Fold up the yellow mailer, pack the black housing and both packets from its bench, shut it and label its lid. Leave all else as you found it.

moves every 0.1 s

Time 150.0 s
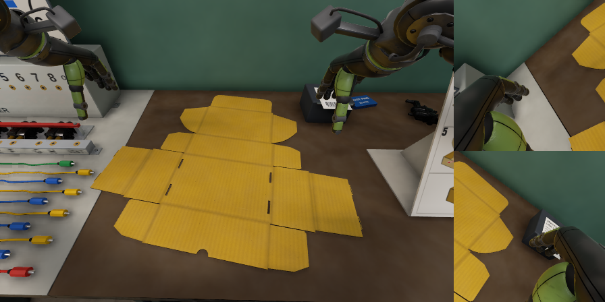C546 R554558336500600500511500599096t515488623i521606624m504606625r487607622l472604602e617537281 L431560350500600500490500400096t515512623i521394624m504394625r487393622l472396602e382555284

R501499499 L501499499
R501497499 L501497499
R501493499e500494500 L500492499e500494500
R500487499e500487500 L500486499e499487499
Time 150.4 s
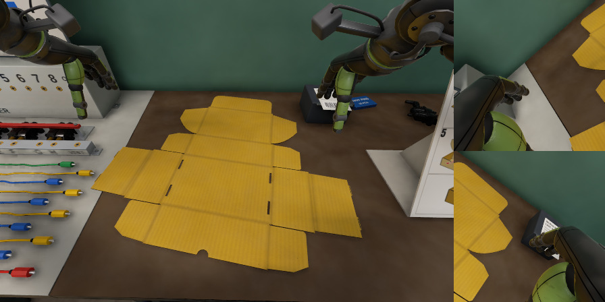C546 R554558336500600500511500599096t515488623i521606624m504606625r487607622l472604602e617537281 L431560350500600500490500400096t515512623i521394624m504394625r487393622l472396602e382555284

R500481499e500482500 L500481499e500482499
R500477498e500479500 L501477499e501480501
R501473499e499477500 L501473499e501477502
R501477499e499480500 L501476499e501480501
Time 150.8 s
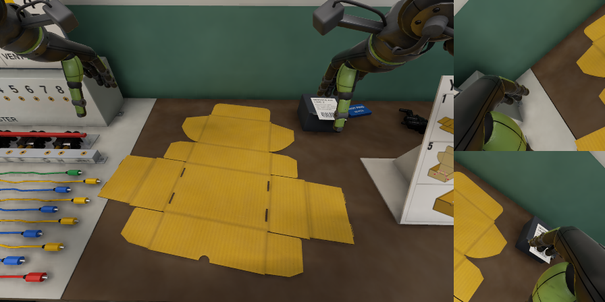C546 R554556336500600500511500599096t515488623i521606624m504606625r487607622l472604602e617537281 L431558350500600500490500400096t515512623i521394624m504394625r487393622l472396602e382555284

R500482499e500483500 L500481498e500484500
R500483499e500483500 L500483498e500484500
R500481499e500483500 L500482499e500483500
R501483498e500485500 L501483499e500484500
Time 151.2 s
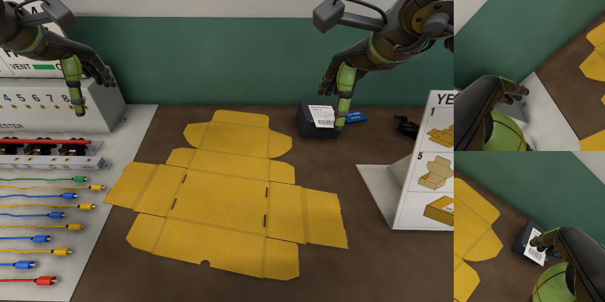C546 R554556336500600500511500599096t515488623i521606624m504606625r487607622l472604602e616536280 L431558350500600500490500400096t515512623i521394624m504394625r487393622l472396602e382554284

R501484498e501485500 L501484499e500485500
R501482499e501482500 L501481499e500482500
R500478499e500479500 L501477499e500479500
R500479499e500480500 L500478499e500479500
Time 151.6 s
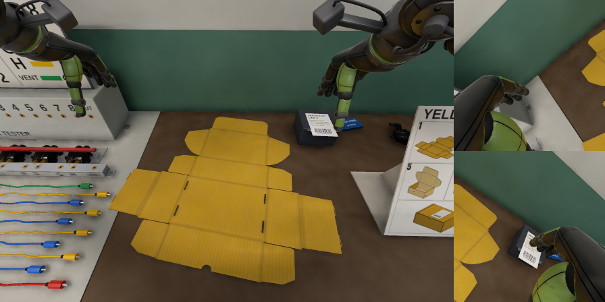C546 R554556336500600500511500599096t515488623i521606624m504606625r487607622l472604602e616537280 L431558350500600500490500400096t515512623i521394624m504394625r487393622l472396602e382555284

R501480499e500481500 L500480498e500481500
R501480499e500481500 L501480499e500481500
R501481499e500482500 L501480499e500481500
R500481499e500482500 L501480499e500482500
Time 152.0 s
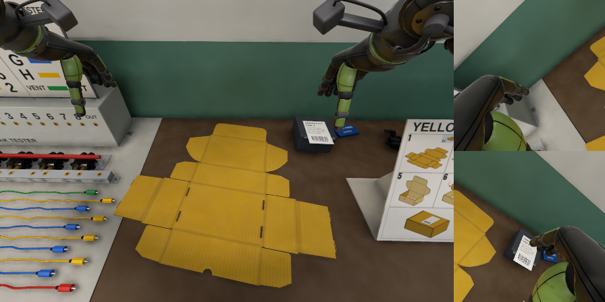C546 R554556336500600500511500599096t515488623i521606624m504606625r487607622l472604602e617536280 L431558350500600500490500400096t515512623i521394624m504394625r487393622l472396602e382554284

R500482499e500483500 L500482498e500483500
R501483498e500484500 L500483499e500484500
R501484498e501485500 L500484499e500484500
R501487499e501485500 L501486499e499484498
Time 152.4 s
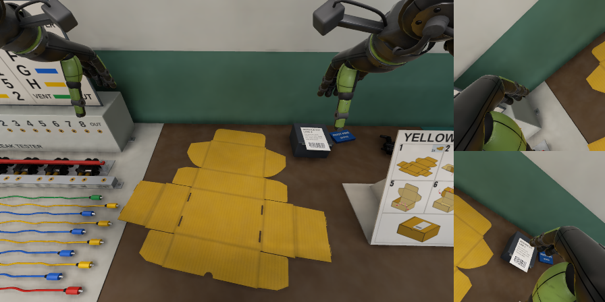C546 R554556336500600500511500599096t515488623i521606624m504606625r487607622l472604602e617537280 L431559350500600500490500400096t515512623i521394624m504394625r487393622l472396602e382555284

R501493499e501490500 L501492498e498489497
hold
hold
L501498499
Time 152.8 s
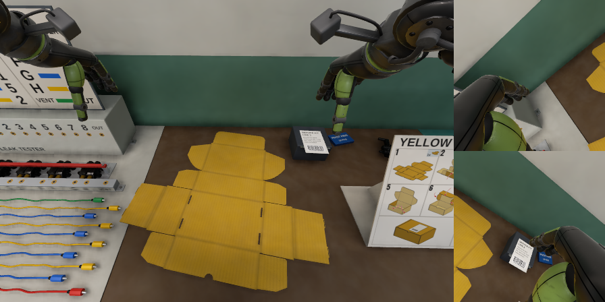C546 R554558336500600500511500599096t515488623i521606624m504606625r487607622l472604602e617537280 L431561350500600500490500400096t515512623i521394624m504394625r487393622l472396602e381555283

hold
R500498499
B496499498
B487498492
B474497484
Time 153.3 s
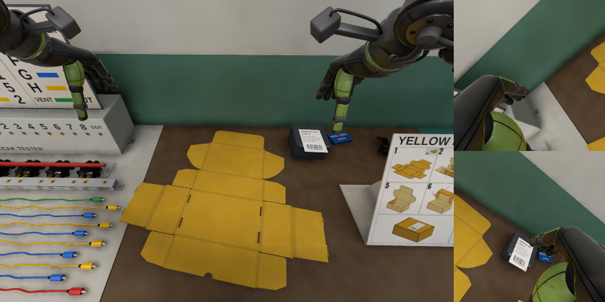C547 R554559335500600500511500599096t515488623i521606624m504606625r487607622l472604602e617537279 L431561349500600500490500400096t515512623i521394624m504394625r487393622l472396602e382554281

B460496476
B450494470
B443493466
B438493463
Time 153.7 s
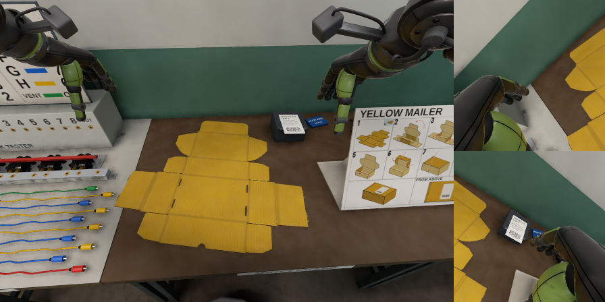C546 R554558335500600500511500599096t515488623i521606624m504606625r487607622l472604602e617537279 L431560349500600500490500400096t515512623i521394624m504394625r487393622l472396602e381554282

B438494463
B441494465
B445494468
B455495473
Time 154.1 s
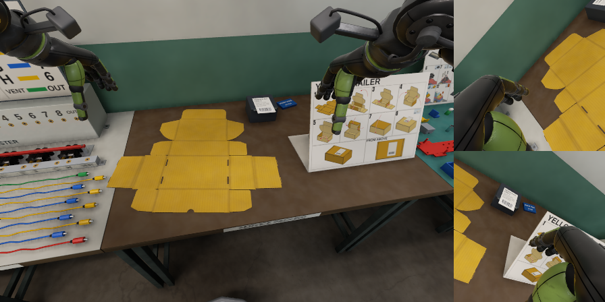C546 R554558336500600500511500599096t515488623i521606624m504606625r487607622l472604602e617537281 L431560350500600500490500400096t515512623i521394624m504394625r487393622l472396602e382555284

B466497479
B478498486
B490499494
hold
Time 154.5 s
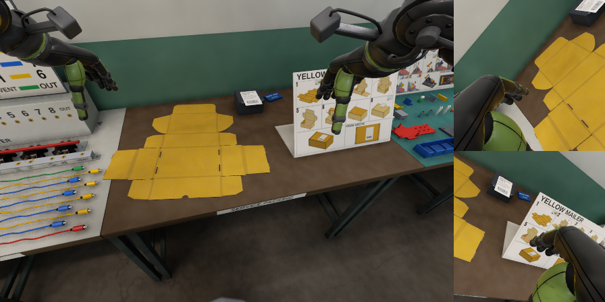C546 R554558336500600501511499599096t515488623i521606624m504606625r487607622l472604602e617537282 L431560351500600500490500400096t515512623i521394624m504394625r487393622l472396602e382555285

hold
hold
hold
hold
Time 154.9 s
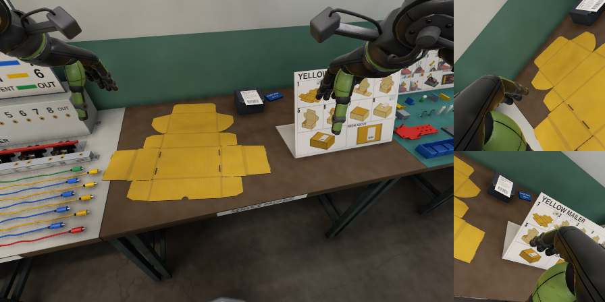C546 R554558336500600500511500599096t515488623i521606624m504606625r487607622l472604602e617537280 L431561350500600500490500400096t515512623i521394624m504394625r487393622l472396602e382555283

hold
hold
hold
hold
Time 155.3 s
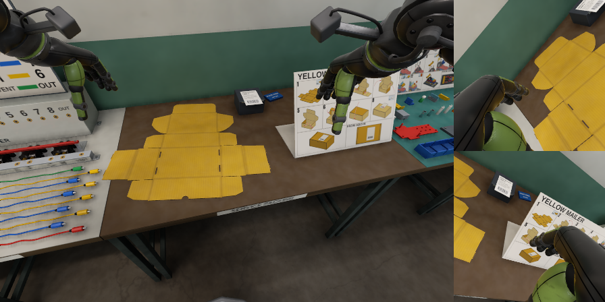C546 R554558336500600500511500599096t515488623i521606624m504606625r487607622l472604602e617537280 L431561350500600500490500400096t515512623i521394624m504394625r487393622l472396602e382555283

hold
R499499498500500501500
R496502497499500503500
R491505497497501507500
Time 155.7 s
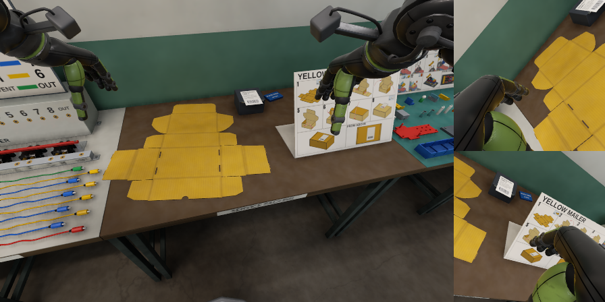C546 R553559335498600499511501599096t515488623i521606624m504606625r487607622l472604602e617537280 L431561350500600500490500400096t515512623i521394624m504394625r487393622l472396602e382555283

R485508497495502511500e499503502
R479511496493503514500e499502502
R475512494491504518500e498504503
R470513492488505521500e498507504
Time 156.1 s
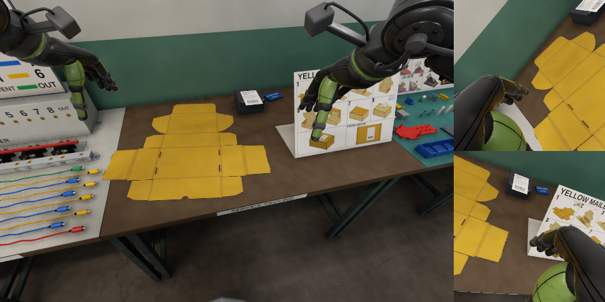C546 R544563334477597490514514598096t515488623i521606624m504606625r487607622l472604602e616539281 L431561350500600500490500400096t515512623i521394624m504394625r487393622l472396602e382555283

R465512490485507525500e498508504
R462510489482510528500e498509504
R461507489478513530500e498509504
R459503489473516532500e497510505
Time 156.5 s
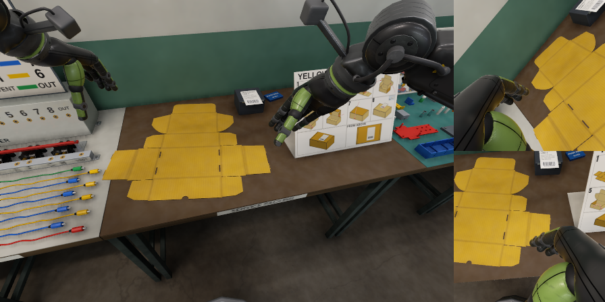C546 R526567329440575472515545588096t515488623i521606624m504606625r487607622l472604602e615542283 L431561350500600500490500400096t515512623i521394624m504394625r487393622l472396602e382555283

R459498491468519533500e496512506
R461493495464522534500e496515506
R464489500459525534500e497517505
R469487508454528534500e496517505
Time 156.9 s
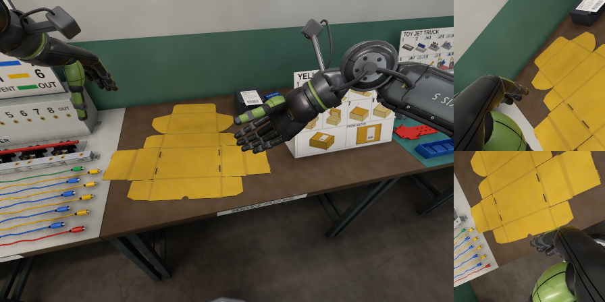C546 R507563326406518472504589546096t515488623i521606624m504606625r487607622l472604602e614548286 L431561350500600500490500400096t515512623i521394624m504394625r487393622l472396602e382555283

R476488517450529533500e497517505
R482490526445530533500e495518505
R488493537441531533500e492518507
R493497548439532534500e489517509
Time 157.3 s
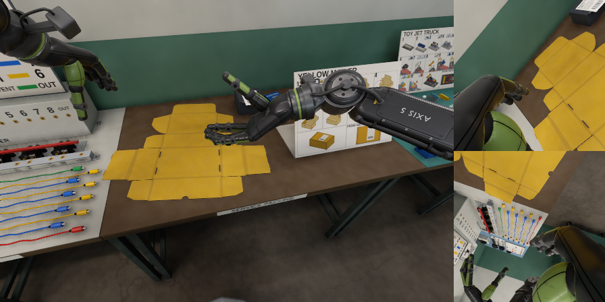C546 R498556340408468524463589475096t515488623i521606624m504606625r487607622l472604602e611555288 L431560350500600500490500400096t515512623i521394624m504394625r487393622l472396602e382555283

R495499556443532534500e486516511
R494500562449531533500e477514517
R493501563456529531500e471511520
R492505560460529528500
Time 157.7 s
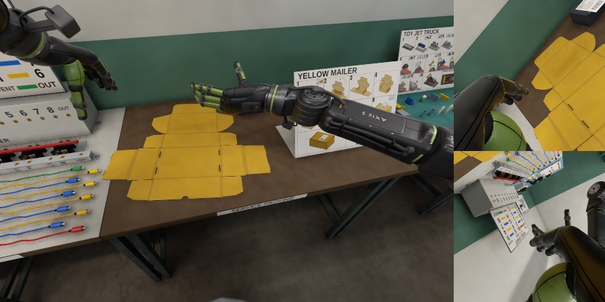C546 R496556368449477583415526455096t515488623i521606624m504606625r487607622l472604602e602560295 L431560350500600500490500400096t515512623i521394624m504394625r487393622l472396602e382555283

R492512555462529525500
R492520547463528523500
R494528536463527521500
R496533527463528519500
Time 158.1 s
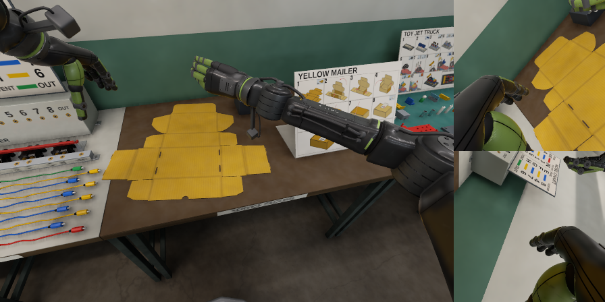C546 R494567390489520597403478493096t515488623i521606624m504606625r487607622l472604602e586563303 L431560350500600500490500400096t515512623i521394624m504394625r487393622l472396602e382554283

R500535518464527516500
R507534510466526513500
R514531504467526512500
R518529497468525511500
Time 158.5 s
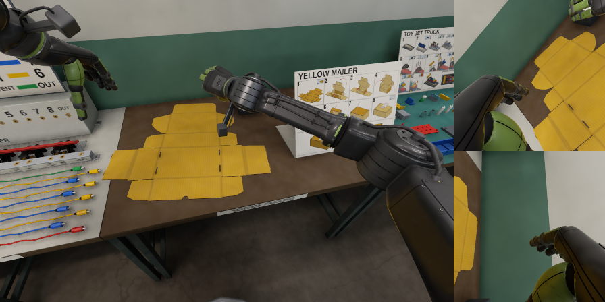C546 R497584396514567573416469545096t515488623i521606624m504606625r487607622l472604602e573563306 L431560350500600500490500400096t515512623i521394624m504394625r487393622l472396602e382554283

R521526491469524510500
R523523487471523510500
R525520485473522510500
R527516484475522509500
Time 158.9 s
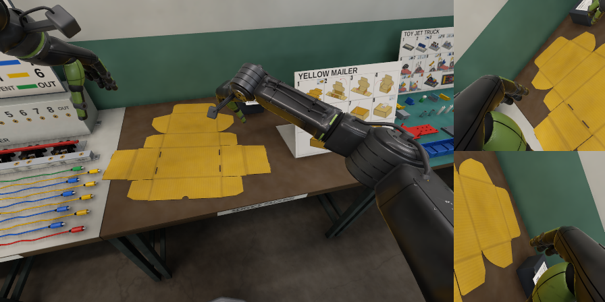C546 R507596390520593530442487580096t515488623i521606624m504606625r487607622l472604602e570564307 L431560350500600500490500400096t515512623i521394624m504394625r487393622l472396602e382554283

R527512484477520509500e502496500
R526509484480519509500
R524506486483517507500
R520504488486514506500
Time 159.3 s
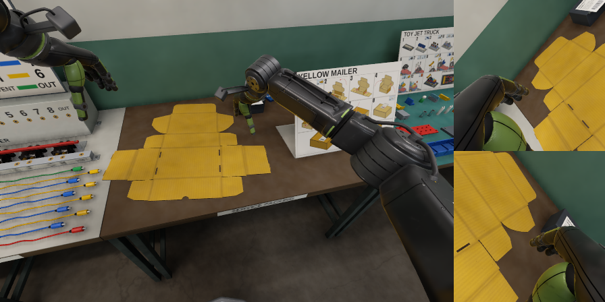C546 R517602382511599495467509594096t515488623i521606624m504606625r487607622l472604602e572563307 L431561350500600500490500400096t515512623i521394624m504394625r487393622l472396602e382555283

R515501490489511505500
R511501493492507503500
R506500496496504501500
R503499497
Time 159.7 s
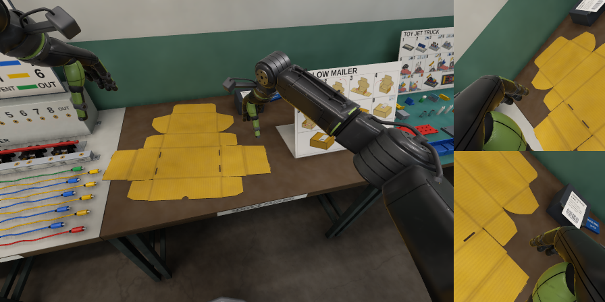C546 R521603379504598481478519596096t515488623i521606624m504606625r487607622l472604602e573564306 L431561350500600500490500400096t515512623i521394624m504394625r487393622l472396602e382555283

R501498498500500500500
hold
hold
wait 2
R502498498
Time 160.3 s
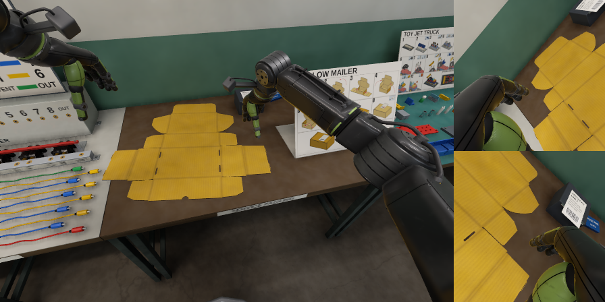C546 R522602379504598481478519596096t515488623i521606624m504606625r487607622l472604602e573564306 L431561350500600500490500400096t515512623i521394624m504394625r487393622l472396602e382555283

hold
hold
hold
R502505500 L494518509498500500500
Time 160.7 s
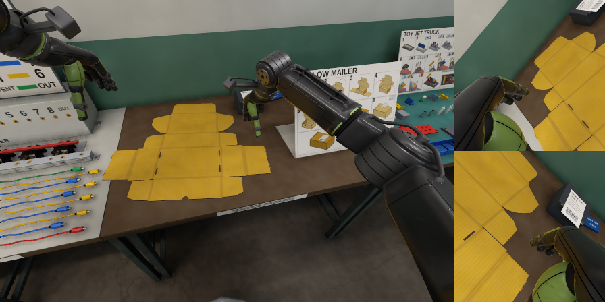C546 R522602379504598481478519596096t515488623i521606624m504606625r487607622l472604602e574564306 L431561350500600500490500400096t515512623i521394624m504394625r487393622l472396602e382555283

R503512502 L487538519496500500500
R503516504 L484548524494501500500
R503516504 L485547524495501501500
R504516504 L485546523496500501500
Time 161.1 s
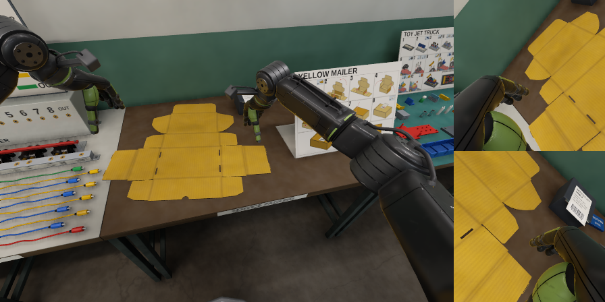C546 R523610381504598481478519596096t515488623i521606624m504606625r487607622l472604602e573566306 L424582360499600491489491401096t515512623i521394624m504394625r487393622l472396602e382560282

R505515503 L486545522495500501500
R504515503 L485545523495501501500
R503515503 L485546524496501500500
R503515503 L485546524496500500500
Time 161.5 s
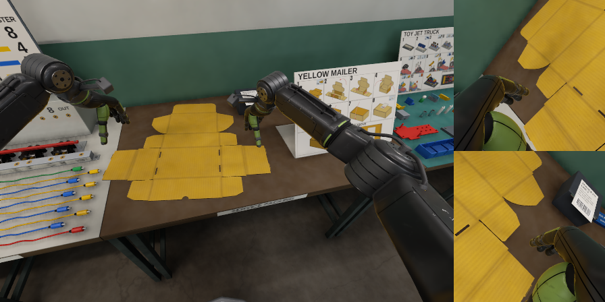C546 R524616383504598481478519596096t515488623i521606624m504606625r487607622l472604602e571569306 L417603370499599483488483402096t515512623i521394624m504394625r487393622l472396602e385566285

R503515503 L485547524496500501500
R504515503 L485546524496501501500e518512519
R504514503e494501501 L486542522496501501500
R503508501 L492524513498500501500
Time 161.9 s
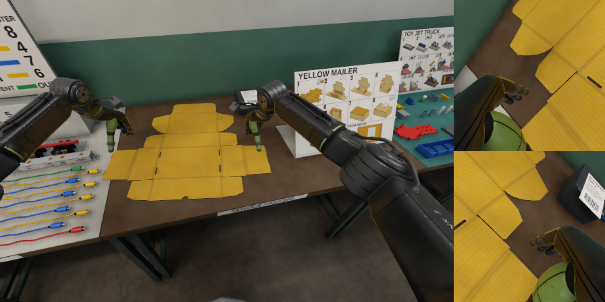C546 R525623385504598481478519596096t515488623i521606624m504606625r487607622l472604602e570571305 L410622379497597475488475404096t515512623i521394624m504394625r487393622l472396602e392572292

L498508504
hold
hold
hold
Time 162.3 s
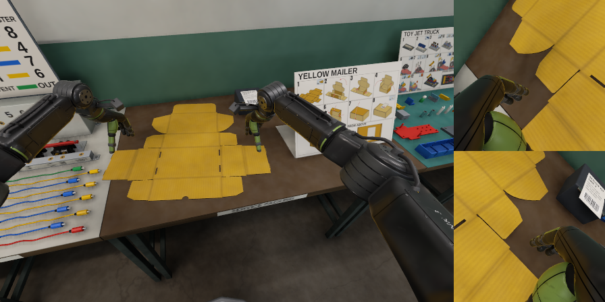C546 R525623385504598481478519596096t515488623i521606624m504606625r487607622l472604602e570571306 L410623380497597476488476404096t515512623i521394624m504394625r487393622l472396602e393572294

hold
L502497500
L502496499
hold
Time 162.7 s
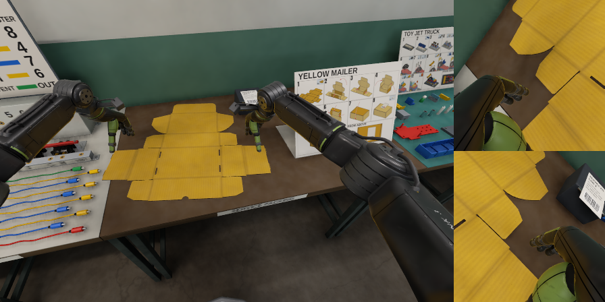C546 R525623385504598481478519596096t515488623i521606624m504606625r487607622l472604602e570571305 L410623380497597476488476404096t515512623i521394624m504394625r487393622l472396602e393572293

hold
hold
R502511495 L502511495
R502522491 L503522491
R502523491 L502522492
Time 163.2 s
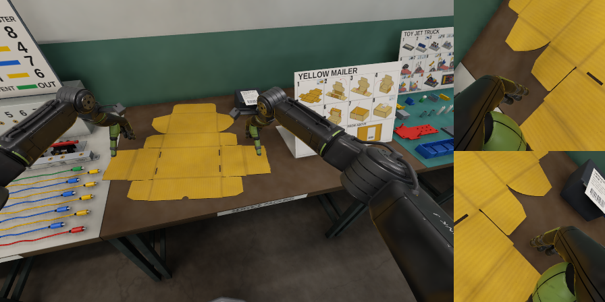C546 R526628383504598481478519596096t515488623i521606624m504606625r487607622l472604602e571574304 L410628378497597476488476404096t515512623i521394624m504394625r487393622l472396602e393574292

R501515494 L502515495
R501513496 L501513496
R501511497 L501511497
R501510496 L501506499
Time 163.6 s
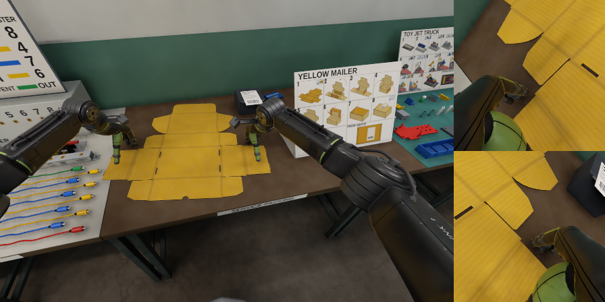C546 R525633383504598483478517596096t515488623i521606624m504605625r487607622l472604602e572577304 L410634377497597476488476404096t515512623i521394624m504394625r487393622l472396602e393577291

hold
R502508497m501502501 L501500500
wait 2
Rm501504501
hold
L500499499
Rm501505501
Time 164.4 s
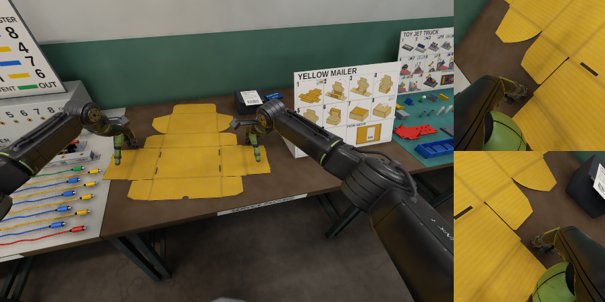C546 R525633383504599485478516596096t515488623i521606624m504604625r487607622l472604602e572578304 L410635377497597476488476404096t515512623i521394624m504394625r487393622l472396602e393577292

hold
Rm501506501
hold
Rm501507501 L501501500
L501503500
Rm501508500 L501504500
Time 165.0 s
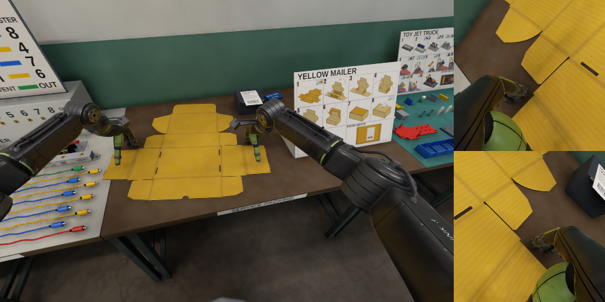C546 R525633383504599485478516596096t515488623i521606624m504605626r487607622l472604602e572578304 L410635378497597477488477404096t515512623i521394624m504394625r487393622l472396602e393577292

L500504499
hold
Rm500508499 Lm500498500
hold
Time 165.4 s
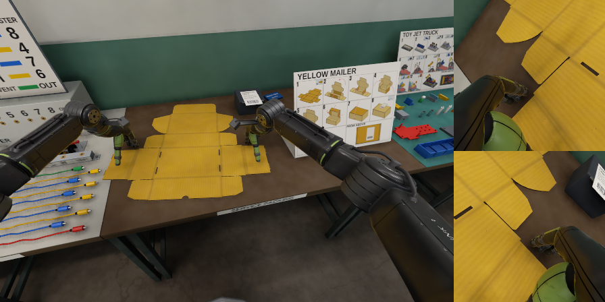C546 R525633384504599485478515596096t515488623i521606624m504605626r487607622l472604602e572578304 L410635378497597478488478403096t515512623i521394624m504395625r487393622l472396602e393578292

R502509493 L503504492498499500500
R505508485496498500500m500509499 L506504480498498500500m500498501
R508508479496497500500m501507499 L508504469498498500500
R508507476496497499500m501502500 L509504464497497500500m502506503
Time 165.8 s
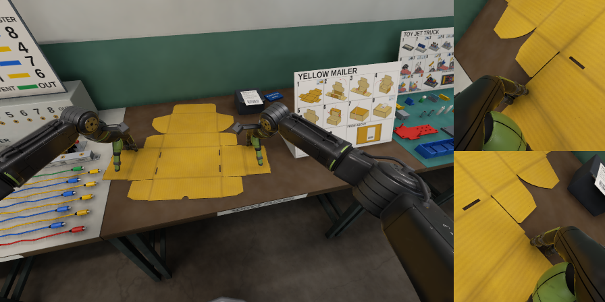C546 R527633378504599485476515596096t515488623i521608623m504620622r487607622l472604602e578579302 L412635370497598479491479403096t515512623i521394624m503385623r487393622l472396602e388577285

R508506475495497499500m501494502 L509504463496497500500m502510503
R508504475495497499500i500497501m501490503 L509505463496497500500m502512503
R508504476496497499500i500496502m501487504 L509505463496497500500m502514503
R508504476496497499500m501485504 L508506463496497500500m502514503
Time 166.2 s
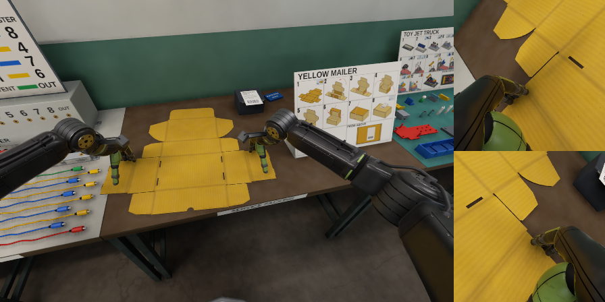C546 R530633369505599485471516595096t515488623i521608623m504617623r487607622l472604602e586581298 L416635356498598479496479402096t515512623i521394624m504389624r487393622l472396602e381574276

R508504476496497500500i501496502m500484504 L508506463496498499500m502514503
R507504477496497500500i501497501m500483503 L508506463496498499500m501513503
R507504477496497499500m500484503e514499493 L509506463495497500500m501513503
R508504476497497499500m500485502 L509506463495497500500
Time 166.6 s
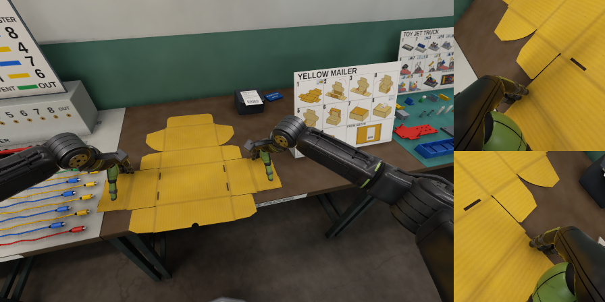C546 R532633361506599485467516593096t515488623i521603625m504607625r487607622l472604602e594582294 L419634343499598480499480402096t515512623i521394624m504393625r487393622l472396602e376569268

R508503477497497499500m500488502 L509506463495497500500
R508503478497497499500i500501500m500491501 L509507462495497500500
R508503478497497499500i500502499 L508507462495497499500
R508502477497498499500m500494501 L508507462495497499500
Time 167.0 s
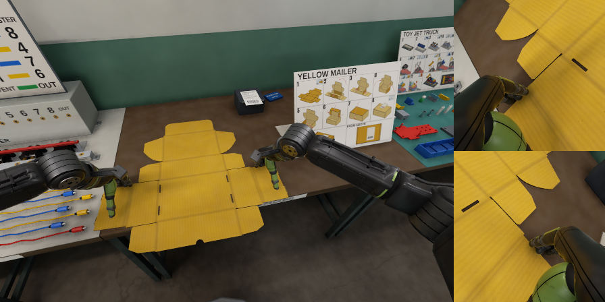C546 R535633352507599485463517591096t515488623i521603625m505602626r487607622l472604602e600583290 L422634330501598480503480402096t515512623i521394624m505394625r487393622l472396602e373563261

R507502480497498499500i500502499m499496501 L507507467495497500500m500511502
R506503484m499498501 L505507475
R504503488i500505498m499499500 L503508483m499511502
Ri500506498m499499500
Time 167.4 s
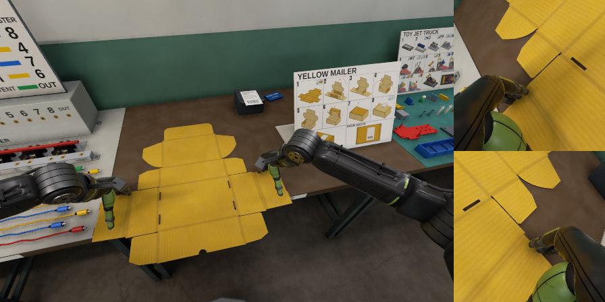C546 R536633347507599484461517591096t515488623i521603625m504605625r487607622l472604602e604583287 L424634323500598480505480402096t515512623i521394624m504390624r487393622l472396602e371560258

Rm500498501 Lm499514503
Ri500506498
Lm500516503
R502497498i500499500 L500500493
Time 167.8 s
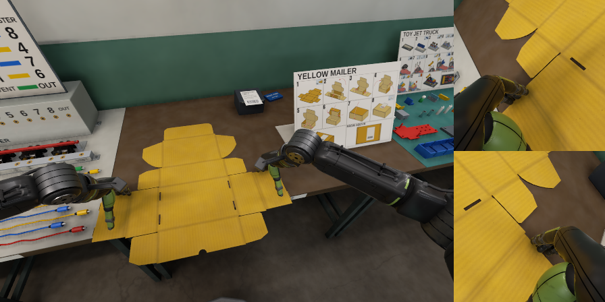C546 R536633347507598484462517591096t515488623i521609623m504606625r487607622l472604602e604583287 L424634323500598480505480402096t515512623i521394624m504391625r487393622l472396602e371559257

R501486501i500497501m500497501 L499488495m500517503
R499479497499498501500 L495479499497503498500
R495481485501493503500m500502499 L489478503501510497500m500496499
R493489472503489504500m500503499 L482484505505517495500m500489498
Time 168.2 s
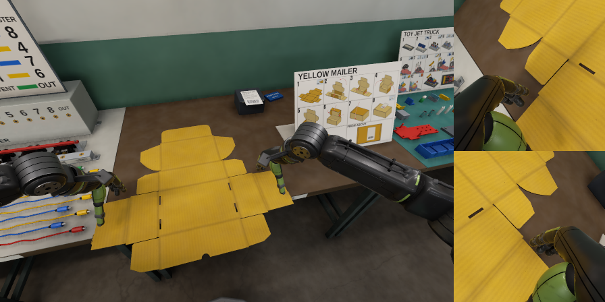C546 R535626343506599485455516588096t515488623i521606624m504604626r487607622l472604602e606581286 L421627323501598479494479402096t515512623i521394624m504403627r487393622l472396602e371554254

R490495462504485505500m500503499 L476491507507522494500m500489498
R488499460504483505500e517502483 L473495508508524494500m500493499
R488501464504484505500 L475497510508523494500
R489501467503485505500 L477497512508521494500
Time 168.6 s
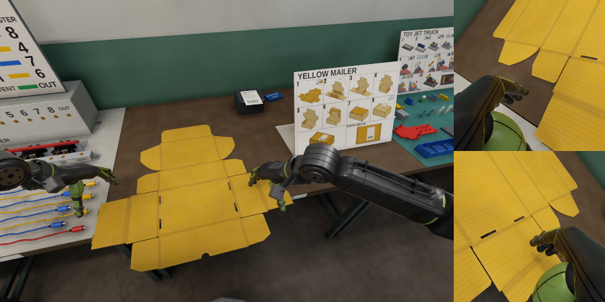C546 R530626327502600492435507576096t515488623i521606624m504606625r487607622l472604602e613582280 L409626328504599488460491409096t515512623i521394624m504394625r487393622l472396602e370545248

R489501468503485505500 L479497513508521495500
R488501468503485505500 L480496515508522495500
R487501467504485505500 L482497516508523494500
R484501464504483505500 L481496519509525494500
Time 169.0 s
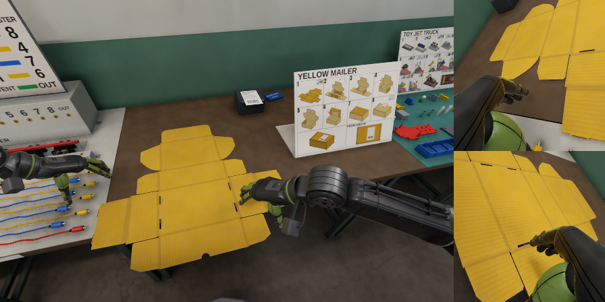C546 R524626313496600498419498559096t515488623i521606624m504606625r487607622l472604602e616584274 L400625335510599497433504426096t515512623i521394624m504394625r487393622l472396602e370549250

R482501463504481506500 L481495522510527494500
R480501462504481506500 L482494525511529493500
R480501464504482506500 L485495525510528494500
R480501467504482506500 L487495524509525495500e519531546
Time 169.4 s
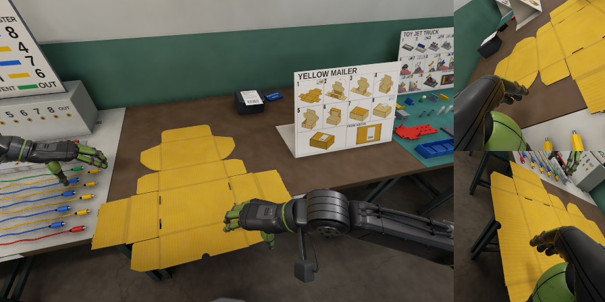C546 R515627298487599502407487534096t515488623i521606624m504606625r487607622l472604602e617587271 L393623346521598504410521461096t515512623i521394624m504394625r487393622l472396602e374563264

R481500471504484505500 L490496522508522496500e524522550
R487500479502489504500 L494496515505516497500
R495500491
hold
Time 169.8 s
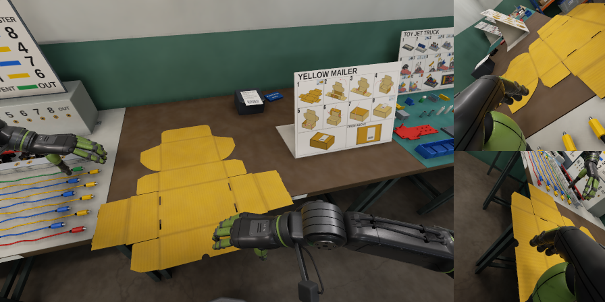C546 R510627291483598503404482521096t515488623i521606624m504606625r487607622l472604602e616589270 L391623351526596505406527479096t515512623i521394624m504394625r487393622l472396602e381570279

R501499498 L500499498
hold
hold
hold
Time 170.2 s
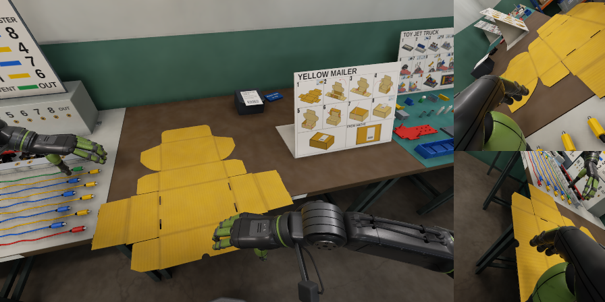C546 R510627291483598503404482521096t515488623i521606624m504606625r487607622l472604602e616589270 L391623351525597505406526478096t515512623i521394624m504394625r487393622l472396602e382570279

R501499500501500500500
R501500500
hold
hold
L501499499501500500500t501498501i500496498m500502500r500503500l500502501
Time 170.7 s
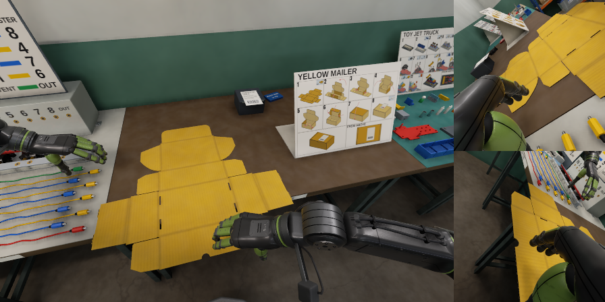C546 R510627291483598504404482521096t515488623i521606624m504606625r487607622l472604602e616589270 L391623351525597505406526478096t515512623i521394624m504394625r487393622l472396602e381570279

Lt499490501i502494497m500514501r500510502l500510505
Lt498481503r499514503l496512506
Lt497467504i502494498m498511502r496514502l497512505
Lt499465503m499514499r496514501l497513504
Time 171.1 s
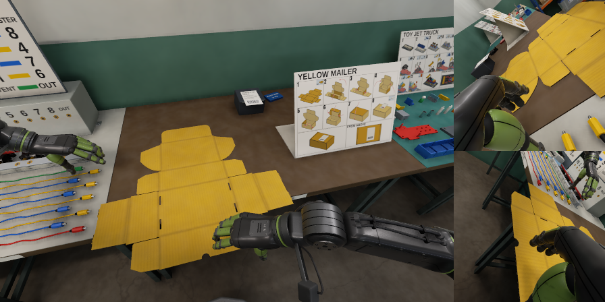C546 R510627291483598504404482521096t515488623i521606624m504606625r487607622l472604602e616589270 L391623351525597506406526479080t513495626i523391623m504407627r486407624l469407608e381570279

Lt502465500i501494498m500514499r498514500l498513503
Lt505466495i501495497m502514498r500514500l499513502
Lt506467490i501495497m501513497r502513499l500513501
Lt505472488i501494497m501513496r502513498l502512501
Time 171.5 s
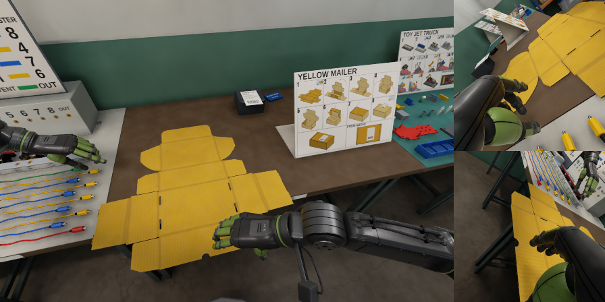C546 R510627291483598504404482521096t515488623i521606624m504606625r487607622l472604602e616589270 L391623351525597506406526479030t517451624i524387621m504424625r484424624l467424611e381570279

Lt504479488i501494497m500513496r502513497l503512500
Lt504484487i501494497m500512495r502513497l504511499
Lt504488487i500495497m500512495r502512496l504511498
Lt503490487i500495497m500511494r502512495l504511498
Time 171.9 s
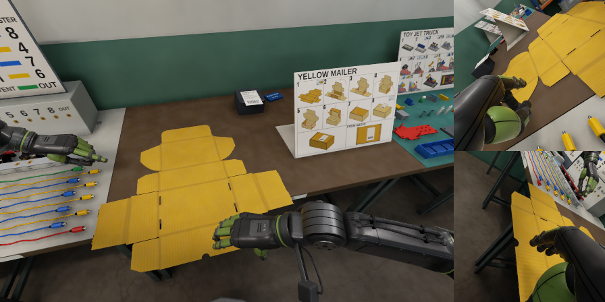C546 R510627291483598504404482521096t515488623i521606624m504606625r487607622l472604602e616589270 L391623351525597506406526478001t522427608i525380618m504440619r487440620l472439611e381570279

Rt517509502i501507497m500504500r500501500 Lt503492486i500495497m501511494r501512495l504510497
Rt547539497i502515493m500514497r499508497l499502499 Lt503493485i501495497m501510493r501511494l504510496
Rt560569480i504528482m500528492r498521491l496506496 Li501495497m500510493r501511493l504510496
Rt539589460i504527480m501538482r496526486l492512490 Li501495496m500509492r502510493l504510495
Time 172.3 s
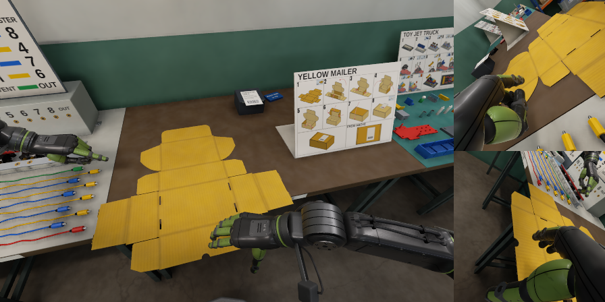C546 R510627291483598504404482521086t561520621i523621617m504620623r487616619l471606601e616589270 L391623351525597506406526479000t526417591i525375614m505454610r489454613l477451606e381570279

Rt497583454r496527481l491514487 Lt500499497i500495496m499509492r502510492l503510495
Rt478553469m501516488l492513486 Lt503500498i500495496m500508491r502509492l505509494
Ri501506493m500508492r499510491l495509490 Lt504500499m500507491r503508492l507508494
Rt489507497r499505495 Lt504501500i500495496m501507491r501508491l507508494
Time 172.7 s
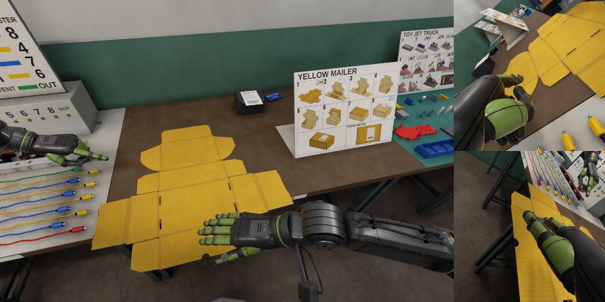C546 R510627291483598504404482521029t560601576i526640601m505650605r483643600l462619590e616589270 L391623351525597506406526478000t529416587i525372612m505464600r491466603l475461601e381570279

R501502499 L501499498t504501500i501495496m501506490r500508491l507507493
R500515498t498501500 L504505497t503501500m500505490r500507490l506504494
R500529497500499500500 L506512496500499500500t499500500i501495496m500505490r500506490l504503495
R500535496t500500499 L507516496t497500500i500495496m500503492r501504491l504502496
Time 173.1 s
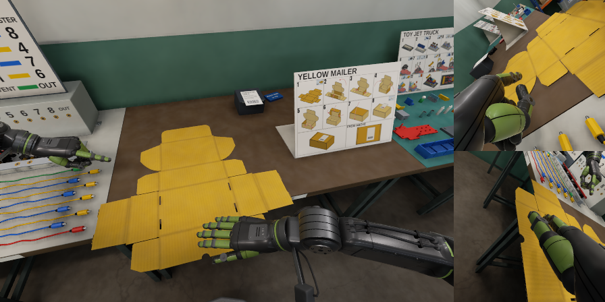C546 R510634291483598503404482520030t556604575i527643597m504653602r482645597l461620589e615592269 L392626350525597506406526478000t533417587i526368609m505471587r492474592l481469593e381571278

R500535496500499500500t501500500 L507516496t496499500i500495496m500501494r500503493l504501496
R501531497t500500499e497509496 L510515499t497499500i500496496m500499496r500501494l504501496
R501526498 L513513501t498500500i500496495m500499496r500501495
R501523499 L515512502t498500500i501496495m500498496r500500495l504500496
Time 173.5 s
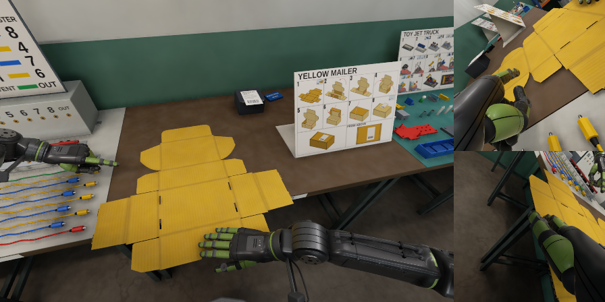C546 R509647290482598503404482520030t555604574i527643597m504654601r482645597l461620588e614596266 L396633350525597506406526478000t528416587i526363604m505472580r492476584l482471589e381573277

R501522499 L514511502i501495494m500498496r500500495
R501514499 L509507501i501495495m500498497l504500497
Rr501499501 Lt499500500m500498497r500499496l504500496
Lm500498496r499499496
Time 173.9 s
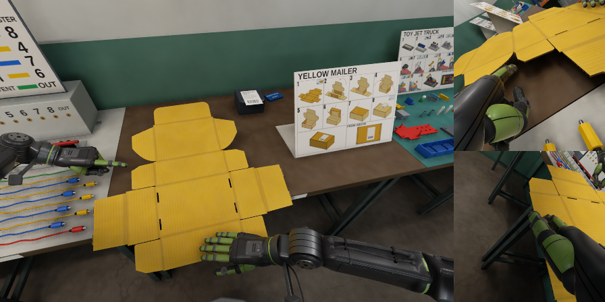C546 R509653290482598503404482520030t555604574i527643597m504653602r482646596l461621588e613598265 L400636351525597506406526478000t527416587i527356597m505469576r492476579l483472586e382575278

Rl499502497 Lr499499496l504500496
R501500499500500499500r500498502 Li500500499m500498496r499499496l503500496
L502503500m500498497r500499496
Rr500497503l499503496 L505509500m500498497r500499496l503500496
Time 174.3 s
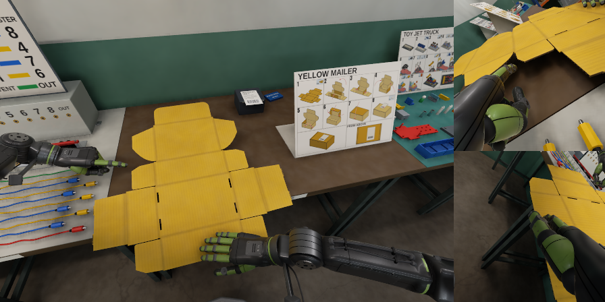C546 R509653290483598504404482520030t555604574i527643597m504653602r482646596l460621588e613598265 L400637351525597506406526478000t526416587i527357597m505467571r492474574l483472582e383576278

L507513501m500497497r499498496l503500496
Rl500502497 L507514501l503500496
Rr500497503l500502497 L516513503i500500501m500497498r499498497l502500496e504504504
Rr500497504 L529511506m500497497r500498497l502500496
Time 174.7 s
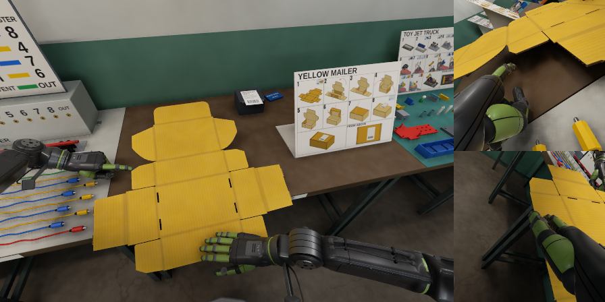C546 R509653290483598504404482520030t555604574i527643597m504653602r482645597l461621588e613598265 L404643352525597506406526478000t526416587i527356596m505464568r492472569l483473578e385578280

L535505507r500498497l502500496
L534501506m500497497r499498497l501500496
Rr500498502 L533499506500499500500i500500499r499498497
R501499499 L532499506m500499499r499498497l501499497
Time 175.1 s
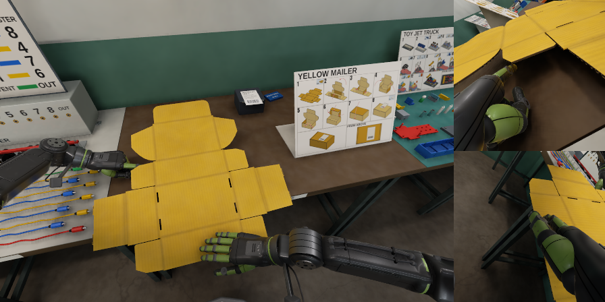C546 R509653290483598504404482520030t555604574i527643597m504653602r483644598l461621588e613598265 L418645355525597506406526478000t526416587i527357597m505460564r491469565l483473574e386580281

R499491501500502501500 L522498504500500500500i500500499r500497497l501499497
R496479504500504502500 L509498501l501499497
R491474508501506503500r500501500 L502498499i500500501r500497498l501499497
R486476512501508503500r500502498 L501498499i500501502r499497498l501499497
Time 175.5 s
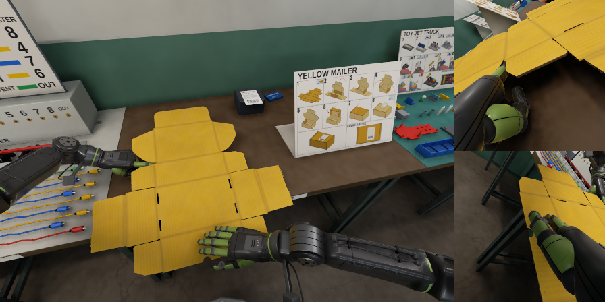C546 R507646292480598505405480525030t555604574i527643597m504653602r483643599l461621588e613598265 L424645356525597506406526477000t526416587i527356597m505460564r491466562l483472570e387581281

R479483517502511504500 Li499502502r499497498l501499497
R472490524502513505500r500502497 Li499501501r499497498l501499497
R468495528502514505500r500502497 Li499499499l501499497
R467498530503513504500 Li500497497r500499499l500499497
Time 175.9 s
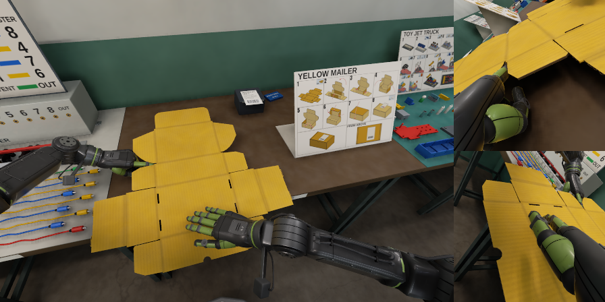C546 R496641303476596511413473541030t555604574i527643597m504653602r483643600l461621587e602607267 L424645357525597506406526477000t526416587i526358598m505460564r490462559l482471567e387581282

R468501530502512502500 Li501497496l500499497
R470504530501512501500 Li502497495l500499497
R479510522501509500500 Li502497495l500498497
R491517509r499502497 Li502498497l500498497
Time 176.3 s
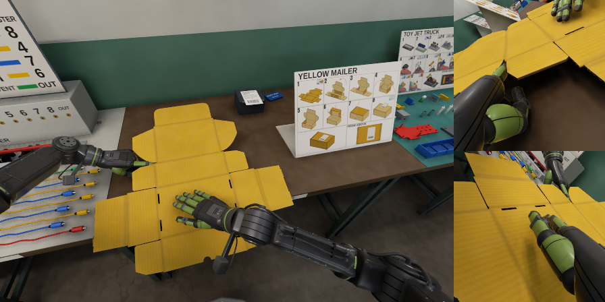C546 R484643315476596516421471554030t555604574i527643597m504653602r484643600l461621587e587615270 L424645357525597506406526477000t526416587i527355594m505460564r490462558l481469563e387581281

R499523502r498502498 Li501500500l500498497
R501526500r498501498 Li500502503l500498497
R501523499r498500499 Li500502503l500498497
R501515499r498499500l500501498 Li499502503
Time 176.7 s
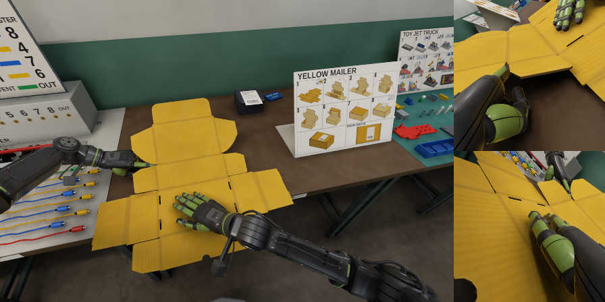C546 R482649317473594520423466554033t555604574i526645594m504657597r483647595l461622586e585617267 L424646357524597506406525478000t526416587i527359600m505460564r490462558l481467560e387581282

Ri500499502m501495506r498499501 Li498498499l500498497
Ri501498502r499498501 Li498494493
Ri501497504m501494507r499498501l499501498 Li498494493l500498498
Ri501496505m502493508r499498501l499501497 Li498496495l500498498
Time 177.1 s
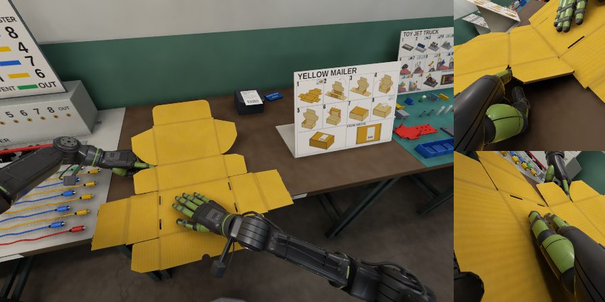C546 R482650317472594520423466554033t555604574i527646594m503657598r482647595l460622587e585617267 L424646357524597506406525478000t526416587i526359601m505460564r490462558l480465557e387581282

Ri501497504r499498500l499501497 Li499496495l500498498
Ri501496505m502493508r498499499l500502496 L503492500497506494500i500496495l500498498
Ri501495506r498500498l500501497 L506486500494513488500i501496495
Rm502492509r499497502l500501500 L508481495492515488500i503496495
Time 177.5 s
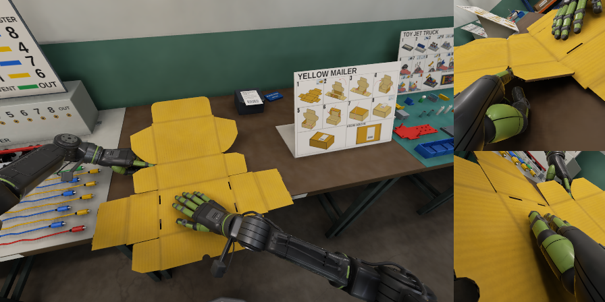C546 R482649317472594520423465554033t555604574i527646594m504657597r482648592l460623584e585617267 L425643357532595500406531485000t526416587i525360601m505460564r490462558l479463555e391582287

Rm502490512r499497503l500499502 L507478489490514493500i504496495
Ri501494507m502489513r499496504l500499502 L505477482491510502500i504496495
Ri500494507m502488513r499497504 L504477476495505510500i505496495e477478483
Ri500494507m502489512r500498503 L503478473498502518500
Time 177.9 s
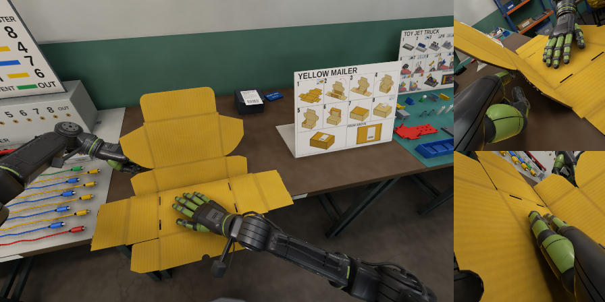C546 R482650316472594519423466554032t555604574i527645595m504656599r481645595l460623585e585617266 L427634349529595485404528494000t526416587i525361602m505460564r490462558l479462554e389577287

Ri500494507m502489512r501498503 L504479474499503523500i506496496
Ri500494507m502489512 L504480476502502526500i506496495
Rm502488512r501498503 L505482476505499527500i506497495
Rr501502499 L506483476504499527500i504497495
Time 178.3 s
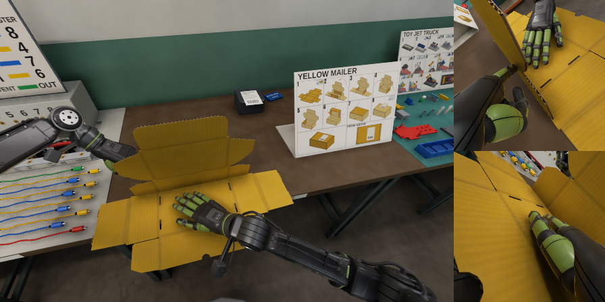C546 R482650317472594520423466554031t555604574i527644596m505655600r482645596l460623585e585617267 L427626340492599488401492494000t526416587i529357597m505460564r490462558l479462554e381567279

Ri499495506r501501500 L507485478501500527500i502497495
Rm501488512r501499501 L508489480499501526500i500498496
Ri500495505r500498503 L510493480498501525500i498500500
Ri500494506m502487513r500499502 L509502480499500519500i497503504
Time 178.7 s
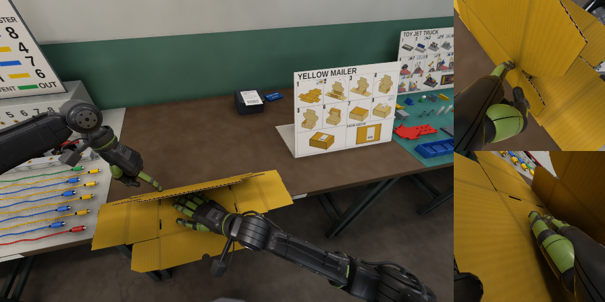C546 R482650317472594520423466554031t555604574i527644596m504655600r482646596l460623585e585617267 L429620332456589488411455494000t526416587i528354592m505460564r490462558l479462554e382564282

Rr500499502 L506512481499500512500i497503505
Ri499493507m502486514 L502522483499501506500
L499530485i507504506
Rr500499501 L499526488i509506509
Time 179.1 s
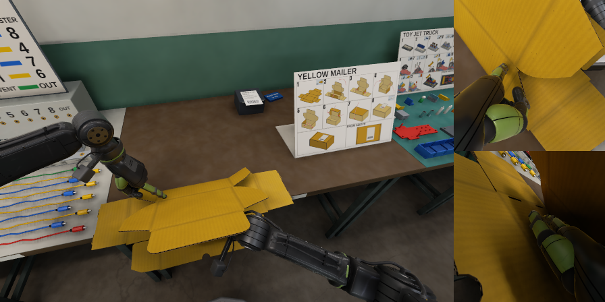C546 R482650317472594520423466554030t555604574i527643597m504654601r482645597l460623585e585617268 L430625327451587490414450491000t526416587i514349586m505460564r490462558l479462554e381565281

L500519491i509508512
Ri500494506 Li509507513
hold
L501513494495504510500i509507513
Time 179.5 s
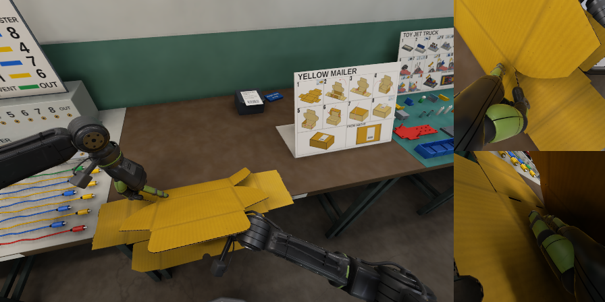C546 R482649317472594520423465554030t555604574i526643597m504654601r482645597l460623585e585617267 L430627326454588490412453489000t526416587i511349583m505460564r490462558l479462554e380565279

Rm503486513r501499501 Li509507513
hold
Li509507513
Rm503486513
Rr500499501
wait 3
Ri500494507
hold
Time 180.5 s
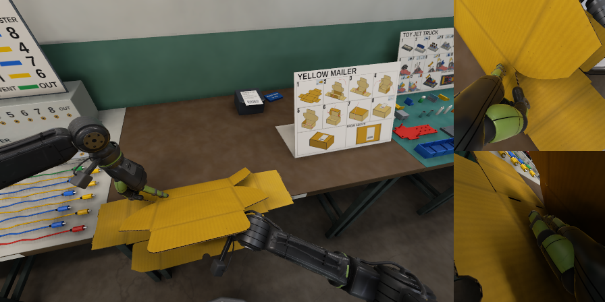C546 R482649317472594520423466554030t555604574i527643597m504653602r482645597l460623585e585617268 L431627326454588490412453489000t526416587i510349584m505460564r490462558l479462554e380565279

Ri500494506
hold
Ri500495506m503486513
Ri500495506
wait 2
Ri500495505
hold
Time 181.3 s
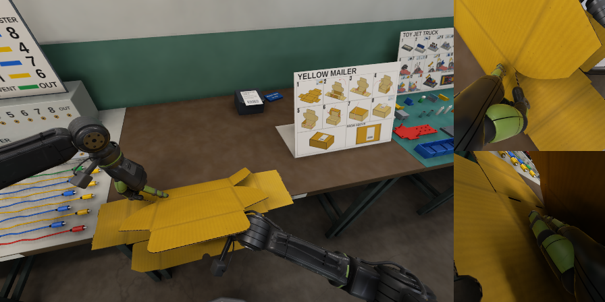C546 R482649317472594520423466554030t555604574i527643597m504653602r483645597l460623585e585617268 L430627326454588490412453489000t526416587i510349584m505460564r490462558l479462554e380565279

hold
Ri500495505
hold
Rm503486514
hold
Ri500495505
Rm503487513
hold
Rm503488512
Ri500495505
Rr499500501
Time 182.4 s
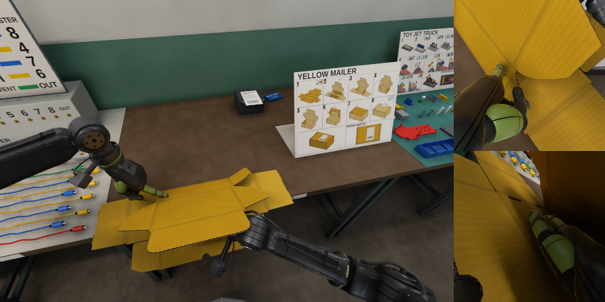C546 R482649317472594520423466554030t555604574i527643597m504654602r483645597l460623585e585617268 L430627326454588490412453489000t526416587i510349584m505460564r490462558l479462554e380565279

hold
hold
Rm503488512r500497503
Rr500496504
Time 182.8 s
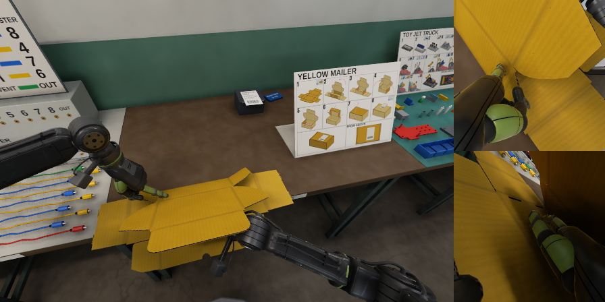C546 R482649317472594520423466554030t555604574i527643597m504654602r482645598l460623585e585617268 L430627326454588490412453489000t526416587i510349584m505460564r490462558l479462554e380565279

Rm503488511r500497503
Rr500501499
Ri500495506m503487511r500500499
Rm503486512r500500499 L501506496
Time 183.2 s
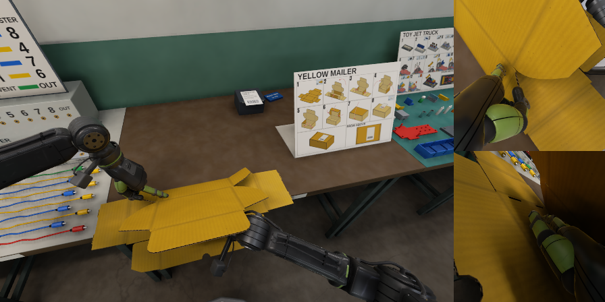C546 R482649317472594520423466554030t555604574i527643597m504654601r482645597l460623585e585617268 L431627326454588490412453489000t526416587i510349584m505460564r490462558l479462554e380565279

Ri500495506 L503498500
Rm503487513r501499501 L501489506496504508500i509507513
L498483512497504504500i509508512
Rr500500501 L493487517499503495500i509507510
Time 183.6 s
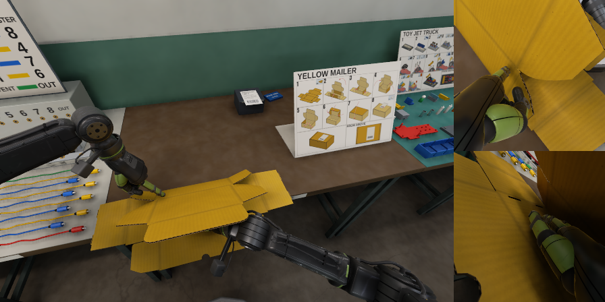C546 R482649317472594519423466554030t555604574i528644596m505654601r482645596l460623585e585617267 L430622329451586488414450493000t526416587i517355595m505460564r490462558l479462554e382564282

Rm502485514 L490496522500502484500i509505506
Rr500499501 L488505527501501477500i510503504e496500493
Ri499495505 L488510531502500474500i510500499
R504508496i499495505m502485514r500499501 L487512530502499479500i508497496
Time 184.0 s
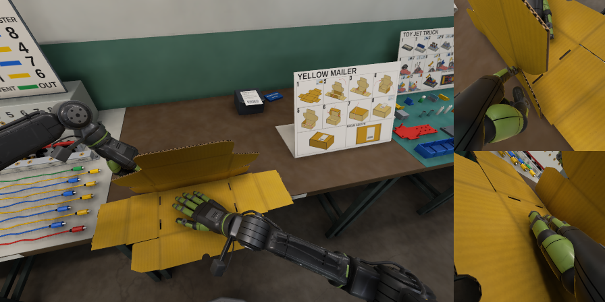C546 R482649317472594520423466554030t555604574i527643597m505654601r482645597l460623585e585617267 L427624340479597489403479494000t526416587i528360601m505460564r490462558l479462554e381565281

R506503494497500496500i499495505m502485515 L484512527502499486500i501497496
R509489490498503497500 L474510517502497494500i497497497
R513474485499505498500m502486513 L462507505501495499500i495499499
R518472479503507501500i500501499m500491508 L460500491502493501500
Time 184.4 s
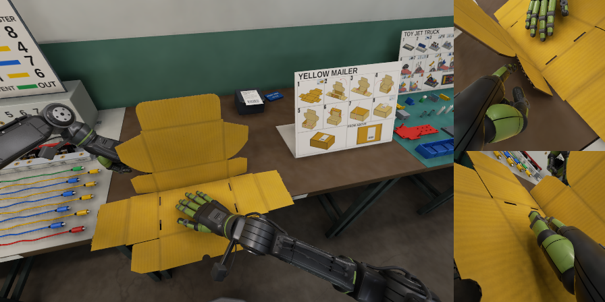C546 R485644313473594520425467558021t555604574i526639602m507641614r482645598l460623585e587618264 L415629347492599490401491489000t526416587i528356597m505460564r490462558l479462554e382568280

R521479473507510504500i500504496m499505495 L466496481504493501500
R524486469510512505500i500504495m498512489 L470493476506493501500
R525489468511513506500m498512488 L473492474506494501500
R524492469512512507500m499508492e513505434 L488488470504495500500
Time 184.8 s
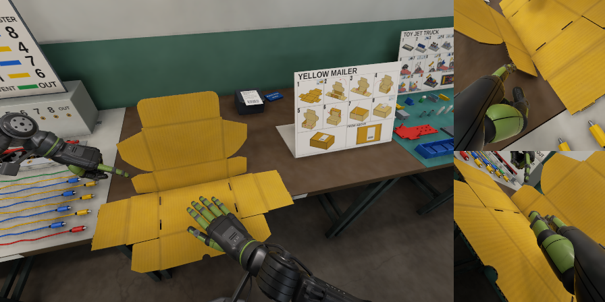C546 R495636303471588537440453564027t555604574i526643597m505650606r482645598l460623585e593623242 L401627339492600497403491478000t526416587i527357597m505460564r490462558l479462554e374561266

R520495470513510506500 L509484467502497498500
R518496472513509505500 L524483467501498497500
R516496475513508505500 L532484472500498496500
R513496481511507504500 L539488482
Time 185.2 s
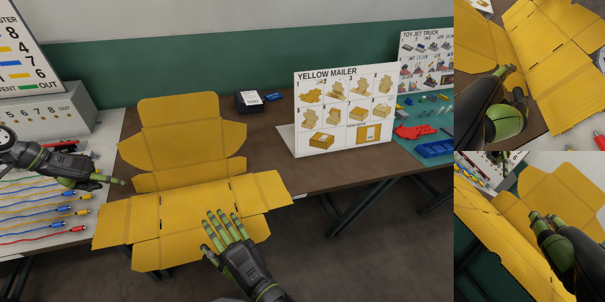C546 R502634293470577556454437562029t555604574i526643597m505653602r482644598l460623585e595621215 L409620326495600499403495475000t526416587i527357597m505460564r490462558l479462554e371553254

R511497487509505503500 L546493493
R510496492508504503500 L549496499
R511496492507504502500 L550496501
R511496492506504502500 L550496501
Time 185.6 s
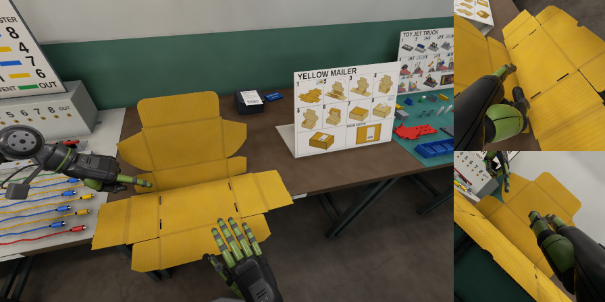C546 R507631289472568567461428557029t555604574i526643597m505653602r482644598l460623585e593616198 L429617324497600499403496474000t526416587i527357597m505460564r490462558l479462554e371555257

R510497492507503502500e492488473 L549496500500501500500
R507498495505502501500e494492482 L533497500
R503499498e497497493 L513498500
Re499500499
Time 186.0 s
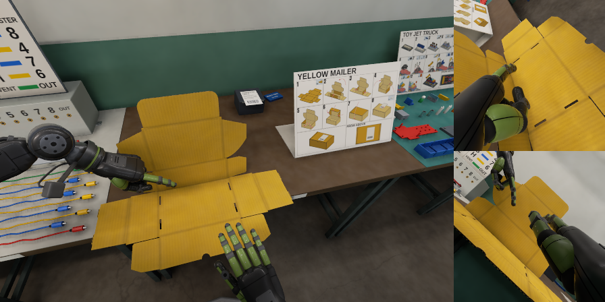C546 R510631287473563572464423553029t555604574i526643597m505653602r482644598l460623585e590613190 L443616324497600499403496475000t526416587i527357597m505460564r490462558l479462554e373560265

hold
hold
hold
L501500501
L502501502
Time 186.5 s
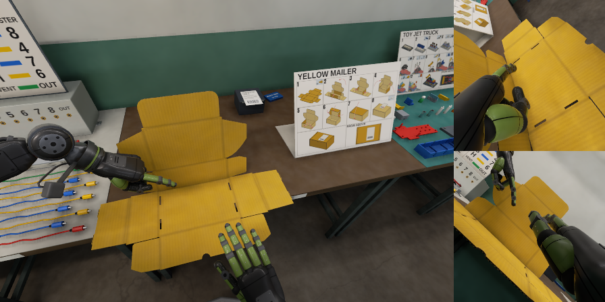C546 R510631287473563572464423553029t555604574i526643597m505653602r482644598l460623585e590613190 L443616324497600499403497475000t526416587i527357597m505460564r490462558l479462554e373560264

hold
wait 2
Lt500501501i500501501
Lt498510514i499507509m500502509
Lt493538534i499515516m500494535r500500502l500500501
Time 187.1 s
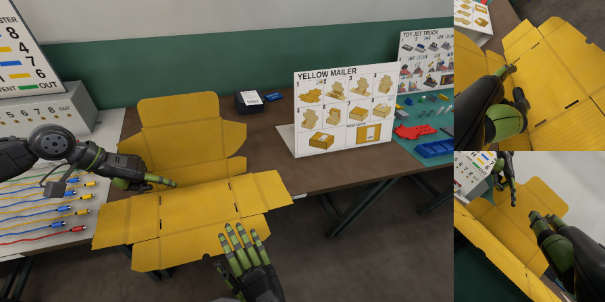C546 R510631287473563572464423553029t555604574i526643597m505653602r482644598l460623585e590613190 L443617325497600499403497475000t526418590i526358599m505461566r490462558l479462554e373560265

Lt490569537i498531523m500469555r500500504
Lt491580523i498530520m500435550r500498506l500499504
Lt495561505m501440527
Lt498535496i499510505r500499503
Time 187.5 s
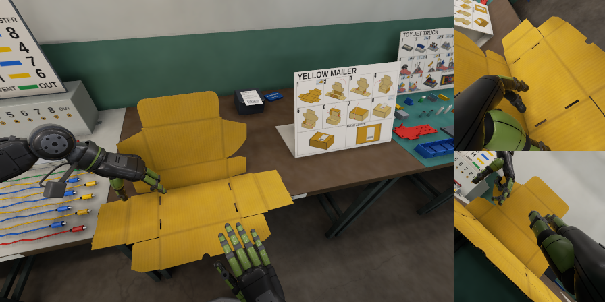C546 R510631287473563572464423553029t555604574i526643597m505653602r482644598l460623585e590613190 L443617325497600499403497475084t516498627i524391623m505407626r490461564l479462558e373560265

Lm501486499
Lr500500502l500499501
Rt501500501i500500501
Rt512490506i500495507m500497503r500498502
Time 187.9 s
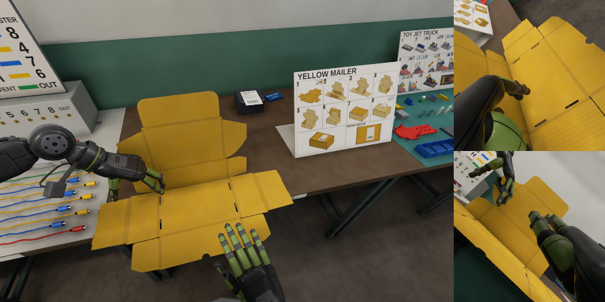C546 R510631287473563572464423553030t556604574i526643597m505653602r482644598l460623585e590613190 L443617325497600499403497475096t516512623i524395624m506394625r490460566l479461559e373560265

Rt523465523i499486515m501485512r501477516l501490509
Rt512435539i498470523m501473518r504426518l507453519
Rt476413545i498470520m501463518r507402482l516422497
Rt445417530m501471512r506425454l517431469
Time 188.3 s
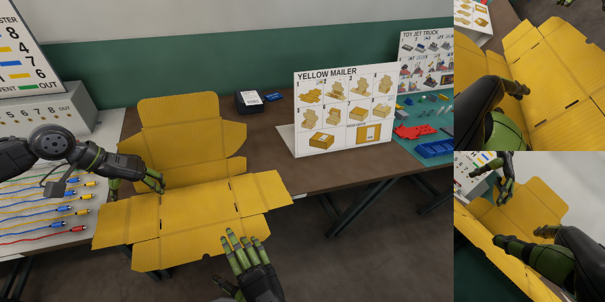C546 R510631287473563572464423553062t571545612i525617619m506627620r486573615l460573604e590613190 L443617325497600499403497475096t516512623i524395624m506394625r490460566l479461559e373560265

Rt447445511i499489505m501480505r504467455l519465459
Rt470471498l509494476
Rt490488497r500499495l501499490
Rt494495498r500500495
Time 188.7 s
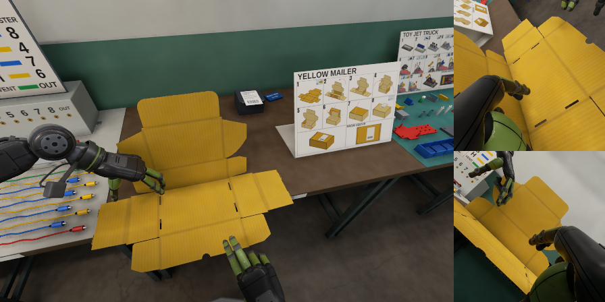C546 R510631287473563573464423553096t520489623i524606624m506607625r490540571l479539563e590613190 L443617325497600499403497475096t516512623i524395624m506394625r490460566l479461559e373560265

Rl500501497
Rt496500500r500500498
Rr500500499l500500499
hold
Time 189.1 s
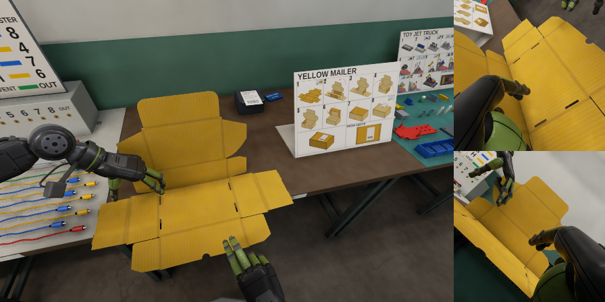C546 R510631287473563572464423553096t515487623i524606624m506607625r490540567l479539560e590613190 L443617325497600499403497475096t516512623i524395624m506394625r490460566l479461559e373560265

hold
hold
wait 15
Re506501507
Re515503518
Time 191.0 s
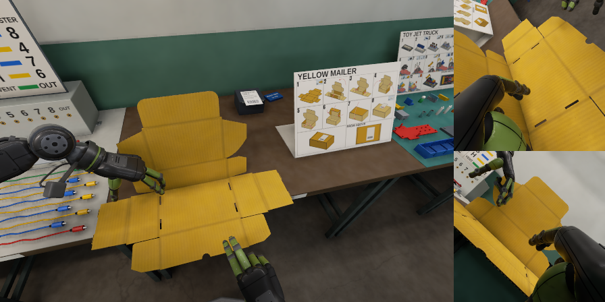C546 R510631287473563573464423553096t515488623i524606624m506607625r490540567l478539560e591613191 L443617325497600499403497475096t516512623i524395624m506394625r490460566l479461559e374560265

Re520503526
Re519503528
R501500501e517502528
R501500501t500503501i500495501m500496500e515502527 L502500500t499494501i500504501m500504500
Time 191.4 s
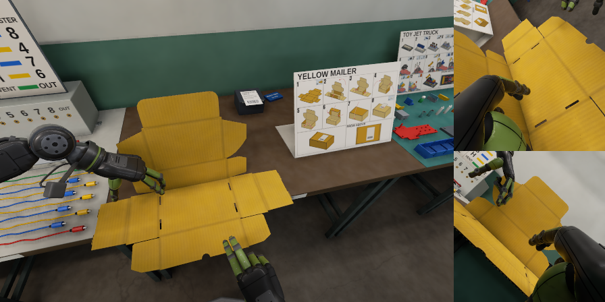C546 R510631287473563572464423554096t515488623i524606624m507607625r490540567l478539560e599615202 L443617325497600499403497475096t516512623i524395624m506394625r490460566l479461559e373561265

R501503500502501501500t500505501i500491501m500494500e509501518 L515504504t499484501i500514501m500512500e504504512
R501508498505501503500i500491501e502501507 L533510508i500514501m500512500
R501511498506501503500t500506500m500494500 L543512511500500501500t500488500i500511500m500512500
R500511498506501503500t500503500m500499500 L545513512t500487500i500510500m500512500
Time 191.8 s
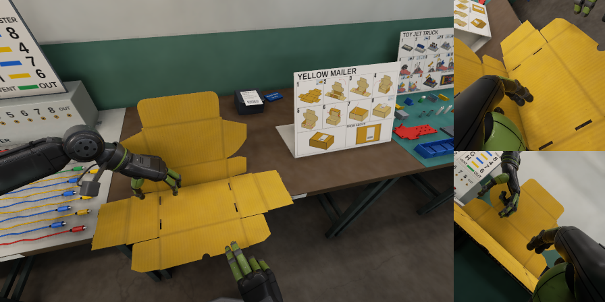C546 R510634286472557577468419549088t515495624i523596625m506599625r490540567l478539560e601615207 L457621328497600499403496475071t515495624i524410626m506408625r490460566l479461559e378566274

R499509498507501503500t500511502i500495501m500494501r500500498l500500499 L544513512t500487500i500511500m500512500
R499510497507501504500t500502500i501500500m500497500r500500499l501500500 L545514511t500492500i500510500m500512500
R499516497508502504500i500501500 L543516510t500496500i500504500m500505500
R499522498510503505500t500497499r500500501l500500501 L539518509t500498500i500504500m500505500
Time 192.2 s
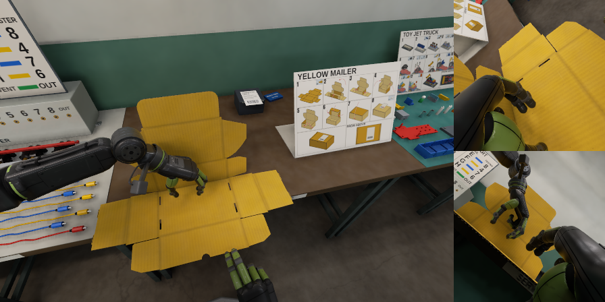C546 R509640285471546584474412540083t515498624i524596625m506596625r490540566l479539559e599617210 L476628333497600499403496475050t515485624i524421626m506420625r490460566l479461559e389575288

R498525500510503505500 L532520508t500496500r500499499
R497526502509502504500 L524521506t500499500
R497524505507501503500 L514520503t501493499i500505499m500504499
R497520508504501502500 L505518501t500501500i500500499m500501500e505505502
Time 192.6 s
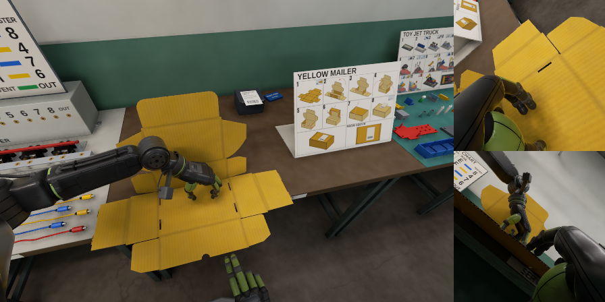C546 R508650287471534590480406529084t515497624i524596625m506596625r490540566l478539560e592623215 L484637335497600499403497475041t515480624i524425625m506424625r490459566l479461559e397582294

R497511513 L500511500i500499500r500500501
R496502518500500500500 L498507499
R497489517 Li500496501m500497501
R498476513 Li500495501m500497501
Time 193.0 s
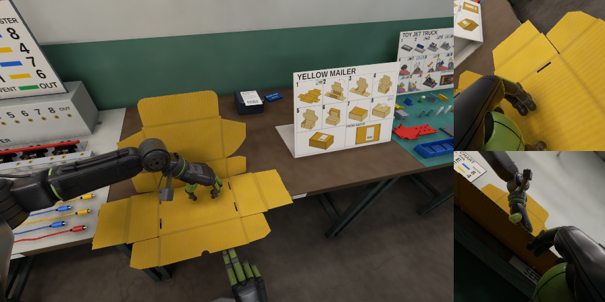C546 R506649293471532590481406528083t515497624i524596625m507593625r490540566l478539560e590625220 L485637336498600500403498475043t515483624i523426625m506425625r490459566l479461559e397582295

R499470514497500499500m500503501e508496494 L499507499499500502500i501495501m500497501
R499470516494498498500m500505501 Li501494501m500496501
R498472520490497496500
R498474524487496495500m499503500 Li502493502m501496502
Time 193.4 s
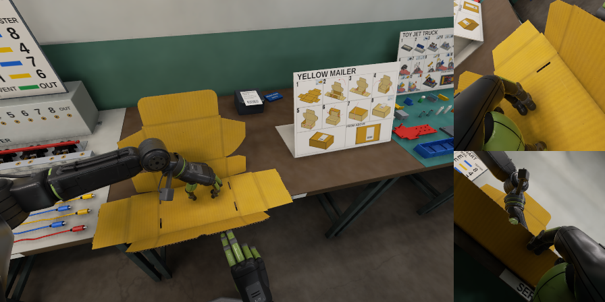C546 R505637299470542586476410536085t515497624i524596625m507598626r490540566l478539560e593623218 L485637336498600500403498474044t515483624i523426625m506424625r490459566l479461559e397582295

R498479525485496494500
R498483525485496493500
R497486525487496495500 Li502492501m500496501
R497490524488497497500
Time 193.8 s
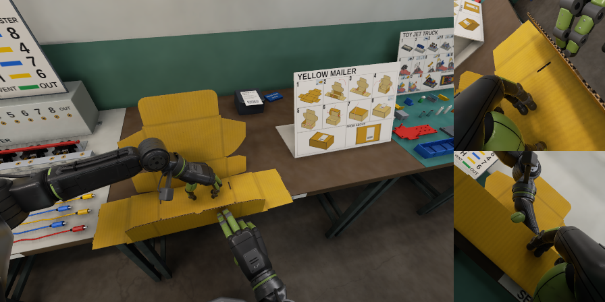C546 R504631308469560574467420551082t515497624i524596625m506593625r490540566l478539560e591624216 L485637336498600500403499474044t515483624i524425626m507424625r490459566l479461559e397582295

R497494525488497496500 Li501491500m500496501
R497501526488496495500m499507500 Lm500496501
R498508526487497495500
R498514524488499494500m500507500
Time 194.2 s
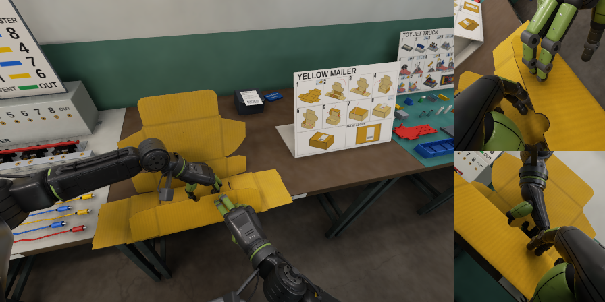C546 R502632317470573561460432561084t515497624i524596625m506596625r490540566l478539560e593624234 L485637336498600500403498474044t515483624i524424625m506424625r490459566l479461559e397582295

R498516520491500494500 Li501491501
R500515514494500496500
R501514510m500508502 Li502492501
Rm500509503
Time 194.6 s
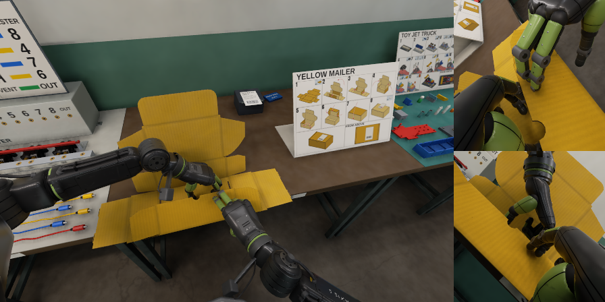C546 R501633321471575559457435562082t515497624i524596625m506593623r490540566l478539560e592623242 L484637337498600501403498474046t515483624i523423625m506423625r490459566l479461559e397582296

Rm500510503
Rm500511504
R502513508m500512504 L501508500 B500500501
R503513509495502497500m500513504 L502508501 B499500504
R504513510494503497500m500514503 L504508502498502502500 B498499506
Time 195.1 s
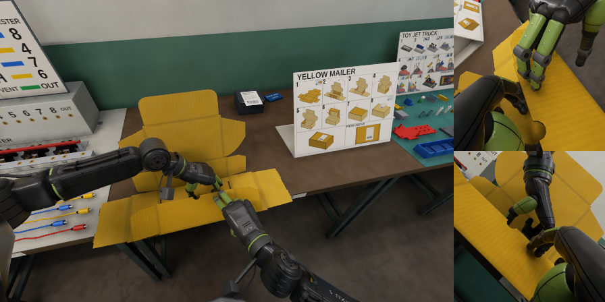C546 R501633321471575560458434562082t515497624i524596625m506593624r490540566l478539560e592623241 L485637337498600501403498474045t515483624i524423625m506423625r490459566l479461559e397582296

R505513511494503498500m500515503 L505508504499503502500 B497498508
R507514513494503498500 L506508504499503502500 B497498511
R509514513495503497500 L508508505498503502500 B496498513
R509513514495504497500 L510508506498504502500 B495498515
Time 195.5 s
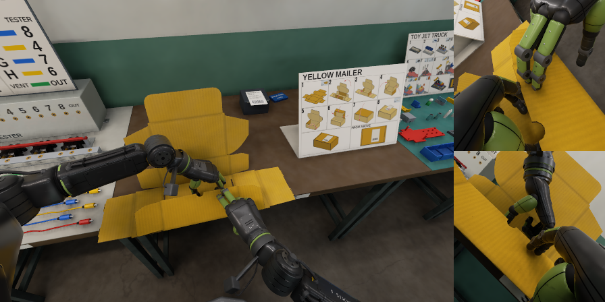C546 R504634322473575560460434564084t515497624i524596625m506597625r490540566l478539560e592623241 L488637339498600500403498477046t515483624i524422626m506422625r490459566l479461559e400583299

R510512513494504498500 L511508506499505502500 B495498516
R511512513494505498500 L512508506499505502500i501494500 B495497518
R512512514495505498500 L513508507499505502500 B494497520
R513512514495505498500 L514507507500505502500 B493497521
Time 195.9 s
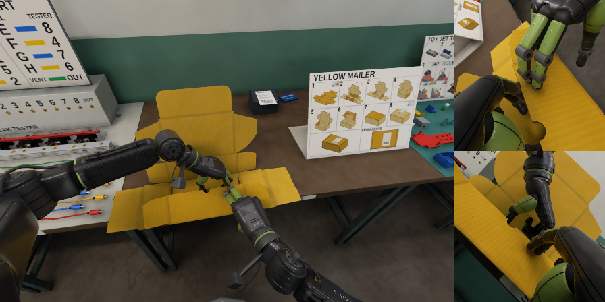C546 R508634325476575562464434566084t515497624i524596625m506597626r490540566l478539560e593623239 L493637342498600500402498483046t515483624i524422625m507423625r490459566l479461559e406584303

R514512514494505498500m499510501 L515507507500505502500 B493497522
R514512514494506498500 L515507507500505502500m500498501 B493496523
R515512514494506498500e504497509 L516507508499506501500i501495500 B492496524
R516512514494506498500 L517507508499506501500i501496500 B492496524
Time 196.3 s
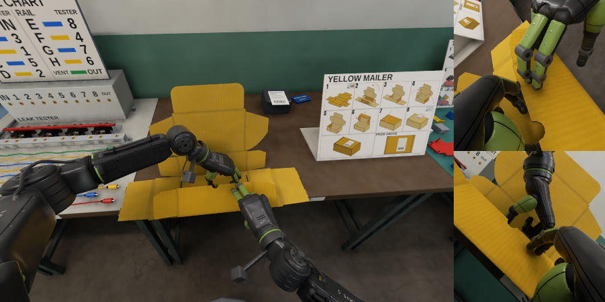C546 R514634327481575563468434568085t515497624i524596625m506598625r490540566l478539560e594623238 L500637346498600500401498489047t515484624i524421625m506422625r490459566l479461559e413584307

R516511514494506498500m500509501 L517507507500506502500 B493496524
R516511513495505498500m500508501 L516507506500506502500i502497500 B493496523
R516512513495505498500 L517507506499506502500m500499501 B493497523
R516511511494506499500 L516506505500506502500m500499502 B493497522
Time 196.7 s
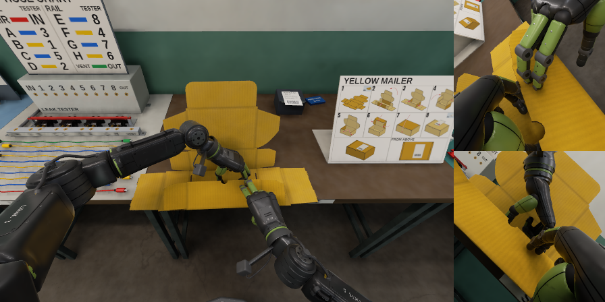C546 R520634329485575564472434570086t515497624i524596625m506600625r490540566l478539560e595622237 L507637349498600500400498496047t515484624i523421625m506422625r490459566l479461559e422585310

R515511511494506499500m501506501 L515506504500506502500i502498501 B493497522
R514511511495505499500m500504501 L515506504500505502500 B493496521
R514511510495504498500m501504502 L514507503500505502500i502500500m499500501 B494497519
R513511509494504499500m501503502 L512507503499505502500i502500500 B494497518
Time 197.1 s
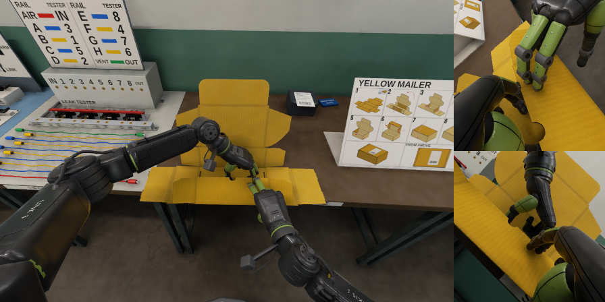C546 R525634331489575565477435572086t515497624i524596625m506600625r490540566l478539560e596622236 L514637352498600501400498502046t515484624i524421626m506423626r490459566l479461559e429585313

R512510509494504499500m500502502 L511507502499505501500 B495498516
R510511508495504499500m500502502 L509507501500504501500i502500500 B495498514
R509511508495503499500 L507506501500504502500 B496498512
R508511507494503499500m500501502 L506506501500504502500i502501500m500499501 B497498510
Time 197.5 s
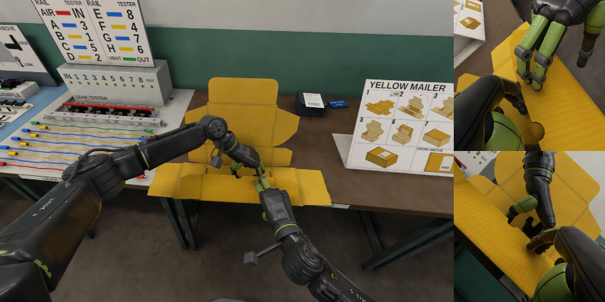C546 R529634332492575565480434573085t515497624i524596625m506599625r490540566l478539560e597622234 L519637353498600500400498506047t515484624i524421626m506422626r490459566l479461559e435585314

R507511507 L505506500 B498499508
R506511507495502499500m500500502 L502506500 B498499506
Rm500500502 L500506499500502502500
Li502501500
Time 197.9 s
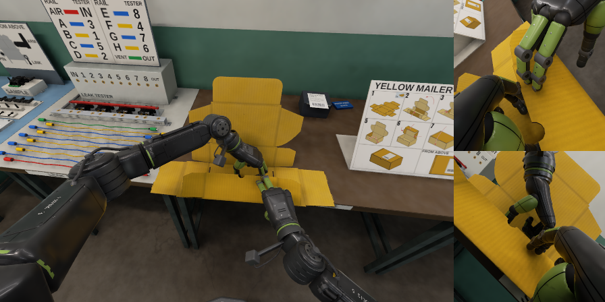C546 R531634333493575566482435573085t515497624i524596625m506599625r490540566l478539560e597622234 L520637353498600500400498508046t515484624i524422626m506423626r490459566l479461559e438584315

Rm500499503 Li502502499
hold
Rm500498503
hold
Rm500498502
Li502498500
Rm500497502
Li502498501
Lm500500501
Rm500497502 Lm500500501
Rm500496502 Li502499500m500500501
Lm499500500
Lm499500500
Lm499500500
Rm500496502 Lm500500501
hold
Rm500495502 Li502500500m501500500
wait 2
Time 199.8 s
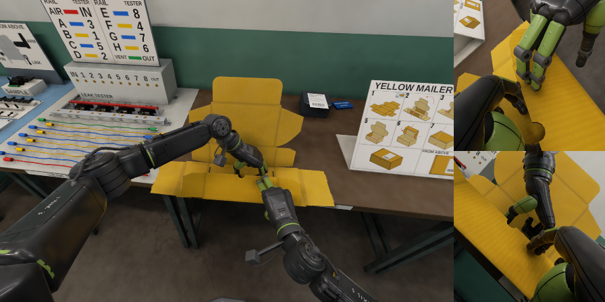C546 R531633333493575566482434573084t515497624i524596625m506597625r490540566l478539560e597622234 L520638353498600500400498508046t515484624i524423625m507423625r490459566l479461559e438584314

Rm499495502
hold
Lm500500501
hold
hold
hold
Rm500494502 Li501501500
hold
hold
hold
Rm499494503
hold
hold
hold
hold
Rm500494502 Lm500500501
hold
hold
hold
hold
Lm500499501
hold
Li501500500
hold
hold
Rm499493502
Li501499500
hold
Li502499500
hold
hold
hold
hold
Rm500493502
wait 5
Lm500499500
hold
Li502499501
Rm500494501 Lm500499501
L499506498
hold
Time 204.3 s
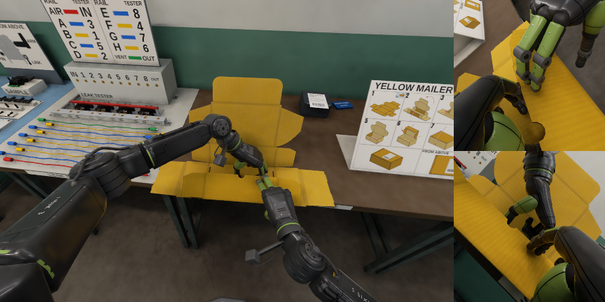C546 R531633333493575566482434573084t515497624i524596625m507597624r490540566l478539560e597622234 L521637353498600500400498508045t515484624i524424626m506423625r490459566l479461559e438584314

hold
hold
R503510503493501499500m499493503 Li502498500
R504498500486500499500
R505486496479498499500
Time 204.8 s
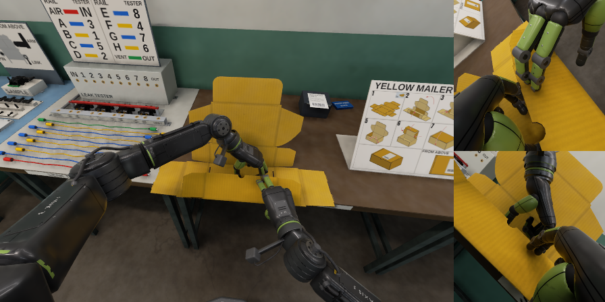C546 R531632332493579561481439577084t515497624i524596625m507596626r490540566l478539560e598621237 L521637353498600500400498508045t515484624i524423626m506423625r490459566l479461559e438584314

R504478492473497500500
R502475487471497501500 Li502498500
R500473485470497500500m499500500e503481551
R499472487470498499500m500502499e494481555
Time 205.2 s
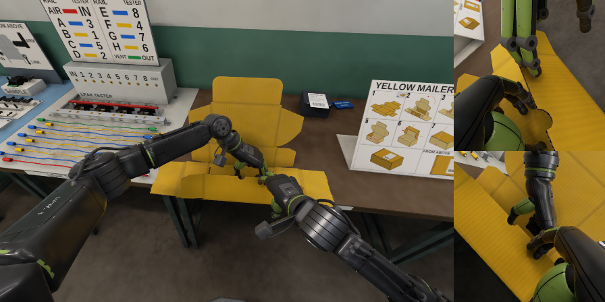C546 R531623326490596526477472593081t515497624i524596625m506590627r490540566l478539560e602613254 L521637352498600500400498509045t515484624i525424625m506424625r490459566l479461559e438584313

R496466495471501497500m500504499e478480564 Li501497500
R492462504472504495500m500505499e471472569 L495503498i500497500
R490470508476505494500m500505499e474467561 L485490502m500497501
R489485508481506495500e481471542 L473475505500500502500m500498501
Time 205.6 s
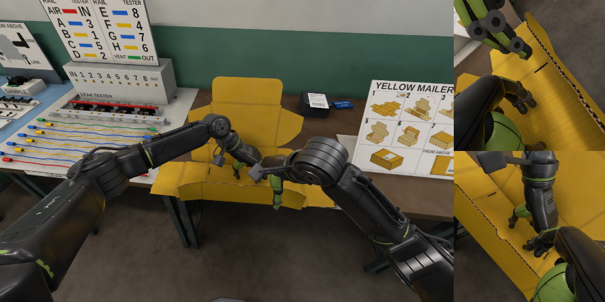C546 R529610324496599487479512597083t515497624i524596625m506594626r490540566l478539560e593603280 L518637352497600500400497509047t515484624i525421625m506422626r490459566l479461559e436584313

R487494506485506496500m501502499e484477530 L464466504i499501500m500501500
R485497506489506497500e486480523 L458468500i499502500
R483500506492505498500e488483519 L451473498
R482503507494504499500e489485516 L448476498499500501500
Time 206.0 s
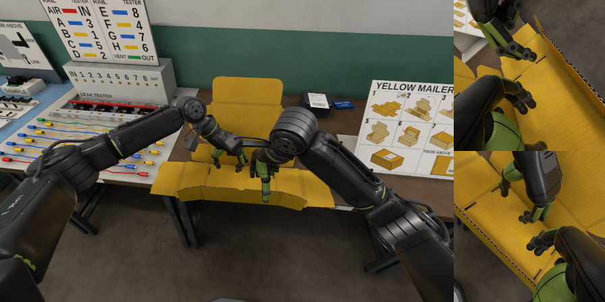C546 R523609327499595469488530595084t515497624i524596625m507596625r490540566l478539560e587594291 L501624354496600501400496509046t515484624i524423625m506422626r490459566l479461559e421578311

R484505507495504499500e492486513 L449481498497497501500
R488505506496503500500e495487510 L454484500493492500500
R494505503497502500500e499491505 L461491503487484500500
R499506502e502494502 L467497505483477501500
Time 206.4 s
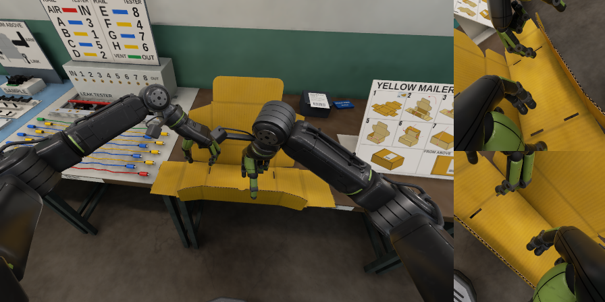C546 R517611329498593463493537593084t515497624i524596625m507596625r490540566l478539560e585588295 L481617354497599490400496496046t515484624i524423625m506422626r490459566l479461559e408574305

R501506502499500500500e504495501 L469499506480474501500
R502506501e506496500 L469500506480473500500
R501506501499500500500e504497500 L470500507480473500500
R501506501499500500500e503496501 L471501508481474498500
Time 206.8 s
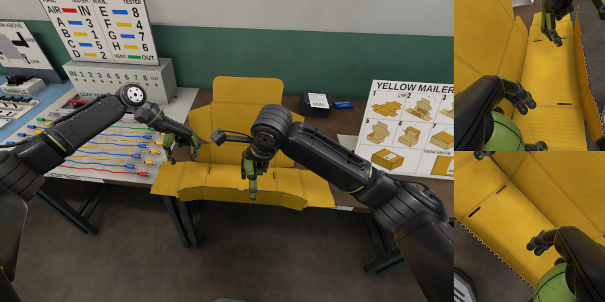C546 R517615330498592461493539592084t515497624i524596625m507596625r490540566l478539560e586586295 L467618355506592461409489459046t515484624i524423625m506422626r490459566l479461559e403573302

R501506501499500500500 L476503510482474495500
R502506501499500500500 L482505512483474492500
R501506500498500501500 L485505513483473491500
R501506500 L486505514484473491500
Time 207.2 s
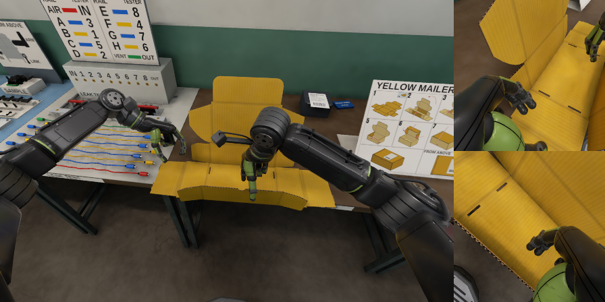C546 R518617331498591459493541591084t515497624i524596625m507596625r490540566l478539560e586586295 L459619360535577446430483430046t515484624i524423625m506422626r490459566l479461559e400576299

R501506500499500500500 L487505514484473491500
R501505500 L488504512485475491500
R501503500499500500500 L492502507491484494500
hold
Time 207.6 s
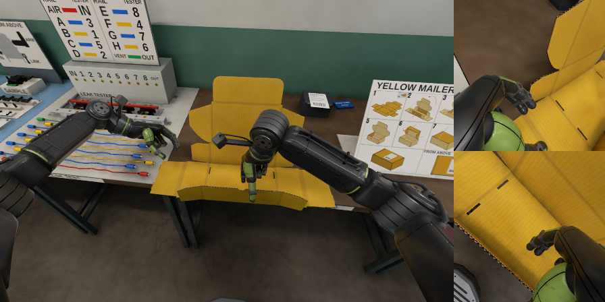C546 R518620331498590457493542590084t515497624i524596625m507596625r490540566l478539560e586587295 L455621365561560449455474415046t515484624i524423625m506422626r490459566l479461559e398579296

hold
hold
hold
hold
R500498498 L501498497500500500500
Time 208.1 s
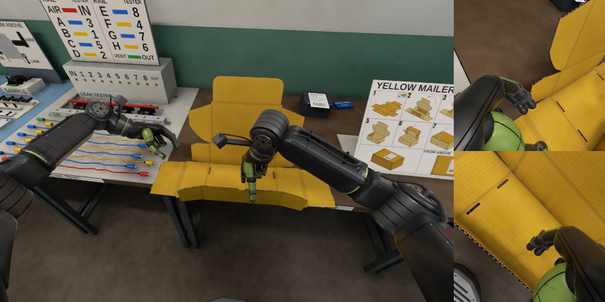C546 R518620331498590457493543590084t515497624i524596625m507596625r490540566l478539560e586587295 L455621365561560449455474415046t515484624i524423625m506422626r490459566l479461559e398579296

hold
hold
hold
R502504500 L506500506498493497500t500510500i500490500m500490499
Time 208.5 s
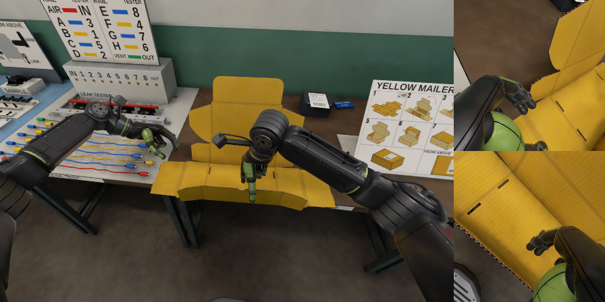C546 R518620331498590457493543590084t515497624i524596625m507596625r490540566l478539560e586587295 L455621365562560449455474415046t515484624i524423625m506422626r490459566l479461559e398579296

R502510501499500500500 L511501513495487493500
R502512501498500500500 L513502516494484492500
R502511501 L514503516494484492500m500497500e505506501
R502511501499500499500 L515503514495485492500
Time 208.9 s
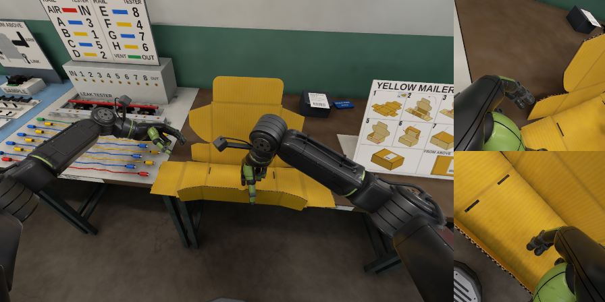C546 R518624332498589455493544589084t515497624i524596625m507596625r490540566l478539560e586589294 L460622372577549460471471409065t515493624i524413625m506413625r490459566l479461559e400582296

R502511500 L517503511496487494500
R501512499499500500500 L521505505498492496500
R502512499 L524506499
R501512498 L526506495500500500500
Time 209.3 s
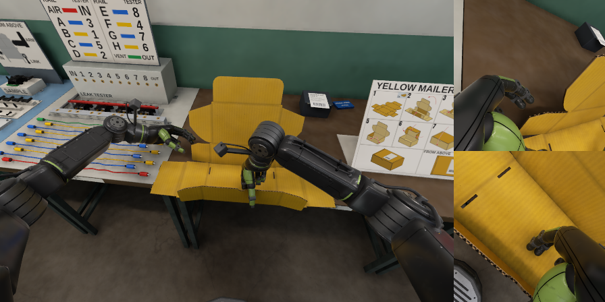C546 R518629332499589454493545589083t515497624i523595626m507596625r490540566l478539560e586591293 L469624375585542468480469407066t515494624i524413625m506412625r490459566l479461559e402585296

R501513497 L524506493
R502513496 L511501483
Ri501505499m500504501 L497495473
Ri502507499m500505501 L494492468499499498500
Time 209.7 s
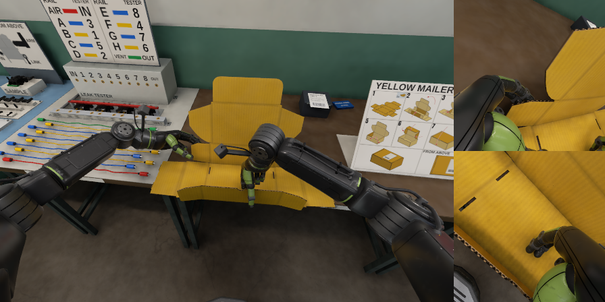C546 R518630334498590457493542590080t515497624i523591626m506593625r490540566l478539560e586591293 L474624369585543468480469407066t515494624i524413625m506412625r490459566l479461559e398586293

R502512494496500499500i502508499m500506501 L501492467498498496500e476494477
Ri502509499m500507501 L511494468498498494500e482496481
Ri502510499m500508501 L519495473497498494500m500502500
Ri503511499m500509501 L526497480493497493500
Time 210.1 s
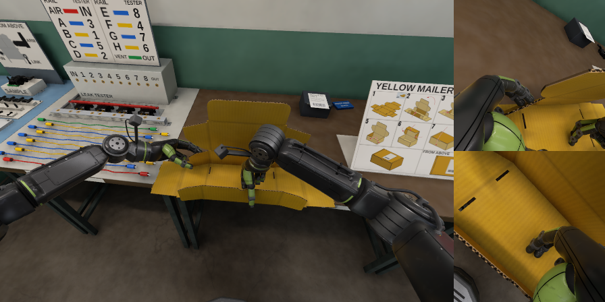C546 R518630334498591458493541591080t515497624i523591626m506592625r490540566l478539560e586591293 L477621357589536471483469407070t515494624i524412625m506406625r490459566l479461559e390584285

Rt500501501i503513499m500510501 L532498485489495493500m500508500
R502513495i503514498 L538499490487493493500m500511500
Ri504516497m501511500 L546500493487493492500m499511500r499500500
Ri505520496m502512500 L547501496487492492500m499512500
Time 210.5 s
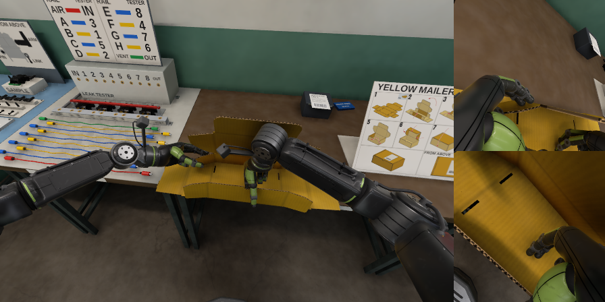C546 R521630334498591459495541591078t515497625i520588627m504592625r490540566l478539560e589591293 L485620358595526482494458410069t515494624i524413625m508407625r491460567l479461559e392582286

Rt500501500i506521496m503513500 L545503498487491492500m498512500
Ri507522495m503513500 L538504502488491494500m497519500r499500500
Ri508522494m503514499 L531505504489493497500m496523501
Ri508523494m503514500 L526504503491496498500i499504501m495525500
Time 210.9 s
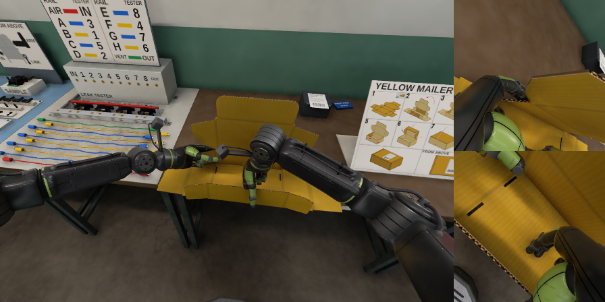C546 R519630334498591458494542591080t515498625i522592626m506594625r490540566l478539560e587591293 L495620361599516496506446416072t515494624i524412625m510402625r490460566l479461559e395577295

Ri508522494 L516502500494499499500m495525499
Ri507522494m502514500 L509501493498503499500i499500500m496522498r500499500
Ri507522493 L504501487502508500500i500499500m496522498
Rt500499500m503514500 L498500482505512501500m496523497
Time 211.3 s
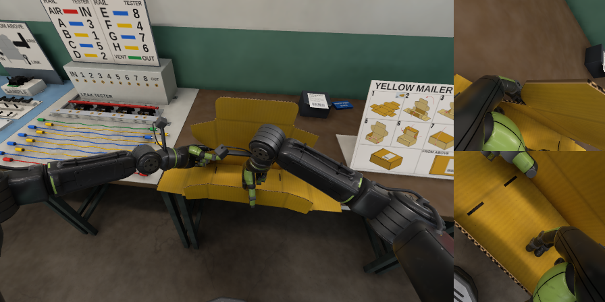C546 R519630334498591458494542591081t515498625i524593626m506595625r490540566l478539560e586591294 L496620362599516496506445417067t515494624i523413626m508410626r490460566l479461559e395576296

Ri507523493 L494499480506514501500m496522497
Rm503514499 L484499485509515502500m498512497
Ri504518494 L474501489512518506500m498510497
Ri501510497m501507500 L467502494517518508500m498508497
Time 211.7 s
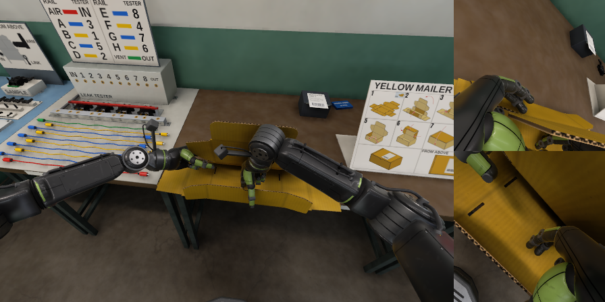C546 R518630334498591459494541591086t515497625i526599625m506597625r490540566l478539560e586591294 L489620355595523479490457410062t515494624i524413626m506421625r490460566l479461559e391583288

Rt500504500i499498500m500498500r500500499l501500499 L466503499521516508500m498506498
Rt500509501i498493501m500494500r500500497l501500497 L466504502523514508500m498504499
Rt500511501i499493501m501494500 L469502504526512507500m498496501
Rt500505501i500496501m500498500r500500497 L472500503529511505500m499492501
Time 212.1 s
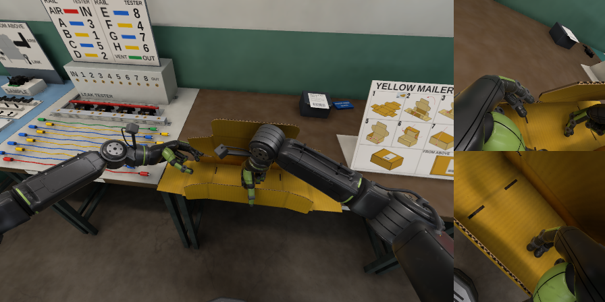C546 R518630335498591459493541591074t515503625i523594625m506592625r490540564l479539558e586591293 L475621354586543471474488404059t515494624i524413626m504426624r490459566l479461559e389587281

Rt500502500i501496501m500497500r500500497l501500497 L475497501530510504500m501489501
Rt500499499 L478497493530508503500m502490501
Rt500498499i501498500m500499500r500501498l500501498 L483498484530505501500m502493501
Rt500495499i501503500m500505500 L489499474530501498500e492515462
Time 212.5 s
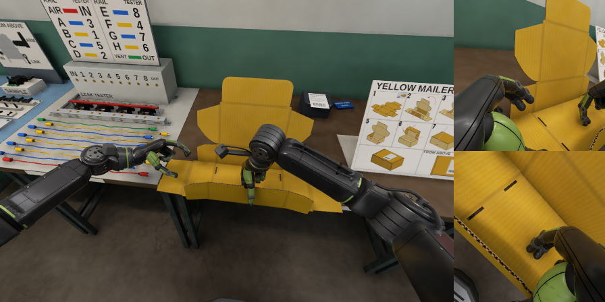C546 R518631334497591459493541591071t515505625i522592625m506590625r490540561l479539555e586591293 L465621352581557484463528412065t515493624i524413626m505414625r490459566l479461559e387592271

Rr500501500l500500501 L495500466529498495500e496521453
Rt500496500m500505500r500500502l500500502 L498501461529497493500
L498502460530497492500e523545439
Rt500498500r500500502l500500502 L502504466525497494500e535547446
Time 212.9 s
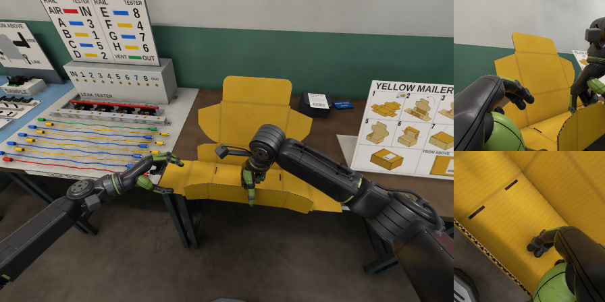C546 R518630335497591459493541591079t515499625i522594625m506593625r490540562l479540556e586591293 L463621338585551511469566431066t515494624i524413626m506413625r490459566l479461559e389604249

Ri501501501r500500502 L514505481513498497500e530532471
L525504495
R502512494l501500501 L529504500
L522503507
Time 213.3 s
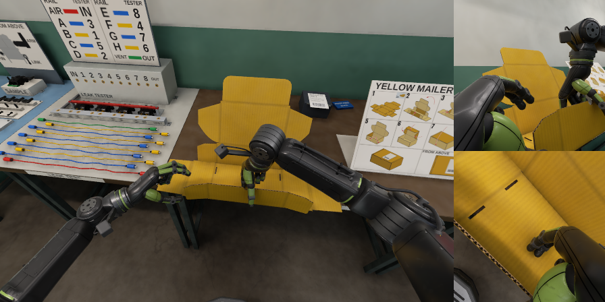C546 R518630335497591459493541591081t515498625i522594625m506594625r490540564l479540558e586591293 L471623333586548518472574439066t515494624i524413626m506413625r490459566l479461559e398614242

Rt500504500i501495500m500496500r500500501 L508500521501500499500
L501497531503501498500
L505493532506501497500
L514489528507502497500e517507531
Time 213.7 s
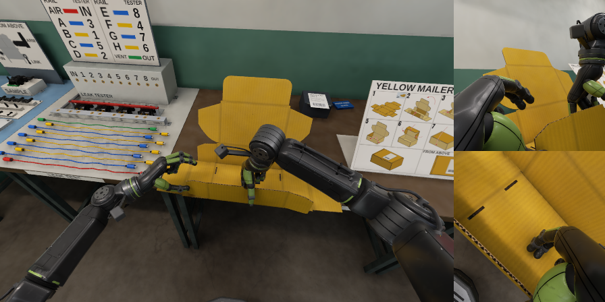C546 R518631335497591459493541591075t515502625i522593625m506590625r490540565l479540558e586591293 L474622344588544519473578443067t515494624i524413626m506413625r490459566l479461559e405618252

Rt500496500i501503501m500506500 L523485521506505498500
L529483513504510499500
L534485505502515500500t500498500
Rt500498500i502503500r500500501l500499501 L535489499500520500500t500497500
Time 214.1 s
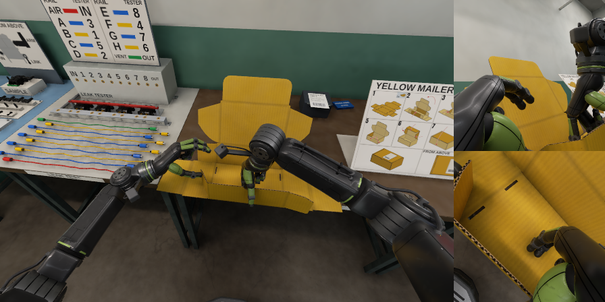C546 R518630334497591459493541591081t515498625i522594625m506594625r490540565l479540558e586591293 L486616350591541509468581452067t514495624i524413626m506413625r490459566l479461559e411617267

Ri502503500m500504501 L534494492499524499500
L528498486498525498500t501497500
Ri503503500m500504501l500500501 L523500481496526497500t502497501e519492529
Ri503504500m500505501 L515501482496521497500t503498501e515493521
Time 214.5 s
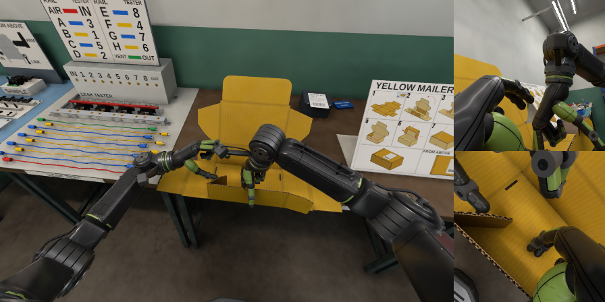C546 R518630334497591459493541591083t515496624i522594626m506594625r490540566l479539559e586591293 L498615343589538473455581464065t513493624i524413626m506413625r490459566l479461559e419614282

L507500490498510498500t504499501
Ri503505500m500506501 L499499501500498500500
Rt499502500m500506500 L491498512503485503500t503500500
Ri504505499m500507500 L482498518504476504500
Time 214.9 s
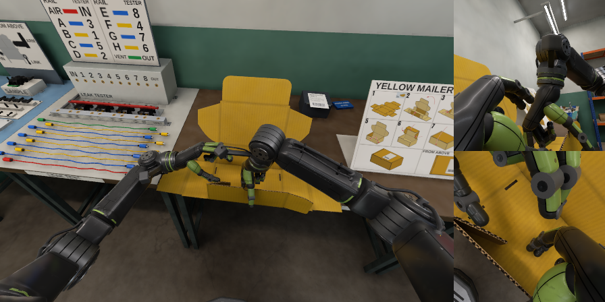C546 R518630334498591459493541591083t515497624i523594626m507594625r490540566l479539560e586591293 L498615343589538473455581464064t515492625i524413626m506413625r490459566l479461559e419614282

Ri504506499 L474500517503473503500
Ri504506498 L469501510502473502500t501501499
Rm499507500 L465501500502473502500t499501500e474506452
L461501490502473503500e472502444
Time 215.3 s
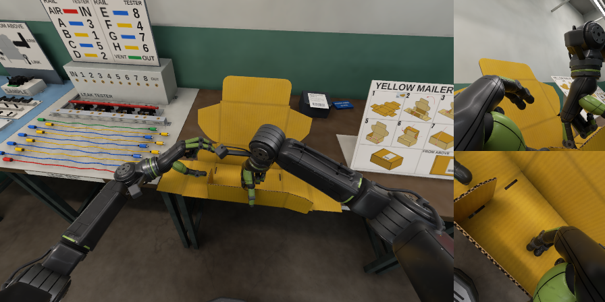C546 R518630334498591459493541591082t515498624i523595625m507595625r490540566l479539560e586591293 L485615349590542511468581452065t517493624i524413626m506413625r490459566l479461559e409617265

Ri504506499m499508500 L459499481502474504500e475498438
Rt500499500 L468497481502479504500e483496448
L484498490502489502500e493498473
Rm498508501 Le499500494
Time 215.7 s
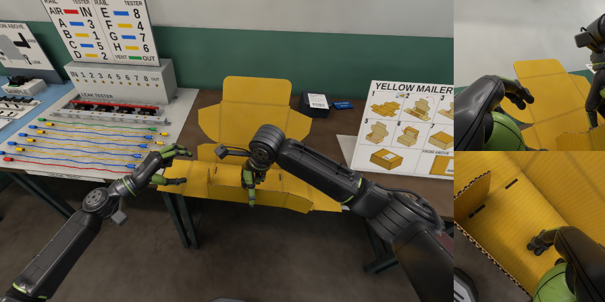C546 R518630335498591459493541591084t515497624i523597625m507596625r490540566l479539560e586591294 L471614344580546539478582447065t516493625i524413626m506413625r490459566l479461559e401616246

hold
Ri505505499
hold
Rt500501500
L501501502
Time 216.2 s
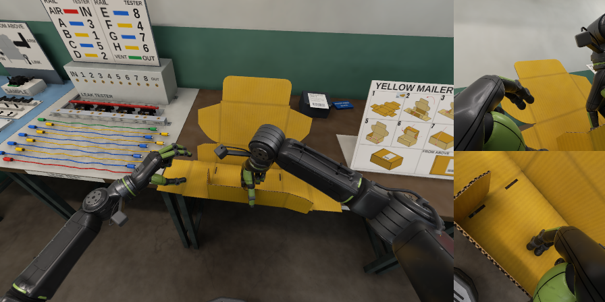C546 R518630334498591459493541591084t515497624i524596625m507596625r490540566l479539560e586591294 L471614344580546538479582447065t516493625i524413626m506413625r490459566l479461559e401616246

L501502503
hold
Rm498509501
Ri504505500
hold
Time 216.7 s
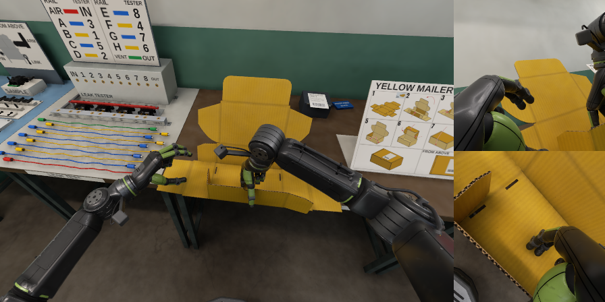C546 R518630334498591459493541591084t515498624i524596626m506596625r490540566l479539560e586591294 L471615344580546538479582447065t516493625i524413626m506413625r490459566l479461559e402616246

Ri503505500 L501501506492503501500
L501502515480508503500
Ri503505499 L500504521473510504500
L499506522471510505500
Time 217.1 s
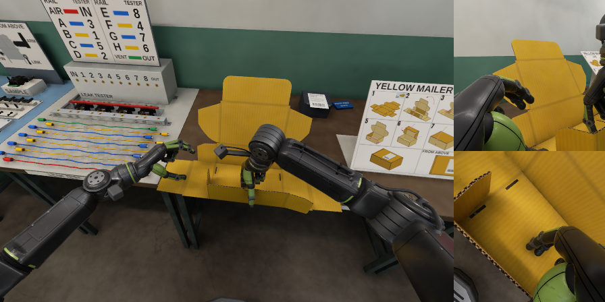C546 R518630334498591459493541591084t515498624i524596626m506596625r490540566l479539560e586591294 L471617350581556514469563429065t516493625i524413626m506413625r490459566l479461559e392606258

Ri503505498 L498506521471510505500
L496505520471508505500
Rm499509500 L493505520471503504500
L488504520471498504500
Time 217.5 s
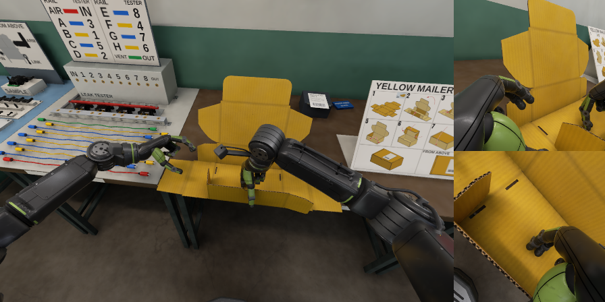C546 R518630334498591459493541591084t515497624i524596625m506595625r490540566l479539560e586591294 L469619357578559482460526412065t516493625i524413626m506413625r490459566l479461559e390593276

Rm499510501 L485502521470495504500
Ri502506499m499511501 L484502522470494504500
L489502526473494503500
L496503530477493502500
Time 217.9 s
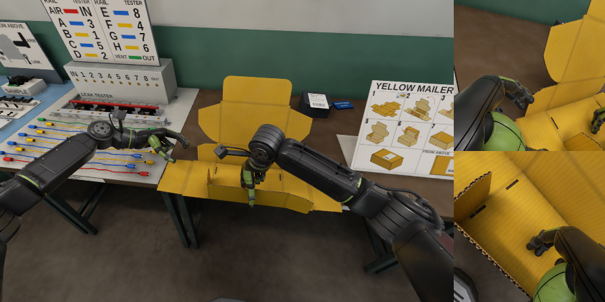C546 R518630334498591459493541591084t515497624i524596625m506596625r490540566l479539560e586591294 L463620366579551465468485406065t516493625i524413626m506413625r490459566l479461559e394586288

L505504536481493500500e528493534
L512505541486493498500
Rm500511501 L520506531492494498500
L527509509
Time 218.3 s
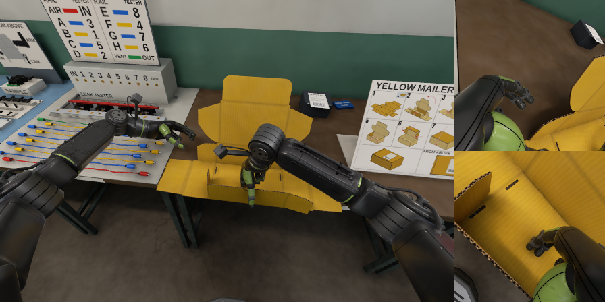C546 R518630334498591459493541591083t515497624i524596625m506595625r490540566l479539560e586591293 L469623379583542464476469408065t516493625i524413626m506413625r490459566l479461559e407585301

Rt501500500m500512500 L530511495
Rm500513500 L531512490
L524509492
hold
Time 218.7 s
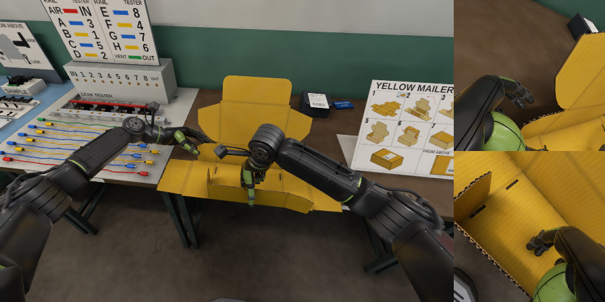C546 R518630334498591459493541591084t516497624i524596625m506596625r490540566l479539560e586591294 L480627376583543464476469408065t516493625i524413626m506413625r490459566l479461559e410588301

Rt499500500i501506499m500513500
L500500500
L501500500499500500500
Rm501513500
L501498498
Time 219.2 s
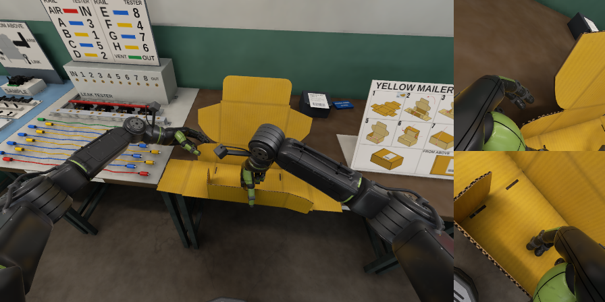C546 R518630334498591459493541591084t515497624i524596625m506596625r490540566l479539560e586591294 L480627376583542464476469408065t516493625i524413626m506413625r490459566l479461559e410589301

Rm501514500 L499495487
L497492477
Rm501514500 L496491472500499498500e472495480
L499492471499499496500
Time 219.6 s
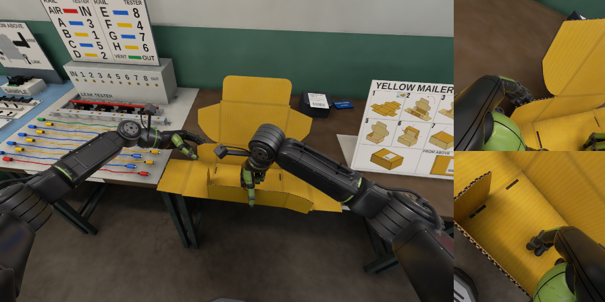C546 R518630334498591459493541591084t515497624i524596626m506596625r490540566l479539560e586591294 L479624368584542465476469408066t516493625i524412626m506413625r490459566l479461559e401588295

L505494472498499496500
L510494475498499496500
Rm502514500 L509496485
Ri500506498 L505499494
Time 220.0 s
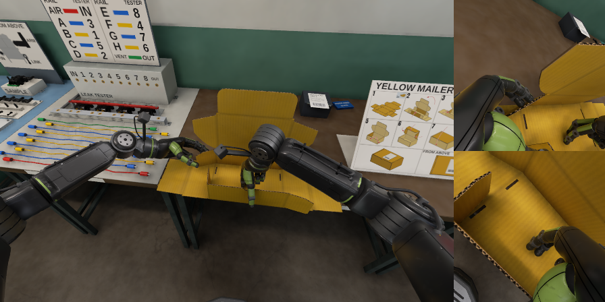C546 R518630334498591459493541591084t515497624i524596626m506596625r490540566l479539560e586591294 L480622360587537467478469408070t516493625i524410625m506407625r490459566l479461559e395587288

Rm502515500 Li500504500m501506501
Lm501507501
L504500499i500505500m501508501
L501502506500502501500i500505500m501509500
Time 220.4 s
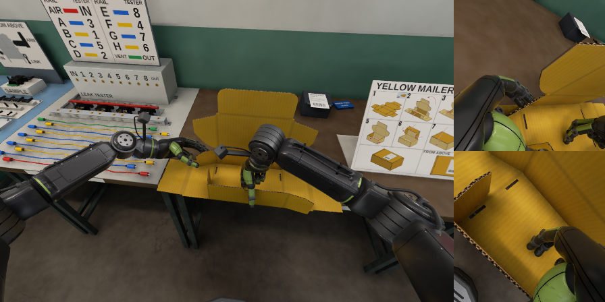C546 R518630334498591459493541591084t515497624i524597625m506595625r490540566l479539560e586591293 L480622360587537467478469408069t516493625i524410625m506408625r490459566l479461559e395587288

Ri500506499m502516499 L497505514501503503500i500505500m501509500
L494506519501503504500i500502500m500507500
L493508518501502504500i500499500m500504499
Ri500504500m502516500 L494514511501500503500i500498500m499500500
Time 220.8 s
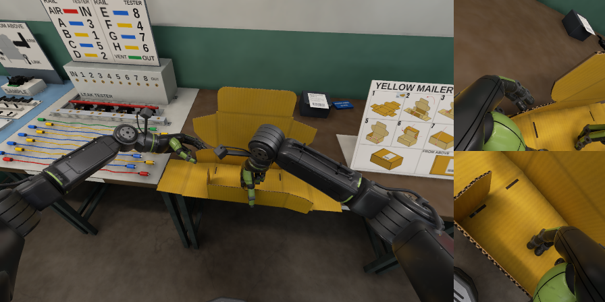C546 R518630334498591459493541591085t515497624i524598625m506596625r490540566l479539560e586591294 L478625366584542464476469408062t516493625i524415625m507418625r490459566l479461559e400588293

L497518502m500496500
L498512487499499499500m500495500
Ri500504499 L501504475498499497500
Ri500504499 L506498471497499498500
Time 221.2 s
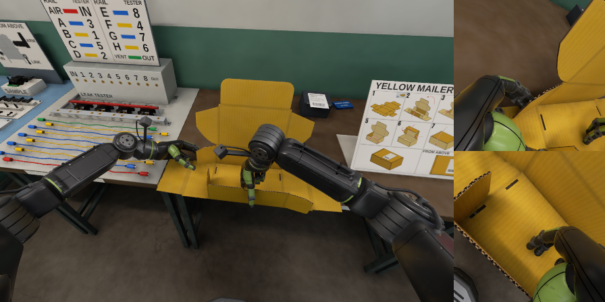C546 R518630334498591459493541591085t515497624i524597625m506596625r490540566l479539560e586591294 L477630362584540465477469408066t516493625i524412625m507412625r490459566l479461559e397590289

Ri500503499 L511496473496500500500m499500500
L509496484
hold
Ri499503500 Li500503500
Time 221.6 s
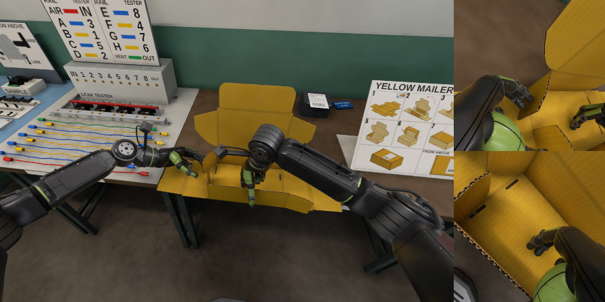C546 R518630334498591459493541591085t515497624i524597625m506596625r490540566l479539560e586591294 L480628355585539464477466409067t516493625i524411625m506412625r490459566l479461559e394589286

Rm503517499
Ri499502500 L504498499499500499500i500504500
L512491497494498497500e500495504
L520484496488496495500i500503501
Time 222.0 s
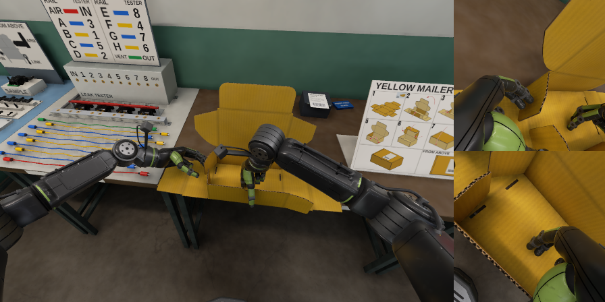C546 R518630334498591459493541591085t515497624i524597626m506596626r490540566l479539560e586591294 L482627354586536464477463410066t515493625i523413625m506412625r490459566l479461559e394588287

L524482499487494495500
L525484502487493496500
Ri499501499 L524487506487491496500
Rm503517498 L523491508488489496500
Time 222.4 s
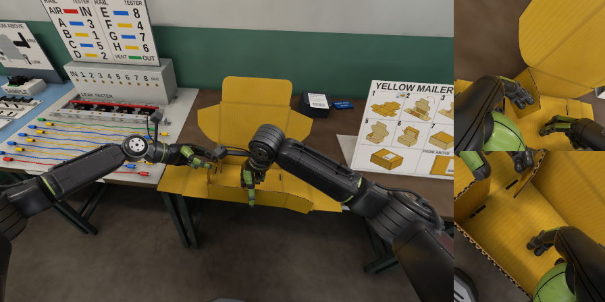C546 R518630334498591459493541591085t515497624i524597625m506596625r490540566l479539560e586591294 L491619355592523468484447417065t516493625i523415626m506412625r490459566l479461559e396586291

L524496509490487497500
L523501510493486497500i501499499
L522505513496485498500
Ri499500500 L519508516498487499500i501498499
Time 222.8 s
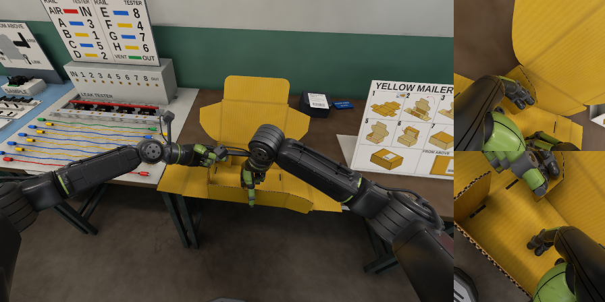C546 R518630334498591459493541591085t515497624i524598625m506596625r490540566l479539560e586591294 L501619360598516485498439421064t516493625i524415625m506413625r490459566l479461559e400584296

L512505511499492499500i500497500
Ri499499501 L502501502500499500500m501500500
L487495491501508501500m501499500
Rm504518499 L475492484504516503500e486505484
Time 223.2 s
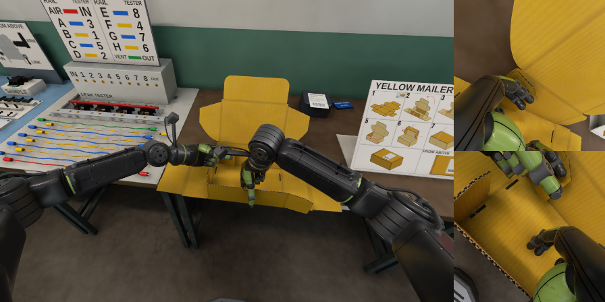C546 R518630334498591459493541591085t515497624i524597625m506596625r490540566l479539560e586591294 L502619361598516487499439421065t515493625i524412625m506413625r490459566l479461559e400584296

L468493485509520504500e486506483
L464496489513521505500
Ri499499500m503517499 L462500492517518506500
Ri499498500 L460503493521513505500
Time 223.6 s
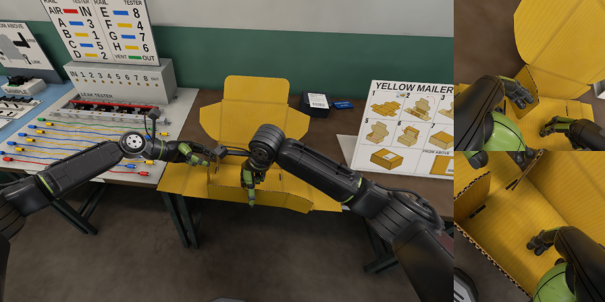C546 R518630334498591459493541591085t515497624i524597625m507596625r490540566l479539560e586591294 L487618355589528465481453414066t515493625i524412625m507412625r490459566l479461559e394585289

L460506492523510504500
L463506490525508504500
Rm503518499 L473504487527506504500
Ri498498501 L482502484528504503500
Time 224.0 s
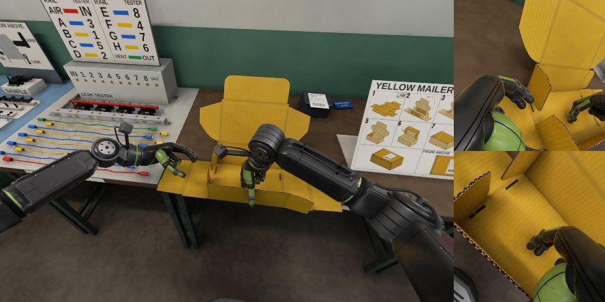C546 R518630334498591459493541591085t515497624i524597625m506596625r490540566l479539560e586591294 L471621350583547468472485405066t515493625i524412625m507412625r490459566l479461559e387586278

L487501483529504503500
Rt501500500 L488501483529504503500e488502471
L489501484530504503500
L489501487527503502500
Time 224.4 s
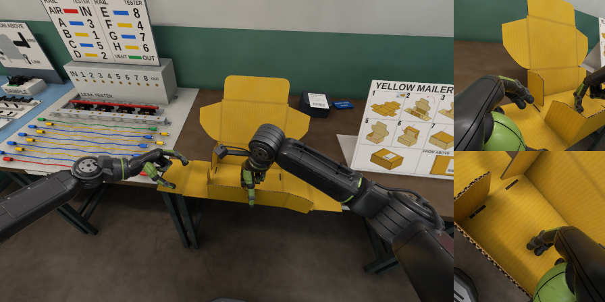C546 R518630334498591459493541591085t515497624i524597626m506597625r490540566l479539560e586591294 L465622344578561487466525409066t515493625i524412625m507412625r490459566l479461559e381587265

Ri498497500 L494501493516502501500
L499500498
Rt499500500
Ri501500500
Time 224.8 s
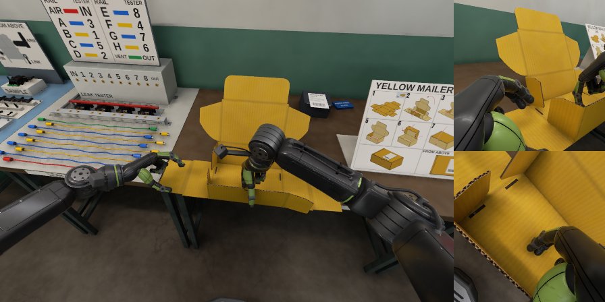C546 R518630334498591459493541591084t516497624i522594626m507596625r490540566l479539560e586591294 L463622342578563495464537414066t515493625i524412625m507412625r490459566l479461559e381589260

Ri502501500 L501501499502499501500t500501500i500501500
Ri502502500m502518499 L498504490510493502500t500494500i500504500m500504500r500500499
L496507481518488503500t500501500i500501500m500501500r501500500
Rm501519500 L495508477522486504500t500491499i499505500m500505499r500500499l500500499
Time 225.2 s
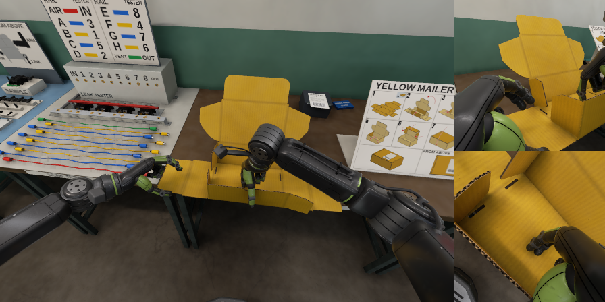C546 R518630334499591459493541591084t515497624i523595626m507596625r490540566l479539560e586591294 L461624338576564511471548418061t516491625i524415625m507415625r490460565l479461559e380591251

Ri501502500 L494508478523486504500t499501499i499500500m499500500r500500501l500501500
L493508480522485504500i500499500
Ri501502499m501517499 L493509481522485505500i501498500m500498501
L493509482523485505500t500502500e576544437
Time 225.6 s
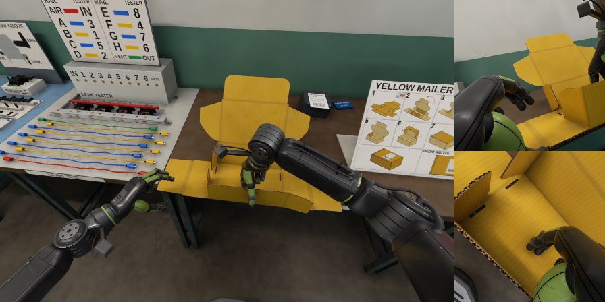C546 R518630334499591459493541591085t515497624i524596626m507597625r490540566l479539560e586591294 L457627330565560547482572433061t515491624i524415625m506415625r490460566l478461559e396609223

L491512484523485504500e589538448
Ri500501500m501517500 L488523490520485503500
L487535496517485503500
Ri499499500m500516500 L487543501515486502500
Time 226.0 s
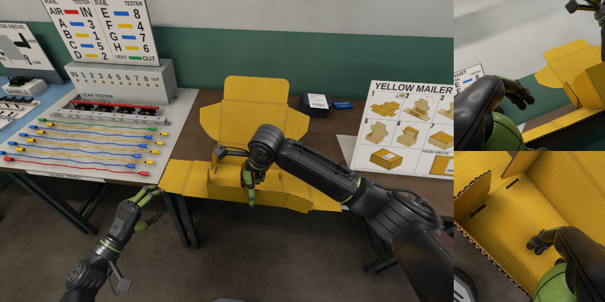C546 R518630334498591459493541591085t515497624i524597625m507598625r490540566l479539560e586591294 L451637325547545576490588454062t515492624i524415625m506414626r490460566l478461559e434623209

Ri499499500 L490545506515489501500e542515522
Rm500516500 L499543517514493499500e518516538
Rm500515500 L507536529513497498500e510516550
L511523535510498499500e509513550
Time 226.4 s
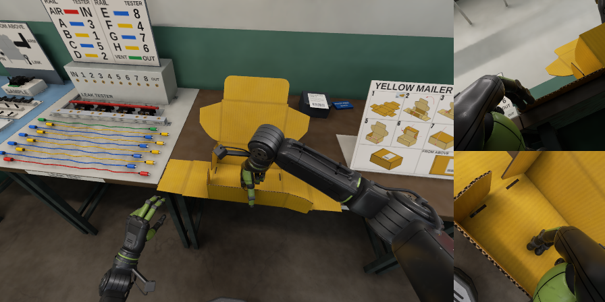C546 R518630334499591459493541591085t515497624i523596625m506597625r490540566l479539560e586591294 L450654331539527588496596473062t515492624i524415625m506414626r490460566l478461559e447630224

L510508533507497499500e504507538
L507489524505498499500e502502519
L505473516504500499500e501500504
Rt501501500m501515500 L504463509502502500500e498499492
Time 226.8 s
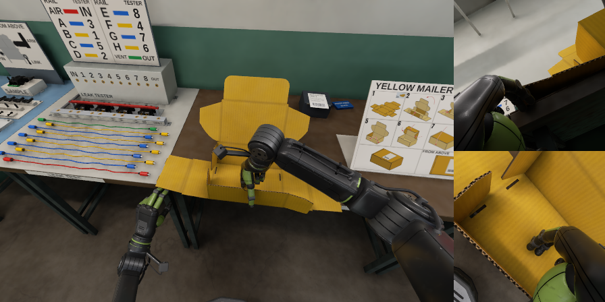C546 R518630334499591459493541591085t515497624i523596625m506597625r490540566l479539560e586591294 L453651341537517591498598482059t515492624i524415625m506421624r490460566l478461559e448632233

Rm501515501 L505455506501504502500e492498488
L509456502499507505500m500496500e485497486
L513457500499509507500m500499500e478497489
Rt499500500m501515501 L518460500499512508500i499499500e470497495
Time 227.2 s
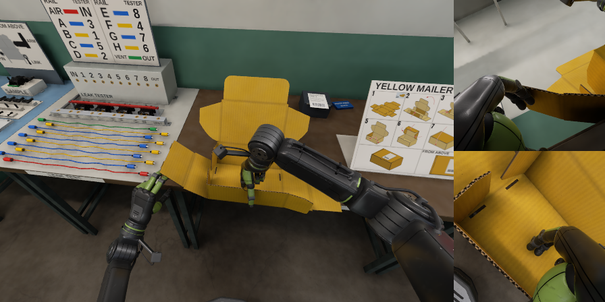C546 R518630334498591459493541591084t516497624i523596625m506596625r490540566l479539560e586591294 L457632343544520588490598483062t515492624i524416625m506414625r490460566l478461559e442631228

Rt499500500 L522462501499514508500m500501500e464496503
L526465502498515508500e458493511
L529467504497517509500e453490521
L532473505496520510500
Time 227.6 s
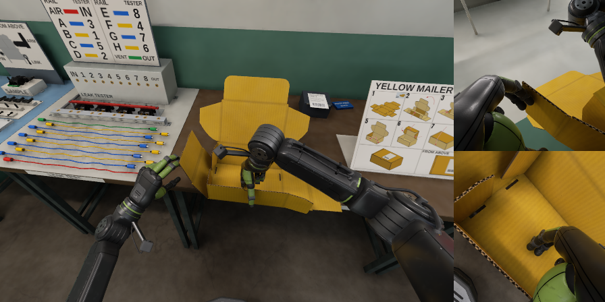C546 R518630334499591459493541591084t515497624i523596625m506596625r490540566l479539560e586591294 L468617343559529575474595484062t515492624i523415625m506415625r490460566l478461559e424628233

L534478505495522510500i501498500
L532485505494523511500
L529491505493523511500
Rt500500501 L527495504492523511500
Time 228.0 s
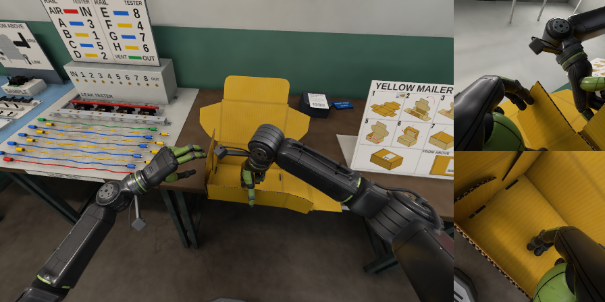C546 R518630334499591459493541591084t515497624i523596625m506596625r490540566l479539560e586591294 L482611344575544549455589488062t515492624i524415625m506415625r490460566l478461559e407619253

Rm501516500 L525497504492523513500
L520501504493520516500e486470551
L515504504493517520500i501499500e490469546
Rt500503500 L513505504494515522500e497470544
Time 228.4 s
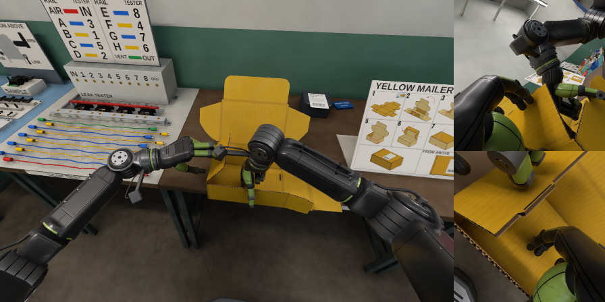C546 R518630334499591459493541591086t515495625i523596625m506596625r490540566l479539560e586591294 L490611345573565520434575495063t515492624i523413625m506415625r490460566l478461559e402607275

R503511494m501517499 L512505504495513521500
R506503493495501500500t500503500 L509505503496509516500
R509492493496502500500 L505503502498505510500i500502500
R511481493498503500500t500499500 L503501501499503505500i500503500
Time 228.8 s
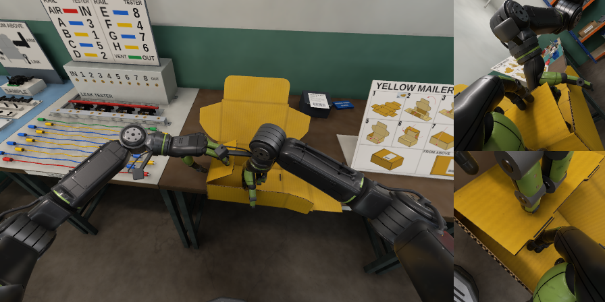C546 R520628332499591458494542590088t515498625i523596625m508606626r490540566l479539560e587591293 L493614345558581506418558502064t515492624i525412625m506415625r490460566l478461559e403599287

R512469493500504501500t500499500m498503500 L502499499500501502500i499504501
R514460490503502501500m499488501e519476503
R518457488504501501500m499485501e526468502 Li499503500
R523461490504501503500e530467497 Li500503500
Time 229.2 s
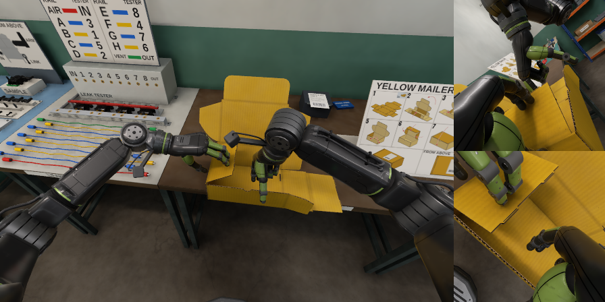C546 R525614328496592461497539592087t515497625i523596625m506602626r490540566l479539560e595582293 L493614345557582505418557502063t515492624i524414626m506415625r490460566l478461559e403598287

R529467494504502506500e535476487 Li500503500
R539478500503505511500m500498500e542490472 Li500503500
R547486506502507516500
R551491508501507519500e540507454
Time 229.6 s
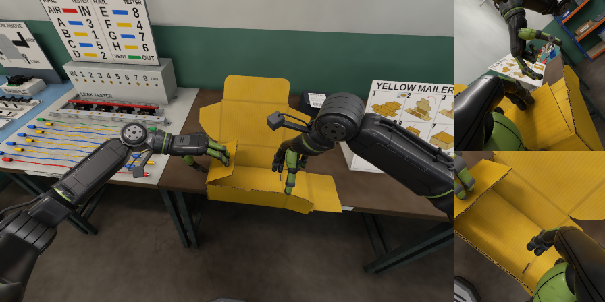C546 R540604328480592467498534594084t515497625i523596625m506597626r490540566l479539560e612576282 L493614345557582505418557502062t515492624i524415626m506415625r490460566l478461559e403598287

R552492509501507519500
R551493509502508519500
R549493508502508518500 Li500501500
R550493508502508518500
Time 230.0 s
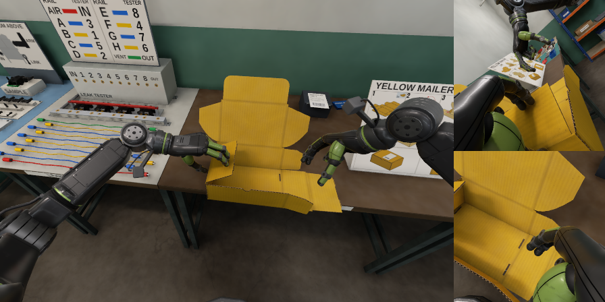C546 R560600333452583472499531595084t515497625i523596625m506596626r490540566l479539560e625577263 L493614345557582505418557502062t515492624i524416626m506415625r490460566l478461559e403599287

R546494511502507518500
R532500523502506516500 Li500500499
R519505536503505513500
R511509544503505512500
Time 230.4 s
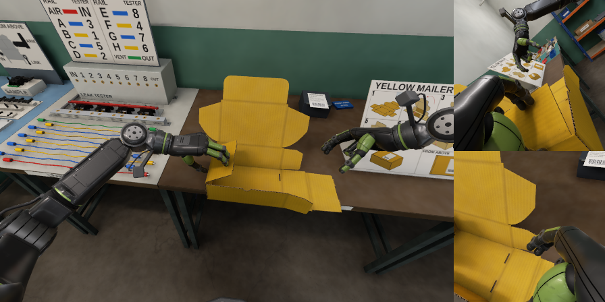C546 R575599344431569480500528596084t515497625i523596625m506596626r490540566l479539560e626579258 L493614345556582505417556502062t515492624i523416625m506415625r490460566l478461559e403599287

R508509545503505511500 L499500500
R507509545502504511500 Li500500501
R507509545502504511500
R507508545503505510500 Li500500501
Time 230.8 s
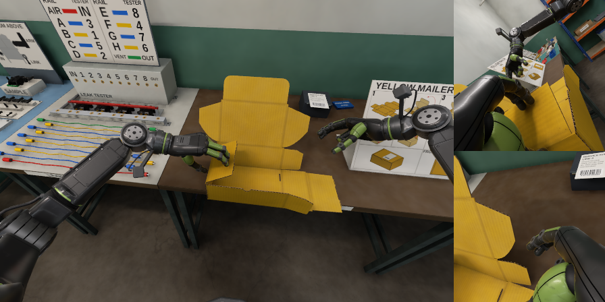C546 R579603364419556487501525597084t515497625i523596625m506596626r490540566l479539560e617585272 L493614345556582505417556502062t515492624i524415625m506415625r490460566l478461559e403599287

R502508541503505509500
R484505526502503505500
R467501512
R460499505
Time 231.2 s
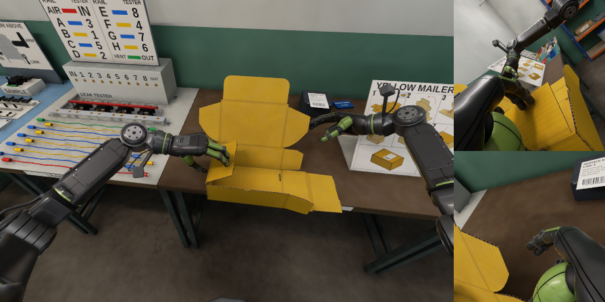C546 R574605377413549492504522597084t515497625i523596625m506596626r490540566l479539560e607586281 L493614345556582505417556502062t515492624i524415626m506415625r490460566l478461559e403598287

R462497500e496505501 Li500499500
R476490487 Li500499500
R490483473
R496480466
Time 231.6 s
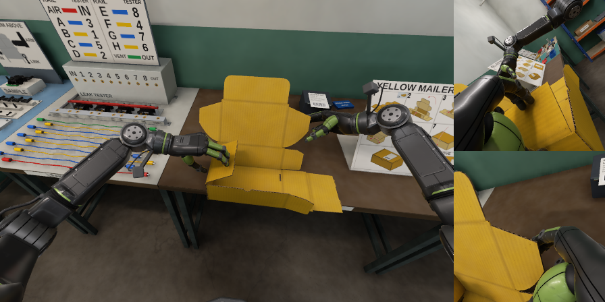C546 R563601372414550492504522597084t515497625i523596625m506596626r490540566l479539560e611588276 L493614345557582505418557502062t515492624i524414626m506415625r490460566l478461559e403598287

R496481466
R496484470
R496488473
R496491476
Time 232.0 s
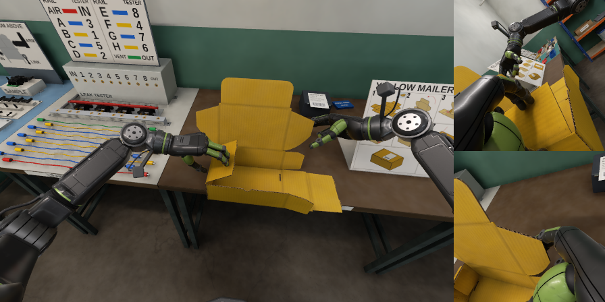C546 R561595359414550492504522597084t515497625i523596625m506596626r490540566l479539560e619587267 L493614345556582505417556502062t515492624i524414626m506415625r490460566l478461559e403599287

R497494480 L501501499501500501500
R498496486 L503505501502501505500
R499498492 L505510503504503510500i500501500
L506513505505503513500
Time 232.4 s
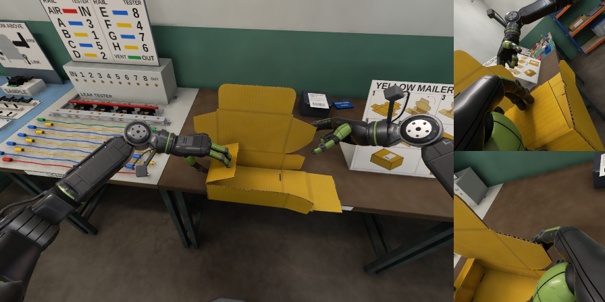C546 R560594353414550492504522597084t515497625i523596625m506597626r490540566l479539560e621587262 L494616346551586506414550506063t515492624i524413626m506415625r490460566l478461559e404597290

L506514505505503513500
Rm500499499 L503508502503502508500
Li499502500
Li499502500
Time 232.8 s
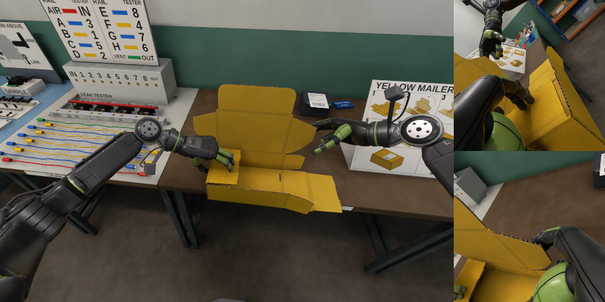C546 R560594353413549492504523597084t515497625i523596625m506596625r490540566l479539560e621587262 L495620347540591509409539511063t515492624i524414625m506415625r490460566l478461559e406596293

hold
Rm500500501 Li500503500
Lt500499501
R499498499 L499499499
R498498499 L498499498
hold
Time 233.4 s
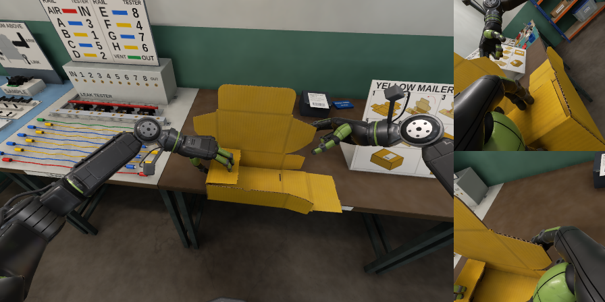C546 R560594353413549492504523597084t515497625i523596625m506597626r490540566l479539560e621587262 L495620347540591509409539511062t515492625i523414625m506415625r490460566l478461559e406596293

R499499499 Lt500498500m500502500r500500499
Lt500493499i500504500m500504499r500500498l501499498
Lt501488499i500506500m500506499r500500497
L500501499502500504500t501488499i500506500m500506499r500500497l501499497
L501503500504499510500t500497500i500502500m500501500r500500497
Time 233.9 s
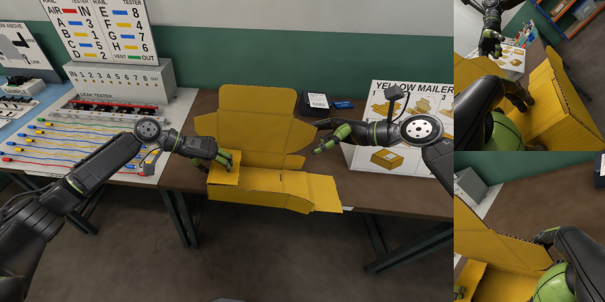C546 R560594353414549492503523597084t515497625i523596625m506597626r490540566l479539560e621587262 L495621347538592510408537511052t515486624i523417625m506420624r490460564l479460557e406595293

L502504500505499513500t500495499i500506499m500504500r500499498
L503505500505499514500t500495499
L502505500505499514500i500506500m500504500
L500504500504499512500t500493500i500506500m500504500
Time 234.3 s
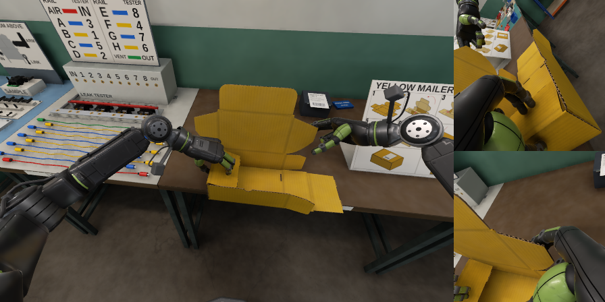C546 R560594353413549492504523597084t515497625i523596625m506597626r490540566l479539560e621587262 L495623348519597517402517511045t516483624i524421625m506424625r490459562l479460556e407591297

L498504500503500510500t500495500
L498503500502500507500t500495500i499505500m500503500
L497503500501500506500i499506500m500504500
L497503500501500506500t500496500r500500501
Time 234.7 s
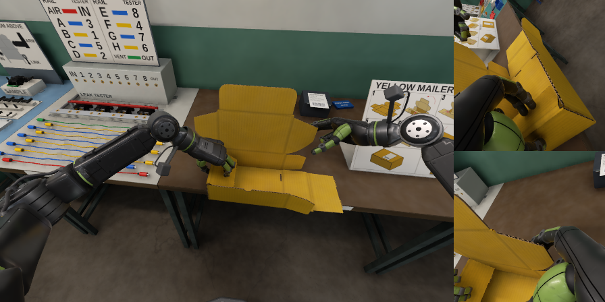C546 R560594353413549492503523597084t515497625i523596625m506597626r490540566l479539560e621587262 L494624348507598520401505512039t515479624i523424625m506426625r490459562l479460556e409589299

L497503500501500506500t500496499m500504499
L497503500501500505500t500496499i500505499m500504499
L496502499500500504500t500496499m500504499
L496501499t500497500
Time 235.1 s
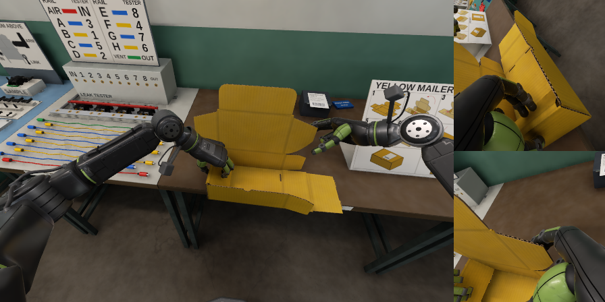C546 R559594353413549492503523597084t515497625i523596625m506597626r490540566l479539560e621587262 L493625348500598521401498512033t515476623i523427625m506428624r490459563l479460556e410588301

L496501500500500501500
L496501500t500497500i500503500m500503500
L496501499500500501500i500504500
L497500499501500502500m500504500
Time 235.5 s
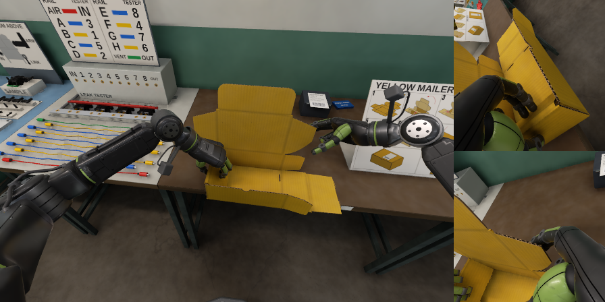C546 R559594353413549492503523597084t515497625i523596625m506597626r490540566l479539560e621587262 L492626349499598521401496512030t515474624i523428625m506430625r490459563l479460556e409588300

L498500499501500504500t501497500i500504500
L498499500501500505500
L498499500500500504500t501496500i500504500m500503500
Lt500496499i500504499m500504499
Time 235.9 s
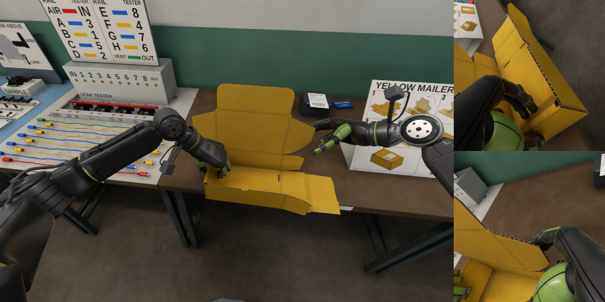C546 R559594353413549492503523597084t515497625i523596625m506597626r490540566l479539560e621587262 L491626349493597522401490512028t516474624i524430625m507431625r490459563l479460556e410587302

Lt500494499i500505499m500505499
Lt500492498i499506499r500500499
Lt501491498m499505499
Lt501490498i499505499m499505499r500500498l500500499
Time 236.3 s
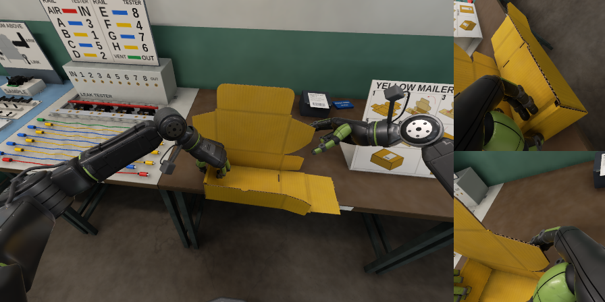C546 R560594352413549492503523597084t515497625i523596625m506597626r490540566l479539560e621587262 L491626349493597521401490512024t515472624i523433625m507434625r490459562l479460556e410587302

Lt501489498i500505499m500505499
Lt501488497i500506499m500505499
Lt501487497i499507499m500506498
Lt501487496i499508498m500507497
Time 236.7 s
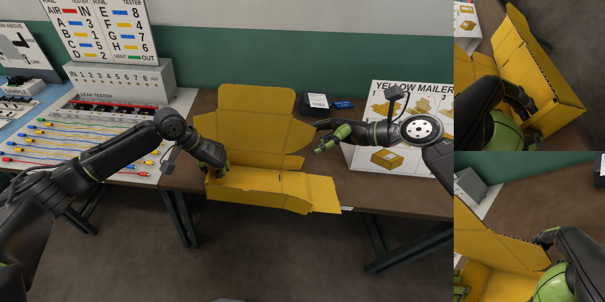C546 R560594352413549492503523597084t515497625i523596625m506597626r490540566l479539560e621587262 L491626349493597521401490512017t516468623i524435625m506436625r490459561l479460555e410587302

Lt501487497i499508498m500508498r500499499l500499499
Lt501486496i499509498m500508498
Lt501485495m499509497
L499499499t501482494i499510497m499510496r499500499l500500499
R499499499 L498499499500500497500t501481493i499510497
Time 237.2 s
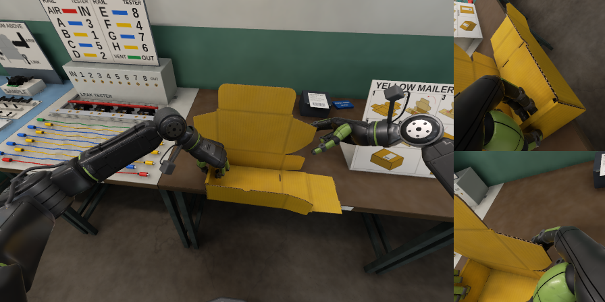C546 R560594352413549492503523597084t515497625i523596625m506597626r490540566l479539560e621587262 L491626349493597521401491512015t516467624i523437625m506438625r490458560l478459554e410587302

L498499499499501493500t502480493i499511497m500511496r500500498
L498499499499502490500t502479492i498511496
L498499500499503489500t502478492i498512496m499512495r500499499l501500499e492503493
L498499500499502489500t502477491i498512496r500499499
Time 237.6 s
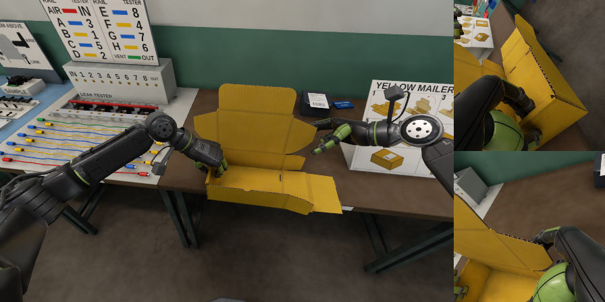C546 R560594352413549492504523597084t515497625i523596625m506597626r490540566l479539560e621587262 L491626349508598520401505515012t516466623i523438625m506439625r490458558l479459553e407588299

L498499500499502489500
L499499499499502492500t502476490i498513495m500513494l500499499
hold
Lt502476490i498515495m499515493r500500499
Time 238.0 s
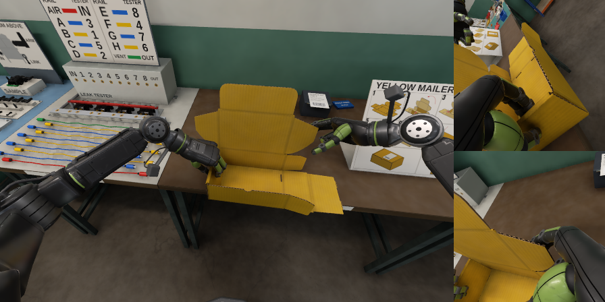C546 R559594352413549492503523597084t515497625i523596625m506597626r490540566l479539560e621587262 L491626349517597518402514516011t516465623i523438625m507439625r490458557l478459552e405590296

Lt503475489i498516494m499515492
hold
hold
L499499500499500497500
L498499500499501494500m498515492r499499499l500500499
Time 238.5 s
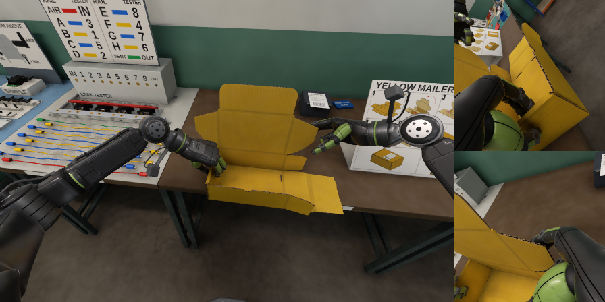C546 R559594352413549492503523597084t515497625i523596625m506597626r490540566l479539560e621587262 L491626349518597518403515516011t516465623i523438625m508439625r490458557l478458552e405590296

L498499499499501493500
L498498499500501493500
L499499499500501496500
hold
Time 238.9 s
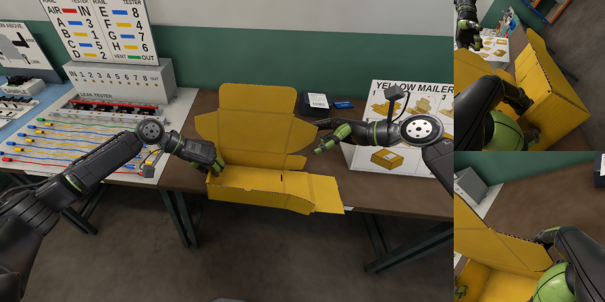C546 R559594352414549492503523597084t515497625i523596625m506597626r490540566l479539560e621587262 L490626349526595517404523518011t516464623i523438625m507439625r489457556l478458551e405592294

hold
hold
hold
hold
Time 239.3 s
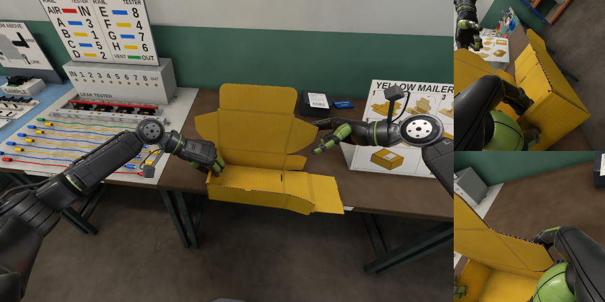C546 R560594352413549492503523597084t515497625i523596625m506597626r490540566l479539560e621587262 L491626349526595517404523518011t516464623i523438625m507439625r489457556l478458551e405592294

hold
L500498498
hold
Lt502476490m498516491
hold
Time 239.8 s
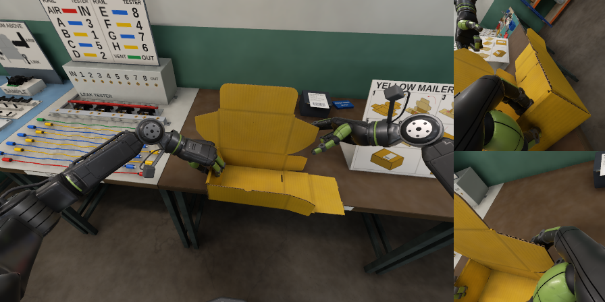C546 R559594352413549492503523597084t515497625i523596625m506597626r490540566l479539560e621587262 L491626348526595517404523518011t516464623i523438625m507439625r489457556l478458551e405592294

hold
L501499499500499506500t501488496i499508497m500509496
L502499499501498512500t501500500i501500500m501500500
L502499499502497515500t500502500i500498500m501498500
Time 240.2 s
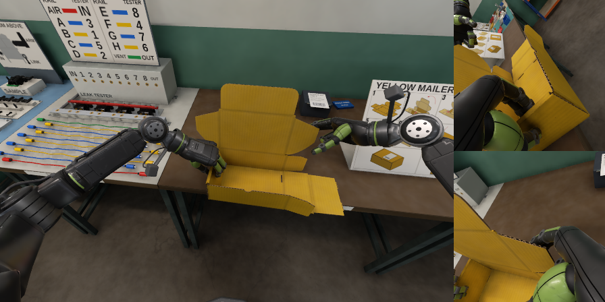C546 R560594352414550492503523597084t515497625i523596625m506597626r490540566l479539560e621587262 L491626348518597518403515517012t516466623i523438625m507439625r489457556l478458551e406590296

L501499498503497515500i500498500m500498500
L501500498503497515500
L501500499502497514500
L500500499501498509500
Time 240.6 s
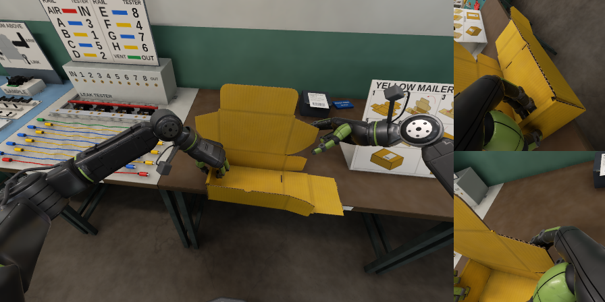C546 R559594353413549492503523597084t515497625i523596625m506597626r490540566l479539560e621587262 L491626348496598521401493512017t516467623i523435625m507436625r489457556l478458551e409586301

hold
hold
Lt500499500i500503499m499503499r501503510l501502509
Lt501487497i499509498m499509497r501503508l501502507
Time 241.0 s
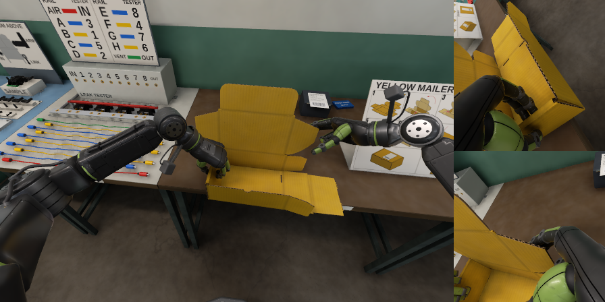C546 R559594352413549492503523597084t515497625i523596625m506597626r490540566l479539560e621587262 L491626348493597522401490512017t515468623i523435625m507436625r490458558l478459552e410586302

Lt503476491i499514495m499514494r500501503l501501503
Lt503472488i498515495m499514493r500500497l500500498
Lt503472488i498515495m499515493
Li498514495r500500497l501499498
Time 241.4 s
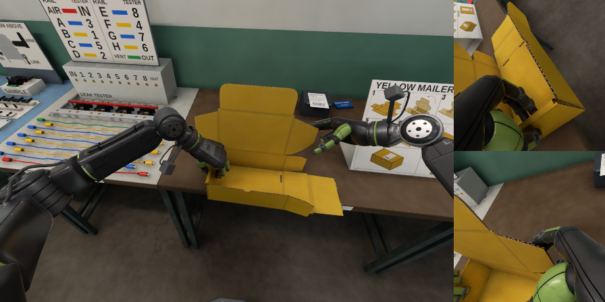C546 R559594352413549492503523597084t515497625i523596625m506597626r490540566l479539560e621587262 L491626348493597521401490512013t515466623i523438625m506438625r490460561l479460555e410586302

Ll501499498
Lr500499497l501499498
hold
Lr500499498l500500498
L498499500500500496500
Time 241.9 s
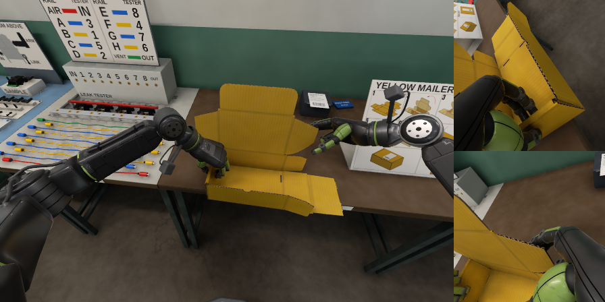C546 R559594353413549492503523597084t515497625i523596625m506597626r490540566l479539560e621587262 L491626348493597521401491512013t515466623i523438625m506438625r490459558l479459553e410586302

L498499500499501492500
L498499500499502490500r499499499l500499499
L498499499499503489500
L498499499498502489500
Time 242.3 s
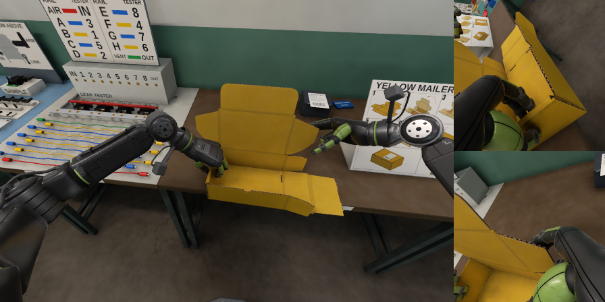C546 R559594352413549492503523597084t515497625i523596625m506597626r490540566l479539560e621587262 L491626349507598520401504514011t515464623i524438625m505438625r490458556l478459551e407588298

L499499499498502490500
L499499500
L499498499500501498500
Lt502478490i498515495r500499499
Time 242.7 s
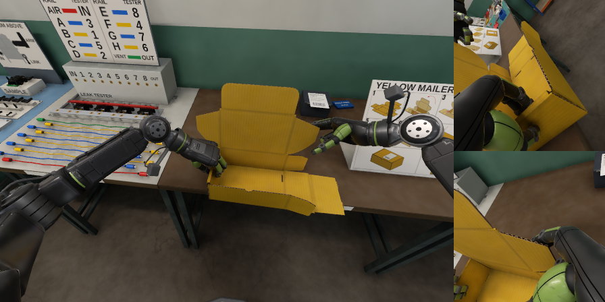C546 R559594352413549492503523597084t515497625i523596625m506597626r490540566l479539560e621587262 L491626349516597518402513516008t516461622i524438625m505438625r490458556l478458551e406590296

L500499499
hold
hold
L499499499500500499500
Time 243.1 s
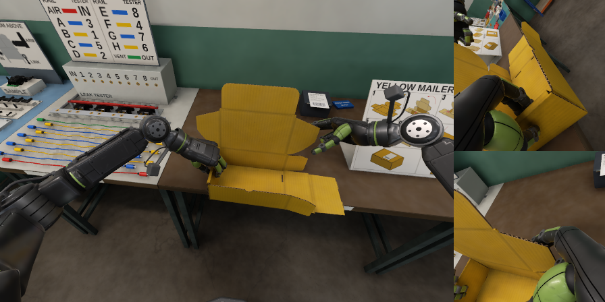C546 R559594352413549492503523597084t515497625i523596625m506597626r490540566l479539560e621587262 L491626349516597518402513516007t516461622i524439625m505439624r490457556l478458551e406590296

L499499499500500497500
L498499499500501494500
L498498500499501493500
L498499500499501493500
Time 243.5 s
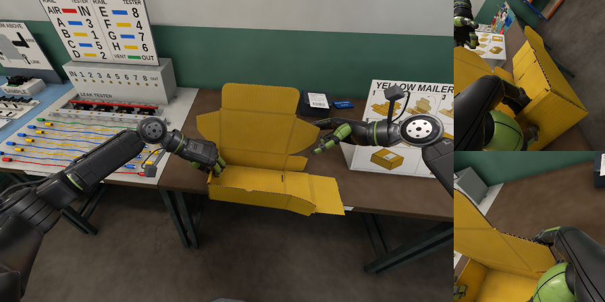C546 R559594352413549492503523597084t515497625i523596625m506597626r490540566l479539560e621587262 L491626349523596517404520517005t515460622i524440625m505440624r490457556l478458551e405591295

hold
Lt502478490i497515494m500515493
Lt501486495i498511496m500512495
Lt501488496i498510497m500511496
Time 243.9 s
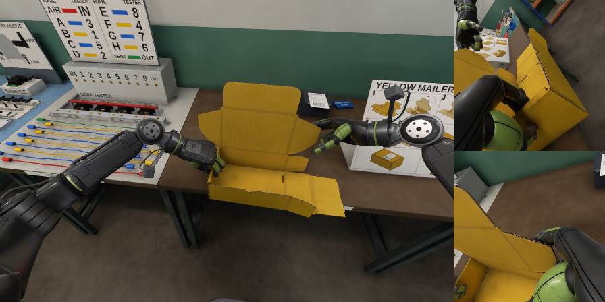C546 R560594352414549492504523597084t515497625i523596625m506597626r490540566l479539560e621587262 L491626349526595517404524518003t515459621i523441624m506440625r490457556l478458551e405592294

hold
Lt501486495
hold
hold
L500502499500500501500t501490496i499507497m500508496
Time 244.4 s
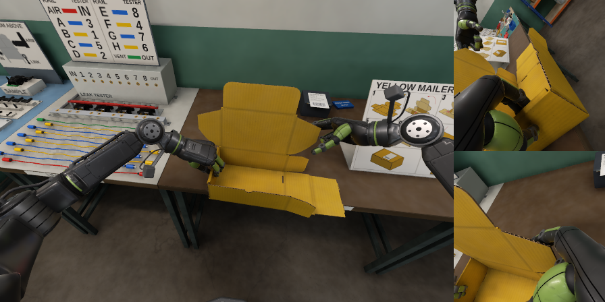C546 R559594352414549492503523597084t515497625i523596625m506597626r490540566l479539560e621587262 L491626349526595517404523518004t515460622i523441625m506441625r490457556l478458551e405592294

L500506499501500503500t501493498i499506498m500506497
L501509498501499505500t500494498i499505498
L501512498500499505500t500495498
L500513499500499505500t501493498
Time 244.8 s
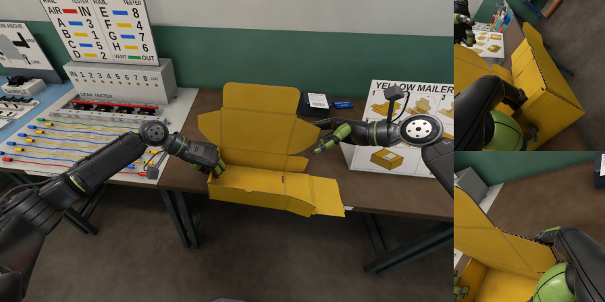C546 R559594353413549492503523597084t515497625i523596625m506597626r490540566l479539560e621587262 L491629349521596518403518517005t514462622i522442624m507441624r490457556l478458551e405592295

L500512499500499505500t502493498i500503499m500504499
L499510499t502494498
hold
Lt502495499m499503499
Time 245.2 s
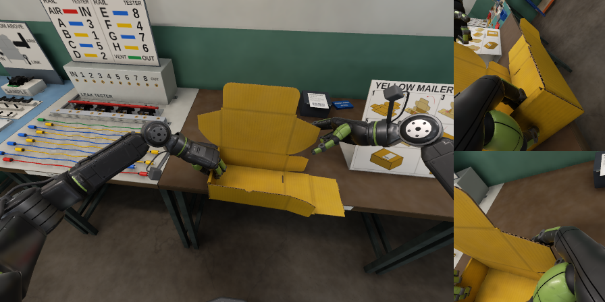C546 R560594353413549492503522597084t515497625i523596625m506597626r490540566l479539560e621587263 L491629349518596519402515516005t514462622i523442624m507441625r490457555l478458551e406592296

hold
Li500502500
L498511499
L498513499
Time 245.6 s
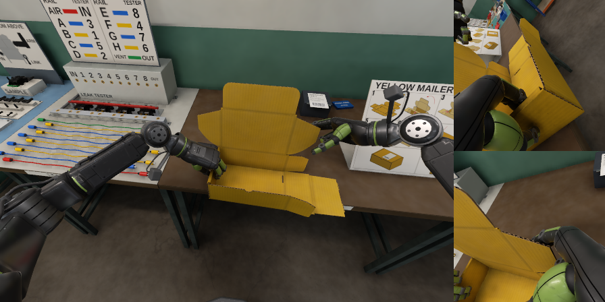C546 R559594353413549492503522597084t515497625i523596625m506597626r490540566l479539560e621587263 L491629349518596520403515517006t514462623i523442625m506441625r490457555l478458551e406592296

L498513499
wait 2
L498514499t501497499i500501499m500502499
L498515499t500499500i500501500m500501500
L498516499t500502500i500498500m500498500
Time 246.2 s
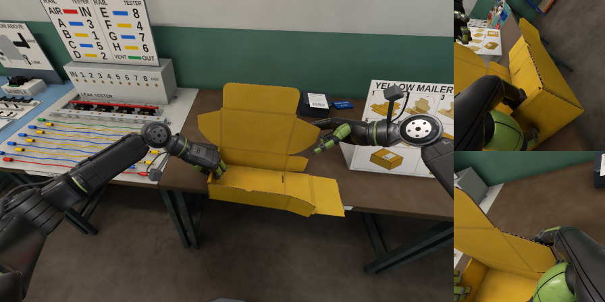C546 R560594353413549492503522597084t515497625i523596625m506597626r490540566l479539560e621587263 L491629350519596520403515517007t514463623i523442625m506441625r490457555l478458551e406592296

L498517499t500503500i500496500m500496500
Lt500507500i500492500m500492500r500501502l500500501
Lt500514500i500488500m500488500r500501505l500501504
Lt501513501r500503510l501503504
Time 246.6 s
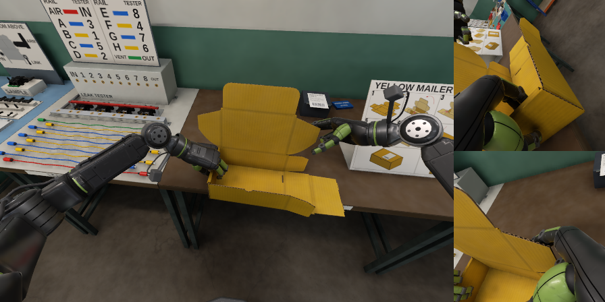C546 R560593353413549492504522597084t515497625i523596625m506597626r490540566l479539560e621587263 L491630350519596521403516517022t514470623i523434625m506434625r490457554l478459552e406593296

Lt501508501r500501510l500501504
Lr500501510
Lr500500509l501500502
R501501503t500504500i500494501m500495500 L500515498495501504500t500505500i500495500m500495500r499498512l501500502
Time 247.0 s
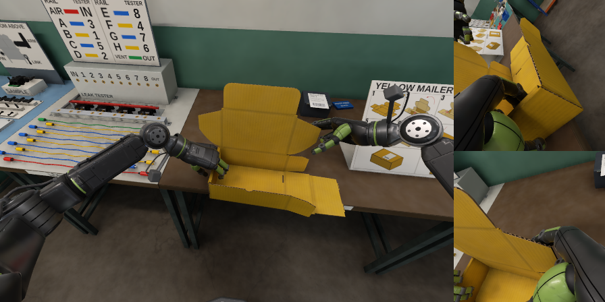C546 R560593353414550492504522597084t515497625i523596625m506597626r490540566l479539560e622587263 L491629350520596522403516516035t515479624i523428625m506428625r490461560l478460556e406593296

R504503509500501500500m500491500 L503504498491501509500r499498512e510491514
R507504515500502500500t500504500i500494500m500496500 L506490497487502513500t500504500r499498513l500500502
R509505517500503500500t500503500m500496500 L508478497486502515500
R511505515500503500500t500504500i500497500m500497500 L507470496487502514500r500499505
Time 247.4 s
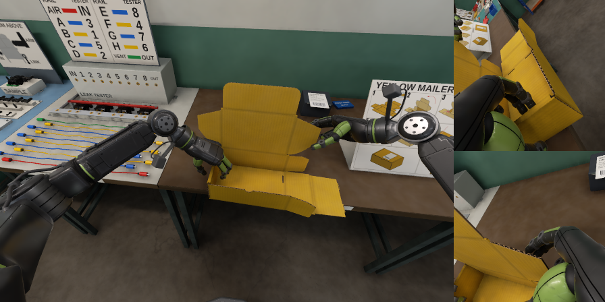C546 R562595358413550494506523597073t515502625i523589625m506590626r490540566l479539560e620587265 L492625348506600507401505517045t515483624i523424625m506423625r490459573l478460558e411587302

R523503505 L503469496493501509500r500500495l500500501
R536502497t500501500i501500500m500500499e507494493 L501473496498500505500r501501492
R541506493499500500500t500505500i500496500m500497499r500500499l500500499 L503477498500500503500
R538513492498500501500t500502500i500499500m500500499r499500500l500501500 L510481500500500502500l501501501
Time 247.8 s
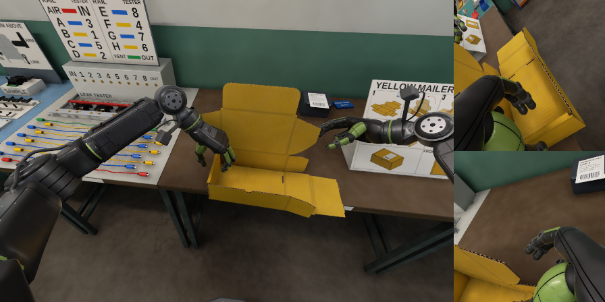C546 R576597359413549495507523597068t515505625i524588626m506588625r490540566l479539560e621586263 L493613347496600501402496517045t515483624i523424625m506423625r490460567l478460559e415580308

R526527488495501503500t500506500i500497500m500496500r500500499l500500499 L527490501r500500499
R515540486493501504500t500499500i500501500m500501501r500500501l500500501 L541501502
R503545492492501504500 L539519505497500501500
R496541499493501504500m500502500 L528533507495500501500
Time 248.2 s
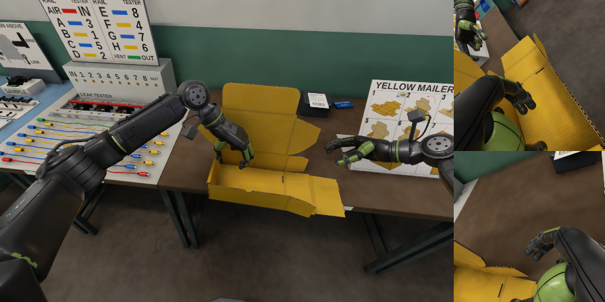C546 R583613355411544492507532594064t515507625i524586626m506586626r490540566l478539560e620590260 L508614348495600498402495517045t515483624i523424625m506423625r490460566l479461560e428580313

R495524502496501502500 L513525504
L503509500
Rl501500499
R499498498500500500500
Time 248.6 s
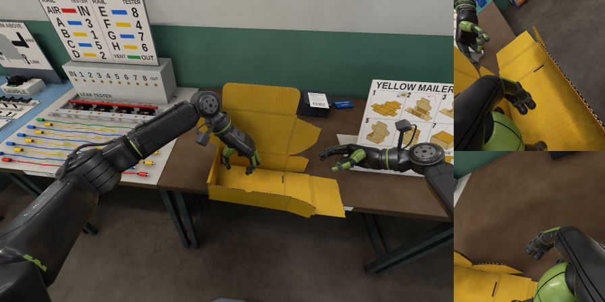C546 R582619355410542491507536593066t515506625i524587626m506587625r490540566l479539560e618592260 L511621349494600495402495517045t515483624i523424625m506423625r490460566l479461560e433582313

hold
hold
hold
hold
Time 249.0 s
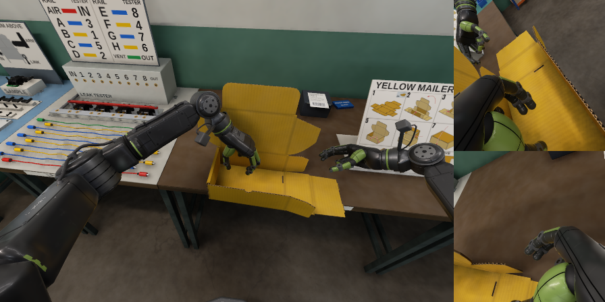C546 R582619356410542491507536593066t515506625i524587626m506587625r490540566l479539559e618593261 L511621349494600496402495517045t515483624i523424625m506423625r490460566l479461560e432582313

R498498499 L498499499
R498498499 L498499500
hold
R499498499
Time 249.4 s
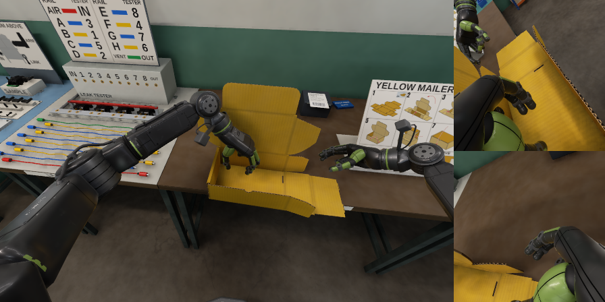C546 R582619356410542491507536593066t515506625i524587626m506587625r490540566l479539559e618593261 L511621349494600496402495517045t515483624i523424625m506423625r490460566l479461560e432582313

hold
hold
R494506499 L499515500496500500500
R488513500 L499531502492499501500
R483514501 L499532502492499501500
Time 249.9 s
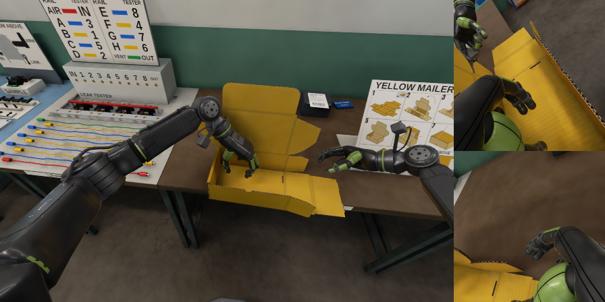C546 R580622356410542491507536593066t515506625i524587626m506587625r490540566l479539559e617594261 L511628349493599489402495517045t515483624i523424625m506423625r490460566l479461560e435585313

R481510502 L499522501495500501500e511504500
R479506501 L499515499e506502500
R478504501 L499510499
R477504501 L499509499
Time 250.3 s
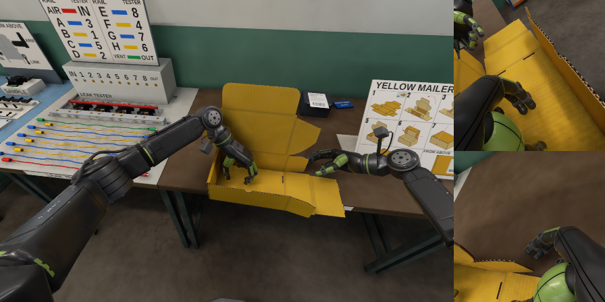C546 R571626357409542491507536593066t515506625i524587626m506587625r490540566l479539559e615597261 L511636349492599485402495517045t515483624i523424625m506423625r490460566l479461560e438587312

R480504499 L499509499
R489502486e506500489 Lm500500501
R498499473500501500500
R498497467500502502500 L497505500m500498503
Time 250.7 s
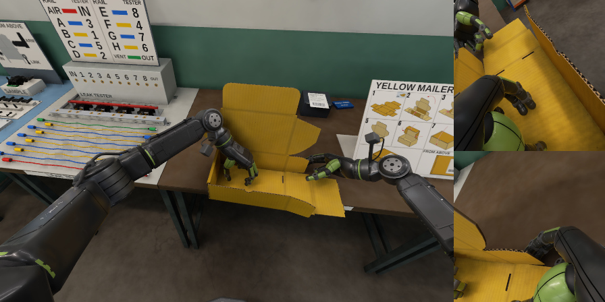C546 R566627351409542491508536593066t515506625i524587626m506588625r490540566l479539559e617597257 L512638349494599485402496518044t515483624i523424625m507425623r490460566l479461560e439587312

R490497467500502504500 Lm499497503
R479495473500502506500 Lm499496503
R472492481499502507500 Lm499495503
R469491490496504508500
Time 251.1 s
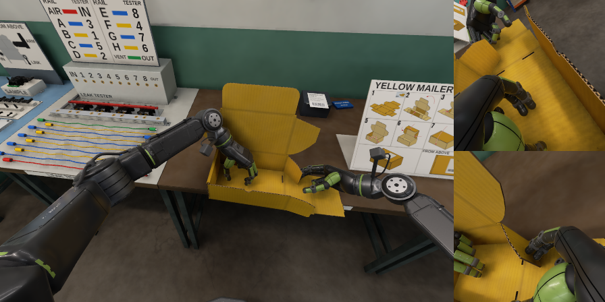C546 R559625340406534495508537593067t515506625i523588626m506588625r490540566l479539559e621597246 L511637350494599485402497518044t515483624i523424625m507426624r490460566l479461560e438587312

R469491498494507509500 Lm499494503
R471493504492509508500
R474494509491511508500 Lm499493503
R477495513491513507500i501499500 Lm499493504
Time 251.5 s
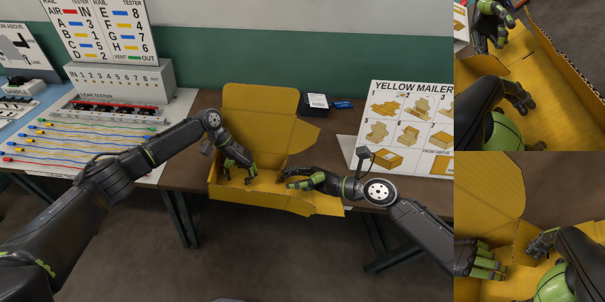C546 R547622342403522504514549586066t515506625i523587626m506587625r490540566l479539559e619599248 L512637350494599485402497518044t515483624i523424625m507425624r490460566l479461560e439587312

R480497515492514506500
R483498518491515505500 Lm499492504
R486498520491514504500e489506516
R492498514494509502500
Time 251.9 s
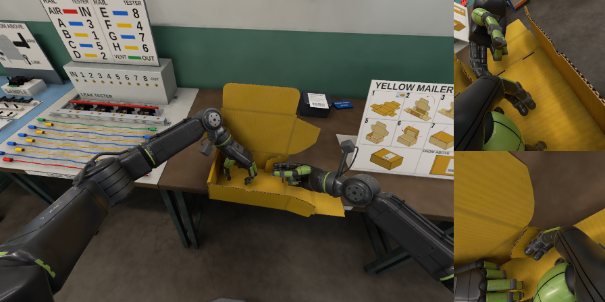C546 R540620350404516521527561575065t515506625i524586626m506587625r490540566l479539559e615602253 L512637350494599485402497518044t515483624i523424625m507425625r490460566l479461560e439587312

R498499504499502500500 Lm498491503
R507501487505492498500i501503499
R516503475510484495500i501503499
R524503475513481492500 L498507499m499491503
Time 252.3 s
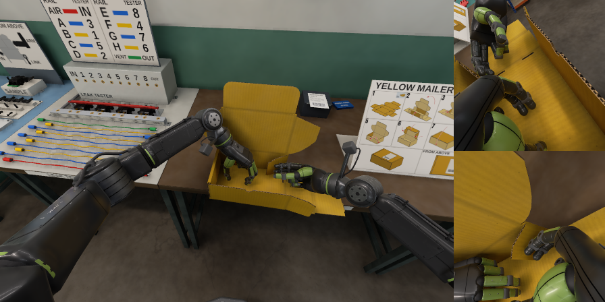C546 R543621345403518514522556580066t515506625i524587625m506587625r490540566l479539559e619599251 L512637350494599485402497518044t515483624i523424625m506424625r490460566l479461560e439587312

R529501481514480490500i500502500 Lm499490503
R531499488516482488500i500500501
R531498494520484487500
R529496498523486487500i499499500
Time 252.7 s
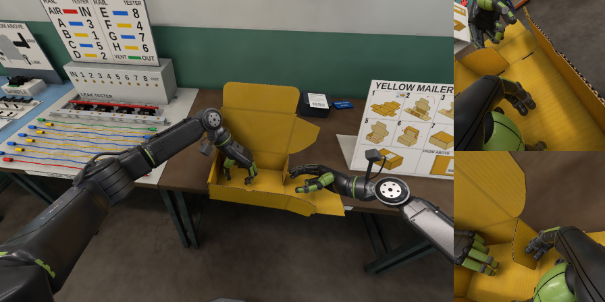C546 R556622339406534496507531595067t515506625i524588626m506587625r490540566l479539559e623595246 L512637350494599485402497518044t515483624i523424625m506424625r490460566l479461560e439587312

R527494500525488487500 Lm499489502
R526494499527489487500
R524494497528489488500
R517495489528492490500 Lm500489503
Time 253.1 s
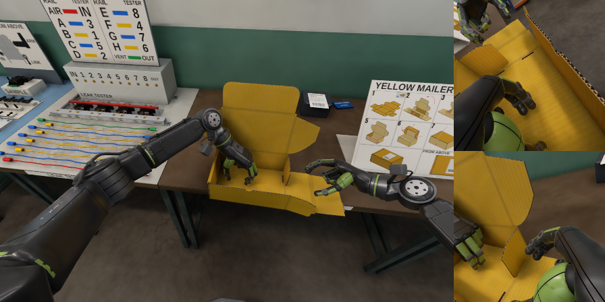C546 R568620339415553498493492599066t515506625i523587625m506587625r490540566l479539559e622597241 L511637350494599485402497518045t515483624i523424625m506424625r490460566l479461560e439587312

R508496479529496492500 Lm500489503
R498498469530500495500
R492499463531502497500 Lm499488503
R490501459531503498500
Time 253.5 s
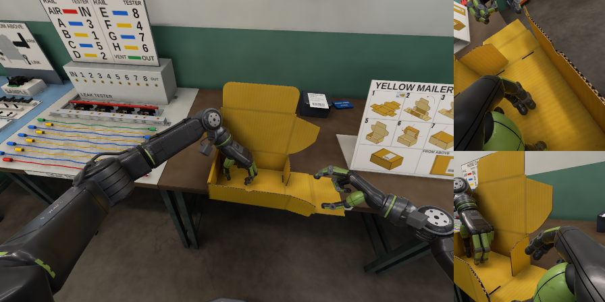C546 R569619328420556522490451586066t515506625i523587625m506587625r490540566l479539559e616606223 L511637350494599485402497518045t515483624i523424625m506424625r490460566l479461560e439587312

R489502461529503498500 Lm499488504
R482503478518502499500
R474503497
R472503507501499500500 Lm500488503
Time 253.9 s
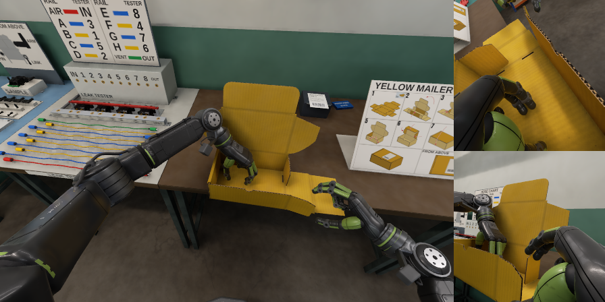C546 R563620319422549540491429570066t515506625i523587625m506587625r490540566l479539559e601616210 L511637351494599486402497517045t515483624i523424625m506423625r490460566l479461560e439587313

R475503510
R490503518
R506501527502500500500
R507497532505499501500e498507533
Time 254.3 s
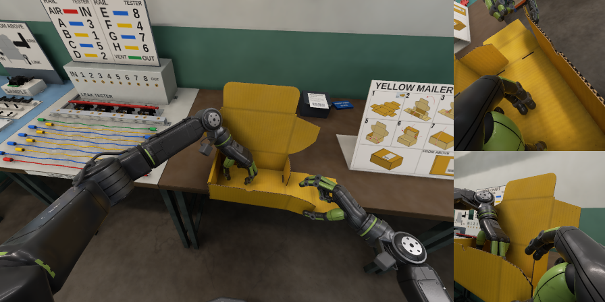C546 R558621326422548540491428569066t515506625i523587625m506587625r490540566l479539559e599619218 L511637351494599486402497517045t515483624i523424625m506423625r490460566l479461560e439587313

R499493533507498501500
R489488529507496501500
R480484526506493501500
R471485520503487501500t499504499
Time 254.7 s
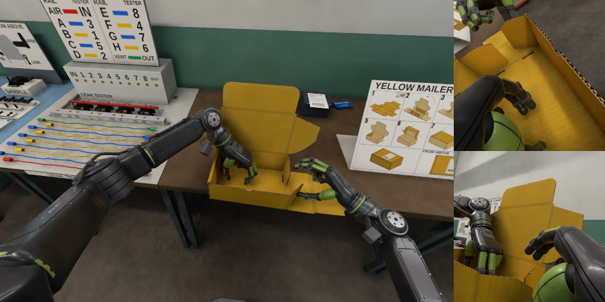C546 R554617339419543539488422561069t515504625i523587625m506587625r490540566l479539559e596622233 L511637350494599486402497517045t515483624i523424625m506423625r490460566l479461560e439587312

R466488513500482502500 Lm499487503
R465493505499478503500t500504500
R467496498499475503500
R471498490498474505500t502503500
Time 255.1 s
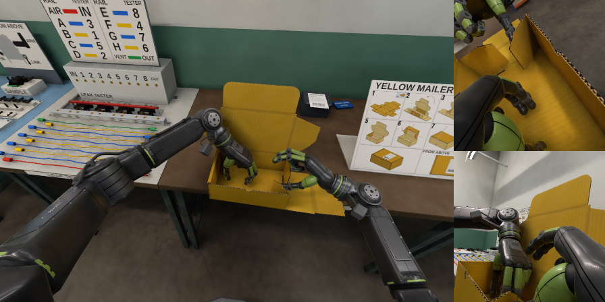C546 R540614341409540511472421554066t513507624i523587625m506587625r490540566l479539559e593620251 L511637350494599486402497518045t515483624i523424625m506423625r490460566l479461560e439587312

R477499486497476506500t502502500
R486499489497485505500e496496515
R497499497499497501500t502500501
R510500506502510497500
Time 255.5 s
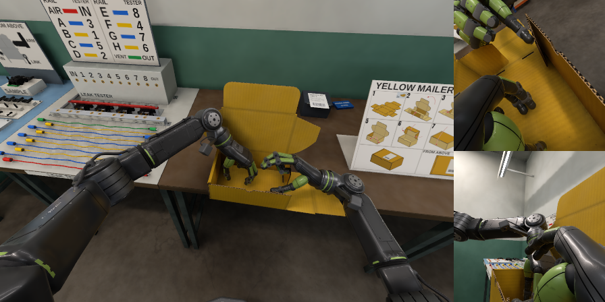C546 R533613336407535489465421550064t514509624i523587625m506587625r490540566l479539559e592619258 L512637350494599485402497518045t515483624i523424625m506423625r490460566l479461560e439587312

R520500512503521494500t502499501
R528500510502526494500t502498500
R533501504502527495500
R535501494502527496500t501498500
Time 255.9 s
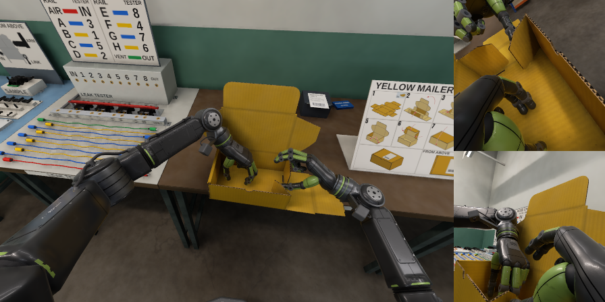C546 R544614341412542522477421557065t516507625i523587625m506587625r490540566l479539559e596621245 L511637350494599485402497518045t515483624i523424625m506423625r490460566l479461560e439587312

R536500483501527495500t499499500
R536498473501526494500
R532496469502523493500e507491439
R519497479501515495500e505492461
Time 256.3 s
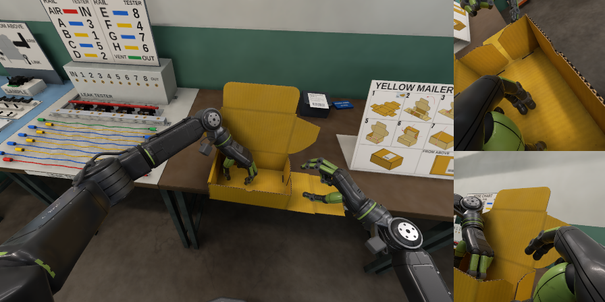C546 R560613332430548554493421561066t515506625i523587625m506587625r490540566l479539559e599620219 L511637350494599486402497518045t515483624i523424625m506423625r490460566l479461560e439587312

R506498493
hold
hold
hold
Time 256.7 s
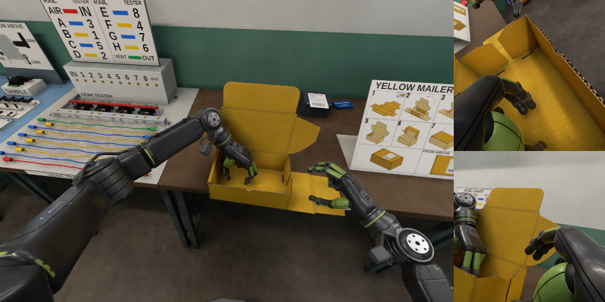C546 R562613331434549557495421561066t515506625i523587625m506587625r490540566l479539559e599618216 L511637350494599486402497517045t515483624i523424625m506423625r490460566l479461560e439587312

hold
R500501501
R501501501
hold
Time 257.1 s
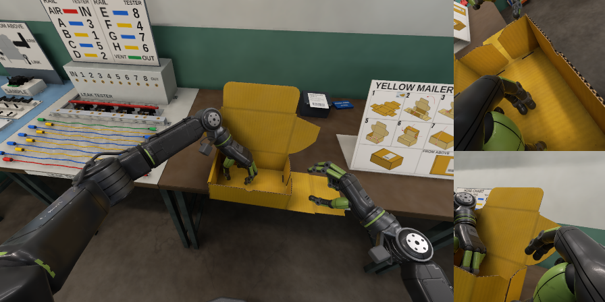C546 R562613331434549557495421561066t515506625i523587625m506587625r490540566l479539559e599619216 L511637350494599486402497517045t515483624i523424625m506423625r490460566l479461560e439587313

hold
hold
R508509481501508496500t500502500i500498500m500499500
R516518463502516493500t500509500i500494501m500495500r500500498l500500499
R519521454503519492500t500503500i500497500m500498500r500500499l499500500 Lm499488504
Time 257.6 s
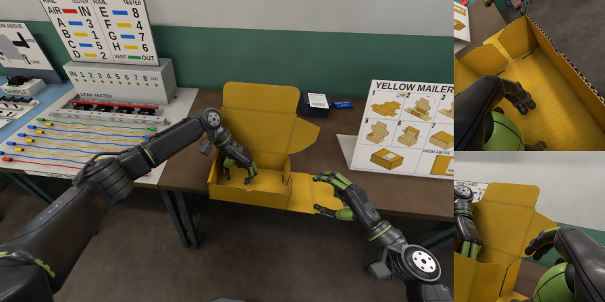C546 R566617323443551565498421561062t515509625i523585625m506586625r490540566l479539559e593619204 L511637350494599485402497518045t515483624i523424625m506423625r490460566l479461560e439587312

R518521456503518492500t500511499i500494500m500494499r500500498l500500498
R518523459503518492500t499497500i500502500m500501500r500500501l500500501e437495456
R517526463504518492500e437494468
R516534474507516492500e433503492
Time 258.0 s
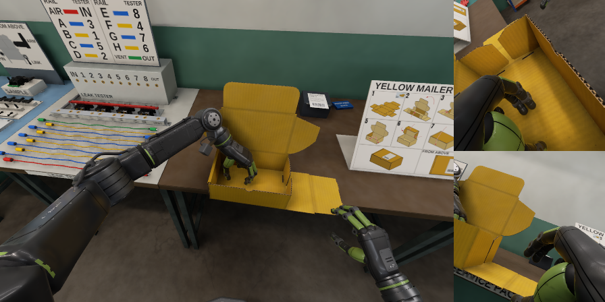C546 R575627306470552580505417556058t515511625i523584626m506584625r490540566l479539559e567617185 L511637351494599486402497517045t515483624i523424625m506423626r490460566l479461560e439587313

R513542486511514493500t500497500e439512514 Lm500488503
R509543499513511495500e462515527
R507542509513508495500e485516532 Lm500488502
R504538521512504496500e506518536 Lm500488502
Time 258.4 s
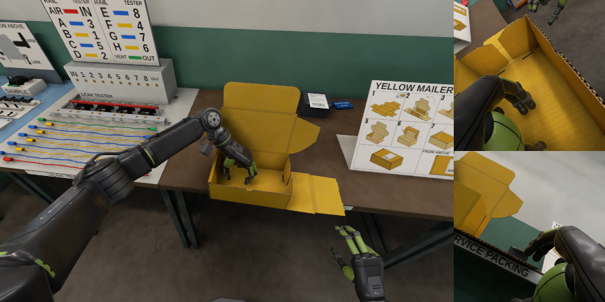C546 R581645304489539592505408539061t515509625i523585626m506585625r490540566l479539560e550623194 L512637351494599486402497517045t515483624i523424625m506423626r490460566l479461560e439587313

R501534531512502498500e518519540
R501522535509502499500e518515538
R502508533505503499500e509510531
R501489525504502499500e502505518
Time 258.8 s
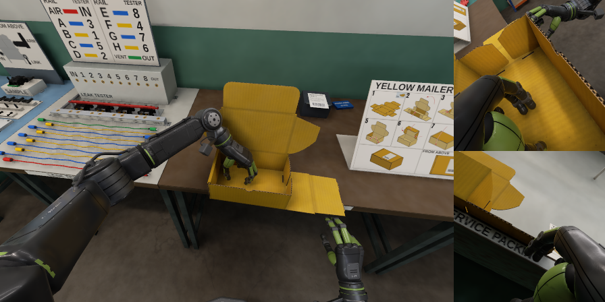C546 R582654318493525597505403525061t515509625i523585626m506585625r490540566l479539560e556629210 L511637350494599486402497517045t515483624i523424625m506423625r490460566l479461560e439587312

R501473516504501499500e500501504
R501463510502499499500
R499458507500496498500
R495457503498493496500
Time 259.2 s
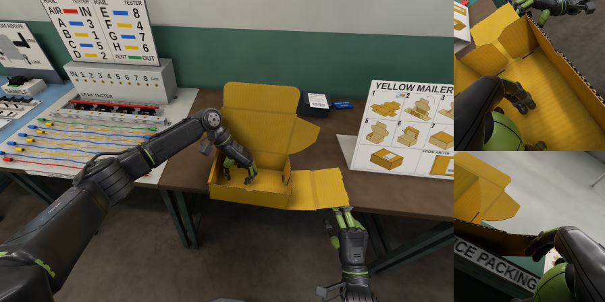C546 R582639323491522597502403522061t515509625i523585626m506585625r490540566l479539560e557629209 L512637351494599486402497517045t515483624i523424625m506423625r490460566l479461560e439587313

R490458500498491495500e525493480
R486461502497489494500e534492484
R482463506496487494500e541492492
R479465510496485494500e543493502 Lm500489503
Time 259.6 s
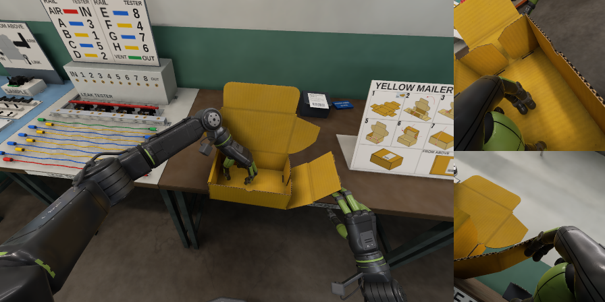C546 R575622324478528593490404526061t515509625i523584626m506585625r490540566l479539560e571626203 L511637351494599486402497517045t515483624i523424625m506423625r490460566l479461560e439587313

R477468513495483494500i501502499e550491511
R475471516494481493500
R473476518493479493500
R473483517492477494500i501502500
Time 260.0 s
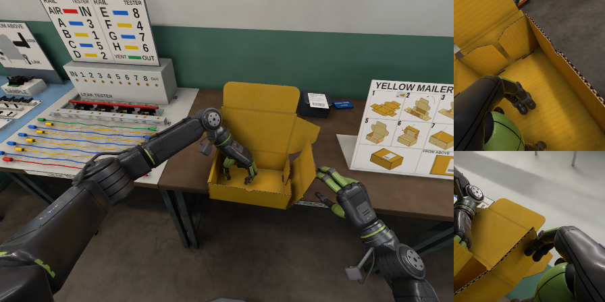C546 R563611330457539581473408529062t515509625i524585625m506585625r490540566l479539560e596620212 L511637351494599486402497517045t515483624i523424625m507423625r490460566l479461560e439587313

R475489515491477494500 Lm499489503
R477494513490477493500
R478496512489477492500e535469550 Lm499488503
R483499510488479490500i500501501e529467548
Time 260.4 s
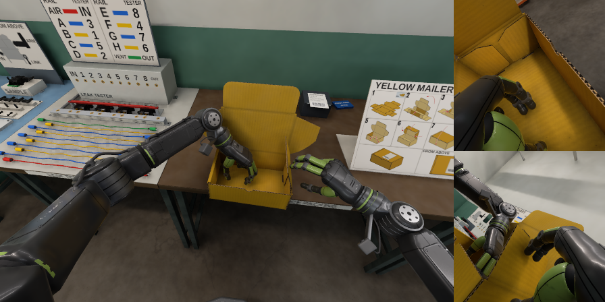C546 R551608335437555555453417529062t515509625i524585625m506585625r490540566l479539560e614608232 L511637350494599486402497517045t515483624i523424625m506423625r490460566l479461560e439587312

R487502508488482487500
R489504507488484484500
R490505508488486482500i500501500
R491508508490488481500
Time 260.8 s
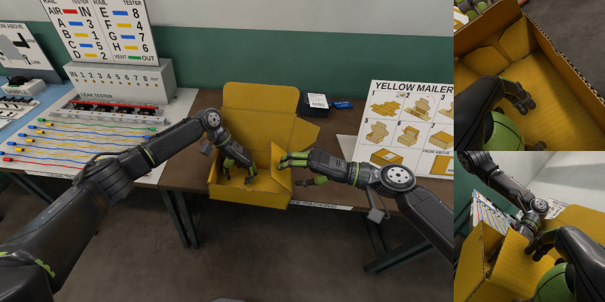C546 R547611337442576528429436528063t515508625i524587626m506585625r490540566l479539560e621596251 L511637350494599486402497518045t515483624i523424625m506423625r490460566l479461560e439587312

R491511508493490481500i500499500
R492514507497492482500i499498500
R494515507500494483500i499497500
R496510504501497489500
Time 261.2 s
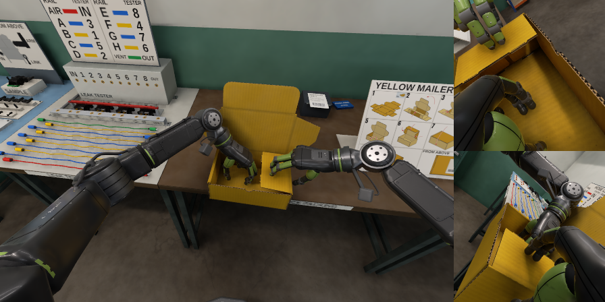C546 R544618340462591517411459521063t515508625i524586626m506585625r490540566l479539560e618591263 L511637350494599486402497518045t515483624i523424625m506423625r490460566l479461560e439587312

Ri500499500
R500500500i500499500
Lm499487503
Rt500502500i500497500m500497501
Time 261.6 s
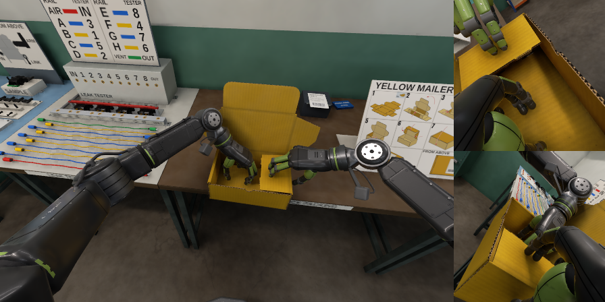C546 R544619340465592517410461521062t515508625i524586626m506586625r490540566l479539560e618591264 L511637350494599486402497518045t515483624i523424625m506423625r490460566l479461560e439587312

R499501500500500494500t500511500i500488500m500488500
R498503501500500488500
R498503501500501485500t500511500i500488500m500487500
R499504501500501484500t500505499i500499499m500498499r500500499l500500499
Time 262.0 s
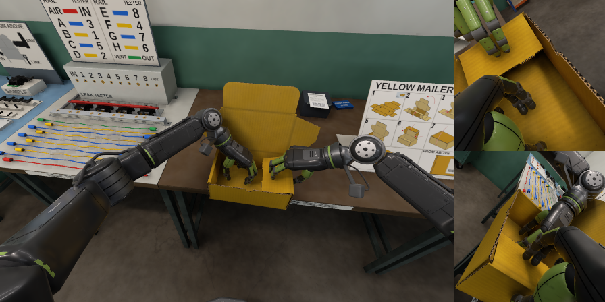C546 R544620340478596517406474521046t515515625i524576626m506576626r490540566l479539560e618588268 L511637350494599486402497518045t515483624i523424625m506423625r490460566l479461560e439587312

R500504501500500486500t500505499r500500498l500500498
R501503501500500488500t500508498i500497499m500496498r500500497e498491510
R501503500500500491500t500507499m500494499
R502503500499500493500l501501499 Lm499488503
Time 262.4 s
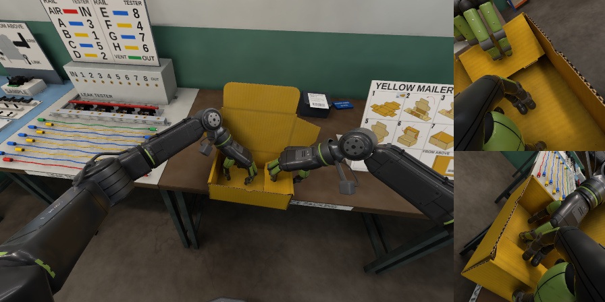C546 R545622341495598517403491522039t516521624i524575625m506575625r490540564l478539558e617585272 L511637350494599485402497518045t515483624i523424625m506423625r490460566l479461560e439587312

R502503499499499494500i499496500
R502503499499499494500t500504500i499496500
R502503498498500494500m500496500
R503502499499500495500t500503500i500496500m500496500
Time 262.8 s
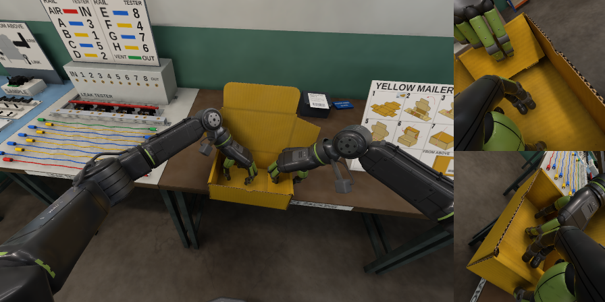C546 R546623340504599515402500521033t516525624i523573625m506572625r490540563l479540557e616584274 L512637350494599485402497518045t515483624i523424625m506423625r490460566l479461560e439587312

R503502499499500496500t500503500i500495500m500495500
R503501499m500495499r500500499
R503500499t500503499i500495499m500495499
R503500498t500503499i500494499m500495499
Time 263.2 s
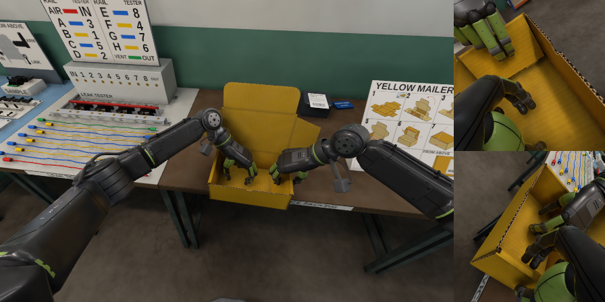C546 R547624340507599515402504521028t516528624i524571626m507570625r490540563l479540557e616583274 L512637350494599485402497518045t515483624i523424625m506423625r490460566l479461560e439587312

Rm500495499
hold
R500499500t500501500m500496499 L500499500500500500500m499489503
hold
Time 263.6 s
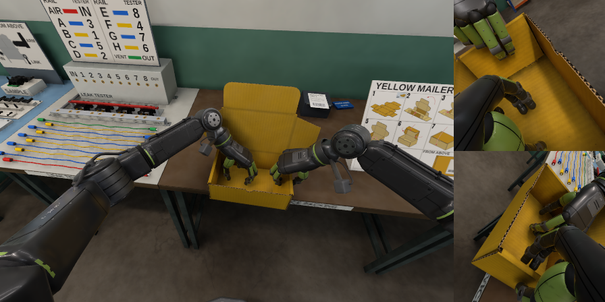C546 R547624340507599514402504521023t516529623i524568625m507567625r490540563l479540557e616583274 L511637350495599486402497518047t515483624i523424625m506419627r490460566l479461560e439587312

Rt500502500i499497499
Rt500504499i499496499m499496499l500500499 Lm499497501
Rt500505499r500501499 Lm500498501
R501499498501500500500t500506499i500495499m500495499 L500502498m500500501
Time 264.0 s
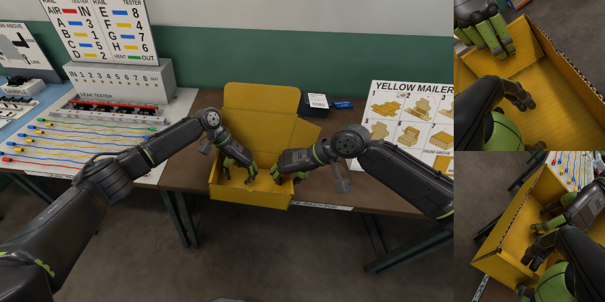C546 R547624340507599514402504521022t516530623i523567625m506566625r490540562l479540556e616583274 L511637350495599486402498518048t515483624i523424625m505416627r490460566l479461560e438587312

R501499497503499500500t500507499m500495499r500501499l500500499 L500505497500499502500m500501500
R501498496505499500500t501508498i500494499m500494498r499500498l500500498 L499508496500498502500m500502499
R501498497504500499500t501509498i499494499m500494498 L498509496499498502500m500502499
R501499498501500497500t501509497i499493499m500493498r500500497l500501498 Lm500502500
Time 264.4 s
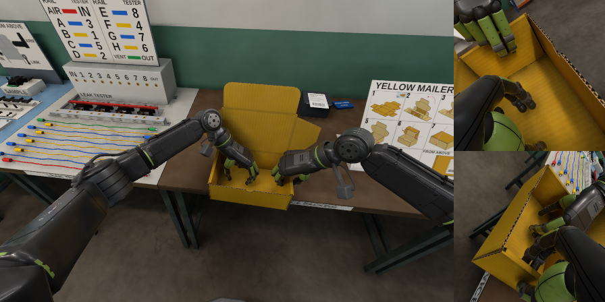C546 R548624339507598520402503521016t515534623i524565625m506564624r490541560l478540555e617583272 L512637350495599486401498516047t515483624i523424625m506419625r490460566l479461560e438588311

R501499499499500496500t501505499i499495499m500495499l500501498 L496507497m501503501
R501499499499500495500t501501500i500496500m500496500r500501497 Lm501504501
R502499499t500499501i500497500m500497500l500501498
Rt500498501i500498500m500498500r500501500l501500500 Lm501505501
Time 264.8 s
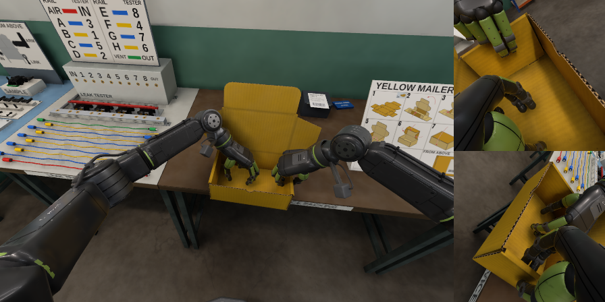C546 R548624339512597519402508520017t516533623i524565626m507564625r490542557l478541552e617583273 L512637350496599485401498515047t515483624i523424625m506419625r490460566l479461560e438588311

Rt500497500r500500502l501499501 Lm501506501
Rt500497500i500498499m500498499r500500503l501499502 Lm501507501
Rt500502501m500499500r500498508l500498507
Rt500502501 Lm500506501
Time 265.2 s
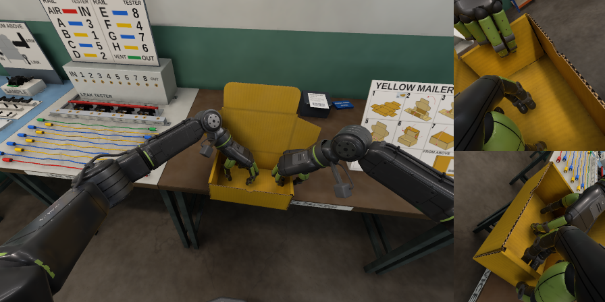C546 R548623339512597519402508520020t515531624i524566626m507566626r490541561l479540555e617583273 L512637350496599485401498515046t515483624i523424625m507422625r490460566l479461560e438588311

Ri500499500
Rt499504500 Lm499505501
hold
Rt500504500
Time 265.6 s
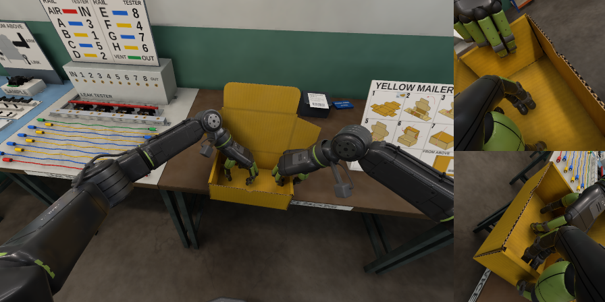C546 R548623339512597519402508520017t515535624i524567626m507566626r490540566l478539560e617583273 L512637350496599485401498515045t515483624i523424625m507424625r490460566l479461560e438588311

Rt500502500
Rt501510496i499492498m499492497r500500499l501500499
Rt502522491i498486496m499486494r500500497l501500497 Lm500503500
Rt504530486i497481494m499482492
Rr500500497l501500497
Rr500500497l501500497 Lm499502501
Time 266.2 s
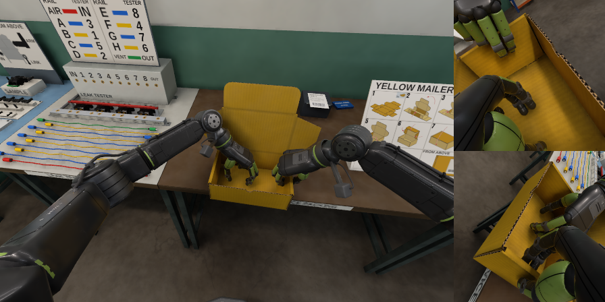C546 R548623339512597519402508520013t515537624i524565626m507566626r490540562l479539556e617583273 L512638349496599485401498516044t515483624i523424625m507425625r490460566l479461560e438588311

Ri498483494
Rr500500497l500500498 Lm499501501
Rr500500497l500500498
R501501499499500500500
R501501499500499503500 Lm500500502
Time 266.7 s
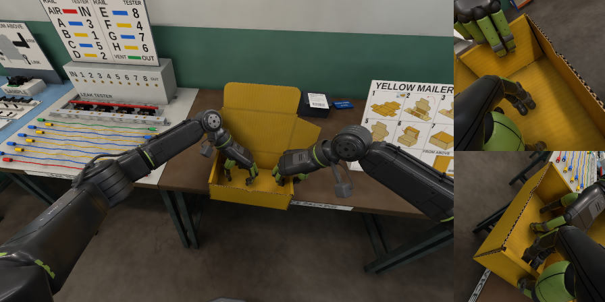C546 R548623339511597519402507520013t515537624i524565625m507565626r491540559l479539553e617583273 L512638349495599485401498516044t515483624i523424625m506424625r490460566l479461560e438588311

R502501498501498507500t503529486r500501498l500501499
R502501498502498510500
R502501498502498510500 Lm499500502
R501501499501497510500r499501499l500501499 Lm499499502
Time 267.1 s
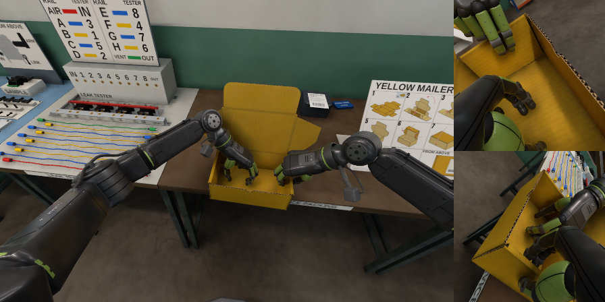C546 R549624339498597522402494518011t515539623i524565625m507565626r491540557l479540552e619584268 L512637349495599485401498516044t515483624i523424625m507425625r490460566l479461560e438588312

R501501499501497510500
Rt503526487r499502499l500501499
R498500499 Lm499498502
R497500499500500501500t503524489
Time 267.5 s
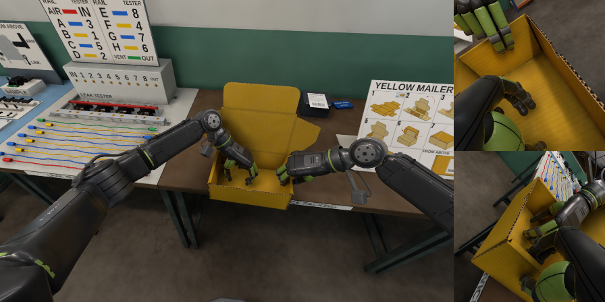C546 R549624339489597523402486515007t515541622i524563625m507563625r490542556l478541551e620586266 L512637350495599485401498516044t515483624i523424625m506425625r490460566l479461560e438588312

Lm500497502
hold
Lm500496502
Rt503521491i498490497m499489496r500501500l500501500
R497503499t503516494i498493498m499492497
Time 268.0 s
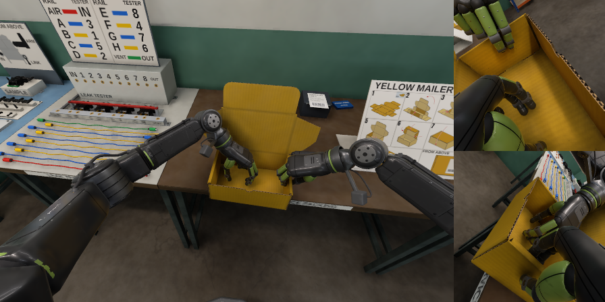C546 R549624339489597523402485516004t515542622i524560624m507561624r490542556l478541551e620586266 L512637350495599485401498516044t515483624i523424625m506424625r490460566l479461560e438588312

R497507499500499500500t502512495i499494498m499493497 Lm499496502
R497510499t502510496i499496498m500494497
R497513499t502508498i500496499m500495498 Lm500496502
R498515499t502507498i500498500m500496499 Lm500496502
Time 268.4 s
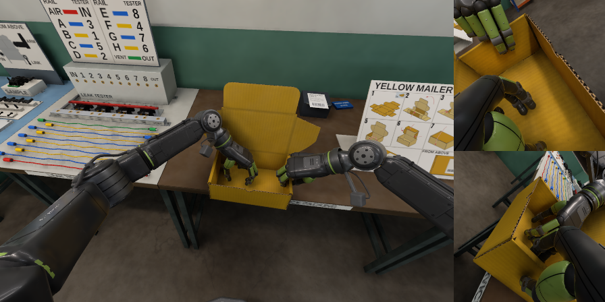C546 R549626339488596524402485515005t514540623i523560624m506560624r490543556l478542551e619587266 L512638350495599485401498516045t515483624i523424625m506424625r490460566l479461560e438588312

R498514499t502507498m500497499
Rt502507498i500499500
Ri499498499 Lm500496502
hold
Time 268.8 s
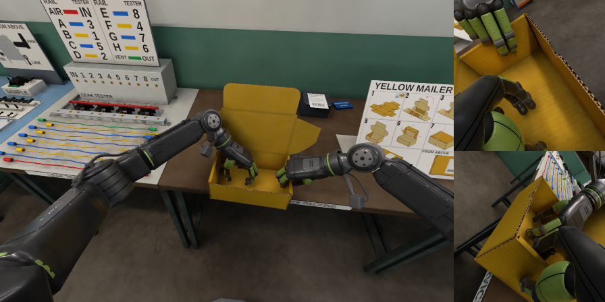C546 R549627340488596525402484515006t514539623i524560625m507560624r490543556l478542551e620587266 L512638350495599485401498515045t515483624i523424625m506423625r490460566l479461560e438588312

Ri499499499
Rt502507498 Lm500495503
R499513499i500499500m499498500
R499515499
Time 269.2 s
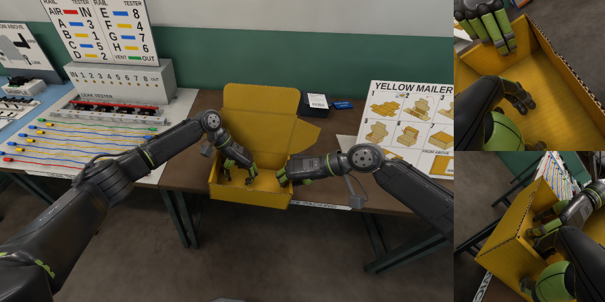C546 R549627340488596525402484514006t514539623i523560624m506560624r490543556l478542551e620587266 L512637350495599485401498515045t515483624i523424625m506423625r490460566l479461560e438588312

Rm500498499
R499515499t501507498 Lm501495502
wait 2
R499516499t501504499m500499500
R499517499t500501500i500499500m500499500
R499518499t500499500i500502500m500502500
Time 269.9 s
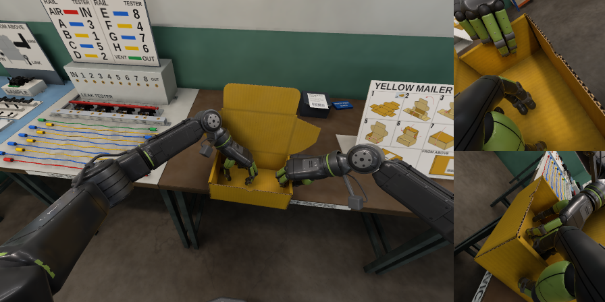C546 R549627340488596527402484514008t515537624i523559624m507560624r490543555l478542551e620588266 L512637350495599486401497515045t515483624i523424625m506423625r490460566l479461560e438588313

Rt500497500i500504500m500504500
R500519498t500492499i500508500m500508500l500500501
Rt500485500i500510501m500510501r500499505l501498503
Rt500485500m500508501r500498510l501498506
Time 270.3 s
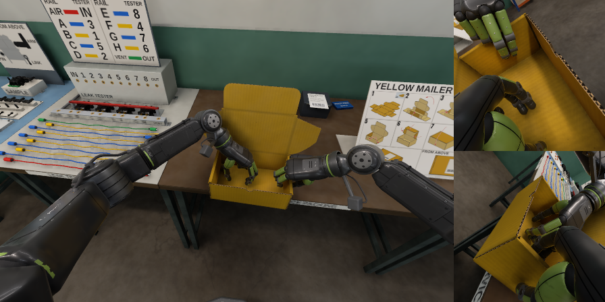C546 R549627340487595527403483514027t515526624i523569625m507569625r490543555l478541552e620588265 L512637350495599486401497515045t515483624i523424625m506423625r490460566l479461560e438588313

Rt500491501i501505501m500505501r500498510l501499503
Rt500498500r500498510l501498503
Rr500498511l501498503
R499516498494500498500t501496500i500506500m500505500r500500514 L498505499500501502500t500506500i500494500m501489501
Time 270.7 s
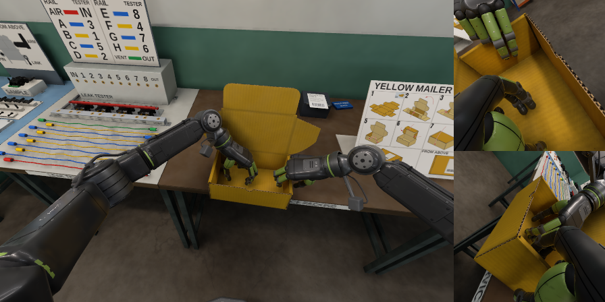C546 R549627340487595527403483515036t515521624i524572626m507572625r491539561l479538557e620588265 L512637351495599486401497515045t515483624i523423625m506423625r490460566l479461560e438588313

R498504498488500495500t500485500i500516500m500516500r499502513 L496495496504501502500t500510500i500489501m501482501
R496490498482501492500r499503513l500500501 L495483494508500501500m501481500
R494477498480501491500l500501501 L493473494509500499500t500506500m500491499
R496468498484501492500r500502507 L490467493508500498500m499503499
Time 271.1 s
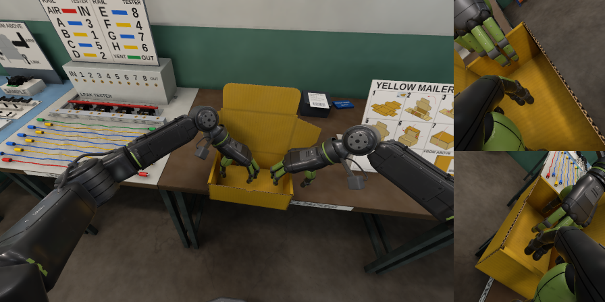C546 R548620337497600506402496518065t515507624i524587626m507587625r490541574l479539559e617584271 L510629348495600497401496515069t515493624i523413626m507405626r490460566l479461560e431587310

R501466497491501494500r500500498 L484463491506500499500m499507500
R505470496496500497500r500499495e501483509 L479459491
R506473497499500498500r500499493 L476458493m500503500
R506476499499500498500 L476461494
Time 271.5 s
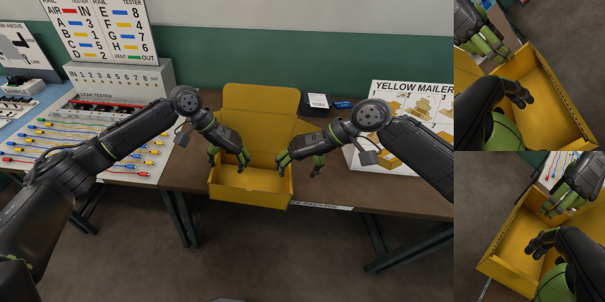C546 R551608336503600500402503519066t514506624i524587626m507588625r490540570l479539559e617577276 L501612345496600501401496514066t515494624i523413626m506412626r490460566l479461560e421581310

R503485499 L485476497
Rr500500498 L494492499
Rr500500498
R500499499r500500498
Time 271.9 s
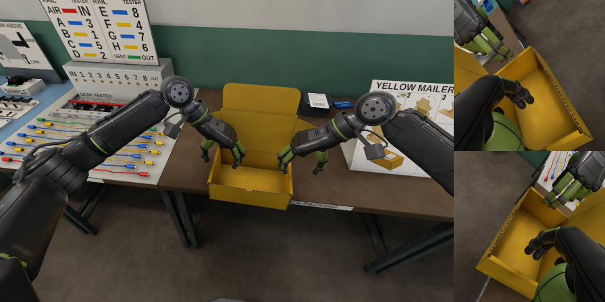C546 R551606336503600499402503519066t514506624i524587626m507588625r490540568l479539559e617575277 L498608345496600501401496514066t515494624i523413626m506412626r490460566l479461560e418578310

Rr500500498
hold
L500500498
R499498499
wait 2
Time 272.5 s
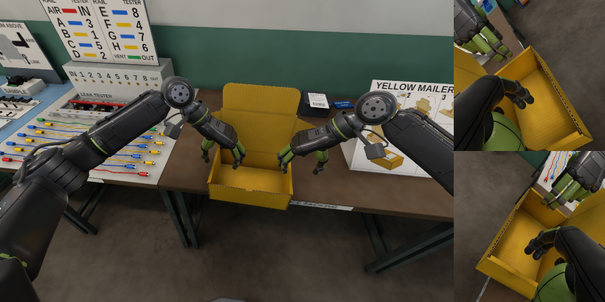C546 R551606336503600499402503519066t514506624i524587626m507588625r490540566l479539559e617575277 L498608345496600501401496515066t515494624i523413626m506412626r490460566l479461560e418578310

hold
R516490486501504501500t501489500i500511500m500511500 L503477499500499501500t500513500i500487500m500488500e504485507
R534481473501509502500t501484500i500516500m500519500 L507454498501498502500t500518499i500481499m500481500
R544480466501510502500t501484499 L509444496502497502500t500516498
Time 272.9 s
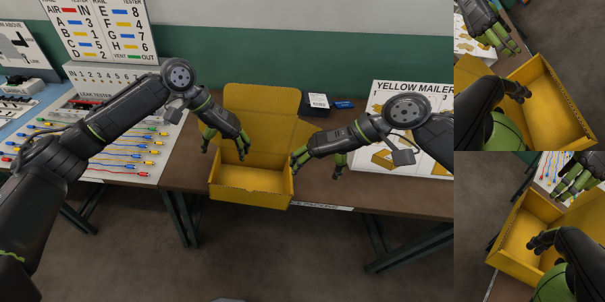C546 R561601329501600500404501527092t515494624i524601626m507601626r490540566l479539559e624573268 L501596344494600501401494513095t515508624i523397625m506398626r490460566l479461560e420573312

R544485467500508502500 L509446496502497502500
R545489468500506501500t500496499i500503499 L508446498501497501500
R545492470500504501500 L507447499501497501500
R545493470500504500500 L507446499501496502500
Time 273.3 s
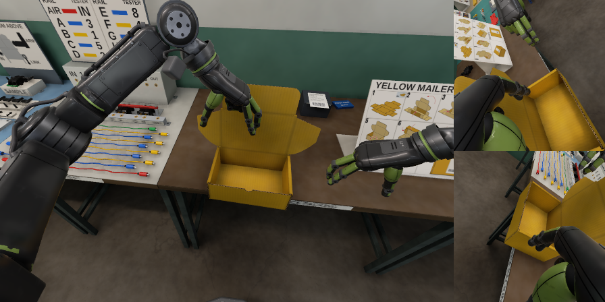C546 R580597316500600501406499535096t515487623i524605624m507606625r490540566l479539559e634565247 L504573345492600503401492507096t515512623i523395625m506394626r490460566l479461560e426560317

R545494469499504500500 L507446498501496502500
R546494469499504500500 L507446499502496501500e518461504
R545494469500504500500 L508447501502494502500e519460501
R546493469500504499500 L510448506502488503500e524457499
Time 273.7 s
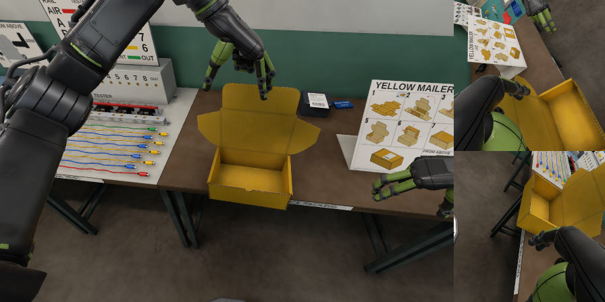C546 R600595303500600501409499541096t515487623i524605624m507606625r490540566l479539559e636551225 L508550345489599504401489499096t515512623i523395625m506393626r490460566l479461560e433543319

R542494471500504499500 L513450512503482503500e527456496
R526496481500503500500 L514450515503479504500e529450490
R508498493 L514451515503479504500e531447485
Re501504501 L514450516503480503500e538450480
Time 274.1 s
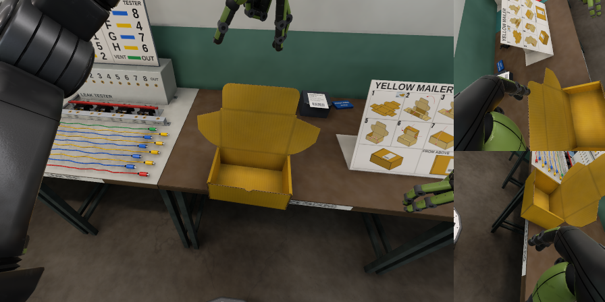C546 R609594297499600501410499544096t515487623i524605624m507606625r490540566l479539559e634543215 L514529352482598503406484469096t515512623i523395625m506393626r490460566l479461560e446523315

L513452516503481503500e546456475
L508470509503487502500
hold
hold
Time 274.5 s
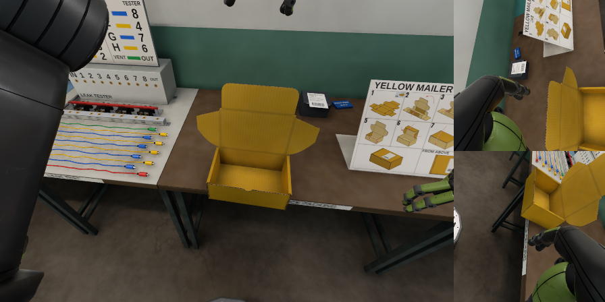C546 R609594297500600500410499544096t515487623i524605624m507606625r490540566l479539559e634543215 L517518355479598502413482455096t515512623i523395625m506393626r490460566l479461560e458511308

hold
L498499500500500500500
hold
hold
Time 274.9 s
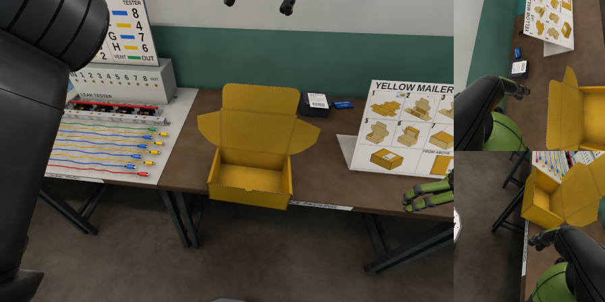C546 R609594297500600500410500544096t515487623i524605624m507606625r490540566l479539559e634544215 L517518356479598502413482455096t515512623i523395625m506393626r490460566l479461560e458511308

B504498496
B510495491
B517492484
B523489478
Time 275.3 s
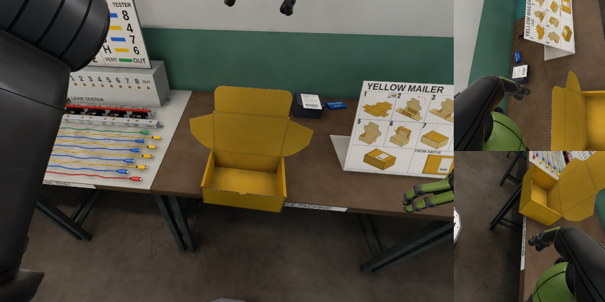C546 R610594297500600501410500544096t515487623i524605624m507606625r490540566l479539559e635544216 L517518356479598503413482455096t515512623i523395625m506393626r490460566l479461560e458511307

B529485472
B535482467
B540479461
B545476456
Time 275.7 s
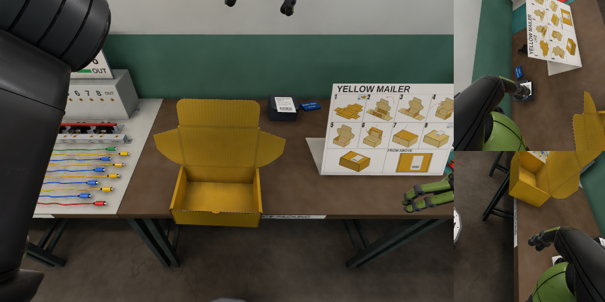C546 R610594297500600500410500544096t515487623i524605624m507606625r490540566l479539559e634544216 L517518356479598502413482455096t515512623i523395625m506393626r490460566l479461560e456511305

B548474453
B552472450
B555471446
B557469444
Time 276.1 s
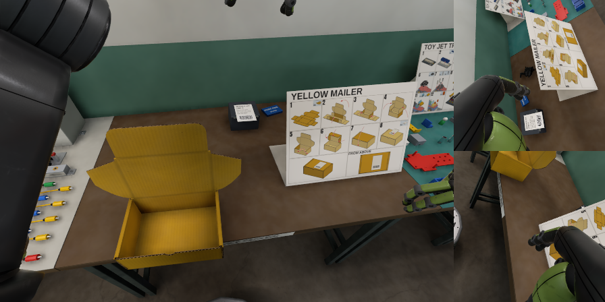C546 R610594297500600500410500544096t515487623i524605624m507606625r490540566l479539559e633544215 L517518356479598502413482455096t515512623i523395625m506393626r490460566l479461560e456511304

B559467441
B560466440
B561466440
B561467440
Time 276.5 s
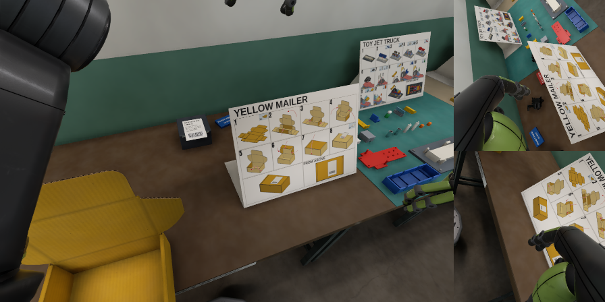C546 R610594297500600500410500544096t515487623i524605624m507606625r490540566l479539559e633543215 L517518356479598502413482455096t515512623i523395625m506393626r490460566l479461560e455510303

B560468441
B558469443
B556469445
B553471449
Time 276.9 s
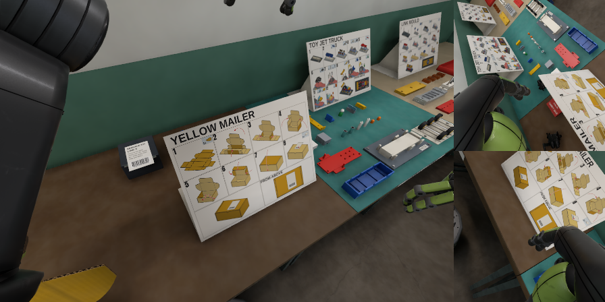C546 R609594297500600500410500544096t515487623i524605624m507606625r490540566l479539559e633543214 L517518355479598502413482455096t515512623i523395625m506393626r490460566l479461560e455510304

B550474452
B544477456
B539479461
B535481466
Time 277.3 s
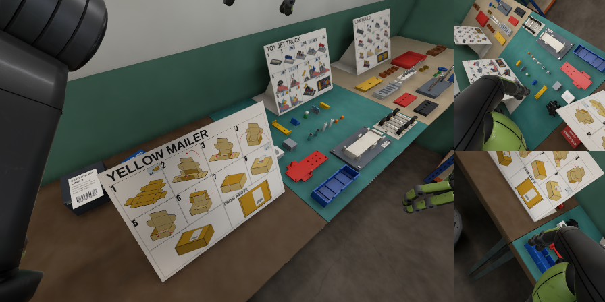C546 R609594296500600500410500544096t515487623i524605624m507606625r490540566l479539559e633543214 L517518355479598502413482455096t515512623i523395625m506393626r490460566l479461560e455510305

B529485472
B524488477
B517492484
B511495490
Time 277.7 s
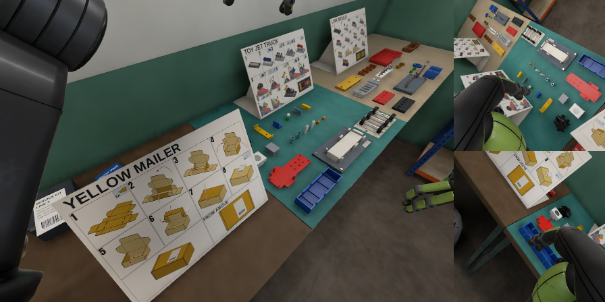C546 R609594296499600500410499544096t515487623i524605624m507606625r490540566l479539559e633543214 L517518355479598502413482455096t515512623i523395625m506393626r490460566l479461560e456510306

hold
hold
L498499497
hold
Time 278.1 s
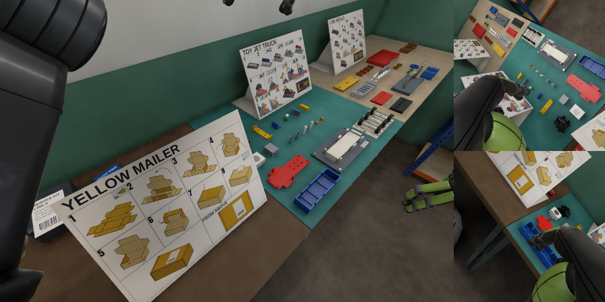C546 R609594297500600501410500544096t515487623i524605624m507606625r490540566l479539559e635543215 L517518355479598503413482455096t515512623i523395625m506393626r490460566l479461560e458511308

hold
hold
hold
hold
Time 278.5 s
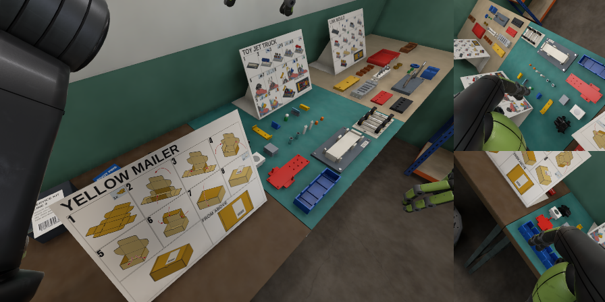C546 R609594297500600500410500544096t515487623i524605624m507606625r490540566l479539559e634544215 L517519356479598502413482455096t515512623i523395625m506393626r490460566l479461560e458511308

hold
hold
hold
hold
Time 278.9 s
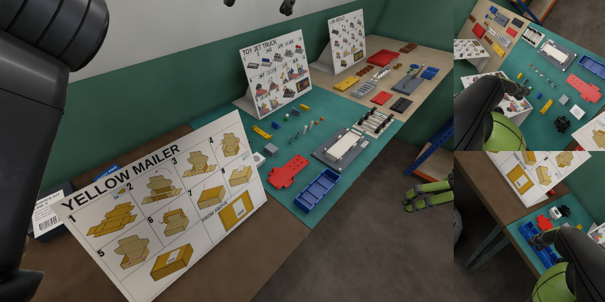C546 R609594297500600500410500544096t515487623i524605624m507606625r490540566l479539559e634543215 L517518356479598502413482455096t515512623i523395625m506393626r490460566l479461560e458511308

hold
hold
hold
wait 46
L482515500
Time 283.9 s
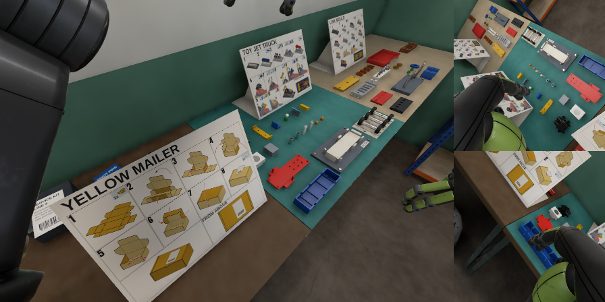C546 R609594297500600500410499544096t515487623i524605624m507606625r490540566l479539559e634544215 L517519355479598503413482455096t515512623i523395625m506393626r490460566l479461560e458511308

L465530501501501499500
L456537503501501498500
L456536503
L460535501501501499500
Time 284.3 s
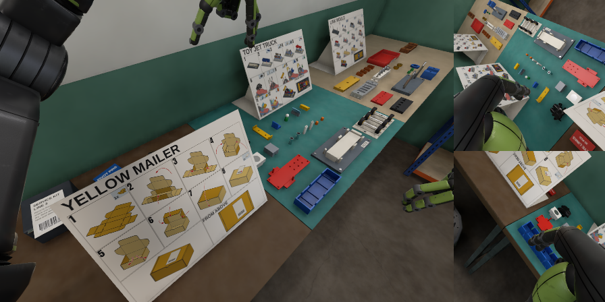C546 R609594297500600500410500544096t515487623i524605624m507606625r490540566l479539559e635544215 L499535357481598505412485455096t515512623i523395625m506393626r490460566l479461560e437524314

L461535500501501499500e453529498
L461535501501501499500
L459535502
L459536503500501498500
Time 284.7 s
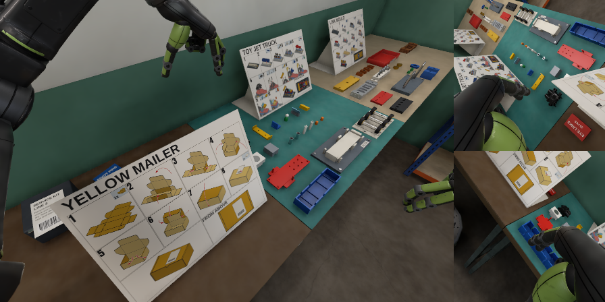C546 R609594297500600500410499544096t515487623i524605624m507606625r490540566l479539559e635543215 L483550358482598507411487456096t515512623i523395625m506393626r490460566l479461560e417537313

L459536503501501498500
L463538503500501498500
L467540503499502497500
L472543505499503497500
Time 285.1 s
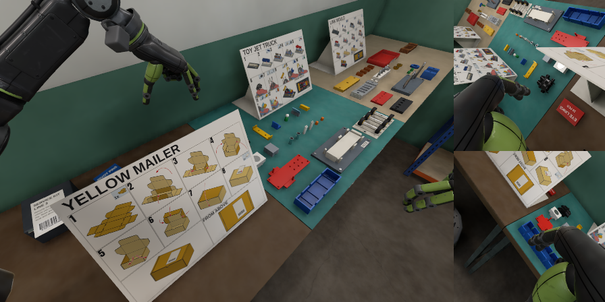C546 R610594297500600500410499544096t515487623i524605624m507606625r490540566l479539559e635543215 L468567360486599507410490459096t515512623i523395625m506393626r490460566l479461560e403549306

L476545506498503496500
L477547507498503496500e483523485
L477547507498503496500e485521485
L478546507498503496500e488520486
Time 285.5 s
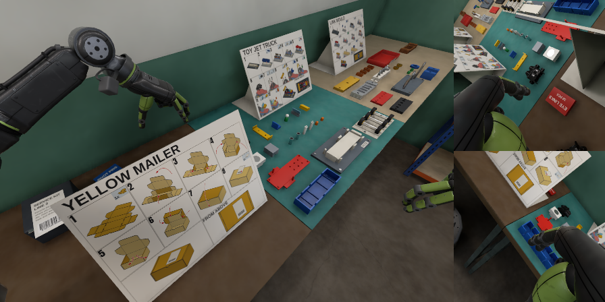C546 R610594297500600500410500544096t515487623i524605624m507606625r490540566l479539559e635544215 L458588363492600505407494463096t515512623i523395625m506393626r490460566l479461560e395560300

R499499499 L477547507498504496500e491519488
L477546508498504496500e494518490
L478546507498503496500e497518493
L478548507498503496500e499518494
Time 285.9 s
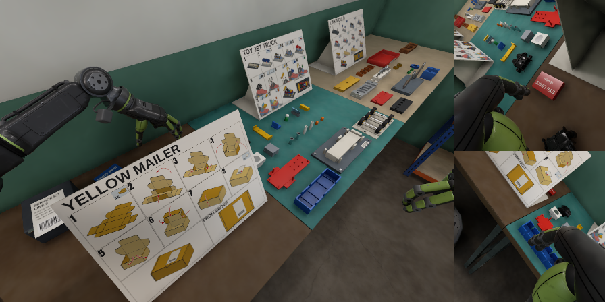C546 R610594297500600500410500544096t515487623i524605624m507606625r490540566l479539559e635544215 L449609366497600501405498469096t515512623i523395625m506393626r490460566l479461560e392568295

L479544507499503496500
L487526504
hold
L499499499500500500500
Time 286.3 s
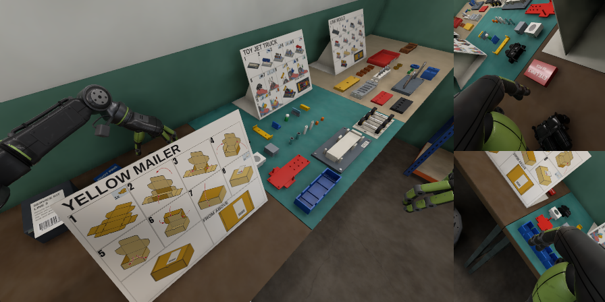C546 R610594297500600500410500544096t515487623i524605624m507606625r490540566l479539559e635544215 L445619367500600500404500471096t515512623i523395625m506393626r490460566l479461560e393573294

hold
L500499499
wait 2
L500498499
hold
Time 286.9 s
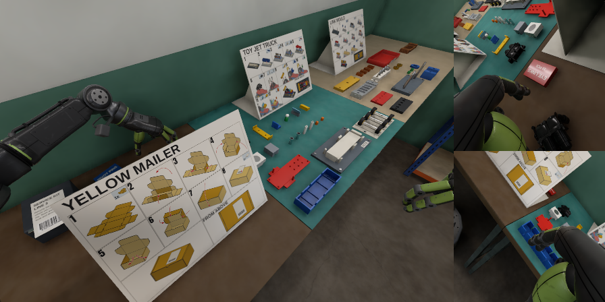C546 R610594297500600500410500544096t515487623i524605624m507606625r490540566l479539559e635544215 L445619367500600500404500471096t515512623i523395625m506393626r490460566l479461560e393573294

L499498500
hold
hold
L500499499
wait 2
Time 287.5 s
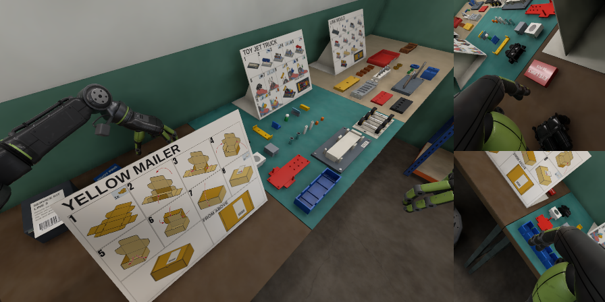C546 R610594297500600500410500544096t515487623i524605624m507606625r490540566l479539559e635544215 L445619368500600500404500471096t515512623i523395625m506393626r490460566l479461560e393573294

hold
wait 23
L499513498t500496502i500503501m500503500
L498526498t500489502i500505501m500505500
L498531498
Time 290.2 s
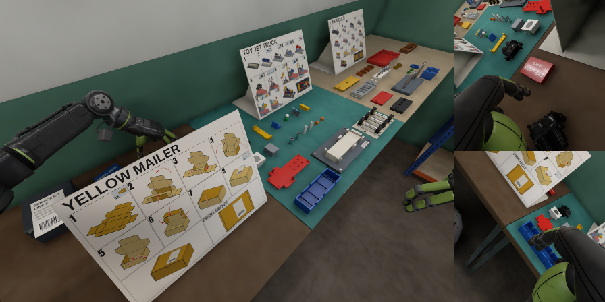C546 R610594297500600500410500544096t515487623i524605624m507606625r490540566l479539559e635544215 L444625367500600500404500471096t515508624i523399626m506396625r490460566l479461560e393575294

L499527499t500494501m500504500
L500523499t500497500m500504500
L499518499t500497500m500505500
L499510499i501492498m500505500
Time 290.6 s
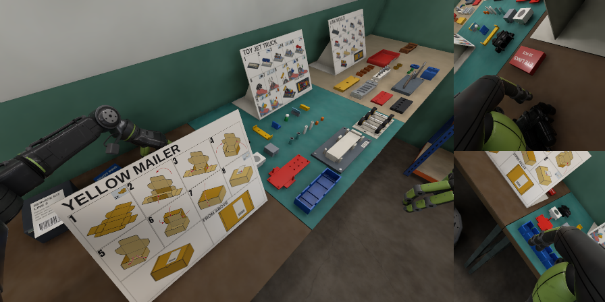C546 R610594297500600500410500544096t515487623i524605624m507606625r490540566l479539559e635544215 L444635367500600500404500471082t515500625i523405627m506401625r490460566l479461560e395579293

Lt500497500m500505500
Lt500497500m500505500
Lm500505500
Lt500497500m500505500
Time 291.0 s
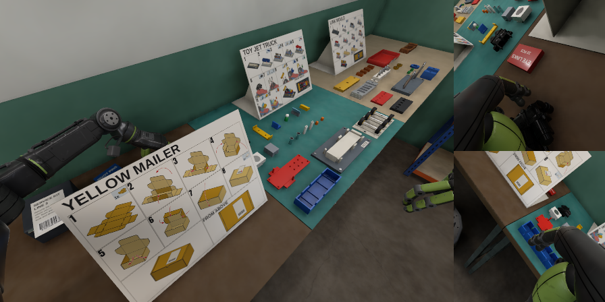C546 R610594297500600500410500544096t515487623i524605624m507606625r490540566l479539559e635544215 L444636367500600500404500471080t515497625i524397625m506408625r490460566l479461560e395580293

Lt500497500m500505500
Lm500505500
Lt500497500m500505500
Lm500505500
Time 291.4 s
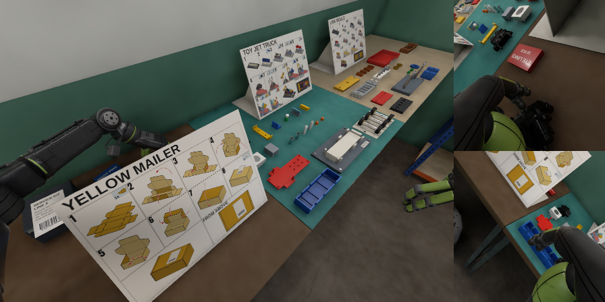C546 R610594297500600500410500544096t515487623i524605624m507606625r490540566l479539559e635544215 L444636367500600500404500471074t515494625i524397625m506414625r490460566l479461560e395580293

Lt500497500m500505500
Lm500505500
Lt500498500m500505500
Lt500498500m500505500
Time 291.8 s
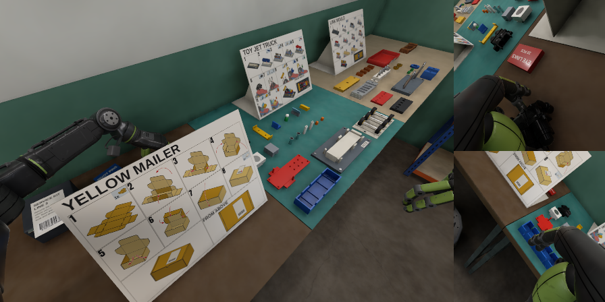C546 R610594297500600500410500544096t515487623i524605624m507606625r490540566l479539559e635544215 L444636367500600500404500471068t515492625i524397625m506420626r490460566l479461560e395580293

Lt500498500m500505500
L500496499t500498500m500501500
L499491499t500495500i500503501m500503499r500500499l500500499
L499481499t501482498i499509502m500509497r500500497l500500498
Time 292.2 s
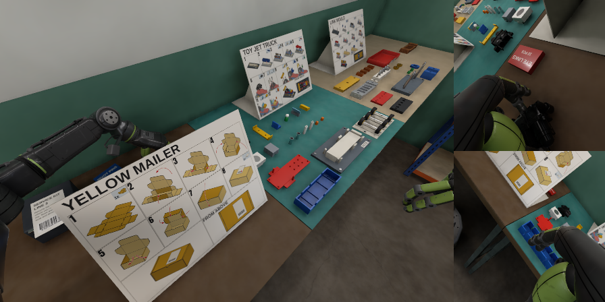C546 R610594297500600500410500544096t515487623i524605624m507606625r490540566l479539559e635544215 L444635367500600500404500471066t515491625i524397625m506421626r490460566l479461560e395579293

L499472499t502470495i499515504m500515496l501500497
L499464498t501469494i499514503m500517495r500500497e494484501
L499461498t500470493i500513501m500522494r500500497l501500497
L500474498t499473494m500525493r500500497
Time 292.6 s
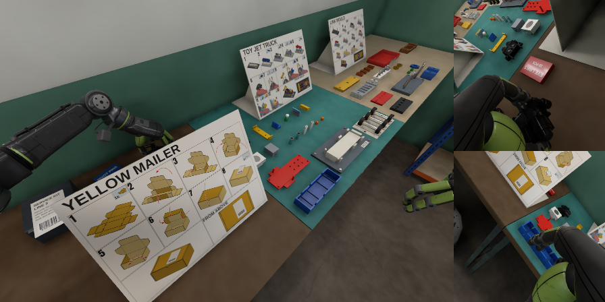C546 R610594297500600500410500544096t515487623i524605624m507606625r490540566l479539559e635544215 L444621367500600500404500471052t517484624i523414629m506419626r490460563l480461557e392573294

Li500506499m499527492r500500497l500500497
Lt499473493i500502499r500500497
hold
L500496498t499472493r500499497l500499498
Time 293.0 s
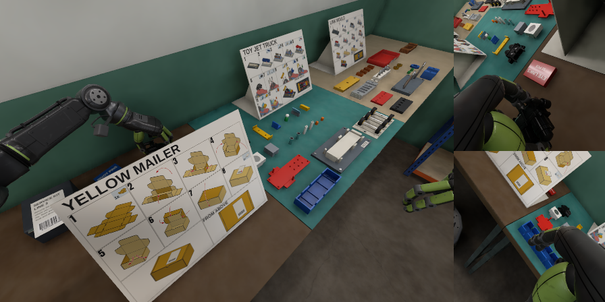C546 R610594297500600500410500544096t515487623i524605624m507606625r490540566l479539559e635544215 L444619367500600500404500471051t517484624i523417628m505420626r491460559l479461554e392573294

L506478492502500501500
L513459486504500503500
L516449483504499504500t498472493m501526492r499499499l500499499
L516449483503499503500
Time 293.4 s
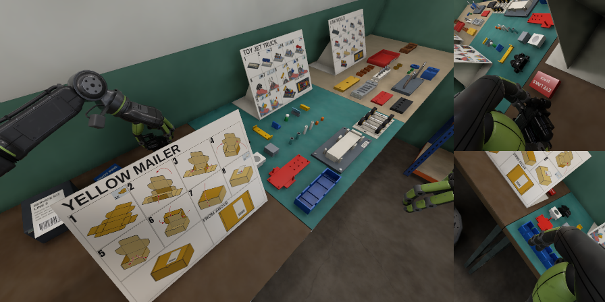C546 R610594297500600500410500544096t515487623i524605624m507606625r490540566l479539559e635544215 L449604363497600504405498470051t517484624i523417628m505420626r491459557l479460552e390568292

L516450484504499503500e498479503
L515451484504499503500t497472493r500499499l500499499
L515450483504499503500
L516450483503499503500
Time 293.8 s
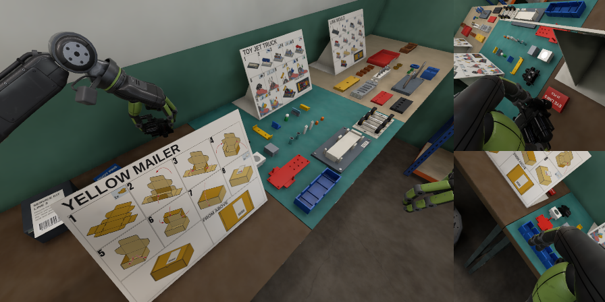C546 R610594297500600500410500544096t515487623i524605624m507606625r490540566l479539559e635544215 L456583357492599511405496468051t515484624i523417628m507419626r490458556l478459551e389559294

L516449483503499504500
L516451483504499504500
L518453480503497503500
L521455476502495502500
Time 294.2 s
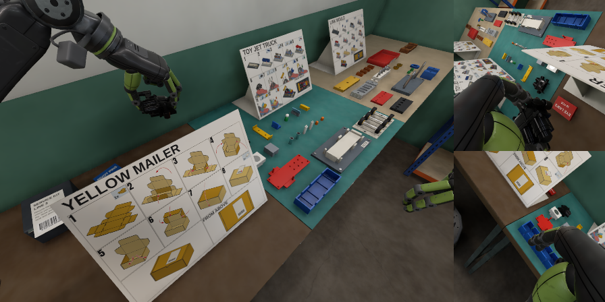C546 R610594297500600500410500544096t515487623i524605624m507606625r490540566l479539559e635544215 L463561350487598515407493465051t515484624i523417628m507419626r490458556l478459551e394550299

L522458473501494501500e513472509
L523460472501494501500t500472493r500499500
L523460471501494501500
L523460471501493501500
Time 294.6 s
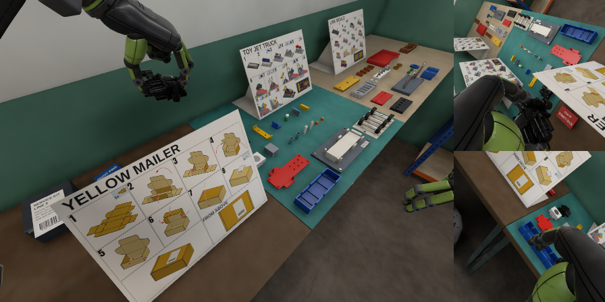C546 R610594297500600500410500544096t515487623i524605624m507606625r490540566l479539559e635544215 L474544338484597516410492457051t515484624i523417628m507419626r490457556l478459551e401538303

L523460472501493501500
L522462473501494501500e524462502
L513477483500496501500e513474498
L503492494
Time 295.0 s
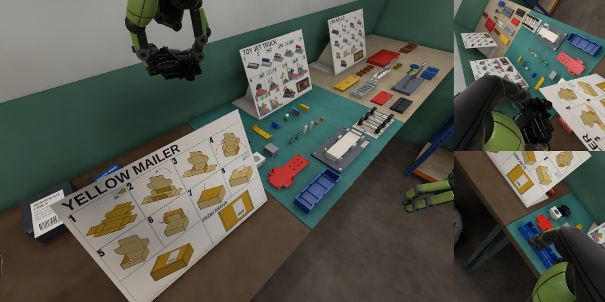C546 R610594297500600500410499544096t515487623i524605624m507606625r490540566l479539559e634544216 L483529328481597515414491449051t515484624i523417628m507419626r490457556l478459551e409524305

hold
L497500500
Lt501472493m499527491
B497501505
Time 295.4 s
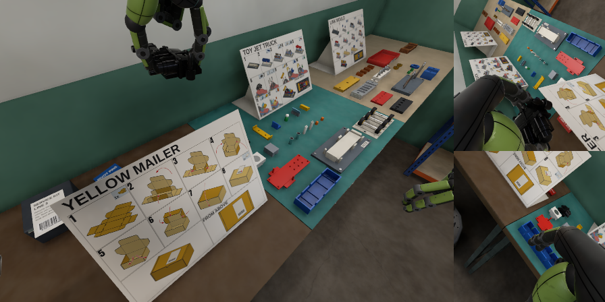C546 R610594297500600500410500544096t515487623i524605624m507606625r490540566l479539559e635544215 L483529328481597515415491449051t515484624i523417628m507419626r490457556l478459551e410524305

B491502514
B484502525
B478503535
B472505545
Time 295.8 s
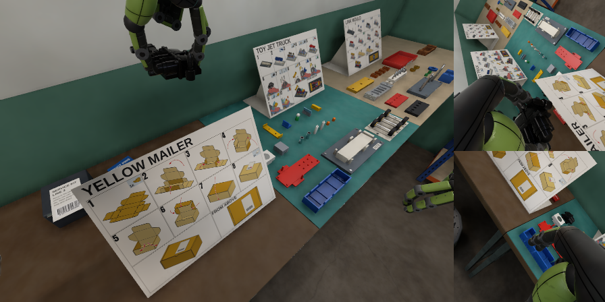C546 R609594296500600500410500544096t515487623i524605624m507606625r490540566l479539559e634543214 L482529327481597515415491449051t516484624i523417627m507419626r490457556l478459551e409524304

B467505554
B462505561
B458506567
B454506572
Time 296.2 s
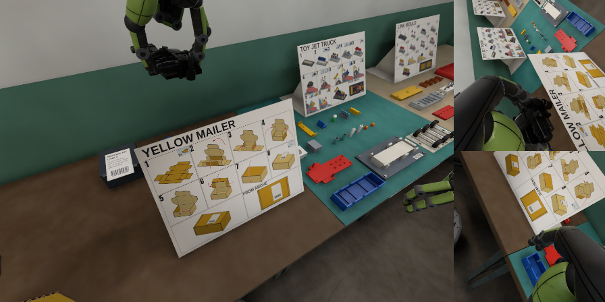C546 R610594297500600500410500544096t515487623i524605624m507606625r490540566l479539559e635543214 L483529327481597515415491449051t516484624i523417627m507419626r490457556l478459551e410524304

B453506576
B451506580
B450506580
B450506580
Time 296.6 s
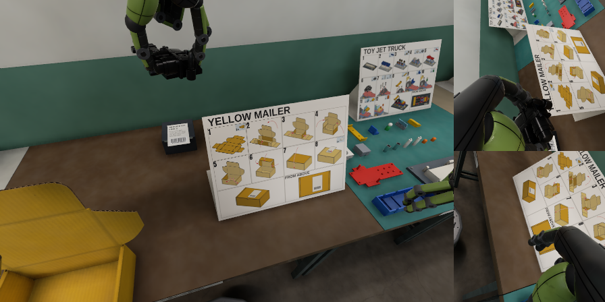C546 R610594297500600500410500544096t515487623i524605624m507606625r490540566l479539559e635544215 L483529328481597515414491449051t516484624i523417627m507419626r490457556l478459551e410524304

B451506578
B453506575
B455506571
B459505566
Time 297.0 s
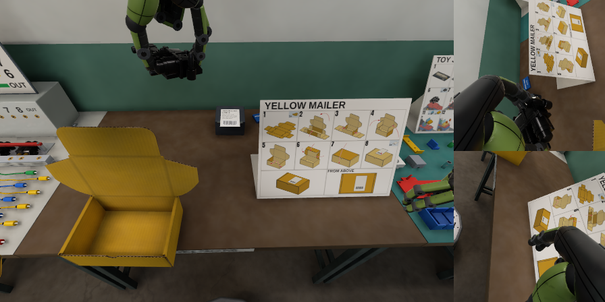C546 R610594297500600500410500544096t515487623i524605624m507606625r490540566l479539559e635544216 L483529328481597515414491449051t516484624i523417627m507419626r490457556l478459551e410524305

B464505558
L501499501 B468505551
B474504542
B480503532
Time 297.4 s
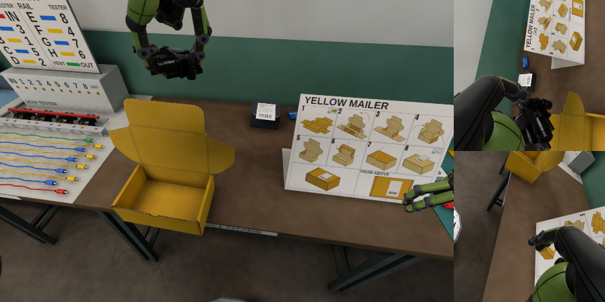C546 R610594297500600501410500544096t515487623i524605624m507606625r490540566l479539559e635544216 L483529328481597515414492449051t516484624i523417627m507419626r490457556l478459551e410524305

B486502522
B493501512
hold
hold
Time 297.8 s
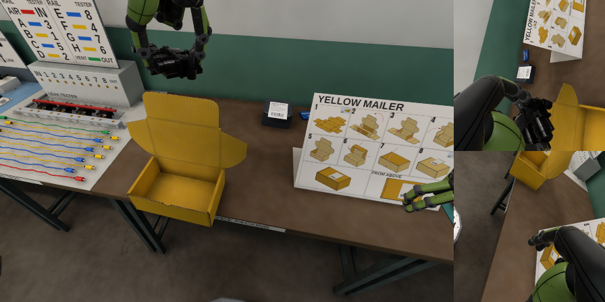C546 R610594297500600501410500544096t515487623i524605624m507606625r490540566l479539559e635544216 L483529328481597515414492449051t516484624i523417627m507419626r490457556l478459551e410524305

hold
hold
hold
hold
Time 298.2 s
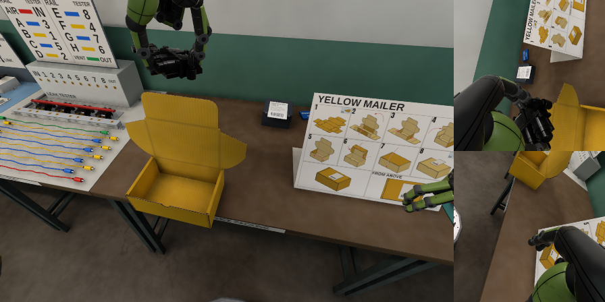C546 R610594297500600500410500544096t515487623i524605624m507606625r490540566l479539559e635544215 L483529328481597515415491449051t516484624i523417627m507419626r490457556l478459551e410524305

hold
hold
L489520499500507500500
L478541498500514500500
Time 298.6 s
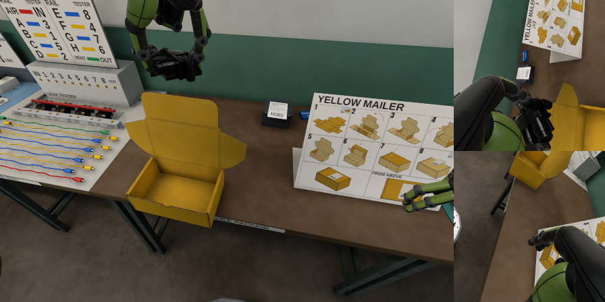C546 R609594297500600500410499544096t515487623i524605624m507606625r490540566l479539559e634544216 L481532328482597516413491452051t516484624i523417627m507419626r490457556l478459551e407526305

L472550497500517500500
L473550497499517499500
L475549497499517499500t501472493i501501500m498527490
L477548497500517500500
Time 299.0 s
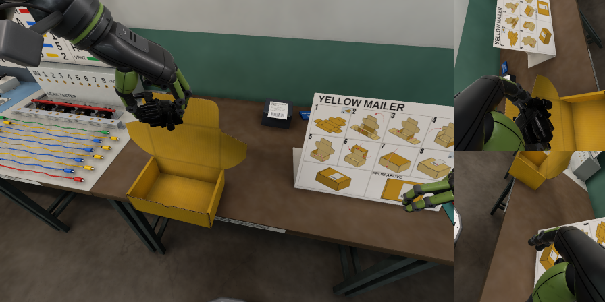C546 R610594297500600500410500544096t515487623i524605624m507606625r490540566l479539559e635544215 L471554327487597520403492476051t516484624i523417628m507419626r490457556l478459551e393545297

L477548497500517500500e472528471
L477549499500516499500e475523468
L482549504500514499500e481521474
L487551509499513499500e490519483
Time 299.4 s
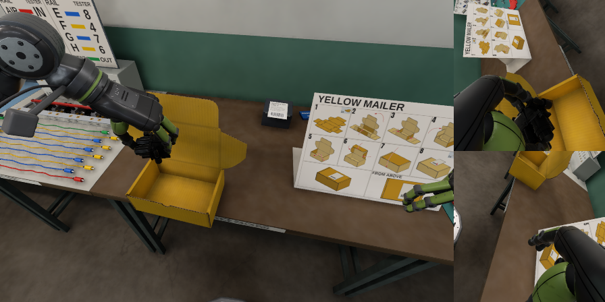C546 R610594297500600500410500544096t515487623i524605624m507606625r490540566l479539559e635544216 L462576328492597523400492499051t517484624i524417627m505420625r490457556l478459551e382556286

L490552511499512498500e493517486
L491552512500511498500t498472493
L491553511500511498500
L491548510501511498500t500472492i499512498m500519494
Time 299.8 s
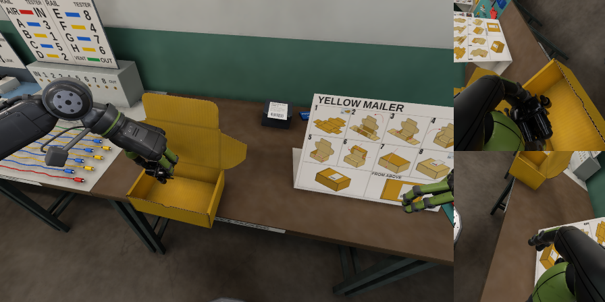C546 R610595297500600500410500544096t515487623i524605624m507606625r490540566l479539559e635544215 L458600332498597522402494516042t515480624i524415627m505430622r490457556l478459551e380564281

L494530506501507499500m500517495
Lm500517496
Li499508500
hold
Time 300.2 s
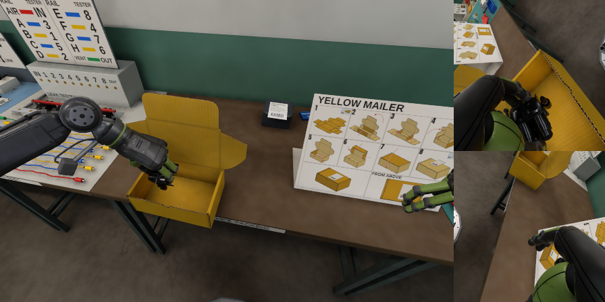C546 R610595297500600500410500544096t515487623i524605624m507606625r490540566l479539559e635544215 L457608334500597523403495522040t515480624i524418626m505432623r490457556l478459551e381567280

L499501499
L499512501497499502500
L499524502493498503500
L499530502492497504500
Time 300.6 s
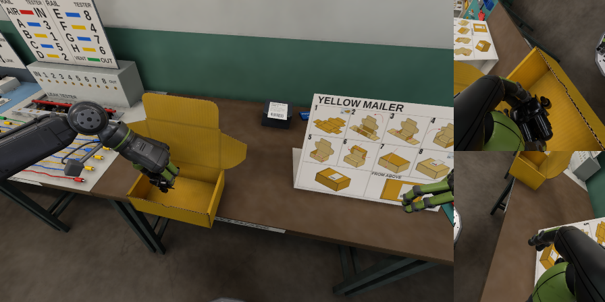C546 R610594297500600500410500544096t515487623i524605624m507606625r490540566l479539559e635544216 L456613334497598518403493521040t515481624i524419627m505432623r490457556l478459551e382569282

L498531502492497505500
L499530502493497504500
L499527501494498503500
L499524501495498503500
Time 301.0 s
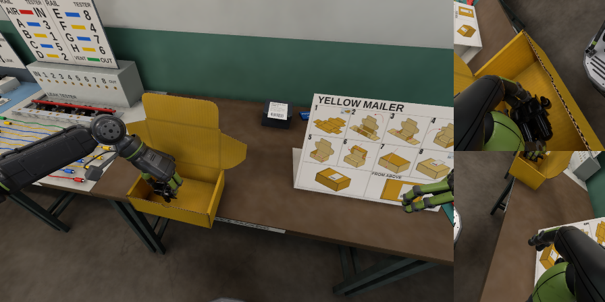C546 R610595297500600500410500544096t515487623i524605624m507606625r490540566l479539559e635544215 L456627335491599507402490518040t515481624i524419627m505432623r490457556l478459551e386574285

L500520501496498503500e505505506
L500516500
L500510500499500500500t500470491m501514496
L499505499
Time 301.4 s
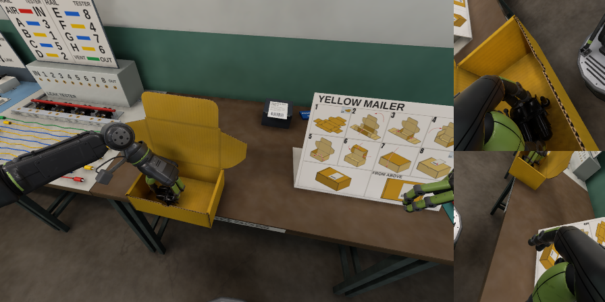C546 R610594297500600500410500544096t515487623i524605624m507606625r490540566l479539559e635544215 L456634335488599502402488517040t515480624i524419627m505432623r490457556l478459551e388575287

hold
hold
L499499500
Lt500477494i499505499m500511497
L500501499t500492499i499502500m500504500
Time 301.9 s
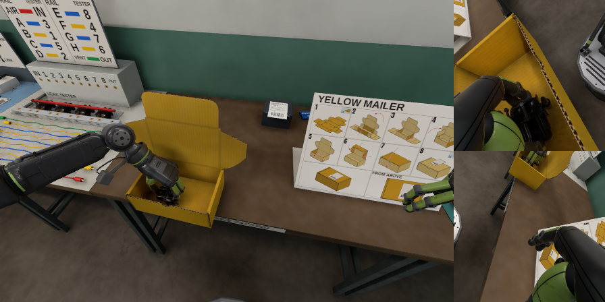C546 R610594297500600500410500544096t515487623i524605624m507606625r490540566l479539559e635544215 L456634335488599502402488517040t514481624i524419626m506432623r490457556l478459551e388575287

L500502499t500501500i500499500m500499500
Lt500503500i500496500m500497500
L500500499500500499500t500504499i500493500m500495500
Lt500517499i499481499m501480502r500500503l500501503
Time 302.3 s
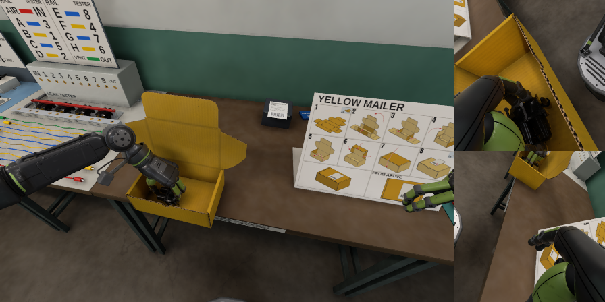C546 R610594297500600500410500544096t515487623i524605624m507606625r490540566l479539559e635544215 L456635335489599502402489517048t514485624i525417626m505428623r490457556l478459551e388576287

L500500499500500499500t501518500i499477498m501474502r500501504
L501500499500500499500t501513501i499478497m502472501r500502507l501502506
Lt500504500i499494498m501477499r500501504l500501503
L501499499501500499500i500507501m501479500r499499503
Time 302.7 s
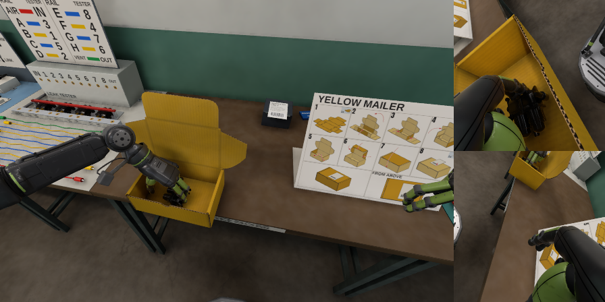C546 R610594297500600500410500544096t515487623i524605624m507606625r490540566l479539559e635544216 L456634335490599502402490517084t515500624i523396624m507408623r490459562l478461556e388576287

L501499499t500499500i500512502r500500502l500500502
L501500499500500498500i500511501m500484501r500500502
L501500499i500512501
Lm500496501r500501501l500500502
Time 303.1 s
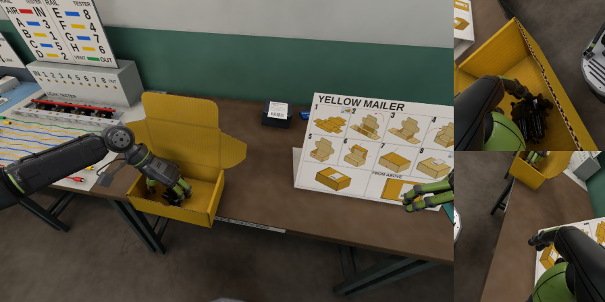C546 R610594297500600500410500544096t515487623i524605624m507606625r490540566l479539559e635544215 L457634335492600502402491517085t515500624i524408625m507392624r490459564l478461558e387576287

L500499499501500500500i500501500m500511501r500501501
Li500498500m500514501
L499499499r500500501l501500501
Lm500505500r500500501
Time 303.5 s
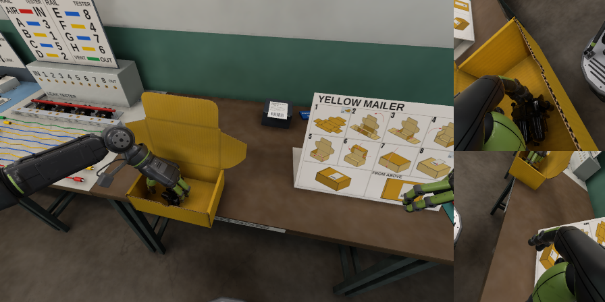C546 R610594297500600500410500544096t515487623i524605624m507606625r490540566l479539559e635544215 L457634335492600503402491517079t515500624i524407625m507405625r490460566l479461560e387576287

hold
hold
hold
hold
L497499501t500498500i500502500m500502500
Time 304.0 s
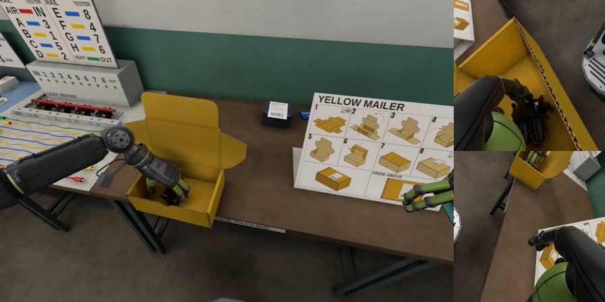C546 R610594297500600500410500544096t515487623i524605624m507606625r490540566l479539559e635544215 L457634335492600503402491517078t515500624i524407625m507406625r490460566l479461560e387576287

L494499502t500488501i499507501m500506500r500500498l500500498
L493499502t500495500i500503500m500503500r500500499l500500499
L494499502t501485500i499508500m499508500r500500498l500500498
L496499501t500504499i500498499m500499500r500500501l500500501
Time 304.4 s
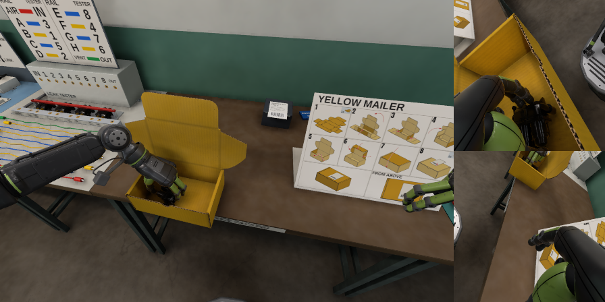C546 R610594297500600500410500544096t515487623i524605624m507606625r490540566l479539559e635544215 L455634336491600503402491517061t515489625i523414625m506413625r490460565l479461558e387575286

L498498500i500498500
L501493498501500499500t499509499
L503485496503500499500t500504500m500499500
L503475495504500498500
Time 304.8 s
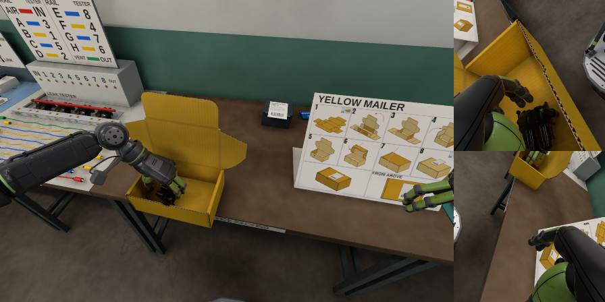C546 R610594297500600500410500544096t515487623i524605624m507606625r490540566l479539559e635544215 L455630335493600506402492517072t515497624i523410625m507410625r490460566l479461560e386574285

L501467495505500497500
L501457493507499497500
L503451491507497498500
L510450489505491499500
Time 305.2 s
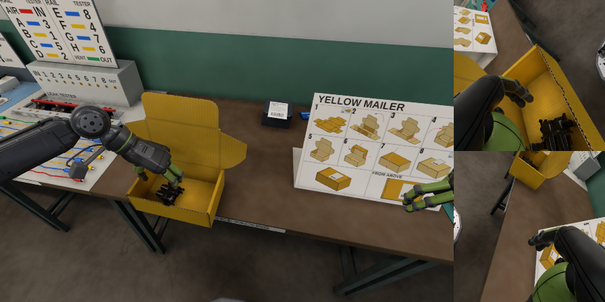C546 R610594297500600500410500544096t515487623i524605624m507606625r490540566l479539559e635544216 L457611333496599515401494513072t515497624i523410625m506410625r490460566l479461560e382568281

L517452488501485500500e499484503
L523454488498481500500e504484511
L525455488496479501500
L526456488495478501500
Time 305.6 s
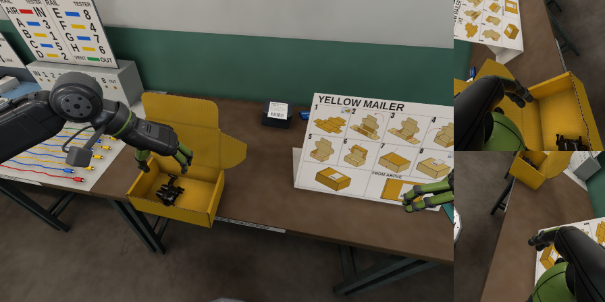C546 R610594297500600500410500544096t515487623i524605624m507606625r490540566l479539559e635544216 L467591328491599511402493484072t515497624i523410625m506410625r490460566l479461560e383562285

L526455488495477501500
L525456488496477502500
L525456490496477502500
L528456497498478503500
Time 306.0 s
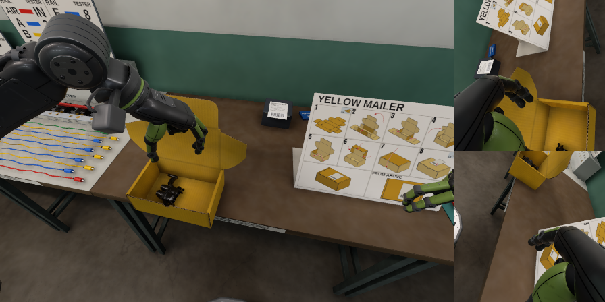C546 R610594297500600500410500544096t515487623i524605624m507606625r490540566l479539559e635544216 L479572323487599502413490453072t515497624i523410625m506410625r490460566l479461560e393553298

L530457504500479505500
L532458509501479506500
L530461510502480506500e547456520
L518476506502488503500e528472509
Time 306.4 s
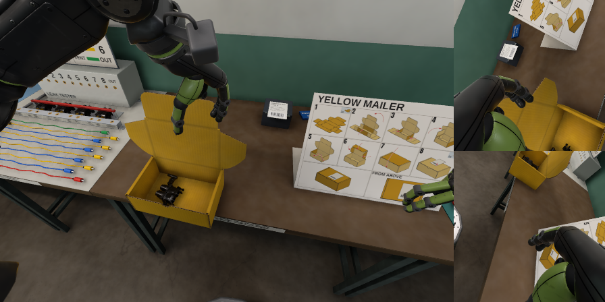C546 R610594297500600500410500544096t515487623i524605624m507606625r490540566l479539559e634544215 L492555327479598498431484430072t515497624i523410625m506410625r490460566l479461560e412536310

L505491501501496501500
L497499499
hold
hold
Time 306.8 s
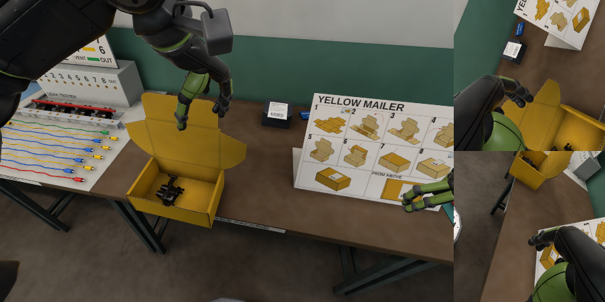C546 R609594297500600500410500544096t515487623i524605624m507606625r490540566l479539559e635544215 L492555327479598498432484429072t515497624i523410625m506410625r490460566l479461560e415534311

hold
B502499499
B508494495
B516488491
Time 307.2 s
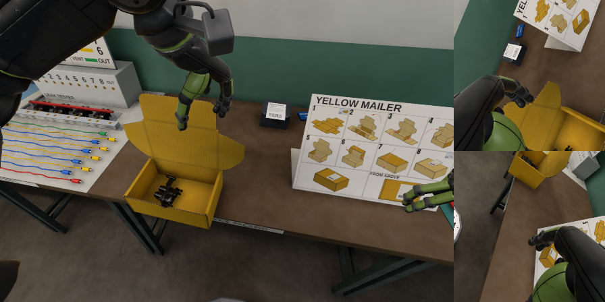C546 R610594297500600501410500544096t515487623i524605624m507606625r490540566l479539559e635544216 L492554327480598498432484429072t515497624i523410625m506410625r490460566l479461560e415534311

B525482486
B532477481
B539472477
B545467474
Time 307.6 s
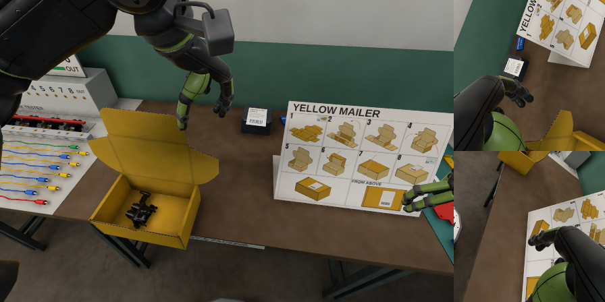C546 R610594297500600501410500544096t515487623i524605624m507606625r490540566l479539559e633544215 L492555327479598498432484429072t515497624i523410625m506410625r490460566l479461560e413534309

B549463471
B552460469
B553460468
B555459468
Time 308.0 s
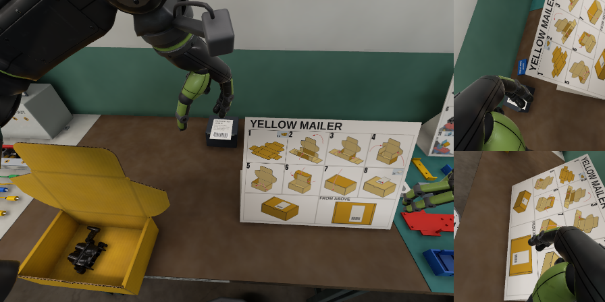C546 R610594297500600500410500544096t515487623i524605624m507606625r490540566l479539559e632544214 L492555327479598498432484429072t515497624i523410625m506410625r490460566l479461560e412534307

B554459468
B551462469
B548465471
B544468474
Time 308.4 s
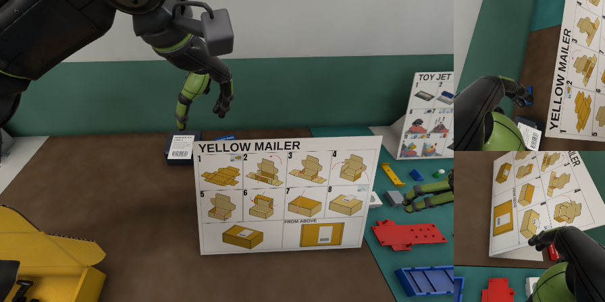C546 R609594297500600500410499544096t515487623i524605624m507606625r490540566l479539559e632543213 L492555327479598498432484429072t515497624i523410625m506410625r490460566l479461560e412534307

B538472478
B531477482
B523483486
B515489491
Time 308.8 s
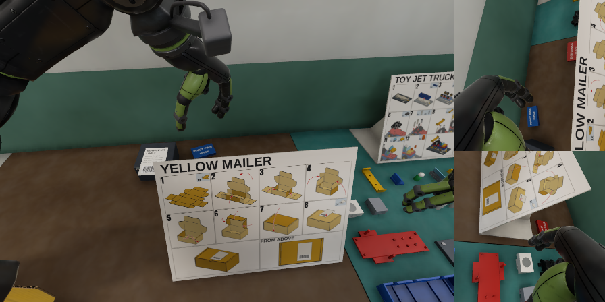C546 R609594296499600500410499544096t515487623i524605624m507606625r490540566l479539559e633543214 L491555326479598498432484429072t515497624i523410625m506410625r490460566l479461560e413534309

B507495496
hold
hold
hold
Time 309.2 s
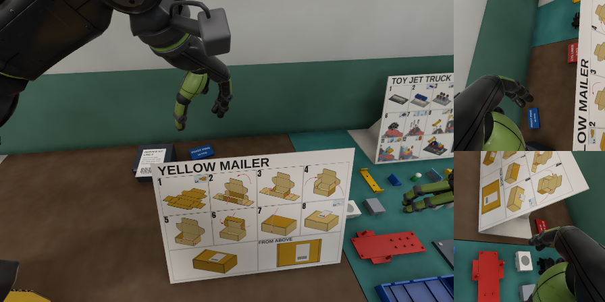C546 R609594297500600501410500544096t515487623i524605624m507606625r490540566l479539559e635543215 L492554327479598498432484429072t515497624i523410625m506410625r490460566l479461560e415534311

hold
hold
hold
hold
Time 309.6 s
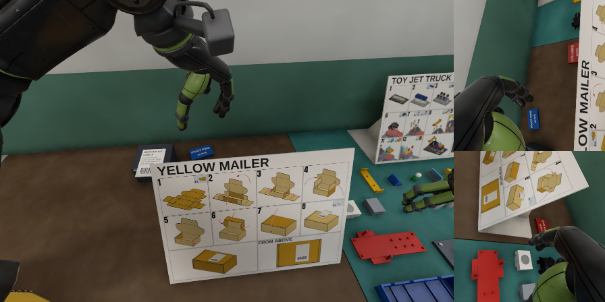C546 R609594297500600500410499544096t515487623i524605624m507606625r490540566l479539559e635544215 L492555327479598498432484429072t515497624i523410625m506410625r490460566l479461560e415534311

hold
R485505518498495499500 L494514517499491498500
R472513538496489498500 L490529537498482497500
R466517549495487498500 L488536547497478497500
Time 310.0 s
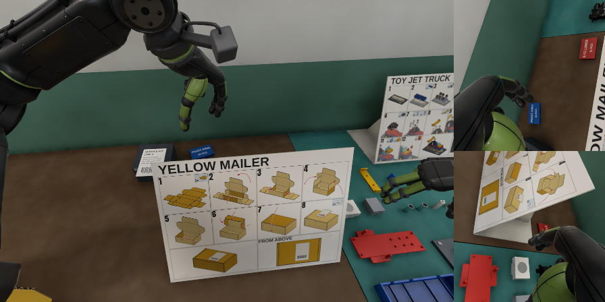C546 R602598308501600497406502534096t515487623i524605624m507606625r490540566l479539559e637553228 L490563337482598492444484418072t515497624i523410625m506410625r490460566l479461560e414538312

R466516549495487498500 L487536547497478497500
R466515546496487497500 L487537542498478497500
R465514544496487497500e475525568 L487538537499477497500
R465514543496487497500 L488540535499476497500
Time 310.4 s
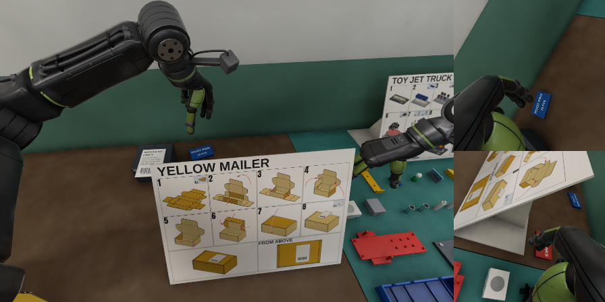C546 R588605327506599490401507515096t515487623i524605624m507606625r490540566l479539559e629570258 L485580354490598484474482405072t515497624i523410625m506410625r490460566l479461560e413547312

R466514544496487497500 L488542536499475497500
R467515544496487498500 L489542536499476497500
R467515543496487498500 L489542535500476498500e511515505
R465516539498487498500 L492546531505477499500
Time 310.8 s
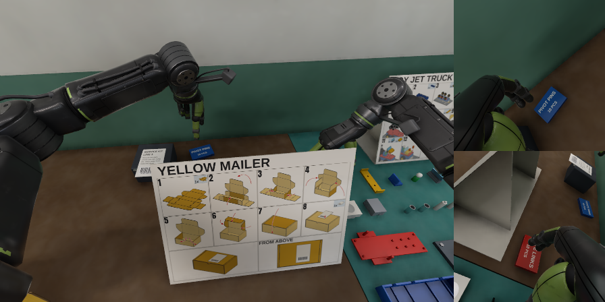C546 R575611346511598485401511495096t515487623i524605624m507606625r490540566l479539559e611573284 L480598370500598481509481402072t515497624i523410625m506410625r490460566l479461560e416554313

R464519530501489500500 L494547526510479501500
R463525511506493504500 L497548522514480502500
R463529495510496508500e499522492 L499547519515481502500
R477520491508498507500 L501529510510489502500
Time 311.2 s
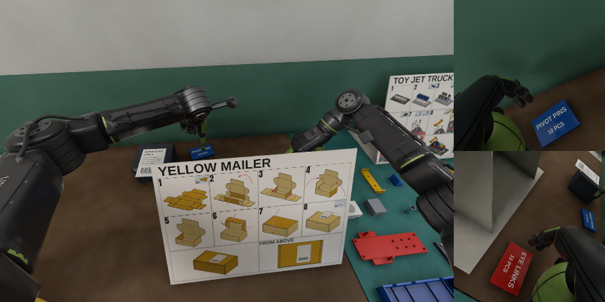C546 R559623351506600494401505486096t515487623i524605624m507606625r490540566l479539559e601578290 L479620379500600498536498407072t515497624i523410625m506410625r490460566l479461560e422565314

L502509503
R499500498
hold
R499500499 L499500500
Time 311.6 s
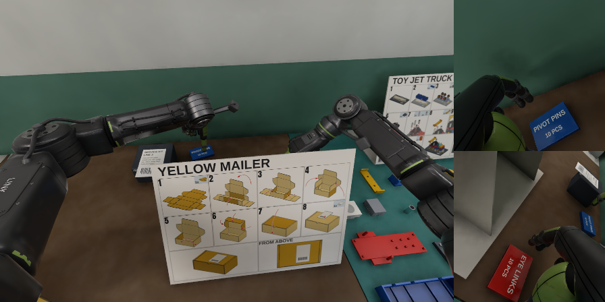C546 R558623350504600496401504486096t515487623i524605624m507606625r490540566l479539559e602580289 L479621380500600500536500407072t515497624i523410625m506410625r490460566l479461560e423567315

R496506497501500501500 L499510503
R492512494503500503500 L500520506500499500500
R491515494504500503500 L500525507
R492514495503500502500 L501522506
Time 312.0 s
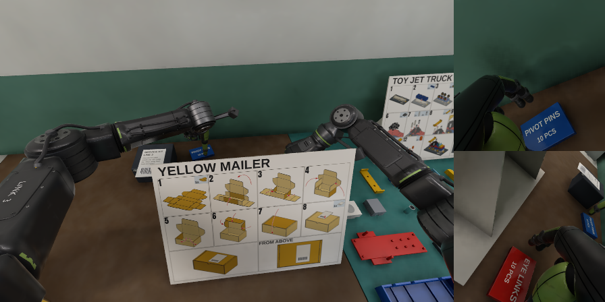C546 R555629349501600499401501486096t515487623i524605624m507606625r490540566l479539559e603583287 L479629383500600499537500407072t515497624i523410625m506410625r490460566l479461560e425570315

R494513496 L500518502
R498512498 L499515500501500499500
R499512498 L499514499
R500511499 L500512499
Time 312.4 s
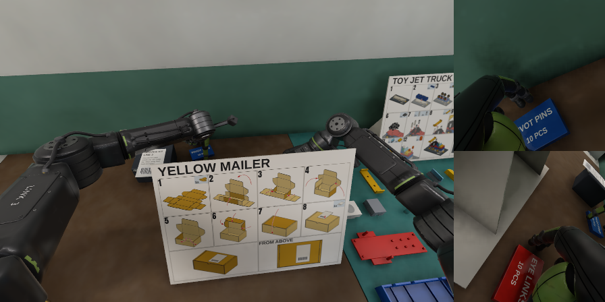C546 R554635348501600500401501486096t515487623i524605624m507606625r490540566l479539559e602586285 L479636383500600500537500407072t515497624i523410625m506410625r490460566l479461560e427574314

R500507499 L501507499
hold
hold
R500500499500500500500
hold
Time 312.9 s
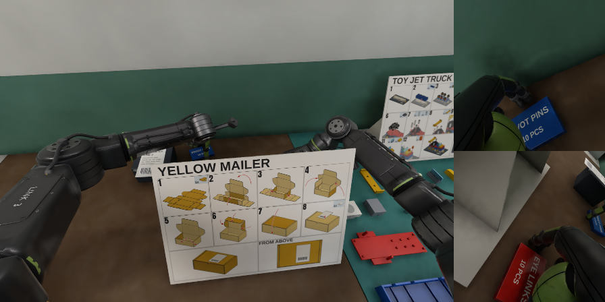C546 R554636349500600500401500486096t515487623i524605624m507607625r490540566l479539559e602587285 L480638383500600500537500407072t515497624i523410625m506410625r490460566l479461560e427575314

R499499499t500505501i500493501m500495500 Lt500495500i500504500m500505500
Ri500492501
Rt500505501i500493501m500494500 Li500504500m500505500
Rt500507500i500495500m500494500 Lt500496500i500505500m500505500
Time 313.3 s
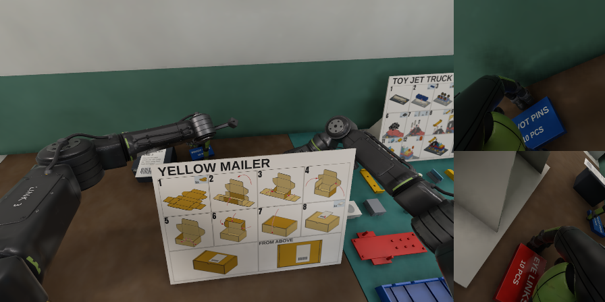C546 R554636349500600500401500486093t515492624i524598625m507603625r490540566l479539559e602587285 L480638383500600500537500407063t515493624i523414625m506414625r490460566l479461560e427575314

Ri500495500m500494500 Lt500496500m500505500
Rt500506500i500495500m500494501 Lt500496500i500505500m500505500
Rt500501500i499500500m500494500 Lt500496500i500505500m500505500
Ri500501500m500494500 Lt500496500i500505500m500505500
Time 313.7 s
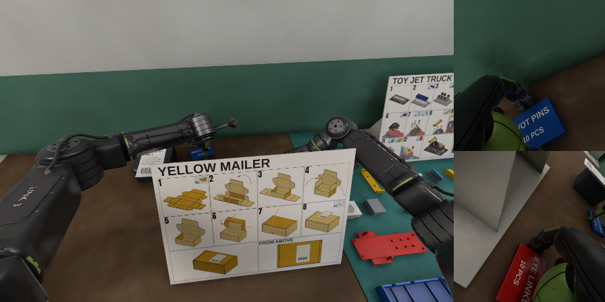C546 R554636349500600500401500486084t515497624i524594625m507598625r490540566l479539559e602587285 L480638383500600500537500407054t515489624i523420626m506420625r490460566l479461560e427575314

Lt500501500i500505500m500500501
Rm500494500 Lt500495500i500502500m500502500
Rt500503500i500499500m500499500 Lt501482498i500507499m500508498r500500498l500500498
Rt500516502i499493501m500493501r500500499l500500499 Lt502469494i499513498m499514496r500500497
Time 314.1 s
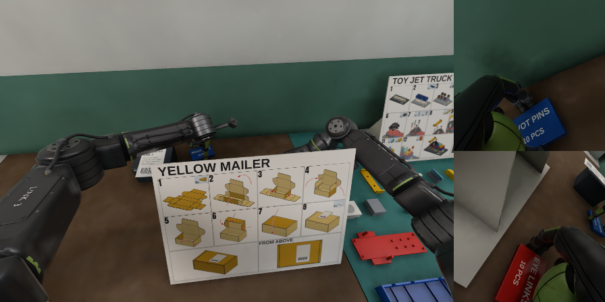C546 R554636349500600500401500486083t516497624i524595625m507594625r490540566l479539559e602587285 L480638383500600500537500407051t515488625i524422626m506422626r490460566l479461559e427575314

Rt500530500i499486501m500488500r500500497l500500497 Lt502466492i499516497m499516495l501500497
Rt501538498i499482501m499482499 Lt503466491i498518496m499518495r500500497
Rr500500497l501501497 Li498519496r500500497l501499498
Ri499481500m499481498r500500497l501501498 Ll501500498
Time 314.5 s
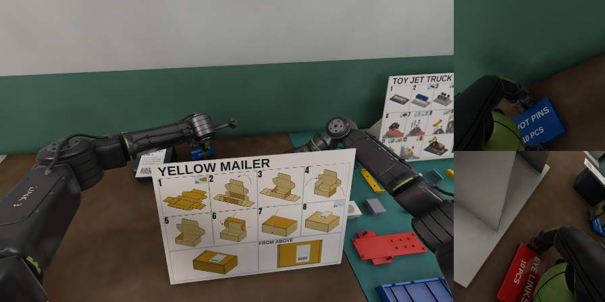C546 R554636349500600500401500486078t515501625i524594626m506594625r490540563l479540556e602587285 L480638383500600500537500407048t515485624i523422625m506422625r490460562l479460556e427575314

Rl501501498 Lr500500497l500500498
R500500499t502534497r500500497l500500498
Lt502466491r500499497l500500498
Rr500501497l500500498
Ll500499498
Lr499499498
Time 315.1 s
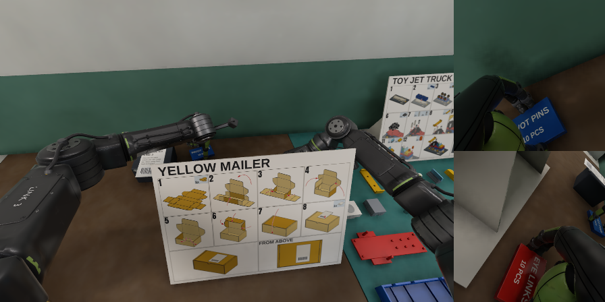C546 R554636349500600500401500486077t515501625i524593625m506594625r490541558l479540552e602587285 L480638383500600500537500407048t515486624i523423625m506423625r491459558l479460552e427575314

R500498499r500501498l500501499 L499497499
R501489500 L499488498e498492502
R503477501499500499500 L500476497499500500500r500498499l500499499e497486503
R511464501497501499500 L503462492497503499500e494482503
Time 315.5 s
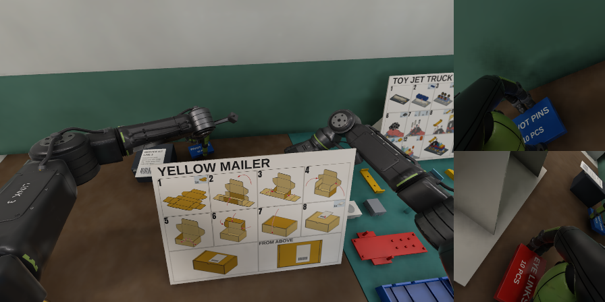C546 R556630349501600499401501486077t515501625i524593625m506593625r490542557l478541552e602585286 L480631382501600499537499407048t515486624i523423625m506423625r490457556l478459551e426572314

R520456501496503498500r500501499l500501499 L506452487496506498500e491479502
R529454499495505499500 L510448483496510498500e490477501
R535457496495506500500 L514449481496513498500e494476502
R537462491496509501500 L516451480495515499500
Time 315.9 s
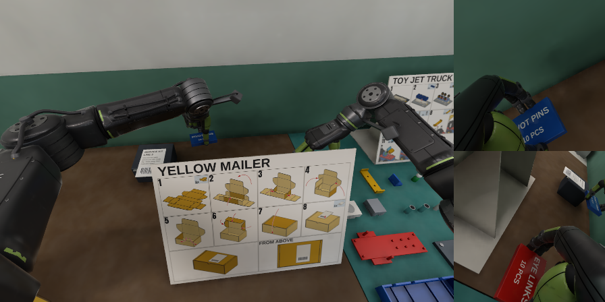C546 R569611348501600492400501494077t515501625i524593625m506593625r490543556l478542551e607576286 L485610375503600493522493403048t515486624i523423625m506423625r490457556l478458551e422562315

R538464486498512501500 L516449480496515499500
R537469477500515501500e533488468 L516450480497514498500
R536472469502518501500 L515451479498512498500
R536473465502520501500 L515452477501509500500
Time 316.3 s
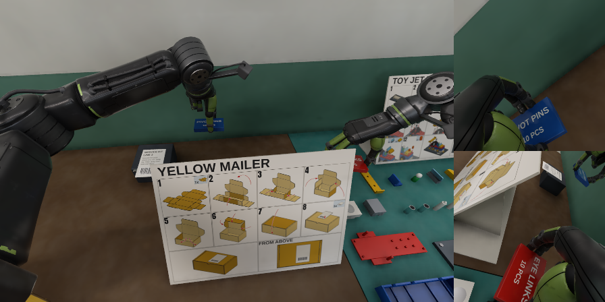C546 R585599337498600493402499518077t515501625i524593625m506593625r490543556l478542551e621571272 L492588367503599489502489401048t515486624i523423625m506423625r490457556l478458551e421553315

R535474465502521501500 L515453476503506501500
R535474466503521501500 L515452476504505500500t501467491m500517495
R535474466503521501500 L515452476504505500500e511473501
R535473466502521501500 L515453476505504500500e512471500
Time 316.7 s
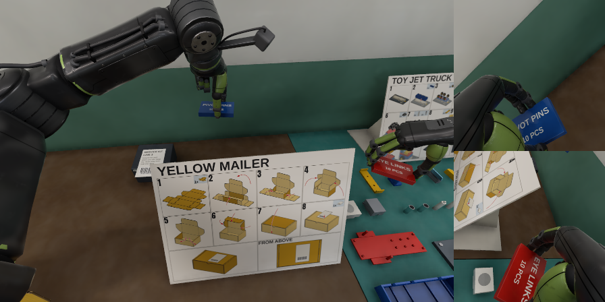C546 R600588323495600498412496548077t515501625i524593625m506593625r490543556l478542551e633564248 L499568357502600495495496400048t514486624i523423625m506423625r490457556l478458551e424543316

R532475468502519501500 L515453476505504500500
R519484479501512500500 L514453476504505500500
L513455478504505501500e514470496
R499499500500500500500 L507473487e508476495
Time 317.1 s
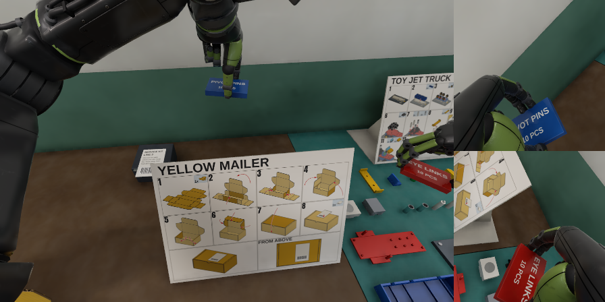C546 R607583317494600500420495560077t515501625i524593625m506593625r490543556l478542551e636556233 L505549349501600502488502401048t514486624i523423625m506423625r490457556l478458551e430531316

R499499501 L502491496
hold
hold
hold
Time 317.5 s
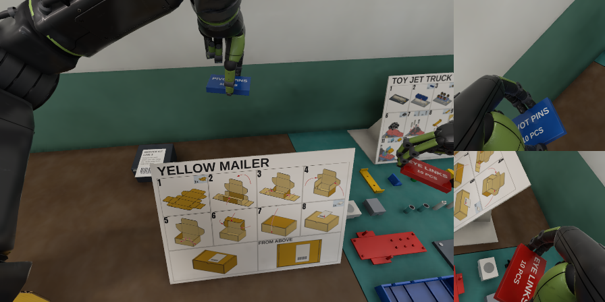C546 R607583317494600501420495560077t515501625i524593625m506593625r490543556l478542551e636556233 L506548348501600502488502401048t514486624i523423625m506423625r490457556l478458551e430528314

hold
L498499498
hold
hold
Lt503466491
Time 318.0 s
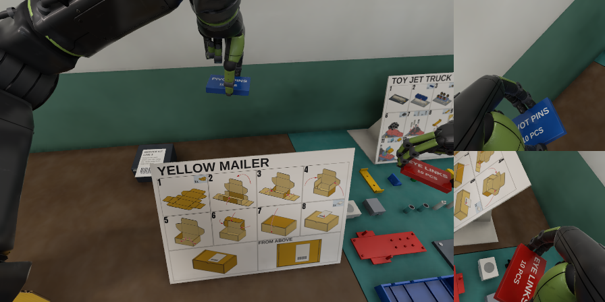C546 R607583317494600501420495560077t515501625i524593625m506593625r490543556l478542551e636556233 L505548348501600502488502401048t514486624i523423625m506423625r490457556l478458551e430528315

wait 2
B499501500
B495504501
B490509502
B484515504
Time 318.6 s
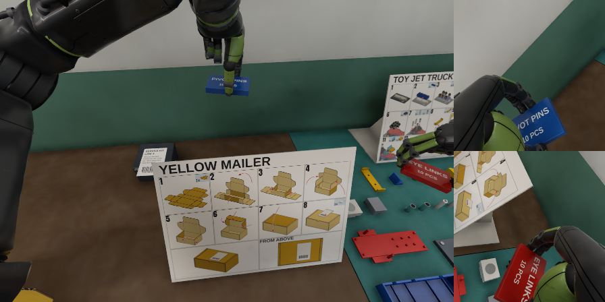C546 R607583316494600500420495560077t515501625i524593625m506593625r490543556l478542551e635556232 L505549348501600501488502401048t514486624i523423625m506423625r490457556l478458551e429528314

B479520505
B474524506
B470528507
Lt504466491 B465531508
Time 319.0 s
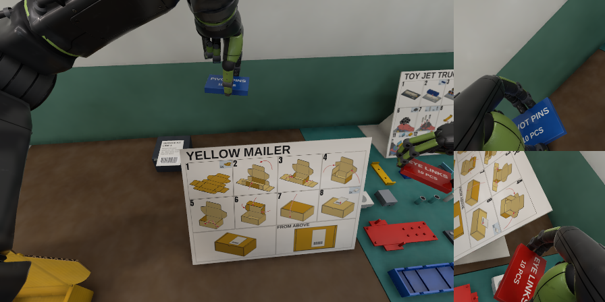C546 R607582316494600501420495560077t515501625i524593625m506593625r490543556l478542551e636556233 L505548348501600502488502401048t514486624i523423625m506423625r490457556l478458551e429528314

B461535508
B458539509
B454542510
B451544511
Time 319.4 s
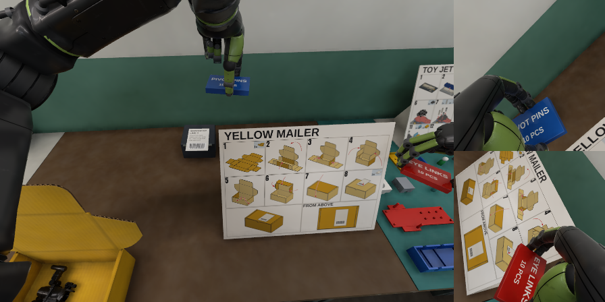C546 R607583316494600500420495560077t515501625i524593625m506593625r490543556l478542551e636556232 L505548348501600502488502401048t515486624i523423625m506423625r490457556l478458551e429528314

B450545512
B448548512
B446549512
B446549512
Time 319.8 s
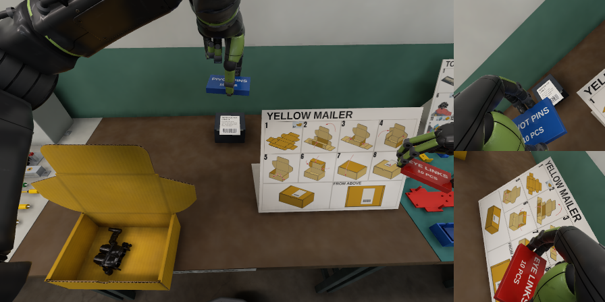C546 R607583316494600500420495560077t515501625i524593625m506593625r490543556l478542551e636556233 L505548348501600502488502401048t515486624i523423625m506423625r490457556l478458551e429528314

B447548512
B446548512
L499499499 B448547512
B449546511
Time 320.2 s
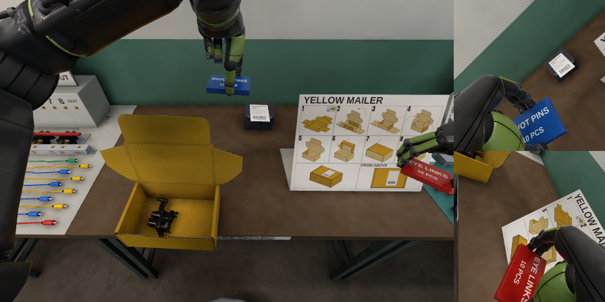C546 R607583317494600501420495560077t515501625i524593625m506593625r490543556l478542551e636556233 L505548348501600502488502401048t515486624i523423625m506423625r490457556l478458551e430528315

B452544511
B455541510
B458538509
B461535508
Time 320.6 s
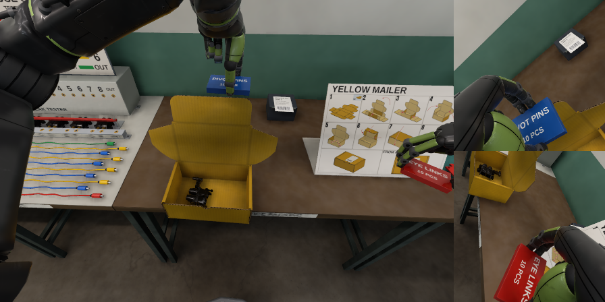C546 R608582317494600501420495560077t515501625i524593625m506593625r490543556l478542551e637556234 L506548348501600502488502401048t515486624i523423625m506423625r490457556l478458551e431528315

B465532508
B471527507
B475523506
B480519505
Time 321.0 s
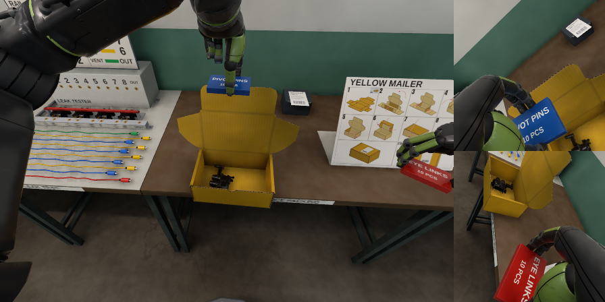C546 R608582317494600501420495560077t515501625i524593625m506593625r490543556l478542551e637556234 L506548348501600502488502401048t515486624i523423625m506423625r490457556l478458551e431528315

B485514503
B490509502
hold
hold
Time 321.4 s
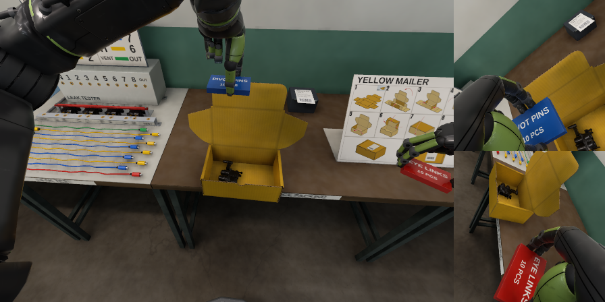C546 R608582317494600501420495560077t515501625i524593625m506593625r490543556l478542551e637556234 L506548348501600502488502401048t515486624i523423625m506423625r490457556l478458551e431528315

hold
hold
hold
hold
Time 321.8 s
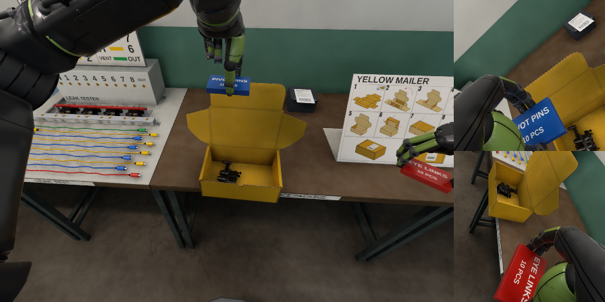C546 R607583317494600500420495560077t515501625i524593625m506593625r490543556l478542551e636556233 L505548348501600502488502401048t515486624i523423625m506423625r490457556l478458551e430528314

hold
hold
hold
R492504503500503499500 L510520498501500500500
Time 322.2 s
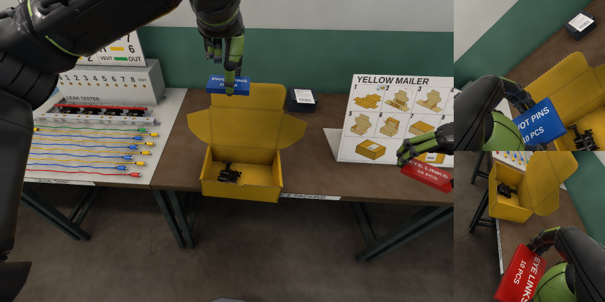C546 R607583317494600501420495560077t515501625i524593625m506593625r490543556l478542551e636556233 L505548348501600502488502401048t515486624i523423625m506423625r490457556l478458551e430528315

R484509507500507499500 L520541496
R481512509500508499500 L524551495501500500500
R481512510500509498500 L524551496502499500500
R481511509500509498500 L523550496e519522507
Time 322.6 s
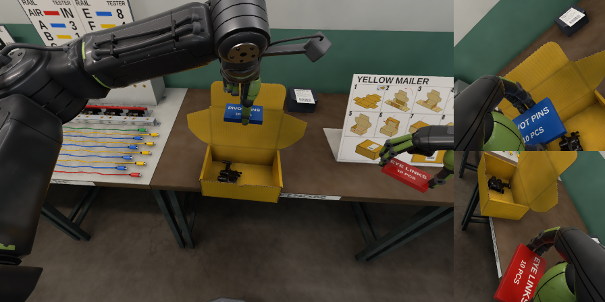C546 R600588321496600501427497568077t515501625i524593625m506593625r490543556l478542551e636558235 L515568347501600504489504401048t515486624i523423625m506423625r490457556l478458551e436538318

R481511509500508499500 L522551497501500500500e519523506
R482511508500508499500 L516552499e515525504
R481512509500508499500e498508511 L512554501500500500500
R481511509500508498500t503534497i498481500m500482498 L509554502
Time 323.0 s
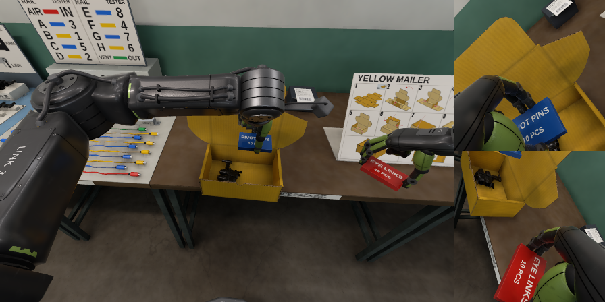C546 R593593325498600500436498577077t515501625i524593625m506593625r490543556l478542551e635560239 L523591346500600504489504401048t515486624i523423625m506423625r490457556l478458551e442547320

R481510509500509498500 L509552503499500499500
R481513509500509498500 L507553503498500500500
R483511508500508499500 L505547504498500500500
R489505504 L502544505498500500500
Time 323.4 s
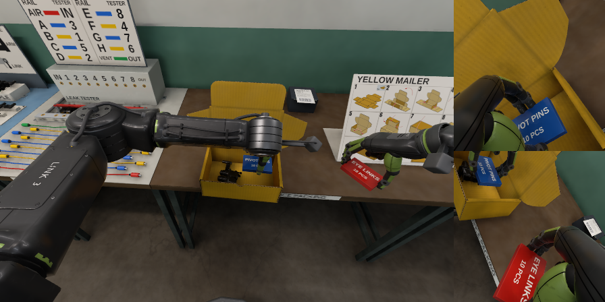C546 R585599329500600500447500585077t516501625i523593625m506593625r490543556l478542551e634564244 L527614348500600502489502401048t515486624i523423625m506423625r490457556l478458551e446561320

L500542504e505521497
L500538502499500499500e504518497
R499499499 L499534501
Rt500534497 L499527500
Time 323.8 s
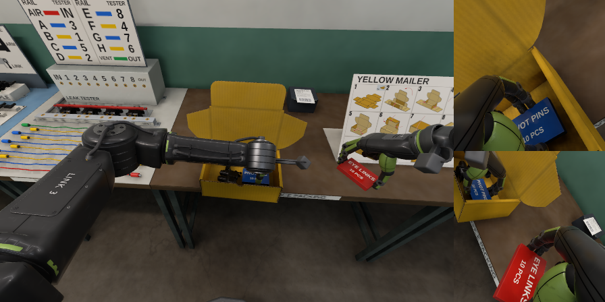C546 R584599329500600500447500585077t516501625i523593625m506593625r490543556l478542551e634565245 L527632349500600499489499401048t515486624i523423625m506423625r490457556l478458551e448570319

L499518500
L499508500
hold
Lt502466491m500516496
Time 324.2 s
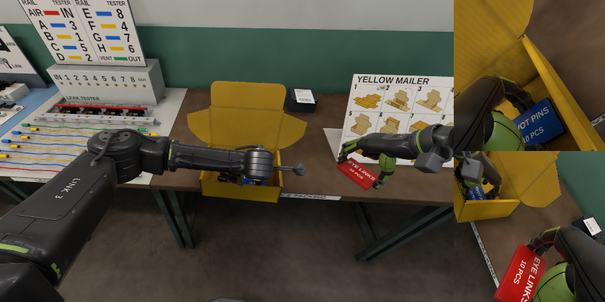C546 R585599329500600500447500585077t515501625i523593625m506593625r490543556l478542551e634565245 L527637350500600500489500401048t515486624i523423625m506423625r490457556l478458551e448573318

hold
Lt502474495i499514498m500512498
Lt500491499i500505499m500504499
Lt500501500i500499500m500499500
Lt500503500i500497500m500497500
L499500498500500500500t500504500i500495500m500495500
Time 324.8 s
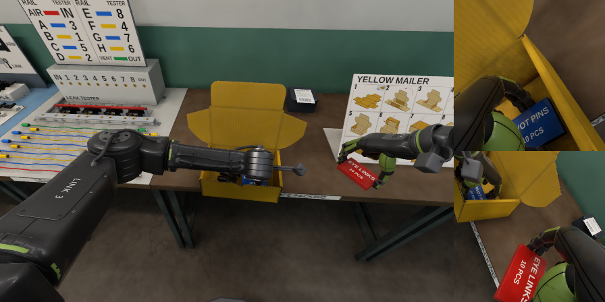C546 R585599329500600500447500585077t515501625i523593625m506593625r490543556l478542551e634565245 L527637350500600500489500401054t515489624i523420625m507421625r490457556l478458551e448573318

Lt500508500i500490500m500490500r500502504l500501504
Lt500506500i500493500m500489500r500501503l500501503
Lt500502500i500497500m500490500r500502507l501502506
Lr500501504l500500503
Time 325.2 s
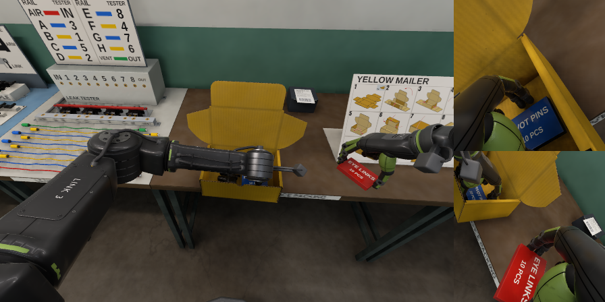C546 R584599329500600500447500585077t515501625i523593625m506593625r490543556l478542551e634565245 L527637349500600500489500401068t515495624i523413625m506410625r490459561l478460556e448573318

Lt500498500r500500504l500500503
L499498500r500500502l500500502
Lm499499500r500500502
L499496499m500502500r500500502
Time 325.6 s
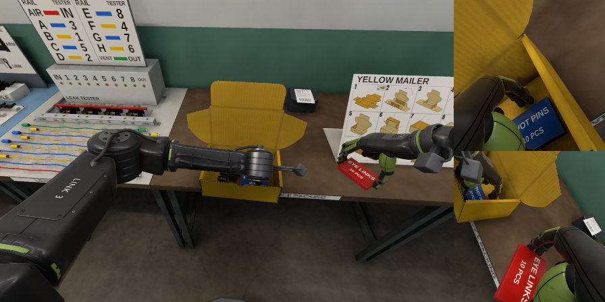C546 R584599329500600500447500585077t515501625i523593625m506593625r490543556l478542551e634565245 L527637349500600500489500401067t515493624i523414625m506409625r490459564l478460558e448573318

L499484498m500505500r500500502l501500501
L499470497501500500500r500501501
L498456496502500500500r500501501e497476505
Rt500534497i500481500 L495448494502500500500l500501501e494471505
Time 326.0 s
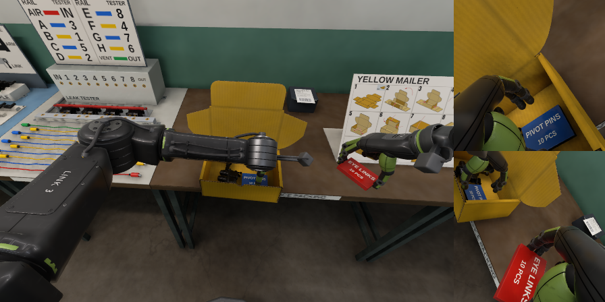C546 R584599329500600500447500585077t515501625i523593625m506593625r490543556l478542551e634565245 L527622348501600502489502401065t515493624i523414625m506413625r490460566l479460559e447567319

L485452494501499498500e483474503
R496499500500501499500 L474461494500498495500
R479500505501505499500 L458471496499498492500
R461501510501508500500 L448480497498497490500
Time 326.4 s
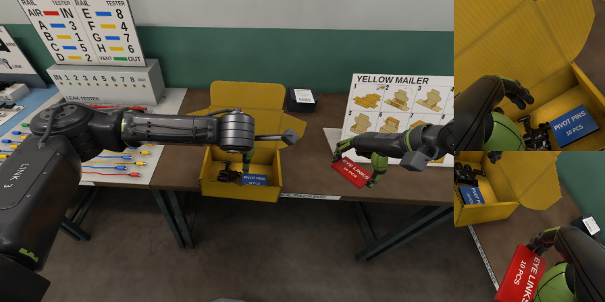C546 R579599331500600501451499587077t514501624i524593625m507593625r490543556l478542551e633566247 L514607347509600502492503400065t515493624i523414625m506413625r490460566l479461560e432559319

R453502512501510501500 L443485497498496489500
R452502513502510501500 L443485497498497488500e434498472
R453502512503510500500 L444484497497497488500e435496465
R453502512503510500500 L445484499497497488500e440498459
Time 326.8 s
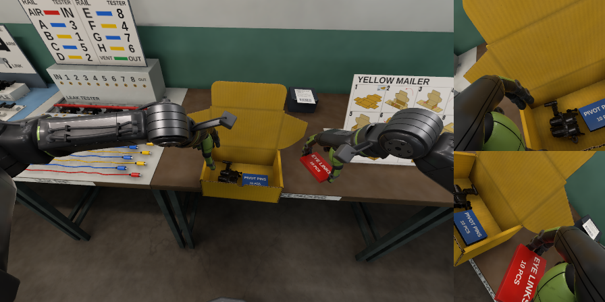C546 R560601337499600504465496594077t514501624i524593625m507593625r490543556l478542551e626574263 L491601346526596500497501400065t515493624i523414625m506413625r490460566l479461560e405559307

R453504512502511500500t503534497i498482500 L446487508497497486500e445499454
R453506512502511500500 L447490518497497482500e453499452
R455509512502511500500 L448491525498497481500
R455512512501511500500 L451492527498498481500
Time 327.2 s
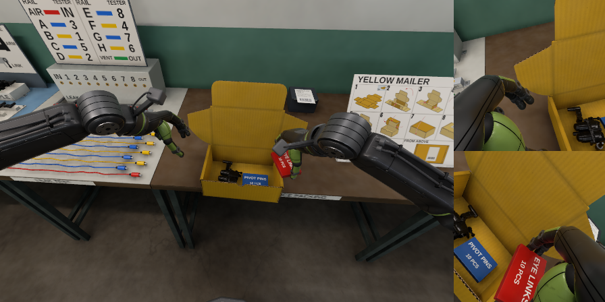C546 R540604342499600506481494598077t514501624i523593625m506593625r490543556l478542551e612581280 L469596354550587498501497400065t515493624i523414625m506413625r490460566l479461560e384558287

R456512512501512500500 L462491534497501481500
R460512511502511500500 L475490542496503481500
R476507506501507500500 L490490548495506481500
R493502501 L499490550495508482500
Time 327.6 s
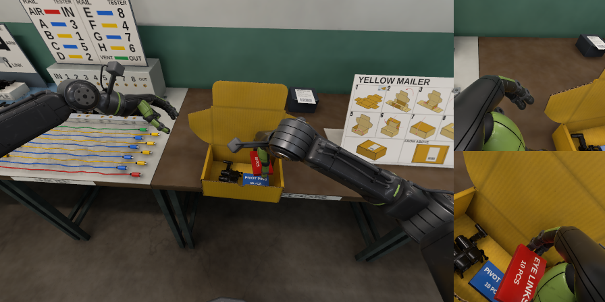C546 R526608346500600507494493600077t515501624i523593625m506593625r490543556l478542551e597586290 L460593373571569488493490401065t515493624i523414625m506413625r490460566l479461560e385561286

L504493533497506488500
hold
hold
L499498497
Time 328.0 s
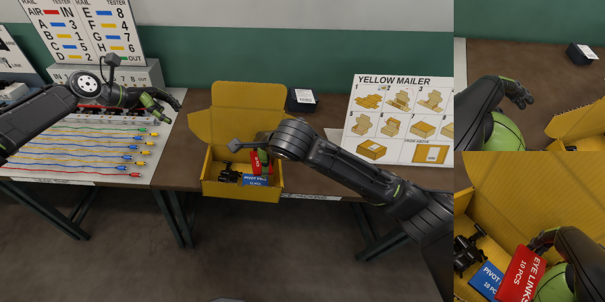C546 R526608346500600507494493600077t515501624i523593625m506593625r490543556l478542551e596586290 L461592378575564484489489401065t515493624i523414625m506413625r490460566l479461560e389564292

hold
hold
R502500500t503534497 L503499500
R503500500 L504499500
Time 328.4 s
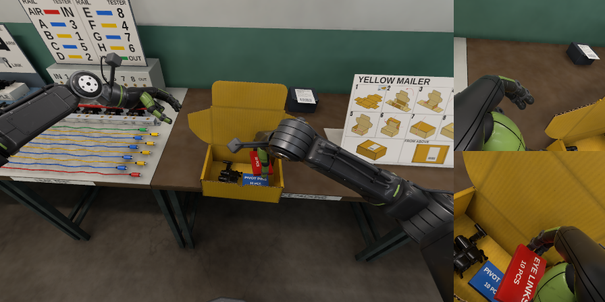C546 R527609346500600507494493600077t515501624i523593625m506593625r490543556l478542551e596586290 L461592378575564484489489401065t515493624i523414625m506413625r490460566l479461560e390564292

R502500500
hold
hold
R501499499
R501500499
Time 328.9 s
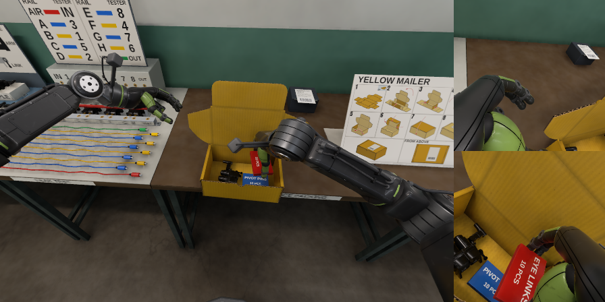C546 R527609347500600507494493600077t516501624i523593625m506593625r490543556l478542551e596586290 L461592379575564484489489401065t515493624i523414625m506413625r490460566l479461560e390564293

R502509503499502500500
R502520508497504500500e495503501
R501529507497503500500
R501533503
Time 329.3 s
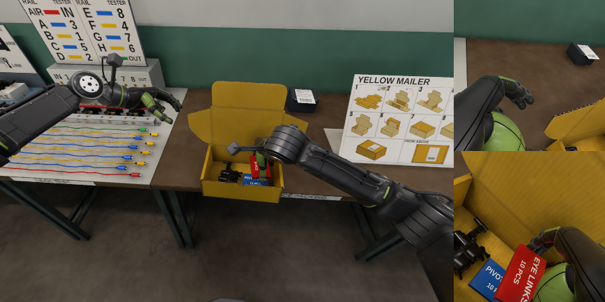C546 R527619349500600503498497600077t516501624i523593625m506593625r490543556l478542551e595588290 L461592379575564484489489401065t515493624i523414625m506413625r490460566l479461560e390564292

R501534500
R502530499500500500500
R502523498
R501517499
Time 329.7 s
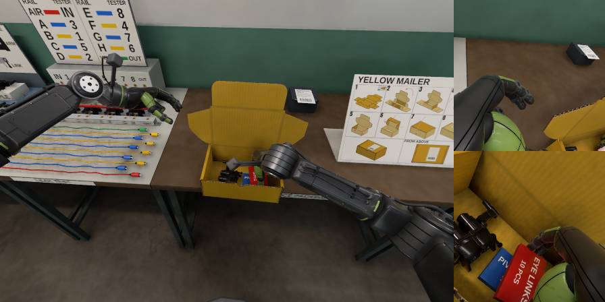C546 R527631350500600502498498600077t516501624i523593625m506593625r490543556l478542551e595594286 L461592379575564484489489401065t515493624i523414625m506413625r490460566l479461560e390564293

R501509499
hold
hold
Rt501532498i499483501m500484499
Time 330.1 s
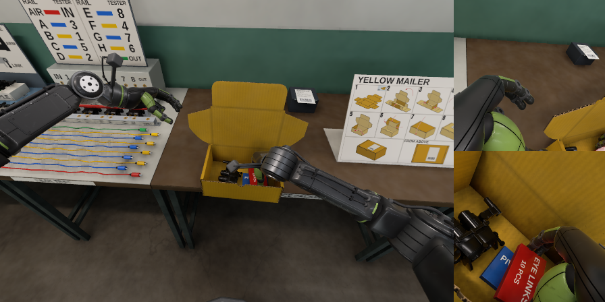C546 R527632350500600503497497600077t516501624i523593625m506593625r490543556l478542551e595595286 L461592379575564484489489401065t515493624i523414625m506413625r490460566l479461560e390564293

Rt500516501i500492501m500492500
Rt500499500i500501500m500501500
Rt500498500i500502500m500502500
Rt500496500i500504500m500504500
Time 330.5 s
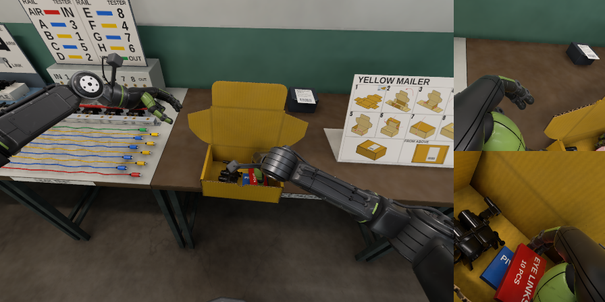C546 R527632350500600502497498600083t515497624i524595625m506595625r490543556l478542551e595595286 L461592379575564484489489401065t515493624i523414625m506413625r490460566l479461560e390564293

Rt500494500i500504500m500507500r500499502l500498502
Ri500506500r500499504l500499503
Rt500498500i500503500m500503500r500497505l501498506
Rr500499506l501499503
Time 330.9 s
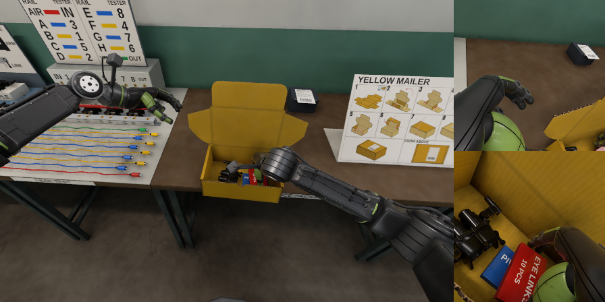C546 R527633350500600503498497600094t515492624i524601626m506601625r490540560l478540555e595595285 L461592379575564484489489401065t515493624i523414625m506413625r490460566l479461560e390564293

Rl501498504
R500498499r500501503l501499503
Rr500500502
Rr500500502l500500502
R501491498
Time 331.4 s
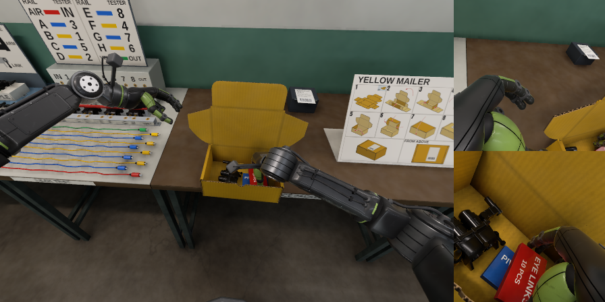C546 R527632349500600503498497600093t515493624i524601626m506601625r490540565l479539559e595595285 L461592379575564484489489401065t515493624i523414625m506413625r490460566l479461560e390564293

R501480498
R501468499
R500459499e501481512
R504455494501500502500
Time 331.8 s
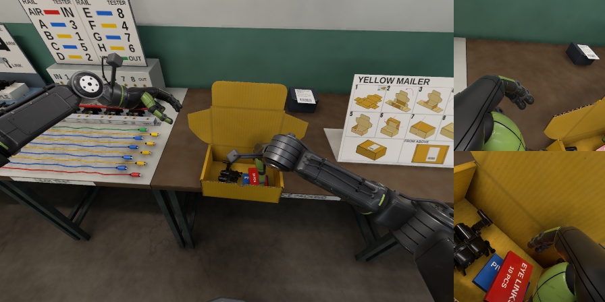C546 R527620349500600503497497600093t515493624i524601626m506601625r490540566l479539559e595590289 L461592379575564484489489401065t515493624i523414625m506413625r490460566l479461560e390564293

R511455488502500504500
R512469488502500504500
R506486494
hold
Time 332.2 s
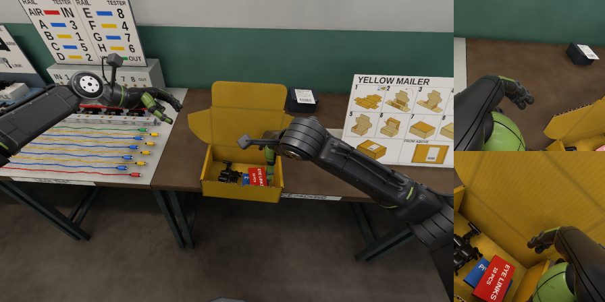C546 R530607346495600506498494600093t515493624i524601626m506601625r490540566l479539559e600586288 L461592379575564484489489401065t515493624i523414625m506413625r490460566l479461560e390564293

R500500500
hold
hold
R501499498500500501500
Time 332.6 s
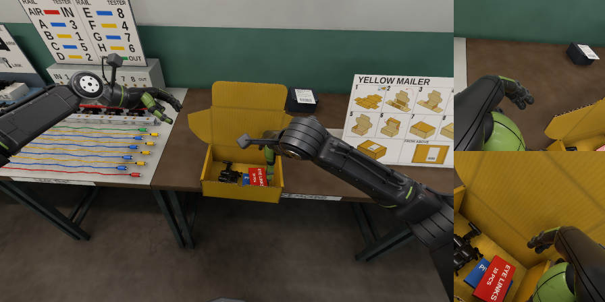C546 R530607346495600505498495600093t515493624i524601626m506601625r490540566l479539559e600586288 L461592379575564484489489401065t515493624i523414625m506413625r490460566l479461560e390564292

R501498497
hold
hold
R504498498500500501500t500502500i500499500m500499500 Lt500499500i500501500m500501500
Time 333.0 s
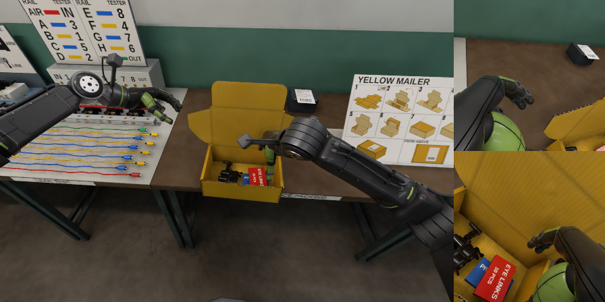C546 R530607345495600505498495600093t515493624i524601626m506601625r490540566l479539559e600586288 L461592379575564484489489401065t515493624i523414625m506413625r490460566l479461560e390564293

R521494492500502508500t500512500i500488500m500488500 Lt500495500i500505500m500505500
R539490484499505515500t499512500 L501498498501500500500
R549489480499506519500t499511500i500490500m500488500 L502498497t500495500i500505500m500505500
R550488482500506519500t500511500i500490500m500488500e547491446 L502498497501500500500i500501500m500501500
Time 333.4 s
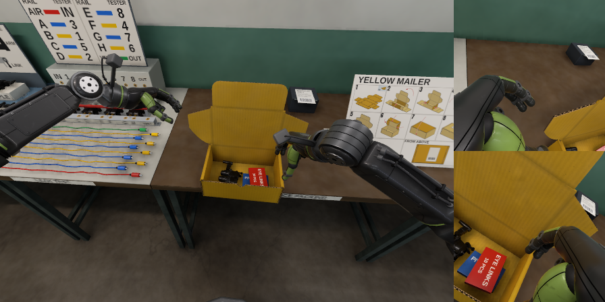C546 R543604340477597505504496600069t515505625i524589626m506589625r490540566l479539559e614586274 L461592378575564485489490401055t515489624i523418625m506418625r490460566l479461560e390564292

R548488496500506519500t500504500i500498500m500498500 L501499498501500500500t501487499i500506500m500506499r500500498l500499498
R547487510500505519500t501514499i500494500m500494499r500500498l500500499 L499499498501500500500t500496500i500503500m500502500r500500499l500500499
R547488517500505519500t500503500i500496500m500496500r500500501l500500501 L499500499501500500500t501487498i500508499m500508499r500500498l501499498
R545487519501505518500t500503500i500496500 L500500499501500500500t499505501i500498500m500499501r500500501l501500501
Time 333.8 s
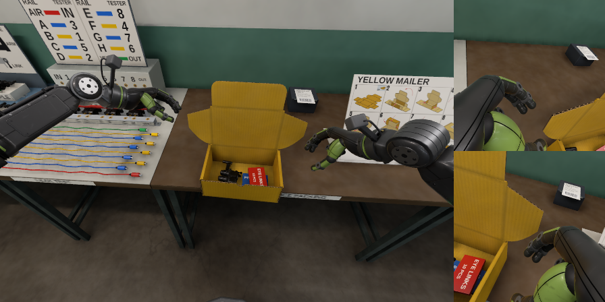C546 R562598343451587508513498599050t515516624i524582626m506581625r490540565l479539559e627581256 L461592378576564486489491401042t516480624i523423625m506422625r490460565l479461559e389564292

R534487527500503518500t500504500i500498500r500500501l500500501 L500499498501500500500
R522486536498500518500t500499500 L500498498502500500500t499508501
R512486543497498518500 L499499499
R507487543497498516500
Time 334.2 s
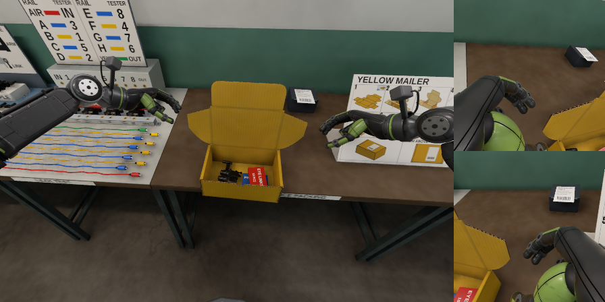C546 R573592358430571506513505599049t515516624i524580626m506579625r490540566l478539560e624582261 L461592378575564487489493401049t515485625i523421625m506421626r490460566l479461560e388565292

R503492526499499510500
hold
hold
R501499497500500500500
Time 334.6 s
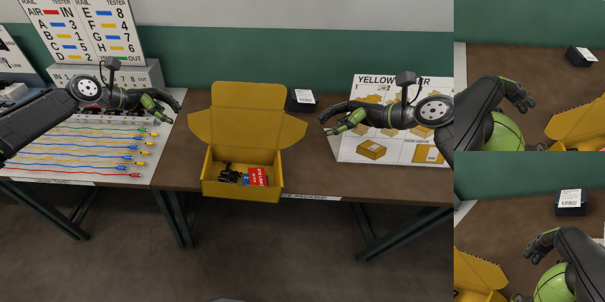C546 R573590364423564505511507599050t515515624i524580626m506579625r490540566l478539560e621583266 L461592378575564487489493401050t515486625i523421625m506421626r490460566l479461560e388564291

hold
hold
hold
hold
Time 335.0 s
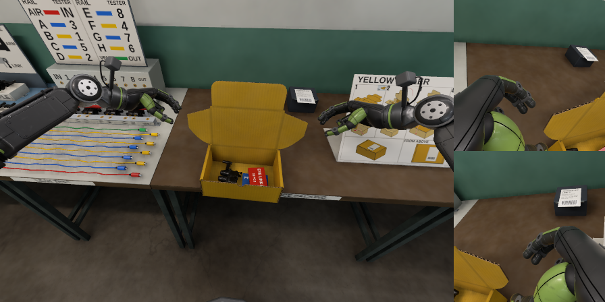C546 R573590364423564504511507599050t515515624i524580626m506579625r490540566l478539560e621583267 L461592378575564487489493401050t515486625i523421625m506421626r490460566l479461560e388565291

R499499499 L500498498
R499499499 L499498497
hold
hold
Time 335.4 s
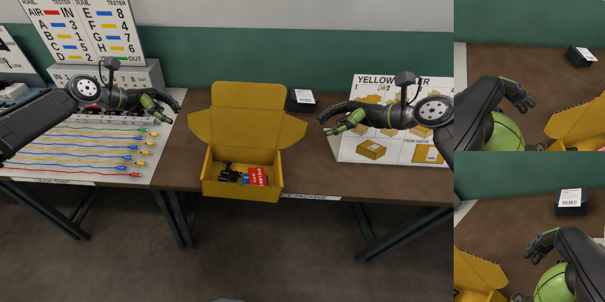C546 R573590365423564504511507599050t515515624i524580626m506579625r490540566l478539560e620583267 L461592377575564487489493401050t515486625i523421625m506421626r490460566l479461560e388564291

hold
R490499500t500505500i500495500m500495500 L509499499t500493500i500505500m500505500
R481499502 L517499498
R477499503i500495500m500495500 L521499498i500505500m500506500e506496508
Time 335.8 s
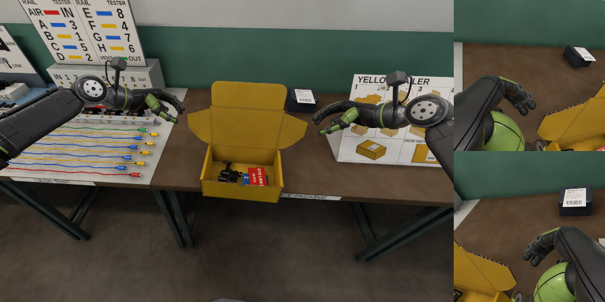C546 R568590365423564504511507599042t515518624i524576626m506575625r490540566l478539560e619584268 L465592377576564487489493401040t515480625i523425625m506425626r490460566l479461560e389565292

R477499503t500504500i500494500m500495500 L521499498t500495500i500505500m500506500
R477499502t500504500i500493500m500495500 L521498498t500496500i500505500m500506500
R477499502t500504500i500493500m500495500 L521498498t500496500i500505500m500506500
R477499502t500504500i500493500m500495500 L521499497t500495500i500505500m500506500
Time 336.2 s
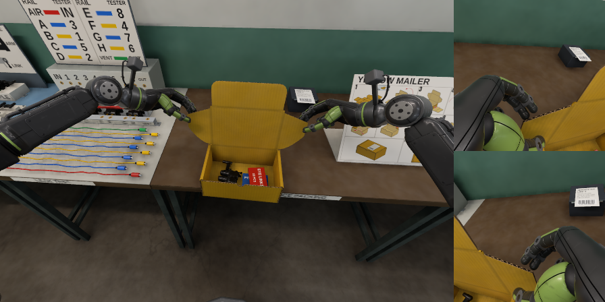C546 R558590367423564504511507599031t515523624i524568626m506569625r490540566l478539560e616585272 L475592377576564487489493401029t515476625i523430625m506432626r490460566l479461560e392563295

R479499502t500504500i500493500m500495500 L519499498t500495500i500505500m500506500
R487499501t500504500i500493500m500495500 L511499499t500495500i500505500m500506500
Rt500505500i500493500m500495500 Lt500495500i500505500m500506500
Rt499505500i500493500m500495500 L501499498t500495500i500505500m500506500
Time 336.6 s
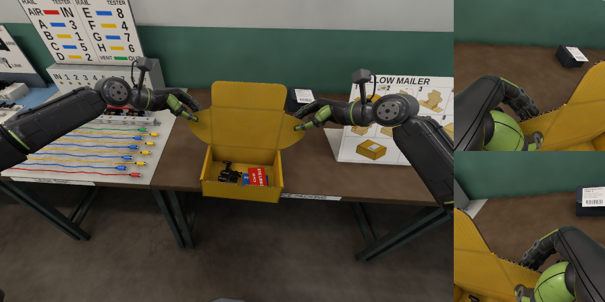C546 R553590367423564504511507599019t516527625i524560626m506563625r490540566l478539560e614586274 L479592377576564487489493401016t515470625i523437625m506440626r490460566l479461560e394563297

Rt499505500i500493500m500495500 Lt500495500i500505500m500506500
Rt500505500i500493499m500495500 Lt500495500i500505500m500506500
Rt500505500i500494499m500495500 Lt500495500i500505500m500506500
Rt500505500m500495500 Lt500494500i500505500m500506499
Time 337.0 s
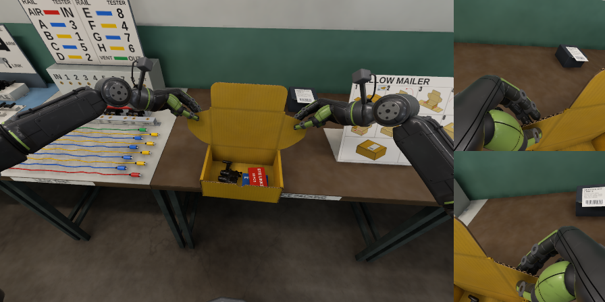C546 R553590367423564504511507599006t515533625i524552626m506557626r490540566l478539560e614586274 L479592377576564487489493401004t515464625i524443626m506446626r490460566l479461560e393563297

Rt500505500m500494500 Lt500494500i500506500
Rt500506500m500494500 Lt500499500i500506500m500501499
R500499498500501499500t500506500 L499499498500499500500t500494498i500502499m500504498
R500499495501506499500t501507497i499496498m500498498l501500499 L499499495501494500500t501487495i499504497m499508496r500500498l500500498
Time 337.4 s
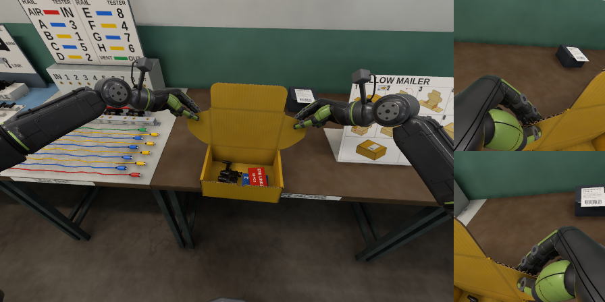C546 R553590367424564505513507599000t515537625i524552626m507552626r490540566l478539560e614586274 L479592376576564488490493401000t515462625i524447626m507447626r490460566l479461560e393563297

R499499492503511499500t501514495i498492497m499494496r500500497l501500497 L499500492502488501500t502479492i498507496m499511495r500500497
R498499488504515499500t502519491i497489495m499491493 L499500488503484501500t502479492m499512494l500500497
R497499487505518498500m499491495l501500497 L499500486504482500500r500500497
R496500486505519498500t502519493i497489496m499490495r500500497l501500497 L500501485504481500500i498507497m498513493r500500497l501500498
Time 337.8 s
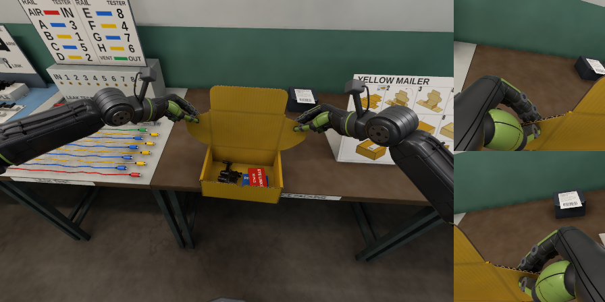C546 R553590363429565527536501593000t514539624i524550625m507553625r491540563l479539557e617588268 L479592373576565510514499401000t516460624i523448625m509447626r490460562l479461556e389561292

R494500485505521499500i497490497 L502502484505479500500m496513493l501499498
R492501485506522500500r499500497l500500498 L503502484505477499500r500500497l501499498
R490502485506522501500t504518493i496491496m499488494r499500497l500500498 L504502484505477498500
R489503485505522501500e480523504 L506504485505478497500i499505498m499515492r500499497l500500498
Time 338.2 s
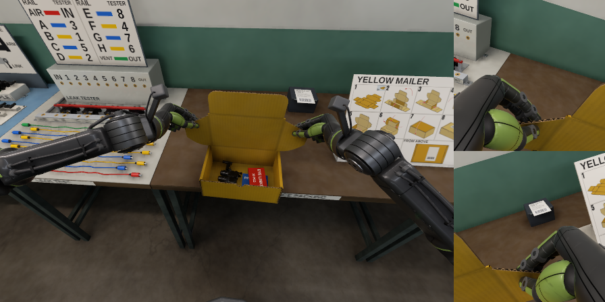C546 R551590358442561554564493577000t513539624i524550625m506554626r490540559l479539554e614596265 L479592367569561539545506411000t513460624i523448624m505446627r491460559l479460554e388568291

R487503486505522501500r500501497l500501498e474523508 L507504485505477497500
R484503488504522501500e467524513 L509504485503478497500t505481492l500500498
R481503489502521502500e460522519 L513504486501479498500i499506498r499499498l500499498
R477502491501517502500i497488495m499488493r500501499l500501499e461517521 L518503488500483498500
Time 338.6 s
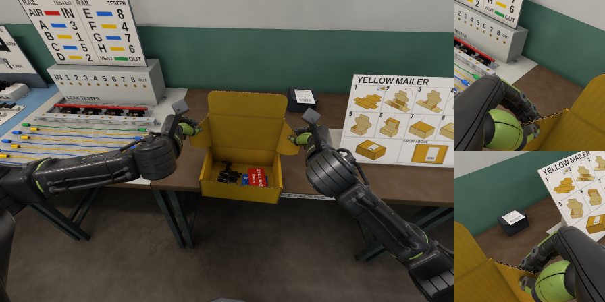C546 R547591354461556573585492552000t515540624i524552626m506552625r490541557l479540552e602605270 L482592362555556562571508430000t515459624i523446625m506447626r490459557l479459552e398576298

R475501494500510501500 L521502490499489499500
R476501498500504500500i496486494m499491495r500501499l500501499 L521503493500495500500t502482492i498509496m499513493r500498499l500499499
R477503499501501500500i496486494m500494497r500501499l500501499 L520504494501499500500
R481507494503498499500 L515508491503501500500t499480492i498510496m500510494
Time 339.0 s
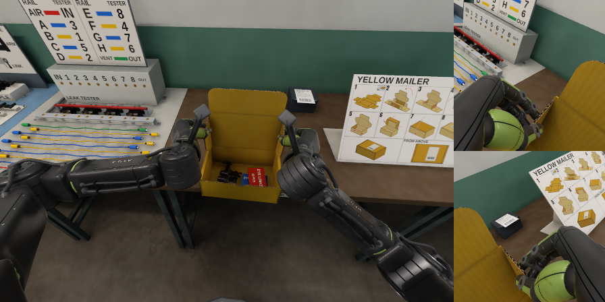C546 R541591353468554578590492542001t521539624i525558628m506552625r490542556l478541551e591608275 L488592360549553569578509438000t520460624i524442626m503449625r490457556l478458551e409581304

R485511488507496499500 L509513485506502499500t497481493m502510495
R488515484509495499500 L506517482508503499500t498480492i498513495m502510495
R489517483509495498500 L504518482509504499500e496522485
R490519484508495498500 L503520484509504499500e496526481
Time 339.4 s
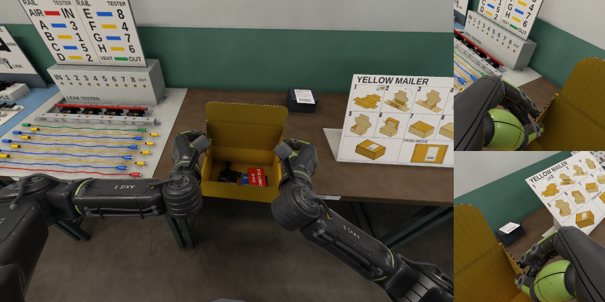C546 R541596347469543585590484540001t521539624i527559628m507552625r490542556l478542551e593613267 L487597354549542576578517440000t520460624i524441626m505447626r490457556l478458551e409588301

R490521486508495498500 L503522485507504499500e497527479
R491523487507496498500 L503524486506503499500e497526478
R491523489505496498500 L503524489505503499500t498481492m500513493e498524478
R491524492503496499500 L503525492504503500500e498522478
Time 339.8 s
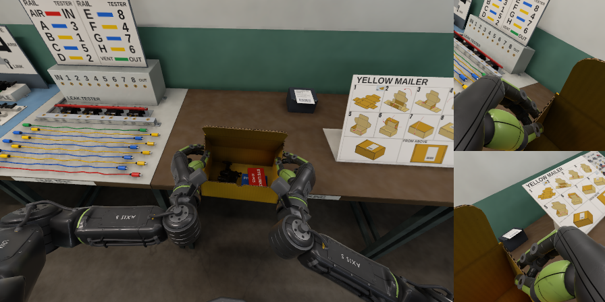C546 R540603341470532590590477538001t520539624i528559628m507552625r490542556l478542551e596616258 L486604348550532580578522442001t520460624i524442626m508446627r490457556l478458551e407599292

R492526493502496499500 L503526493503503500500e499520478
R493526495501496498500 L503525495502503500500e499516482
R494526496501496498500 L502524496502503500500t498480492i498512497m496515492e500510488
R494521498 L503519498t499480492i498511497m495517491
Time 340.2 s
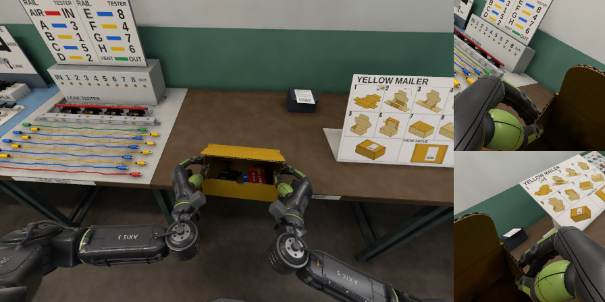C546 R540611339469526591589475537002t519539624i528559628m507552625r490542556l478542551e598617252 L486613345551527582578525443002t519461625i525443626m510445627r490457556l478458551e407605284

Rt499519492m499491495r499501500 L504511500
R494507502 Lt501479492m495518490
R494505502498497499500
Lt502479491m498515491
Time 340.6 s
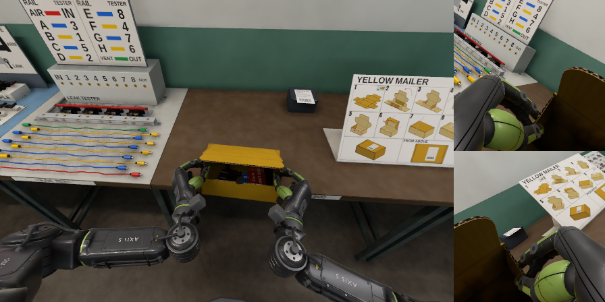C546 R540612338469526591589475537002t519538624i528558628m507552625r490543556l478542551e598618251 L486614345551527582578525443001t519461625i525443626m506448626r490457556l478458551e407606283

Lm499513492
Rt500520492 L504503501499502501500m500511494
R495503503t500511496i496490497m499495498 L504502501t500488496i498507498m502505497
R496501503t500501500i500499500m500499500 L503499501t499500500i500502500m502499501
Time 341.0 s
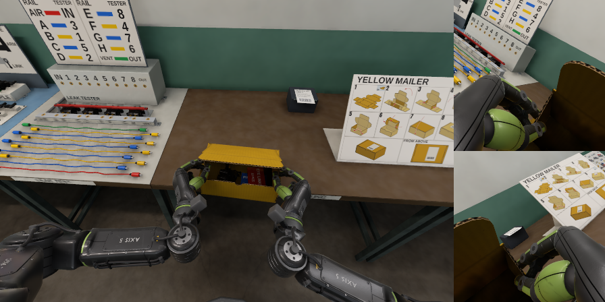C546 R540612338468526591589475538002t519538624i528558628m507552625r490543556l478542551e598618251 L486614345551527582578526443000t523461625i525441627m505450624r490457556l478458551e407606283

R497499503t500498500i500502500m500502500 L502494502t496503501i500499500m500497501
R498497503t499496500i501506500m500505500 L502494502t497505500i500497499m500494501
R499496503t498491499i500509498m500512500r500499502l500499501 L502494502t496509499i500493498m500487500r500501502l500501501
R500495503t497479500i497518496m500523500r500497503l500499504 L501494502499501501500t496521499i500484498m500482500r500502504l500502504
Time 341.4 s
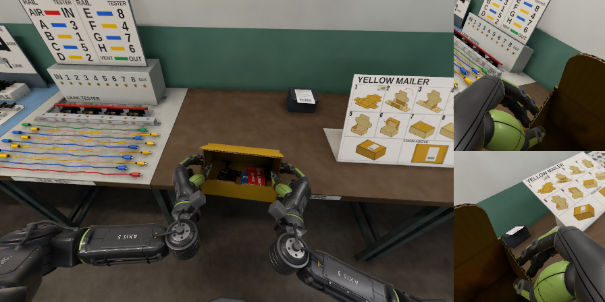C546 R539610339467528590588475540017t519531624i528566627m507560625r490542557l478541551e599617251 L486612346552528581577525442015t519468625i525434626m505441625r490457557l478459551e407605284

R501494502t497484500i496517496r500498506l501498506e503496506 L500494501t496526499i500474497m500472500r500503505l501502506
R501494501t497489500i497509499r500500505l500500504 L500494501t497520500i497476497m501478501r500501506l500500504
R501495501t498497500i498500501r500500503l500500502 L499495501i498490499m501486500l500500502
R501497500r500500502l500500502 L499497500t499503500i499502501r500500504l500500502
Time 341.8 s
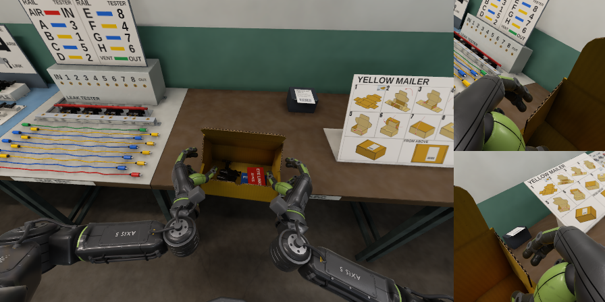C546 R539608340467528590588475540045t516517624i525578625m507576625r490541562l478540556e599616253 L486610346552528580577525441062t516491624i523411624m506417626r490459563l478460556e406604284

Rr500500502
Lr500500502
R500499496r500500502l501500501 L499499496l500500502
R501498489l501500501 L497498490r500500501
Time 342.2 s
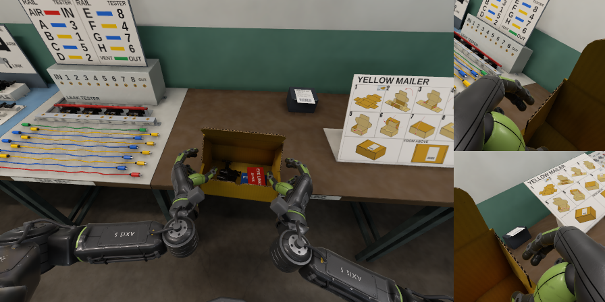C546 R539608338467528590588475540045t516517625i524577626m507576625r490541565l478540558e599616253 L486610345552529580577525441060t515491624i523415625m506416625r490459565l478460558e406604284

R502497482 L495498483
R503497476m499500500r500499501l500499501 L493497477l501501501e492499492
R502497472 L491497473e491502487
R502497467 L490497469e490507477
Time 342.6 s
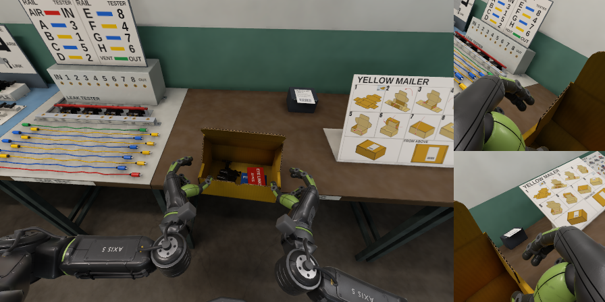C546 R541607328467528590588475540045t516517625i524577626m506576625r490540566l478539559e602616247 L482609335552529580577525441060t515491624i523415625m506416625r490460566l479461560e403605280

R502498470 L492498472
R501498484 L496498485
hold
hold
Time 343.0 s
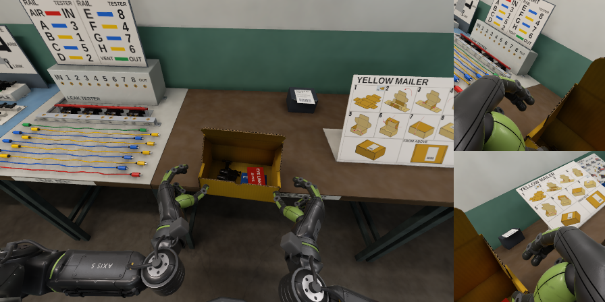C546 R541607322467528590588475540045t516517625i524577626m506576625r490540566l478539559e603616243 L481609330552528580577525441060t515491624i523415625m506416625r490460566l479461560e401607275

hold
hold
hold
R500500500 L500500500
R500500501
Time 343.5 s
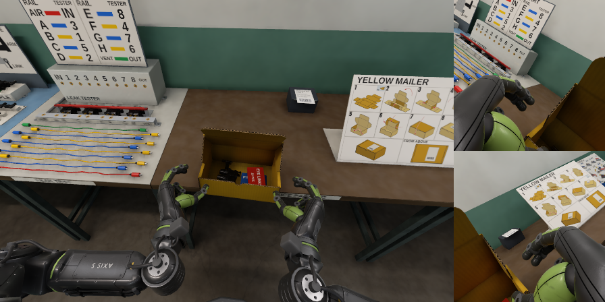C546 R541607322467528590588475540045t516517625i524577626m506576625r490540566l478539559e603616243 L481609330552528580577525441060t515491624i523415625m506416625r490460566l479461560e401607275

hold
hold
hold
R482492502500499496500e484508513 L488500513495501500500t500510500i500490500m500489500
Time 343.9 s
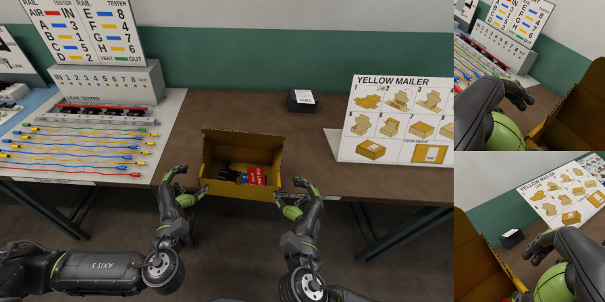C546 R540607323467529590588474540045t516517625i524577626m506576625r490540566l478539559e603616243 L481609331552529580577525441060t515491624i524415625m506416625r490460566l479461560e401606275

R463485505499498493500e465516525 L476501527489503499500t500520499i500480499m500478500
R453482508499498492500e455517529 L469502533487503498500t500518499i500481499
R454483507499497492500e456513527 L469502532487504499500t500513498
R462481505500496491500e464507525 L475500532485509503500
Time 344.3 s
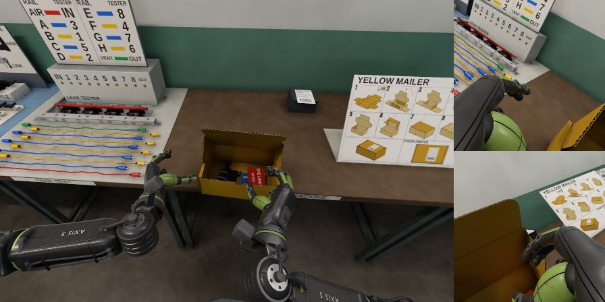C546 R522600325467534588582464544045t515517625i524577626m506576625r490540566l478539559e587623254 L469611344557543570573512433096t515511623i524394624m506394625r490460566l479461560e389592275

R471480503500495489500e474501522 L483499532483514507500
R477479502499494488500e480497522 L488498532481518510500
R479478501499494488500e482495522 L489498533480520511500
R480479501499494489500e483494521 L491498533481520510500
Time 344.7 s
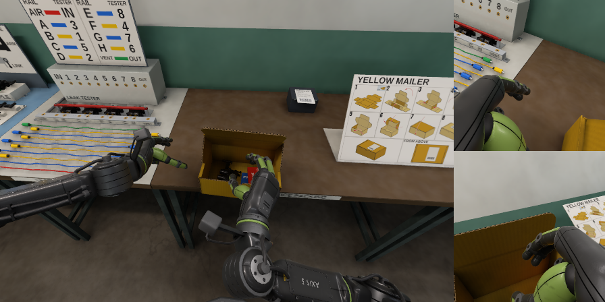C546 R511591326467540586571451550045t515517625i524577626m506576625r490540566l478539559e577622264 L463612358564567538552499415096t515513623i524395624m506394625r490460566l479461560e381574277

R480480502499494489500 L492497532483520510500
R483481503500493488500 L498497528486523510500
R487482504500493487500 L504497523489526509500
R489482504499493487500 L508498520492528509500
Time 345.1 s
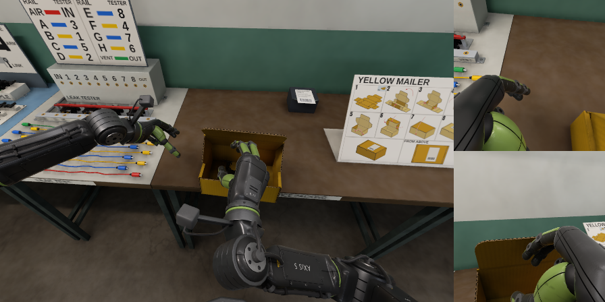C546 R504584328467547582555439557045t515517625i524577626m506576625r490540566l478539559e571619272 L462612369560580501521486403096t515513623i524395624m506394625r490460566l479461560e385567286

R489482505499493487500 L509497519494529509500
R489483505499493487500e494485522 L510497519494529509500
R490483505499493487500e495483523 L511498518494529508500
R494481507499494487500e497482521 L518500510496529505500
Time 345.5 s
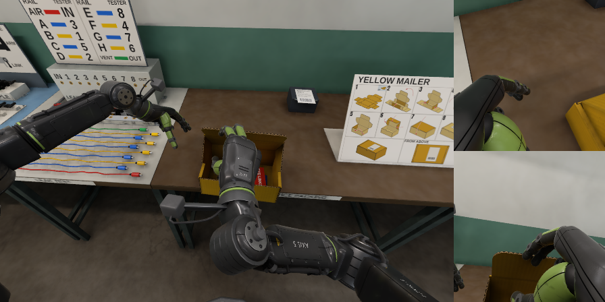C546 R499577330470555578536431563045t515517625i524577626m506576625r490540566l478539559e569612281 L465612376544585470481477405096t515513623i524395624m506394625r490460566l479461560e397565300

R498479509499494488500e500481520 L528503501498530502500
R500479509499493488500e503480519 L533506493499530500500
R501479509499493488500e505480518 L534508490499530499500
R502485506500496492500 L523505492500520499500
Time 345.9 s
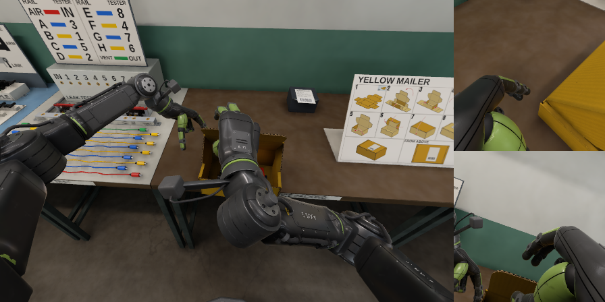C546 R498569334473561575517427566045t515517625i524577626m506576625r490540566l478539559e569604289 L478616373527583452442474422096t515513623i524395624m506394625r490460566l479461560e413568310

R501493502
R500498499
hold
L501499499
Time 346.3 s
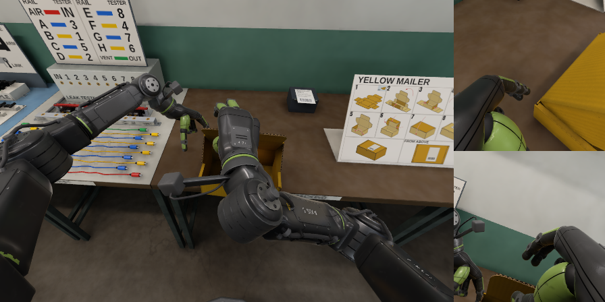C546 R498568335474561575516426566045t515517625i524577626m506576625r490540566l478539559e569602290 L479616372526584452440475424096t515513623i524395624m506394625r490460566l479461560e415568311

hold
R503499499
R503499498 L502499499
R502499498
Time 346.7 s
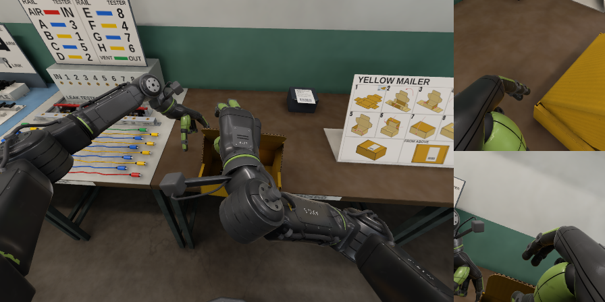C546 R499568334474561575516426566045t515517625i524577626m506576625r490540566l478539559e569603290 L479616372526584452441475424096t515513623i524395624m506394625r490460566l479461560e415568311

hold
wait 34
R501499500499500500500t500505500i500494500m500496500 L518502493
R501500502498500500500 L532504488500500501500
R500507507t499505500i500494500m500496500 L527503487
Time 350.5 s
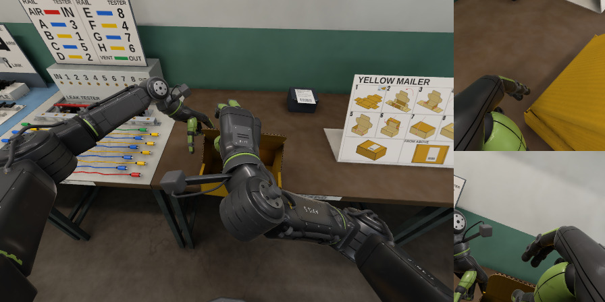C546 R499569335474562574516427567038t516520625i524573626m506574625r490540566l478539559e569603290 L486617370526584452440474424096t515513623i524395624m506394625r490460566l479461560e418569312

R498514511t499505500i499494500m500496500 L513501490500500500500
R497517512i500494500m500496500 L506501490
R497516511t500505500i500494500m500496501 L504500491
R498509507t500505500i500494500m500496501 L503499494
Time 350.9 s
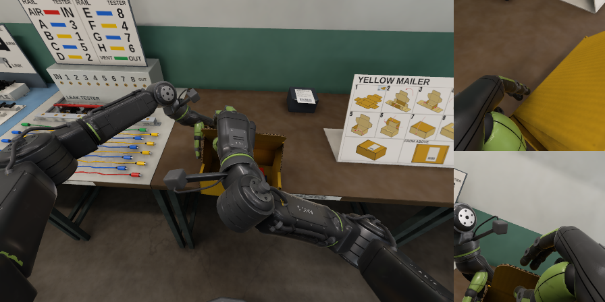C546 R497575340474563573516428567027t515525625i524566626m506569625r490540566l478539559e571605287 L490618366526584452440474424096t515513623i524395624m506394625r490460566l479461560e416570311

Rt500505500i500494500m500495500
R501499499t500505500i500494500m500494500
Rt500505500i500494500m500494500
Rt500505500i500494500m500494500
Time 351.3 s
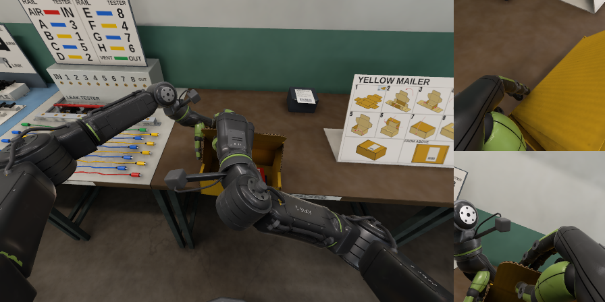C546 R497576341474562573516428567014t515531625i524559626m506563626r490540566l478539559e571605287 L490618366526584452441474424096t515513623i523394624m506394625r490460566l479461560e416570311

Rt500505500i500493500m500494500
Rt500505500i500494500m500494500
R501499498501500501500t500505499m500494499
R501500498504501501500t500506500i499498499m500494500e504500499
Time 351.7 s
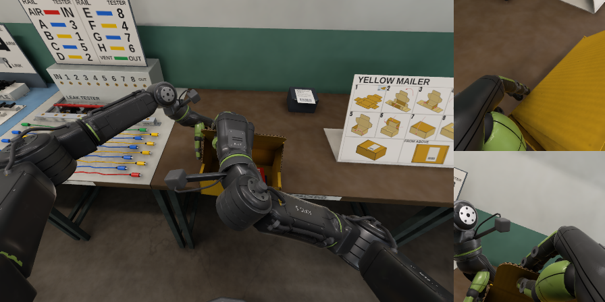C546 R497576341473562574516427567002t515537625i525553627m506555626r490540566l478539559e571605287 L490618366526584452440474424096t515513623i524394624m506394625r490460566l479461560e416570311

R501501497508502500500t500502499i499495498m500499499
R500502496514504500500t501513495i497490496m500495497r500500499l501500499
R500504495519505501500t503526488i496486494m499491493r500500497l501501497
R500505495522505502500t505535482i495485493m499488492
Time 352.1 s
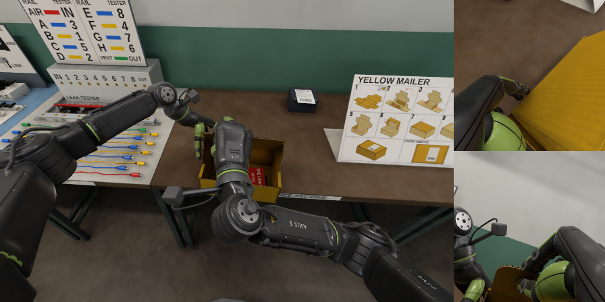C546 R497577340477547585520416551000t514536625i523549625m506550623r490540565l479539558e573608284 L490618366526584452440474424096t515513623i524394624m506394625r490460566l479461560e416570311

R500504495523505501500t505535483m499491494r500500497e505507491
R499505494524504501500t505534484m501491496r500500497l501501498e504504494
R499506493525503500500i493488495m502492496l501501498e503503496
R499508493524503500500r500500497l500500498e500503497
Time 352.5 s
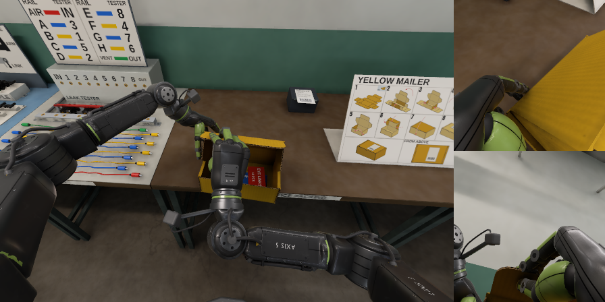C546 R497579339482516597524405520000t514535625i526548625m506549623r490540561l479540555e574611280 L490618366526584452441475424096t515513623i524392624m506394625r490460566l479461560e416570311

R500508493524503500500r500501497l500500498e497501500 Li500503501
R500509493524502500500i496485493m499490494l500500498
R500509493524502499500 Li500503501
R500511493523500497500t506533484r500501498l500501498 L500499499499500500500
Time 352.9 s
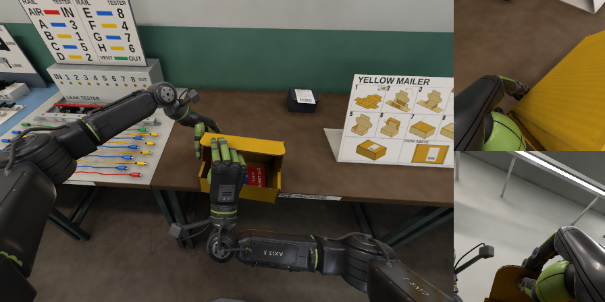C546 R496582336486483598524404487000t514537624i522551626m507551624r490541558l479541553e573612280 L490618366526584452440475424096t515513623i524394624m506394625r490460566l479461560e416570311

R501513494521498495500 L500498499497499500500
R502510496512498495500 L500496500491495499500i500503501
R502505498503499495500m497488493r500501499 L499494503484491499500
R502504498498499495500 L498494503481489498500i500501500
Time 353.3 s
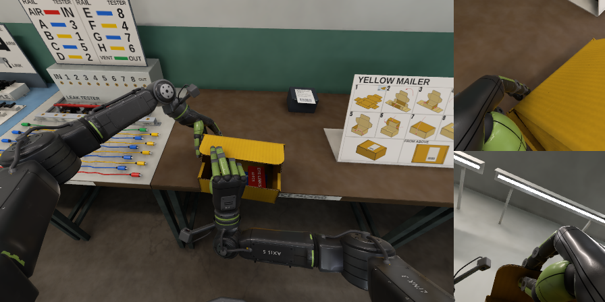C546 R496587334482468593517406471000t514538624i521551626m508551624r490542557l478541551e574611281 L490617366531576443446465424096t515513623i524396625m506394625r490460566l479461560e419570312

R502504498497499495500 L498494504481489498500i500499500
R502505498498499495500 L498494504481489498500e516496506
R502505498498499495500 L499494504481488498500
R502505498498499495500 L498495504482487498500
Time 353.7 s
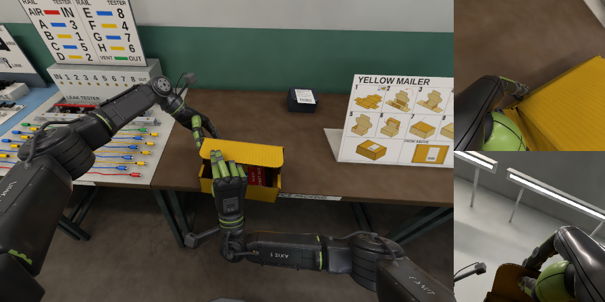C546 R496589333478474594510404476000t515538624i521551626m508551624r490542556l478541551e577610280 L489614368544556430457445428096t515513623i524395624m506394625r490460566l479461560e425569315

R502506498498499495500m496487492r500501499 L498495504483486498500
R501506498498500495500 L497495504483485498500i500499500
R501505498498500495500 L498496503484487498500
R501504498 L499498501490492499500
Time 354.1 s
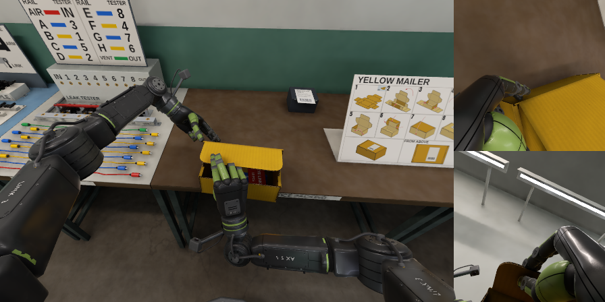C546 R496592333476479595503402479000t515539624i521551626m508551623r490543556l478541551e580610279 L488612370561536430470429437096t515513623i524395625m506393625r490460566l479461560e428570316

L500498500
R501500501500500500500 Lm500501500
hold
hold
hold
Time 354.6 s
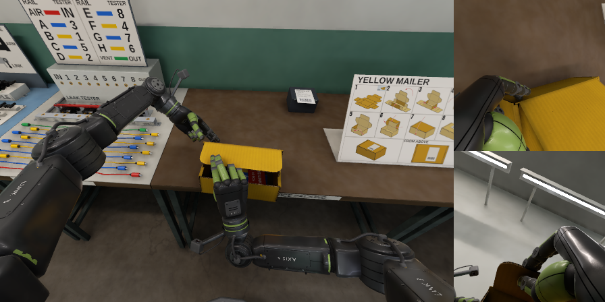C546 R496593333476480595502402480000t515539624i521551626m508551623r490543556l478541551e581610279 L488612370563534430471427438096t515513623i524395625m506393625r490460566l479461560e429570316

Rt504530485i498484493m496486491 L500499498
Lm500502501
hold
hold
hold
Lm499503500
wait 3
Lm499503501
hold
hold
Lm499504501
Rt503530485 L500498498
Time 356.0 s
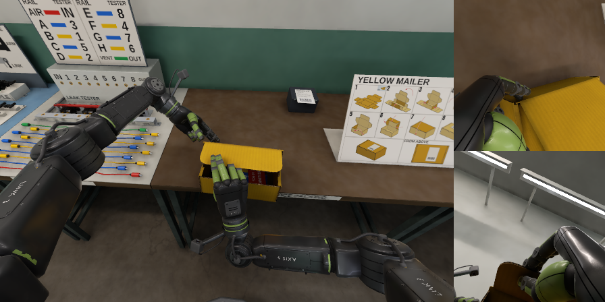C546 R496593333475480595502402479000t515539624i521551626m507551623r490543556l478541551e581610279 L488612370563534430471427438096t515513623i524395625m507393625r490460566l479461560e428570316

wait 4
Lm498505500
hold
hold
hold
Lm499505501
hold
hold
Lm499506501
hold
hold
hold
Rt502530486
hold
hold
Lm500506501
hold
hold
hold
Lm499506502
hold
hold
Lm499507501
L501499498
hold
hold
hold
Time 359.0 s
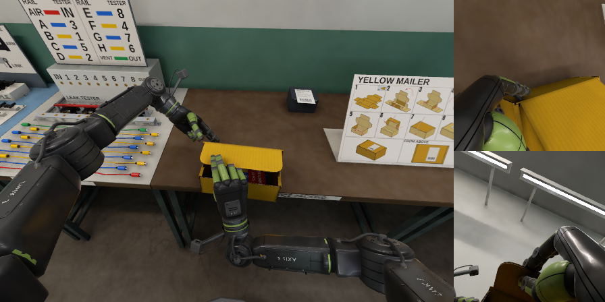C546 R496593333475480595502402480000t514539624i521551626m507551623r490543556l478541551e581610279 L488612370563534430471427438096t515513623i524395625m507394625r490460566l479461560e428570316

Lm499506500
hold
hold
hold
hold
Lm498505501
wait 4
Lm499505501
Rt501529485
hold
R502502501499501498500t500525488i499485494m498488493 L501499499
R502510502495504492500t500521491i500487495m498491495 L501500500
R502517504493506488500t499518493i500489496m499493497e507499498 L502500501
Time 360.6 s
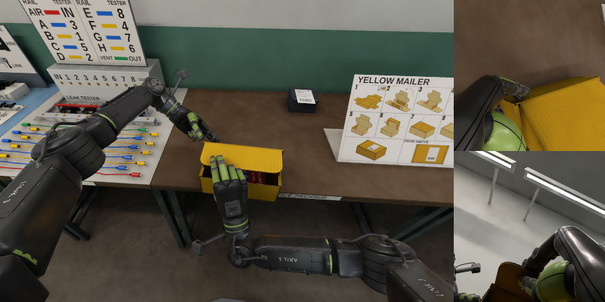C546 R496595333477484596496402482000t514539624i523551626m505551623r490543556l478541551e582610279 L488612371563534430471427438096t515513623i524395625m506395626r490460566l479461560e429570316

R502520506492507487500t499516494i499491497m501496498 L502500501500501500500
R501520508492508486500t498516494i498494498 L501500501
R501521510493510486500t498516494 L501500500m500502500
R501519510495509488500t498515494 L501500499
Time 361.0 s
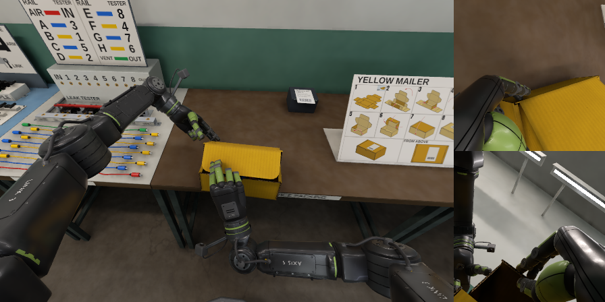C546 R496602336486496599477403493002t515536625i525554627m506553624r490543556l478541551e583611278 L488612372563535430470428438096t515513623i524395625m506393625r490460566l479461560e431570317

R501513508496506493500t498515495m499494498 Lm499504501
Lm498507502
Rm500495499 Lm498509502
Lm498510503
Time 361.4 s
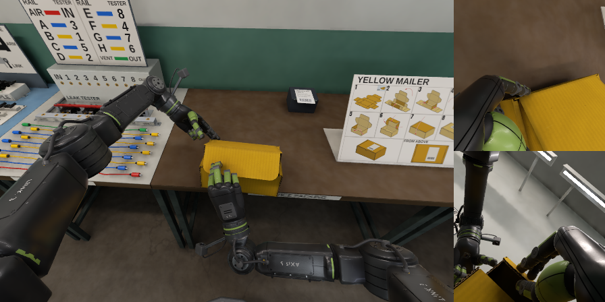C546 R496605336490498599472404495005t515533625i525554627m506553624r490543556l478541551e582612277 L488612373563535431471428437096t515513623i524395625m508389624r490460566l479461560e432569317

Rt498513496i499493498m500497499 Lm498511503
R502505503t499505499i500498500m499499500 Lm497512503
R502507502496502498500t499499500i500501500m499501500
R502507501495503498500t499497500i500504501m500503500 Lm497513502
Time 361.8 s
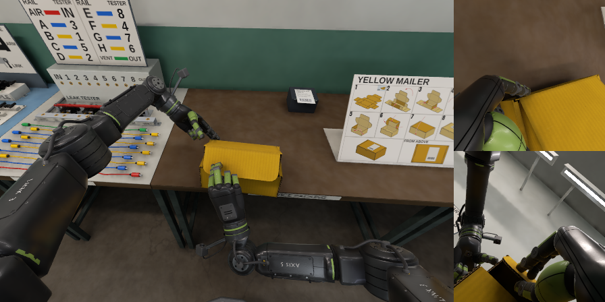C546 R496606336490499600471404496010t516530626i525555627m505555625r490543556l478541551e582612276 L488612372563535431471428437096t515513623i524395625m507391625r490460566l479461560e432569317

R501506500495504499500t499497499i500506501m500504500 Lm497512502
R500506499492507502500t499496498i498513498m500511500r500498504l500499501
R500505500488511505500i499513497m500511500r500499504l501498505 Lm499506501
R499504501485512506500t500499499i498507495m501509500r500498507l500499504e481511492 Lm499505501
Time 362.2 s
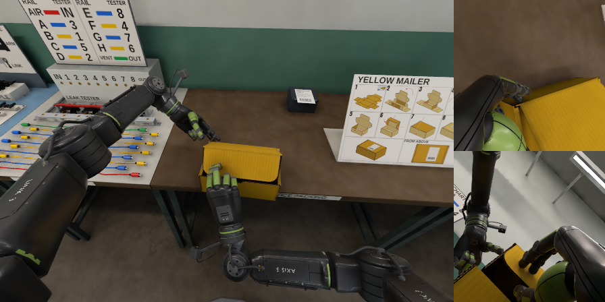C546 R497609336499511599474404510026t515525625i524566627m506565625r490541559l478540553e579615273 L488612372562535430470428438096t515513623i524395625m505398626r490460566l479461560e431570316

R499502501484511506500t500503500i499508496m501502501l500499503e481509494 Lm500504501
R498500501483510507500i500501500m501498501r500500504l500500502 Lm500503500
R498499502482509507500i501498502r500500502
R499498503482509506500i501494502m500497500r500500502l501500502 Lm500502500
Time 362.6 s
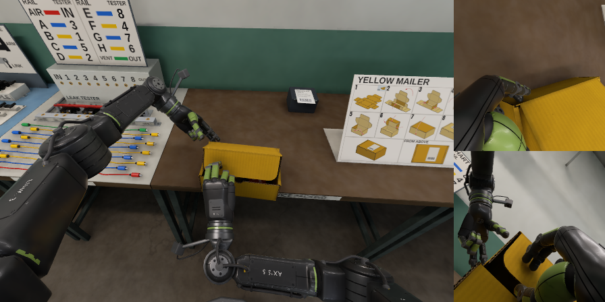C546 R496611336511535593486408536027t515527625i523570625m507567625r490541564l478540557e571619270 L488613372562535430470427438096t515513623i524395625m506397626r490460566l479461560e432570317

R499499503482508506500m500497500
R500499503482507508500i500496500m500499500r500500502l500500502e481503500 Lm500502500
R500498504483505510500l500500502 Lm500501500
R501497504483505511500i500499500
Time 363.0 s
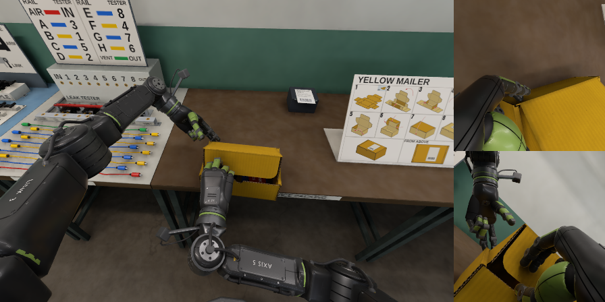C546 R496611338514559579501420560022t515528625i524564625m507565625r490541566l479539559e563621269 L488612372562534430470427438096t515513623i524395625m506396625r490460566l479461560e432570317

R501497503484504510500 Lm500500501
R501498502490503506500
Ri500501501
Rm500502501 Lm499501500
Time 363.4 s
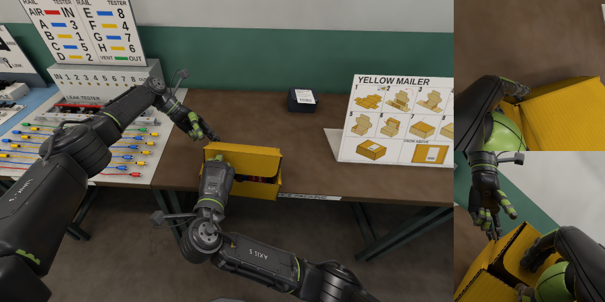C546 R496611338511572569511430571021t515528625i524564625m507564625r490541566l479539559e558622269 L488612372562534430470427438096t515513623i524395625m507395626r490460566l479461560e432570317

Ri500501500 Lm499501500
Lm499500500
Rm499502501
Rm499503501
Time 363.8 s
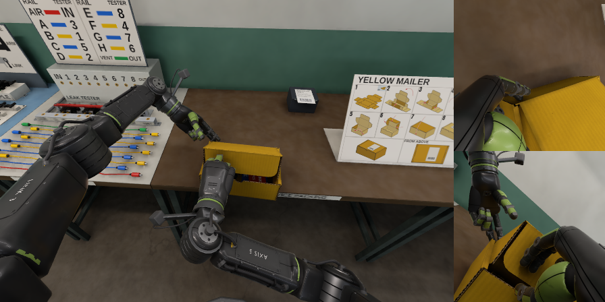C546 R496611338511572569510430571022t515528625i524565625m506565625r490541566l479539559e558622269 L488612372562534430470427438096t515513623i524395625m506394626r490460566l479461560e432570317

hold
hold
Rm500502500 Lm500500499
hold
hold
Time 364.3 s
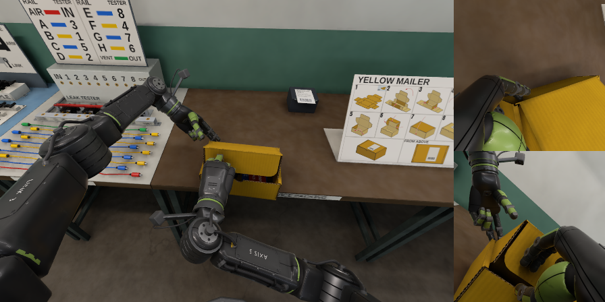C546 R496611338511572569510430571023t515528625i524565625m506566625r490541566l479539559e558621269 L488612372562534430470427438096t515513623i524395625m506393625r490460566l479461560e432570317

hold
Rm501501501 Lm499501501
hold
hold
hold
hold
Rm500501500
hold
Lm499502501
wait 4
Ri500501501 Lm500502500
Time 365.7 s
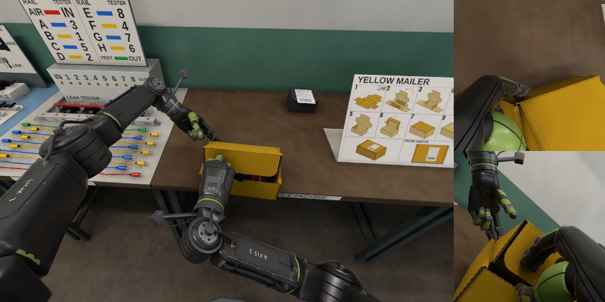C546 R496611338511572569511431571022t515528625i524565625m506565625r490541566l479539559e557622269 L488612372562534430470427438096t515513623i524395625m506393626r490460566l479461560e432570317

hold
hold
Rm500502501
hold
Ri500502500
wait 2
Ri500501500
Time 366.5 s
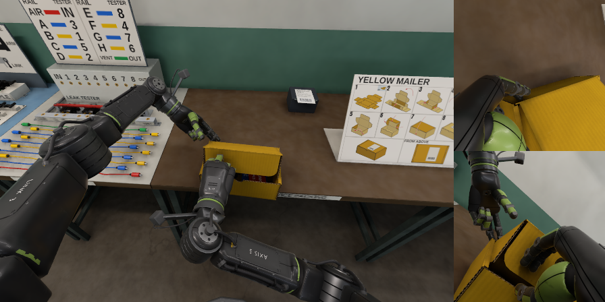C546 R496611338511572568511431571023t515528625i523566626m506566625r490541566l479539559e557622269 L488612372562534430470427438096t515513623i524395625m506394625r490460566l479461560e432570317

hold
hold
hold
Rm500501500
hold
hold
hold
Ri501500500
hold
Rm500501501
Lm499501500
hold
Ri499500500
Rm500501500 Lm499502500
hold
hold
hold
hold
Lm500501501
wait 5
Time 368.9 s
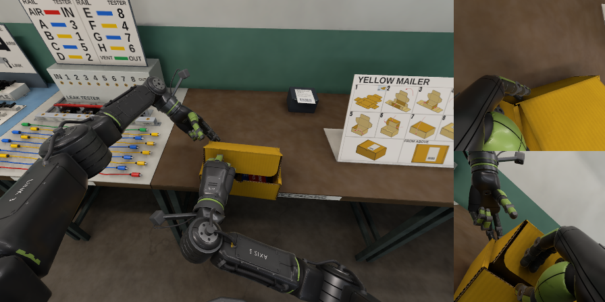C546 R496611338511572569511431571022t515528625i523565625m506565625r490541566l479539559e557622269 L488612372562534430470427438096t515513623i524395625m506394625r490460566l479461560e432570317

Rm500502500 L502500500502502505500
L504502501504503510500
L505501499503497508500
L504500496500489503500
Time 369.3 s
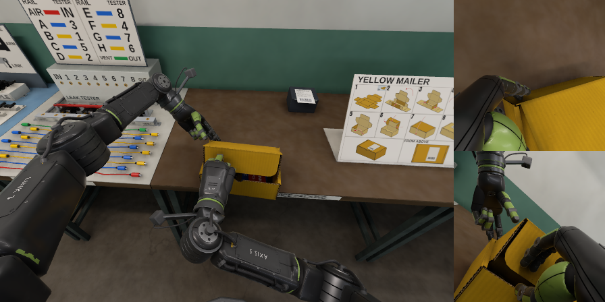C546 R496611338511572569511431571022t515528625i523564625m506566625r490541566l479539559e557622269 L489614372560543432479427435096t515513623i524395625m506394626r490460566l479461560e431568317

Rm500501501 L503500495499484500500e466503489
Ri501501500 L503499495499485500500m499501500
R501501501500499501500 L503499494502492501500
R502503503499499501500 L503500495505499502500
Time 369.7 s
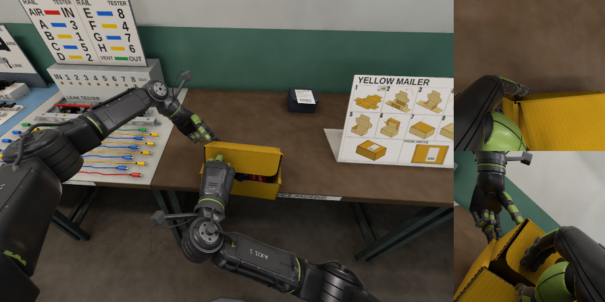C546 R496612339510572569510431571023t515528625i524565625m506566625r490541566l479539559e558622269 L491614371570545444490429430096t515513623i524395625m507392625r490460566l479461560e420569313

R502504502 L502501495506503502500
R502504501499500500500 L501501495506504503500m499503500
R502504500 L501501495506504503500
R502503499m501501500 L502502495506503503500t499499500
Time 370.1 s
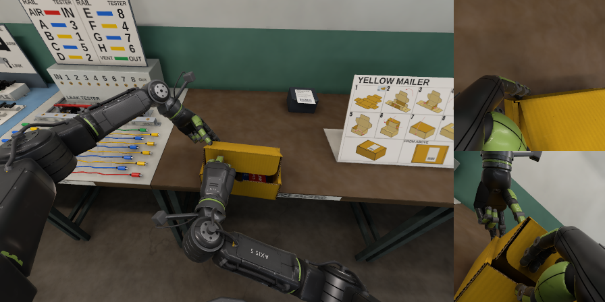C546 R496613339510573568510432572022t515528625i524565625m506564625r490541566l479539559e558622268 L491614370565553445489435424096t517513623i524395625m507393625r490460566l479461560e417568312

R501503498 L502502495506503503500m498503501
R501502498 L501502494506503504500t498498501
R500501497m500504501 L501502494507503504500t497498501
R500500497 L502503494507504504500t496497501
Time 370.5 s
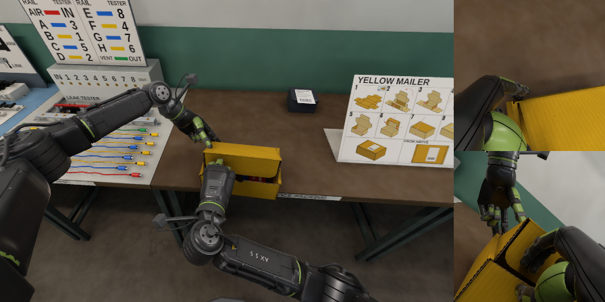C546 R496615338510573568510432572021t515528625i524565625m507562624r490541566l479539559e559622267 L491615369560560448489442419096t518514623i524395625m505394625r490460566l479461560e415568311

R500500497m500506502 L502503494507504504500
R501500497 L501503494507503504500t495497500m500502500
Rm500507502 Lt494497500
R501498499m500507502 L501502496502501501500
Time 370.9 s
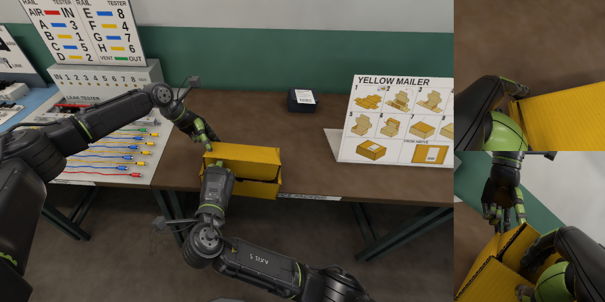C546 R496616337510573567510432572022t515528625i524565625m506563625r490541566l479539559e559623267 L491616368556566450488447416096t517512623i524395625m506394625r490460566l479461560e414567311

Lm500502501
Rm500508502 Lt493497500
hold
Rm500508502 Lt492497500
Lt492496500
Rm500508502 Lt492495500m500503500
hold
Lt490495500
Rm501508502 Lt492495500m501504501
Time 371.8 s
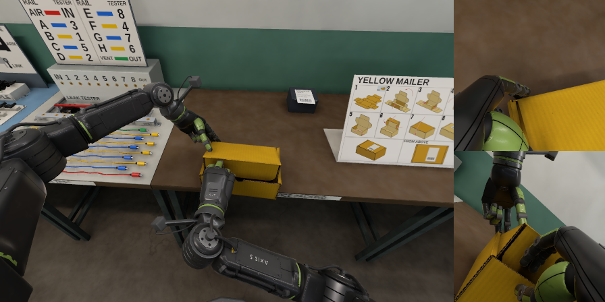C546 R496616337510573567510432572022t515528625i524565625m506565625r490541566l479539559e559623267 L491615368556566450488447416096t517511623i524395625m506392625r490460566l479461560e414567311

hold
Lt491495500
hold
R501497501500499500500 Lm500505501
Lt493496500
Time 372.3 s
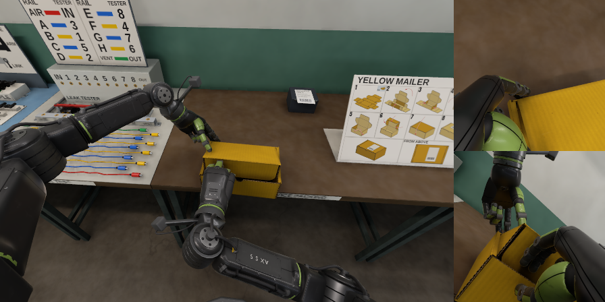C546 R496616337510573567510432573022t515528625i524565625m506565625r490541566l479539559e559623267 L491615369556566450488447416096t515511622i524395625m507393625r490460566l479461560e413567311

Lm500505501
Lt494496500
Lt494496500m500506501
hold
Rm500508502 Lt495496500
hold
Lm499506501
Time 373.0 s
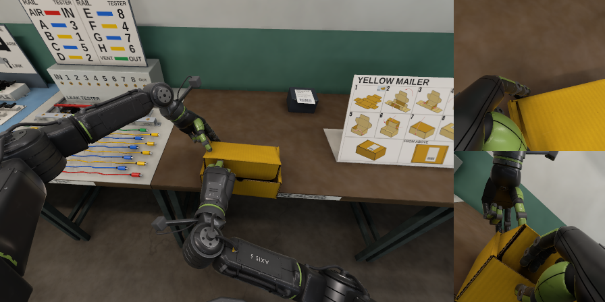C546 R496616337510573567510432573023t515528625i524565625m506565626r490541566l479539559e559623267 L491616368556566450488447416096t517511622i524395625m507393625r490460566l479461560e413567311

hold
hold
hold
Lm499507501
Rm501508501
Lt495496500
hold
Lm500507502
hold
hold
Rm501507502
hold
Lm499507501
hold
Rm501507502
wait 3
Rm501506502 Lm499507500
hold
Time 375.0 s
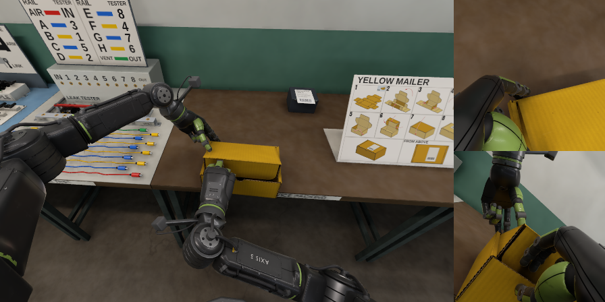C546 R496616337510573567510432573023t515528625i524565625m507566626r490541566l479539559e559623267 L491616369556566451488448416096t517510622i524395625m506394625r490460566l479461560e413567311

hold
hold
Lm500507501
hold
Rm500506501
hold
Lm500507502
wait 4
Rm501506501
hold
hold
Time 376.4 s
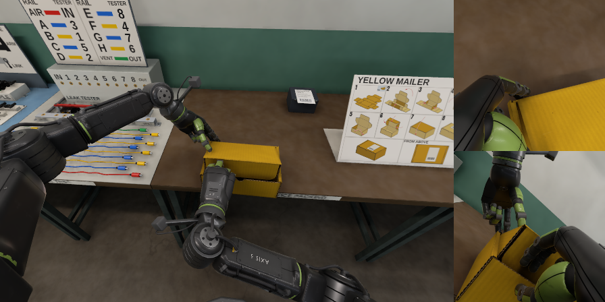C546 R496616337510573567510432573022t515528625i524565625m506565625r490541566l479539559e559623267 L491616369556566451488448416096t517510622i524395625m506394625r490460566l479461560e413567311

R500499495503500500500 L501503497506502503500m499507501
R500499489506500499500e505502498 L502503497512504506500
R501498484 L502504495513505507500
R503499483m500503501 L501504495511504507500
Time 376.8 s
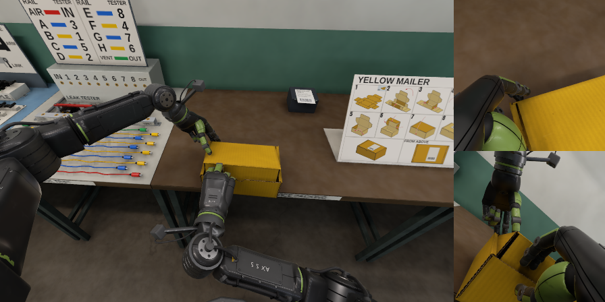C546 R496615333510570571510428569025t515528625i524565625m507570626r490541566l479539559e560623265 L491617368550576457487458410096t515509622i524395625m506397626r490460566l479461560e412566310

R508503482m499497499 L501504495512503507500m500502500
R513507483m499495499 L501505494513503508500
R516512487 L501505495513503508500m500501500
R517516491 L501505496512502507500m500499500e497495499
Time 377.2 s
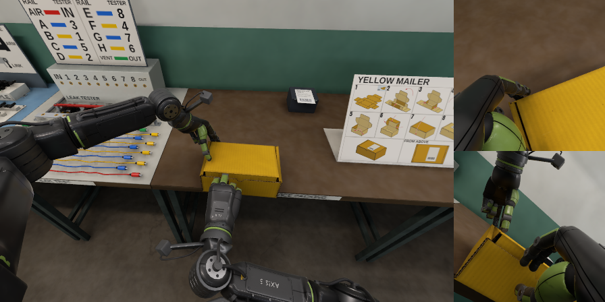C546 R500619327510570571510428569023t515528625i524565625m506567626r490541566l479539559e565625260 L491619367539587470487473405096t514508622i524395625m506398626r490460566l479461560e409564309

R517517495m500499500 L501505497510501504500t498500500
R517516497 L501503497508501502500t499500500m500498500
R518516499e521499496 L500503497507501501500m500497500
R516513500 L500502497506500500500
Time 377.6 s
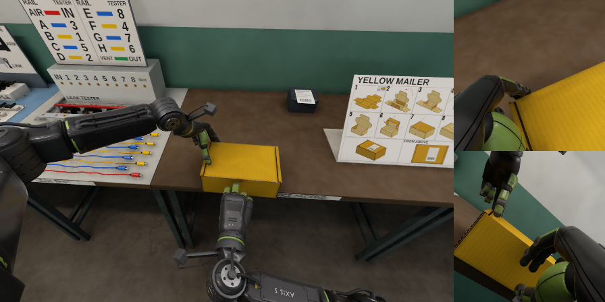C546 R507626326510570571510428569023t515528625i524565625m506566626r490541566l479539559e574625257 L491620367535592481486484402096t514508622i524395625m506396626r490460566l479461560e407564308

R511508500 L500502498t500500501
hold
R501499499501500500500 Lt500499500
Lt500499500
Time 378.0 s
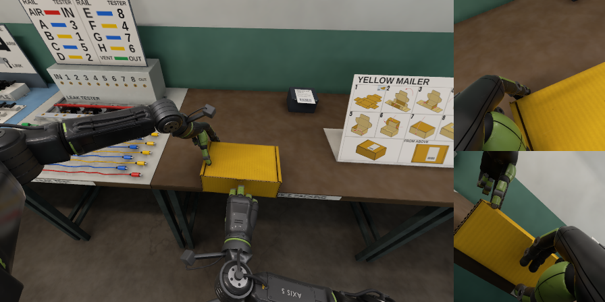C546 R510628326510569571510428569023t515528625i524565625m506566626r490541566l479539559e577625256 L490620367535592483487487402096t515509623i524395625m506394626r490460566l479461560e407564307

hold
hold
hold
R500499499
hold
R500499499
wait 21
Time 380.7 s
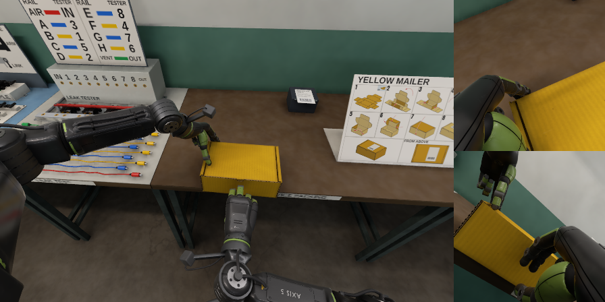C546 R510628326510569571509428569023t515528625i524565625m506566626r490541566l479539559e577625256 L490620367535592483486487402096t516509623i524395625m506394626r490460566l479461560e407564307

R502499501500499500500 L501490499501501500500
R503500503500498500500 L500478500500502500500
R503500503500498500500 L499469502t500502501
R503500504500498500500 L498470501500502500500t500504500
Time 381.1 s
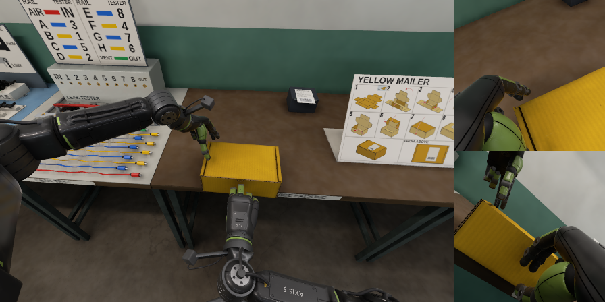C546 R510628327509569571508428569023t515528625i524565625m506566626r490541566l479539559e578624256 L490613367535592482485486402096t515509623i524395625m506394626r490460566l479461560e406561307

R503499511 L494475496502508502500e495487498
R503499518 L490479491503515503500e491488495
R503499521 L489482489504517504500t500501500e489490493
R503499522 L489483488504517504500
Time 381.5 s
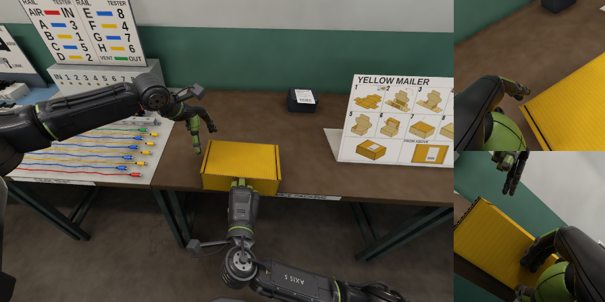C546 R511629334508569572507428569022t515528625i524565625m506564625r490541566l479539559e579623260 L486604364528594480468489406096t515512623i524395625m506394626r490460566l479461560e403556305

R503499522500500501500 L489482489504518504500
R504498521499500501500 L489482489504517504500
R505490507495499502500e505495509 L492483486502510503500
R507480494491498504500 L494485483501504501500
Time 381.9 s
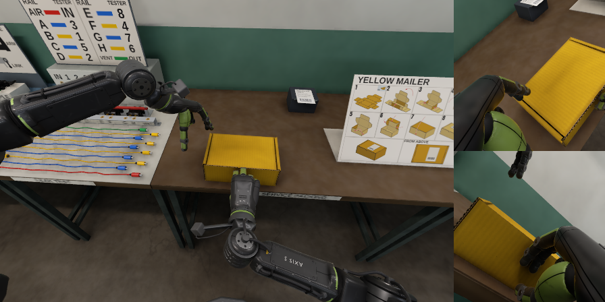C546 R512627341507572569508430571022t515528625i524565625m506565625r490541566l479539559e579621264 L481597360518596480449491414096t515512623i524395625m506394626r490460566l479461560e399553302

R507476487489497505500 L495487482500501500500
R507478486490497505500 L495488483
R504486491494498503500 L498492489
L500496496
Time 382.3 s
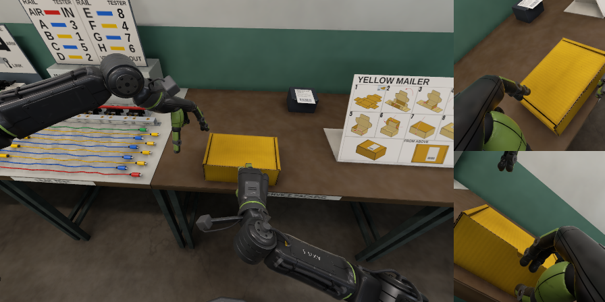C546 R514619336499580559509441580023t515528625i524565625m506565626r490541566l479539559e582620265 L479592354518596480448492415096t515512623i524395625m506394626r490460566l479461560e395552299

hold
hold
R513484500503504499500t500495500i499506500m500506500 Lt500495502i500506501m500505500
R524470501506508497500t500491500i499509500m500509500e506493507 Lt500488502i500512501m500511500
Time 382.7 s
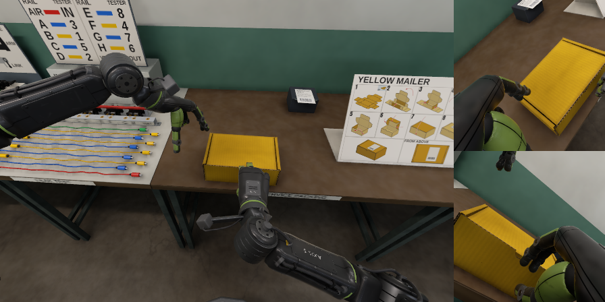C546 R516617336501580560510440579025t515527625i524566625m506567626r490541566l479539559e583619265 L479592354518596479448491415096t515512623i524397625m506395626r490460566l479461560e395552299

R529466504507509497500t500492500e509491509 Lt500489501
R531471509507508497500i500504500 Lt500488500m500511499
R533481517505506498500 Lt500491500i500506499m500511500
R535489524504504498500 Lt500489500i500509500m500511500
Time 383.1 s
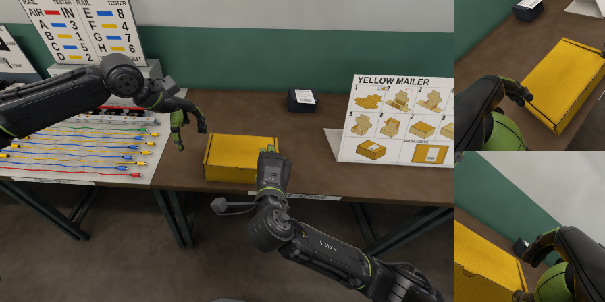C546 R530605341512574567516432572040t515519625i523574625m506574626r490541566l479539559e588615268 L479593354518596479448491415072t515497625i524409626m506410625r490460566l479461560e395552299

R536493528503503499500 Lt500488500i500510500m500512500
R536493528504503499500e523485502 Lt500490500i500510500m500512500
R536494528504504499500e521485503 Lt500490500i500511500m500512500
R535493528503503499500 Lt500491500i500512500m500512500
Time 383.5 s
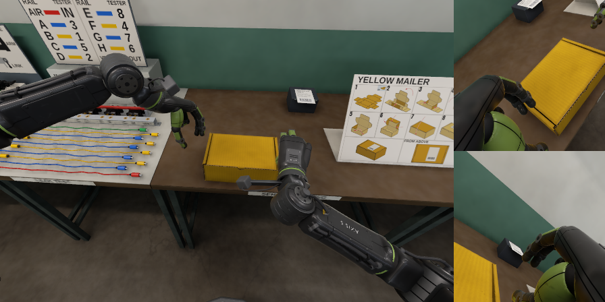C546 R545602354517570570518428567040t515519625i523574625m506574626r490541566l479539559e598609268 L479593354518596479448491415046t515484625i524422626m506424626r490460566l479461560e394552299

R535493528503503499500 Lt500491500i500513500m500511500
R533493526503503499500 Lt500490500i500507500m500506500
R521496515502502499500 Lt500500499i500502499m500501499
R507498504 Lt500492498i499506498m500506498r500500499l500500499
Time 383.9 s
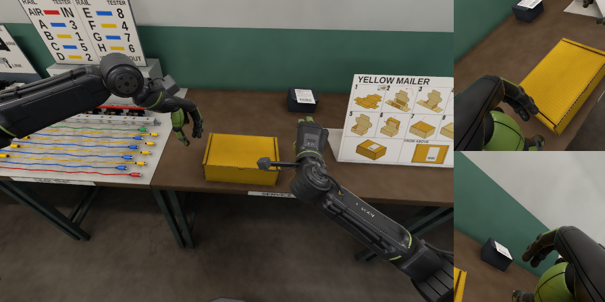C546 R557600364520567571519426565040t515519625i523574625m506574626r490541566l479539559e603605268 L478592353518596479448491415026t515474625i524433626m506434625r490460566l479461560e394552299

Lt500497500i500503500m500502500r499500500l500500499
Lt501489498i500505499m500504499r500500499
Lt502481494i499508498m500507497r500500497l500500498
Lt500501500i500499500m500499500r500500501l500500501
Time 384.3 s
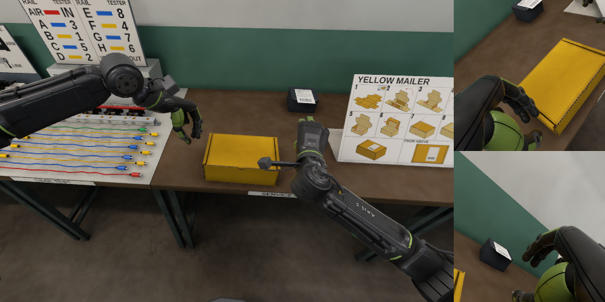C546 R558600364520567571519426564040t515519625i523574625m506574626r490541566l479539559e603605268 L479592353518596479448491415010t516464622i523439624m506439624r490460565l479461559e394552299

Lt499507502
R499499499 Lr500500502
Lm500498501
hold
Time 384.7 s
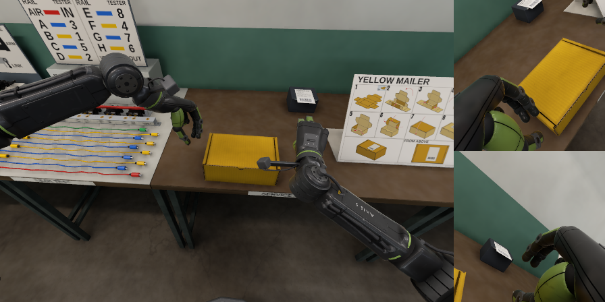C546 R557600364520567571519426564040t515519625i523574625m506574626r490541566l479539559e602605268 L478592353518596479448491415019t515470624i523436625m506436625r490460566l478461560e394552299

hold
B503501500
B513504502
B526509504
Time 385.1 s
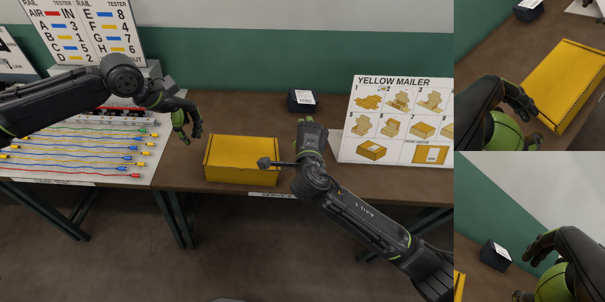C546 R557599365520567572519425564040t515519625i523574625m506574626r490541566l479539559e602605270 L478592354518596480448492415020t515471624i523436625m506436625r490460566l478461560e394552301

B538513505
B545516506
R499501503 B549517507
B545515506
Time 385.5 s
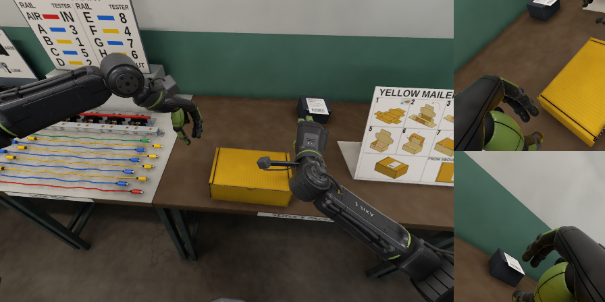C546 R557600364520567571519426564040t515519625i523574625m506574626r490541566l479539559e602605268 L479593354518596479448491415020t515471624i523436625m506436625r490460566l478461560e395552299

B539513505
B528510504
B515505502
hold
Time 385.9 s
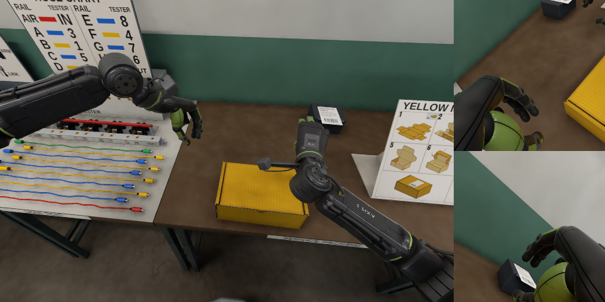C547 R557600363521567571519426564040t515519625i523574625m506574626r490541566l479539559e603605266 L479593352518596479448491415020t515471624i523436625m506436625r490460566l478461560e395551297

hold
hold
hold
hold
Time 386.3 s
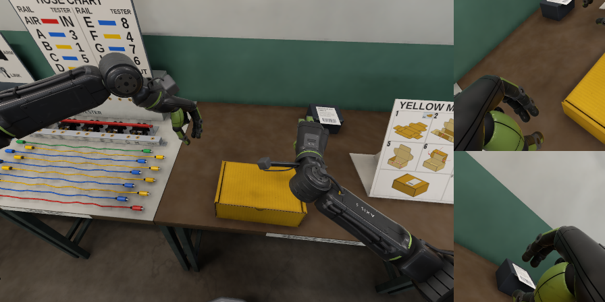C546 R557600364520567572519426564040t515519625i523574625m506574626r490541566l479539559e602605269 L478592354518596480448492415020t515471624i523436625m506436625r490460566l478461560e394552300

hold
hold
hold
hold
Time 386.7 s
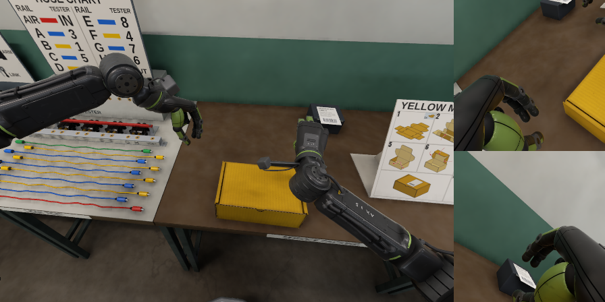C546 R557600364520567571519426564040t515519625i523574625m506574626r490541566l479539559e603605268 L479592353518596479448491415020t515471624i523436625m506436625r490460566l478461560e394552299

R503500501
R517502511502501499500
R532505520503502499500
R540507524503502499500
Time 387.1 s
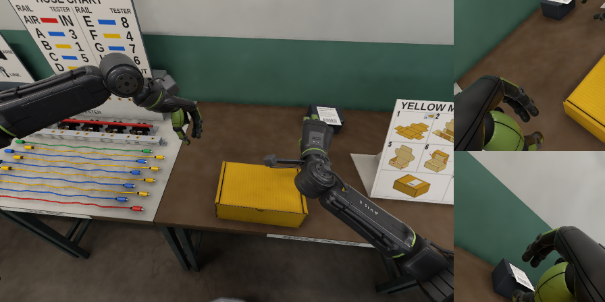C546 R564601369522565572520424562040t515519625i523574625m506574626r490541566l479539559e605604267 L479592354518596479448491415020t515471624i523436625m506436625r490460566l478461560e395552299

R541507525504502499500
R540505525504502499500e508492500
R539506524504502498500e506492502
R538508525505502498500e502495504
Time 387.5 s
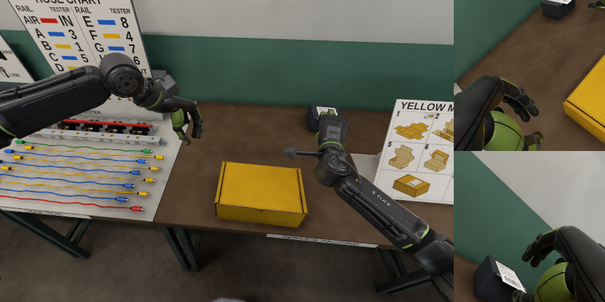C546 R581604381526561575520421558040t515519625i523574625m506574626r490541566l479539559e608601267 L478592353518596479448491415020t515471624i523436625m506436625r490460566l478461560e394552299

R536512526505502498500
R533517526506502498500
R528522525507502498500
R518525517508501497500
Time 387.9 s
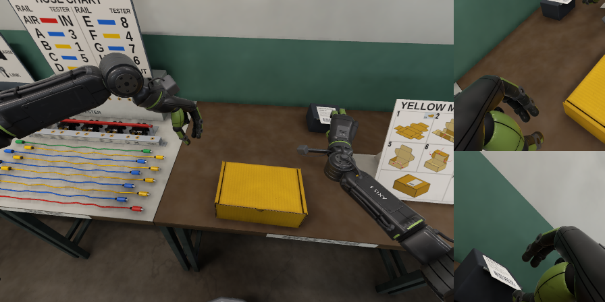C546 R596612393530554579519416550040t515519625i523574625m506574626r490541566l479539559e604602270 L478592353518596479448491415020t515471624i523436625m506436625r490460566l478461560e394552299

R509524509508499497500
R503516502505499498500
hold
hold
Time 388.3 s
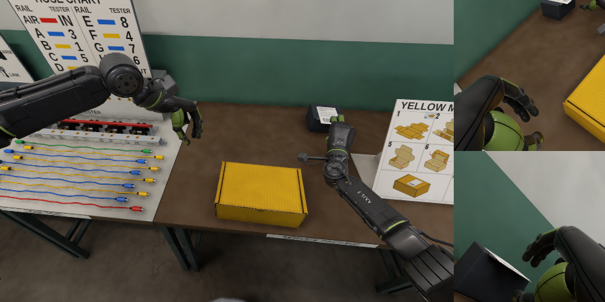C546 R599618395531547583517412544040t515519625i523574625m506574626r490541566l479539559e600605272 L478592353518596479448491415020t515471624i523436625m506436625r490460566l478461560e394552299

hold
hold
hold
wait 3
R502499507t500507500i500495500m500494500
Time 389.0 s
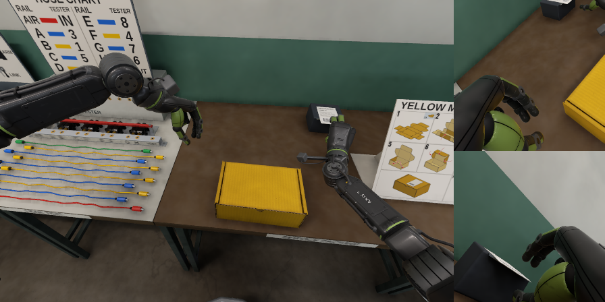C546 R599618395531547583517412544040t515519625i523574625m506574626r490541566l479539559e600605272 L478592353518596479448491415020t515471624i523436625m506436625r490460566l478461560e394552299

R505499514
R506499517t500507500
R506500517t500506500i500495500m500494500
R505500516t500505500m500494500
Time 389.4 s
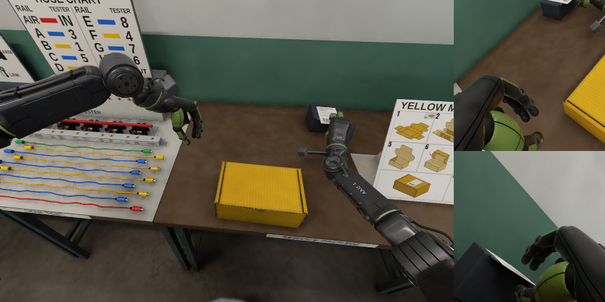C546 R601619403531547583517412544026t515527625i523569625m506568626r490541566l479539559e596602278 L478592353518596479448491415020t515471624i523436625m506436625r490460566l478461560e394552299

R506499515t500505500i500495500m500494500
R504498508t500505500i500495500m500494500
Rt500505500i500495500m500494500
Rt500505500i500495500m500494500
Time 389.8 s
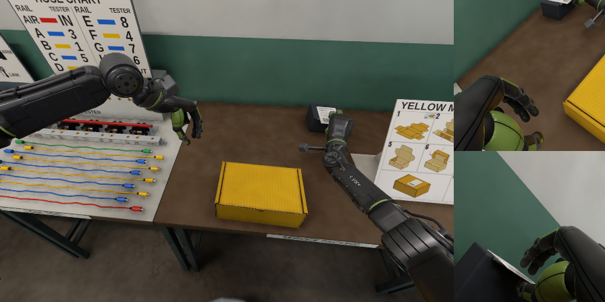C546 R603619407531547583517412544013t515533625i524562625m506560626r490541566l479539559e593600283 L478592353518596479448491415020t515471624i523436625m506436625r490460566l478461560e394552299

Rt500505500i500495500m500494500
Rt500505500i500495500m500494500
Rt500505500i500495500m500494500
Rt500506500i500495500
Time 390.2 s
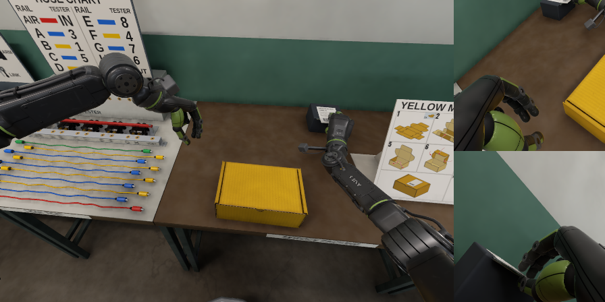C546 R603619407531547583517412544002t515538625i524556626m506554626r490541566l479539559e593600283 L478592353518596479448491415020t515471624i523436625m506436625r490460566l478461560e394552299

Ri500495500m500499499
Rt500506498i500499499m500496497
Rt501511496i499496498m499492496r500500498l500500499
Rt502516493i498493496m499488494r500500497l500500497
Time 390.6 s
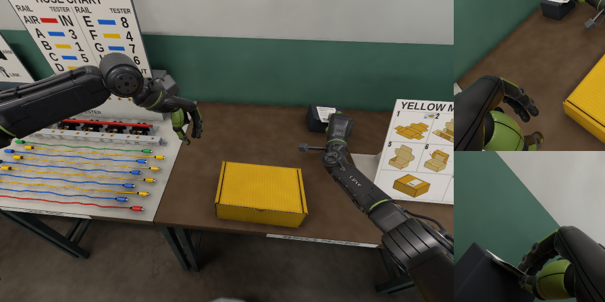C546 R603619407531547583517412544000t515540625i524554625m507554626r490541566l479539559e593600283 L478592353518596479448491415020t515471624i523436625m506436625r490460566l478461560e394552299

R500498500t502518493i498492497m499488494l501500497
R500493499502500499500r500500497
R500487499504500498500r500500497l501501498
R499477498505500498500l500500498
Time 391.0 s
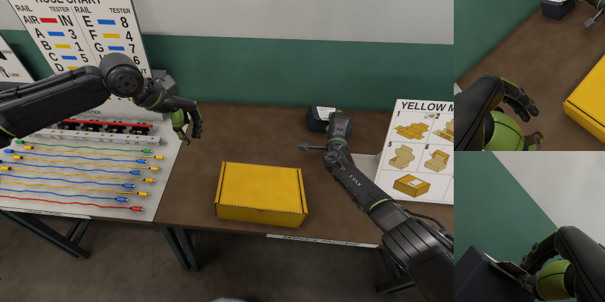C546 R603616407532544584515410541000t515542624i523553625m508553626r490541562l479540556e593599283 L478592353518596479448491415020t515471624i523436625m506436625r490460566l478461560e394552299

R498469496506500498500r499500497l500500498
R498464493507500498500m498490495l500500498
R497462493507499498500r500500497l500501498
R488467489505497498500
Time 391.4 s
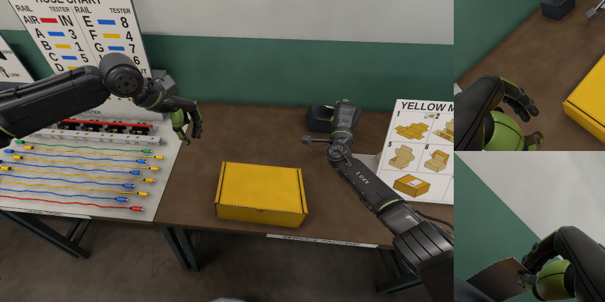C546 R602602405532535588512406533000t515542624i523553625m507552626r490541559l479540553e597598280 L478592353518596479448491415020t515471624i523436625m506436625r490460566l478461560e394552299

R478474484504495499500r500501497l500501498e514500488
R471479480503493499500
R470482480502492500500
R480489487501494500500
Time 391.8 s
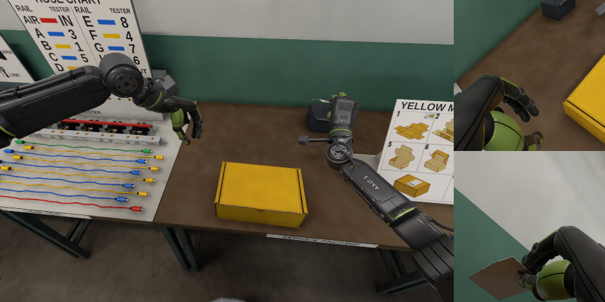C546 R590592398524531592508405530000t515542624i523553625m507552626r490541557l478541551e603599274 L478592353518596479448491415020t515471624i523436625m506436625r490460566l478461560e394552299

R493495495r500502499l500501499
hold
hold
hold
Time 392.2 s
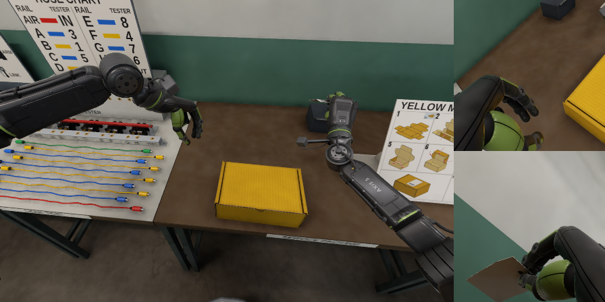C546 R588591397522531592507405530000t515542624i523553625m507552626r490543556l478542551e604599273 L478592353518596479448491415020t515471624i523436625m506436625r490460566l478461560e394552299

hold
B496500500
B485500498
B470500496
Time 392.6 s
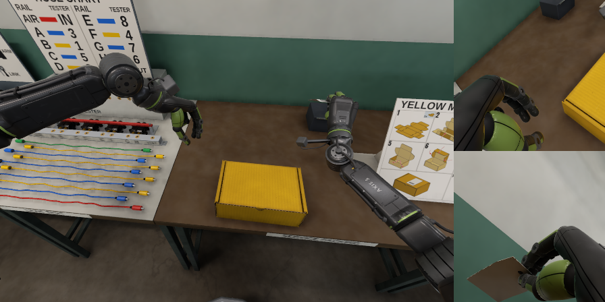C547 R588592396522531592507405530000t515542624i523553625m507552626r490543556l478542551e604599271 L478593353518596479448491415020t515471624i523436625m506436625r490460566l478461560e394552297

B457500495
B447500494
B443500493
B446500494
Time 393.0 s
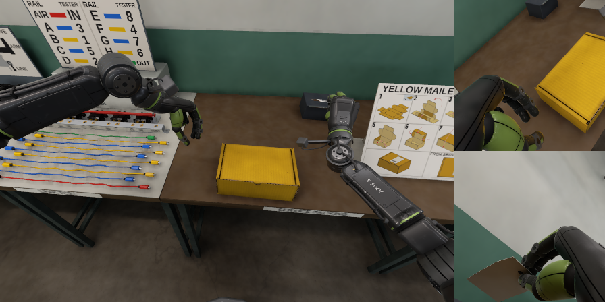C546 R588591396522530593507405529000t515542624i523553625m507552626r490543556l478542551e604600273 L478592353518596480448492415020t515471624i523436625m506436625r490460566l478461560e394552299

B454500495
B465500496
B480500497
hold
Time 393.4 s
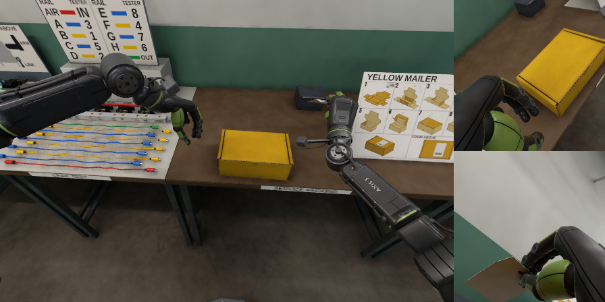C546 R588591398522530593507405529000t515542624i523553625m507552626r490543556l478542551e604600276 L479592354518596480448492415020t515471624i523436625m506436625r490460566l478461560e395552301

hold
hold
hold
hold
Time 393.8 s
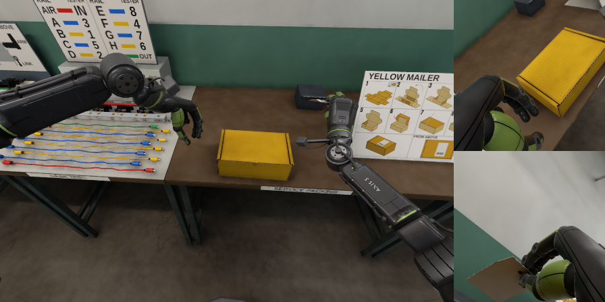C546 R588592397522531592507405530000t515542624i523553625m507552626r490543556l478542551e604599273 L478593353518596479448491415020t515471624i523436625m506436625r490460566l478461560e394552298

hold
hold
hold
hold
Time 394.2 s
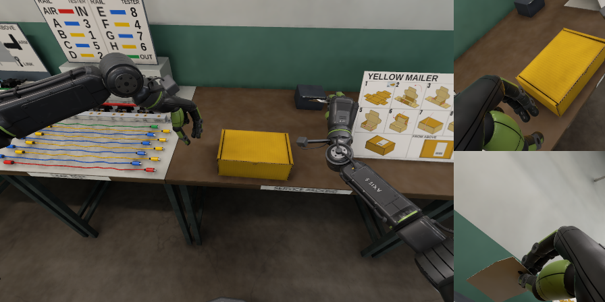C546 R588591397522531593507405530000t515542624i523553625m507552626r490543556l478542551e604600274 L478592353518596479448491415020t515471624i523436625m506436625r490460566l478461560e394552299

hold
R482498489500499500500 L510501508503509500500
R464499479500497500500 L519503517506518501500
R457500477500497500500 L523505522506521501500
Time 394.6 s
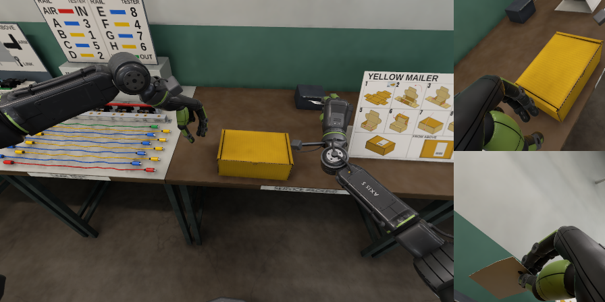C546 R581591393520531593507405530000t515542624i523553625m507552626r490543556l478542551e603602272 L482594357514597481438494422020t515471624i523436625m506436625r490460566l478461560e399553303

R458499478500497500500e493510495 L523506522506521501500
R457499477500497500500e493509496 L523506521507521501500
R457499476500497500500e491510497 L523505521508520501500
R458500477500497500500e489511498 L523505521507521501500
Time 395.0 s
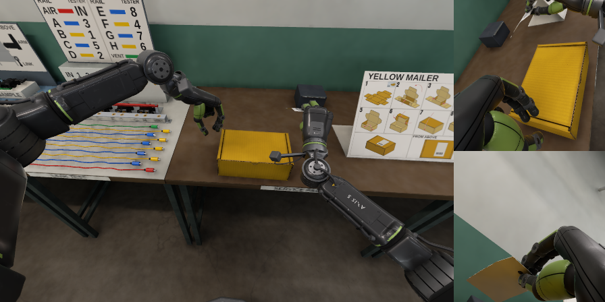C546 R562592383516531594505405531000t515542624i523553625m507552626r490543556l478542551e600606269 L492597367507599486417498445020t515471624i523436625m506436625r490460566l478461560e412556311

R461500478500497500500e487510498 L522504521507521501500
R464501479500497500500e487510498 L522504522507521501500
R464502479501497500500e486510498 L522505522508521502500
R465503480501497500500e485511499 L523506522508521502500
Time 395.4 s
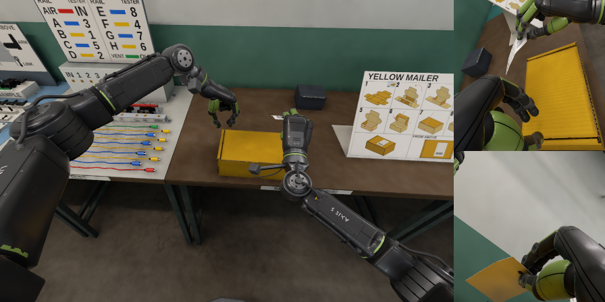C546 R546592374513531594504405531000t515542624i523553625m507552626r490543556l478542551e595611268 L501600377502600494404500473020t515471624i523436625m506436625r490460566l478461560e430558318

R466503480e484510499 L521505520507519501500
R467502480500498500500 L512502511504512500500
R467502480500497500500 L504499504
R479501487
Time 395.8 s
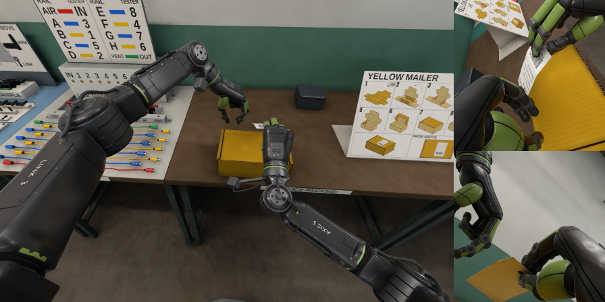C546 R531594365509531595503405531000t515542624i523553625m507552626r490543556l478542551e587615267 L507602383500600499400500492020t515471624i523436625m506436625r490460566l478461560e445557320

hold
L499499499
R501499500
hold
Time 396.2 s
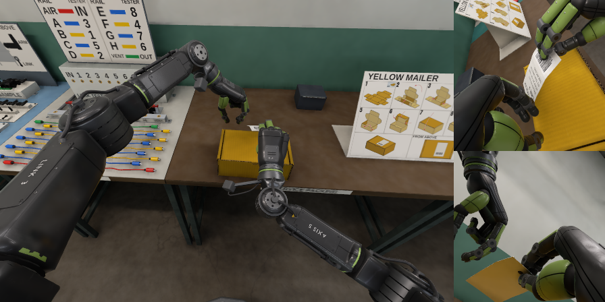C546 R530594365509531595503405531000t515542624i523553625m507552626r490543556l478542551e587616267 L507602383500600499400500492020t515471624i523436625m506436625r490460566l478461560e446557320

hold
L498499498
L498499498
hold
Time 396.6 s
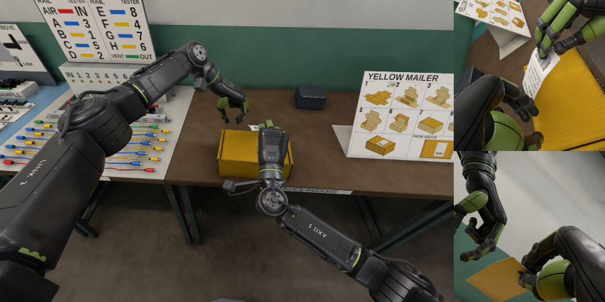C546 R530594365509531595503405530000t515542624i523553625m507552626r490543556l478542551e587616267 L507602383500600499400500492020t515471624i523436625m506436625r490460566l478461560e445557320

hold
R499505499500504496500
R499511498499508493500
R499514498499509491500
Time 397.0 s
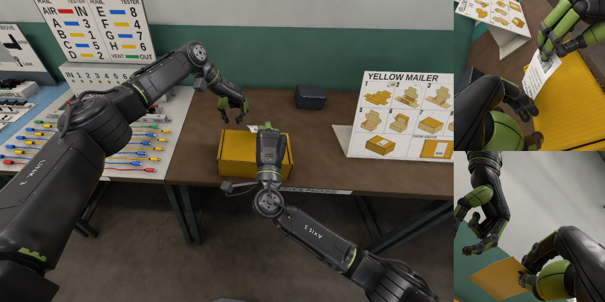C546 R530597365516531594500405531000t515542624i523553625m507552626r490543556l478542551e584617267 L507602383500600499400500492020t515471624i523436625m506436625r490460566l478461560e445557320

R499513498499509492500 L500499498501499500500
R499511497499506495500 L505502498501492501500
R499509497498502499500 L510506498500486501500
R500509497497501500500 L513507498499483500500
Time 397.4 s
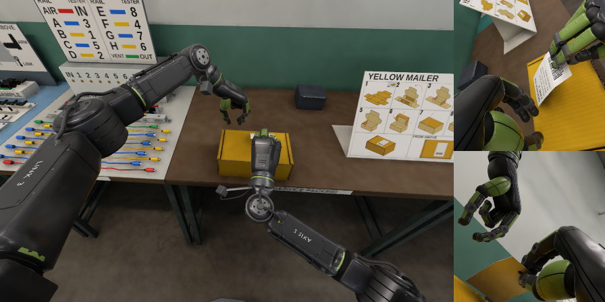C546 R530602364526531591496406533000t515542624i523553625m507552626r490543556l478542551e581619266 L509603383499600500402499481020t515471624i523436625m506436625r490460566l478461560e443558320

R501509497497501501500 L513507498500482499500
R500508497498500501500 L515507497500484500500
R500507497498500501500 L517506497500488500500
R500507496497500501500 L521505497e512498500
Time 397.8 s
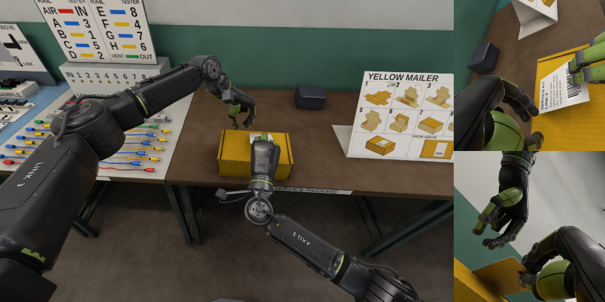C546 R530606363526535590497407537000t515542624i523553625m507552626r490543556l478542551e580620265 L516606383500600500409500459020t515471624i523436625m506436625r490460566l478461560e442559320

R500507496497501501500e501500500 L524505497500498500500
R500506496497501500500e501500500 L525504497
R500505496498500500500 L524505497
R499504497 L520510497
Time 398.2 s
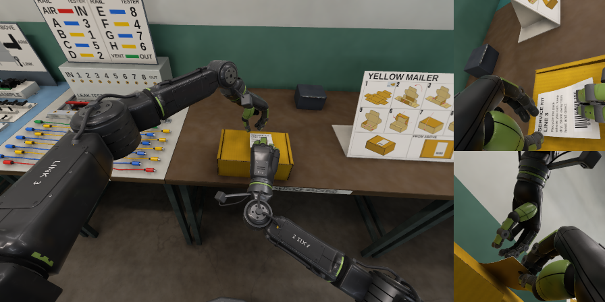C546 R530610362527539588498409541000t515542624i523553625m507552626r490543556l478542551e580620264 L526609382500600499409499458020t515471624i523436625m506436625r490460566l478461560e450559320

R499501498499500500500 L516512497
L508508498
L502502499
L499499499
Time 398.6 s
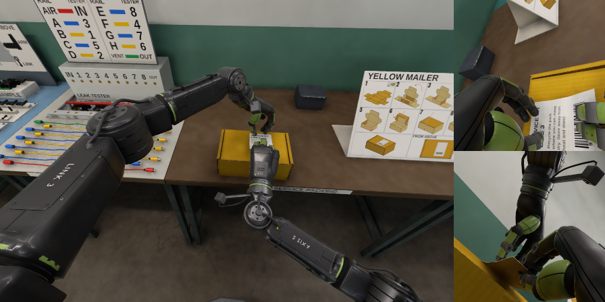C546 R530610361527540588498409542000t515542624i523553625m507552626r490543556l478542551e580620264 L530613381500600500409500458020t515471624i523436625m506436625r490460566l478461560e455560320

hold
R500499499
L500503499
L501507498
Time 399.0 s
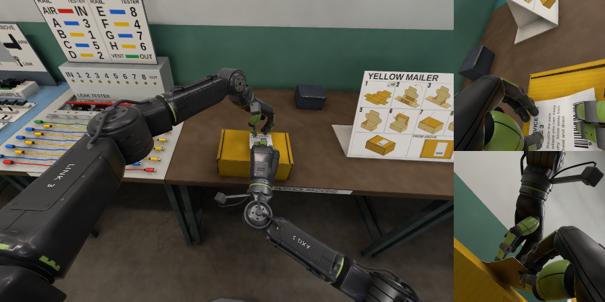C546 R530610361527540588498409542000t515542624i523553625m507552626r490543556l478542551e580620264 L530614381500600500409500458020t515471624i523436625m506436625r490460566l478461560e455561320

L501509498
L501508498
L500508498
L500508498
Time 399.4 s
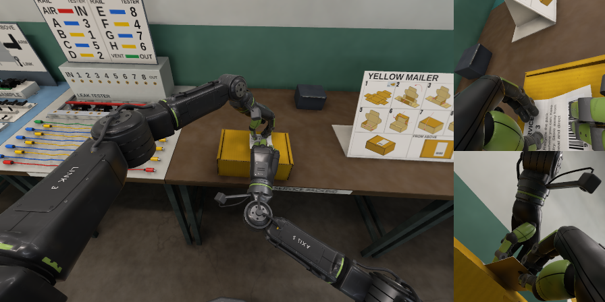C546 R530610361527540588498409542000t515542624i523553625m507552626r490543556l478542551e580620264 L531617381500600500409500458020t515471624i523436625m506436625r490460566l478461560e456563319

hold
L500506498t500499500
Lm501499501
L499506498
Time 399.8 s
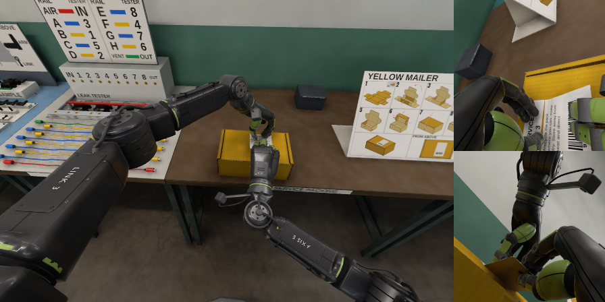C546 R530610362527540588498409542000t515542624i523553625m507552626r490543556l478542551e580620264 L531617381500600500409500458020t515472624i523436625m506437625r490460566l478461560e456563319

Rt501512495i499496498m499493497 Lm501498501
R499498499t500504498i500498499m500498499 Li501499501
R499497499t500499500i500501500m500501500 Lt500498500
Rt500497500i500503500m500503500 Lm500497502
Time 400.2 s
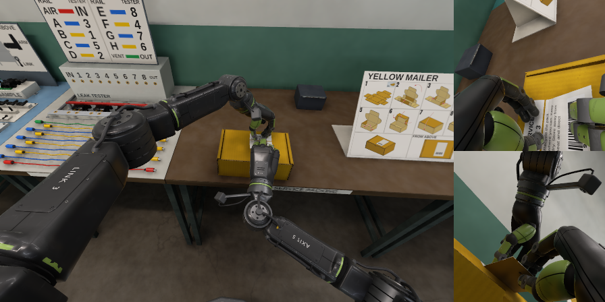C546 R530610362527540588498409542000t515540624i523554625m507553626r490543556l478542551e580620264 L531617381500600500409500458020t515472624i524437625m507437625r490460566l478461560e456563319

R500497499t500495500i500505500m500505500
R500497499t500486500i500513501m500514500r500498504l500498503 Lt499497500
R500496499t500485499i500510500r500499504l500499503
Rt499487499r500498507l501498506 Li500498501
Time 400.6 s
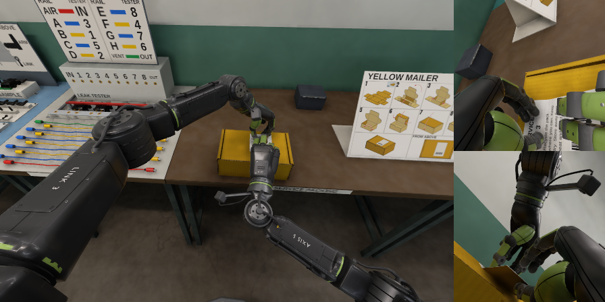C546 R530609362527539588498409541025t516526625i523565625m507565626r490542559l478541553e580620265 L531617381500600500409500458020t515471625i524436626m507436625r490460566l478461560e456563320

R500497498t499493499i500502500r500500504l501499503 Lm499497502
R500497498t498497499l501498504 Lm499496502
R500497497t498500499r500500502 Li500497500
Rt498501499l500499502
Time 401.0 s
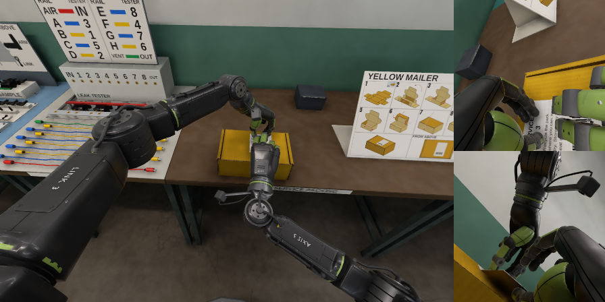C546 R530608362527539588498409541030t516521624i523566625m507567626r490541563l479539558e580620265 L531617381500600500409500458020t515471625i524436626m506437625r490460566l478461560e456563319

Rt497503500r500500502l500500502
R500499498t497504500r500500502 Lt500497499
Rt497504500 Lm501495501
Rt497504500r500499501
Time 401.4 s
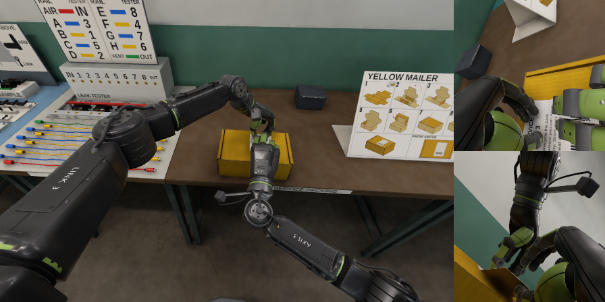C546 R530608362527539588498409541026t515525624i523566625m507567626r490541565l479539559e580620265 L531617381500600500409501458019t515469624i524435625m506436625r490460566l478461560e456563320

Lm501495502
Rt498502500 Lt501500500i500499500
Li500500501
R500499498t499501500 Li500500501
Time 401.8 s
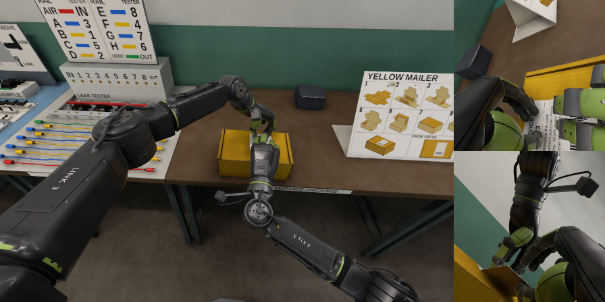C546 R530608362527539588498409541024t514528624i523566625m507567626r490540566l479539559e580620265 L531617381501600500409501458018t515469624i524435626m506436625r490460566l478461560e456564320

R500499492 Lt501501500i500501500
R499499485 Lt500501500
R497498480t499501500 Lt500502500i500499500
R497499481t501500500
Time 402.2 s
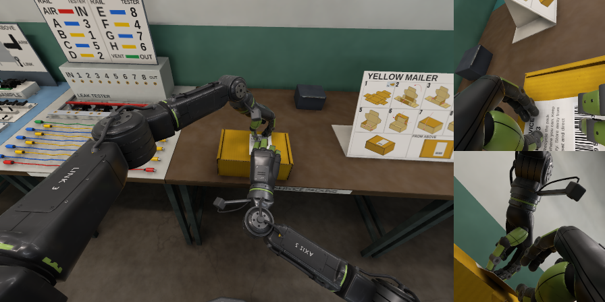C546 R529608356527540588498409542024t514528624i523566625m507567626r490540566l479539559e581621262 L531617381501600500409501458019t515470624i524436625m506436625r490460566l478461560e456564320

R498499481t501499500
R499498480499500501500 L498505499
R504494480497498502500e512499490 L498502499t499501501
R512492482495495502500 L498498498m500496503
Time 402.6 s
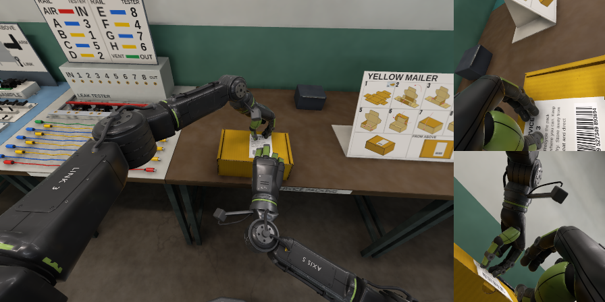C546 R530607347524543587499410544025t514527624i523566625m507567626r490540566l479539559e584623257 L531617381500600500409500458021t515471624i524435626m507435625r490460566l478461560e456564320

R523491489494490503500 L498492495
R531491495495487504500 L498488491t500499500
R534490498495485504500 L498489485m500501499
R534490498495484504500e557460487 L498495480m500503498
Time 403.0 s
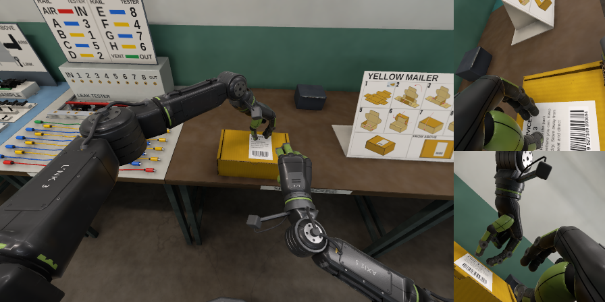C546 R542604345504551586493414551025t515527624i523566625m507567626r490540566l479539559e603614250 L531614377500600500409500458022t515471625i524435626m506433627r490460566l478461560e451562320

R535490498495484505500e554454485 L497502480m500503498
R534491499495485505500e547453482 L497508483m500502499
R530492500495487504500 L498512491
R525492500496489503500 L499513496e500504499
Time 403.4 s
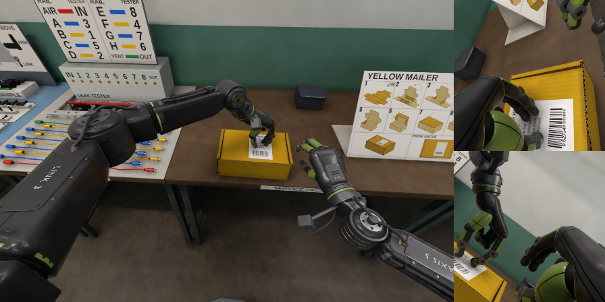C546 R555601344483556581487417555025t515527624i523566625m507567626r490540566l479539559e623594243 L530617372500600500409500458020t515471625i524435626m506436625r490460566l478461560e445563320

R514495499498493502500 L499507499
R504498499
L498504499
L498502499
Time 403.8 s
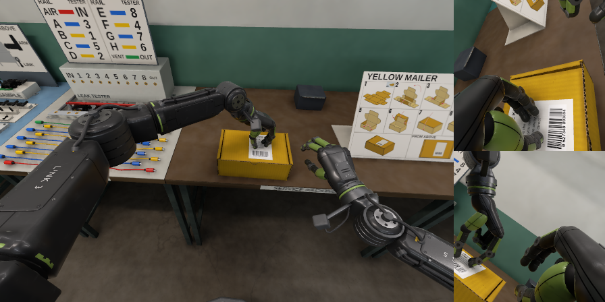C546 R557600344479557579486418555025t515527624i523566625m507567626r490540566l479539559e627589241 L530617372500600500409501458020t515471625i524436626m506436625r490460566l478461560e446563320

L498495498
L497488495
L497486488
L497491481
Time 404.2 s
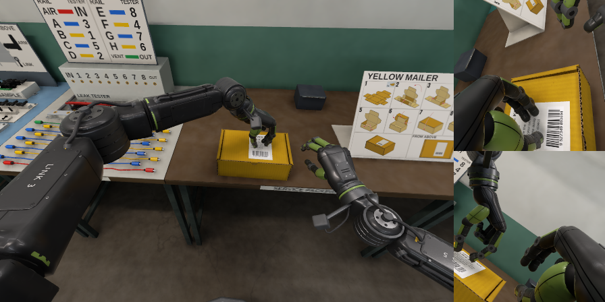C546 R557600344479557579486418555025t515527624i523566625m507567626r490540566l479539559e627589240 L530614368500600500409500458020t515470625i524435626m506435626r490460566l478461560e443561320

L497499478
L497504481
L498512488
L499516496
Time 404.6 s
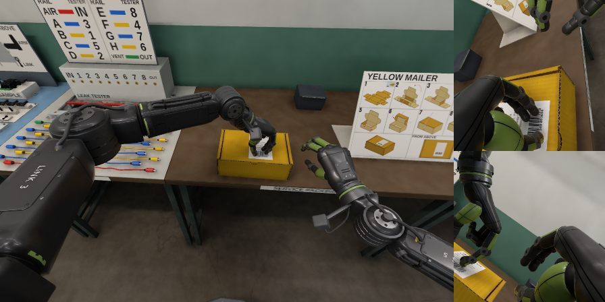C546 R557600344479557579486418555025t515527624i523566625m507567626r490540566l479539559e627589241 L529617362500600500409500458020t515470625i524435626m506435626r490460566l478461560e439561319

L499512498
hold
hold
hold
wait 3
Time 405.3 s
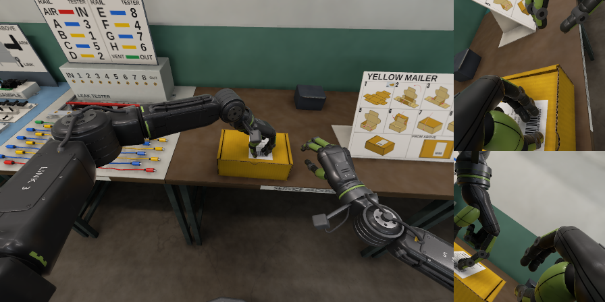C546 R557600345479557579486418555025t515527624i523566625m507567626r490540566l479539559e627590241 L529618363501600500409501458020t515471625i524436625m506436625r490460566l478461560e439563320

R498500500
hold
R499499499 Lm500498501
Lt501500499
Rt500494500i500506500m499506499 L498505499t501506499i500494500m500492501
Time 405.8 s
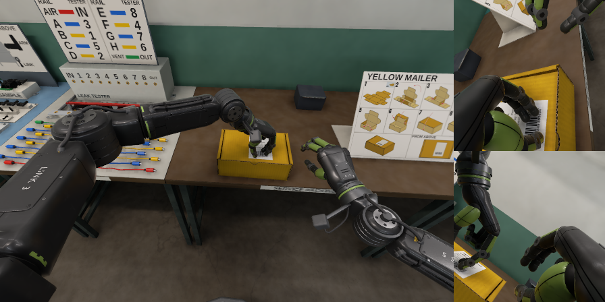C546 R557600345479557579486418555025t515527624i523566625m507567626r490540566l479539559e627590241 L529618363501600500409501458020t515471624i524436625m506436625r490460566l478461560e439563320

Rt500484500i500516500m499515499 L498498499t501520499i501480499m500478500
L498490499t500520500i501476499m500474500e500492501
L499482499t500513500i500482499m500477499e501487502
Rm500503500 L497478498t499504500i499497500m500496500
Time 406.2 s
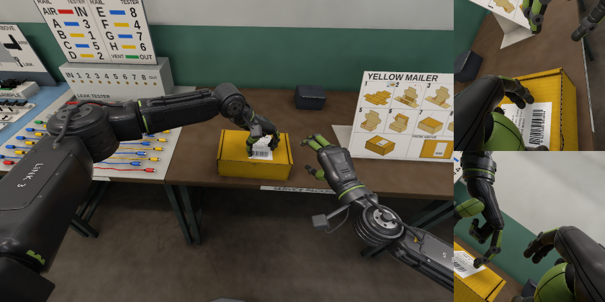C546 R557601344479557579486418555055t514512624i523582625m506582625r490540566l479539559e626590240 L529613362500600500409500458063t515490624i524413624m506410624r490460566l478461560e438560319

R504497497 L484479495500497500500t500500501i499503501m500505501
R509495497 L469481494500494500500i500504501
R511495497 L462481494500493500500t500499500m500505500
R511495497 L462481493500493500500i500501500
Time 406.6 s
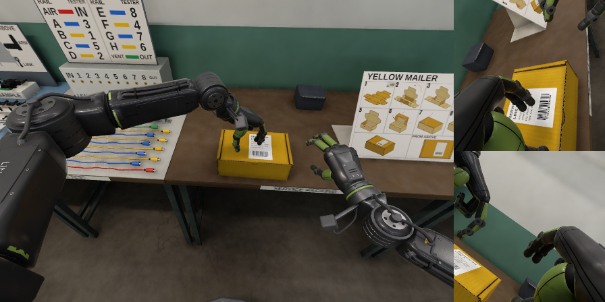C546 R561599343479557579486418555056t514511624i523582625m506582625r490540566l479539559e628587238 L517605360500600501413501450057t515489625i524417625m506417625r490460566l478461560e428555318

R512496497 L463481493500494500500
R512495497 L464482493499494501500e469489488
R513495497 L463482494499493501500e471486487
R513495497 L463482494499493500500
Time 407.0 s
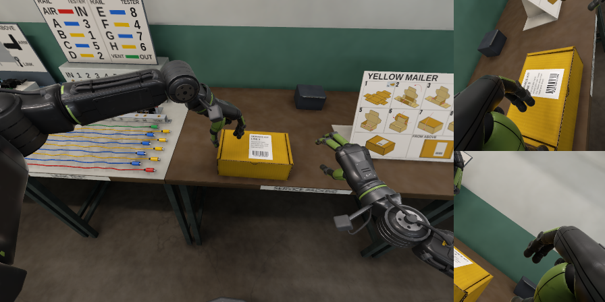C546 R566597342479557579485418555056t514511624i523582625m506582625r490540566l479539559e631582235 L501597358500600500419500442056t515489624i523417625m506418625r490460566l478461560e413550312

R512495497 L463482493500493500500
R511496497 L466482494500494500500
R506497498 L478489496
L492496498499499500500
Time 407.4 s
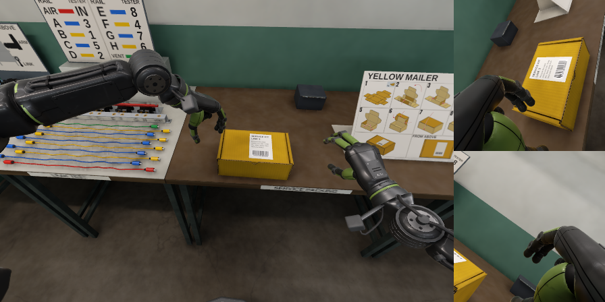C546 R570596342479557579485418555056t514511624i523582625m506582625r490540566l479539559e633578233 L490591356500600500423500436056t515489624i523417625m506418625r490460566l478461560e403548306

hold
hold
hold
hold
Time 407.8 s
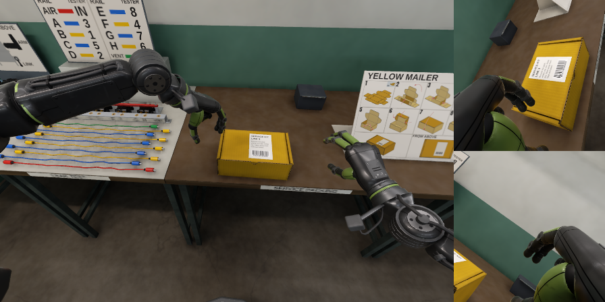C546 R570596342479557579485418555056t514511624i523582625m506582625r490540566l479539559e632578232 L490591356500600500423500436056t515489624i523417625m506418625r490460566l478461560e403548306

R499499498
R499499498
hold
hold
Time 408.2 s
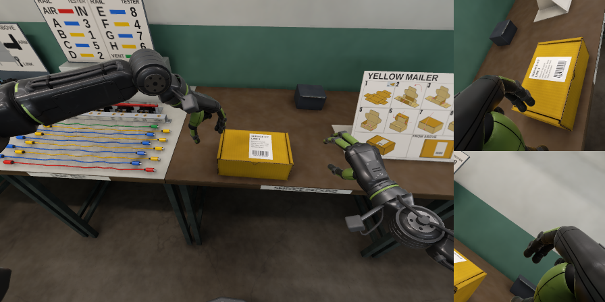C546 R570596342479557579485418555056t514511624i523582625m506582625r490540566l479539559e633578232 L490591356500600500423500436056t515489624i523417625m506418625r490460566l478461560e403548306

hold
hold
hold
hold
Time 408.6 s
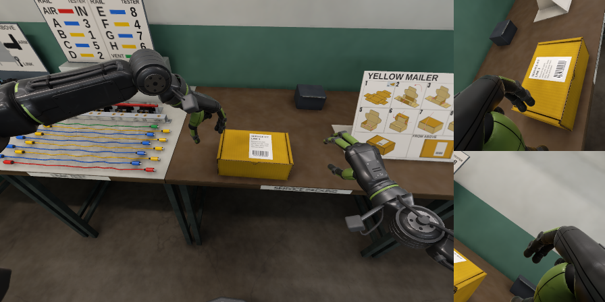C546 R570596342479557579485418555056t514511624i523582625m506582625r490540566l479539559e633578232 L490591356500600500423500436056t515489624i523417625m506418625r490460566l478461560e403548306

hold
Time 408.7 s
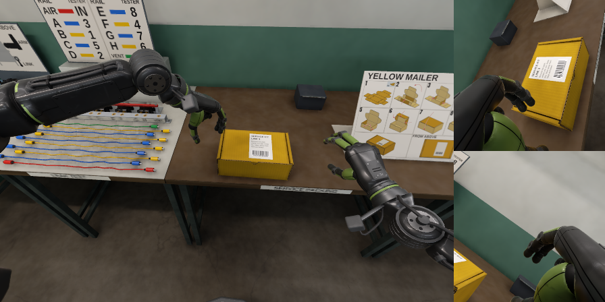C546 R570596342479557579485418555056t514511624i523582625m506582625r490540566l479539559e633578232 L490591356500600500423500436056t515489624i523417625m506418625r490460566l478461560e403548306

hold
hold
hold
hold
hold
hold
hold
L499499499
done
